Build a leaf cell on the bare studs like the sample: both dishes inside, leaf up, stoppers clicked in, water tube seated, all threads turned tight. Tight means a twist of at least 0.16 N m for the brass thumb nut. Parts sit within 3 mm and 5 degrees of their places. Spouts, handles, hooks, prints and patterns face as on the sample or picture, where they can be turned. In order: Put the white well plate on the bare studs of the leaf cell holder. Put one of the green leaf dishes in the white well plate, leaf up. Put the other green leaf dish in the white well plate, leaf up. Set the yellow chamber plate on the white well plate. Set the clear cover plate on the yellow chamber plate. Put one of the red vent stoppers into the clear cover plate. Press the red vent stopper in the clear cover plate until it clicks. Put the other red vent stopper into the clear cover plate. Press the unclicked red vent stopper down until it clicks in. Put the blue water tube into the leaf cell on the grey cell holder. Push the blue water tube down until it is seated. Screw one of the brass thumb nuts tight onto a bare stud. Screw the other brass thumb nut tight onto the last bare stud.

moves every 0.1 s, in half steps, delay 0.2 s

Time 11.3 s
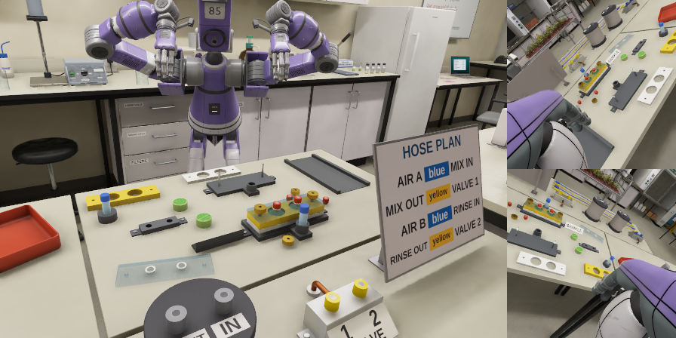C524 R433550545500600500509500400096t515488623i521606624m504606625r487607622e361531579 L521548553500600500491500600096t515512623i521394624m504394625r487393622e577537609

hold
B501499501
B504496503
B509492506
B513488510
B517484513
B521481516
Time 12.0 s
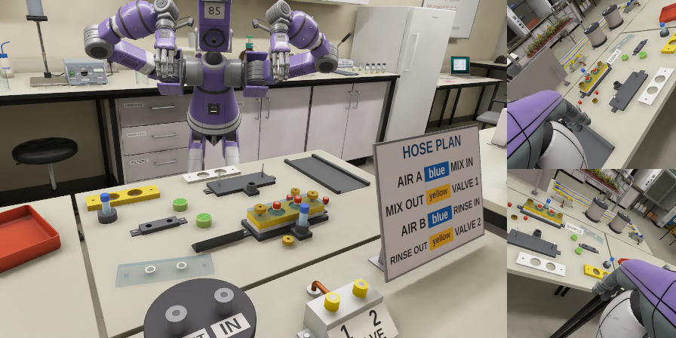C524 R432550542500600500510500401096t515488623i521606624m504606625r487607622e360531574 L521548552500600500490500599096t515512623i521394624m504394625r487393622e575537608

B525477518
B529474521
B532472523
B534469526
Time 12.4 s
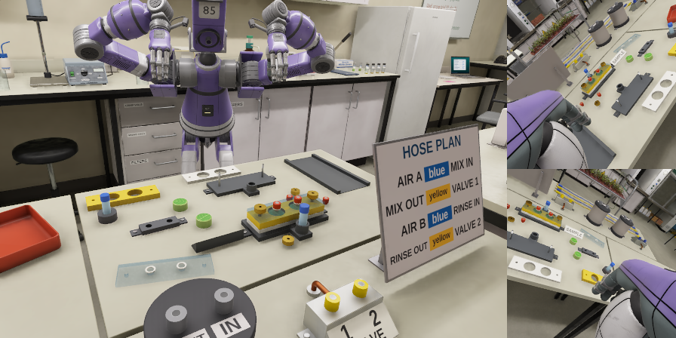C524 R430550530500600500515500401096t515488623i521606624m504606625r487607622e356531558 L518548544500600500485500599096t515512623i521394624m504394625r487393622e569537603

B536467527
B539465529
B541464530
B543462532
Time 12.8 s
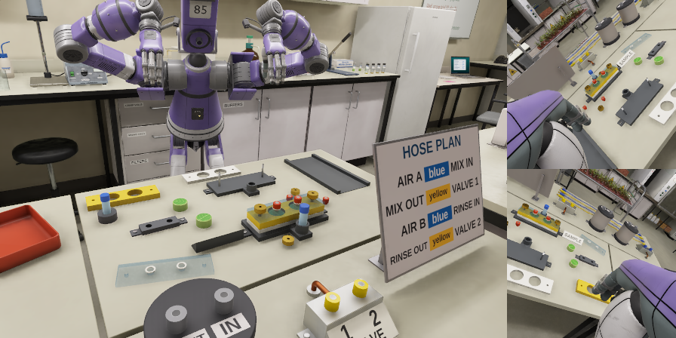C524 R428550512500600500523500403096t515488623i521606624m504606625r487607622e352531533 L515548533500600500477500597096t515512623i521394624m504394625r487393622e561537595

B542462531
B543462531
B543462531
B541464531
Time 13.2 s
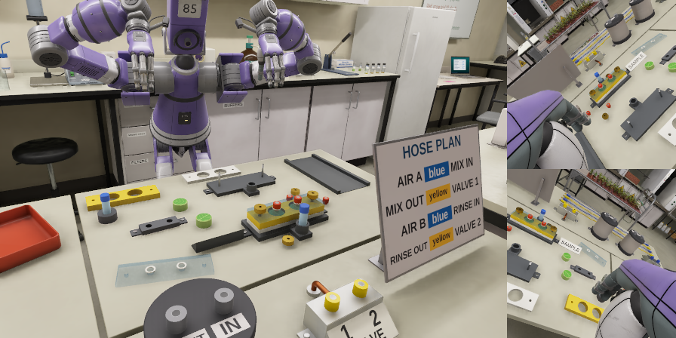C524 R427550490500600500532500405096t515488623i521606624m504606625r487607622e350531504 L512548519500600500468500595096t515512623i521394624m504394625r487393622e552537585

B541464530
B539465529
B536467527
B534469526
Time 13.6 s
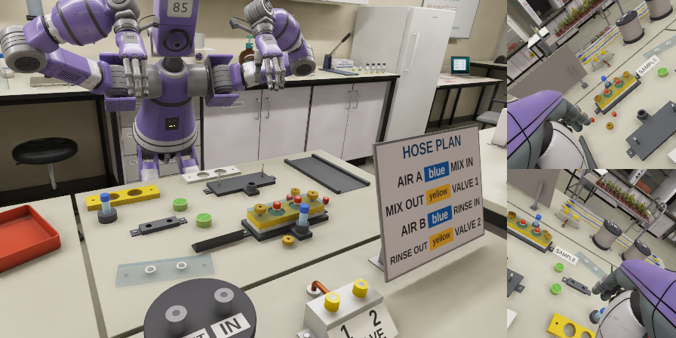C524 R429550469500600500540500408096t515488623i521606624m504606625r487607622e351531476 L510548505500600500460500592096t515512623i521394624m504394625r487393622e545537575

B531472523
B529474521
B524478518
B521481516
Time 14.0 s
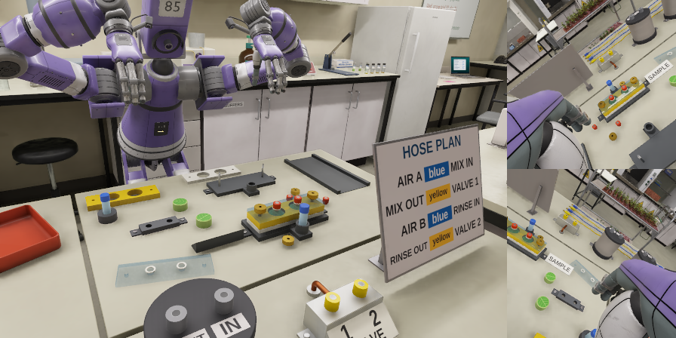C524 R432550452500600500547500412096t515488623i521606624m504606625r487607622e353531454 L510548494500600500453500588096t515512623i521394624m504394625r487393622e540537566

B517485512
B513489509
B508493506
hold
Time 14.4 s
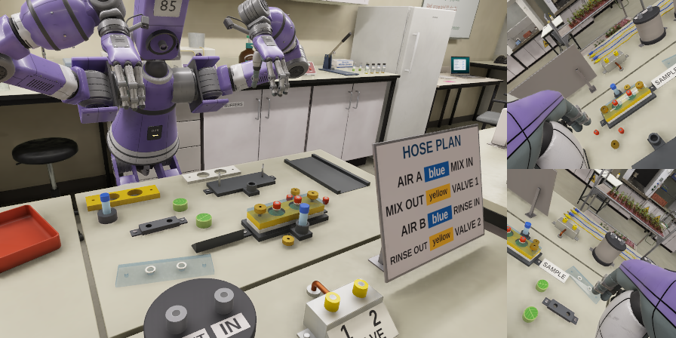C524 R434550441500600500550500414096t515488623i521606624m504606625r487607622e355531442 L510548487500600500450500586096t515512623i521394624m504394625r487393622e537537561

hold
hold
hold
hold
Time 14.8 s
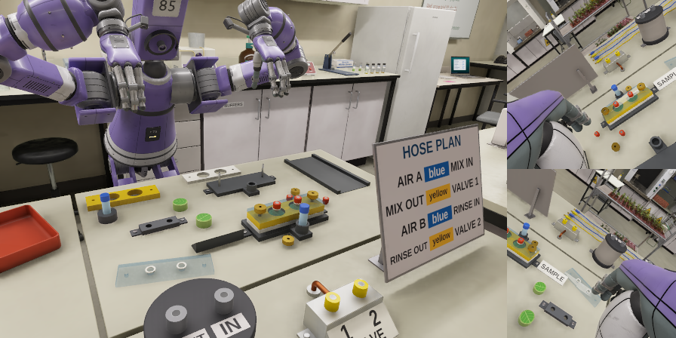C524 R434550440500600500551500414096t515488623i521606624m504606625r487607622e355531441 L511548486500600500449500586096t515512623i521394624m504394625r487393622e537537561

hold
hold
hold
Ri501500500r500495501
Rm501500500r500472499
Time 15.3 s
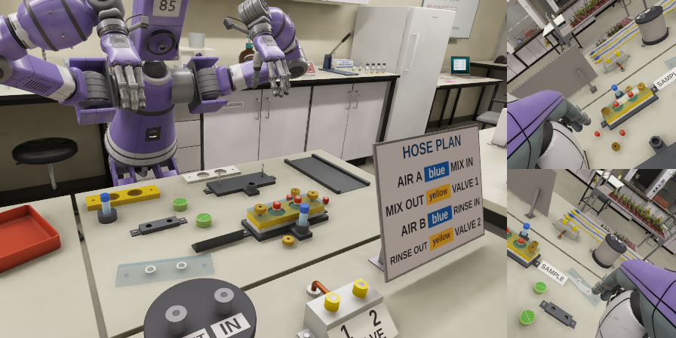C524 R434550440500600500551500414096t515488623i521606624m504606625r487607622e355531441 L511548486500600500449500586096t515512623i521394624m504394625r487393622e537537561

Ri502500500m502500500r501440477
Rr502443452
Rr506470453
Rr502494470
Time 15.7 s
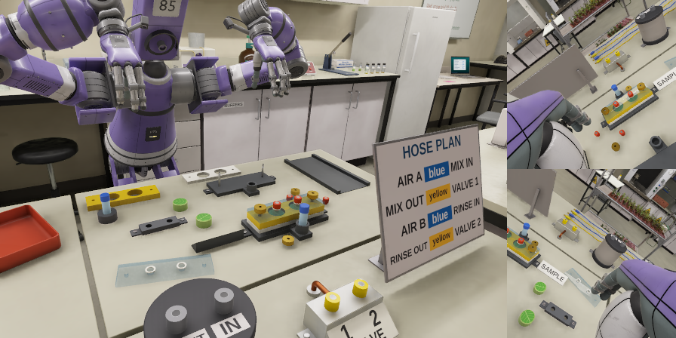C524 R434550440500600500551500414096t515488623i523605624m506606625r489546597e355531441 L511548486500600500449500586096t515512623i521394624m504394625r487393622e537537561

Rr500500490
Rr500500495
hold
Li501500500r500505501
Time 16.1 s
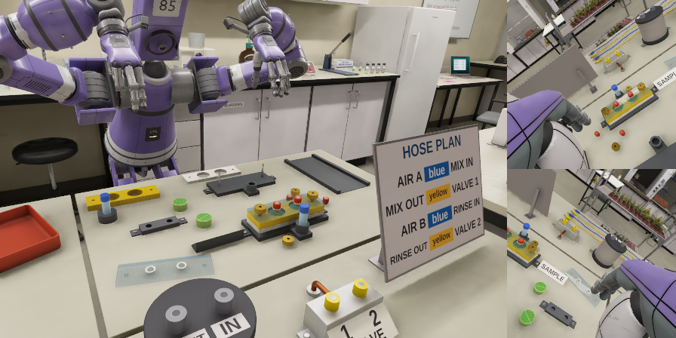C524 R434550440500600500551500414096t515488623i523606624m506606625r490540567e355531441 L511548486500600500449500586096t515512623i521394624m504394625r487393622e537537561

Lm501500500r500528499
Li502500500m502500500r501560477
Lr502557452
Lr506531449
Lr502505473
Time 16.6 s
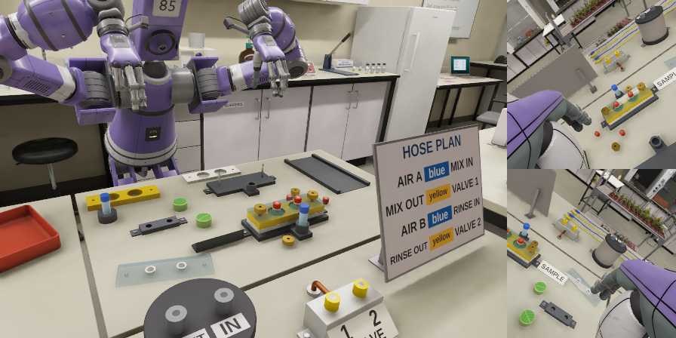C524 R434550440500600500551500414096t515488623i523606624m506606625r490540567e355531441 L511548486500600500449500586096t515512623i523395624m505394625r485444609e537537561

Lr500501492
Lr500500496
R504506505t500504501i500493501m500496500 L504508500500504500500t500496501i500507501m500504500
R512520515t500510501i500487501m500490500 L517524499500512500500t500490501i500513501m500510500
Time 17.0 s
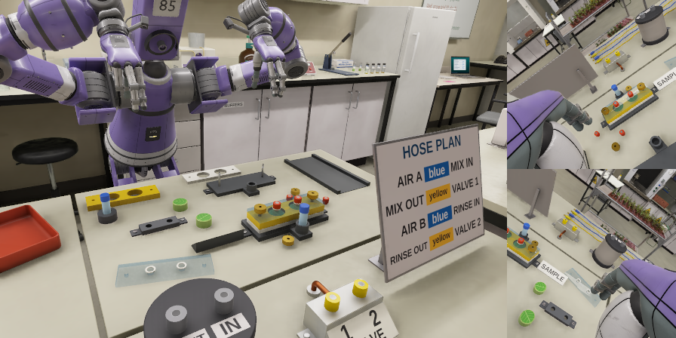C524 R434550440500600500551500414096t515488623i523606624m506606625r490540567e355531441 L511548486500600500449500586096t515512623i523394624m506394625r490460569e537537561

R524536529t500511501i501486500m500488500 L534544498500522500500t500489501i501514500m500512500
R536554541t500513500i501489500m500488500 L548562499500530500500t500487500i501511500m500512500
R542564550t500512500i500495500m500488500 L555574499500536500500t500488500i500512500m500512500
R546570555t500503500i500497500m500499500 L556576497500538500500t500488500i500511500m500512500
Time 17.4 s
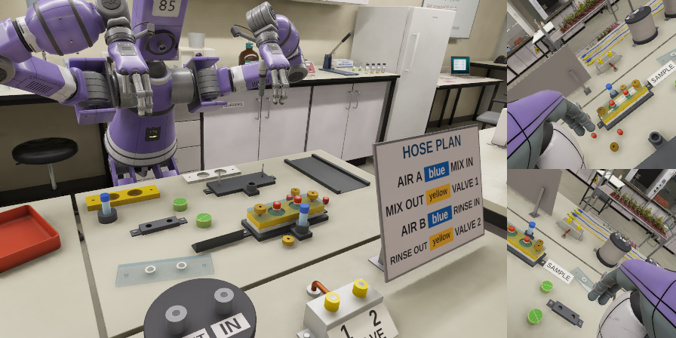C524 R439557446500600500551500414076t515501624i524589625m506593625r490540566e360531439 L517557486500600500462500593076t515499624i524411625m506407625r490460566e538545567

R547572558500502500500t500515500i499489500m500493499r500500498 L556578497500538500500t500489500i500505500m500511500
R548572556t500503500i500498500m501497500r500500499e576498491 L553574498500536500500t500496500i500503500m500505500
R548572556t501515499i500494500m500491499r500500499e581500494 L548566499498530499500t500497500i500502500m500504500
R547574558t500496500i500504500m500500501r500500501e589508497 L533552500498522499500t500495500i500504500m500503500
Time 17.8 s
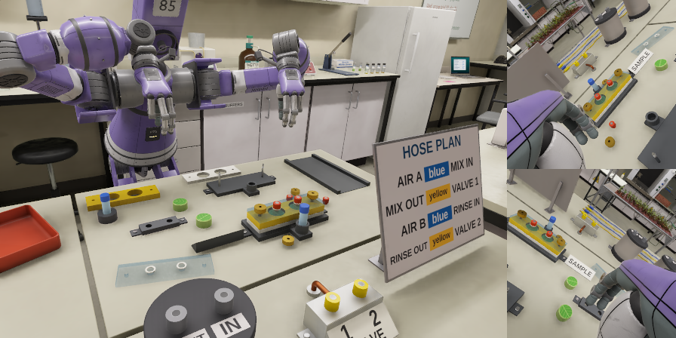C524 R449572457500600500550500414055t515513625i523581625m506585625r490540565e374531436 L529573485500600501489499599051t515486624i524420625m506420625r490460566e538554577

R545572556i500503500m500501500e593514502 L516532501500512500500t499500500i500501500m500501500
R547572558 L504514500t500499500
R544568554
R542566550
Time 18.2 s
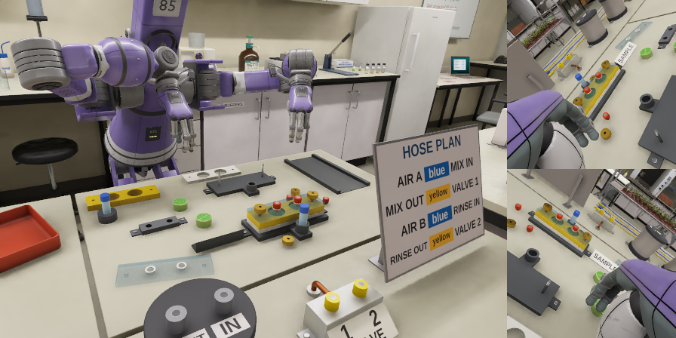C524 R459588470500600500550500414059t515510625i524584625m506584625r490540566e395534437 L533581485500600500500500600047t515485624i524423625m506422625r490460566e537556580

R534556540501502498500t500499500
R522542528
R510526514
hold
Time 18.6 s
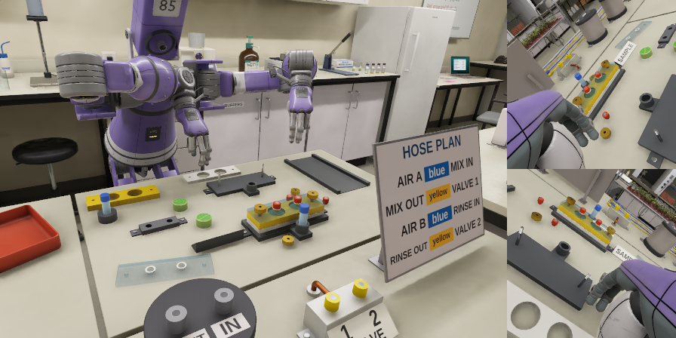C524 R466600478500600500549500413061t515509625i524585625m506584625r490540566e410539440 L533581486500600500499500600047t515484624i524422625m506422625r490460566e537556580

R500502500
hold
hold
R501514498
R504530498
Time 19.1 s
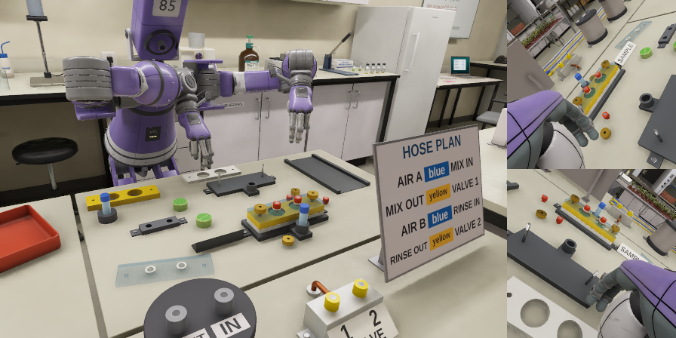C524 R466601479500600500549500413061t515509625i524585625m506584625r490540566e411540440 L533581486500600500499500600047t515484624i524422625m506422625r490460566e537556580

R504538498
R502536497
R501530498
R500526500
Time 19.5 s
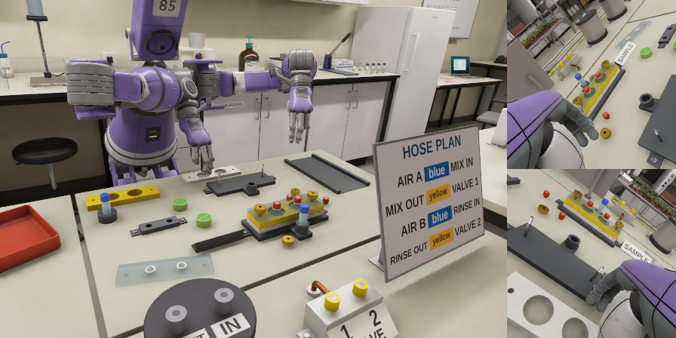C524 R467607479500600500550500413061t515509625i524585625m506584625r490540566e412544440 L533581486500600500499500600047t515484624i524422625m506422625r490460566e537556580

R500520500500498500500
R500514500
hold
L501500498
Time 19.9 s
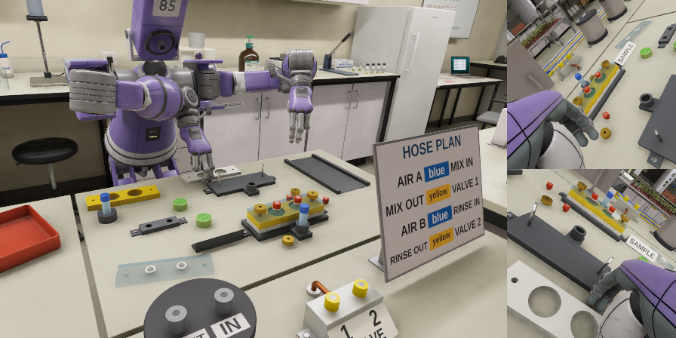C524 R467612478500600500550500413061t515508625i524585625m506584625r490540566e413547439 L533581486500600500499500600047t515484624i524422625m506422625r490460566e537556580

Rm500501501
hold
hold
Rt500501500
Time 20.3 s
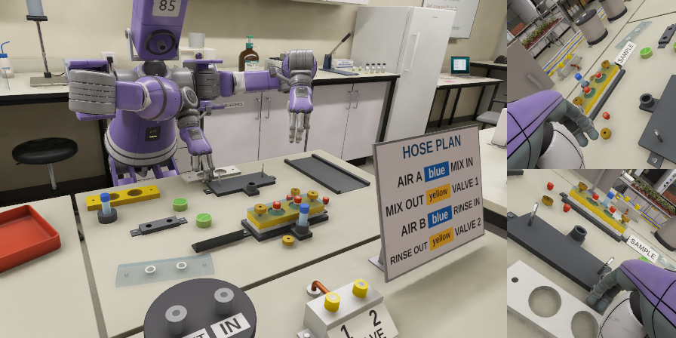C524 R467612478500600500550500414061t515508624i523585625m506584625r490540566e413547439 L533581485500600500499500600047t515484624i524422625m506422625r490460566e537556580

R498504499t500503500i500497500m500498501
Rt500505500i500495500m500495500
Ri500495500
Rt500505500i500495500m500495500
Ri500495500m500495500
Ri500495500m500495500
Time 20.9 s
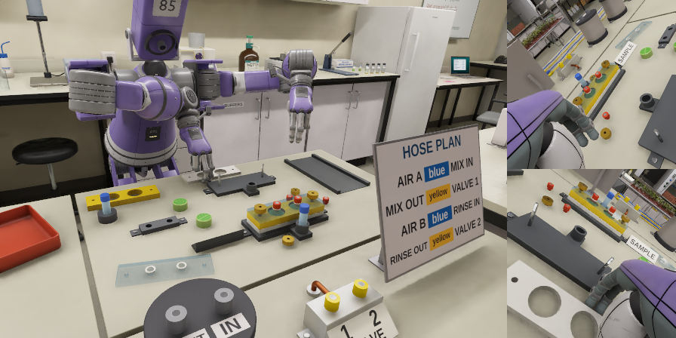C524 R467612478500600500550500414054t515511624i524580625m506580625r490540566e413547439 L533581485500600500499500600047t515484624i524422625m506422625r490460566e537556580

Rt500505500i500495500m500495500
Rt500501500i500495500m500501500
R499504502t500504500i500498500m500499500
Rt501512499i500495499m500495499r500500498
Rt501520497i499491498m500491498r500500497
Rt501522496i499490498m500490497r500500497
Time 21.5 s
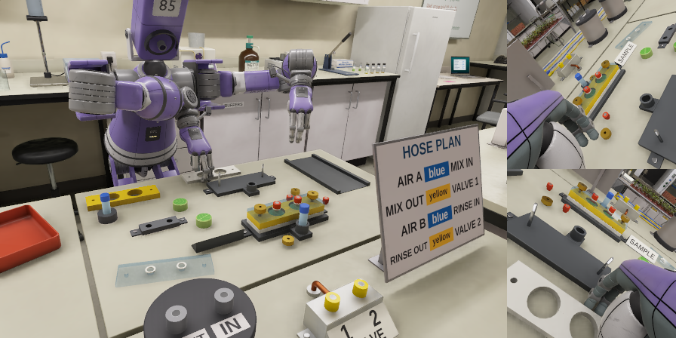C524 R467612478501600500550500413050t515512625i524576626m506576625r490540566e413547439 L533581485500600500499500600047t515484624i524422625m506422625r490460566e537556580

R500502500t501522496i499490498m500490497r500500497
R500494500i499489499r500500497
R500480500r500500497
R500454500m499489498r500500497
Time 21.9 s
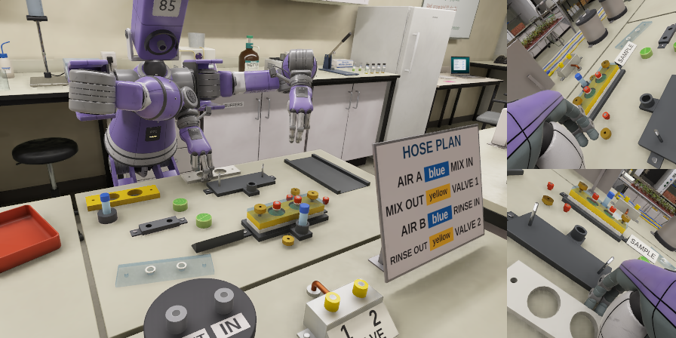C524 R467611478500600500550500414047t515513624i524576625m506576625r490541561e413547440 L533581485500600500499500600047t515484624i524422625m506422625r490460566e537556580

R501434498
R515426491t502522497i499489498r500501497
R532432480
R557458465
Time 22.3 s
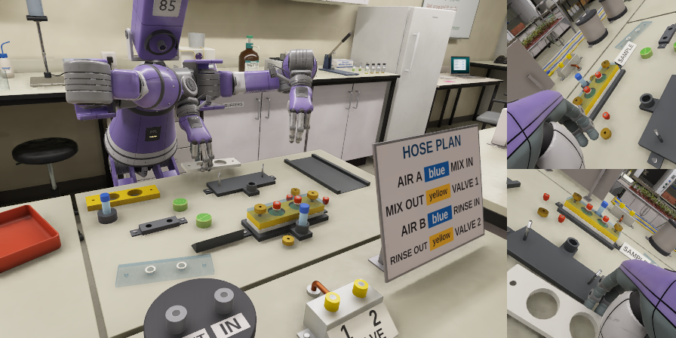C524 R468599478500600500550500414047t515513624i524576626m506575625r490541558e410540440 L533581485500600500499500600047t515484624i524422625m506422625r490460566e537556580

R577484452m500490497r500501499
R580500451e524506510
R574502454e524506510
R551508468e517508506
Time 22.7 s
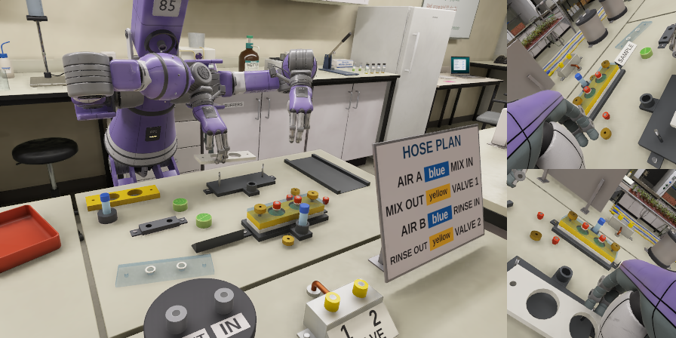C524 R482594469499600501550501413047t515513624i524576626m506575625r490542556e413538442 L533581485500600500499500600047t515484624i524422625m506422625r490460566e537556579

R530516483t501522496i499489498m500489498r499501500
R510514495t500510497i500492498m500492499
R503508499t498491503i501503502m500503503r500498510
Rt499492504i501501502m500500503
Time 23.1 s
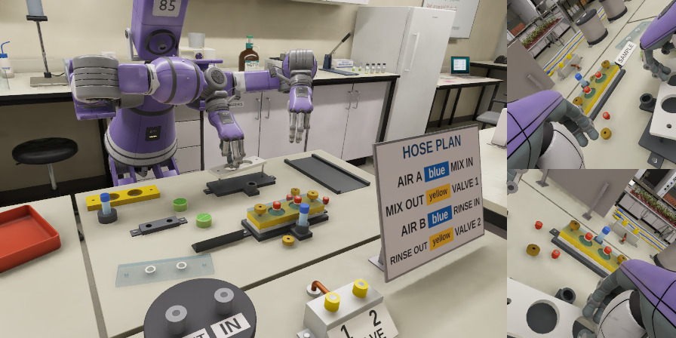C524 R490596465500600500550500414011t516537621i523562623m506563623r489543556e415540443 L533581485500600500499500600047t515484624i524422625m506422625r490460566e537556580

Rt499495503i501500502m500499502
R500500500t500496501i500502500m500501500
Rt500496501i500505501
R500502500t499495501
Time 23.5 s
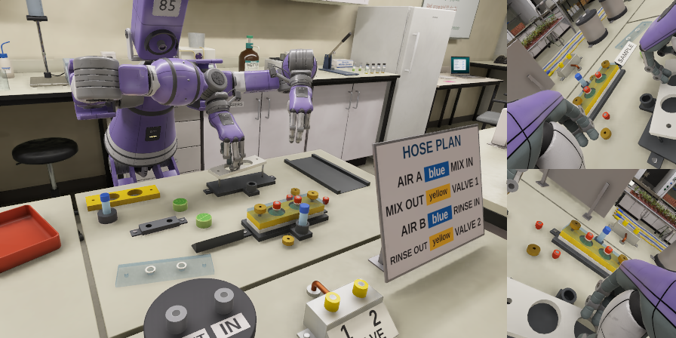C524 R490596464500600500550500414017t515531624i524562625m506563625r490541566e415540442 L533581485500600500499500600047t515484624i524422625m506422625r490460566e537556580

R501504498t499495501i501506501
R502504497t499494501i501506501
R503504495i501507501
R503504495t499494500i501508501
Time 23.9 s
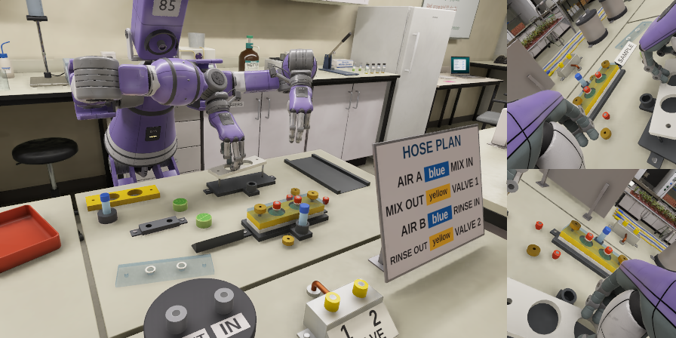C524 R490596464500600500550500414020t515529624i523562625m506566625r490541566e415540442 L533581485500600500499500600047t515484624i524422625m506422625r490460566e537556580

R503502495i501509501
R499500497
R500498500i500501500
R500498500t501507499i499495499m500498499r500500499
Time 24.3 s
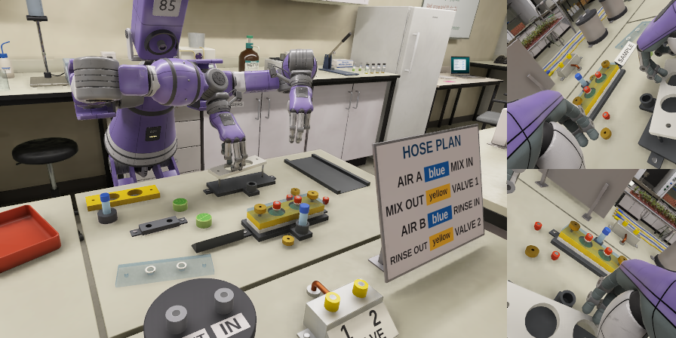C524 R491596463500600500550500414028t515525624i524571625m506565625r490541566e415540442 L533581485500600500499500600047t515484624i524422625m506422625r490460566e537556580

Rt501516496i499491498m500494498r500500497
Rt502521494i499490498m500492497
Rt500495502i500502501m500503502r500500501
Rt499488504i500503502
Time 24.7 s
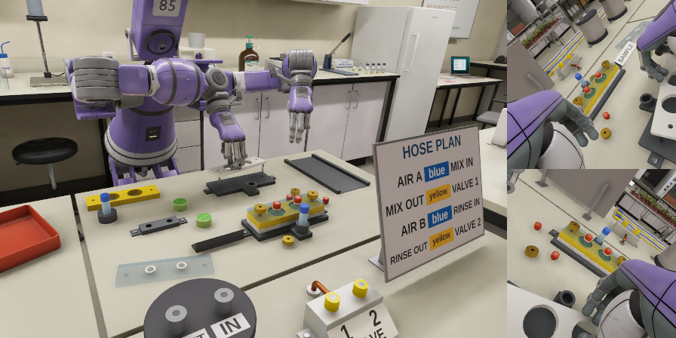C524 R491596463500600500550500414008t516539621i523563624m506560623r490541563e415540442 L533581485500600500499500600047t515484624i524422625m506422625r490460566e537556580

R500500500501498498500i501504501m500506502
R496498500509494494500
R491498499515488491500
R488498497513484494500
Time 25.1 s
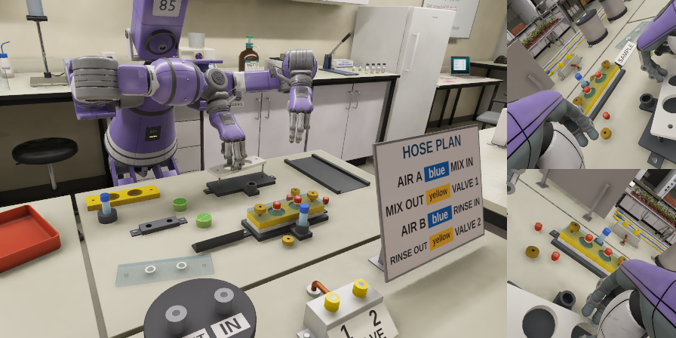C524 R490595464502600502552501415024t515528625i524567625m506566625r490541566e414541441 L533581485500600500499500600047t515484624i524422625m506422625r490460566e537556580

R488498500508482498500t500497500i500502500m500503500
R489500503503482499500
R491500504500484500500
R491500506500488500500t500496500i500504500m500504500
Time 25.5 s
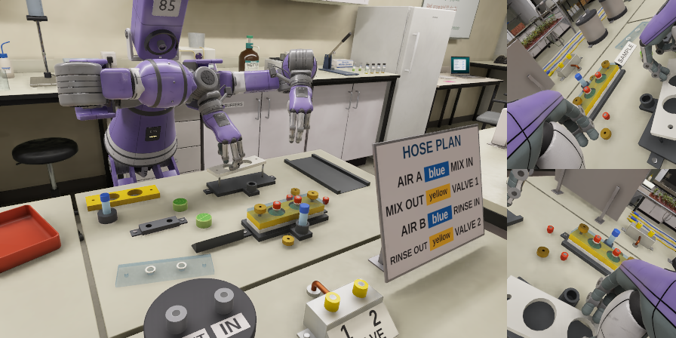C524 R488595464504599509562505422028t515525625i524568625m506568625r490541566e407543438 L533581485500600500499500600047t515484624i524422625m506422625r490460566e537556580

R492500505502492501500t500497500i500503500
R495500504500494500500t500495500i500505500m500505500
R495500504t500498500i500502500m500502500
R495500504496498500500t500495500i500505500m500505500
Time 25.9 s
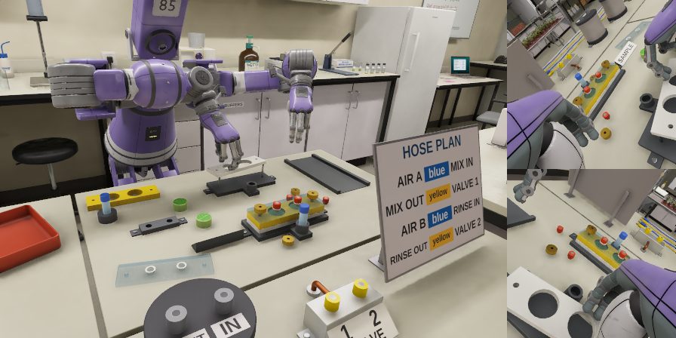C524 R486595465503599510568505426036t515522625i524572625m506572625r490541566e404543437 L533581485500600500499500600047t515484624i524422625m506422625r490460566e537556580

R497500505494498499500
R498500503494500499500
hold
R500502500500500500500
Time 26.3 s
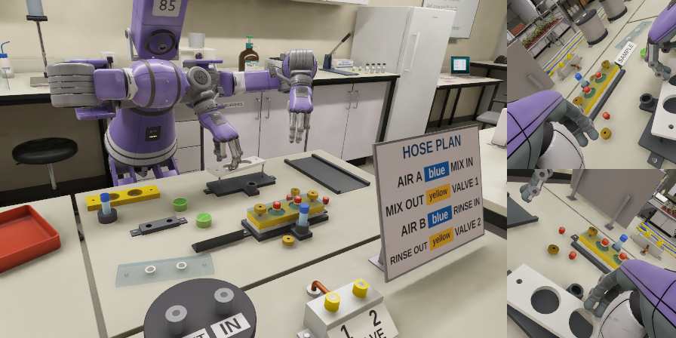C524 R486595466504600506568502427045t515517625i524577625m506577625r490541566e404543437 L533581485500600500499500600047t515484624i524422625m506422625r490460566e537556580

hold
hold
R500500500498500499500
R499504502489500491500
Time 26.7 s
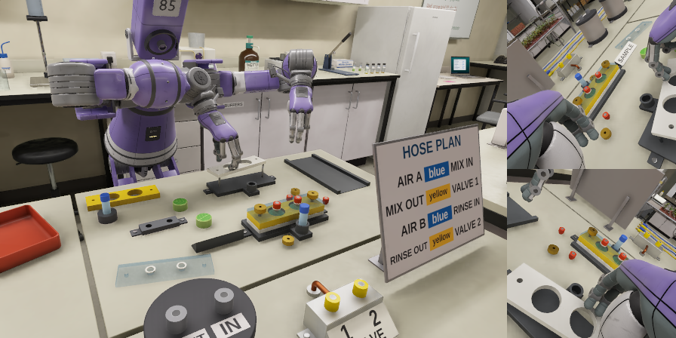C524 R486595466504600506568502427045t514517625i524577625m506577625r490541566e404543437 L533581485500600500499500600047t515484624i524422625m506422625r490460566e537556580

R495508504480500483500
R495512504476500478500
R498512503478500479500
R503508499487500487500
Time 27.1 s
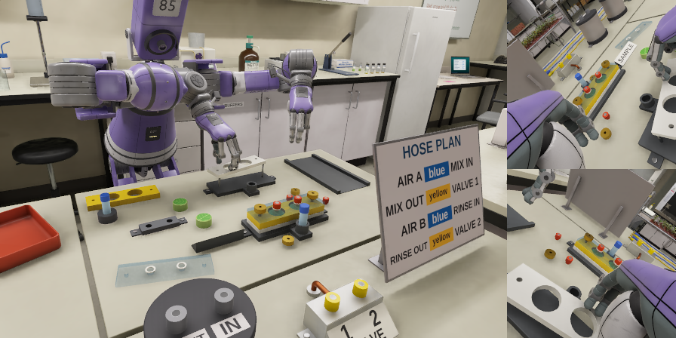C524 R485597466515599494568486428045t514517625i524577625m506577625r490541566e405543437 L533581485500600500499500600047t515484624i524422625m506422625r490460566e537556580

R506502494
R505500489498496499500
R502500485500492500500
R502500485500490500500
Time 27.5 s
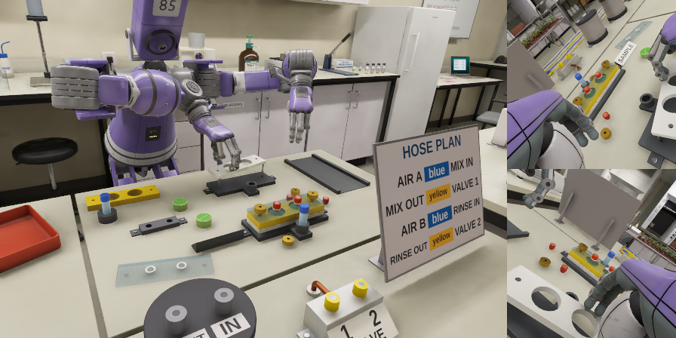C524 R487597464521597488567477430046t515517625i524577625m506577625r490541566e405544437 L533581485500600500499500600047t515484624i524422625m506422625r490460566e537556580

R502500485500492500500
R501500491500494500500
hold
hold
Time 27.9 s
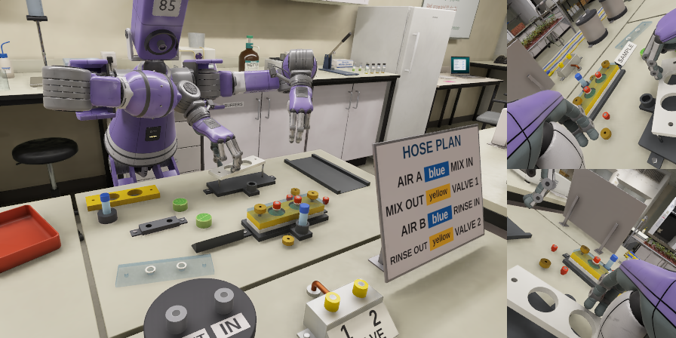C524 R487597462521597489571477434046t515517625i524577625m506577625r490541566e401545435 L533581485500600500499500600047t515484624i524422625m506422625r490460566e537556580

hold
R502500501499502502500t500495500i500505500m500505500
R503500502498504503500t500492500i500508500m500508500
R503498502499502506500
R506498499504502509500
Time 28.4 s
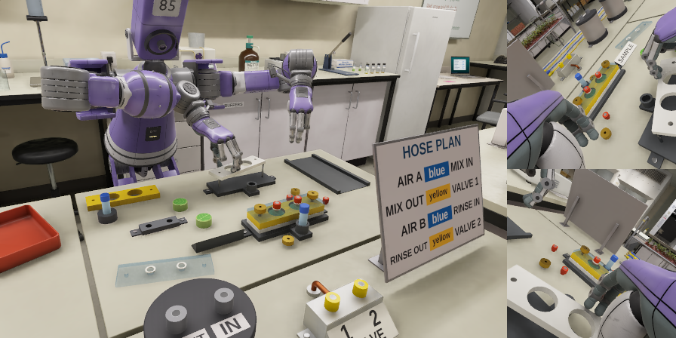C524 R487597462520597489571477434051t515514625i524580625m506580625r490541566e402544436 L533581485500600500499500600047t515484624i524422625m506422625r490460566e537556580

R508500498508500514500
R511502497512500519500
R509506496513500520500
R508508498513500520500
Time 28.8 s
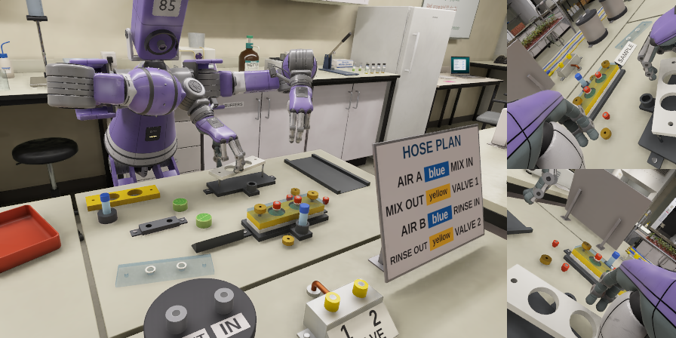C524 R488597462512599492572486432061t515509625i524585625m506585625r490541566e405543437 L533581485500600500499500600047t515484624i524422625m506422625r490460566e537556580

R504508498509500515500
hold
R500500500
Rt500504499i499497500m500497500
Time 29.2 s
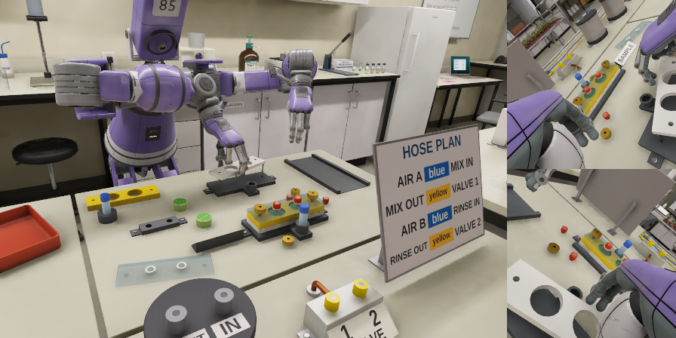C524 R489599461499600500573500432061t515509625i524585625m506585625r490541566e407543438 L533581485500600500499500600047t515484624i524422625m506422625r490460566e537556580

Rt500506499i499494500m500495500
Rt500506500
Rt500505500i500495500m500495500
Rt500499500i500495500m500495500
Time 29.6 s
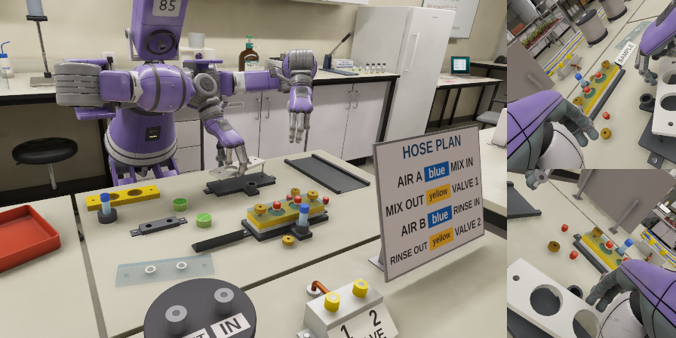C524 R489599462500600500573500432053t515513624i523581625m506581625r490541566e407543438 L533581485500600500499500600047t515484624i524422625m506422625r490460566e537556580

Rt501500500i501500500m501500500
Rt501509500i500498500m500498500r500500499
Rt501519498i499495500m500495499r500500497
Rt501523496i499490499m499490498
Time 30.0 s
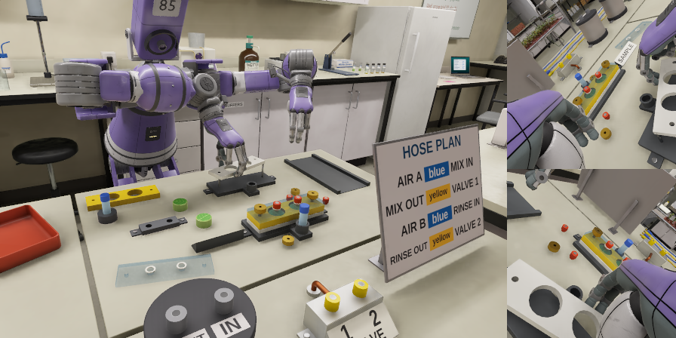C524 R489599462500600500573500432051t515513624i524579625m507579625r490541566e407543438 L533581485500600500499500600047t515484624i524422625m506422625r490460566e537556580

Rt501520496m500489497r500500497
Rt501521496i499487498m500487497r500500497
hold
Rr500501497
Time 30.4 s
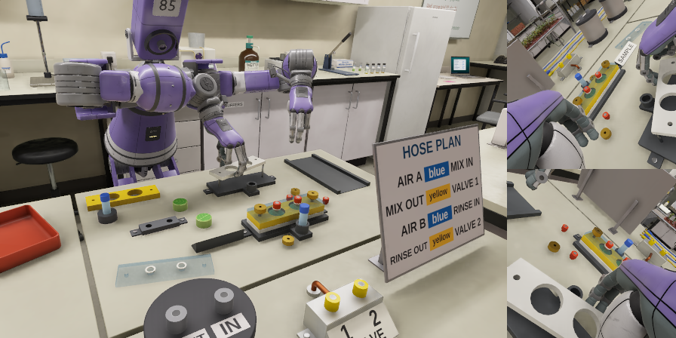C524 R489599462500600500573500432047t515517624i524579625m507579625r490541561e407543438 L533581485500600500499500600047t515484624i524422625m506422625r490460566e537556580

hold
hold
R499494502500502500500r500501497
R501488503500504500500
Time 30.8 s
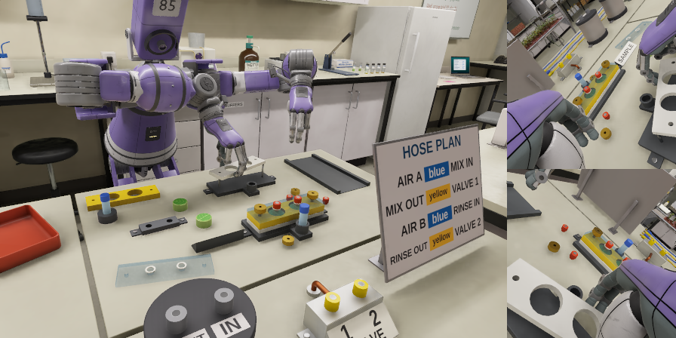C524 R489599462500600500573500432047t515516624i524578625m507578625r490542558e407543438 L533581485500600500499500600047t515484624i524422625m506422625r490460566e537556580

R502488504500512500500
R505494508500520500500
R505498510500526500500
R505498510500526500500
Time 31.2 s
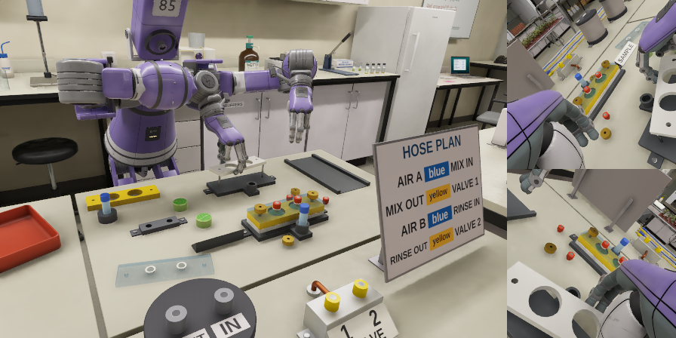C524 R489597462500600500567500426047t515516624i524578625m507578625r490543556e409541439 L533581485500600500499500600047t515484624i524422625m506422625r490460566e537556580

R504498509500526500500
R503500507500522500500
R502500504498514499500
hold
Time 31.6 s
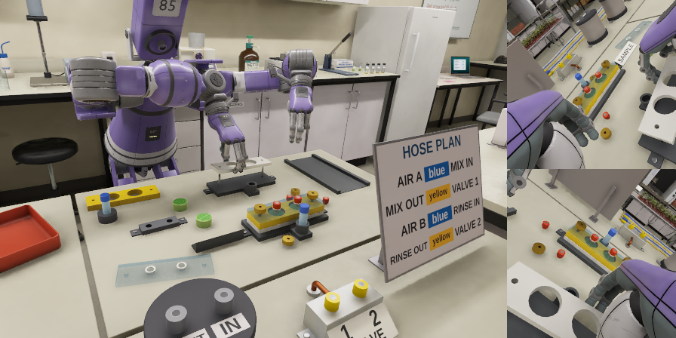C524 R490597464500600500552500415047t515516624i524578625m507578625r490543556e415540442 L533581485500600500499500600047t515484624i524422625m506422625r490460566e537556580

hold
hold
R499502502505500496500
R498506503507500493500
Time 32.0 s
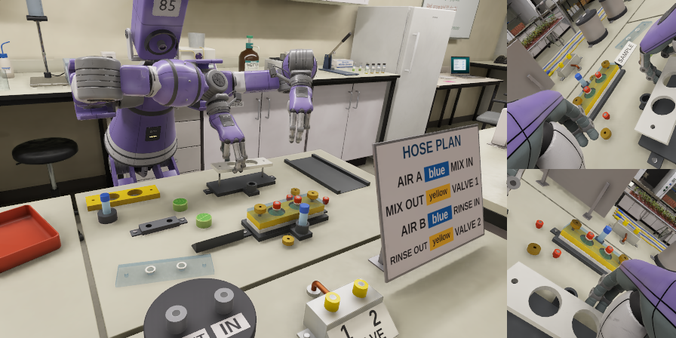C524 R490597464500600499550499414047t515516624i524578625m507578625r490543556e416540443 L533581485500600500499500600047t515484624i524422625m506422625r490460566e537556580

R496510502504500493500
R497510501
R500510500
R500510500
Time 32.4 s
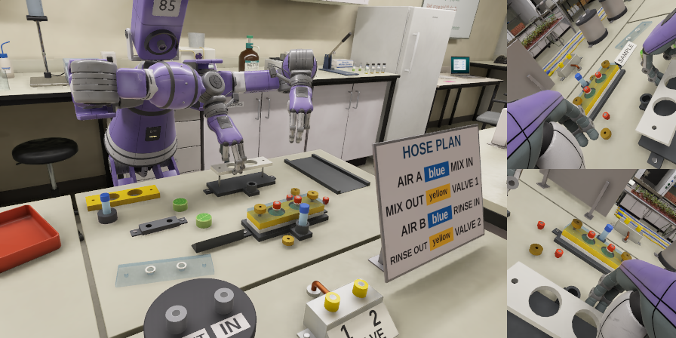C524 R490599465504600502550500413047t515516624i524578625m507578625r490543556e414542441 L533581485500600500499500600047t515484624i524422625m506422625r490460566e537556580

R500506500
hold
hold
R500508500
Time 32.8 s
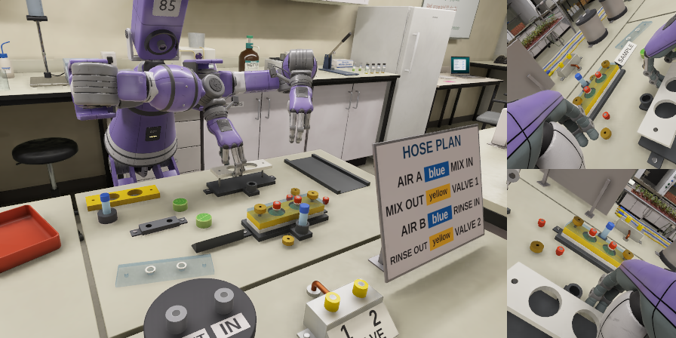C524 R490600465504600502550500413047t515516624i524578625m507578625r490543556e415543441 L533581485500600500499500600047t515484624i524422625m506422625r490460566e537556580

R500518500
R500524500
R501522498e503508499
R500522500e503506499
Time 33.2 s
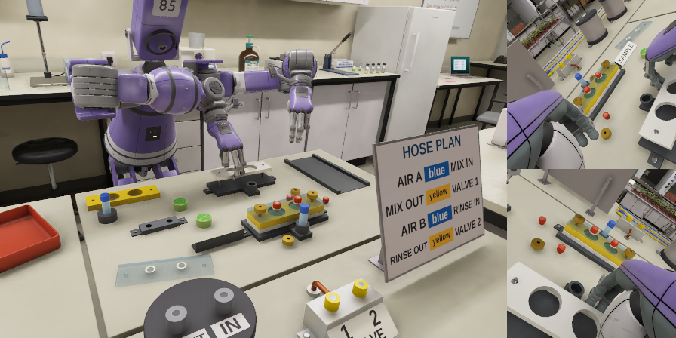C524 R490603465504600502550500414047t515516624i524578625m507578625r490543556e415545441 L533581485500600500499500600047t515484624i524422625m506422625r490460566e537556580

R500522500e506510499
R500522500e501512498
R500518500e501510498
R500508500e503502502
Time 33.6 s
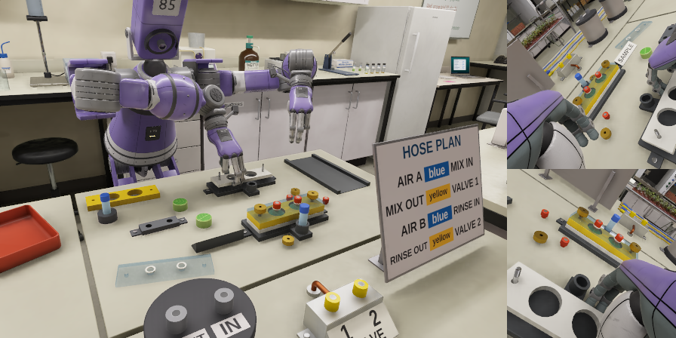C524 R490608465504600502550500413047t515516624i524578625m507578625r490543556e416547441 L533581485500600501499499600047t515484624i524422625m506422625r490460566e537556580

hold
hold
hold
R499500502
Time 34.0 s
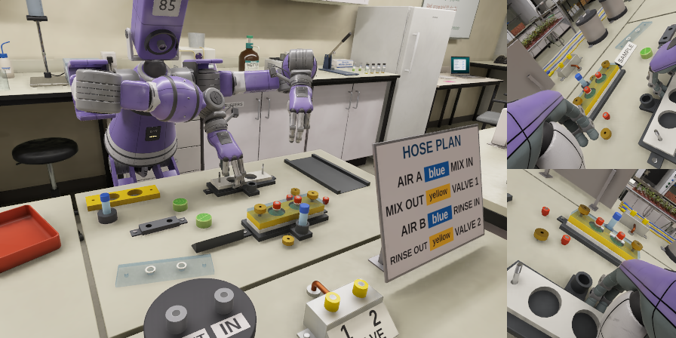C524 R490609465504600502550500413047t515516624i524578625m507578625r490543556e416547441 L533581485500600500499500600047t515484624i524422625m506422625r490460566e537556580

R499498502
R500502500500502500500
R500506500
R500506500t502523495i499489498m500490498r500501500
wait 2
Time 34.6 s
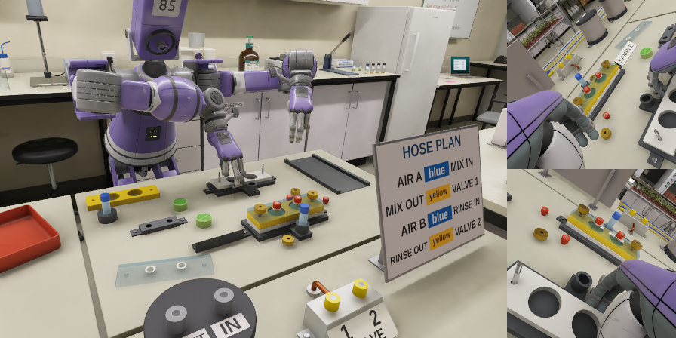C524 R490609465504600502549500413047t515516624i524578625m507578625r490543556e416547441 L533581485500600500499500600047t515484624i524422625m506422625r490460566e537556580

R500502500
R501498498
R501502498
R500506500
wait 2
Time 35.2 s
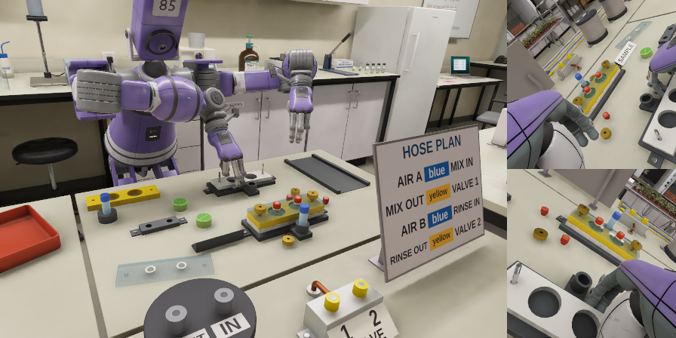C524 R490609465504600502549500413047t515516624i524578625m507578625r490543556e416547441 L533581485500600500499500600047t515484624i524422625m506422625r490460566e537556580

R500502500
R499498502
R499502502
R500506500
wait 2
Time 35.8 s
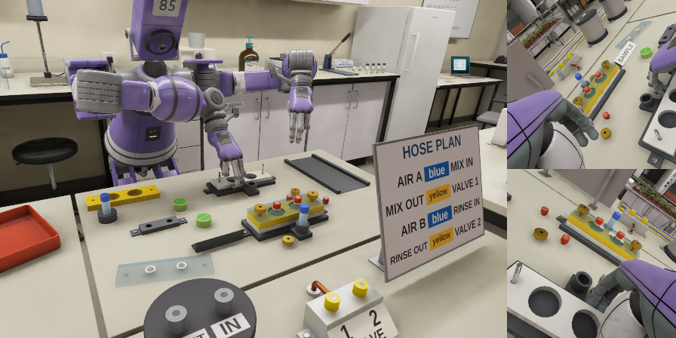C524 R490609465504600502549500413047t515516624i524578625m507578625r490543556e416547441 L533580485500600500499500600047t515484624i524422625m506422625r490460566e537556580

hold
R498502499
R498498499
R500502500
R500506500
R500506500
hold
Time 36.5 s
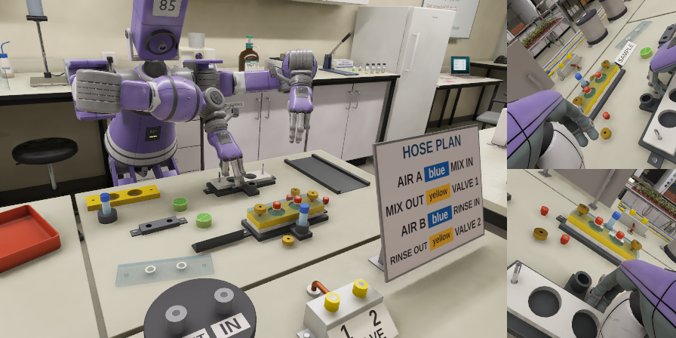C524 R490609465504600502549500413047t515516624i524578625m507578625r490543556e416547441 L533581485500600500499500600047t515484624i524422625m506422625r490460566e537556580

hold
R500502500500498500500
R500498500
R500502500
R502506501
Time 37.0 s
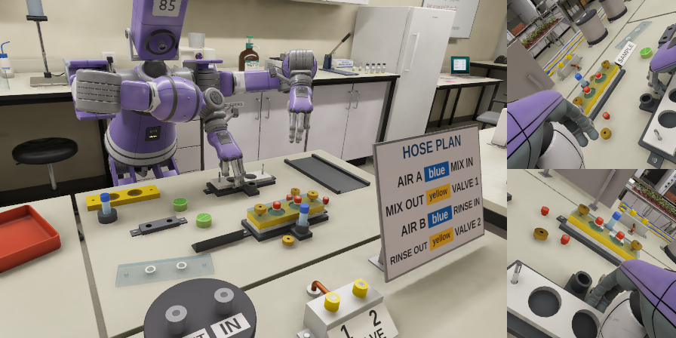C524 R490609465504600502550500413047t515516624i524578625m507578625r490543556e416547441 L533581485500600500499500600047t515484624i524422625m506422625r490460566e537556580

hold
R500506500
hold
hold
R500504500t501512498i499494499m500495499
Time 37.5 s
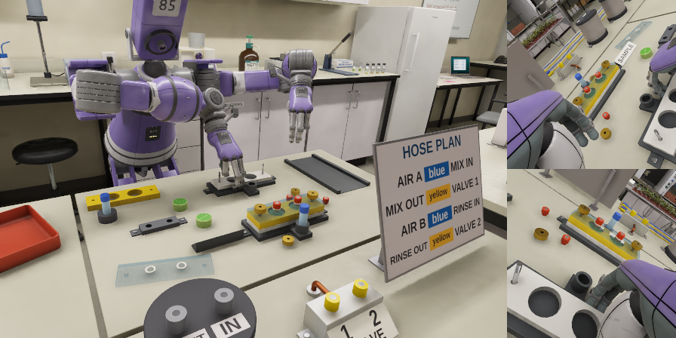C524 R490609465504600502550500413048t515516624i524578625m507578625r490543556e416547441 L533581485500600500499500600047t515484624i524422625m506422625r490460566e537556580

R500500500t500499500i500499500m500499500
Ri500501500m500501500
Rt500499500i500502500m500502500
Rt500499500i500503500m500503500
R500496500t500498500i500503500m500503500
R500476500t500494500i500505500m500507500r500498504
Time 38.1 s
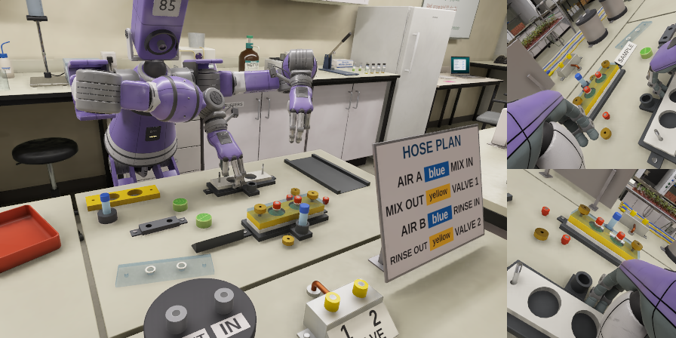C524 R490609465504600502550500413052t515513624i524580625m507580625r490543556e416547441 L533581485500600500499500600047t515484624i524422625m506422625r490460566e537556580

R500450500t500496500m500505501r500497506
R500426500m500502501r500497507
R498414496r500499505 L497500498500498500500
R484408488r500500504 L485504483500490500500
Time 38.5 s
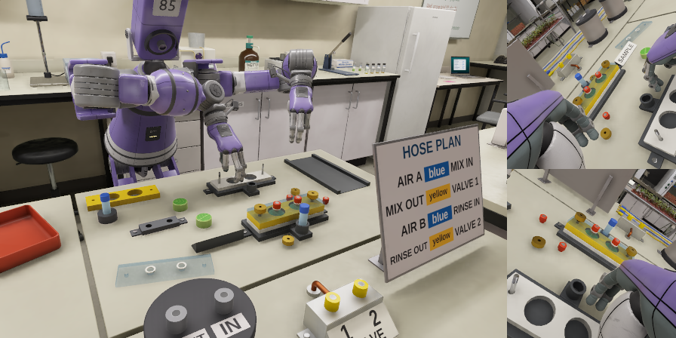C524 R490600465504600502550500413062t515509624i524585625m507586625r490540562e414542441 L533581485500600500499500600047t515484624i524422625m506422625r490460566e537556580

R467414474 L470508465500480500500
R445440456 L458510450500470500500
R427466440 L453510442500464500500
R414484430499500502500m499500500 L449512438500462500500
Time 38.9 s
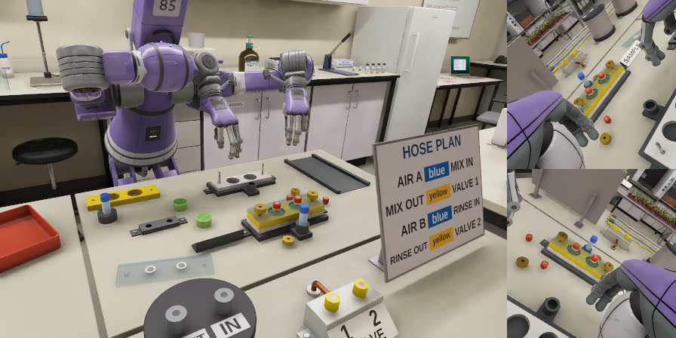C524 R483583460504600502550499414062t515508624i524585625m507585626r490540566e405534440 L528582479500600500486500599047t515484624i524422625m506422625r490460566e539555573

R411496428 L448512437500464500500
R413500429501500503500e389514485 L448512439500464500500e499484407
R411500428501500503500e388516494 L448512439500462500500
R410500429e390520502 L450512440498462499500
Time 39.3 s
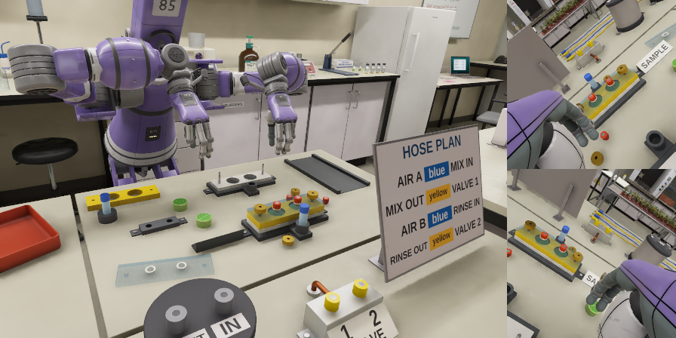C524 R465580445503600502550500414062t515508624i524585625m506585626r490540566e381536434 L517585466500600501460499592047t515484624i524422625m506422625r490460566e540553555

R412502430499500502500 L450512440498462499500
R411500428 L448512439500462500500
R413500429499500502500 L448512439500462500500
R411500428499500502500 L447514438500462500500
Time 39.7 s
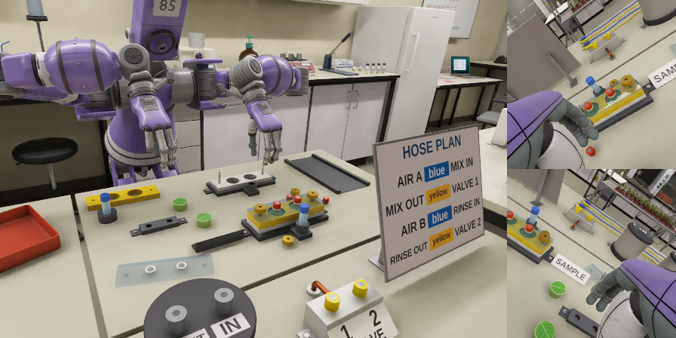C524 R446581430502600501550500414062t515508624i524585625m506585626r490540566e358541436 L507587453500600500436500577047t515484624i524422625m506422625r490460566e535551533

R411502428 L449512438500462500500e444490401
R409500426499500502500 L449512438500462500500e439484410
R412500430 L450512440498464499500e433474418
R418500435499500502500 L449512442500464500500e424466426
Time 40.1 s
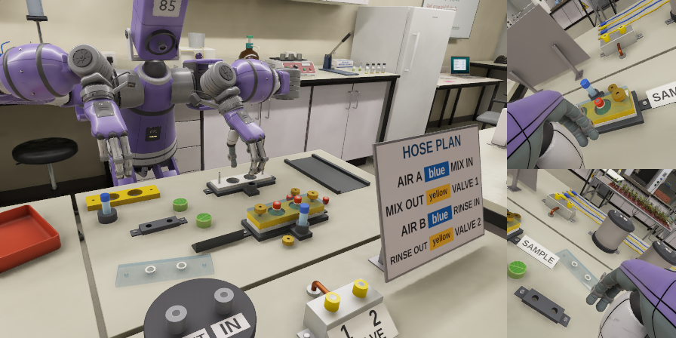C524 R427581414502600501551500414062t515508624i524585625m506585626r490540566e340548442 L496590440499600501417499556047t515484624i524422625m506422625r490460566e524549511

R427502440 L449510438500462500500e413474424
R445508456499500502500 L449514438500462500500e408496425
R467510474 L449516438498464499500e409516431
R488508490 L455528448498468499500e413530443
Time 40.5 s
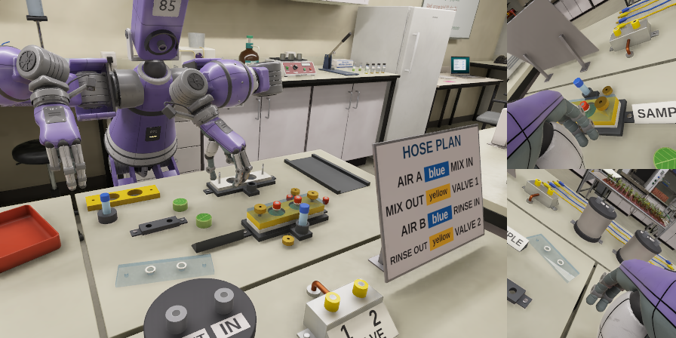C524 R411581402501600500551500414062t515508624i524585625m506585626r490540566e330552448 L485592427499600501405499531047t515484624i524422625m506422625r490460566e506544495

L462538455498472499500
R500500500 L478542472500484500500
L494534491
L502520501
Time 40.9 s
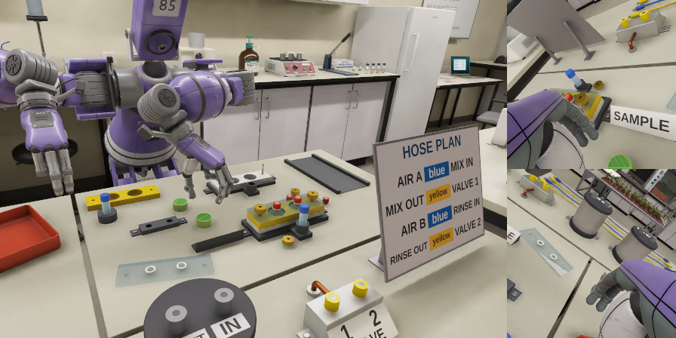C524 R410582400500600500551500414062t515508624i524585625m506585626r490540566e329552449 L477599418500600501401499512047t515484624i524422625m506422625r490460566e490551486

L502506501498500499500
hold
hold
L500512496
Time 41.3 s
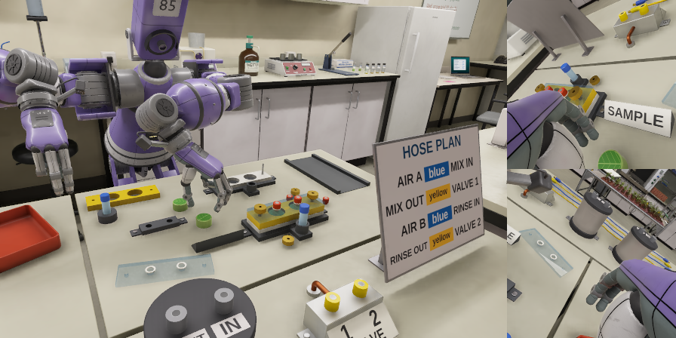C524 R410582400500600500551500414062t515508624i524585625m506585626r490540566e329552449 L477602418500600500401500512047t515484624i524422625m506422625r490460566e490552486

L501524491
L499528490
L499524494t500497500i500503500m501503500
L500522500t500495500i500505500m501505500
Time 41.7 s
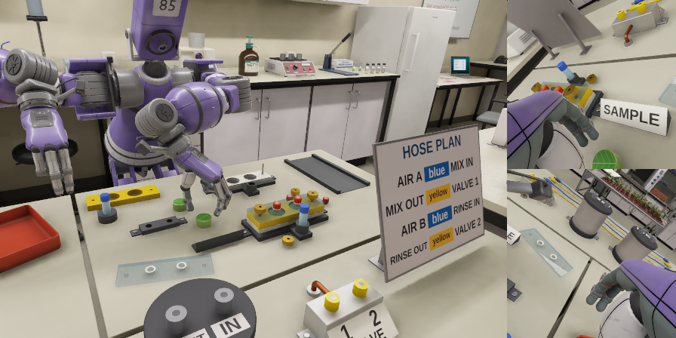C524 R410582400500600500551500414062t515508624i524585625m506585626r490540566e329552449 L477605416500600500401500512047t515484624i524422625m506422625r490460566e489554485

L500518500i500505500m500505500
L500512500t500496500i500505500m500505500
Lt500496500i500505500m500505500
Lt500496500i500505500m500505500
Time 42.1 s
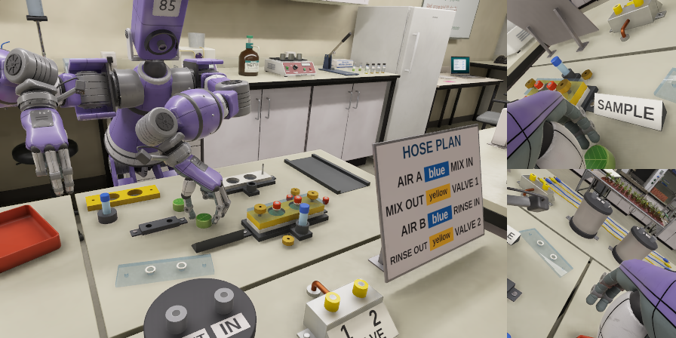C524 R410582400500600500551500414062t515508624i524585625m506585626r490540566e329552449 L477609416500600500401500512037t515479624i524428625m506427625r490460566e489556485

Lt500496500i500505500m500505500
Lt500497499i500501499m500501499
L500496500t501489498i499504499m500504498r500500498
L500476500t501482495i499507498m499507497r500500497
L501454503500504500500t501481495i499509498m499509497
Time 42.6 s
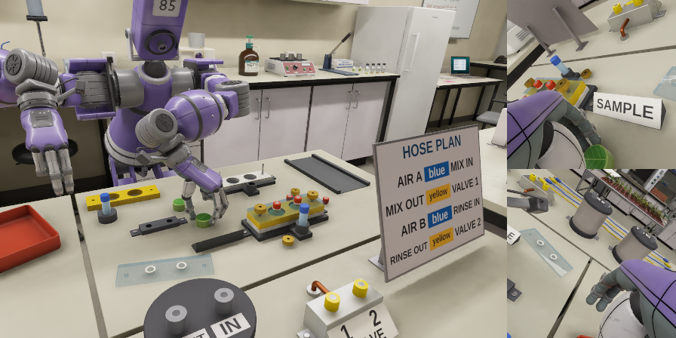C524 R410582400500600500551500414062t515508624i524585625m506585626r490540566e329552449 L477609416500600500401500512032t515478624i524432625m507431625r490460566e489556485

L506436513500512500500i499510498m500510497r500500497e525460513
L511432524500522500500r500500497e545450526
L517446530500530500500
L518464535500536500500r500500497
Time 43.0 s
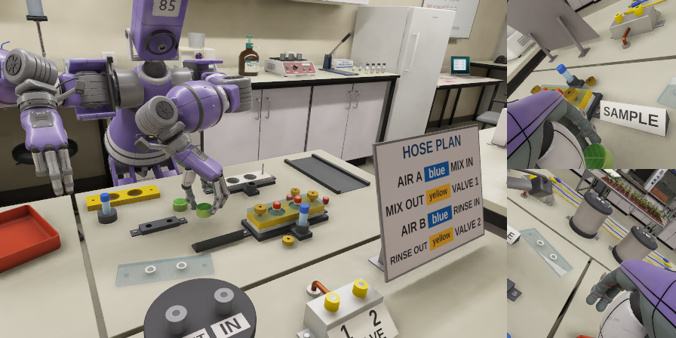C524 R410582400500600500551500414062t515508624i524585625m506585626r490540566e329552449 L477599418500600500402500518029t515476624i524432625m506431625r490460562e494549487

L517482537502536501500
L517488537502538501500r500499497
L519494538500538500500
L520496543500542500500
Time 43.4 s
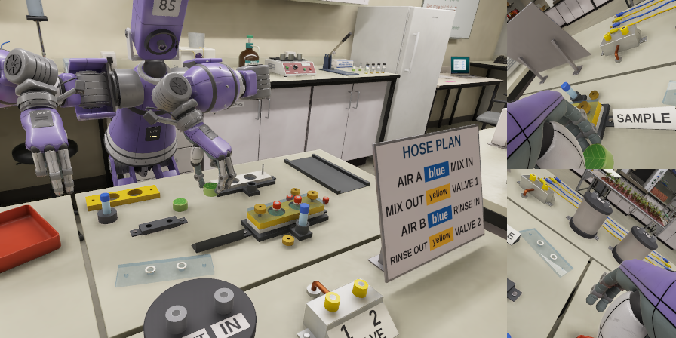C524 R410582400500600500551500414062t515508624i524585625m506585626r490540566e329552449 L481592425500600500410500543029t515476624i524432625m507431625r490460559e507545496

L525500554502554501500t502482495r499499499
L531500564502564501500e584502595
L534500573502572501500
L533500575502574501500r500499499
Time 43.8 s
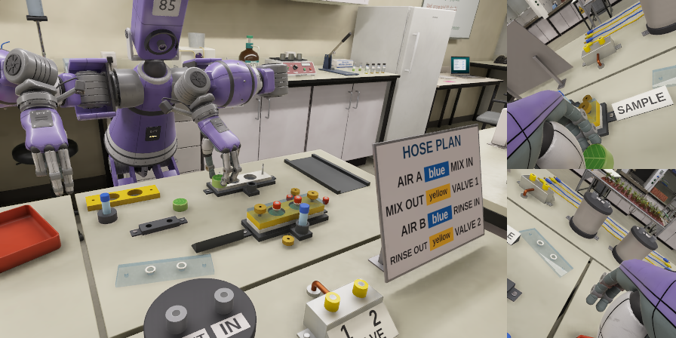C524 R410582400501600500551500414062t515508624i524585625m506585626r490540566e329552449 L486592435500600500431500572029t515476624i524432625m507431625r490458557e523546511

L535500576502576501500
L537500577500578500500
L536500574500576500500e537522622
L536500574502576501500e525518615
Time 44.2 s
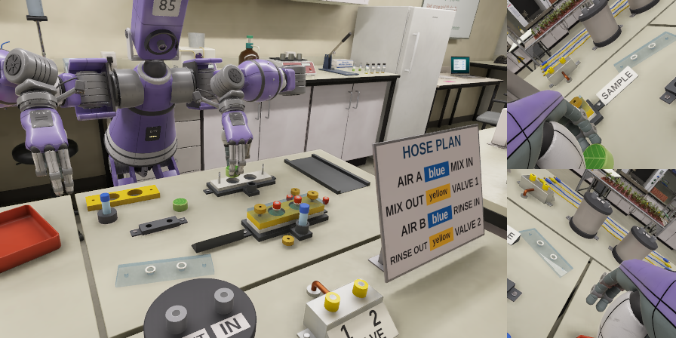C524 R410582400501600500551500414062t515508624i524585625m506585626r490540566e329552449 L493592451501600500478500598029t515476624i524432625m507431625r490457556e537551537

L531500564501566503500e511516587
L529502556501558503500
L523512543502544501500
L516526534502536501500
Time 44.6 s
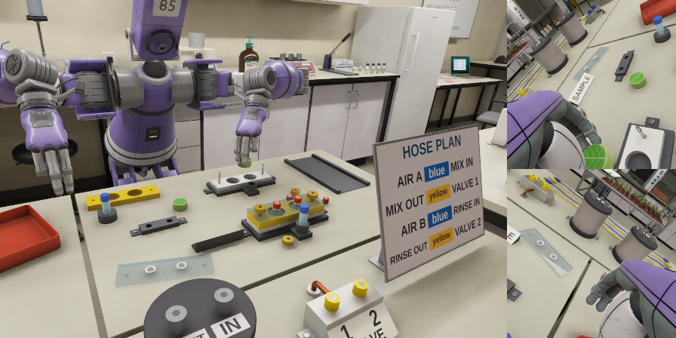C524 R410582400501600500551500414062t515508624i524585625m506585626r490540566e329552449 L500592466500600499529500596029t515476624i524432625m507431625r490457556e540554557

L509534520502522501500
L505538508
L502538501501502498500
L500530500
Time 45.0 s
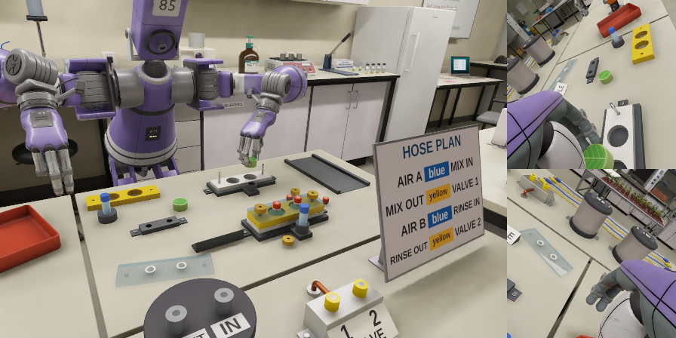C524 R410582400500600500551500414062t515508624i524585625m506585626r490540566e329552449 L503597472500600500549500587029t515476624i524432625m507431625r490457556e540558562

L499518502
hold
hold
hold
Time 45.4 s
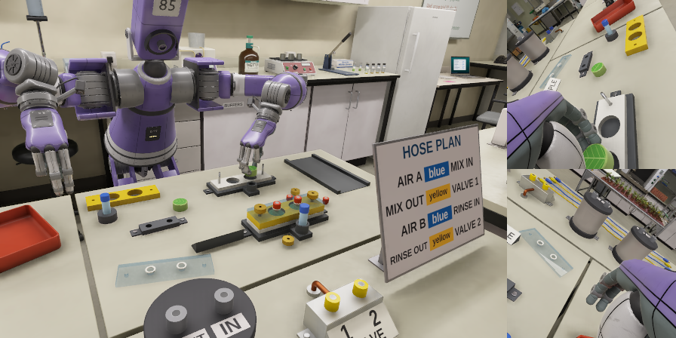C524 R410582400500600500551500414062t515508624i524585625m506585626r490540566e329552449 L503602472500600500550500587029t515476624i524432625m507431625r490457556e540559562

L500506500500496500500
L500512500500494500500
L500514500
L500514500500498500500
L500514500t503482496i498510497m499509497
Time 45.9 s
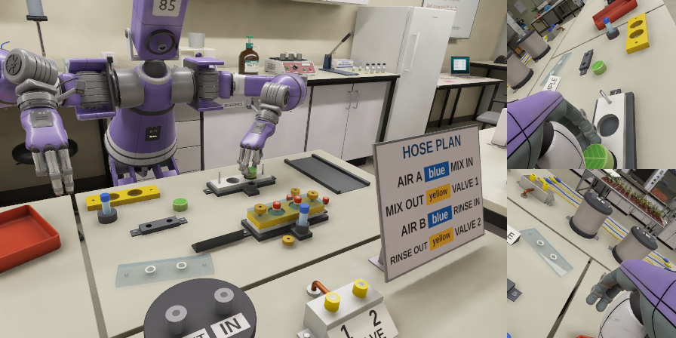C524 R410582400500600500551500414062t515508624i524585625m506585626r490540566e329552449 L503604472500600500547500588029t515476624i524432625m507431625r490457556e540560562

L500512500
hold
hold
L500504500500504500500
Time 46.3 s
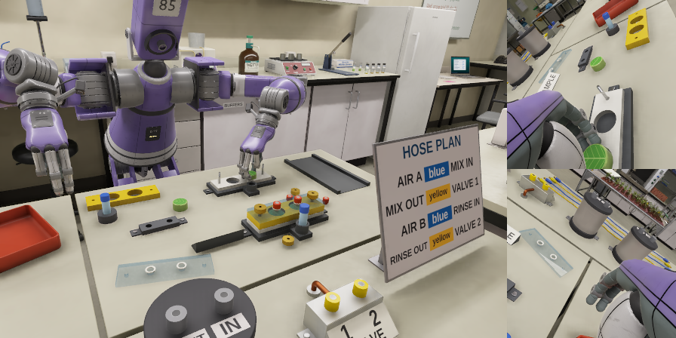C524 R410582400500600500551500414062t515508624i524585625m506585626r490540566e329552449 L503606472500600500547500588029t516476624i524433625m506432625r490457556e540561563

L500502500500508500500t502486497i499507498m500506498
Lt500495499i500502499m500502499
L500500500t500501500i500499500m500499500
Lt499501500i500499500m500499500
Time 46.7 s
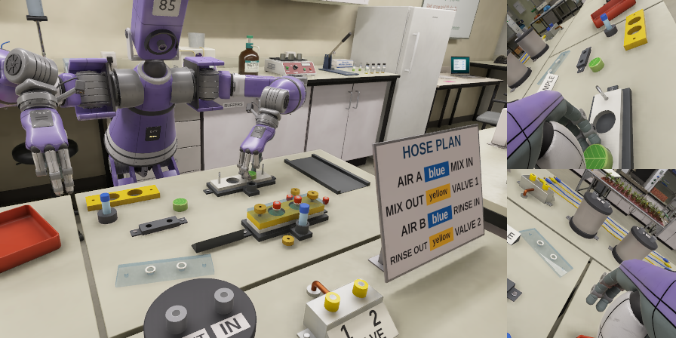C524 R410582400500600500551500414062t515508624i524585625m506585626r490540566e329552449 L503606472500600500550500587029t516476624i524432625m506432625r490457556e540561562

Lt499502500i500499500m500498500
Lt500502500i500498500m500498500
L500496500t500506500i500494500m500494500r500501502
L502478501t499508500i500492500m500493500r500501505
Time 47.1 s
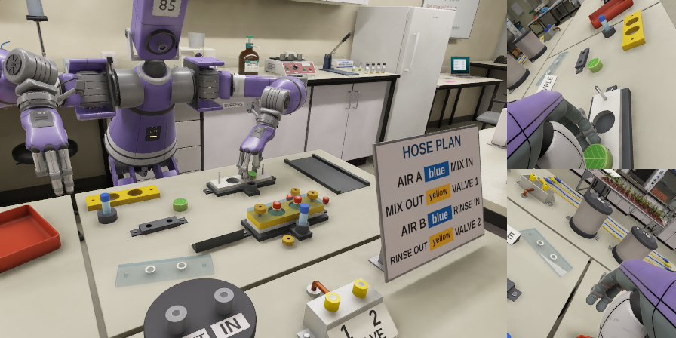C524 R410582400500600500551500414062t515508624i524585625m506585626r490540566e329552449 L503606472500600500550500587034t516479624i524430625m506429625r490457556e540561562

L499456497t499505500r500503506
L483444482500502500500r500502506e502476475
L463444465500506500500t500499500r500501505e500472448
L444466446500508500500t500499500e495476421
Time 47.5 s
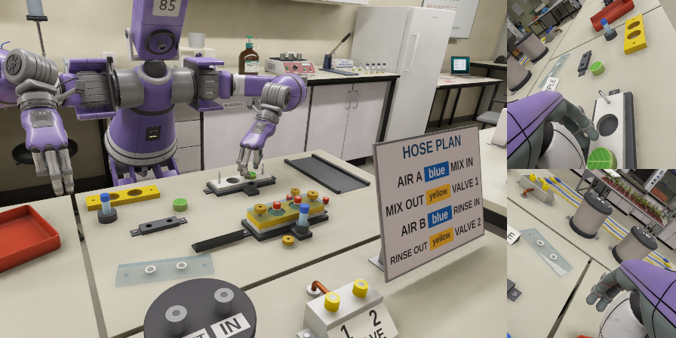C524 R410582400500600500551500414062t515508624i524585625m506585626r490540566e329552449 L502600472500600500550500587048t515485624i524422625m506422625r490460561e540558560

L431488433500508500500r500500502
L424502429500510500500
L424502426500510500500
L424500426500510500500
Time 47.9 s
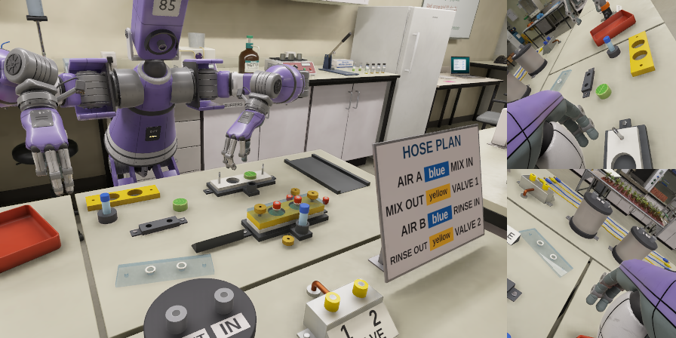C524 R410582400500600500551500414062t515508624i524585625m506585626r490540566e329552449 L490594460500600500555499584047t515485624i524422625m506422625r490460566e538555541

L424500426500510500500e462490406
L421502427497510501500e456492409
L426504430497510501500e452498415
L437516439499508502500e455506429
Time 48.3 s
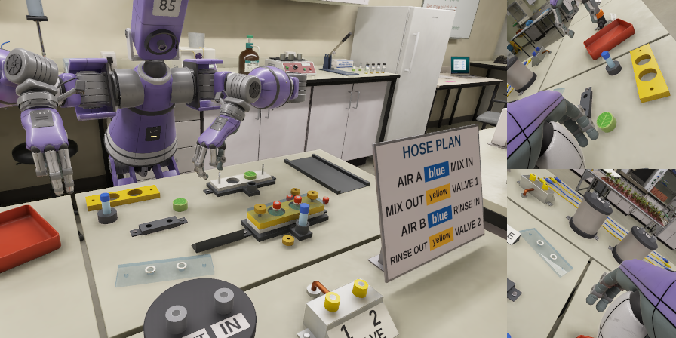C524 R410582400500600500551500414062t515508624i524585625m506585626r490540566e329552449 L474594444501600501561499579047t515484624i524422625m506422625r490460566e530553520

L453528454500506500500
L474534474
L491530492
L500518500
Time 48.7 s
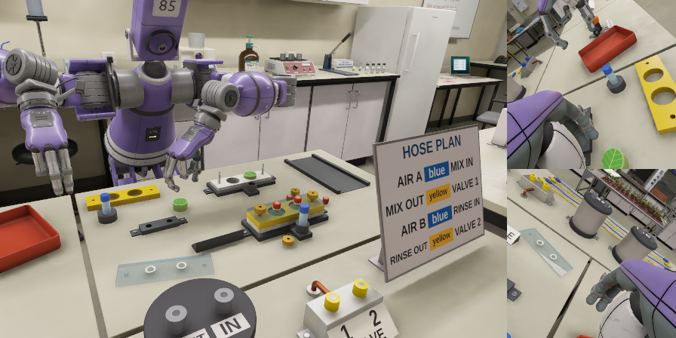C524 R410582400500600500551500414062t515508624i524585625m506585626r490540566e329552449 L461599433500600501566499575047t515484624i524422625m506422625r490460566e522555508

hold
hold
L500500500
L500502500
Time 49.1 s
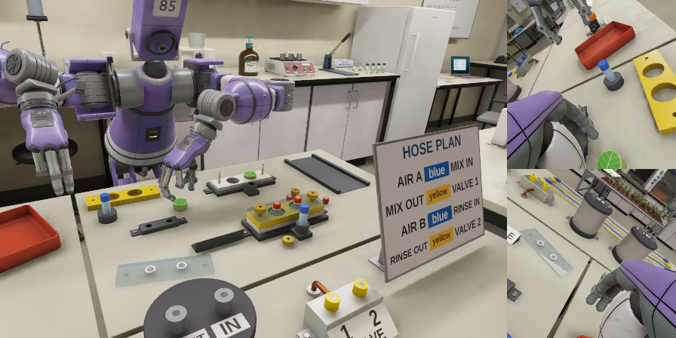C524 R410582400500600500551500414062t515508624i524585625m506585626r490540566e329552449 L461602432500600501565499576047t515484624i524422625m506422625r490460566e522557508

L498512503
L494524506
L495528504
L496526502t500497500i500503500m500503500
L499522502t500495500i500505500m500505500
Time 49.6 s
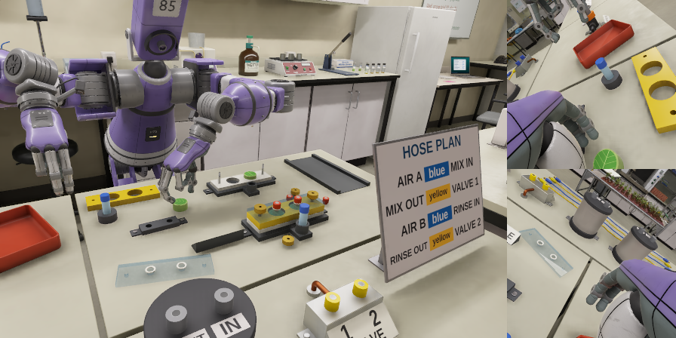C524 R410582400500600500551500414062t515508624i524585625m506585626r490540566e329552449 L460605433500600500565499576047t515484624i524422625m506422625r490460566e522559508

L499516502t500495500
L500510500t500495500i500505500m500505500
Lt500496500i500505500m500505500
Lt500496500i500504500m500505500
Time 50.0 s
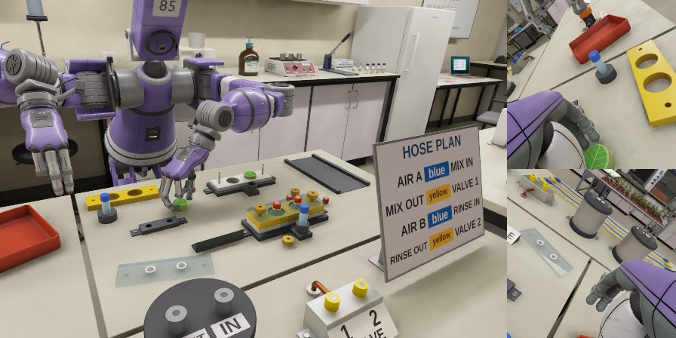C524 R410582400500600500551500414062t515508624i524585625m506585626r490540566e329552449 L460609433500600500565499576038t515480624i524427625m506427625r490460566e523561508

Lt500499500i500504500m500505500
Lt500501500i500502500m501500500
L500496500t500492499i499502500m500503499
L500474500t501484497i499504499m500505498r500500497
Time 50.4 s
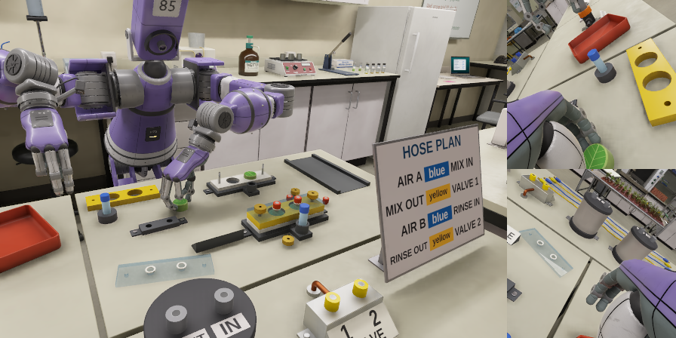C524 R410582400500600500551500414062t515508624i524585625m506585626r490540566e329552449 L460609433500600500565499576032t515479625i524431625m506431626r490460566e522561508

L502450501500496500500t502479495i499508498m500509497e501466503
L507438507500486500500r500500497
L513438513500476500500t501481495i499510498m500511497r500500497
L517450518500468500500m499511496
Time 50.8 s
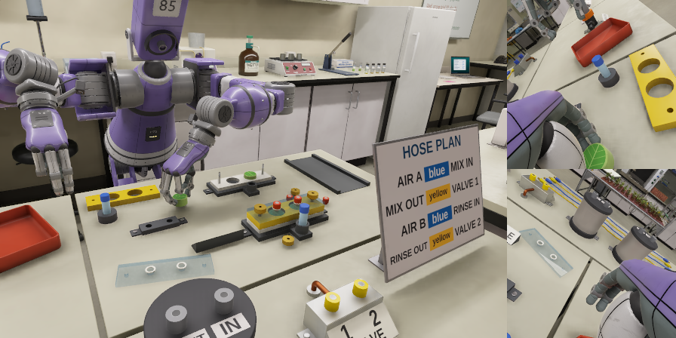C524 R410582400500600500551500414062t515508624i524585625m506585626r490540566e329552449 L460602433500600500564499577029t515476624i524431625m506431626r490460563e523555509

L521464520500464500500r500499497
L519480522500462500500
L519488522500460500500t502481495r500499497
L521494520500460500500e507476519
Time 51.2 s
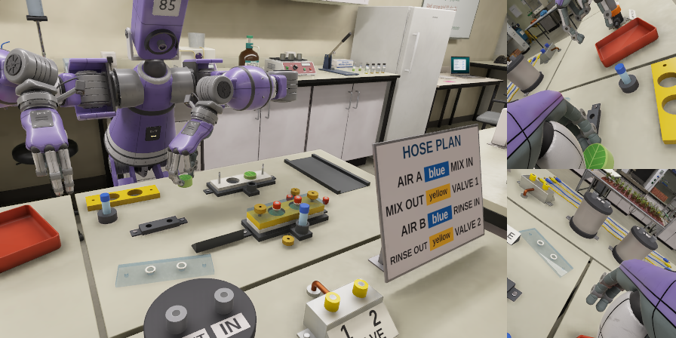C524 R410582400500600500551500414062t515508624i524585625m506585626r490540566e329552449 L464593437500600500544500590029t515476624i524432626m506432625r490459560e526549514

L522496521500458500500
L529498530500446500500r500499498
L534498536500432500500
L538500541500424500500
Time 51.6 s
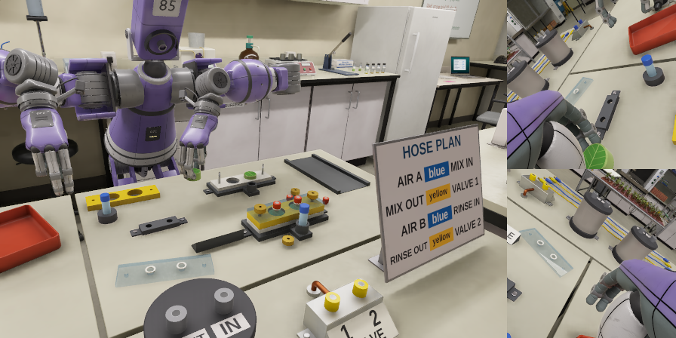C524 R410582400500600500551500414062t515508624i524585625m506585626r490540566e329552449 L469592442500600500514500599029t515476625i524432626m506432625r490459557e528545519

L542500543503420499500e496478502
L542500543503420499500e492474497
L540500542501422498500e488480490
L539502543501420498500e487482487
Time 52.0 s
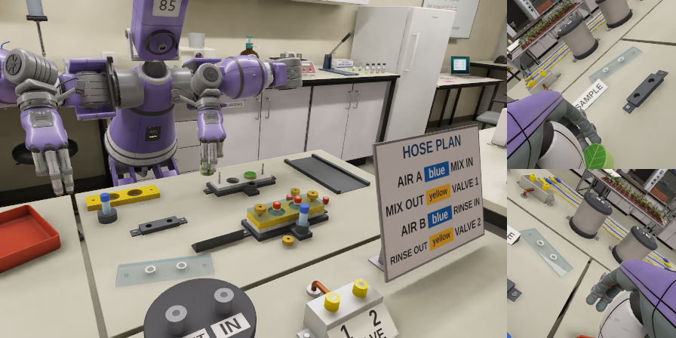C524 R410582400500600500551500414062t515508624i524585625m506585626r490540566e329552449 L477592451500600500460500591029t515476625i524432626m506432625r490458556e527541520

L539502543502420501500e486480489
L537500540502426501500e484470492
L533502535503436499500e485474493
L525510528501448498500e487476494
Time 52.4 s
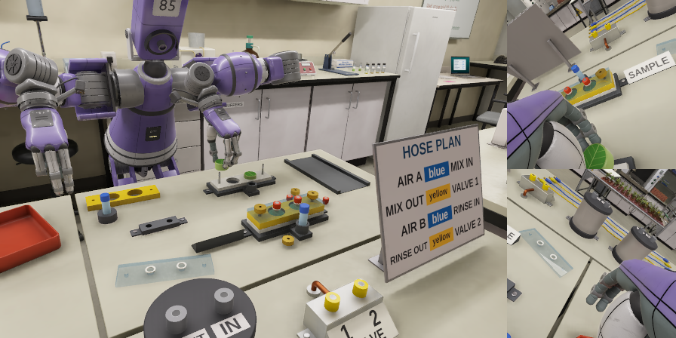C524 R410582400500600500551500414062t515508624i524585625m506585626r490540566e329552449 L485592460499600500416499555029t515476625i524432626m506432625r490458556e525536518

L519522522501462498500e489482495
L511532512503476499500e494498491
L506540506502488501500e497514489
L502538501
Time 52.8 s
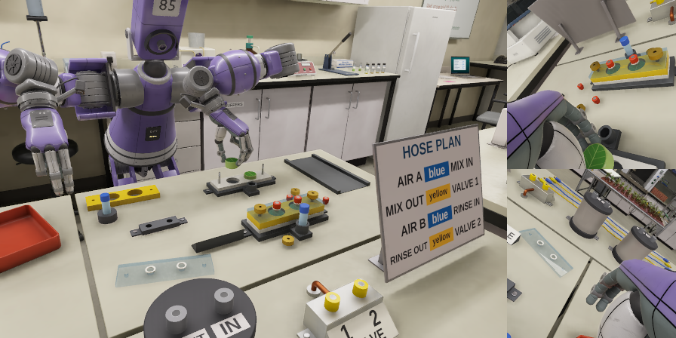C524 R410582400500600500551500414062t515508624i524585625m506585626r490540566e329552449 L491595465500600500403500523029t515476625i524432626m506432625r490458556e523533517

L500532500
L498518499
hold
L500500500
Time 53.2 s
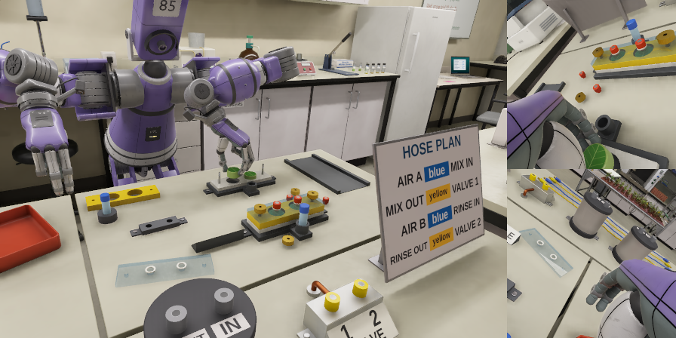C524 R410582400500600500551500414062t515508624i524585625m506585626r490540566e329552449 L491602465499600500402499520029t515476625i524432626m506432625r490458556e523536515

hold
L500502500
L500506500500496500500
L500512500500492500500
L500514500
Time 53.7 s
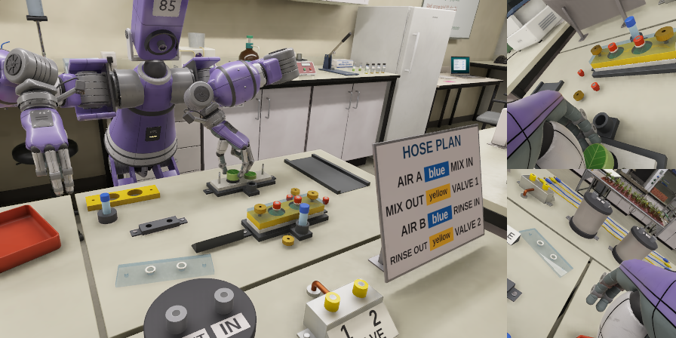C524 R410582400500600500551500414062t515508624i524585625m506585626r490540566e329552449 L491603465499600500402499519029t515476625i524432626m506432625r490458556e523537515

L500514500
L500512500
L500512500
hold
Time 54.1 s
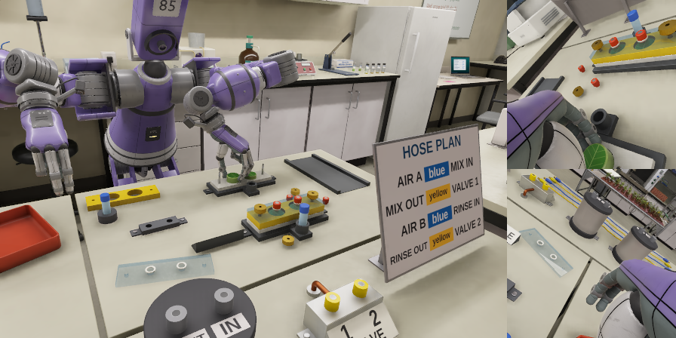C524 R410582400500600500551500414062t515508624i524585625m506585626r490540566e329552449 L491606465499600500401499517029t515476625i524432626m506432625r490458556e523539514

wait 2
L499502502t501490498i499505499m500505499
L500500500t500499500i500500501m500501500
L500500500t500501500i500499500m500499500
Lt500501500i500498500m500498500
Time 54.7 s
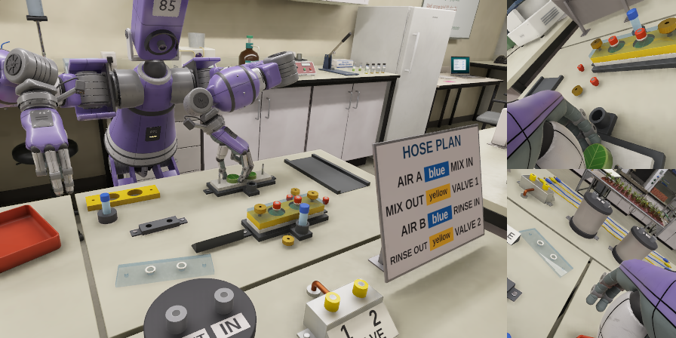C524 R410582400500600500551500414062t515508624i524585625m506585626r490540566e329552449 L491606465500600500401500517030t515476625i524432626m506431626r490458556e523539514

Lt500501500i500497500m500498500
L500496500t500502500i500497500m500497500
L500476500t500507499i500490499m500491499r500501504
L496454500500502500500t500501500i500497500m500498500r500501505
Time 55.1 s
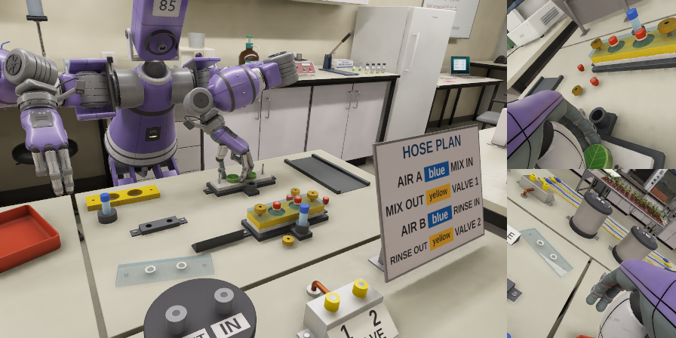C524 R410582400500600500551500414062t515508624i524585625m506585626r490540566e329552449 L491606465499600500401499517034t515479625i524430626m506429626r490458556e523539514

L475444491500510500500t500504500i500495500m500496500r500500506e486462500
L448450481500522500500t500508500i500493500m500493500r500501506
L426470475500532500500t500511500i500490500m501489500
L412488471500536500500r500501503
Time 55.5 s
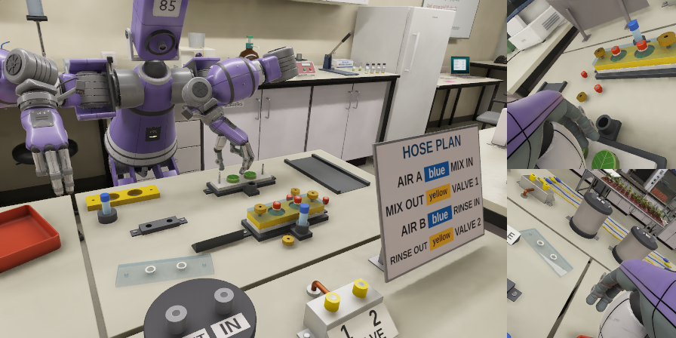C524 R410582400500600500551500414062t515508624i524585625m506585626r490540566e329552449 L487597464499600500402499522045t515483625i524423626m506423626r490459562e520532513

L409498469500538500500
L407500468500540500500m500499500e445496452
L406502469500540500500e447494457
L406500469499540502500e449498461
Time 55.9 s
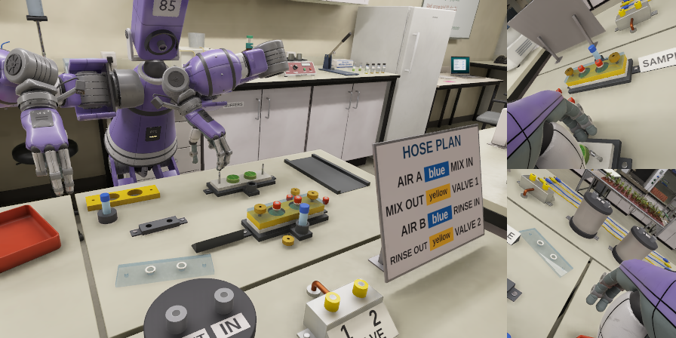C524 R410582400500600500551500414062t515508624i524585625m506585626r490540566e329552449 L469594458500600500412500547064t515493625i524414626m507414625r490460566e510531504

L407500468499538502500e450500464
L409500469499538502500e449504465
L409504469500540500500e447506467
L412508471500538500500
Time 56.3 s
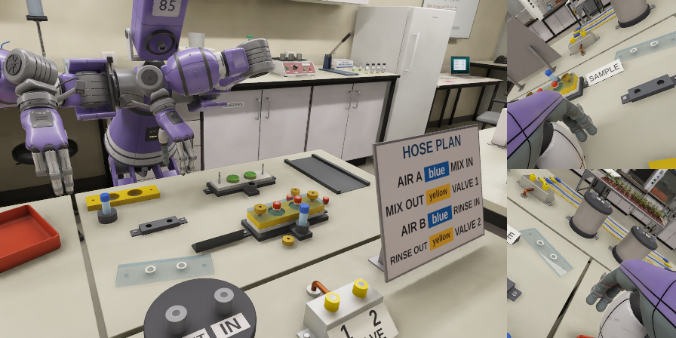C524 R410582400500600500551500414062t515508624i524585625m506585626r490540566e329552449 L449594451500600501429500570065t515493625i524414626m507414625r490460566e498531495

L424522474499532502500e462540467
L442538480499524502500e478566467
L469544490499514502500e490570475
L488538497
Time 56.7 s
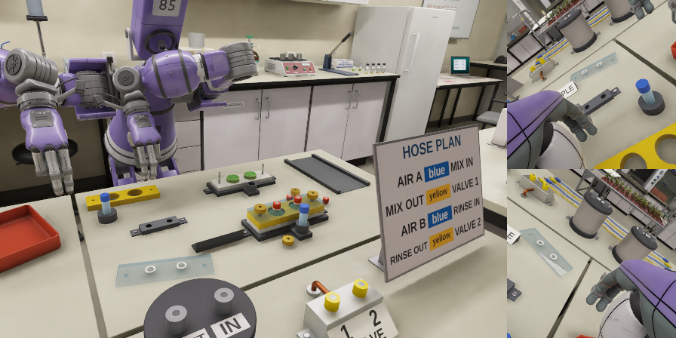C524 R410582400500600500551500414062t515508624i524585625m506585626r490540566e329552449 L432597445500600501449499586065t515493625i524414626m507414625r490460566e489538488

L500522500
hold
L500502500500500500500
L500500500
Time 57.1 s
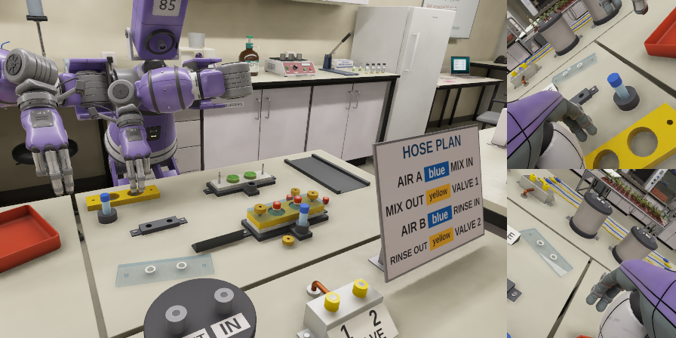C524 R410582400500600500551500414062t515508624i524585625m506585626r490540566e329552449 L429604444500600500452500588065t515493625i524414626m506414625r490460566e489544486

L500502500
Re500502500 L501512498e504522498
L501524498e506544494
L501526498
L501524498t500498500i500502500m500503500
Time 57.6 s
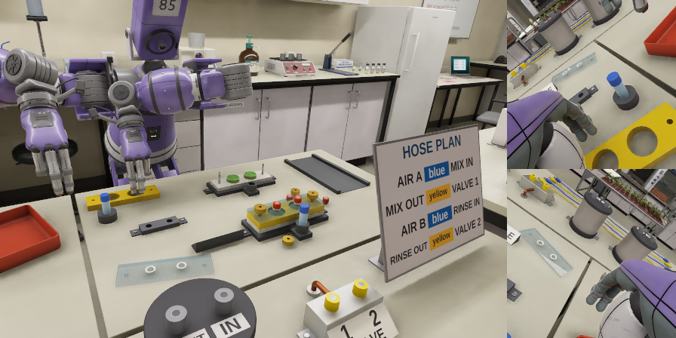C524 R410582400500600500551500414062t515508624i524585625m506585626r490540566e329552449 L429606444500600501452499588065t515493625i524414626m506414625r490460566e490549486

L500522500t500496500i500504500m500505500
L500518500t500496500m500505500e501522498
L500510500t500496500i500504500m500505500e501522498
Lt500496500i500505500m500505500e498510499
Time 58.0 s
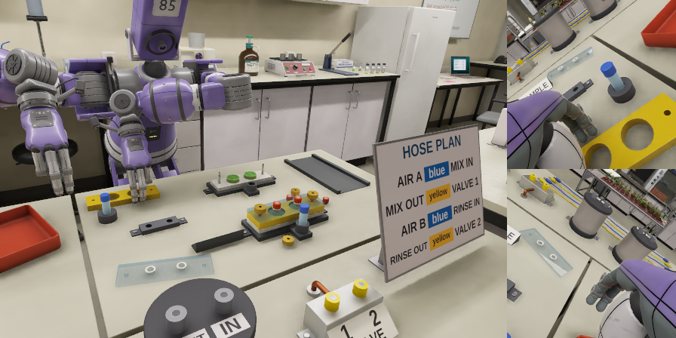C524 R410582400500600500551500414062t515508624i524585625m506585626r490540566e329552449 L429611444500600500452500588059t515491625i524417626m506417626r490460566e490553485

Lt500496500i500505500m500505500
Lt500496500i500505500m500505500
Lt500501500i500506500m500501500
Lt500495499i500503499m500503499
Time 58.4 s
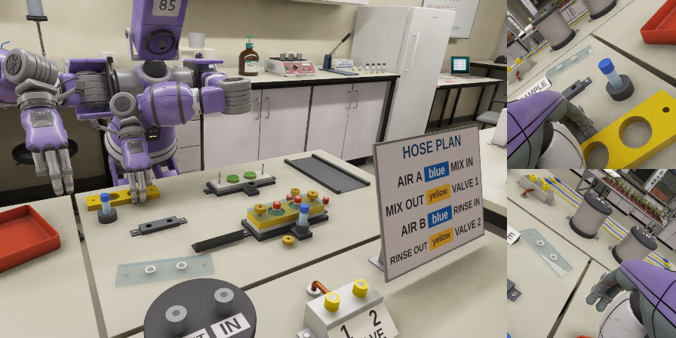C524 R410582400500600500551500414062t515508624i524585625m506585626r490540566e329552449 L429611444500600500452500588050t515487625i524422626m506422626r490460566e490554485

Lt501486498i499505499m500506498r500500498
L500498500t502477496i499508498m500509497r500500497
L500476500t502477496i499510498m499510497
L500448500t501477496i499512498m499512497r500500497
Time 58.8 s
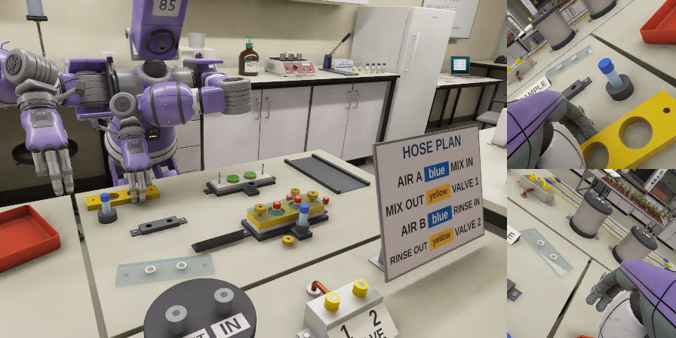C524 R410582400500600500551500414062t515508624i524585625m506585626r490540566e329552449 L429611444500600500452500588048t515486624i524423625m507423625r490460564e490554485

L500424500r500500497e503454507
L508414503m500511498e502422515
L536428513r500499497e532420532
L568452526e564448545
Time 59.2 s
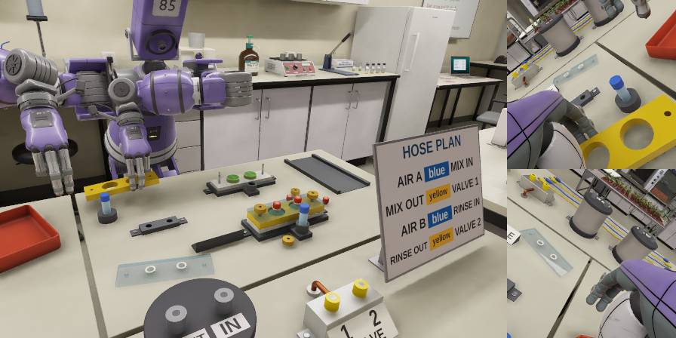C524 R410582400500600500551500414062t515508624i524585625m506585626r490540566e329552449 L430597444500600500452500588047t515486624i524424625m506424625r490460560e490544487

L594476535500498500500e586484551
L605492540r500499498e594498561
L608500542e598504573
L607500541e591508581
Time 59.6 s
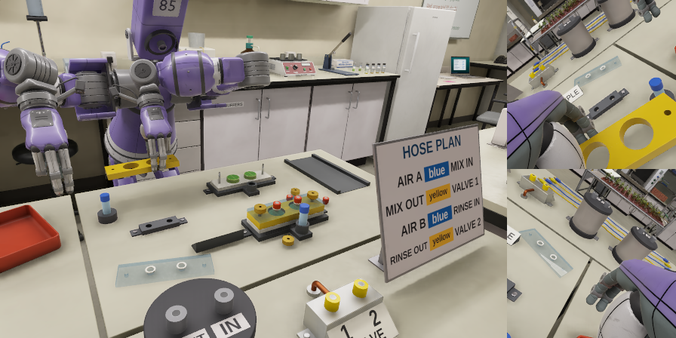C524 R410582400501600500551500414062t515508624i524585625m506585626r490540566e329552449 L447591451500600500452500587047t515486624i524424625m506424625r490459558e507538498

L607500541502498501500t502477496r500499499e586512589
L608500539e579516597
L607500541500498500500e568520602
L608500542e562532608
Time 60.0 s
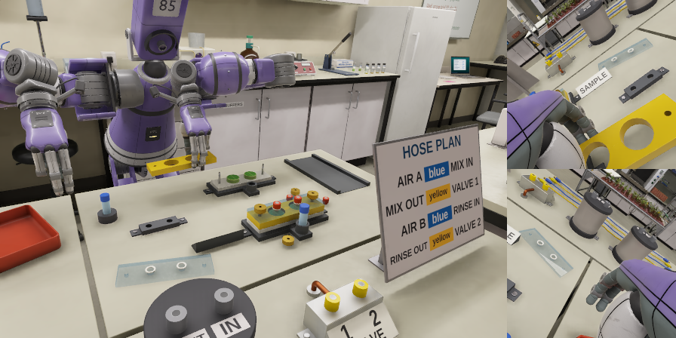C524 R410582400500600500551500414062t515508624i524585625m506585626r490540566e329552449 L470591460499600500451499587047t515486624i524424625m506424625r490457556e525541517

L607498541501498498500e555532612
L608500539e543526616
L594504535500498500500
L576510529
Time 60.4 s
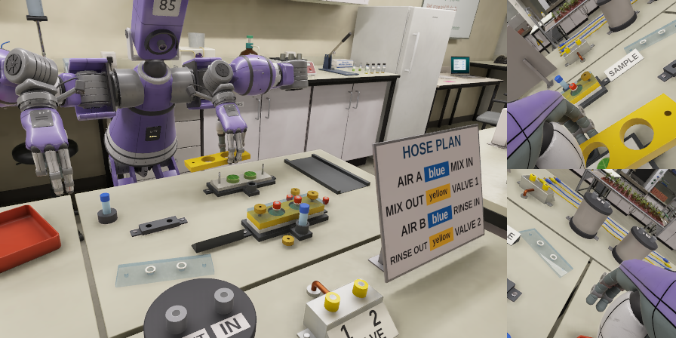C524 R410582400500600500551500414062t515508624i524585625m506585626r490540566e329552449 L493591468500600500450500587047t515486624i524424625m506424625r490457556e537547540

L544518516
L517524506
L502518501
hold
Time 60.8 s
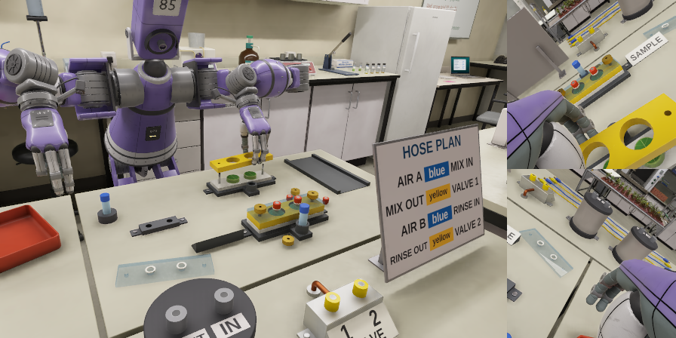C524 R410582400500600500551500414062t515508624i524585625m506585626r490540566e329552449 L504595472500600500450500586047t515486624i524424625m506424625r490457556e540551553

hold
hold
L501502498497498505500
L503504499495498508500
L503508499496500507500
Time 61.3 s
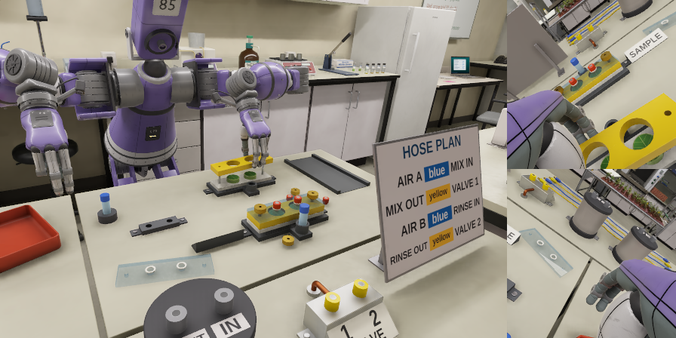C524 R410582400500600500551500414062t515508624i524585625m506585626r490540566e329552449 L503596472499600500449500586047t515486624i524424625m506424625r490457556e540552553

L500508500498500503500
L498510499
L500510500
hold
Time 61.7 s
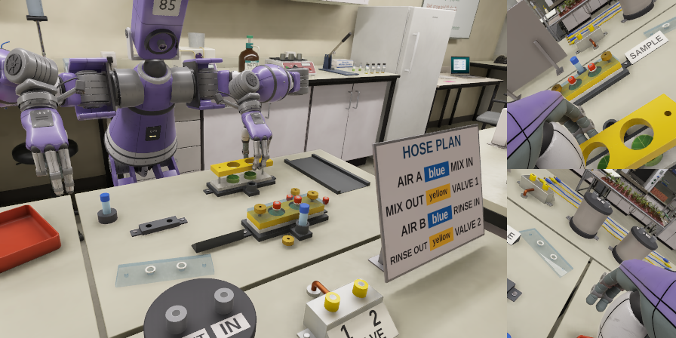C524 R410582400500600500551500414062t515508624i524585625m506585626r490540566e329552449 L504598472496600498449500586047t515486624i524424625m506424625r490457556e540554555

hold
hold
L499506502
L499514502
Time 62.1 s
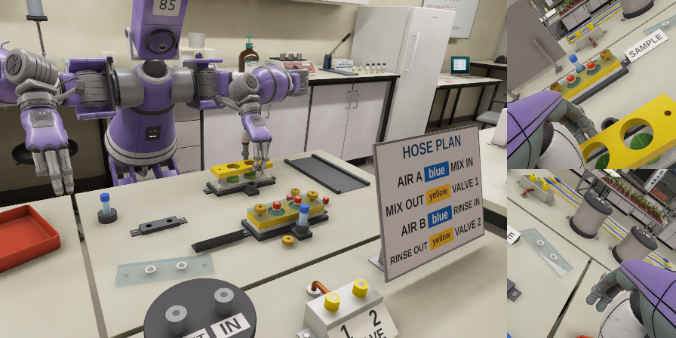C524 R410582400500600500551500414062t515508624i524585625m506585626r490540566e329552449 L504599472496600498449500586047t515486624i524424625m506424625r490457556e540554555

L500518500
L500516500
L500516500
L500516500
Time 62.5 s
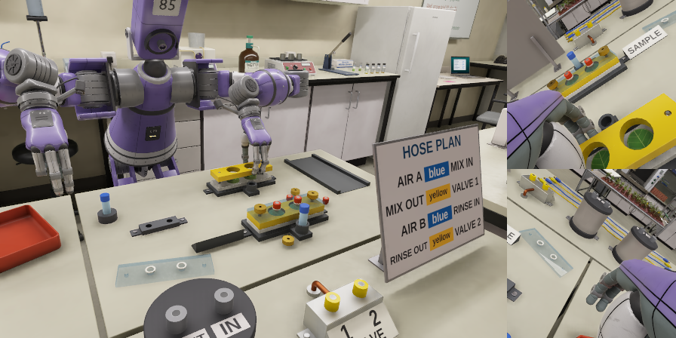C524 R410582400500600500551500414062t515508624i524585625m506585626r490540566e329552449 L504602472496600498449500586047t515486624i524424625m506424625r490457556e540556555

L500516500
L500514500
hold
L500502500
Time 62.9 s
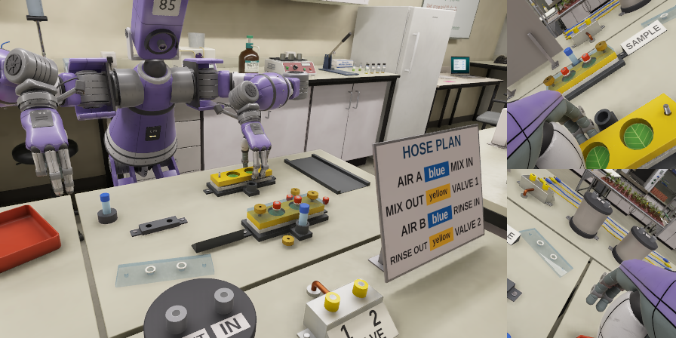C524 R410582400500600500551500414062t515508624i524585625m506585626r490540566e329552449 L504606472496600498449500586047t515486624i524424625m506424625r490457556e540557555

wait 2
Ri500501500m500499499
Rt500495501i498506501m500488496
Rt500488501i495514501m499470481
Rt500483499i494517499m499465464
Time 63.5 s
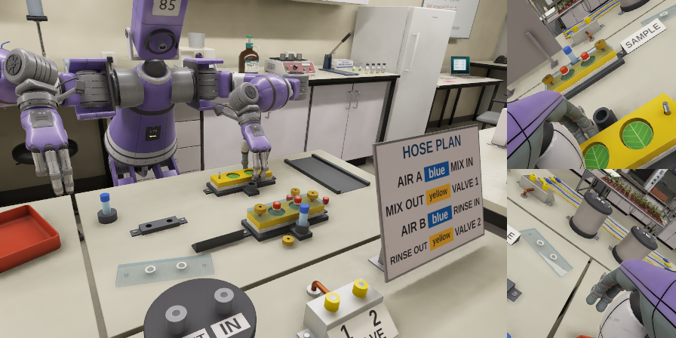C524 R410582400500600500551500414063t515507625i523587626m506581624r490540566e329552449 L504606472496600498449500586047t515486624i524424625m506424625r490457556e540557555

Rt501485498i494512497m501474461
Rm501489474
Rt500497499
Rm500499494
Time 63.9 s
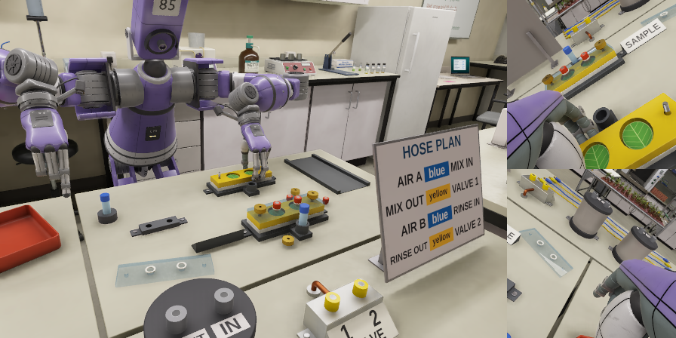C524 R410582400500600500551500414070t515489623i516603625m506544581r490540566e329552449 L504606472496600498449500586047t515486624i524424625m506424625r490457556e540557555

Rm500500495
R509502496500502500500t500509501i500495500 L500500500t501486498i499507499m500507498
R528510489500504500500t500514501i500490500 L500502500t500498500i500501500m500501500
R552518478500508500500t500514499i500490500 Lt500501500i500499500m500499500
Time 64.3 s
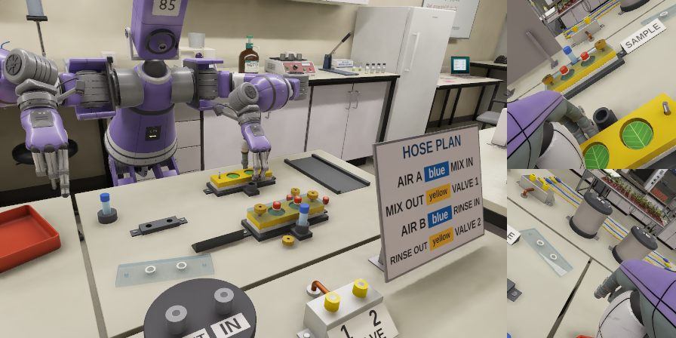C524 R410582400500600500550500414066t515491624i515600625m506543575r490540566e330552449 L504606472496600498449500586047t515486624i524424625m506424625r490457556e540557555

R575526467500510500500t500511493i500493497 L500502500t500501500i500498500m500498500
R591530460499514502500t500507493i500492489 Lt500501500i500498500m500498500
R598532457499514502500t500504494i500495492e593490454 Lt500502500i500498500m500498500
R598534457498514499500t500503494i500497492e598492460 L500492500t500506500i500494500m500494500r500501503e500492500
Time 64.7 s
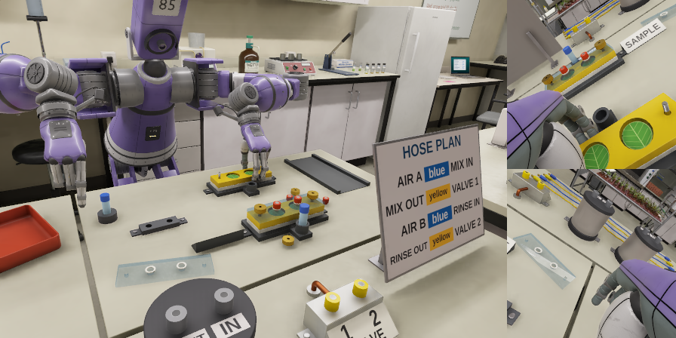C524 R425587394500600500544501410042t515508619i515586622m506543574r490540566e343550440 L504606472496600498449500586052t515489624i524422625m507422625r490457556e540558555

R600532457498514499500t500505497i500498501 L500470500t500504500i500494500m500494500r500502506e501482503
R600534457498514499500t499501498i499500499 L501446498t500501500r500502507e499472502
R600534457498514499500i499500498 L507426497r500501505e499470502
R596532456498514499500 L521420489t500494500i500505500m500505500r500501504e496468502
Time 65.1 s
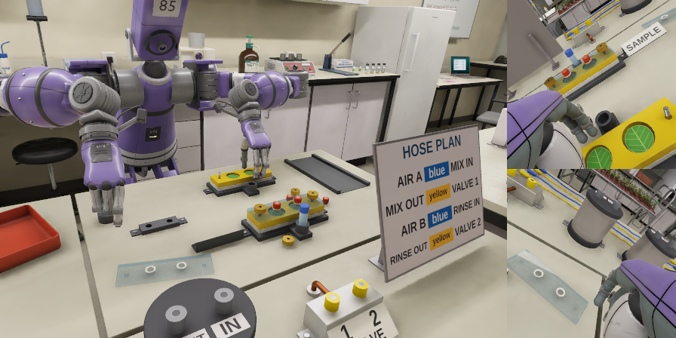C524 R446594385500600501534501406036t515512614i515583617m506543574r490540566e365550433 L504601472496600498449500586062t515493624i524416625m507416625r490459562e540554555

R589536459498514499500i500500499 L543428477501500498500t500489500i500511500m500511500
R574536469498512499500 L565444465501498498500t500488500i500512500m500512500r500500502
R542536482 L581468457501496498500t500489500i500511500m500511500
R514528492 L589488452501496498500t500492500i500505500m500505500
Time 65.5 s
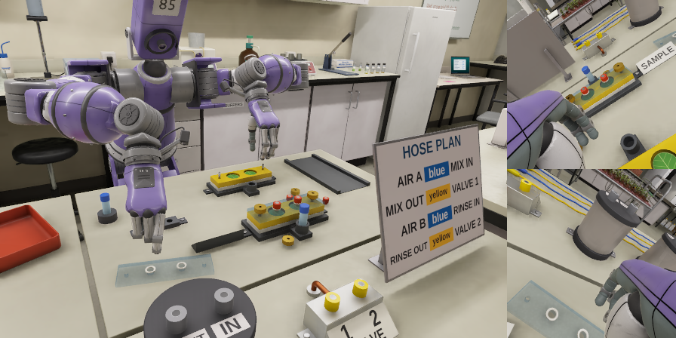C524 R464602377500600501525501403037t515511614i515583614m506543574r490540566e388552432 L512586468496600498448500586043t515483624i524425625m507425625r490460566e539549555

L594498448502496497500t500498500i500503500m500503500
R500504500 L596500449500496496500e498500477
L597502450500496496500t501497499i499504499m500503499r500500499e496496469
L595502451t500499500i500501500m500501500r501500500e495498466
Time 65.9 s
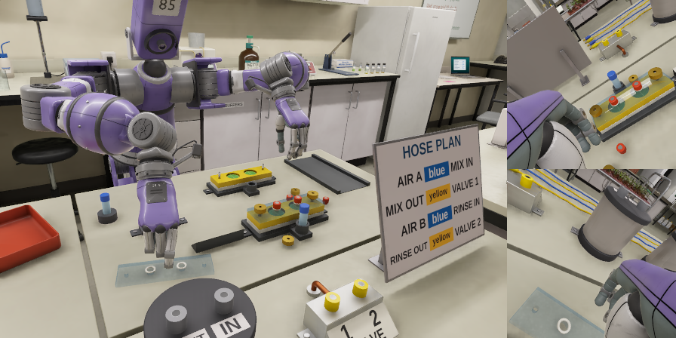C524 R466605376500600500525500403037t515511614i515583614m506543574r490540566e391554432 L531584457497600500446499584031t515477624i524431625m507431625r490460566e539550550

L586502453499496497500t500497500i500501500m500501500
L574504461500496496500t501490498i500504499m500505499r500500498
L546510475t500499500i500499500m500499500r499500500
L526510485
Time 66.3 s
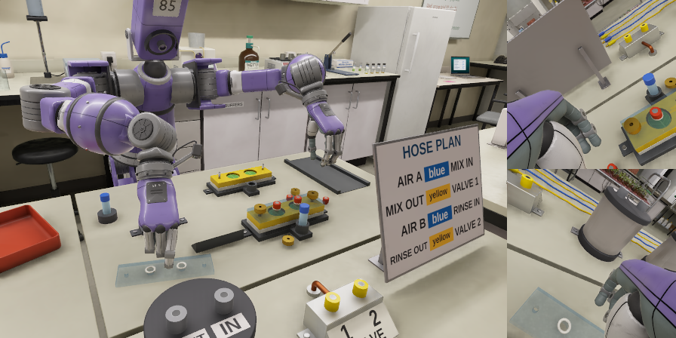C524 R466605376500600500525500403037t515511614i515583614m506543574r490540566e391555432 L550584448499600501444499583023t515472624i524434625m507434625r491460565e538550542

Lt499505501m500497501r500500501
L503502499
L500502500
hold
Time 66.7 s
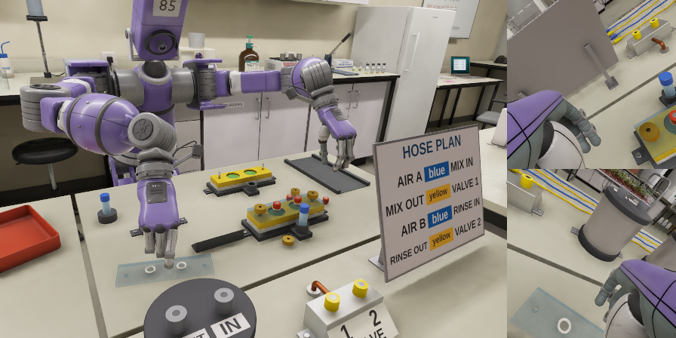C524 R466605376500600500525500403037t515511614i515583614m506543574r490540566e391555432 L553586446500600500444500583027t515474624i524432625m507432625r490460566e538550541

hold
R500516500
R500532500
R500538500
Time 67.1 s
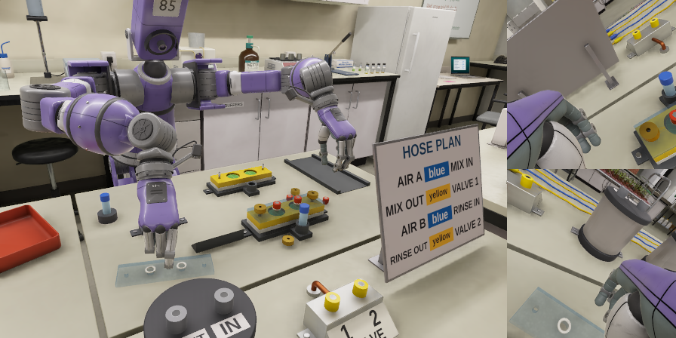C524 R466606376500600500525500403037t515511614i515583614m506543574r490540566e391555432 L553586446500600500444500583028t515474624i524432625m507432625r490460566e538550541

R500532500
R500526500
R500522500
R500516500
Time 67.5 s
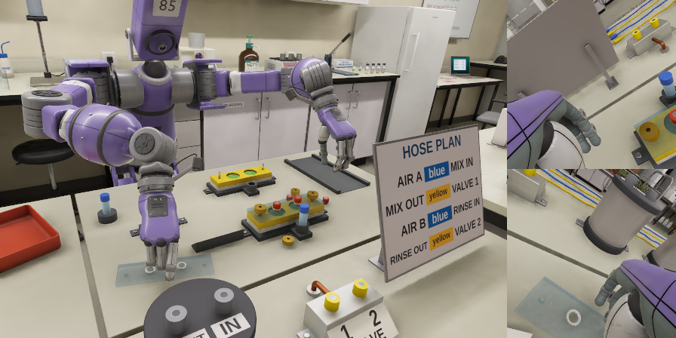C524 R466613376500600500525500403037t515511614i515583614m506543574r490540566e391559431 L553586446500600500444500583028t515474624i524432625m507432625r490460566e538550541

hold
R498512499t501500500
Rt502505494i501495493
hold
Rt501504495i501495495
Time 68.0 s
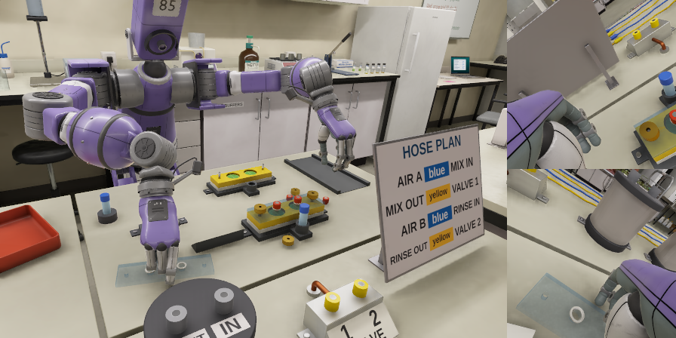C524 R466614376500600500525500403037t515511613i515583614m506543574r490540566e391559431 L553586446500600500444500583028t515474624i524432625m507432625r490460566e538550541

Rt499503502i500496501
Rt500513501i502486499m500500497r500500498
Rt501523497i503477493r500500497
Rt502526493i504475490m500500497r500500497
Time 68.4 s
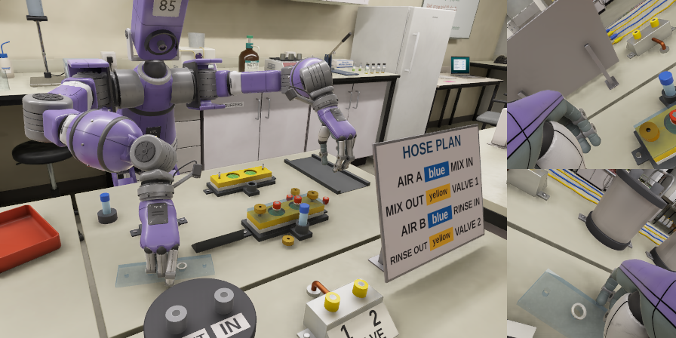C524 R466616376500600500525500403031t516515609i516579609m506543574r490540566e391560431 L553586446500600500444500583028t515474624i524432625m507432625r490460566e538550541

R500504500m500500497r500500497
Rm500500497r500500497
Rm500500497
Rm500500497r500501497
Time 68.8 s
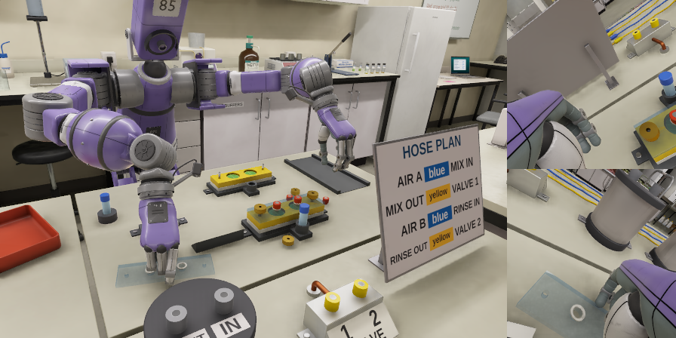C524 R466615376500600500525500403029t515517610i516577609m506544570r490540561e391559431 L553586446500600500444500583028t515474624i524432625m507432625r490460566e538550541

R500502500
R500500500m500500497r500501497
R500498500
hold
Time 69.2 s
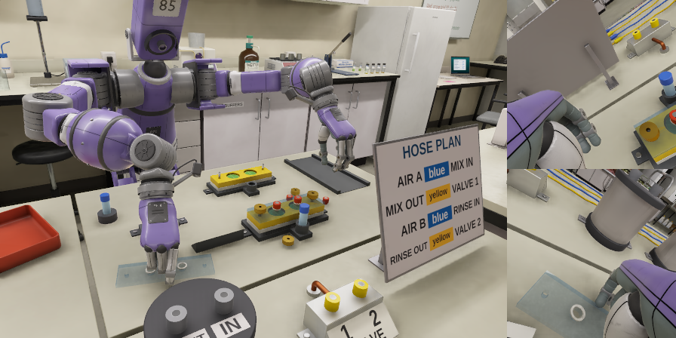C524 R466615376500600500525500403029t515517610i516577609m506544566r490541558e391559431 L553586446500600500444500583028t515474624i524432625m507432625r490460566e538550541

R500496500m500501498r500501499
R500488500
R500476500
R500472500
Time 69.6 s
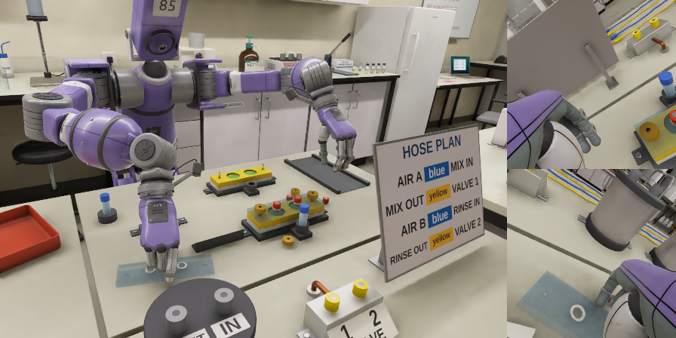C524 R466615376500600500525500403029t515517610i516577610m506544563r490542556e391559431 L553586446500600500444500583028t515474624i524432625m507432625r490460566e538550541

R500474500
R500484500t503526491i504478491
R500492500
hold
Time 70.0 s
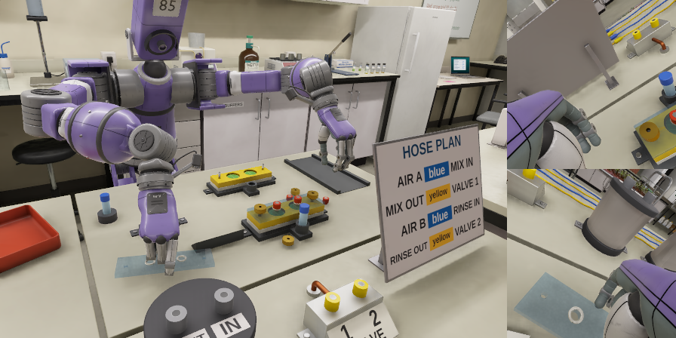C524 R466610376500600500525500403030t515516611i516576609m506545563r490543556e391557431 L553586446500600500444500583028t515474624i524432625m507432625r490460566e538550541

hold
hold
R500476500502500501500t502524492i503480492
R501454503506500501500t502522493i503481493
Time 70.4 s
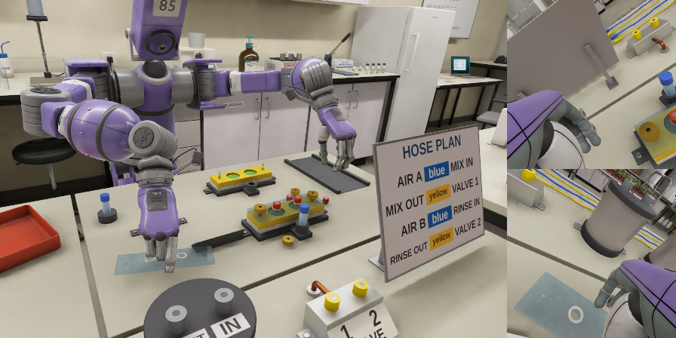C524 R466609376500600500525500403029t516516611i516576610m506545563r490543556e391557431 L553586446500600500444500583028t515474624i524432625m507432625r490460566e538550541

R508432517509498501500t502521493i503482493
R514432537510498499500t501520494i502483494
R523444564507494500500i502484494
R530472585504492500500t501519494
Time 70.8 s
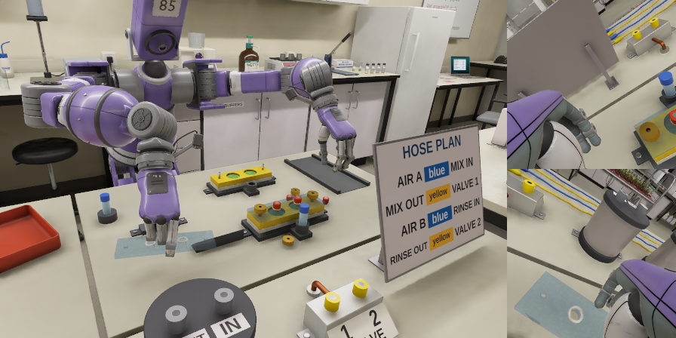C524 R467597380500600506525505403030t516516611i516576610m506545563r490543556e392551432 L553586446500600500444500583028t515474624i524432625m507432625r490460566e538550541

R534488597502492501500i502485495
R534496599500492500500t501518494
R535500602500490500500
R535500602502490501500
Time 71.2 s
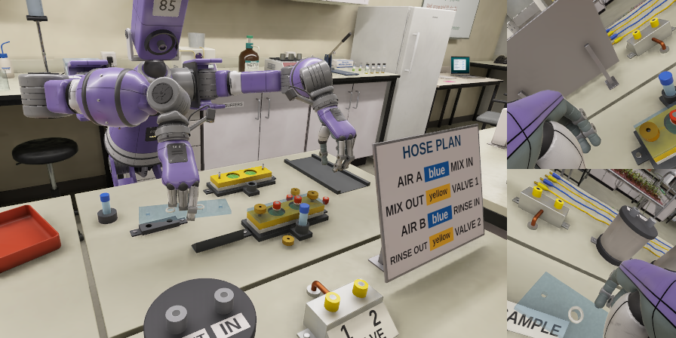C524 R474593399500600507531506405030t516516610i516576610m506545563r490543556e391547433 L553586446500600500444500583028t515474624i524432625m507432625r490460566e538550541

R535500602502492501500
R537500603502492501500
R534498599500490500500
R536498601500490500500
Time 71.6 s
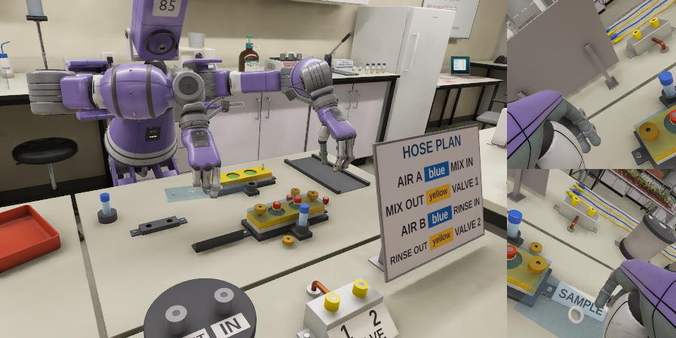C524 R481593421499600507537507407030t516516610i516576610m506545563r490543556e397546434 L553586446500600500444500583028t515474624i524432625m507432625r490460566e538550541

R536500601502492501500e548484518
R536500601502492501500
R535500602502490501500
R533500601501490498500
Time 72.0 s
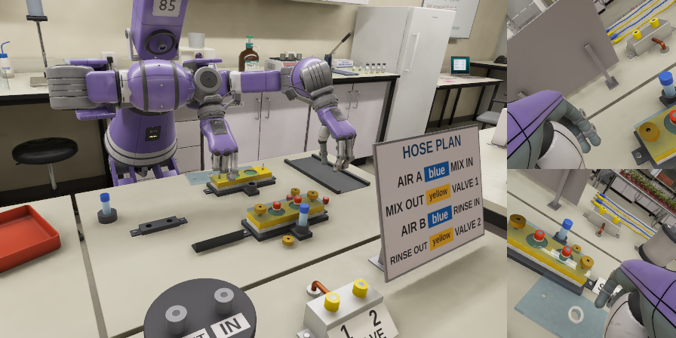C524 R489593442498600507543507410030t516516610i516576610m506545563r490543556e407543438 L553586446500600500444500583028t515474624i524432625m507432625r490460566e538550541

R534500597501492498500
R532502591500492500500
R526512575502492501500
R515524547
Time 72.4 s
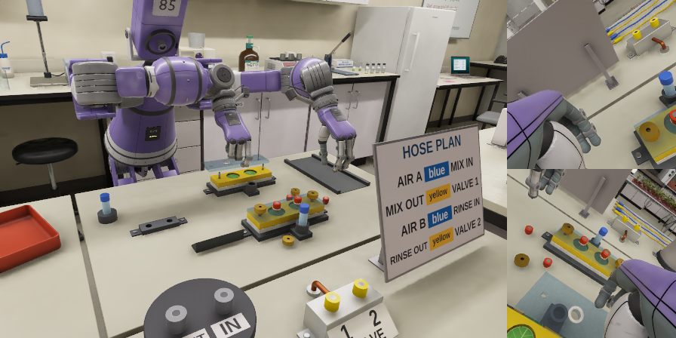C524 R496593463498600507549507413030t516516610i516576610m506545563r490543556e419542444 L553586446500600500444500583028t515474624i524432625m507432625r490460566e538550541

R507530523
R503526507
R500516500
hold
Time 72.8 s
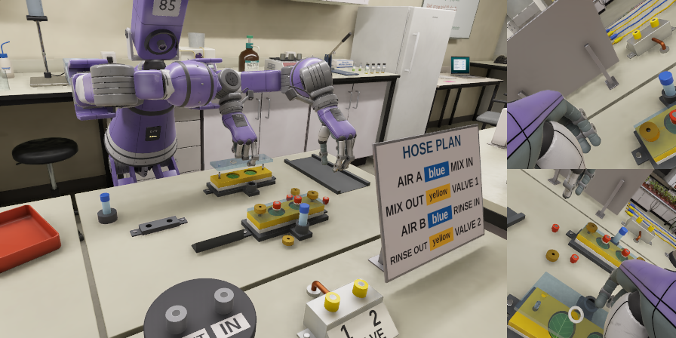C524 R498599469498600507550508414030t516516610i516576610m506545563r490543556e423545446 L553586446500600500444500583028t515474624i524432625m507432625r490460566e538550541

hold
hold
R502506501500498500500
R502512501
R500514500
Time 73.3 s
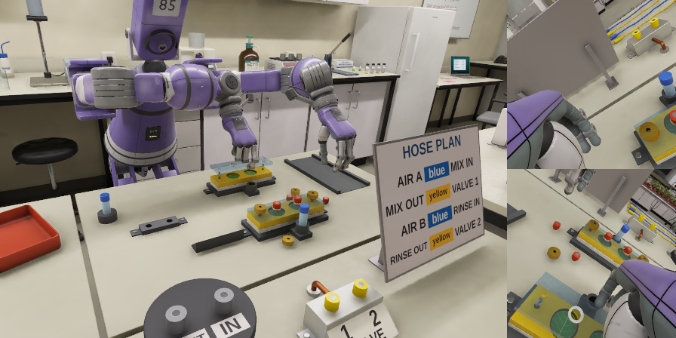C524 R498600469498600507550508414030t516516610i516576610m506545563r490543556e423545446 L553586446500600500444500583028t515474624i524432625m507432625r490460566e538550541

R500512500
hold
R500502500
hold
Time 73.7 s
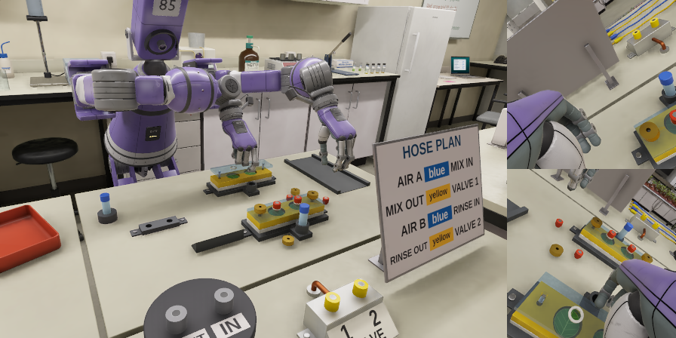C524 R498602469498600507551508414030t516516610i516576610m506545563r490543556e423547446 L553586446500600500444500583028t515474624i524432625m507432625r490460566e538550541

hold
R498506499
R498514499
R500516500
R500514500
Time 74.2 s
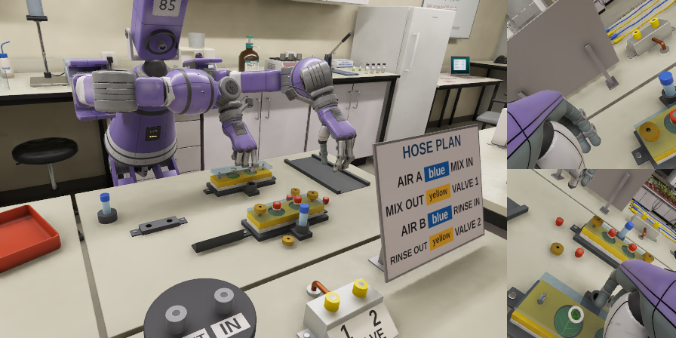C524 R498604469498600507551508414030t516516610i516576610m506545563r490543556e423547445 L553586446500600500444500583028t515474624i524432625m507432625r490460566e538550541

R500508500
Ri502486496
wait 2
R500496500t501509498i501492499 L502522501
R500492500t500499500i500499500 L503544502
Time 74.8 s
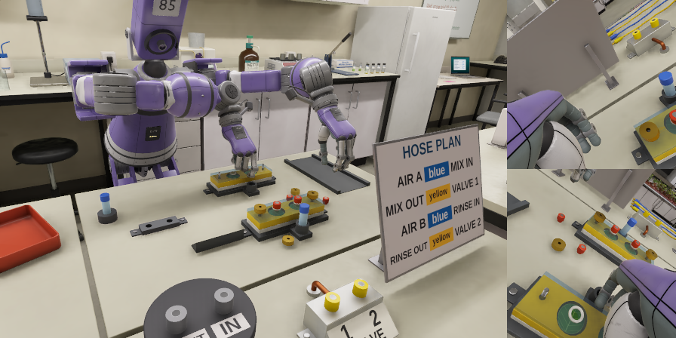C524 R498606469498600507551508414030t516516610i516576610m506545563r490543556e423548445 L553586446500600500444500583028t515474624i524432625m507432625r490460566e538550541

Rt500499502i500501502 L505564503
Rt499499503i500502503 L503568502
Rt500498504i500503504 L503560502
R500496500t500497504i500504506m500500502r500499502 L502540501e501508506
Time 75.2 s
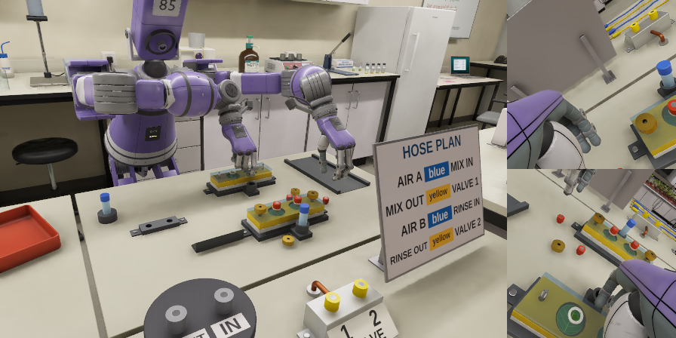C524 R498605469498600507551508414031t516515611i516577611m506545563r490543556e423548445 L554596447500600501443500582028t515475624i524432625m507432625r490460566e538555542

R500476500t500497502i500504504m500499505r500499505 L502520501
R500454500t500497502i500503502m500499507r500499505
R497432498t500497501i500502500m500499507r500499505
R494420491m500500505r500499505
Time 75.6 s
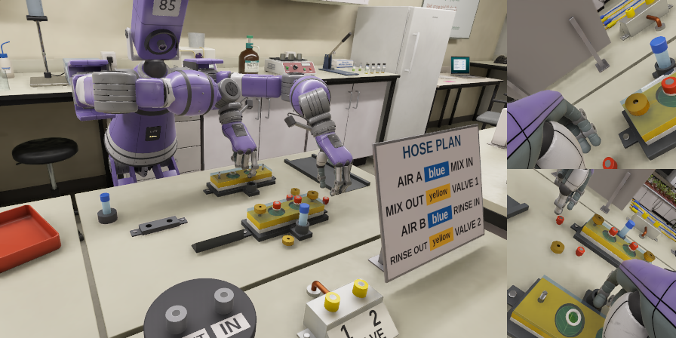C524 R498601469498600507551508414036t516512616i516582617m506544566r490542559e423545446 L554603447500600500444500583028t515475624i524432625m507432625r490460566e539556543

R484418473i499502500m500500504
R470430453498500499500
R455454432r500500501
R443478417497500501500t499499500
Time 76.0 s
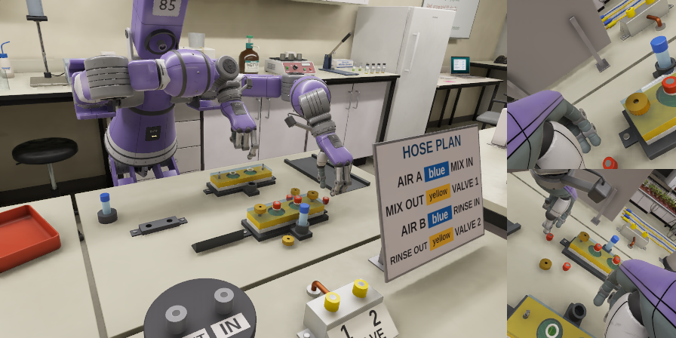C524 R496585465498600507551507414040t516509616i515584617m506543573r490540565e417537444 L554603447500600500444500583028t515475624i524432625m507432625r490460566e539556543

R440494411
R440498408
R440500408498500499500
R440500408
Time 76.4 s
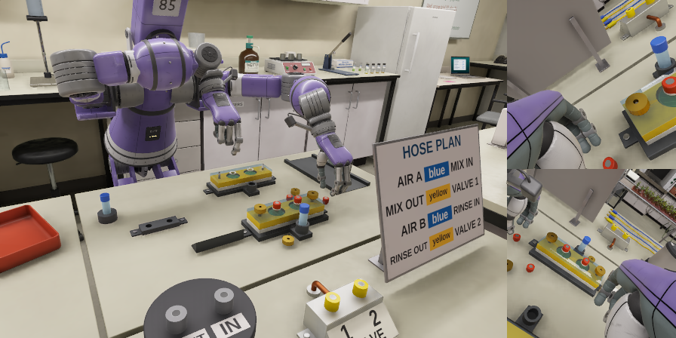C524 R484581448498600506551506414041t515509616i515585617m506543574r490540566e400538437 L554603447500600500444500583028t515475624i524432625m507432625r490460566e539556543

R442502412
R440500408497502501500
R440500411
R440500408498500499500
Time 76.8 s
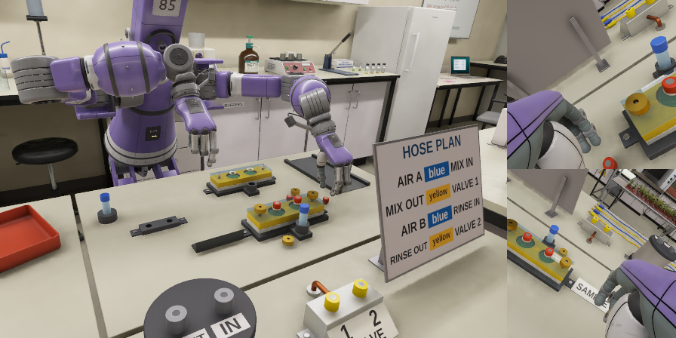C524 R471581429499600505551505414041t515509616i515585617m506543574r490540566e383542433 L554603447500600500444500583028t515475624i524432625m507432625r490460566e539556543

R440500411498500499500
R440500411e444510503
R441500409496500500500e450510504
R440500408e457512504
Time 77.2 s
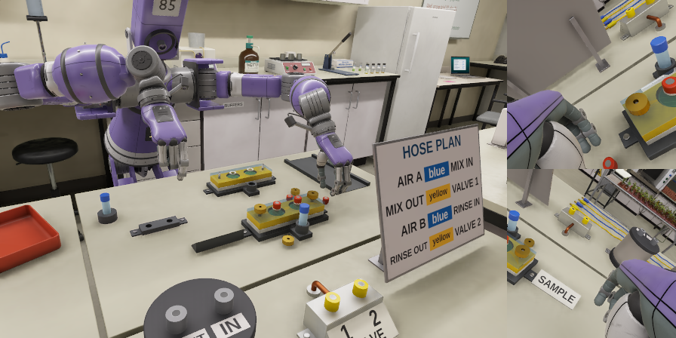C524 R459581410499600504551504414041t515509616i515585617m506543574r490540566e370545433 L554603447500600500444500583028t515475624i524432625m507432625r490460566e539556543

R440500408e464508505
R440498411498500499500e468508506
R439502410
R440500411496502500500
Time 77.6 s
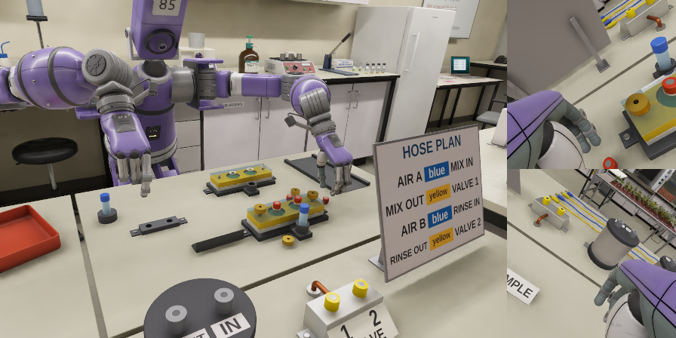C524 R446581390499600502551502414041t515509616i515585617m506543574r490540566e363547434 L554603447500600500444500583028t515475624i524432625m507432625r490460566e539557543

R446500417
R451502427
R466506448
R480510468498500499500
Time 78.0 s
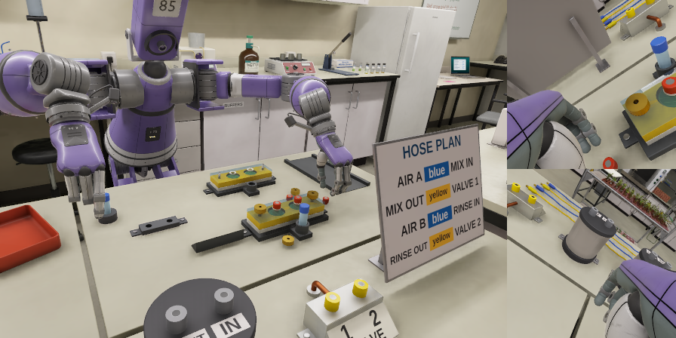C524 R434581372500600501550501414041t515509616i515585617m506543574r490540566e361549434 L554603447500600500444500583028t515475624i524432625m507432625r490460566e539557543

hold
R498502496
hold
hold
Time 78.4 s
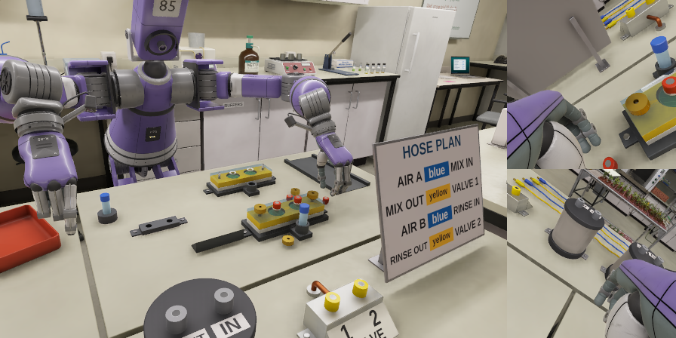C524 R430582366500600500550500414041t515509616i515585617m506543574r490540566e361550433 L554603447500600500444500583028t515475624i524432625m507432625r490460566e539557543

L495512497
L492524495
L493528496
L498526499t500498500i500502500m500503500
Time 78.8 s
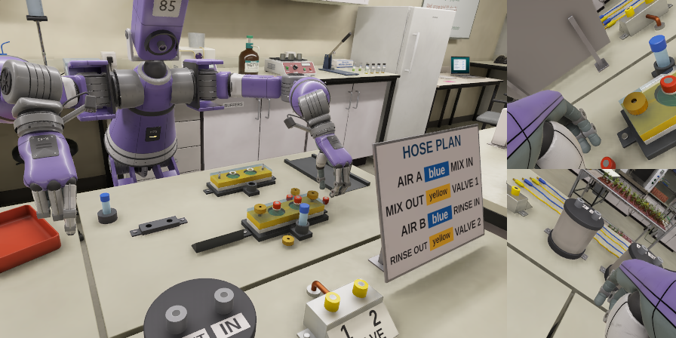C524 R430582366500600500550500414041t515509616i515585617m506543574r490540566e361550433 L553605446500600500443500583028t515475624i524432625m507432625r490460566e539558542

L500522500t500495500i500504500m500505500
L500518500i500504500m500505500
Lt500496500i500505500m500505500
Lt500497500i500505500m500505500
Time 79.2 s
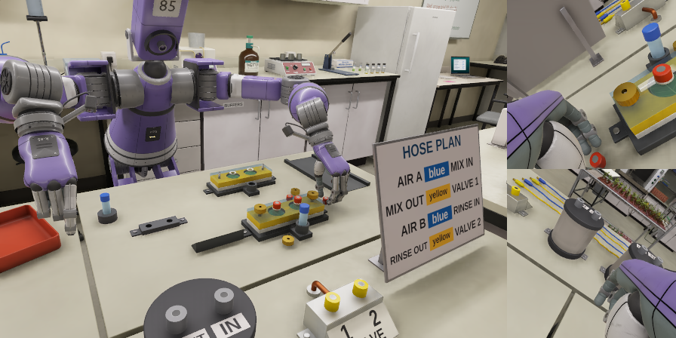C524 R430582366500600500550500414041t515509616i515585617m506543574r490540566e361550433 L553610446500600500444500583020t515471624i524435625m507436625r490460566e539560542

L500500500t500497500i500505500m500506500
Lt500496500i500505500m500506500
Lt500501500i500505500m500501499
L500496500i500505500m500500499
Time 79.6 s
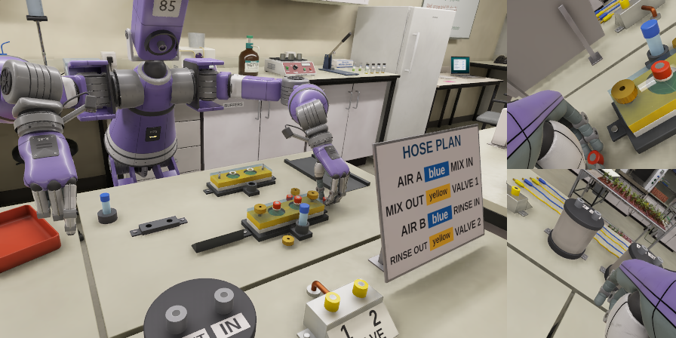C524 R430582366500600500550500414041t515509616i515585617m506543574r490540566e361550433 L553610446500600500444500583012t515468624i524441625m507442626r490460566e539560542

L500478500t501493498i499502499m499504498
L497454501t501487496i499502498m499507498r500500497
L484436507t501490498i499501499m500504499e500472507
L468426518t501491498i499504499m500504499r500500497e501466517
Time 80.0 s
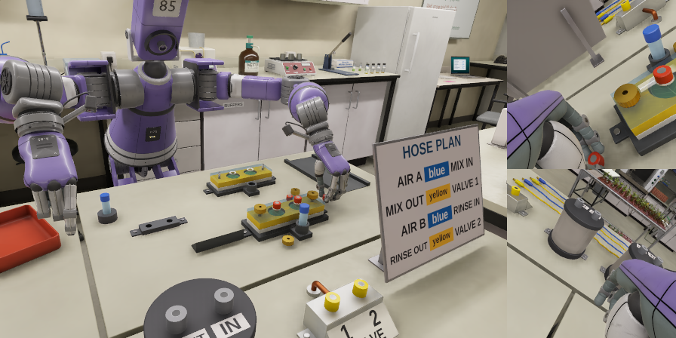C524 R430582366500600500550500414041t515509616i515585617m506543574r490540566e361550433 L553606446500600500443500583010t515468624i524442625m506443625r490460565e539558542

L445440531500502500500t500490498m500506498r500500497e503470525
L422462541500504500500t500489497i499506498m500507497
L409484547502504501500t500487496i499507497r500500497
L405494549502504501500t501485495m499508496r500499497
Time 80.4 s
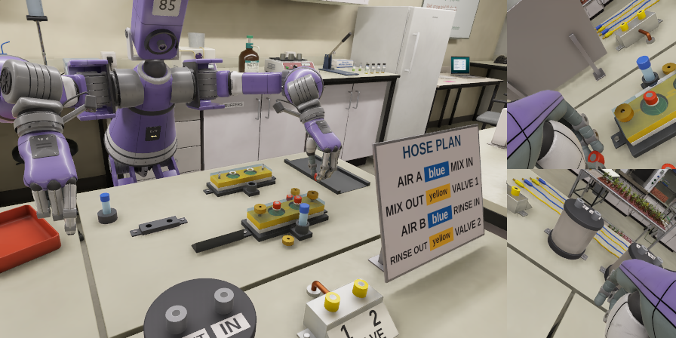C524 R430582366500600500550500414041t515509616i515585617m506543574r490540566e361550433 L542594452500600500445500583009t516467624i524442626m506443626r490460561e539553547

L405500549502504501500i499507497
L405500549502504501500r500499498
L403500550501504503500r500499498e500492512
L408502549501504503500e499490506
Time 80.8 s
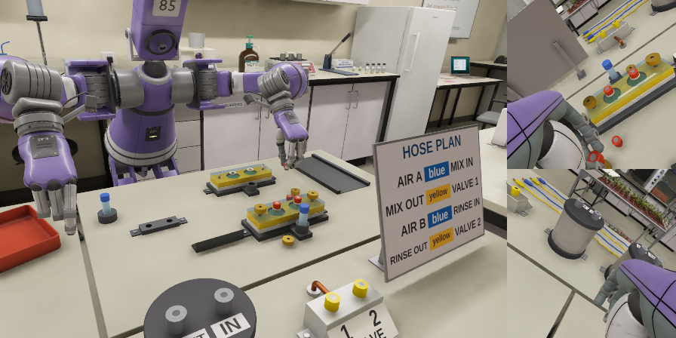C524 R430582366500600500550500414041t515509616i515585617m506543574r490540566e361550433 L522593463501600500447500585008t516466624i524443625m506444625r490459558e540553552

L419508543e499494497
L434514534502502501500e499498490
L462520519
L487524506t500488496i498506498m500507497r500499499
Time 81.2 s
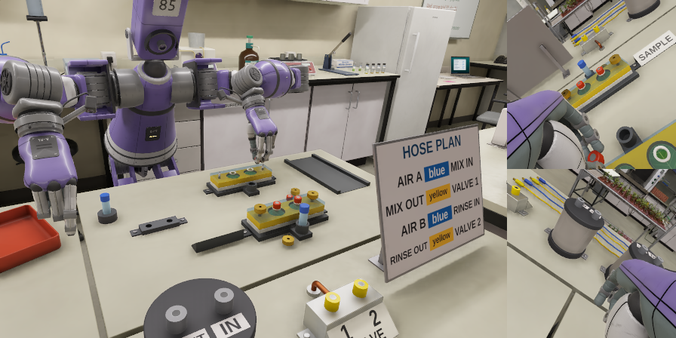C524 R430582366500600500550500414041t515509616i515585617m506543574r490540566e361550433 L505594472500600500449500586008t516466624i524443625m506444625r490458556e540551552

L497518501t499490497i499504499m500506497
hold
hold
Li499505498
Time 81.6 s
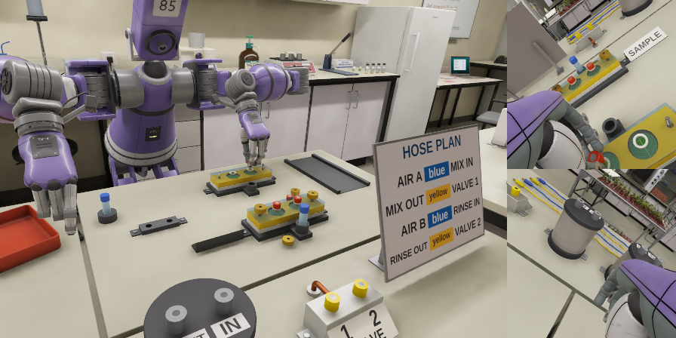C524 R430582366500600500550500414041t515509616i515585617m506543574r490540566e361550433 L503597473500600500449500586009t515467624i524442625m506444625r490457555e540552552

hold
L500506500
L502514501
L502516501
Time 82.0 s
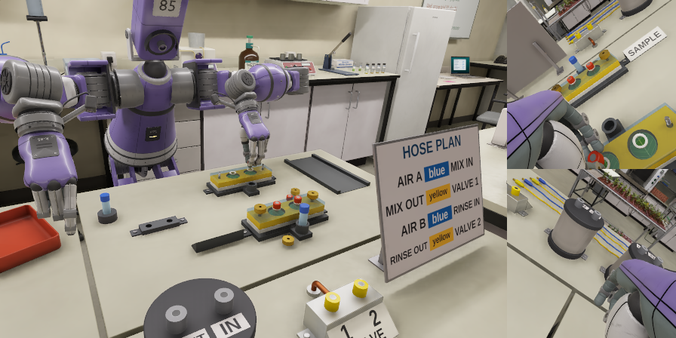C524 R430582366500600500550500414041t515509616i515585617m506543574r490540566e361550433 L503598472500600500449499586009t515467624i524442625m506444625r490457555e540552552

L500512500
L500508500
hold
L500502500
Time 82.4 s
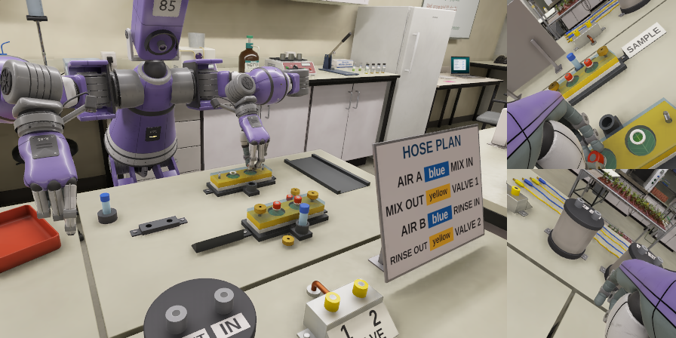C524 R430582366500600500550500414041t515509616i515585617m506543574r490540566e361550433 L503600473500600500449500586009t515467624i524442625m506444625r490457555e540554552

Lt499488496
Lt500490497i499504499m500505498
Lt500497499i500501499m500502499
L500504500t500501500i500499500m500499500
Lt500501500m500498500
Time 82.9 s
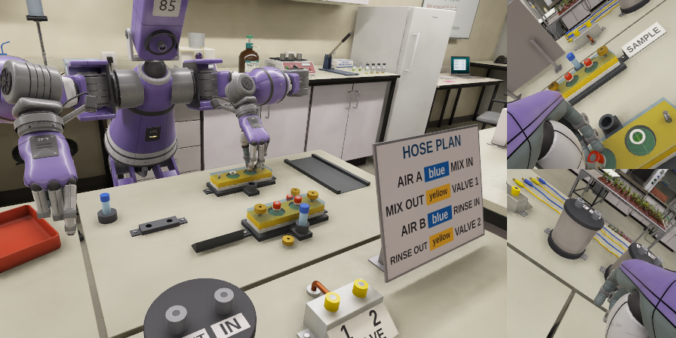C524 R430582366500600500550500414041t515509616i515585617m506543574r490540566e361550433 L503600473500600500449499586009t515467624i524442625m506444625r490457555e540554552

Lt500501500i500498500m500497501
Lt500502500i500497500m500496501
L500500500t500505500i500494500m500491501r500501502
L501482498t500507500i500493500m500490500r500501505
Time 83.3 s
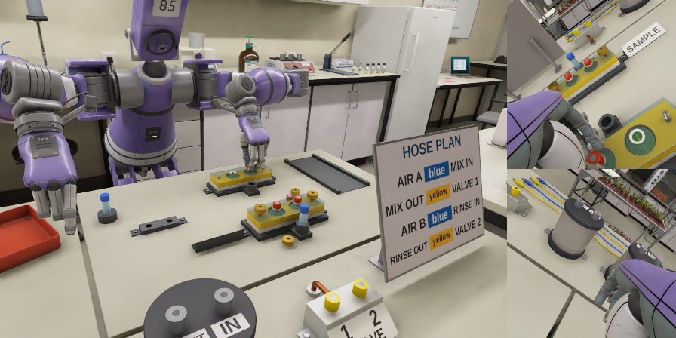C524 R430582366500600500550500414041t515509616i515585617m506543574r490540566e361550433 L503601473500600500449499586012t515469624i524441625m506443624r490457555e540554552

L503466495t499507500m500494500r500501505
L513472482t500501500r500501505
L523490472r500501505
L518506476t500498500r500501505
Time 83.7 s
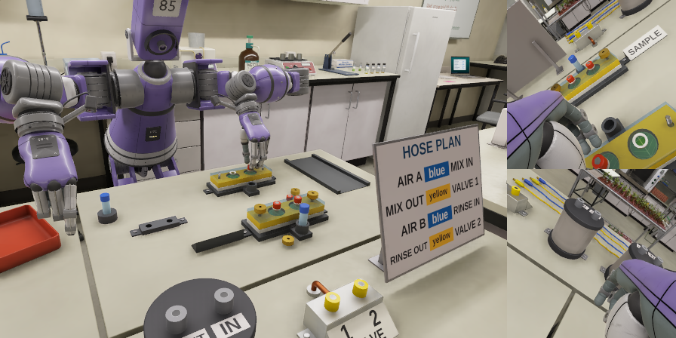C524 R430582366500600500550500414041t515509616i515585617m506543574r490540566e361550433 L503596472500600500449499586028t515476624i524434625m506433625r490458560e540552551

L507516488r500501503
L501520498
L502524501e501502503
L502532501
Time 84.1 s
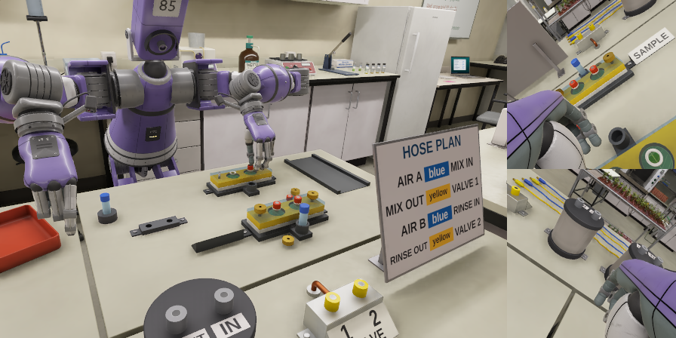C524 R430582366500600500550500414041t515509616i515585617m506543574r490540566e361550433 L506597468500600500449500586026t515474624i524433625m506433625r490460566e540553550

L502538501
L502538501
L503536502501500498500t501499501
L503536502
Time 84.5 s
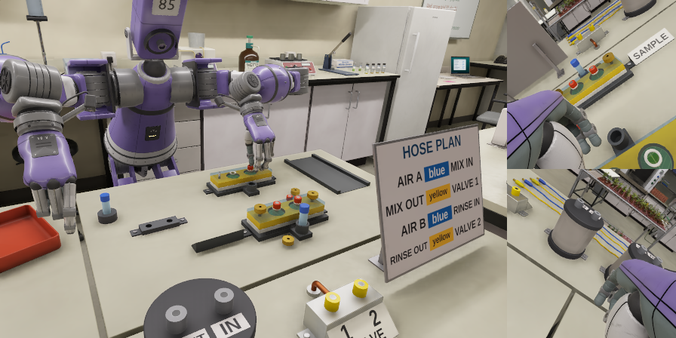C524 R430582366500600500550500414041t515509616i515585617m506543574r490540566e361550433 L506598468499600500449499586026t514474623i524433625m506433625r490460566e539553550

Lt502499502
L503532502
L504514500
L507494497499504497500t502501501i500499500m500499500
L518482486498518496500
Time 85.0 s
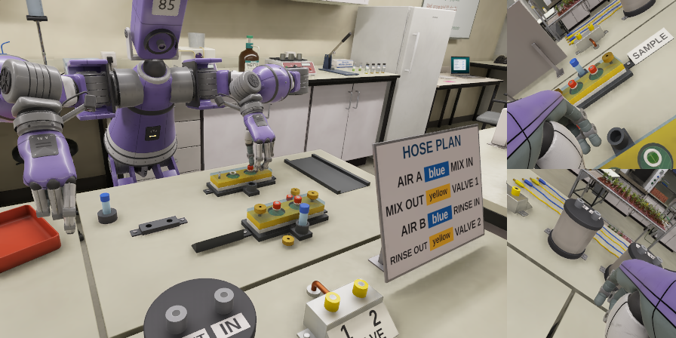C524 R430582366500600500550500414041t515509616i515585617m506543574r490540566e361550433 L506597468499600501449499586025t515473624i524433625m506433625r490460566e539552550

L531476473497532498500t500501500
L549482460498546499500t499500499
L558494449500554500500t499500499
L560500446500556500500
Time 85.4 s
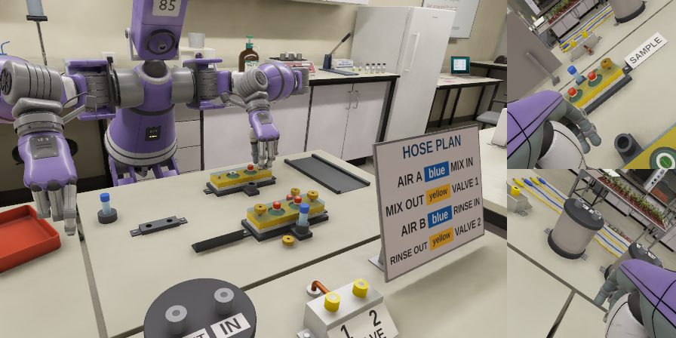C524 R430582366500600500550500414041t515509616i515585617m506543574r490540566e361550433 L511594464500600501464499593027t516475625i524432625m506432625r490460566e540553552

L554500451497554501500
L548502457497548501500e498504477
L544508464498542499500
L535522470498534499500
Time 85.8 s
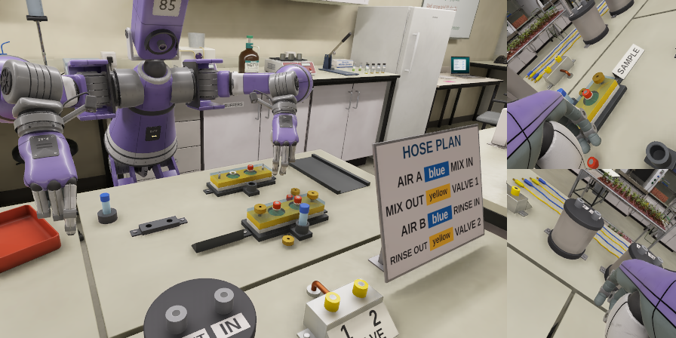C524 R430582366500600500550500414041t515509616i515585617m506543574r490540566e361550433 L523594453499600501503499600027t515474624i524432625m506432625r490460566e539555548

L527538477498526499500
L516540486499516497500
L506534494
L501522498
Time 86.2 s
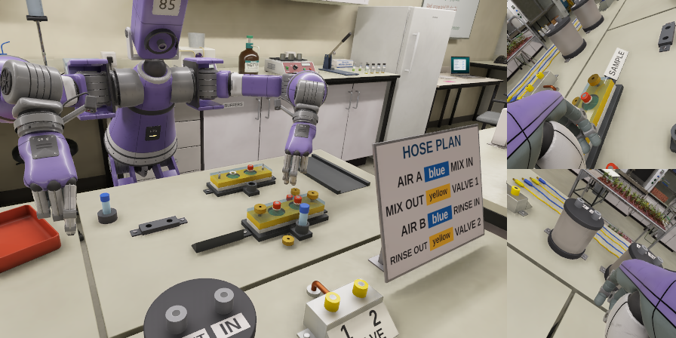C524 R430582366500600500550500414041t515509616i515585617m506543574r490540566e361550433 L530599447500600501526500597027t515474624i524432625m506432625r490460566e539558543

hold
hold
hold
L496512502
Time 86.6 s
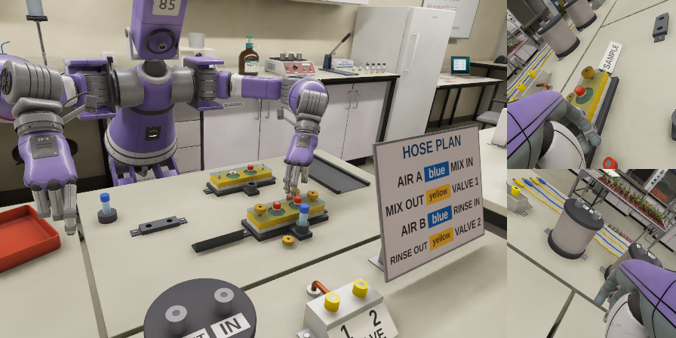C524 R430582366500600500550500414041t515509616i515585617m506543574r490540566e361550433 L530603446501600500527499596027t515475624i524432625m506432625r490460566e539559543

L492522505
L493528503
L496526502t500498500i500501500m500502500
L499522502t500495500i500503500m500504500
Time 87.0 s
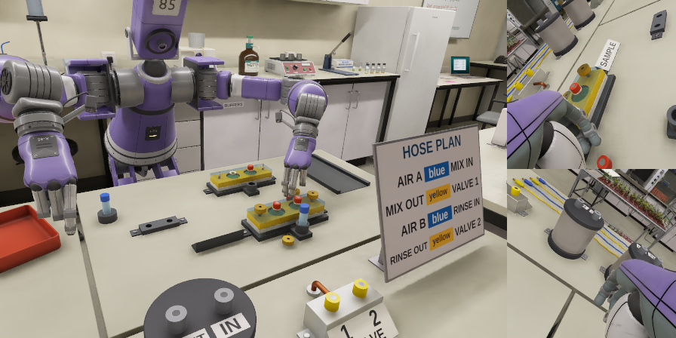C524 R430582366500600500550500414041t515509616i515585617m506543574r490540566e361550434 L529607447501600500527499596027t515475624i524432625m506432625r490460566e539561543

L500516500m500504500
L500510500t500496500i500503500m500505500
Lt500496500i500503500m500504500
Li500503500m500505500
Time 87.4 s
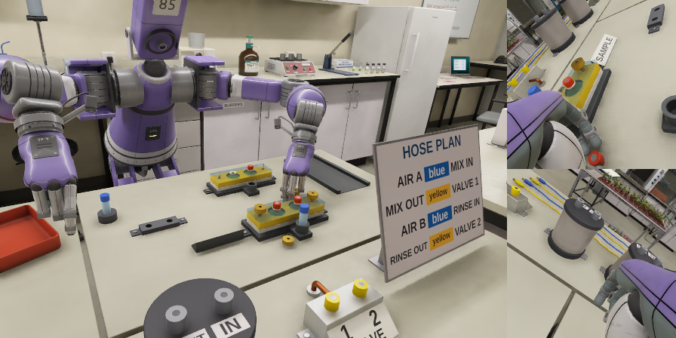C524 R430582366500600500550500414041t515509616i515585617m506543574r490540566e361550434 L529610447501600500527499596019t515470624i524435625m506437625r490460566e539562543

Lt500496500i500504500m500505500
Lt500496500m500505500
L500496500t499501500i499504501m500499500
L500478500i499504501
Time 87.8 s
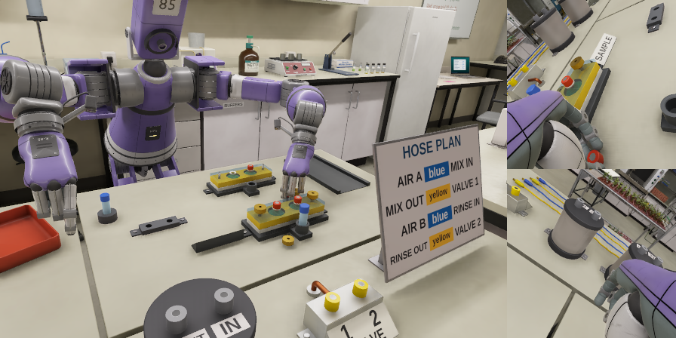C524 R430582366500600500550500414041t515509616i515585617m506543574r490540566e361550434 L529610447501600500527499596011t516467625i524440625m506441626r490460566e539562544

L498456499i500505500e501478503
L492434502499496502500t501494499i500502499m500503499e501468506
L484424507500490500500t502488497i499503498m500505498r500500498e501466510
L467438515500480500500t501490498i499502499r500500497e501468517
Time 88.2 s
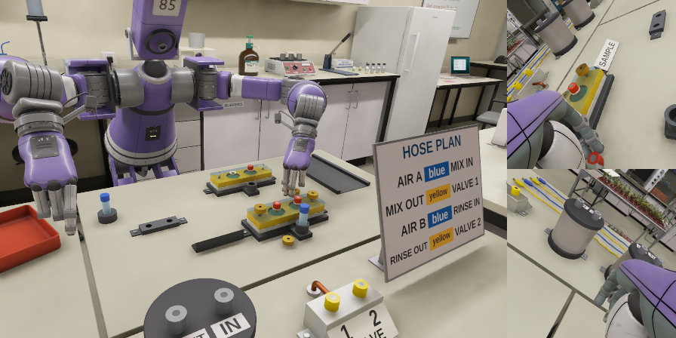C524 R430582366500600500550500414041t515509616i515585617m506543574r490540566e361550433 L529602447500600500526500597012t515468625i524443626m506440625r490460566e539558544

L452460524500470500500t501491497i499504498m500504498r500500497
L442480528500464500500t501490497i499506498m500505498r500500497
L440494528502464501500t501488497m500506498r500500497
L440500528502464501500t501487496i499507498r500500497
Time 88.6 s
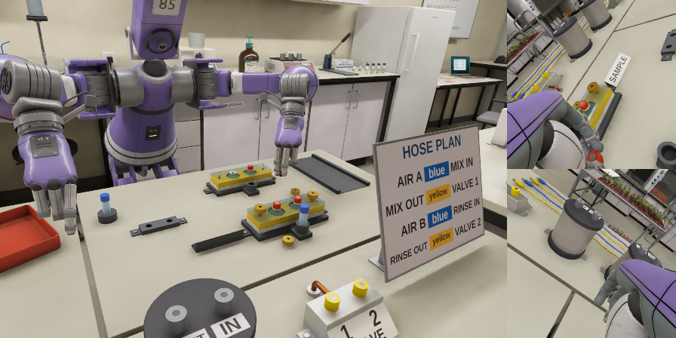C524 R430582366500600500550500414041t515509616i515585617m506543574r490540566e361549433 L520592452501600500507500600009t515466624i524442625m506441625r490460562e539553548

L441500529500464500500t502485495m500507497r500499497
L440500528500464500500i498508497m499508497r500499497
L438500527501464503500
L440500528501464503500r500499498e492480471
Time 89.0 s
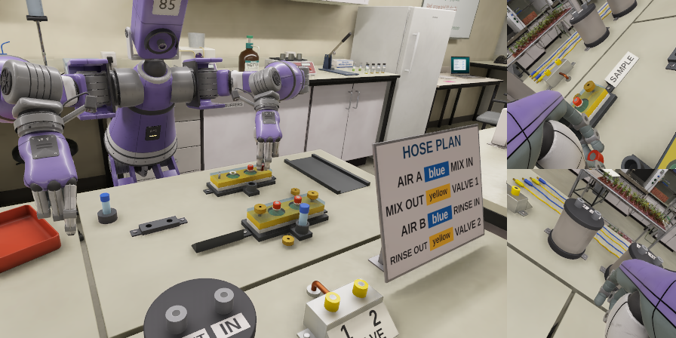C524 R430582366500600500550500414041t515509616i515585617m506543574r490540566e361549433 L507592458501600500480500598008t515465624i524442626m506441625r490459558e539551548

L440502528500464500500
L444508526502466501500
L453516522502472501500
L474522512500484500500
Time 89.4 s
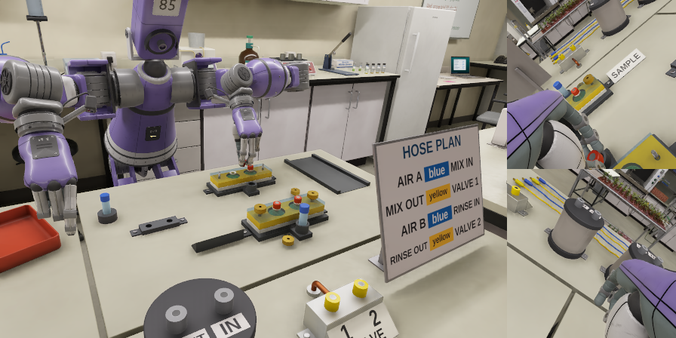C524 R430582366500600500550500414041t515509616i515585617m506543574r490540566e361550433 L494593464500600500456500590008t515465624i524442625m505442625r490458556e537548540

L491524504500494500500
L497518501t501488496i499507498m500506497r500499499
Lt500490497i499505498m501505498
hold
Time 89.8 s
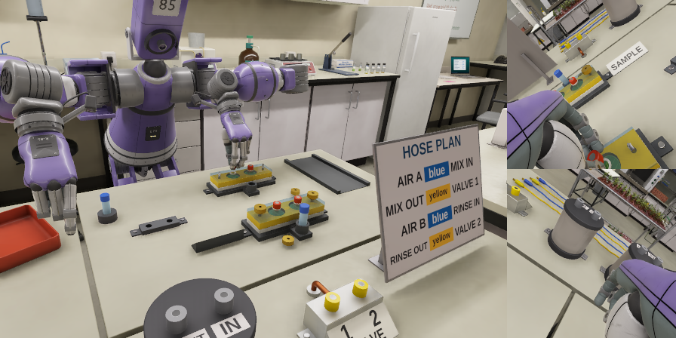C524 R430582366500600500550500414041t515509616i515585617m506543574r490540566e361550433 L491597465500600500449500586008t515465624i524442625m505442625r490458556e536549536

hold
L502506501
L500514500
L500516500
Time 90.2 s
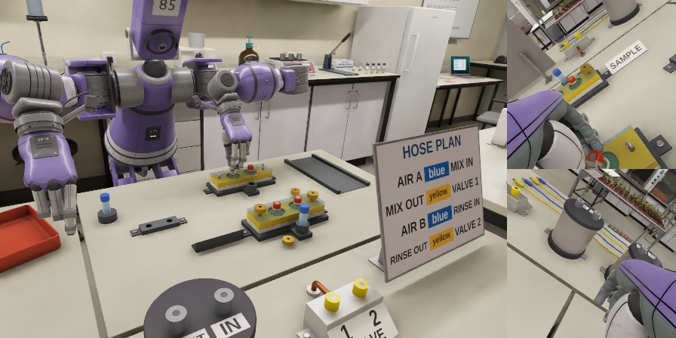C524 R430582366500600500550500414041t515509616i515585617m506543574r490540566e361550433 L491598465500600500450500586009t515466624i524442625m507442625r490457555e536549536

L500514500
hold
hold
Lt501491497i499504499m499504498
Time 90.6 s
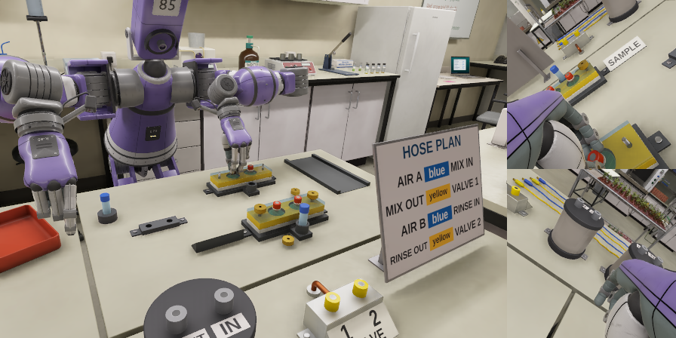C524 R430582366500600500550500414041t515509616i515585617m506543574r490540566e361550433 L491600466500600500450500586009t515466624i524442625m507442625r490457555e536551536

L500500500t500497499i500501499m500501499
Lt500501500i500499500m500499500
Lt500501500i500499500
Lt500502500i500498500m500498500
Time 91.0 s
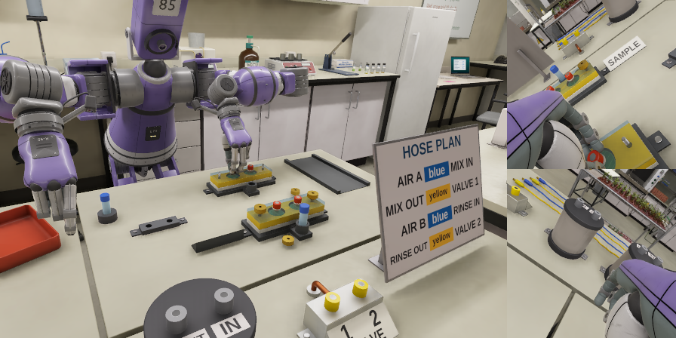C524 R430582366500600500550500414041t515509616i515585617m506543574r490540566e361550433 L491600466500600500450500586011t515467624i524441625m506441625r490457555e536551536

L501496498t500502500i500497500m500497500
L502482497t500505500i500494500m500493500r500501502
L504468493t500505500i500494500m500493500r500501505e498478503
L513476482i500495500r500502508
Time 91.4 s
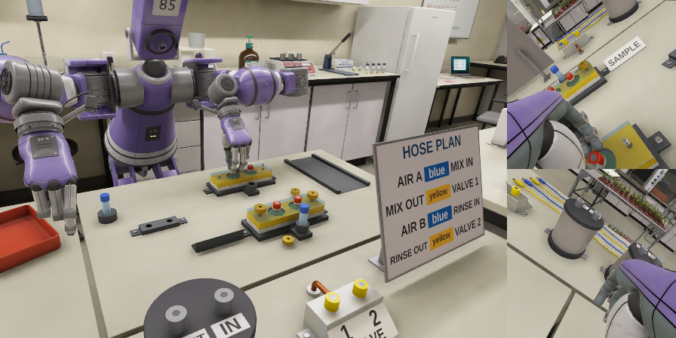C524 R430582366500600500550500414041t515509616i515585617m506543574r490540566e361550433 L491599465500600500450500586018t515470625i524438625m506437625r490457556e536550536

L521494473r500502506
L517508477r500501505
L508518491
L501520498r500500502
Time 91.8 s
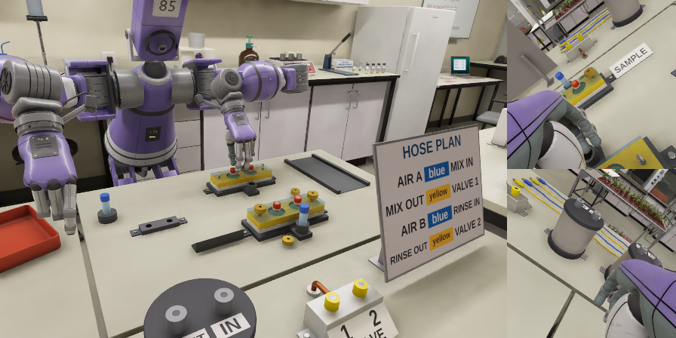C524 R430582366500600500550500414041t515509616i515585617m506543574r490540566e361550433 L494596461500600501449499586026t515473624i524433625m506432625r490460564e536548536

L499524502
L500532500
L502538501
L502538501
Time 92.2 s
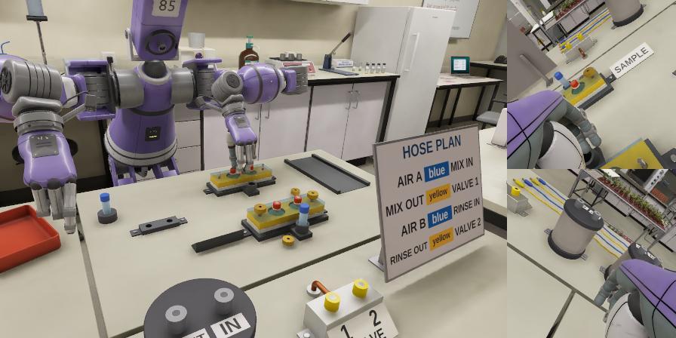C524 R430582366500600500550500414041t515509616i515585617m506543574r490540566e361550433 L494597461499600500450500586026t514474624i524433625m506432625r490460566e536550536

Lt502500501
hold
Lt503500501
L503532502
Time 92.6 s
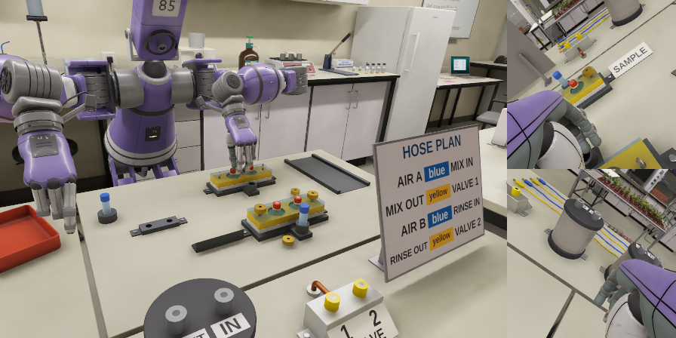C524 R430582366500600500550500414041t515509616i515585617m506543574r490540566e361550433 L494598461499600500450499586026t513474623i524433625m506432625r490460566e536550536

L502512501t504500502
L497488498499502497500t504504502i500497500m500498500e497486498
L470464481498512496500e489474476
L440450464497522498500t500503500m500498500e476466452
L418468451498530499500t498501499
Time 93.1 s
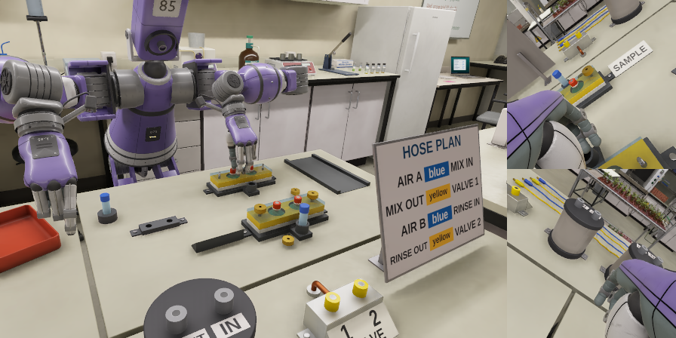C524 R430582366500600500550500414041t515509616i515585617m506543574r490540566e361550433 L493596460499600501451499587029t517475625i524431625m506431625r490460566e535547533

L407488442500536500500t498500499
L403500439500538500500
L399500439499540502500e452498425
L400498442499540502500e449498430
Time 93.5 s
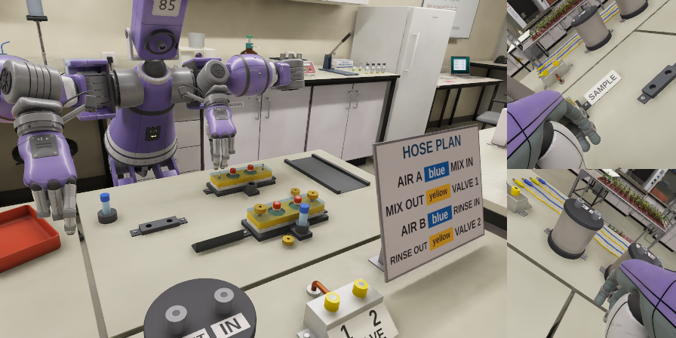C524 R430582366500600500550500414041t515509616i515585617m506543574r490540566e361550433 L476590449500600501472499596032t515477624i524430625m507430625r490460566e527544518

L402500441497538501500e447504434
L403500439497538501500e438506433
L403500439500538500500e437504439
L404500442500538500500
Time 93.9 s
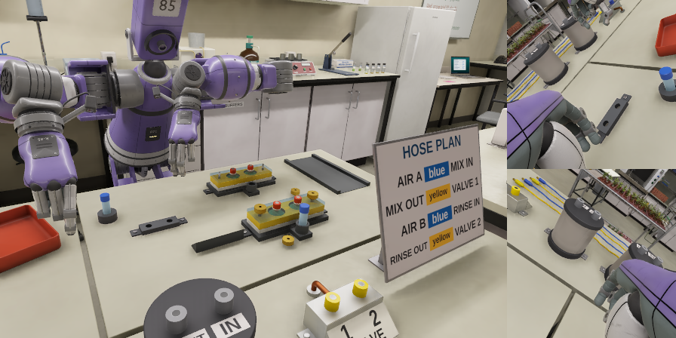C524 R430582366500600500550500414041t515509616i515585617m506543574r490540566e361550433 L454590437500600501501499600032t515477624i524430625m507430625r490460566e515544503

L404500442499538502500
L407500442499536502500
L415502447497532501500
L441506463497524501500e445512470
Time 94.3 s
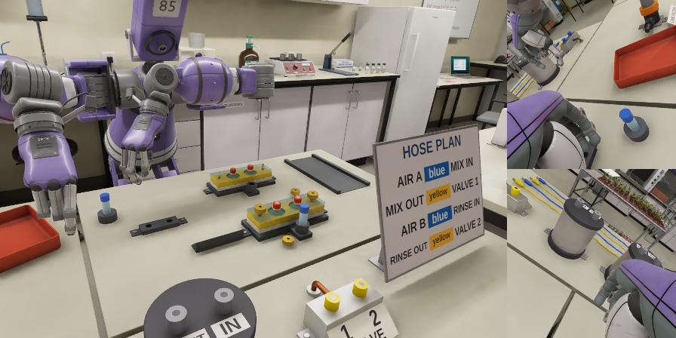C524 R430582366500600500550500414041t515509616i515585617m506543574r490540566e361550433 L434590424500600501529499596032t515477624i524430625m507430625r490460566e499547490

L466510479499514502500e469506485
L486508491
hold
hold
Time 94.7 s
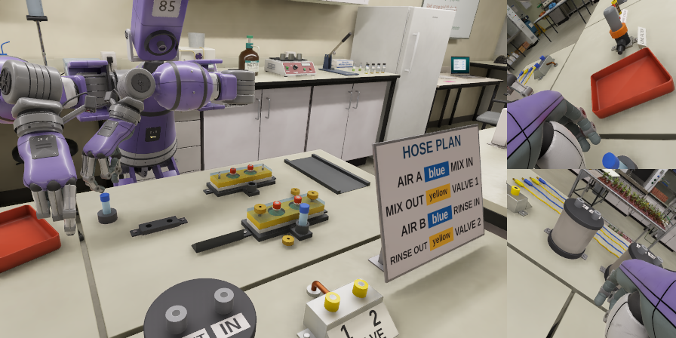C524 R430582366500600500550500414041t515509616i515585617m506543574r490540566e361550433 L422591417500600501543499590032t515477624i524430625m507430625r490460566e491549486

hold
L497512501
L494524501
L494528501500502500500
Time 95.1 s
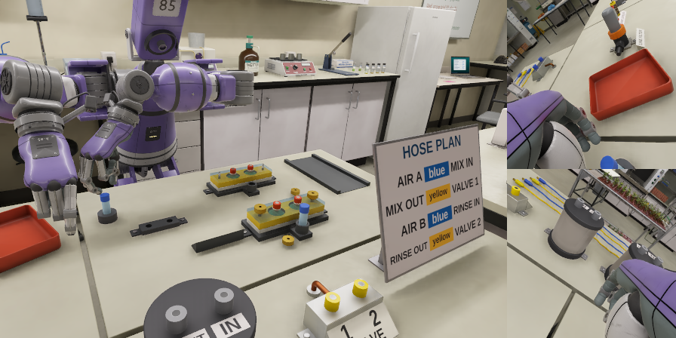C524 R430582366500600500550500414041t515509616i515585617m506543574r490540566e361550433 L422592417500600500543500590032t515477624i524430625m507430625r490460566e491549486

L497524501t500497500i500502500m500503500
L500522500t500495500i500504500m500505500
L502518501t500495500i500504500m500505500
L502510501t500496500i500504500m500505500
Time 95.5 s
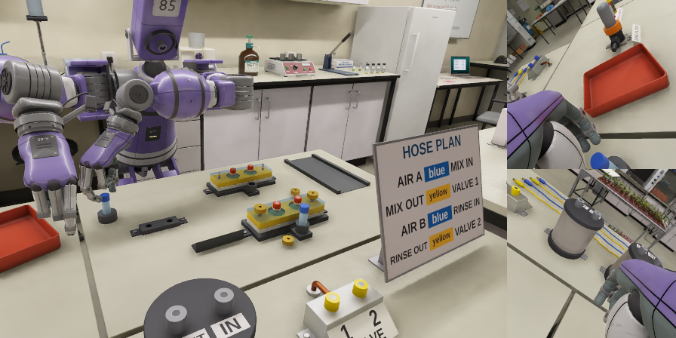C524 R430582366500600500550500414041t515509616i515585617m506543574r490540566e361550433 L421598417500600500544500590027t515474624i524432625m506432625r490460566e491552486

L500504500t500496500i500504500m500505500
Lt500496500i500504500m500505500
Lt500496500i500505500m500505500
Lt500496500i500505500m500505500
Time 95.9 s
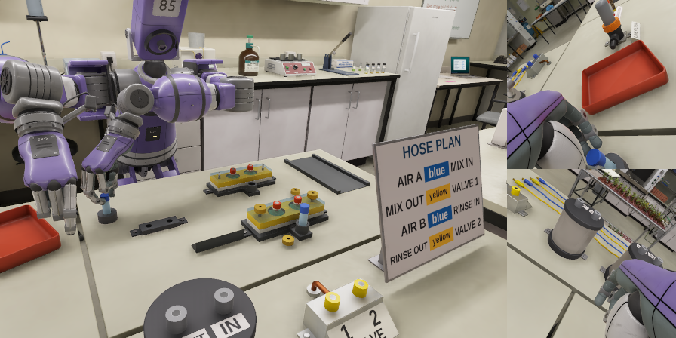C524 R430582366500600500550500414041t515509616i515585617m506543574r490540566e361550433 L421599417500600500544500590016t515469624i524437625m506439625r490460566e491553486

L500496500t500501500i500505500m500500499
L500478500t500495499i499501500m500502499
L503456502500498500500t501487496i499503498m499505497r500500498
L515436507500494500500t501484495i499504498m499507498r500500497
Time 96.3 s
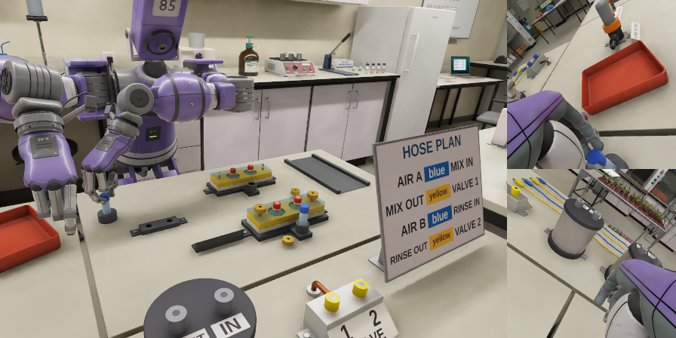C524 R430582366500600500550500414041t515509616i515585617m506543574r490540566e361550433 L421597417500600500544500590014t515470625i524440626m507440625r490460566e491552486

Re500502500 L531426515500490500500t501486496i499506498r500500497e520452517
L557440526500482500500i498507498m500507497r500500497
L578464537500474500500r500500497
L593484544500468500500t501487496m500507497r500500497
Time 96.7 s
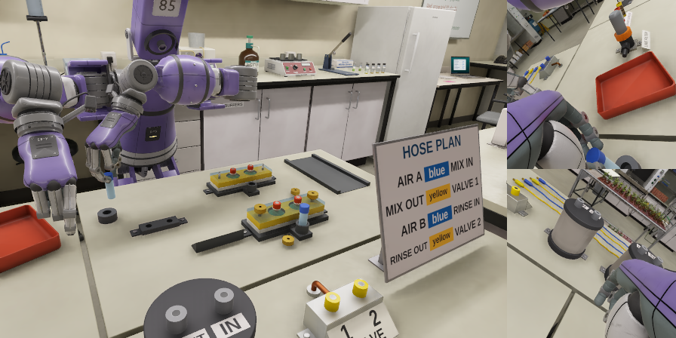C524 R430582366500600500550500414041t515509616i515585617m506543574r490540566e361550433 L428584420500600500537500593012t515467624i524439625m506441625r490460562e496544489

L594496545500468500500t501484495i499508497m500508497r500499497e568484550
L594500545503468499500t501483494i499509497m500509496r500499497
L597500545503466499500t502482494
L597500545500466500500r500499498
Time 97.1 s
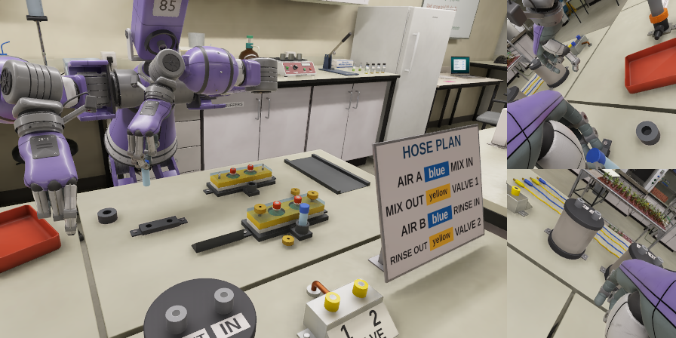C524 R430582366500600500550500414041t515509616i515585617m506543574r490540566e361550433 L447582430500600500514500599011t515467624i524440625m507441625r490459558e511541500

L596500546500468500500e557496564
L596500546501468498500e551494565
L594500545503468499500e545498564
L597500545503466499500e541502563
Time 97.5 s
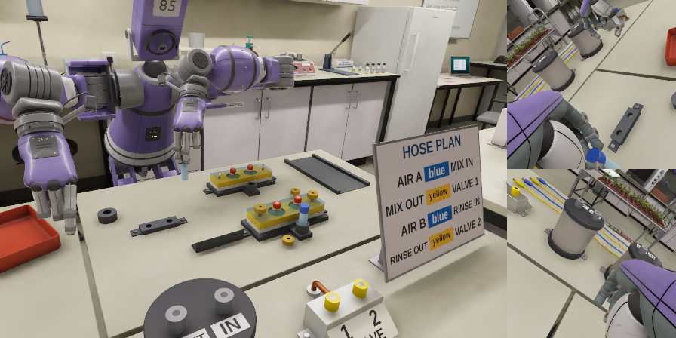C524 R430582366500600500550500414041t515509616i515585617m506543574r490540566e361550433 L468582440500600500490500599011t515467624i524440625m507441625r490458556e523541513

L597500545501466498500e540506568
L596500546500468500500e535506569
L594502545500468500500e532508570
L583506540501472498500e524506560
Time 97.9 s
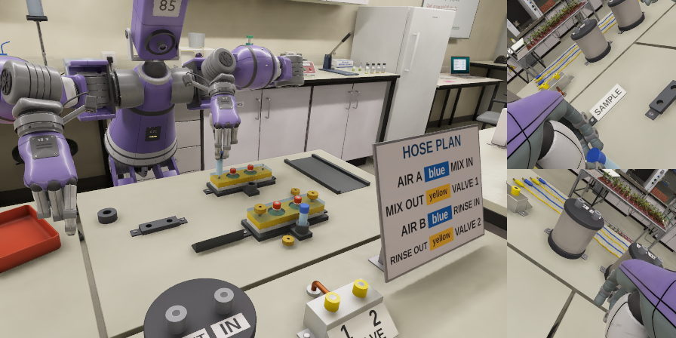C524 R430582366500600500550500414041t515509616i515585617m506543574r490540566e361550433 L489582449500600500466500594011t515467624i524440625m507441625r490458556e532542528

L569516534503476499500
L546526522503484499500
L521534508500492500500
L506534501
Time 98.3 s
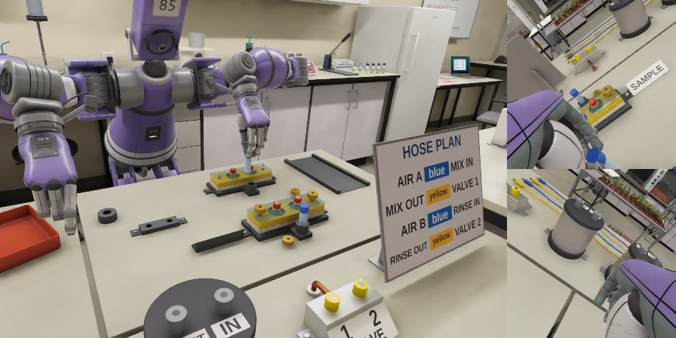C524 R430582366500600500550500414041t515509616i515585617m506543574r490540566e361550433 L503585456500600501450499587011t515467624i524440625m507441625r490458556e536545539

L502530501
L500516500
hold
hold
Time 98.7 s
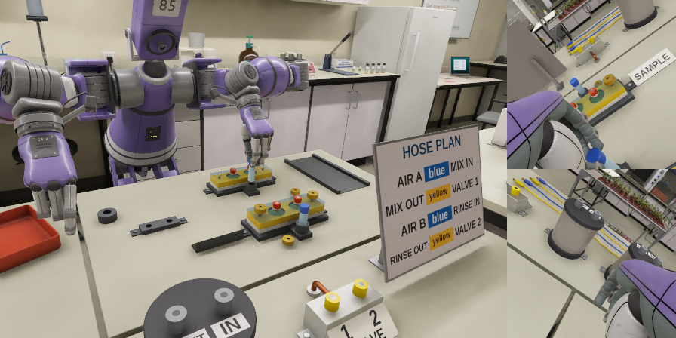C524 R430582366500600500550500414041t515509616i515585617m506543574r490540566e361550433 L504591457500600500449500586011t515467624i524440625m507441625r490458556e537548539

hold
L503504499
L507508500
L504512500
L500514500
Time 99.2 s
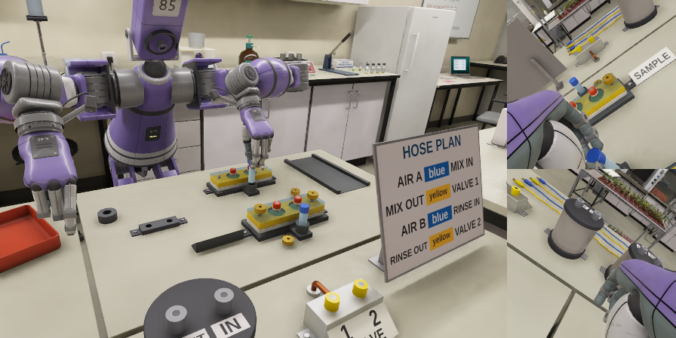C524 R430582366500600500550500414041t515509616i515585617m506543574r490540566e361550433 L505592457500600500449500586011t515467624i524440625m507441625r490458556e537548540

L496516500
L494514501
hold
hold
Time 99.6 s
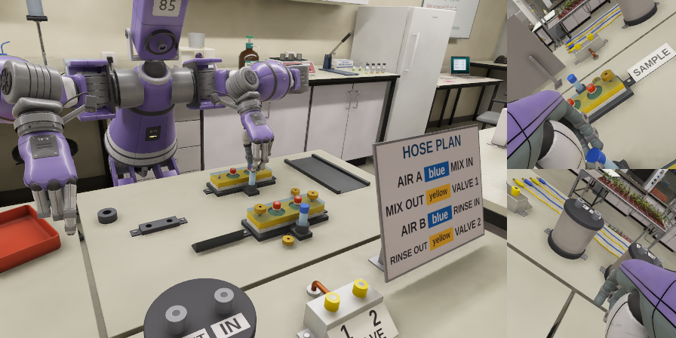C524 R430582366500600500550500414041t515509616i515585617m506543574r490540566e361550433 L504594457500600500449500586011t515467624i524440625m507442625r490458556e537549539

L498504499
hold
Lt501486496i499507498m499507497r500499500
L500500500t500495499i500502499m500502499
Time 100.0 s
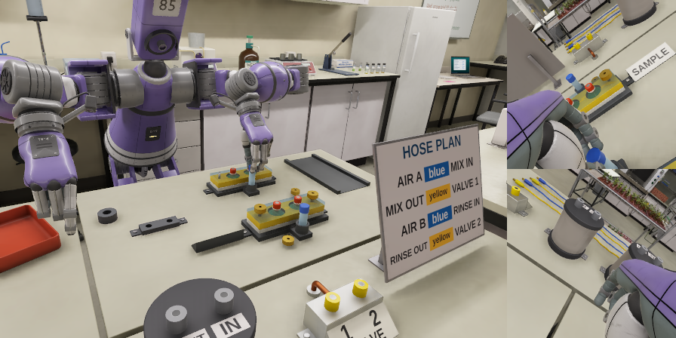C524 R430582366500600500550500414041t515509616i515585617m506543574r490540566e361550433 L504595457500600500449500586011t515467624i524440625m507442625r490458556e537549539

Lt500501500i500499500m500499500r500501500
L500500500t500501500i500498500m500499500r500501500
Lt500501500i500498500m500498500
Lt500502500i500498500m500498500
L500496500t500505500i500495500m500493500r500500502
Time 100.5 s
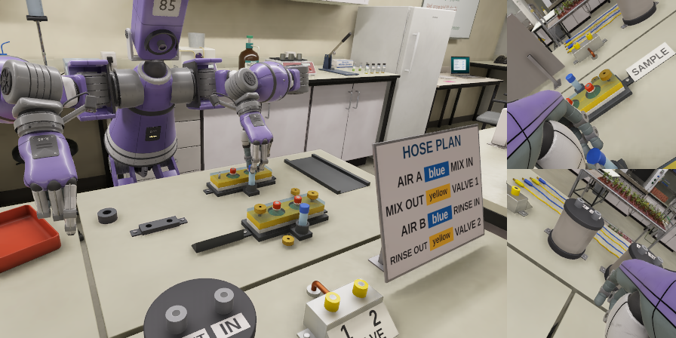C524 R430582366500600500550500414041t515509616i515585617m506543574r490540566e361550433 L504594457500600500449500586016t515469625i525437625m506439625r490458556e537549539

L500480500t500506500i499495500m500492500r500501505
L502466497i499496500r500501505
L512472484t500502500r500501506e496484495
L521488473r500501505e495488490
L520506475
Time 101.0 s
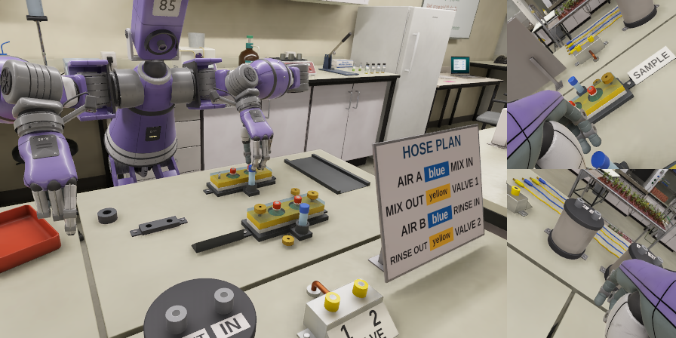C524 R430582366500600500550500414041t515509616i515585617m506543574r490540566e361550433 L504590456500600500449500586028t515475625i524432625m507431625r490459561e537547539

L510516488
L504522498r500500501
L499522502
L499528502
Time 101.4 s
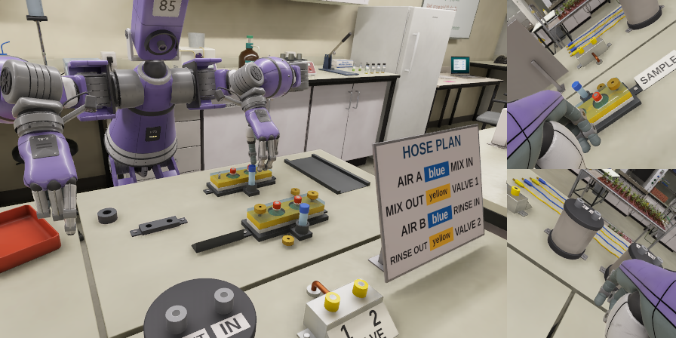C524 R430582366500600500550500414041t515509616i515585617m506543574r490540566e361550433 L508591452499600500449499586029t515475625i524432625m507431625r490460565e536548537

L501528503
L500530504
L500536504t501499500
hold
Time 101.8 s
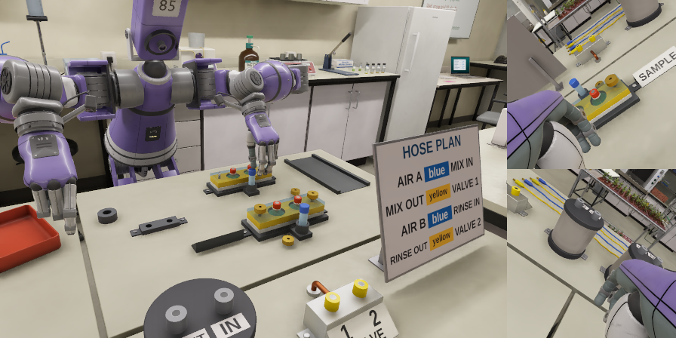C524 R430582366500600500550500414041t515509616i515585617m506543574r490540566e361550433 L507593452499600500449500586029t514475624i524432625m507431625r490460566e537549538

L501536503
hold
Lt502501501
L503534499t502502502
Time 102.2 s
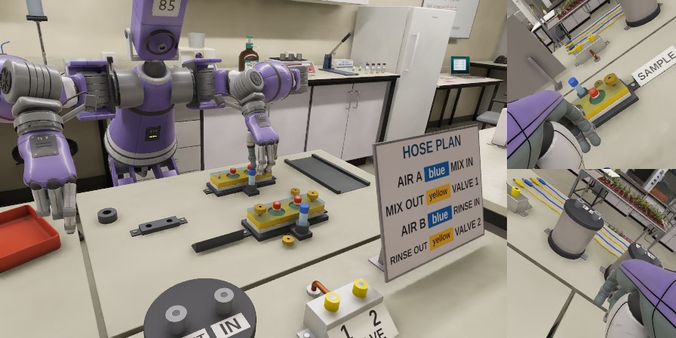C524 R430582366500600500550500414041t515509616i515585617m506543574r490540566e361550433 L507594453499600500449499586027t514474623i524432625m507431625r490460566e537549538

L505524496
L505512492t503502502
L506504490
L506496490t503503501i500497500m500497500
R500500500 L506480487t502502500i500496500m500496500
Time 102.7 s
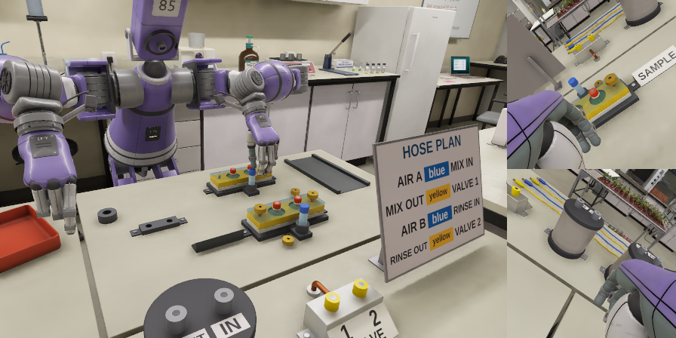C524 R430582366500600500550500414041t515509616i515585617m506543574r490540566e361550433 L508593452499600501449498586031t514477625i524432625m507431625r490460566e536549537

L507464478497504498500m500497500
L515470450498508499500t499500499e488484471
L526486422500512500500e482492453
L532496404500516500500t499499499e476500437
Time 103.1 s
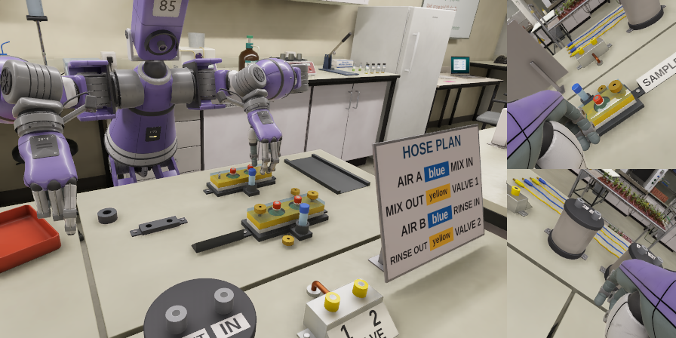C524 R430582366500600500550500414041t515509616i515585617m506543574r490540566e361550433 L509588448500600500451500587037t517480625i524428625m507428625r490460566e535547533

L533500398498516499500t499500500e472508435
L533500398498516499500e466506427
L533502398498516499500e456508423
L533500398498516499500
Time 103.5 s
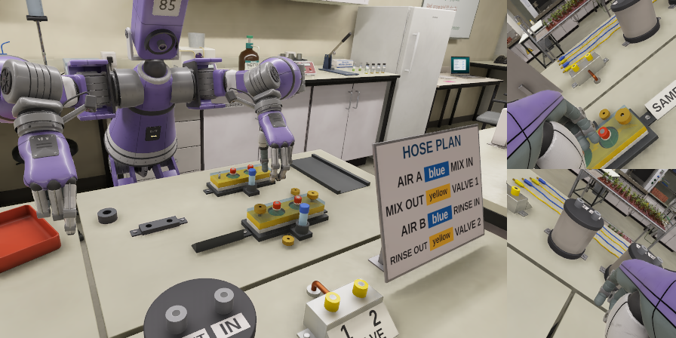C524 R430582366500600500550500414041t515509616i515585617m506543574r490540566e361550433 L516588427499600501461499592036t515479624i524428625m507427625r490460566e529548519

L533504403498516499500
L527522415498514499500
L522544436498510499500
L512560465
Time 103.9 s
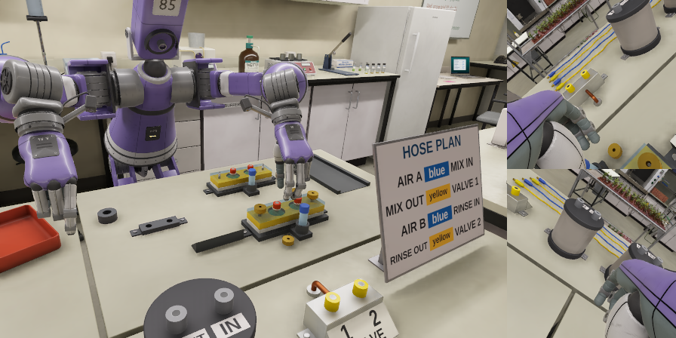C524 R430582366500600500550500414041t515509616i515585617m506543574r490540566e361550433 L523588407499600501472498596036t515479625i524428625m507427625r490460566e516551502

L504564486
L502552497
L502538501498500499500
L500520500
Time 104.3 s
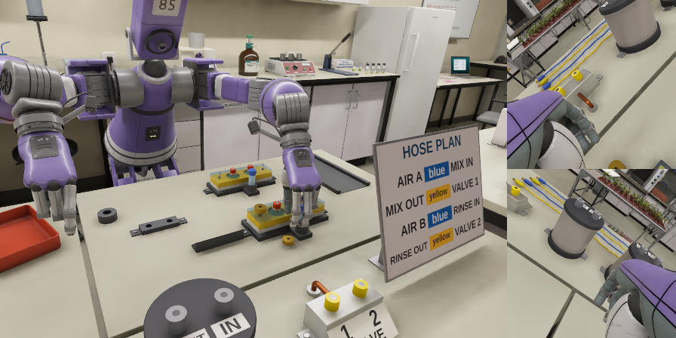C524 R430582366500600500550500414041t515509616i515585617m506543574r490540566e361550433 L525600400500600501475499597036t515479625i524428625m507427625r490460566e511557497

L500508500
hold
hold
L496512500
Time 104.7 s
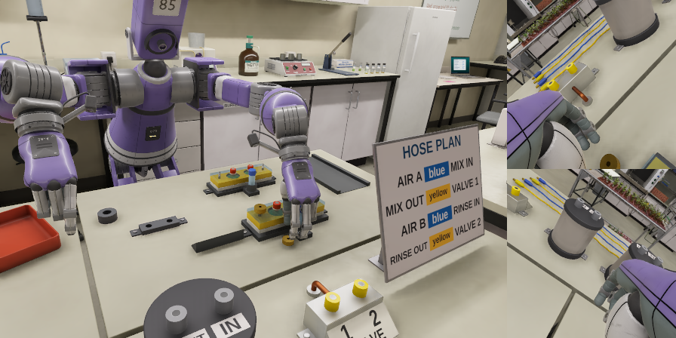C524 R430582366500600500550500414041t515509616i515585617m506543574r490540566e361550433 L525604400500600500475500597036t515479625i524428625m507427625r490460566e512559498

L492524497
L494528499
L497526501t500496500i500503500m500503500
L499522502t500494500i500505500m500505500
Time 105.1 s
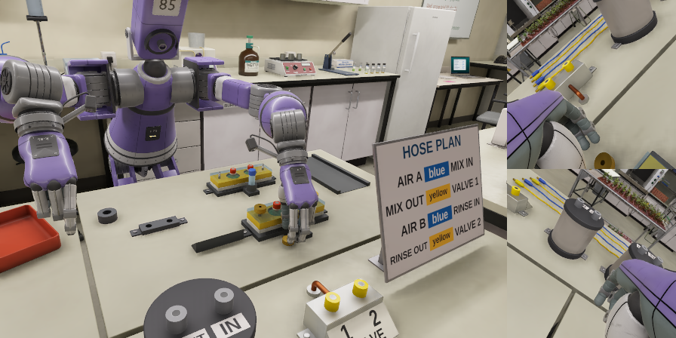C524 R430582366500600500550500414041t515509616i515585617m506543574r490540566e361550433 L524608400500600500475500597036t515479625i524428625m507427625r490460566e512561498

L500518500t500494500i500505500m500505500
Lt500495500i500505500m500505500
Lt500495500i500505500m500505500
Lt500495500i500505500m500505500
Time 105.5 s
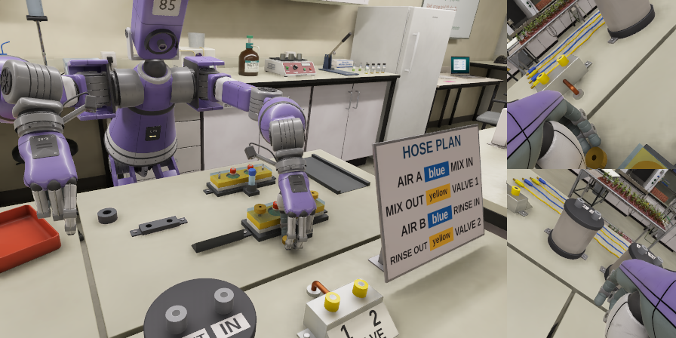C524 R430582366500600500550500414041t515509616i515585617m506543574r490540566e361550433 L524611400500600500475500597024t515473625i524434625m507433625r490460566e512563498

Lt500500499i500501500m500505500
Lt500495498i500502499m500502499
L500498500t501487496i499505498m499504498r500499498
L500480500t501484496i499506498r500500497e502482501
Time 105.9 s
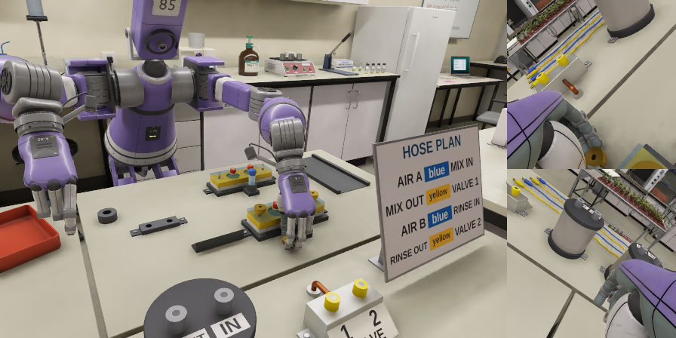C524 R430582366500600500550500414041t515509616i515585617m506543574r490540566e361550433 L524611400500600500475500597020t515472624i524436625m507437626r490460566e512563498

L500456500m500505498r500500497
L500432500t501487497i499507498r500500497
L496420502t501488497r500500497
L489422514500498500500r500500497
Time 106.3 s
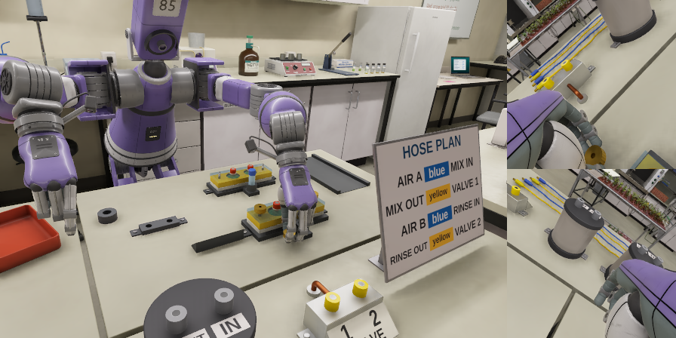C524 R430582366500600500550500414041t515509616i515585617m506543574r490540566e361550433 L524603400500600500475500597018t515469624i524435625m506436625r490460562e512558498

L480428528500492500500
L465454551500486500500t501487496i499508498m499506497r500499497e546466548
Re502500501 L450486572502482501500t501484495i498509498m499507497e555472563
L444502585502480501500t501482494i498510497m500508496r500499498
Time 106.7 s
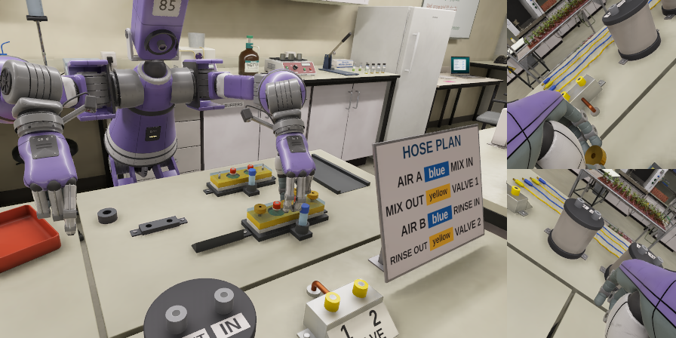C524 R430582366500600500550500414041t515509616i515585617m506543574r490540566e361550433 L519589406500600500470500595018t515469624i524436625m506437625r490459559e517550504

L441502586502478501500m500508497r500499498
L439500587502476501500
L437502588502476501500m500507497r500499499e520482536
L439500587502478501500e514480530
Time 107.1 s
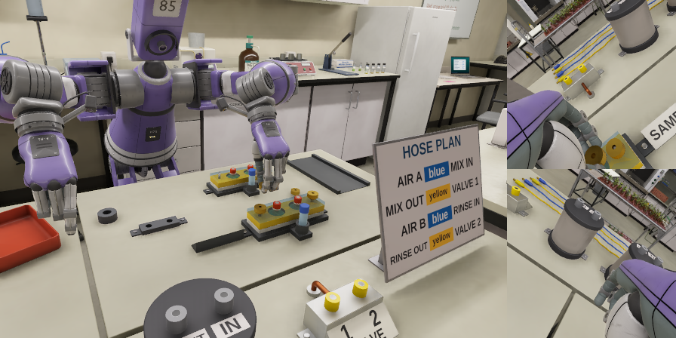C524 R430582366500600500550500414041t515509616i515585617m506543574r490540566e361550433 L507589424500600500455500589017t515469624i524436625m506437625r490458556e526546516

L439500587502478501500e508480521
L439502587502478501500
L440502585502478501500
L442502582502478501500
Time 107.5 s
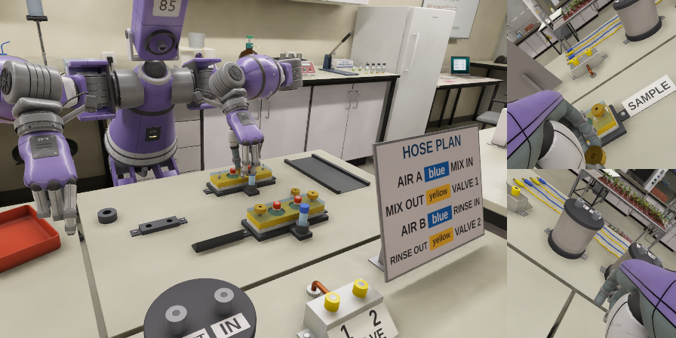C524 R430582366500600500550500414041t515509616i515585617m506543574r490540566e361550433 L494589443500600499441501581017t515469624i524436625m506437625r490457556e529543521

L447506573503480502500e489484491
L459516554504486500500
L472526537503490499500
L487532518
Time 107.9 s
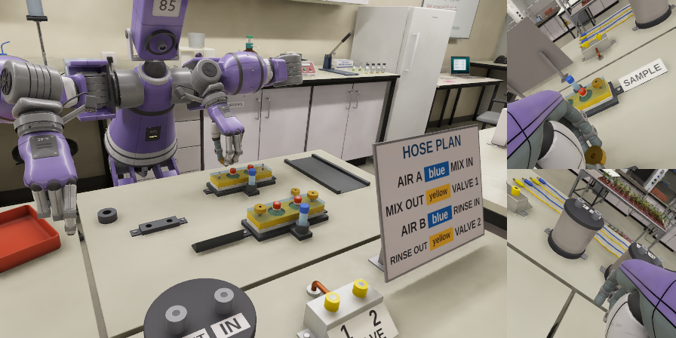C524 R430582366500600500550500414041t515509616i515585617m506543574r490540566e361550433 L483590458500600500430500572017t515469624i524436625m506437625r490457556e528540520

L497530505
L499518502
L500506500502500501500
hold
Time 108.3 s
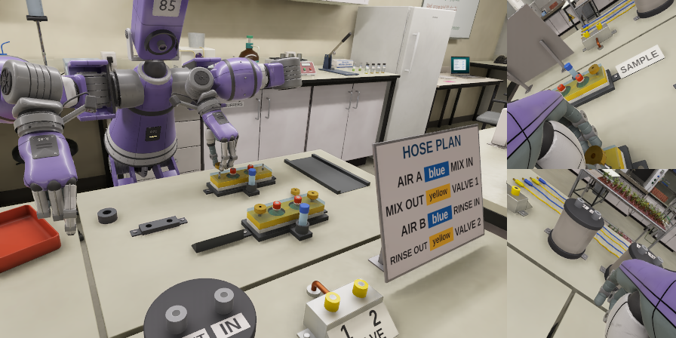C524 R430582366500600500550500414041t515509616i515585617m506543574r490540566e361550433 L482596460500600500429500570017t515469624i524436625m506437625r490457556e527543519

hold
L500504500
L499510502
L499512502
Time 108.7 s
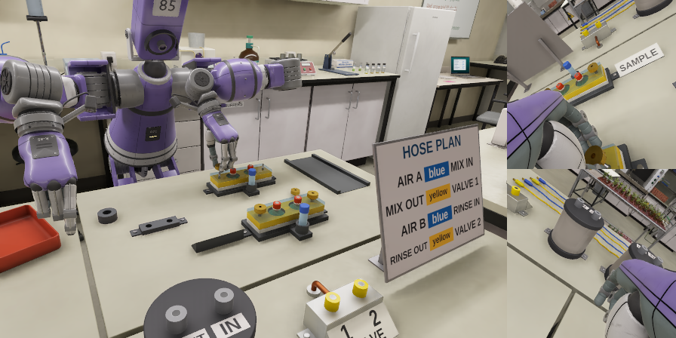C524 R430582366500600500550500414041t515509616i515585617m506543574r490540566e361550433 L482596460500600501429499570017t515469624i524436625m506437625r490457556e527543519

L500514500
L500514500
L500512500
L500508500
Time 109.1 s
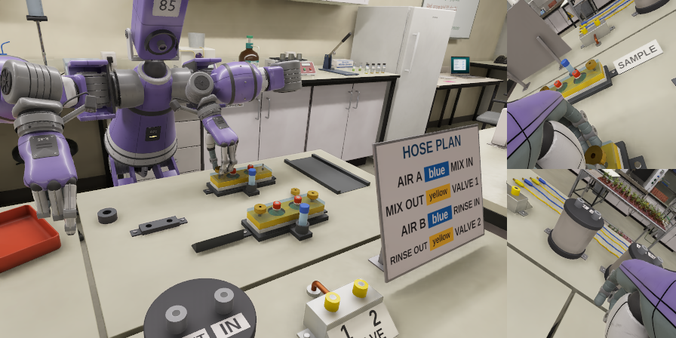C524 R430582366500600500550500414041t515509616i515585617m506543574r490540566e361550433 L482599460500600501429499570017t515469624i524436625m506437625r490457556e528545518

hold
hold
L501502498500526500500
L501502498500554500500e529508549
L503502499500578500500
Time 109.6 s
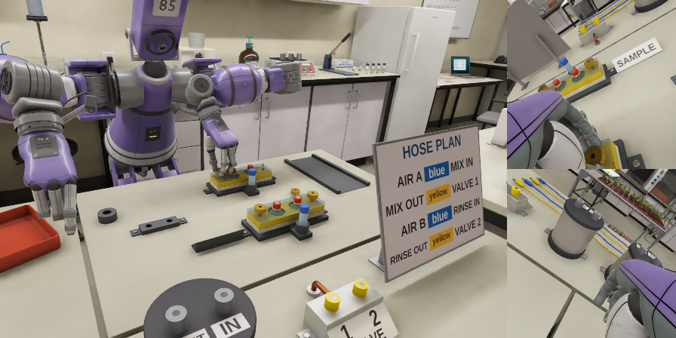C524 R430582366500600500550500414041t515509616i515585617m506543574r490540566e361550433 L482600460500600501430500571017t515469624i523437625m506437624r490457556e529546520

L503502499500596500500e538516586
L502502501500604500500
L503502499499604502500
L501502498499588502500
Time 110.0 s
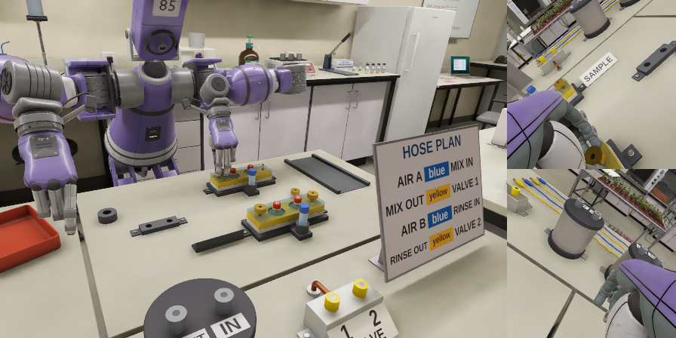C524 R430582366500600500550500414041t515509616i515585617m506543574r490540566e361550433 L482600460501600501483499598017t515469624i523437625m506437624r490457556e536549535

L501502498499570502500
L501502498499538502500e502500508
hold
L501502498500502500500t499482494m500506498
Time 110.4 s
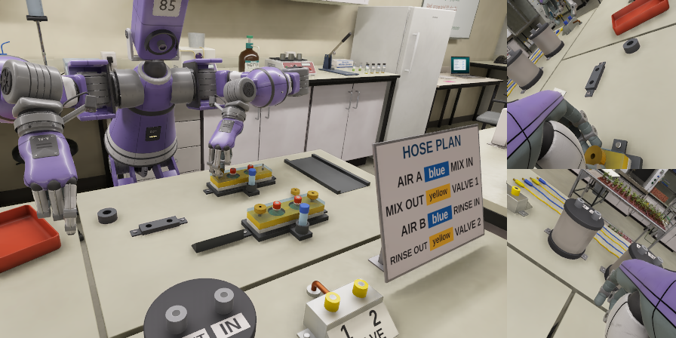C524 R430582366500600500550500414041t515509616i515585617m506543574r490540566e361550433 L482600460500600500539499592017t516469624i523437625m506438624r490457556e538551541

hold
hold
L501500498t500487496i499507498m500505499
Lt500495499i500502500m500502500
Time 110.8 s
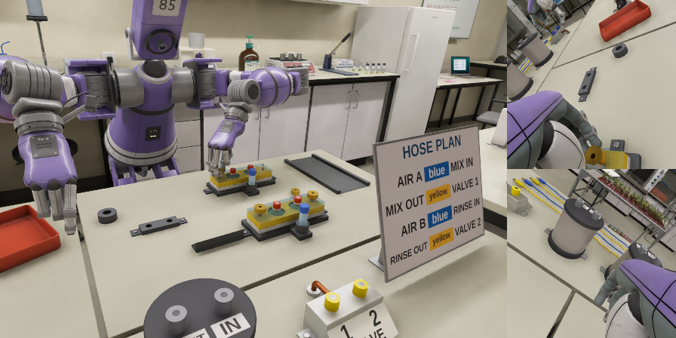C524 R430582366500600500550500414041t515509616i515585617m506543574r490540566e361550433 L482600460500600500541500591017t515469624i523437625m506437624r490457556e538551541

L500500500t500501500i500499500m500499500
L500500500t500501500i500499500
Lt500501500i500498500m500498500
L499500497t500502500i500498500m500497500
L495502492t500506500i500494500m500494500r500501502
L493502484t499507500i500495500r500501505
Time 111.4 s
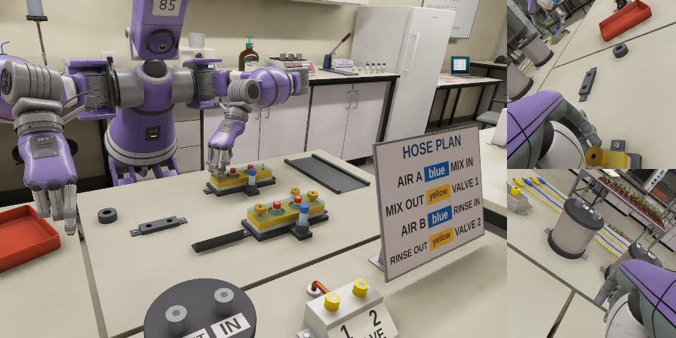C524 R430582366500600500550500414041t515509616i515585617m506543574r490540566e361550433 L482600460500600500541500591022t516472625i524434625m506435625r490457556e538551541

L502502475500496500500t499506499m500496500r500501505
L512500470500492500500r500501506
L508500465500490500500r500501505
L494500465500490500500t499495500r500501504
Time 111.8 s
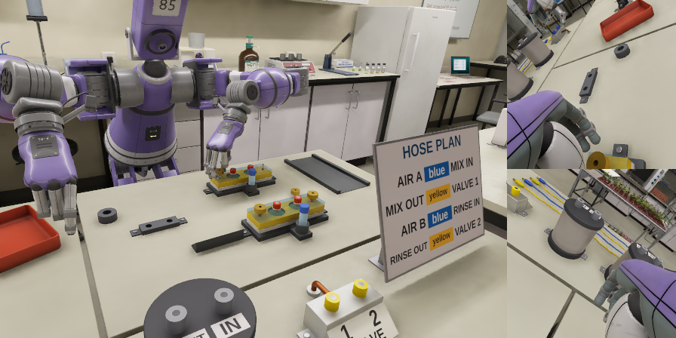C524 R430582366500600500550500414041t515509616i515585617m506543574r490540566e361550433 L482600456500600501539499592039t516483624i524429625m506429625r490459561e537551538

L479500473498488499500t500493500
L471498486498488499500t503491500
L468498506500488500500t506492500
L473500521499488502500t509494500
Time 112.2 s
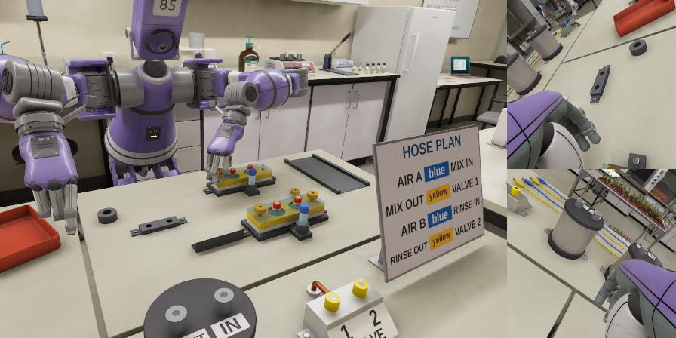C524 R430582366500600500550500414041t515509616i515585617m506543574r490540566e361550433 L481600450500600500532500595037t509481624i524429625m506429625r490460566e535550531

L486500534500488500500t509500501
L505502536500488500500t506505501
L523502531500488500500t503508502
L533502518500490500500t498510502
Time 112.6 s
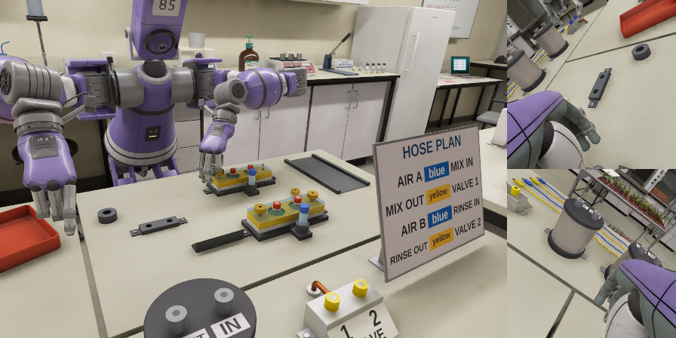C524 R430582366500600500550500414041t515509616i515585617m506543574r490540566e361550433 L477600454500600500524500597025t518469623i524429625m506429625r490460566e535550533

L536502499501490498500t495509501e505496518
L534502484501488498500t493506500e502496501
L522502469500488500500t491500500e495498485
L503502464500490500500t492494499e491494473
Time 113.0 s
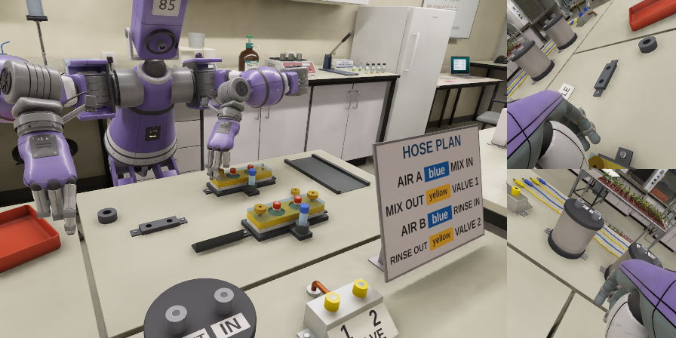C524 R430582366500600500550500414041t515509616i515585617m506543574r490540566e361550434 L483600457500600500516500599040t522484625i524429625m506429625r490460566e537550537

L487500468500490500500t496490499e487494464
L476498478500488500500t500489499e488494466
L469498497500488500500t505490500
L470498514498488499500t508494500
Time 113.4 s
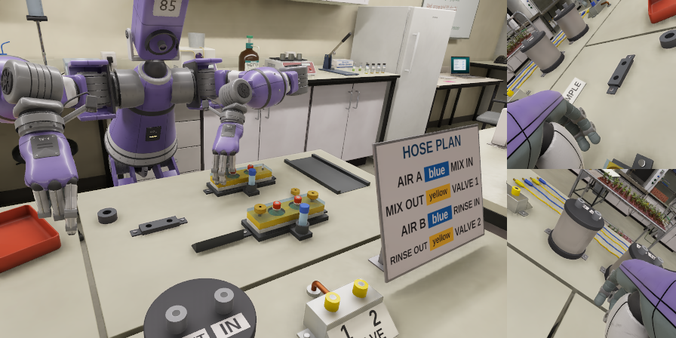C524 R430582366500600500550500414041t515509616i515585617m506543574r490540566e361550433 L483600450500600501508499600038t508482624i524429625m506429625r490460566e534549531

L479500529500488500500t510499501
L495502537500488500500t507505501
L514502535500488500500t504509502
L528504527500488500500t500512502
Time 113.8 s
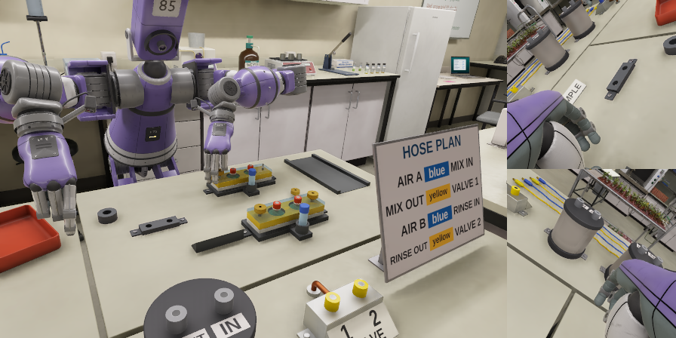C524 R430582366500600500550500414041t515509616i515585617m506543574r490540566e361550433 L478600453500600500500500600023t516467622i524429625m506429625r490460566e534548530

L537504509502490501500t496511502
L538504493503490499500t492509501
L529504476501488498500t491502500
L514502466498488499500t492496500
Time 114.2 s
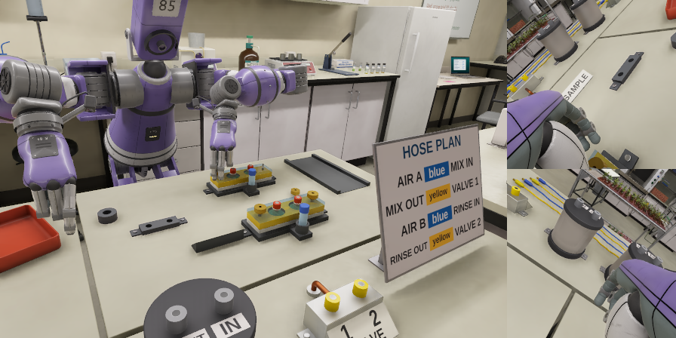C524 R430582366500600500550500414041t515509616i515585617m506543574r490540566e361550433 L483600457499600500492500600040t522484625i524429625m506429625r490460566e536549535

L497500467498488499500t495491499e487492468
L481500474500490500500t500488499e485488464
L471500489500490500500t505488500
L468500506500488500500t509491500
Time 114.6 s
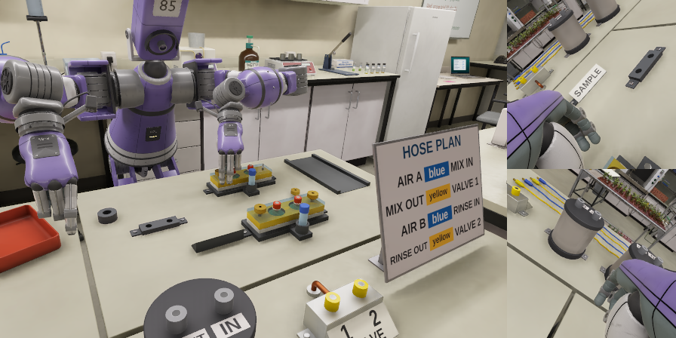C524 R430582366500600500550500414041t515509616i515585617m506543574r490540566e361550433 L486600451500600500483500599041t507485624i524429625m506429625r490460566e534548529

L472500522500488500500t513496501
L485502535500488500500t510504501
L504502538500488500500t506509502
L520502532500488500500t501512502
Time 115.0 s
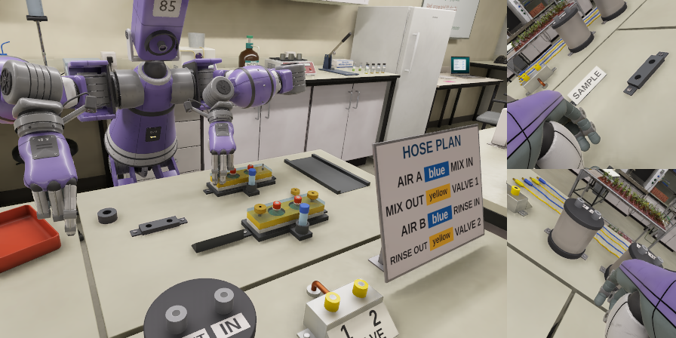C524 R430582366500600500550500414041t515509616i515585617m506543574r490540566e361550433 L480600452500600500476500597022t516466622i524429625m506429625r490460566e532547526

L532504517500488500500t497512502
L539504501501488498500t493509501
L536502485501488498500t492503500
L525500471500488500500t491496500
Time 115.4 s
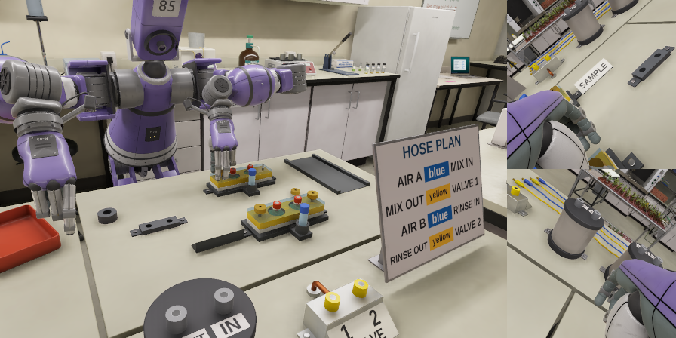C524 R430582366500600500550500414041t515509616i515585617m506543574r490540566e361550433 L483600457500600500468500595038t524482625i524429625m506429625r490460566e534548530

L505500465500490500500t493489499e486490473
L490500468500490500500t497485499
L474500481498488499500t504485499
L468500499498488499500t509490500
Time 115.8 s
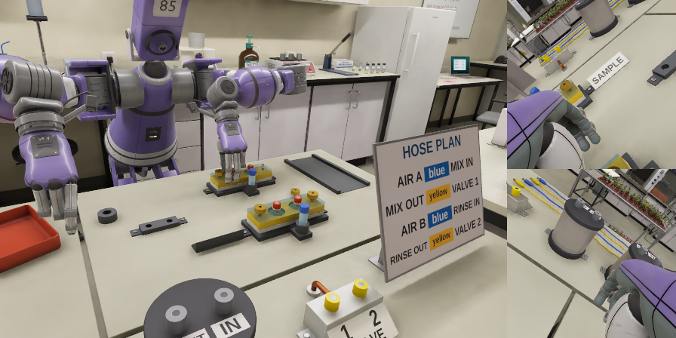C524 R430582366500600500550500414041t515509616i515585617m506543574r490540566e361550433 L488600452500600501461499592042t507486624i524429625m506429625r490460566e532546526

L469500516500488500500t513496501
L479502529500488500500t510503502
L495504537500488500500t506508502
L512502538502488501500t501512503
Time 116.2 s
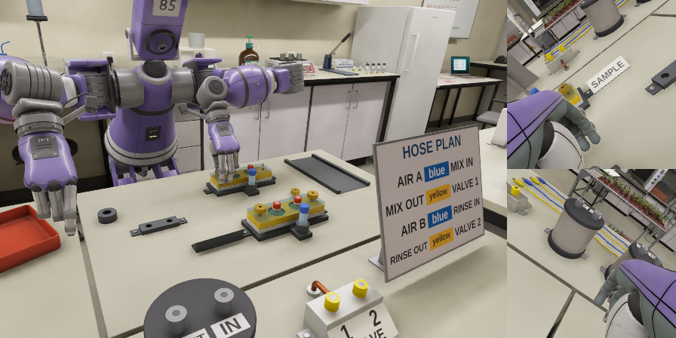C524 R430582366500600500550500414041t515509616i515585617m506543574r490540566e361550433 L482600452500600500453500588022t516466622i524429625m506429625r490460566e530546522

L526502526502488501500t496513502
L539502510501490498500t492511501
L539502491501490498500t491505500
L531502477501488498500t491497500
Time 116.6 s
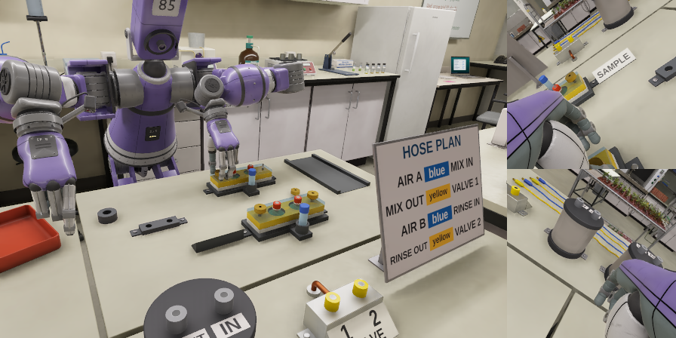C524 R430582366500600500550500414041t515509616i515585617m506543574r490540566e361550433 L484600458499600500446499584038t525482625i524429625m506429625r490460566e532546526

L516502467500488500500t492490499e490494482
L502500466498488499500t495483499
L485498474498488499500t502478499
L474498486498488499500t509476499
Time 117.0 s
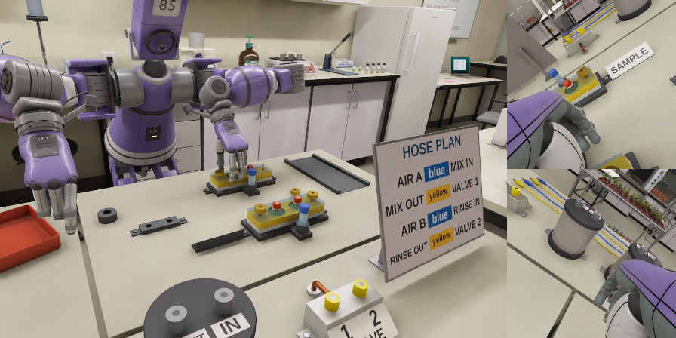C524 R430582366500600500550500414041t515509616i515585617m506543574r490540566e361550433 L489601454499600501440499580051t507495624i524429625m506429625r490460566e530546523

L469498500498488499500t517474500
L471498512497486501500t523474500
L481496519497486501500t528477500
L491496522499488502500t529482499
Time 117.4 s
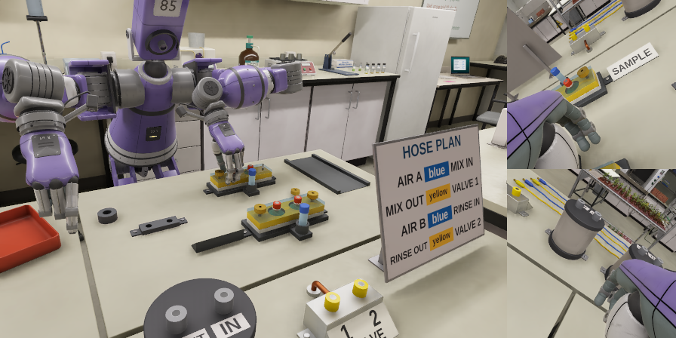C524 R430582366500600500550500414041t515509616i515585617m506543574r490540566e361550433 L485601455500600501434499575038t494482621i524429625m506429625r490460566e528545519

L488496519t529487499
L482498510t526492498
L482496503t526496498
Lt522495497
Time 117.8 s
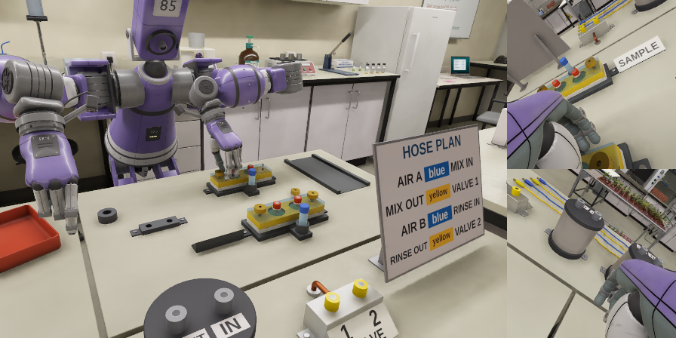C524 R430582366500600500550500414041t515509616i515585617m506543574r490540566e361550433 L484601460500600501429499571025t508469622i524429625m506429625r490460566e528545519

Lt509497498
L502500501500498500500t492508503
Lt487512504
Lt486510503
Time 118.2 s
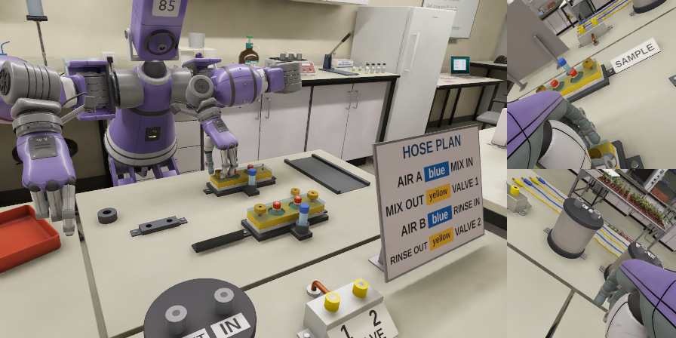C524 R430582366500600500550500414041t515509616i515585617m506543574r490540566e361550433 L482600460499600500429499570022t532466621i524429625m506429625r490460566e528545518

Lt491501501i500503500m500502500
L500500500500494500500t495496500i500505500m500504500
L500500500500490500500t498495500i500505500m500504500
L498500499500492500500t499496500i500505500m500504500
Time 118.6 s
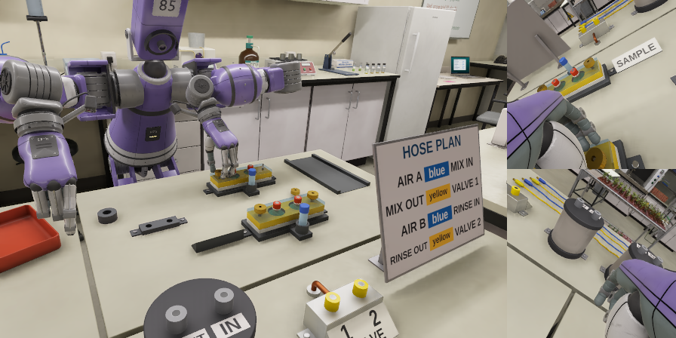C524 R430582366500600500550500414041t515509616i515585617m506543574r490540566e361550433 L482600460500600500428500570030t516475624i524430625m506430625r490460566e527545518

Lt500501500i500505500m500504500
Li500505500m500504500
Li500505500m500504500
Li500501500m500502500
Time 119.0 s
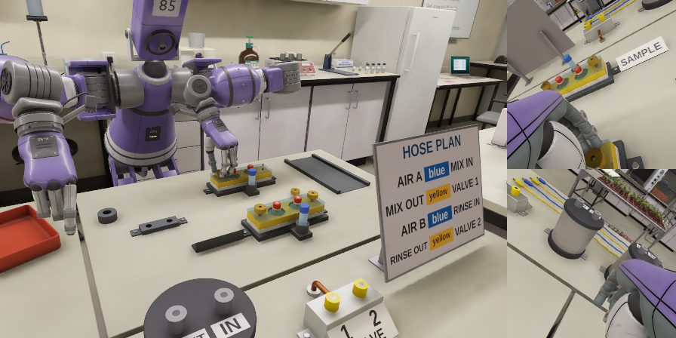C524 R430582366500600500550500414041t515509616i515585617m506543574r490540566e361550433 L482600460500600500425500566022t515473624i524437626m506436625r490460566e527545517

L500502500500502500500t501489497i499505498m500504498r500500499
L500502500500512500500t502478493i498511496m499509496r500500497
L499500502500522500500t503471489i497515494m499512494e510498518
L502500501500532500500t502472490r500500497
L502500501500540500500m500513494r500500497
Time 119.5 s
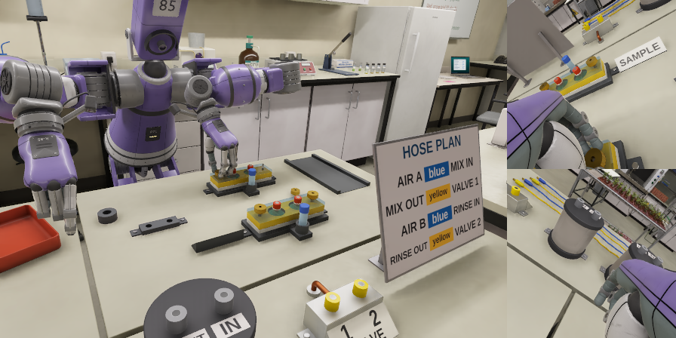C524 R430582366500600500550500414041t515509616i515585617m506543574r490540566e361550433 L482600460500600500429500570017t516471623i524439625m506438624r490460564e528545519

L502500501500544500500m500512495
L502500501500546500500r500500497e520502543
L502500501500546500500
L502500501500546500500t500473490r500499497
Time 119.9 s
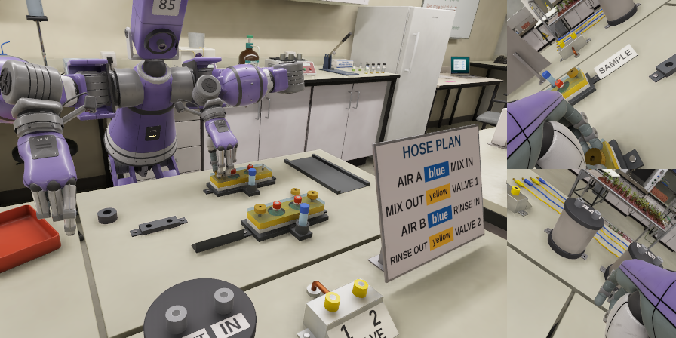C524 R430582366500600500550500414041t515509616i515585617m506543574r490540566e361550433 L482600460500600500452500588016t517470624i523440625m506438624r490460560e532546527

L502500501500546500500
L503500499500546500500
L503500499500544500500r500499499
L503500499500544500500
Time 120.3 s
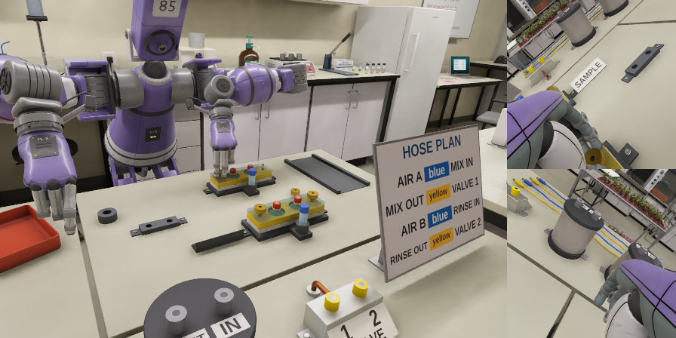C524 R430582366500600500550500414041t515509616i515585617m506543574r490540566e361550433 L481600460500600501483500599016t517470624i523440625m506438624r490459557e536548534

L503500499500544500500e507504526
L503500499499546502500t499473490i498514495r500499499
L503500499499546502500
L503500499500546500500
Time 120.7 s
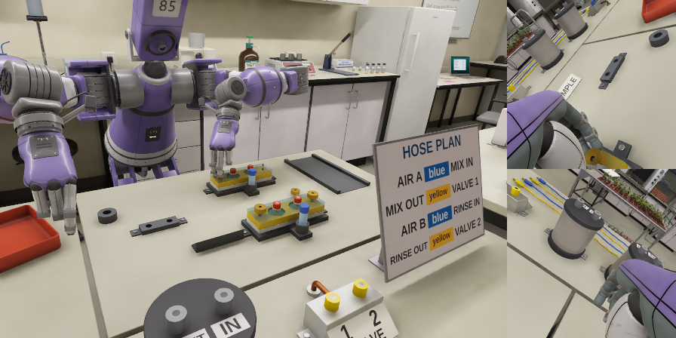C524 R430582366500600500550500414041t515509616i515585617m506543574r490540566e361550433 L481600460501600501516499599016t517470624i523440625m506438624r490458556e537550540

L503500499500546500500
L503500499500544500500
L503500499500546500500
L502500497500546500500t498474490e499508490
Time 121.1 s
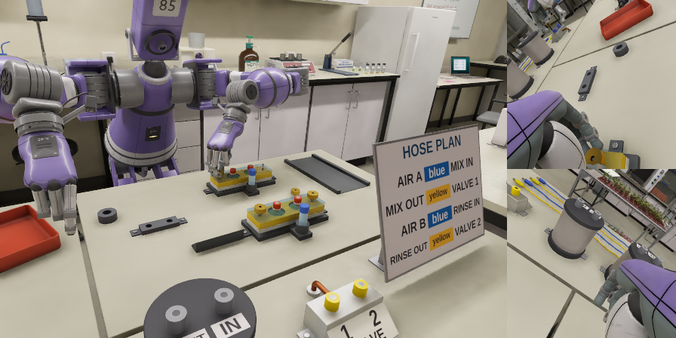C524 R430582366500600500550500414041t515509616i515585617m506543574r490540566e361550433 L481600460500600500547500588016t517470624i524440625m506438624r490457555e538552541

L502500497500546500500
L501500498500546500500
L502500497500546500500
L502500497500544500500
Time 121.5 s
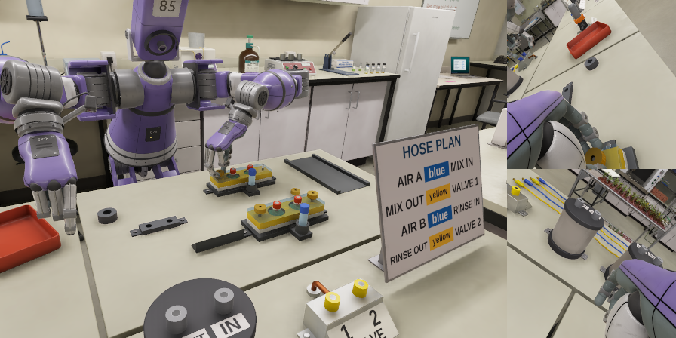C524 R430582366500600500550500414041t515509616i515585617m506543574r490540566e361550433 L482600460501600500573499568016t517470624i524439625m506438625r490457555e537554538

L502500497500540500500t497474490
L501500498500530500500e495504482
L501500498500518500500
Lt495474490
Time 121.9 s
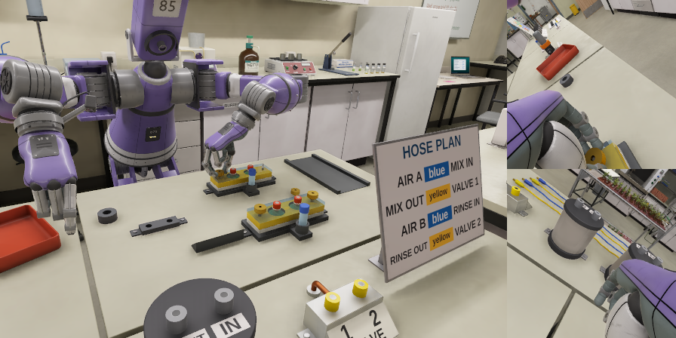C524 R430582366500600500550500414041t515509616i515585617m506543574r490540566e361550433 L482600460501600500590499544016t518470624i524439625m506438624r490457555e536557534

hold
hold
L502500497500494500500t496480493i498510497m500509497
L501500498500490500500t498493498i499504499m500503499
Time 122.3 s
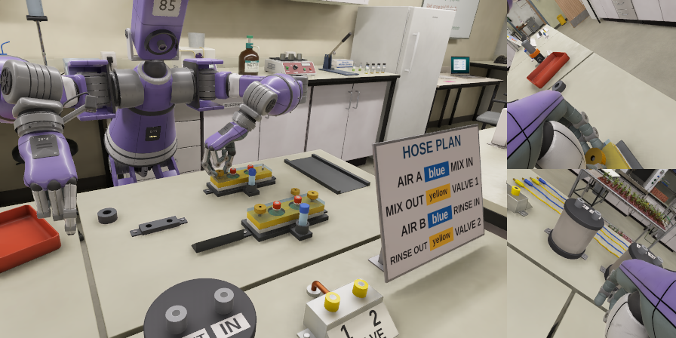C524 R430582366500600500550500414041t515509616i515585617m506543574r490540566e361550433 L482600460500600500592500540016t517470624i524439625m506438625r490457555e536556533

L501500498500492500500t500501500i500499500m500499500
L501500498500494500500t500501500
L501500498500476500500t500501500i500499500m500498500
L501500498500452500500t499502500i500498500m500498500
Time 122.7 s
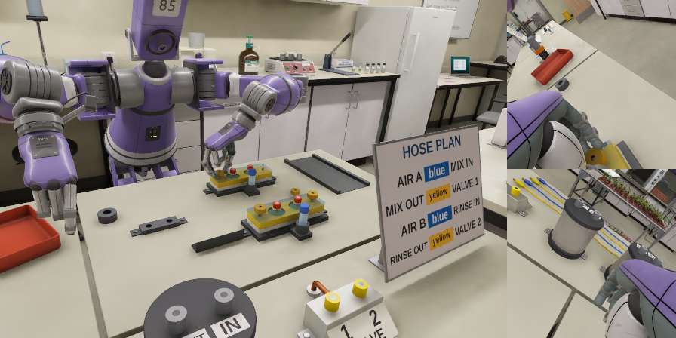C524 R430582366500600500550500414041t515509616i515585617m506543574r490540566e361550433 L482600460500600500589500545020t518472624i524437626m506437625r490457555e536556534

L500500500500430500500t499505500i500493500m500494500r500501502e508474536
L500500500500416500500t498507500i499491499m500494500r500501505
L500500500500412500500t498504500i499494499m500495500r500503506
L499500502500410500500i500498500r500502506
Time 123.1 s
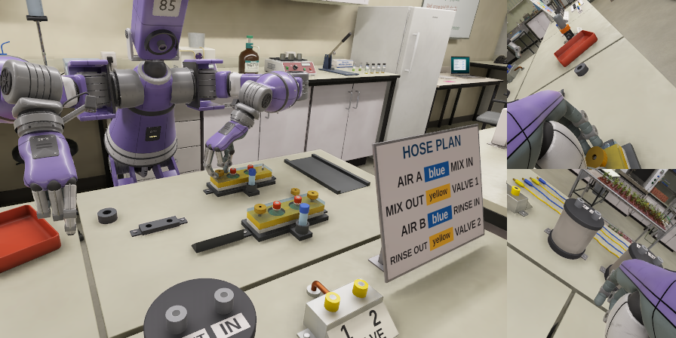C524 R430582366500600500550500414041t515509616i515585617m506543574r490540566e361550433 L482600460501600501565499576028t517475624i524432626m506432625r490458557e538552540

L500500500500408500500r500501505
L499498497499406502500r500500504e483476456
L499500497499404502500
L498498499498402499500
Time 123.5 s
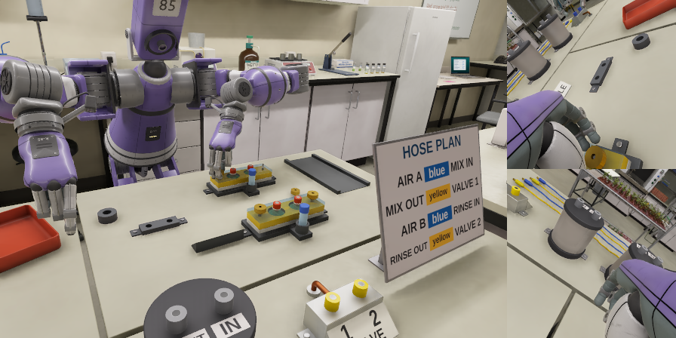C524 R430582366500600500550500414041t515509616i515585617m506543574r490540566e361550433 L482601460500600501506499600035t516478624i524428625m506429625r490460564e536547537

L500500500498412499500e460480421
L500500500500428500500i500502500m500501500
L500500500501452498500t499495500i500505500m500504500
L500500500501472498500i500505500m500504500
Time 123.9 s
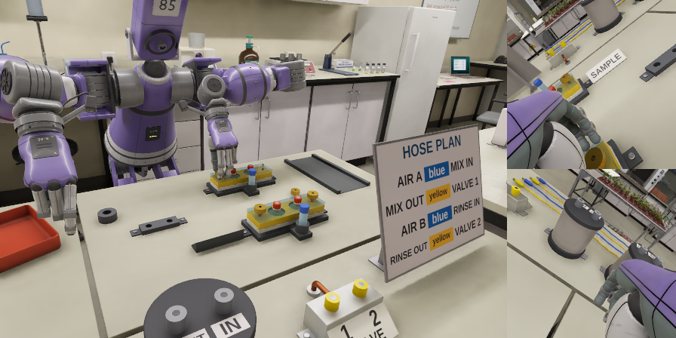C524 R430582366500600500550500414041t515509616i515585617m506543574r490540566e361550433 L482600460500600500443500582035t516478624i524429625m506429625r490460566e530543522

L500500500500486500500t500496500i500506500m500505500
L500500500t500496500i500506500m500504500
Lt500496500i500506500m500504500
Lt500499500i499506500m500505500
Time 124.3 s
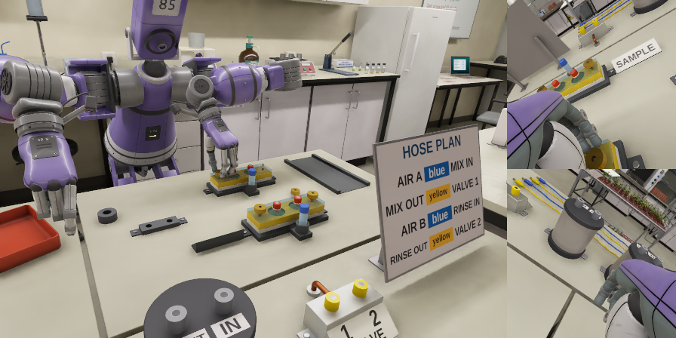C524 R430582366500600500550500414041t515509616i515585617m506543574r490540566e361550433 L482600460500600500429500570024t515474624i524435626m506434625r490460566e527543518

Lt500501500i499501500m500505500
Lt500498500i499503499m500501500
L500502500502508501500t501486497i499508498m500504498r500500499
L499502502502518501500t502476493i498513496m499508496r500500497
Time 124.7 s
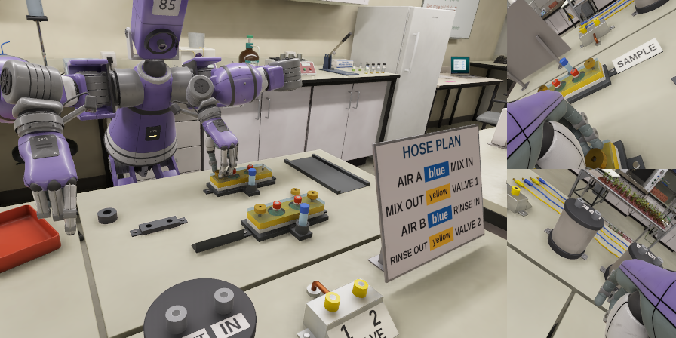C524 R430582366500600500550500414041t515509616i515585617m506543574r490540566e361550433 L482600460500600500429500570020t515473625i524438626m506438626r490460566e527543518

L499500502500530500500e514496527
L500500500500538500500t502477492i498514495m499510496r500500497
L500500500500544500500t501475491i497516494m500511495r500500497
L500500500500544500500t500472489i497518493m500511495r500500497
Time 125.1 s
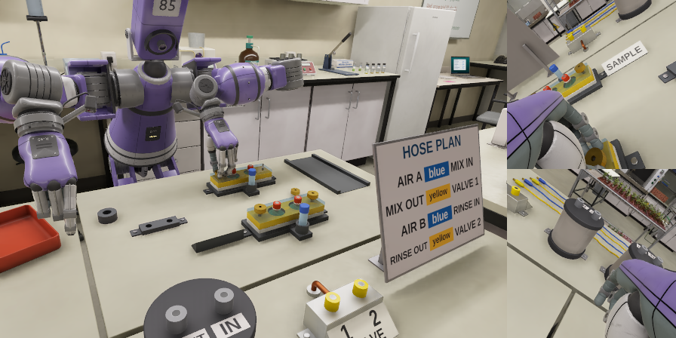C524 R430582366500600500550500414041t515509616i515585617m506543574r490540566e361550433 L482600460500600501444499583016t517470624i524439626m505439625r490460563e530543523

L500500500500542500500t499470488m500512495r500500497
L500500500500544500500m500511495r500499497
L500500500500546500500t497471488
L500500500500544500500t496471488r500499498e512504534
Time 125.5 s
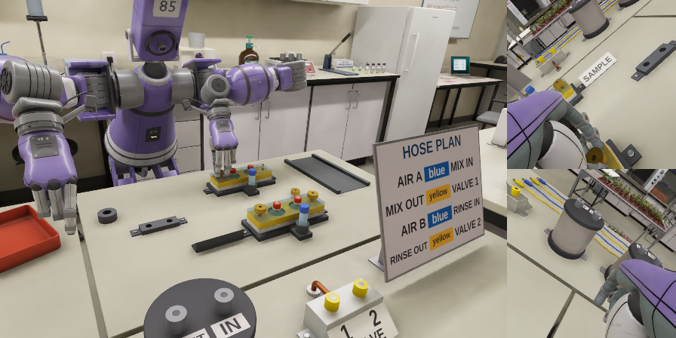C524 R430582366500600500550500414041t515509616i515585617m506543574r490540566e361550433 L482600460500600501472499596015t519470624i525440626m505440624r490460559e534546531

L500500500500544500500
L500500500499544502500t493472488r500499499
L501500498499544502500
L501500498500544500500
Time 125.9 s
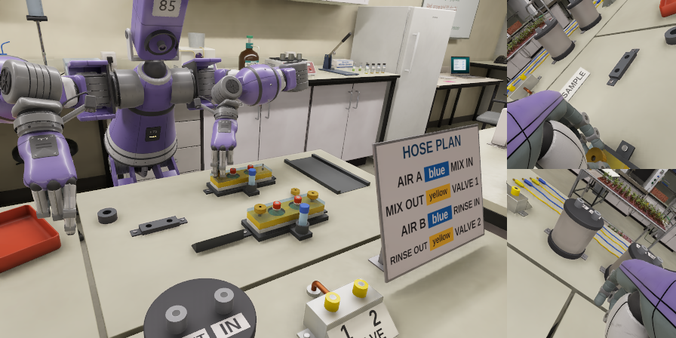C524 R430582366500600500550500414041t515509616i515585617m506543574r490540566e361550433 L482600460500600500504500600014t521469624i525440626m505440625r490458557e536547538

L503500499500544500500t492472489m501512495r499499499
L503500499500544500500
L500500500500540500500t491472488e500500504
L500500500500532500500
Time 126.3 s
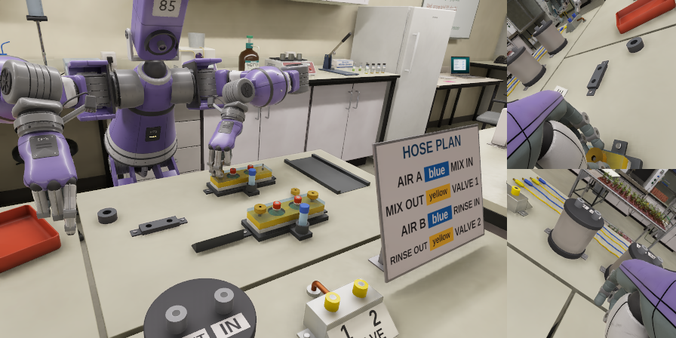C524 R430582366500600500550500414041t515509616i515585617m506543574r490540566e361550433 L482600460500600500535500594015t521470624i525440626m506440625r489457556e538550541

L500500500500522500500t490471488m500510495
hold
Lt489471487
hold
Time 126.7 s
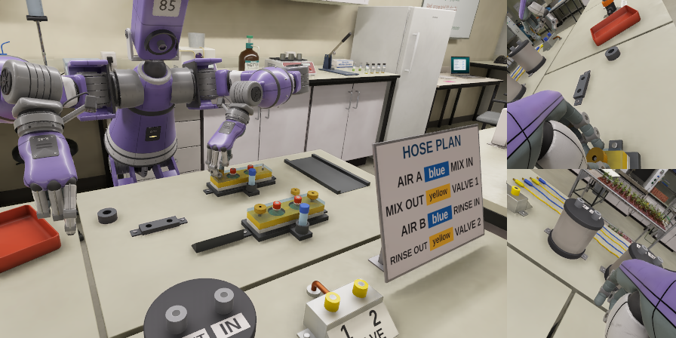C524 R430582366500600500550500414041t515509616i515585617m506543574r490540566e361550433 L482600460500600500549500587015t521470624i525440626m506441624r489457556e538550541

Lt488471488
L499500502500508500500
L500500500500518500500
L500500500500528500500
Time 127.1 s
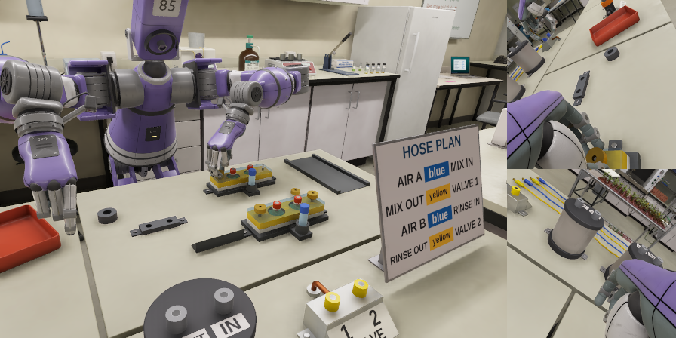C524 R430582366500600500550500414041t515509616i515585617m506543574r490540566e361550433 L482600460500600500550500587015t519470624i525440626m506440625r489457556e538550541

L500500500500538500500t489471488
L500500500500540500500
L500500500500542500500
L500500500501542498500
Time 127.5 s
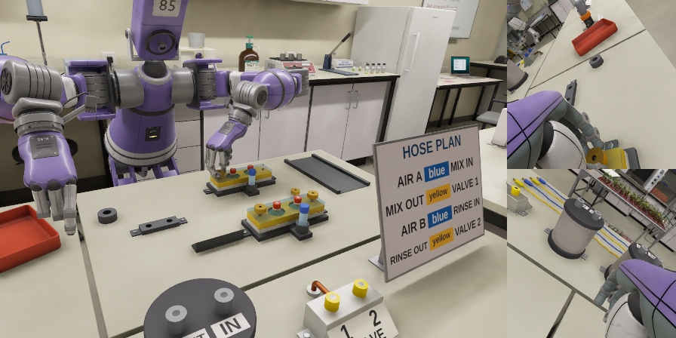C524 R430582366500600500550500414041t515509616i515585617m506543574r490540566e361550433 L482600460500600500568500573015t518470624i526440626m506440624r489457556e538552540

L499500502500542500500
L497500505500538500500t514478491m499509495e494502480
L500498507501530498500t515491497
L505500508501518498500t514491498i496517494m499511496
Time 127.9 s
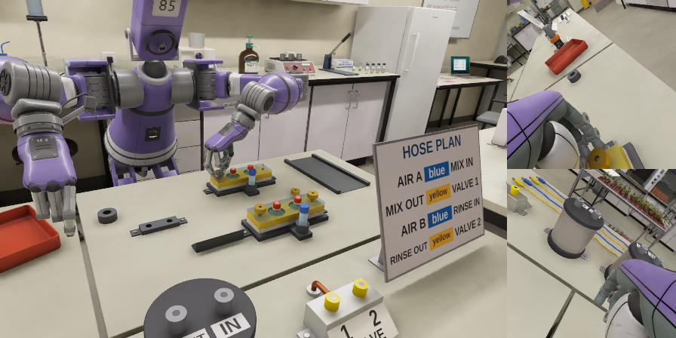C524 R430582365500600500550500414041t515509616i515585617m506543574r490540566e361550433 L481600459500600499586501550000t503450616i525442625m507443623r489457556e537555535

hold
Lt512492498i495518494m499512495
Lt511490497i495519493m498514494
Li495520492m498514493
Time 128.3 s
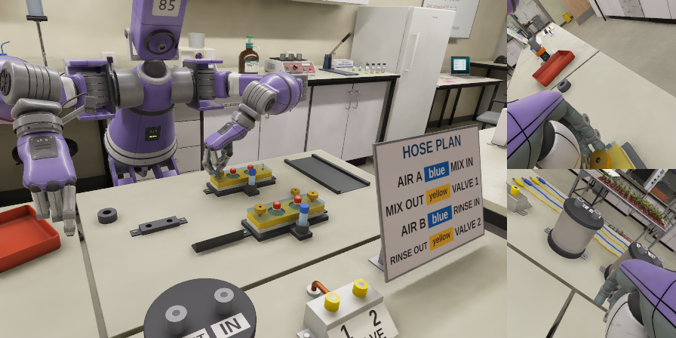C524 R430582366500600500550500414041t515509616i515585617m506543574r490540566e361550433 L481600459500600499590500543000t505448617i524442627m507443625r489457556e536555533

Lt511495499i497515494m499510495r501500501
Lt508511504i500502498m500499498r501501505
L507502507503500499500t509525507i502489499m500488500r501503507
Lt508530508i501486500m500485501r500501506
Lt509535508i500488499m500489501r500501505
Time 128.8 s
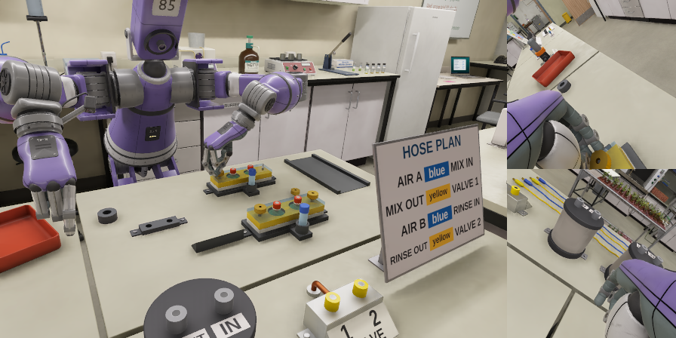C524 R430582366500600500550500414041t515509616i515585617m506543574r490540566e361550433 L481599459500600499590501543000t506450617i524439626m506440624r490459560e536555533

L505506510t512536507i499495499r500500504
L510492511t513539507
L513470513504494498500t516539506i500503500m500502499r500500501
L522462509501484498500t517537502i500500501m500499500
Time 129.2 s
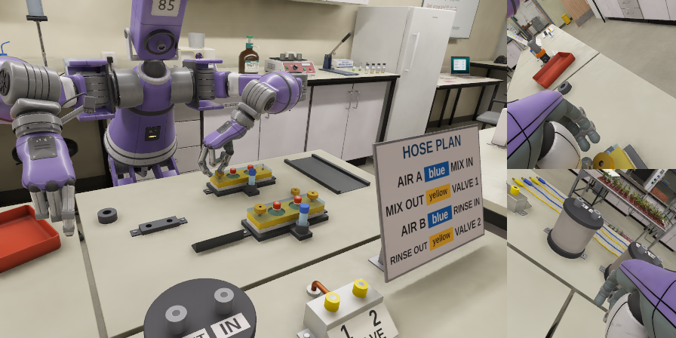C524 R429582365500600500550500414041t515509616i515585617m506543574r490540566e361550433 L481598459500600499591500542023t509466621i524428625m507429626r490459566e536554533

L529460499500472500500t501499500i500499500m500498500
L537472497500466500500t494486500
L542484498500462500500t493483500
L550494499500454500500t496490500
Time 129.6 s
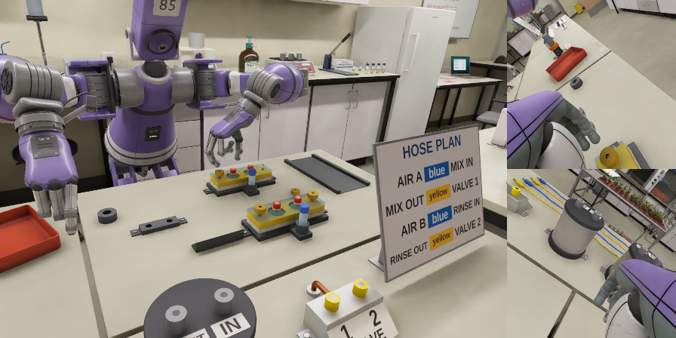C524 R430582366500600500550500414041t515509616i515585617m506543574r490540566e361550433 L487591460500600500582500557046t519489625i524428625m507428625r490459566e537551538

Re498500499 L558498498500446500500e507488545
L568500498500436500500e505484548
L577500498500428500500
L581500499500424500500
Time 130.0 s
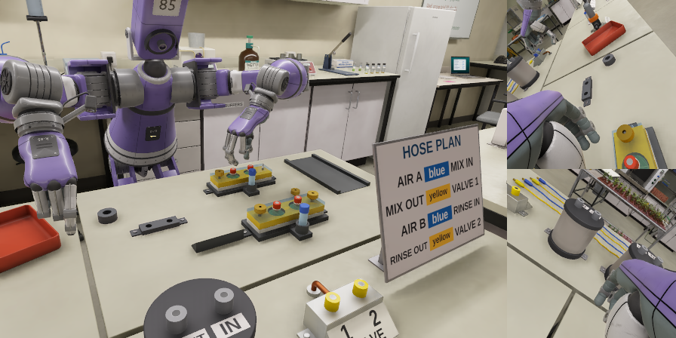C524 R430582366500600500550500414041t515509616i515585617m506543574r490540566e361550433 L499590459500600500554500584036t515479625i524428625m507427625r490459566e539548548

L579498498500426500500
L575500497500432500500
L565500498501440498500
L555502499501448498500e499492502
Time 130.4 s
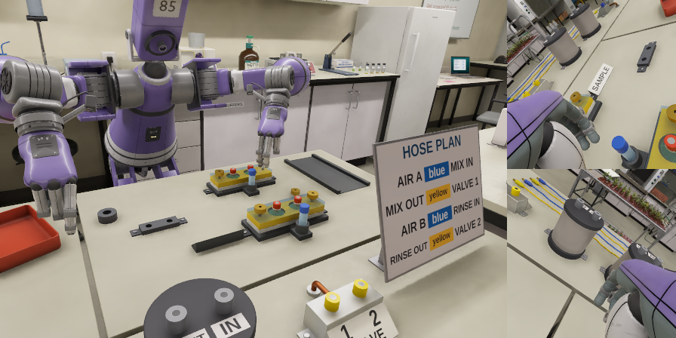C524 R430582366500600500550500414041t515509616i515585617m506543574r490540566e361550433 L516590459499600500504500600036t515479625i524428625m507427625r490459566e539548554

L546502498501456498500e498488499
L542504498498462499500
L539508498498462499500
L539512498500464500500
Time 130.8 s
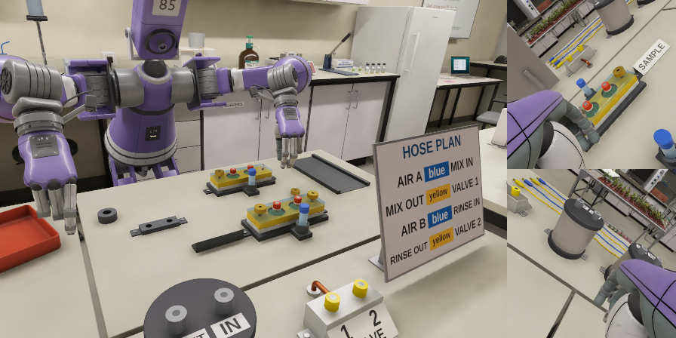C524 R430582366500600500550500414041t515509616i515585617m506543574r490540566e361550433 L526590459500600500470500595036t515479625i524428625m507427625r490459566e539546555

L539518498500464500500
L531534500501470498500
L519552500501482498500
L510554499500490500500
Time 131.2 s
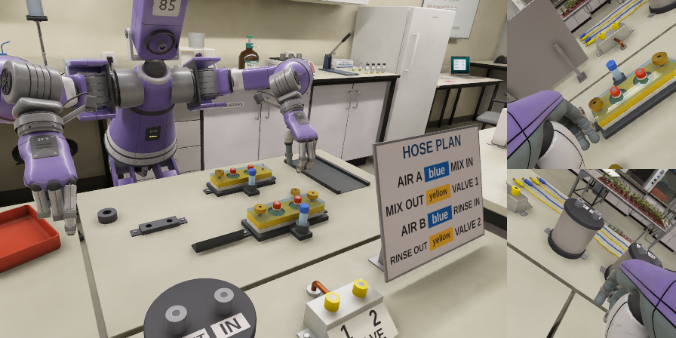C524 R430582366500600500550500414041t515509616i515585617m506543574r490540566e361550433 L534594458500600500447500585036t515479625i524428625m507427625r490459566e539548553

L504544500
L500524500500500500500e499502497
hold
L498500499
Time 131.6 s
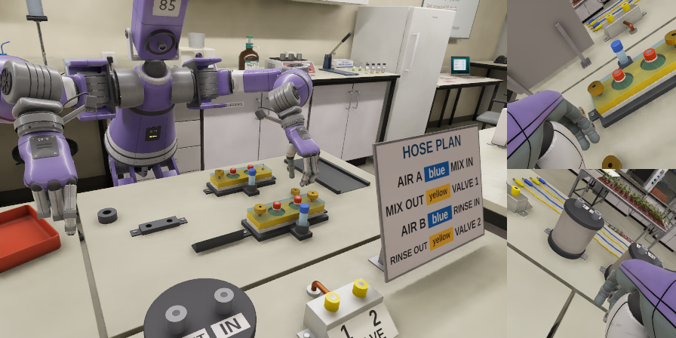C524 R430582366500600500550500414041t515509616i515585617m506543574r490540566e361550433 L535604459500600500443500582036t515479625i524428625m507427625r490459566e540551553

L500502500
hold
L498508499
L492520497
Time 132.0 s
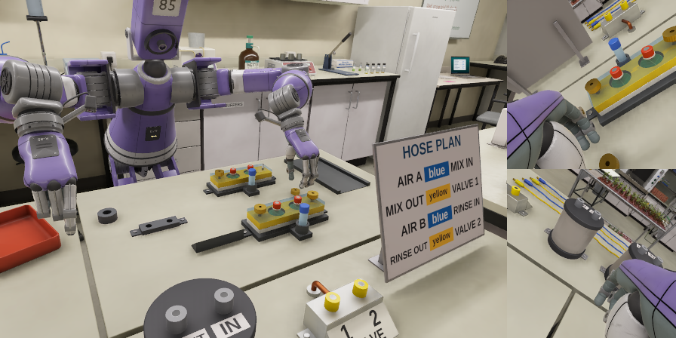C524 R430582366500600500550500414041t515509616i515585617m506543574r490540566e361550433 L535604458500600500443500582036t515479625i524428625m507427625r490459566e539550552

L492528497
L497526498t500499500m500501500
L498522499t500495500i500504500m500505500
L500518500
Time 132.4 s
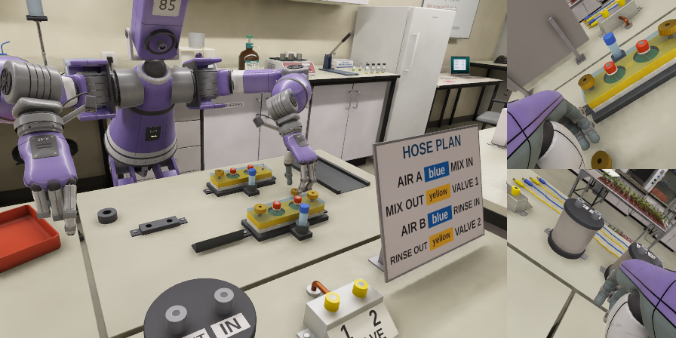C524 R430582366500600500550500414041t515509616i515585617m506543574r490540566e361550433 L534609458500600500443500582036t515479625i524428625m507428625r490459566e540552551

L500512500t500494500i500504500m500505500
Lt500494500i500504500m500505500
Lt500495500i500504500m500505500
Lt500495499i500504500m500505500
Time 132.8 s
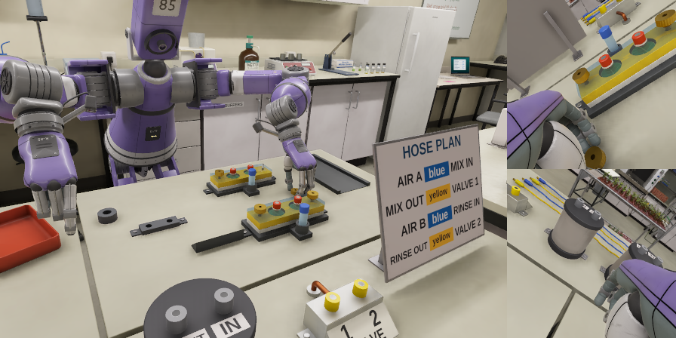C524 R430582366500600500550500414041t515509616i515585617m506543574r490540566e361550433 L534611458500600500443500582024t515472625i524433625m506434625r490459566e540553551

Lt500500499i500504500m500500499
Lt500498499i500499500m500502499
L500486500t501490497i500502499m500505498r500500499
L500464500t501483496i499505499m499508498r500500497
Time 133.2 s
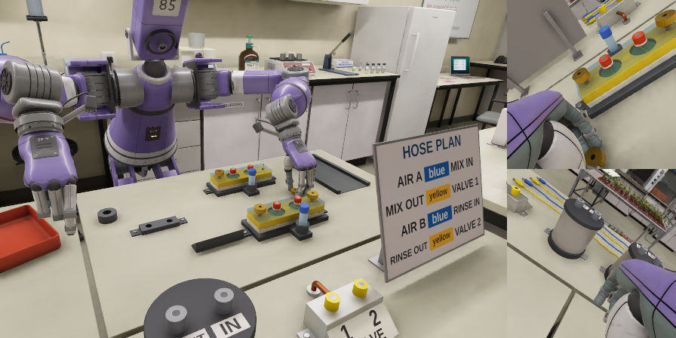C524 R430582366500600500550500414041t515509616i515585617m506543574r490540566e361550433 L534611458500600500443500582021t515472624i524436625m507436625r490459566e540553551

L494442506500494500500t501485496i499506498
L484432514500484500500i499507498r500500497e496470502
L477440521500474500500m500508497r500500497e495468497
L472456525500468500500t500486496m500509496r500500497e494470494
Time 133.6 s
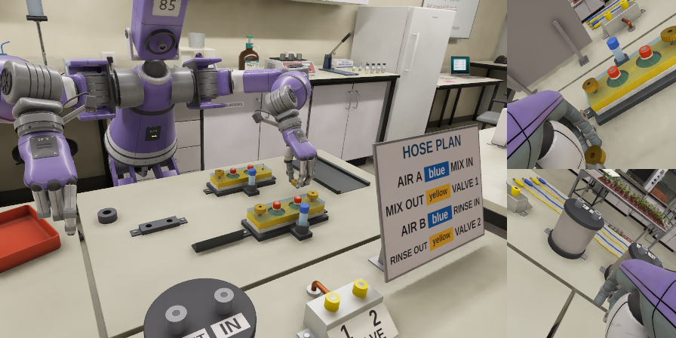C524 R430582366500600500550500414041t515509616i515585617m506543574r490540566e361550433 L533601459500600500439500579018t516468624i524435625m506436626r490459563e539549552

L471472527500464500500t500484495i499508498r500500497e494478487
L469484527503464499500t501482495i498509498m500510496r500500497
L467490526502464501500t501482494
L466496528500462500500r500499498
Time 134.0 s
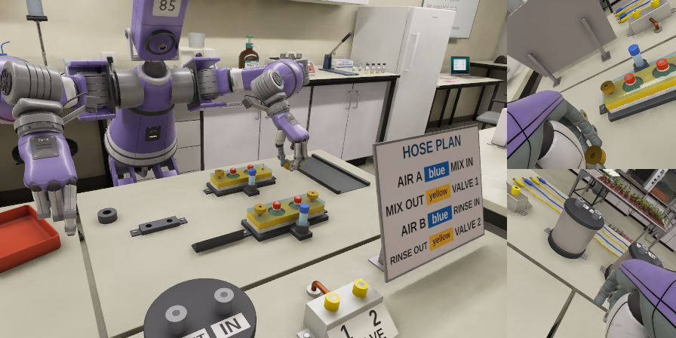C524 R430582366500600500550500414041t515509616i515585617m506543574r490540566e361550433 L527594465500600500421500562017t516469624i524436625m506437625r490459559e538544550

L463500533500456500500t500482494i499509497
L456500541502448501500
L457502539502450501500r499499499e485484455
L464502532503458499500e487484461
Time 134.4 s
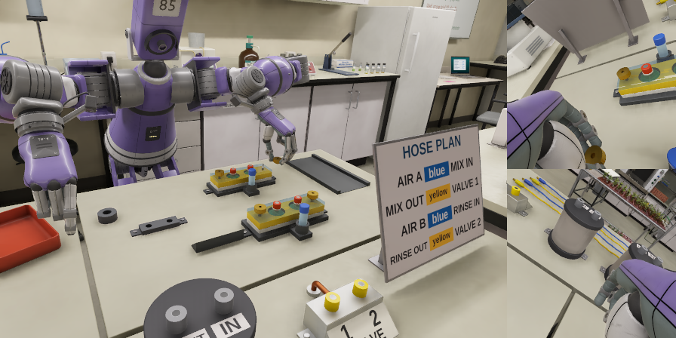C524 R430582366500600500550500414041t515509616i515585617m506543574r490540566e361550433 L519593472499600499406500533017t516468624i524436625m506437625r490458557e537542544

L473508523503468499500e490488470
L482516514502480501500e495492482
L490514508500490500500e496494491
L496508502
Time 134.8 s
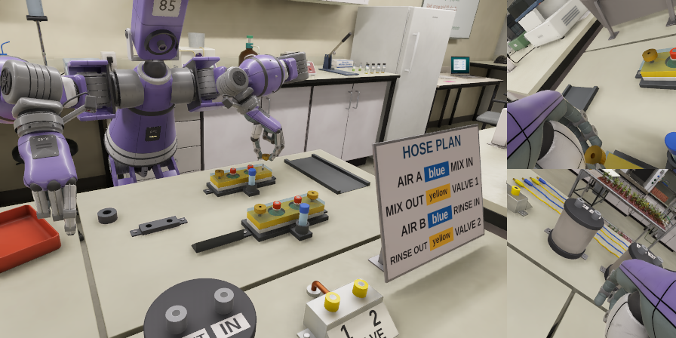C524 R430582366500600500550500414041t515509616i515585617m506543574r490540566e361550433 L513595477500600500400500509017t516468624i524436625m506437625r489458556e535540538

hold
hold
L497504501
L497508501
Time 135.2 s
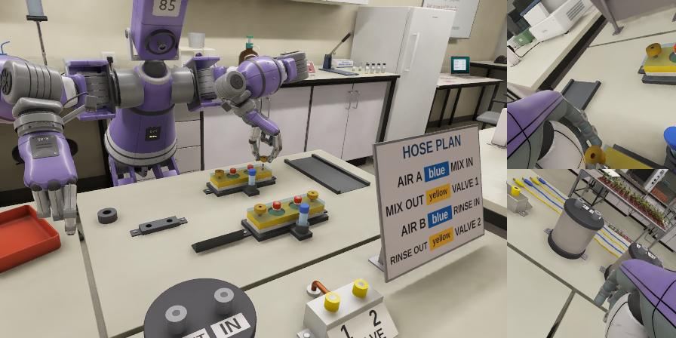C524 R430582366500600500550500414041t515509616i515585617m506543574r490540566e361550433 L512596478500600500400500508017t516468624i524436625m506437625r489458556e534539537

L497510501
L498512499
L500514500
L500514500
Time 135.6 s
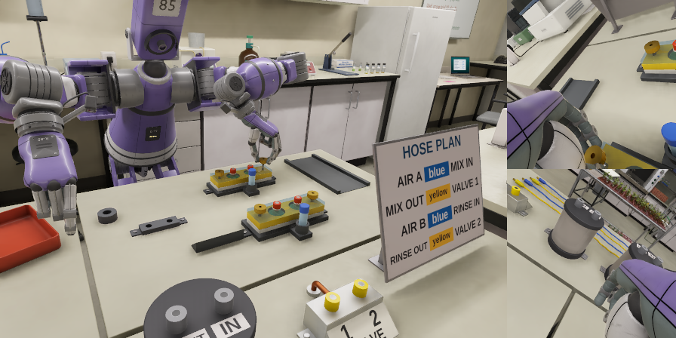C524 R430582366500600500550500414041t515509616i515585617m506543574r490540566e361550433 L512598478500600500400500508017t516468624i524436625m506437625r489458556e535540536

hold
L500502500
hold
hold
L500502500500526500500
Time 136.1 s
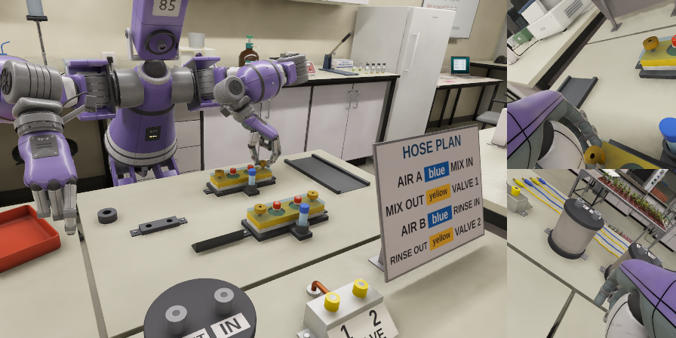C524 R430582366500600500550500414041t515509616i515585617m506543574r490540566e361550433 L512600478500600500400500508017t515468624i524436625m506437625r489458556e535541536

L500502500501554503500
L502502501501578503500e518510580
L502502501500596500500t500483494r500499499
L501502503500606500500
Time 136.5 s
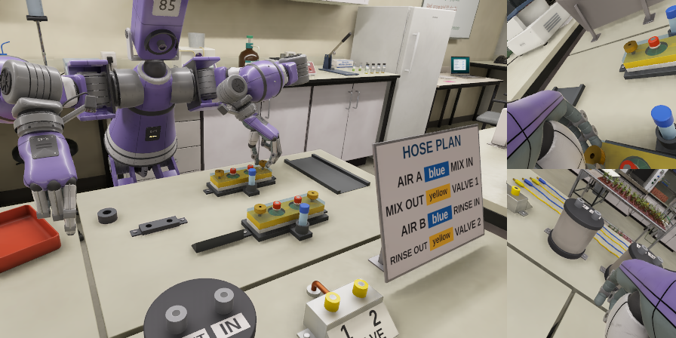C524 R430582366500600500550500414041t515509616i515585617m506543574r490540566e361550433 L512600478499600501408499540017t515469624i524436625m506437625r489458556e537543545

L501502503499604502500
L502500501497588501500
L500500500497570501500e496520559
L500500500500540500500
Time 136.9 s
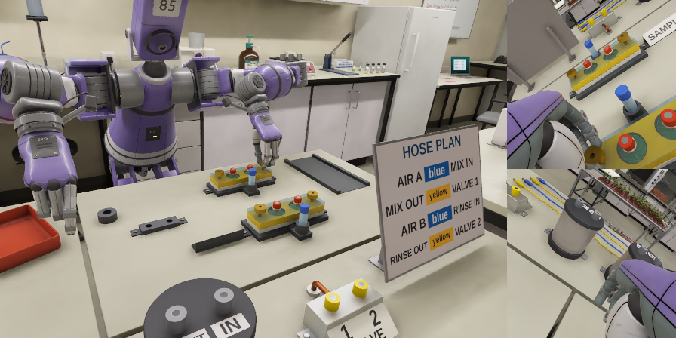C524 R430582366500600500550500414041t515509616i515585617m506543574r490540566e361550433 L512600478500600501457499590017t515469624i524436625m506437625r489457555e539550566

L500500500500514500500
hold
hold
L500502500t500491498i499504499m500505499
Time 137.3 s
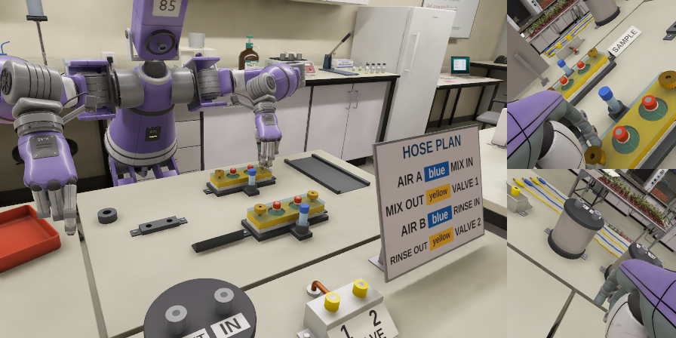C524 R430582366500600500550500414041t515509616i515585617m506543574r490540566e361550433 L512600478500600500473500596017t515469624i524436625m506437625r489457555e539551570

L500504500t500501500i500501500m500501500
Li500499500m500499500
Lt500501500i500498500m500498500
Lt500501500i500498500m500498500
Lt500502500i500497500m500497500
L504500490t500507500i500493500m500493500r500502504
L507498481i500495500m500495500r501503506
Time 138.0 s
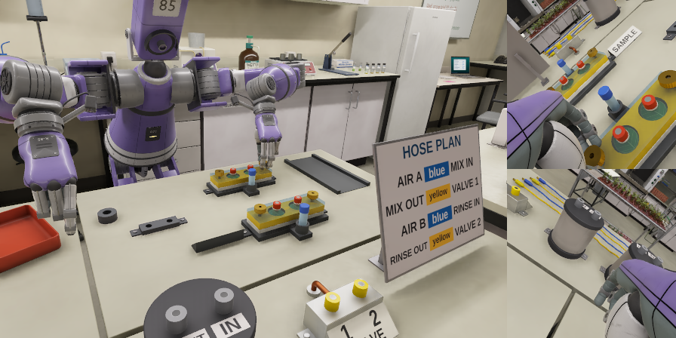C524 R430582366500600500550500414041t515509616i515585617m506543574r490540566e361550433 L512600478500600500473500596022t515471625i524434625m506434626r489457555e539551570

L519498481500496500500r501502507
L528500485500490500500r500501506
L528500478500488500500r500500504
L519500470500490500500t499494499r500500503
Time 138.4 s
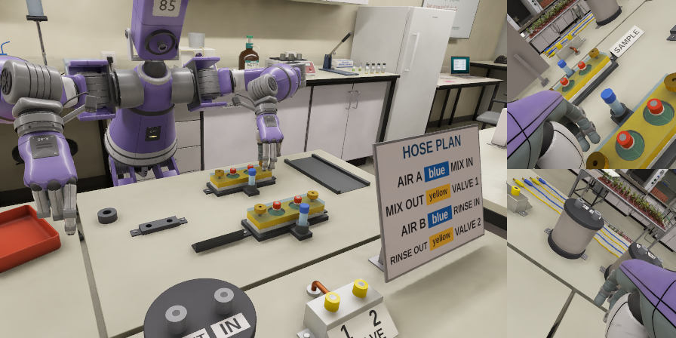C524 R430582366500600500550500414041t515509616i515585617m506543574r490540566e361550433 L514600475500600501471499596039t516483625i524428625m506429626r490459562e539550568

L502498466498490499500t501491499
L486498470498488499500t504491499e499482460
L473498483499488502500t507492499
L465500499500488500500t509497500
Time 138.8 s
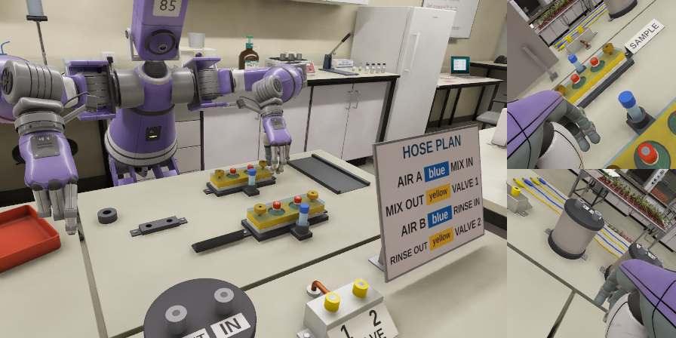C524 R430582366500600500550500414041t515509616i515585617m506543574r490540566e361550433 L518600470500600501464499593035t509479624i524428625m506429626r490460566e539549561

L469502519500488500500t507502501
L481502530500488500500t504506502
L498502537500488500500t501508502
L514502535500488500500t498510502
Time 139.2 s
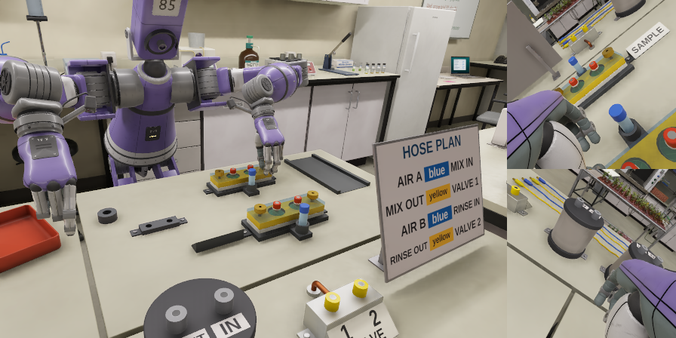C524 R430582366500600500550500414041t515509616i515585617m506543574r490540566e361550433 L512600470500600500456500590025t519469623i524428625m506429626r490460566e539547559

L528502523500488500500t495509501
L536500506500488500500t492505500
L535500489500488500500t492500500
L528500475500488500500t493495499
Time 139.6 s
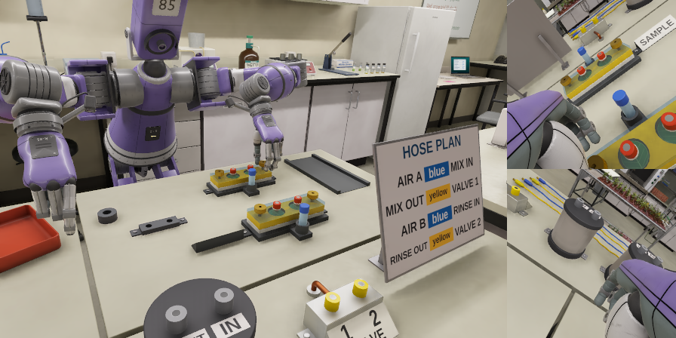C524 R430582366500600500550500414041t515509616i515585617m506543574r490540566e361550433 L515600476500600500449500586040t521483625i524428625m506429626r490460566e539549564

L511500467500490500500t497492499
L495500466498490499500t501490499e498482458
L479498477498488499500t506491500
L468498491500488500500t509494500
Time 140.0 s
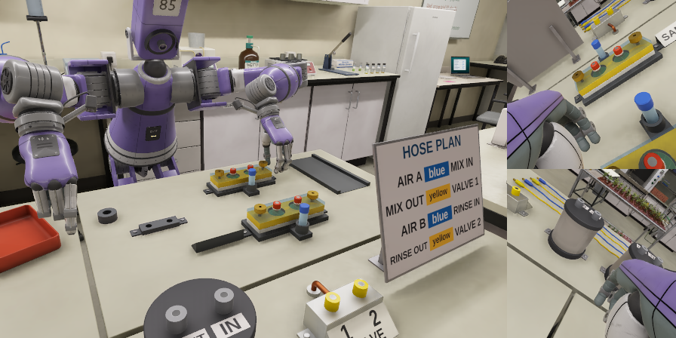C524 R430582366500600500550500414041t515509616i515585617m506543574r490540566e361550433 L519600471499600501442499582038t508482624i524428625m506429626r490460566e539547558

L466500509500488500500t510500501
L472502525500488500500t508505502
L488502535500488500500t504509502
L504502538500488500500t500511502
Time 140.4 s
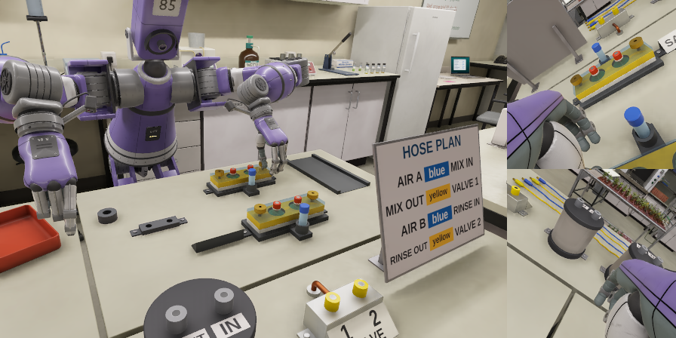C524 R430582366500600500550500414041t515509616i515585617m506543574r490540566e361550433 L514600470500600500436500577024t517468622i524428625m506429626r490460566e539545554

L522502528500488500500t496509501
L533502516502490501500t493506501
L537502497503488499500t492501500
L532502482501488498500t493495500
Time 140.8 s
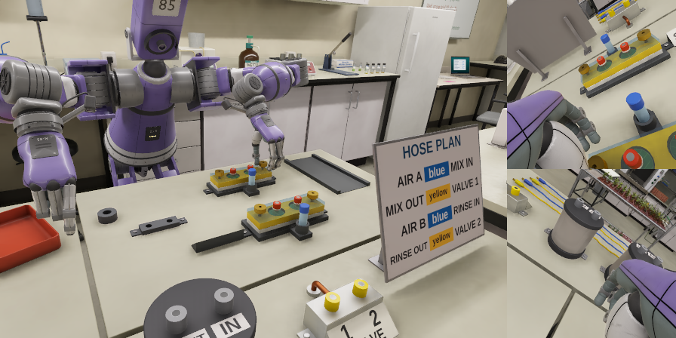C524 R430582366500600500550500414041t515509616i515585617m506543574r490540566e361550433 L515600477500600500430500571040t522483625i524428625m506429626r490460566e539547559

L519500470498488499500t496492499
L502498466498490499500t501489499
L486498473498490499500t506489499e493482458
L470500484500488500500t510493500
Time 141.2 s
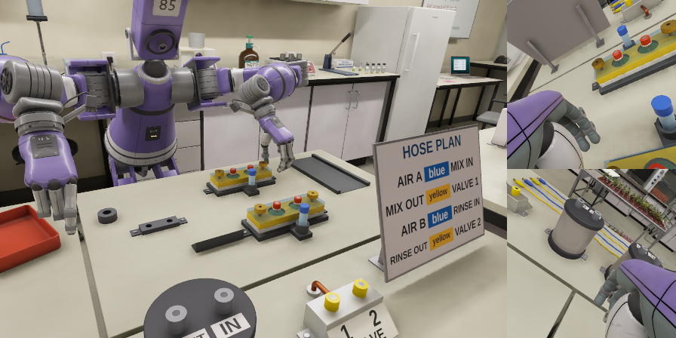C524 R430582366500600500550500414041t515509616i515585617m506543574r490540566e361550433 L521600473500600501424499565040t506484624i524428625m506429626r490460566e539547555

L464500501500488500500t510500501
L467502519500488500500t508506502
L480502532500488500500t504509502
L495502537500488500500t499511502
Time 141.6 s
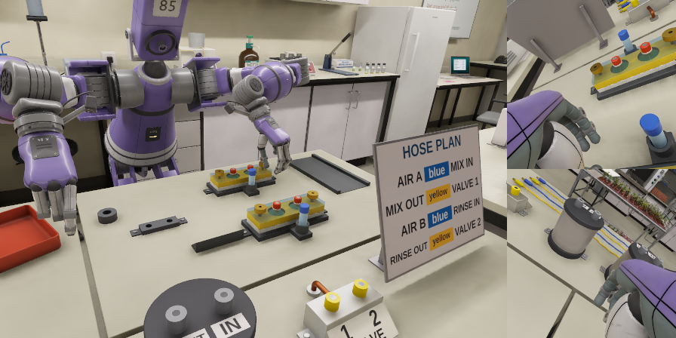C524 R430582366500600500550500414041t515509616i515585617m506543574r490540566e361550433 L515600471500600500419500559024t517468623i524428625m506429626r490460566e538544548

L515502533500488500500t496510501
L528502523502488501500t492506501
L536500506502490501500t491501500
L535500489500490500500t493495500
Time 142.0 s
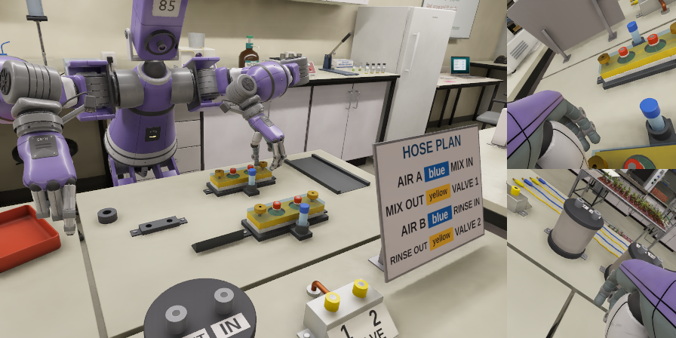C524 R430582366500600500550500414041t515509616i515585617m506543574r490540566e361550433 L515600477500600500414500552040t522483625i524428625m506429626r490460566e539545552

L527500477498488499500t496492499
L510500469498488499500t501490499
L491500469500488500500t506490499
L475500475500488500500t509493500e491484454
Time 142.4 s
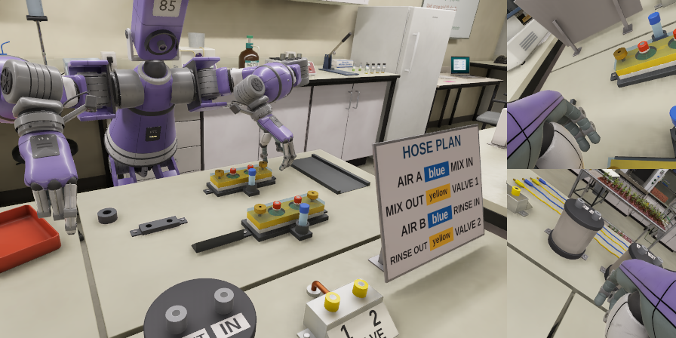C524 R430582366500600500550500414041t515509616i515585617m506543574r490540566e361550433 L521600476500600500411499545040t506484624i524428625m506429626r490460566e538545550

L467500493500488500500t510500501e490484463
L463500510500488500500t508506502
L471502527500490500500t504509502
L488502535500490500500t499511502
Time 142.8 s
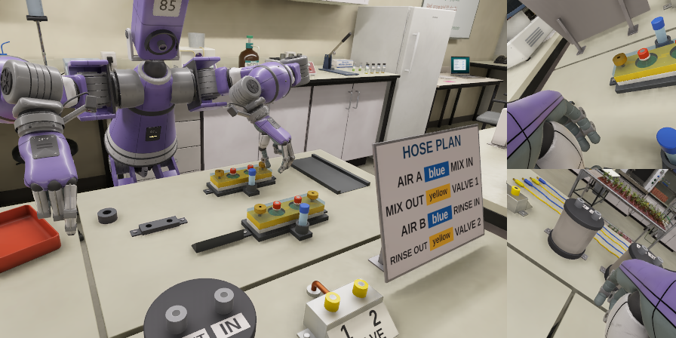C524 R430582366500600500550500414041t515509616i515585617m506543574r490540566e361550433 L517600472499600500407499537024t517467622i524428625m506429626r490460566e537543543

L507502535500488500500t496510502
L522502528501488498500t493506501
L533502516500488500500t492501500
L538500500500488500500t493496499
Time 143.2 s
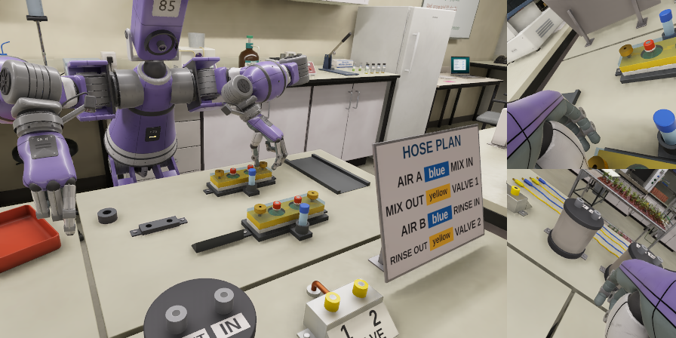C524 R430582366500600500550500414041t515509616i515585617m506543574r490540566e361550433 L515600478500600500405500530040t521483625i524428625m506429626r490460566e537543546

L531500484500488500500t495491499
L520500472500488500500t499487499
L503498469500488500500t505484499e490486463
L489498469498488499500t511483499e487484457
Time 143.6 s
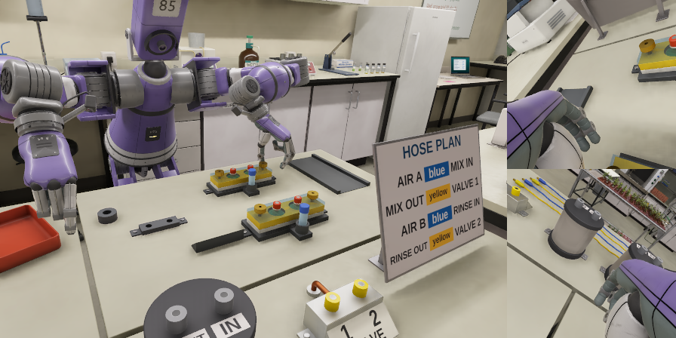C524 R430582366500600500550500414041t515509616i515585617m506543574r490540566e361550433 L521600478499600500402499522046t506490624i524428625m506429626r490460566e538544546

L476498478497488498500t517482500e488488459
L467498489498488499500t521482500e490498463
L470498502498486499500t526486501e495498478
L474498507497486501500t528492501e497496489
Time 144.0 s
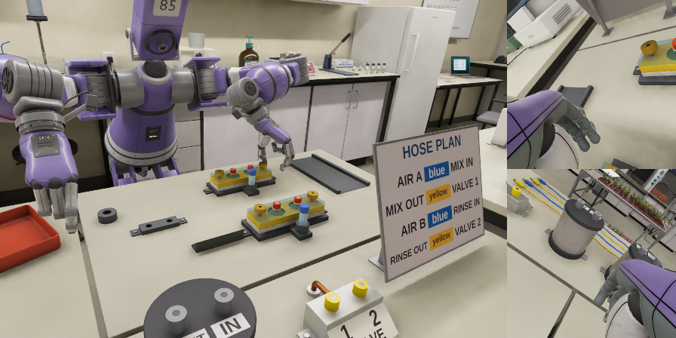C524 R430582366500600500550500414041t515509616i515585617m506543574r490540566e361550433 L518601476500600501401500515034t494477621i524428625m506429626r490460566e536542540

L476496504t529498502
L474496496t528504502
L481496488t527508502
Lt523503500
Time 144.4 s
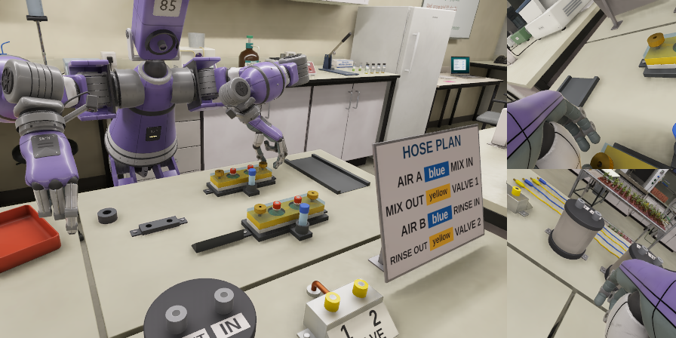C524 R430582366500600500550500414041t515509616i515585617m506543574r490540566e361550433 L514601480499600501400499509022t507466621i524428625m506429626r490460566e535542538

Lt503504501
Lt493506502
Lt490507502
Lt487504501
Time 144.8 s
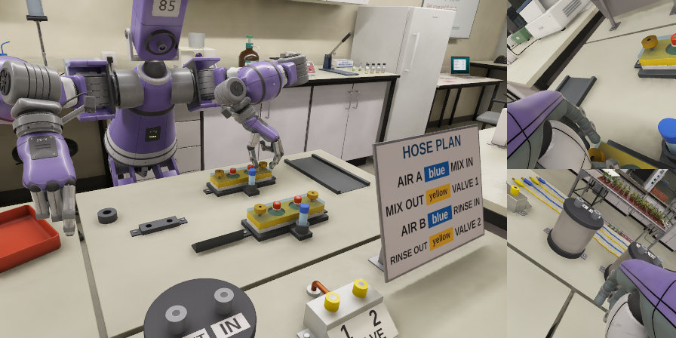C524 R430582366500600500550500414041t515509616i515585617m506543574r490540566e361550433 L512600478499600500400499508030t530473623i524428625m506429626r490460566e535542537

L500500500500496500500t490495500i500504500m500506500
L500500500500492500500e495492492
L498500499500490500500t498494499i500504500m500506499e494484491
Lt500495500i500504501m500506500e496490495
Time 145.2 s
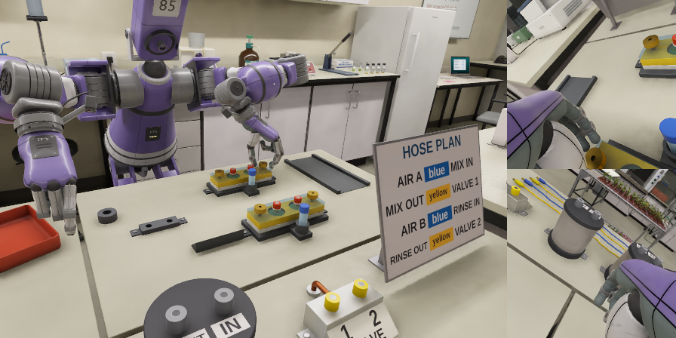C524 R430582366500600500550500414041t515509616i515585617m506543574r490540566e361550433 L512600478499600500400499506029t516475625i524431625m506432626r490460566e535541536

L500500500t500496500i500504500m500505500
Lt500501500i500506500m501500500
Li500506499m500499499
Li500506500
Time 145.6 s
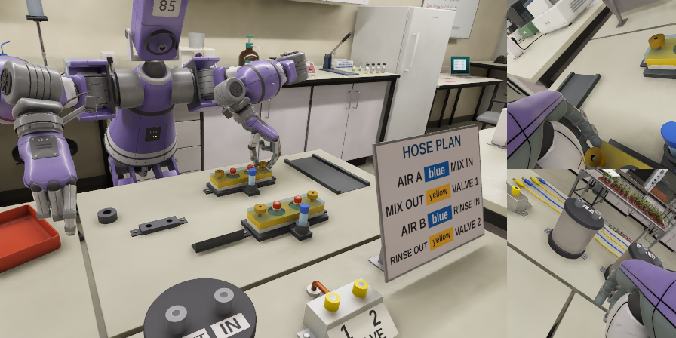C524 R430582366500600500550500414041t515509616i515585617m506543574r490540566e361550433 L512600478499600500400499502020t515472625i524436626m506437626r490460566e534540535

L500500500500506500500t501488497i499504498m500507498r500500499
L500500500500516500500t502481495i498507497m500510497r500500497
L499500502500528500500t501483495m500508497
L500500500500538500500t501482494i498508497m499509496r500500497
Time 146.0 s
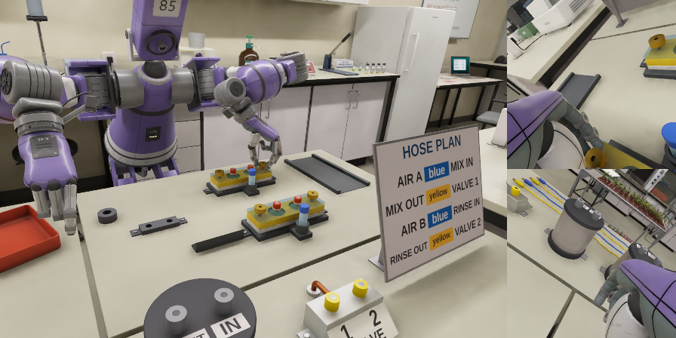C524 R430582366500600500550500414041t515509616i515585617m506543574r490540566e361550433 L512600478499600500400499505018t515471624i524438625m506438625r490460565e534540537

L500500500500544500500t501479493i498510497m499510496r500500497
L500500500500546500500t501478493i498511497m499511496
L500500500500544500500t501477492i499511496r500500497e511506547
L500500500500544500500t501476491i498512495m500512495
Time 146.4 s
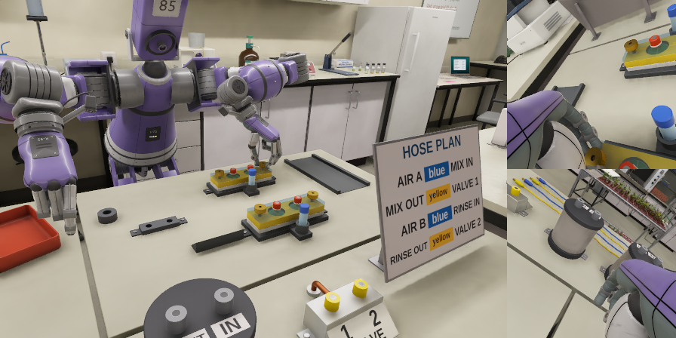C524 R430582366500600500550500414041t515509616i515585617m506543574r490540566e361550433 L512600478500600501406500533017t516470624i523438625m506438625r490459561e537542544

L500500500500544500500t501474490i498513495r500499497
L502500501499544502500m500512494
L500500500499544502500i498512496r500499498
L500500500500544500500t502473490m500513494r500499498
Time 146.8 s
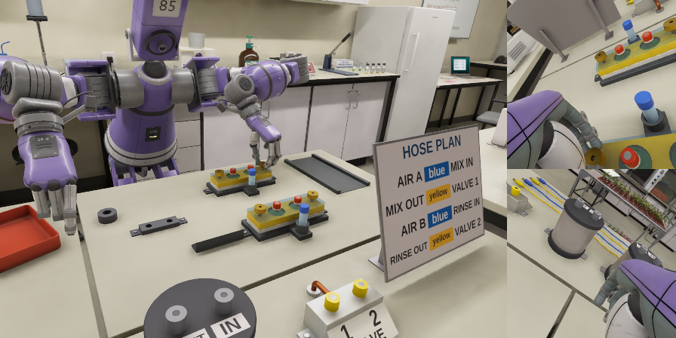C524 R430582366500600500550500414041t515509616i515585617m506543574r490540566e361550433 L512600478500600501421500562016t515470624i524439625m506439625r490459558e539545555

L500500500500546500500t502472489i498513495e502512549
L500500500500544500500m499514494r500499499
L500500500500544500500
L500500500499544502500
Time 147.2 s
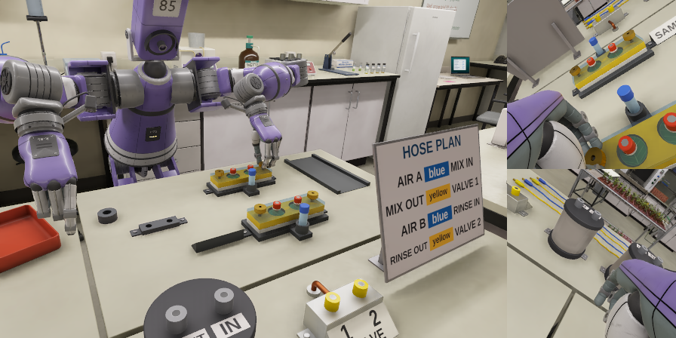C524 R430582366500600500550500414041t515509616i515585617m506543574r490540566e361550433 L512600478500600501446499584016t515470624i524439625m507438625r490458556e539548564

L500500500499544502500
L500500500500544500500
L500500500500544500500
L500500500500544500500
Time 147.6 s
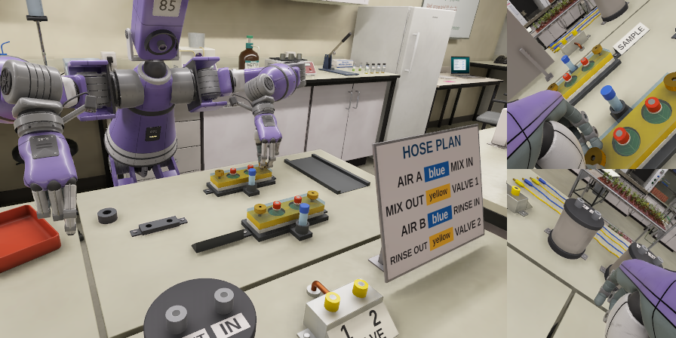C524 R430582366500600500550500414041t515509616i515585617m506543574r490540566e361550433 L512600478500600500475499597016t515470624i524439625m505439625r490457555e539551570

L500500500500546500500e498502511
L500500500500546500500
L500498500500546500500t499472489
L500500500500546500500
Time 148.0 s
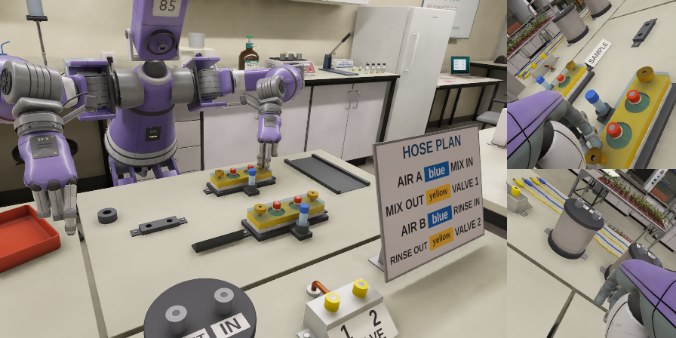C524 R430582366500600500550500414041t515509616i515585617m506543574r490540566e361550433 L512600478500600501508499600016t517470624i524439625m505439625r490457555e538552573

L500500500500542500500
L500500500500534500500
L500500500500524500500
hold
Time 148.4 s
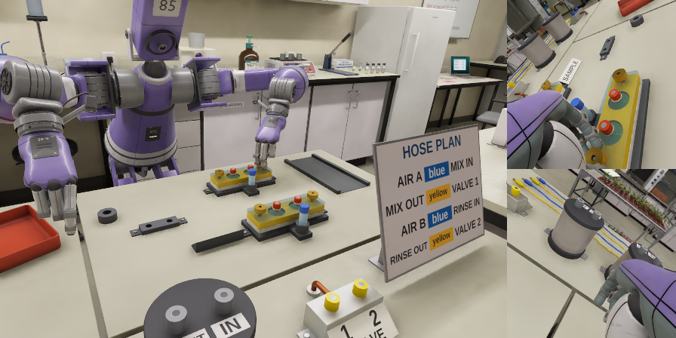C524 R430582366500600500550500414041t515509616i515585617m506543574r490540566e361550433 L512600478500600501537500593016t517470624i524438625m505440625r490457555e539552571

Lt497472489
hold
hold
L500498500500496500500t498485495i499507498m500506497
L500498500500490500500t501500500i500500501m500501500
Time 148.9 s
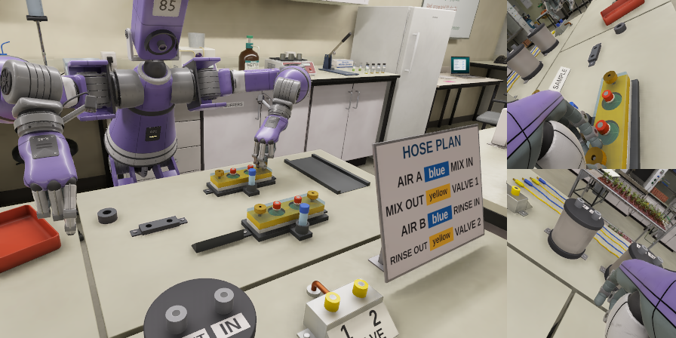C524 R430582366500600500550500414041t515509616i515585617m506543574r490540566e361550433 L512600478500600500544500590016t517470624i524438625m505440625r490457555e539552571

Lt500501500i500499500m500499500
L500500500500494500500t500501500i500499500m500499500e498490503
L500500500500478500500t499501499i500498499m500498499e499494506
L500500500500456500500t499502500i500497500m500497500
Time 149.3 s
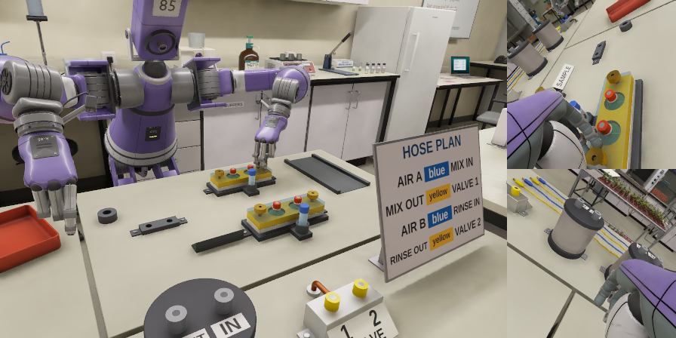C524 R430582366500600500550500414041t515509616i515585617m506543574r490540566e361550433 L512600478500600500540500592020t518472624i524437626m505438625r490457555e539552571

L499502502500434500500t499507500i500493500m500492500r500501504
L499500502501420498500t498506500m501492500r500501505
L498498499500414500500t498503500m501495500r500501505e502482475
L499498497498412499500r500501505
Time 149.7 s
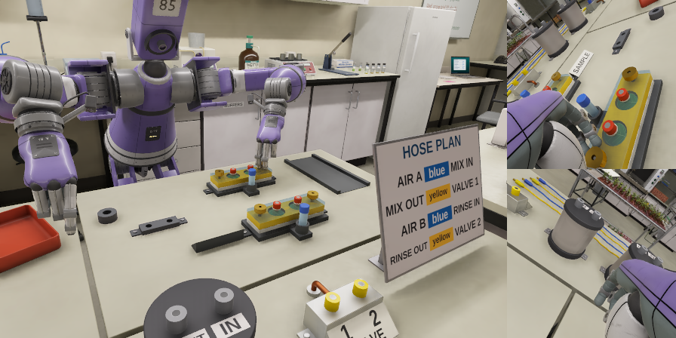C524 R430582366500600500550500414041t515509616i515585617m506543574r490540566e361550433 L512601478500600501504499600030t517476624i524431625m505432625r490458558e538551572

L501500498500410500500r500501505
L501500498500412500500r500501504e500468422
L500500500500410500500
L500500500500414500500
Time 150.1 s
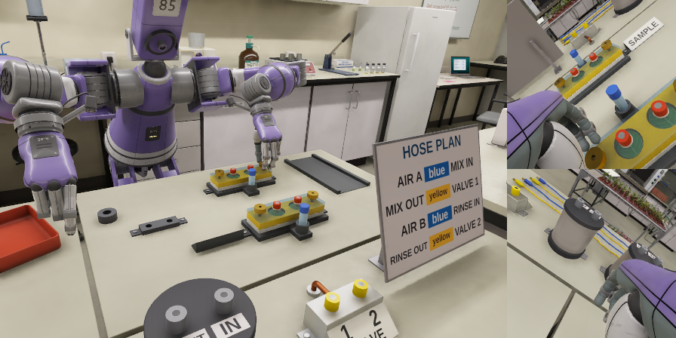C524 R430582366500600500550500414041t515509616i515585617m506543574r490540566e361550433 L512600478500600501444499583034t515478624i524429625m506429625r490459564e539546560

L498502499500426500500e486474418
L498502499501442498500t500497500i500503500m500502500
L500500500501460498500t500495500i500505500m500504500
L500500500502478501500i500505500m500504500
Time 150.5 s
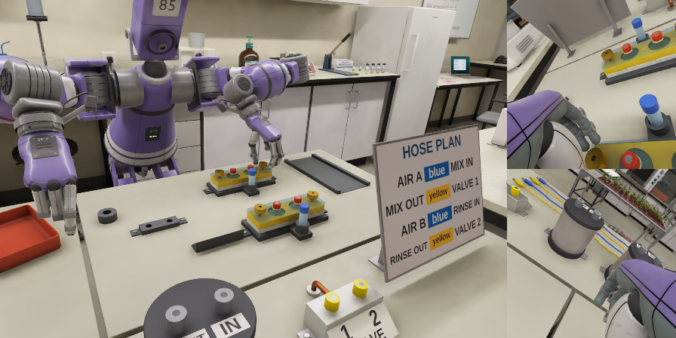C524 R430582366500600500550500414041t515509616i515585617m506543574r490540566e361550433 L512600478500600500408500539034t515478624i524429625m506429625r490460566e536541544

L500500500502490501500t500496500i500505500m500504500
Lt500496500i500505500m500504500
L500500500500500500500t500496500i500505500m500504500
Lt500501500i500505500m500504500
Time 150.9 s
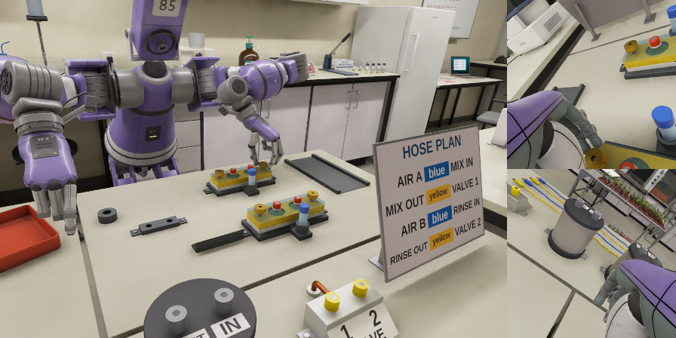C524 R430582366500600500550500414041t515509616i515585617m506543574r490540566e361550433 L512600478500600500403500525023t515473624i524436625m506434625r490460566e536540541

Li499500500m500505500
L500502500500502500500t500494499i499503499m500501499
L499502502500512500500t501482495i498509497m500506497r500500498
L499500502500522500500t502477493i498512496m500509496r500500497
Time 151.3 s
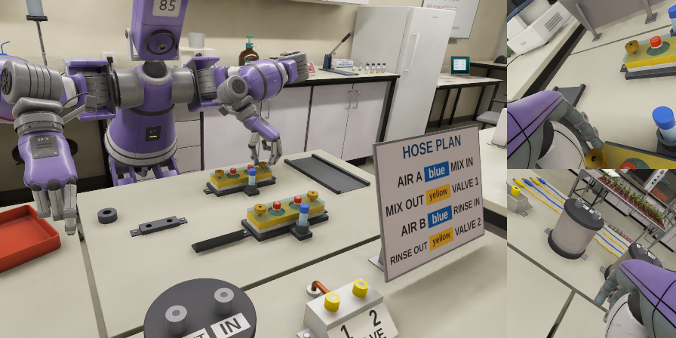C524 R430582366500600500550500414041t515509616i515585617m506543574r490540566e361550433 L512600478500600500403500525020t515473625i524438626m506438626r490460566e536540541

L500500500500532500500r500500497
L500500500500538500500i498512496r500500497
L500500500500542500500t500477492i498514495m500510496r500500497e509510546
L498500499500544500500t499474490i498515494m499510495r500500497
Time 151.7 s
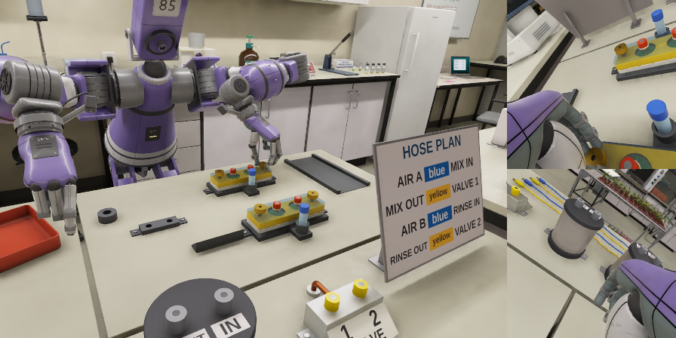C524 R430582366500600500550500414041t515509616i515585617m506543574r490540566e361550433 L512600478500600500409500542017t517470624i524438626m506439625r490460562e537542547

L498500499499544502500t498471489i497517494m499511495r500499497
L498500499499546502500r500499497
L500500500500544500500t496472489e504514547
L500500500500544500500t495473489r500499498
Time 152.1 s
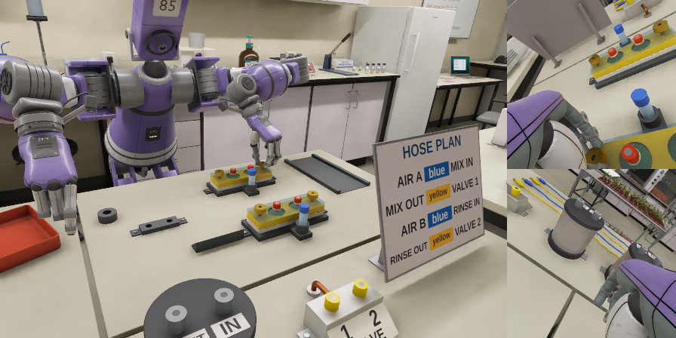C524 R430582366500600500550500414041t515509616i515585617m506543574r490540566e361550433 L512600478500600500427500568015t520469624i524438626m505440624r490459558e539545557

L500500500500544500500
L500500500500544500500t492473489m501511495r500499499
L502500501500544500500
L502500501500544500500
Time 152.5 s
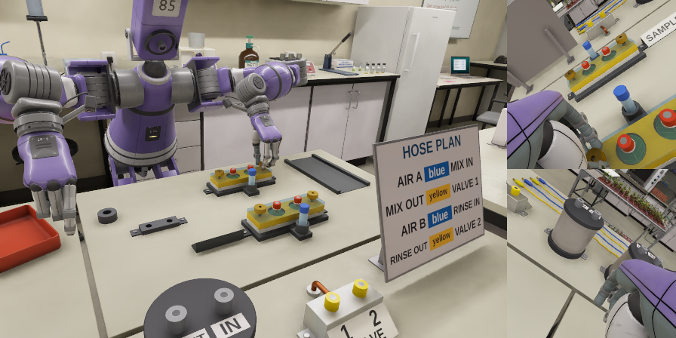C524 R430582366500600500550500414041t515509616i515585617m506543574r490540566e361550433 L512600478500600500452500588014t522468624i523439626m504440624r490458556e539548566

L502500501500544500500t490473489e496504528
L502500501500542500500
L502500501500538500500t488473489
L500500500500530500500
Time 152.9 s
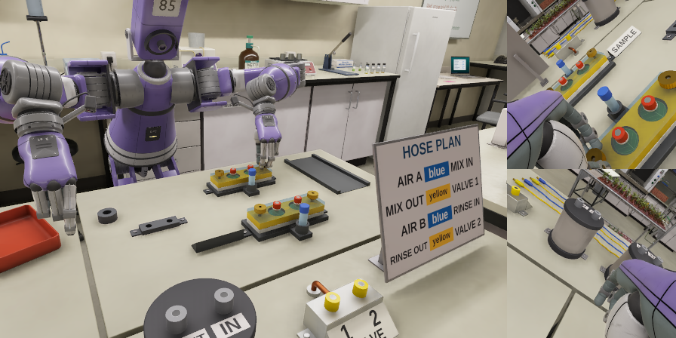C524 R430582366500600500550500414041t515509616i515585617m506543574r490540566e361550433 L512600478500600500481500598014t522469624i523439626m505440624r490457556e538550571

L500500500500518500500t488473488m501510495
hold
Lt487473488m501509496
hold
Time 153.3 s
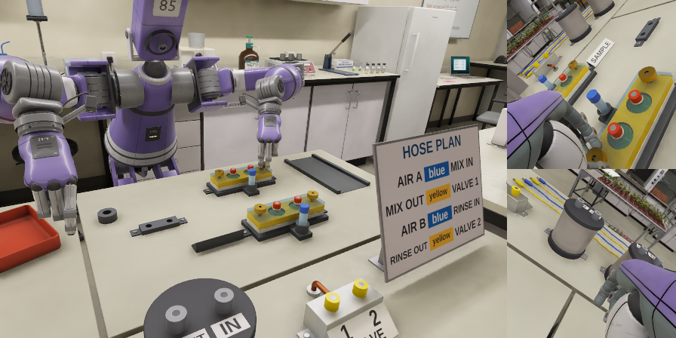C524 R430582366500600500550500414041t515509616i515585617m506543574r490540566e361550433 L512600478500600500498500600015t520469624i523438626m506440624r490457556e538551573

L498500499502504501500
L498500499502512501500
L497500501500522500500t489472488m500509496
L499500502500532500500
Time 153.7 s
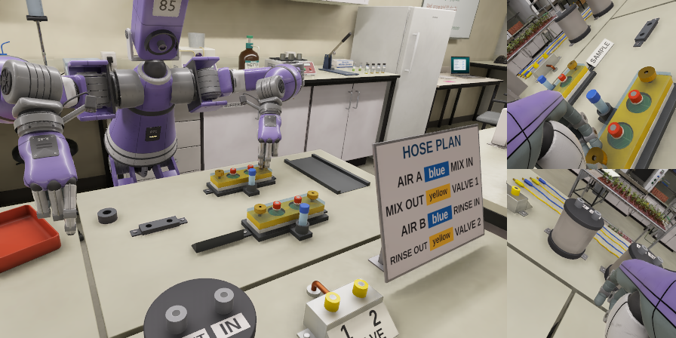C524 R430582366500600500550500414041t515509616i515585617m506543574r490540566e361550433 L512600478500600501499499600016t517470624i523438626m506440624r490457556e538551572

L500500500500538500500
L500500500500540500500
L497500501500542500500
L493500503502542501500t515481493i498516494m499508496
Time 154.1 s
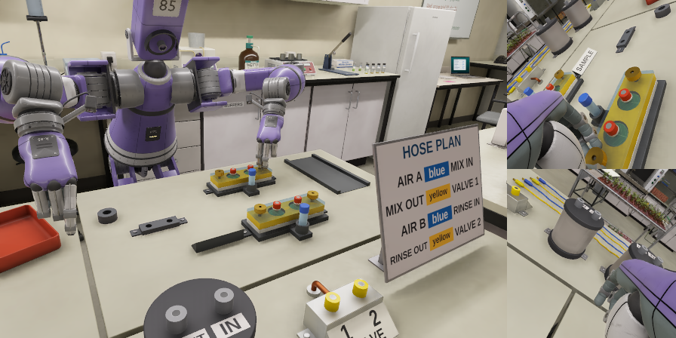C524 R430582366500600500550500414041t515509616i515585617m506543574r490540566e361550433 L513600478500600500522500598012t506466622i523438626m506441624r490457556e538552573

L496500507502540501500t514490498i498518494m499510496
L497502508502534501500m499511495
L496504510502528501500t512491498
L496504510503516499500t512490496i497518493m499512494
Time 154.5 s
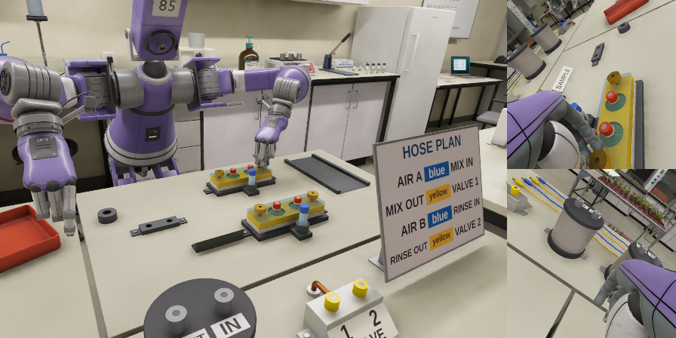C524 R430582366500600500550500414041t515509616i515585617m506543574r490540566e361550433 L512600477500600499549501587000t505448616i524441626m506443624r490457556e539552569

Li496518493m499513494
Li496518493
Lt512490496m500514493
hold
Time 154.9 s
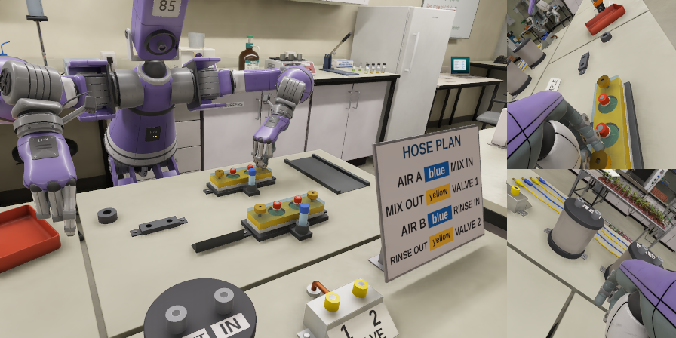C524 R430582365500600500550500414041t515509616i515585617m506543574r490540566e361550433 L512600476500600499557500582000t505448617i524442626m505443625r490457556e539552568

L501504510t510499501i497510496m500507496r500500502e499492506
L500502512t506516506i499497499m501495499r500501505e499492506
Lt504528507i500487500m501487500r500501505
Lt505532507i500486499m501488500r500501506
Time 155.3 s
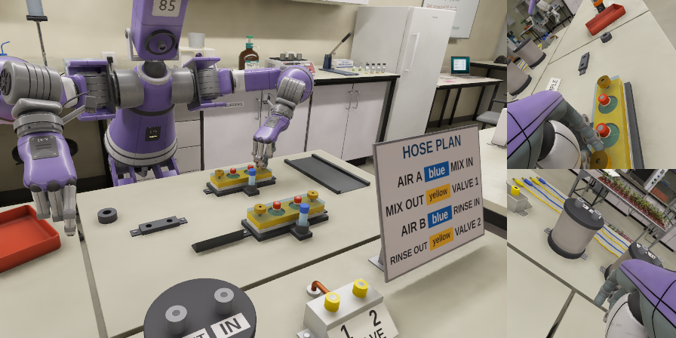C524 R430582365500600500550500414041t515509616i515585617m506543574r490540566e361550433 L512600476500600499557500582000t506448617i524441626m506441625r490458558e539551568

Lt507534507i499489500r500501505
L501504510t510536507i499496500m500497500r500501504
L501484510t516530504
L502456501500498500500t508506501m500499500
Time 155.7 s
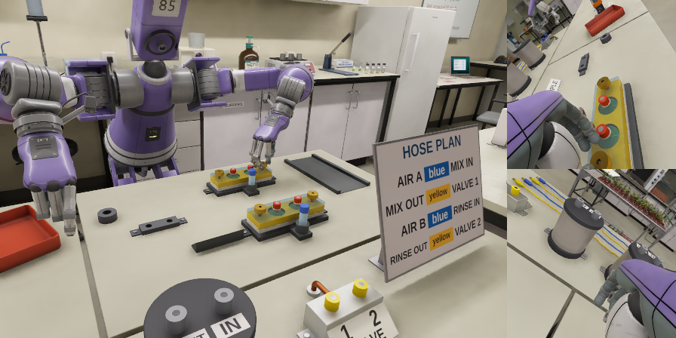C524 R430582366500600500550500414041t515509616i515585617m506543574r490540566e361550433 L512599478500600500557500582037t511480624i523428625m507429625r490459565e539551569

L510434499500492500500t501498500i500494500m500493500
L520428498500482500500t497500500i500489500m500488500
L533438497500472500500t497503500i500489500m500489500
L541458495500466500500i500494500
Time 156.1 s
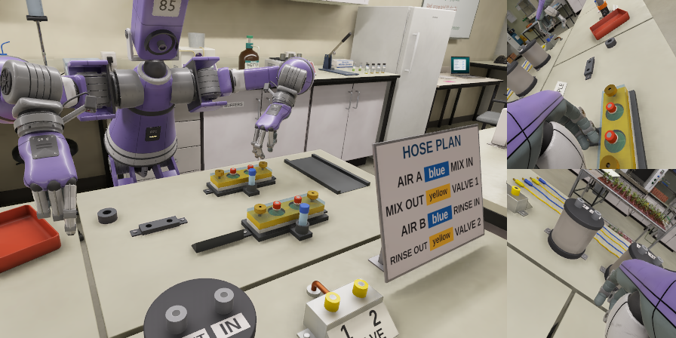C524 R430582366500600500550500414041t515509616i515585617m506543574r490540566e361550433 L514587478500600500552500586051t517488625i524422626m507422625r490460566e539548570

L545468495500464500500e500506507
L545472495500464500500e501508503
L539478498500468500500
L530482498500474500500
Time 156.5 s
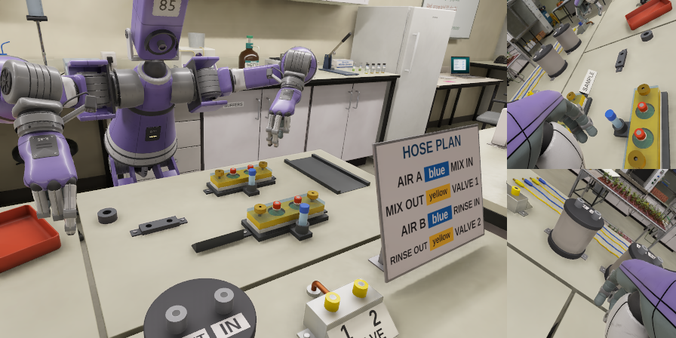C524 R430582366500600500550500414041t515509616i515585617m506543574r490540566e361550433 L523579477500600500528500596060t515491625i524416626m507416625r490460566e538548571

L517488499500484500500
L506496499
hold
hold
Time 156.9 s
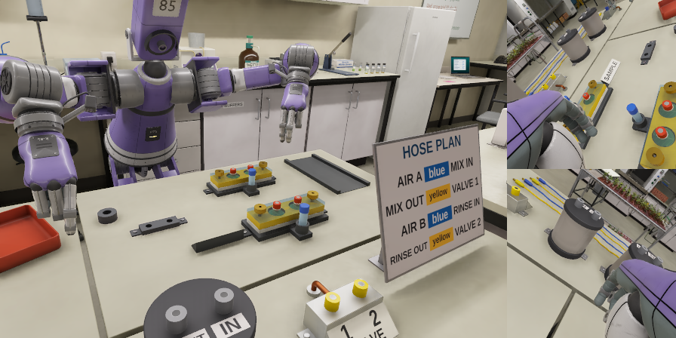C524 R430582366500600500550500414041t515509616i515585617m506543574r490540566e361550433 L527577477500600500516500599060t515491625i524416626m507416625r490460566e538548571

hold
hold
hold
hold
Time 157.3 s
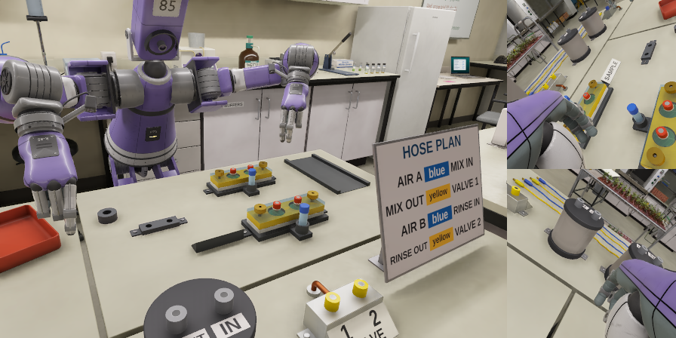C524 R430582366500600500550500414041t515509616i515585617m506543574r490540566e361550433 L527577476500600500516500599060t515491625i524416626m507416625r490460566e538548571

hold
hold
hold
hold
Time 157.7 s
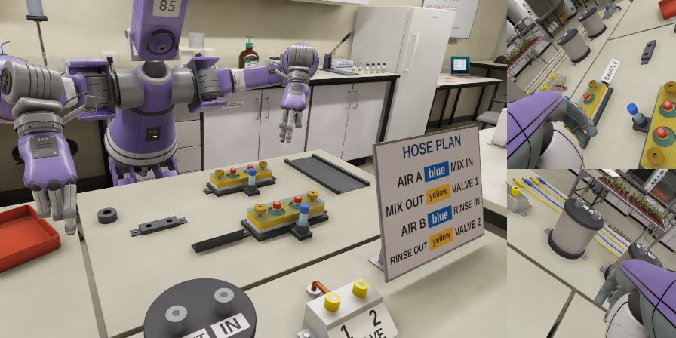C524 R430582366500600500550500414041t515509616i515585617m506543574r490540566e361550433 L527577476500600500516500599060t515491625i524416626m507416625r490460566e538548571

done
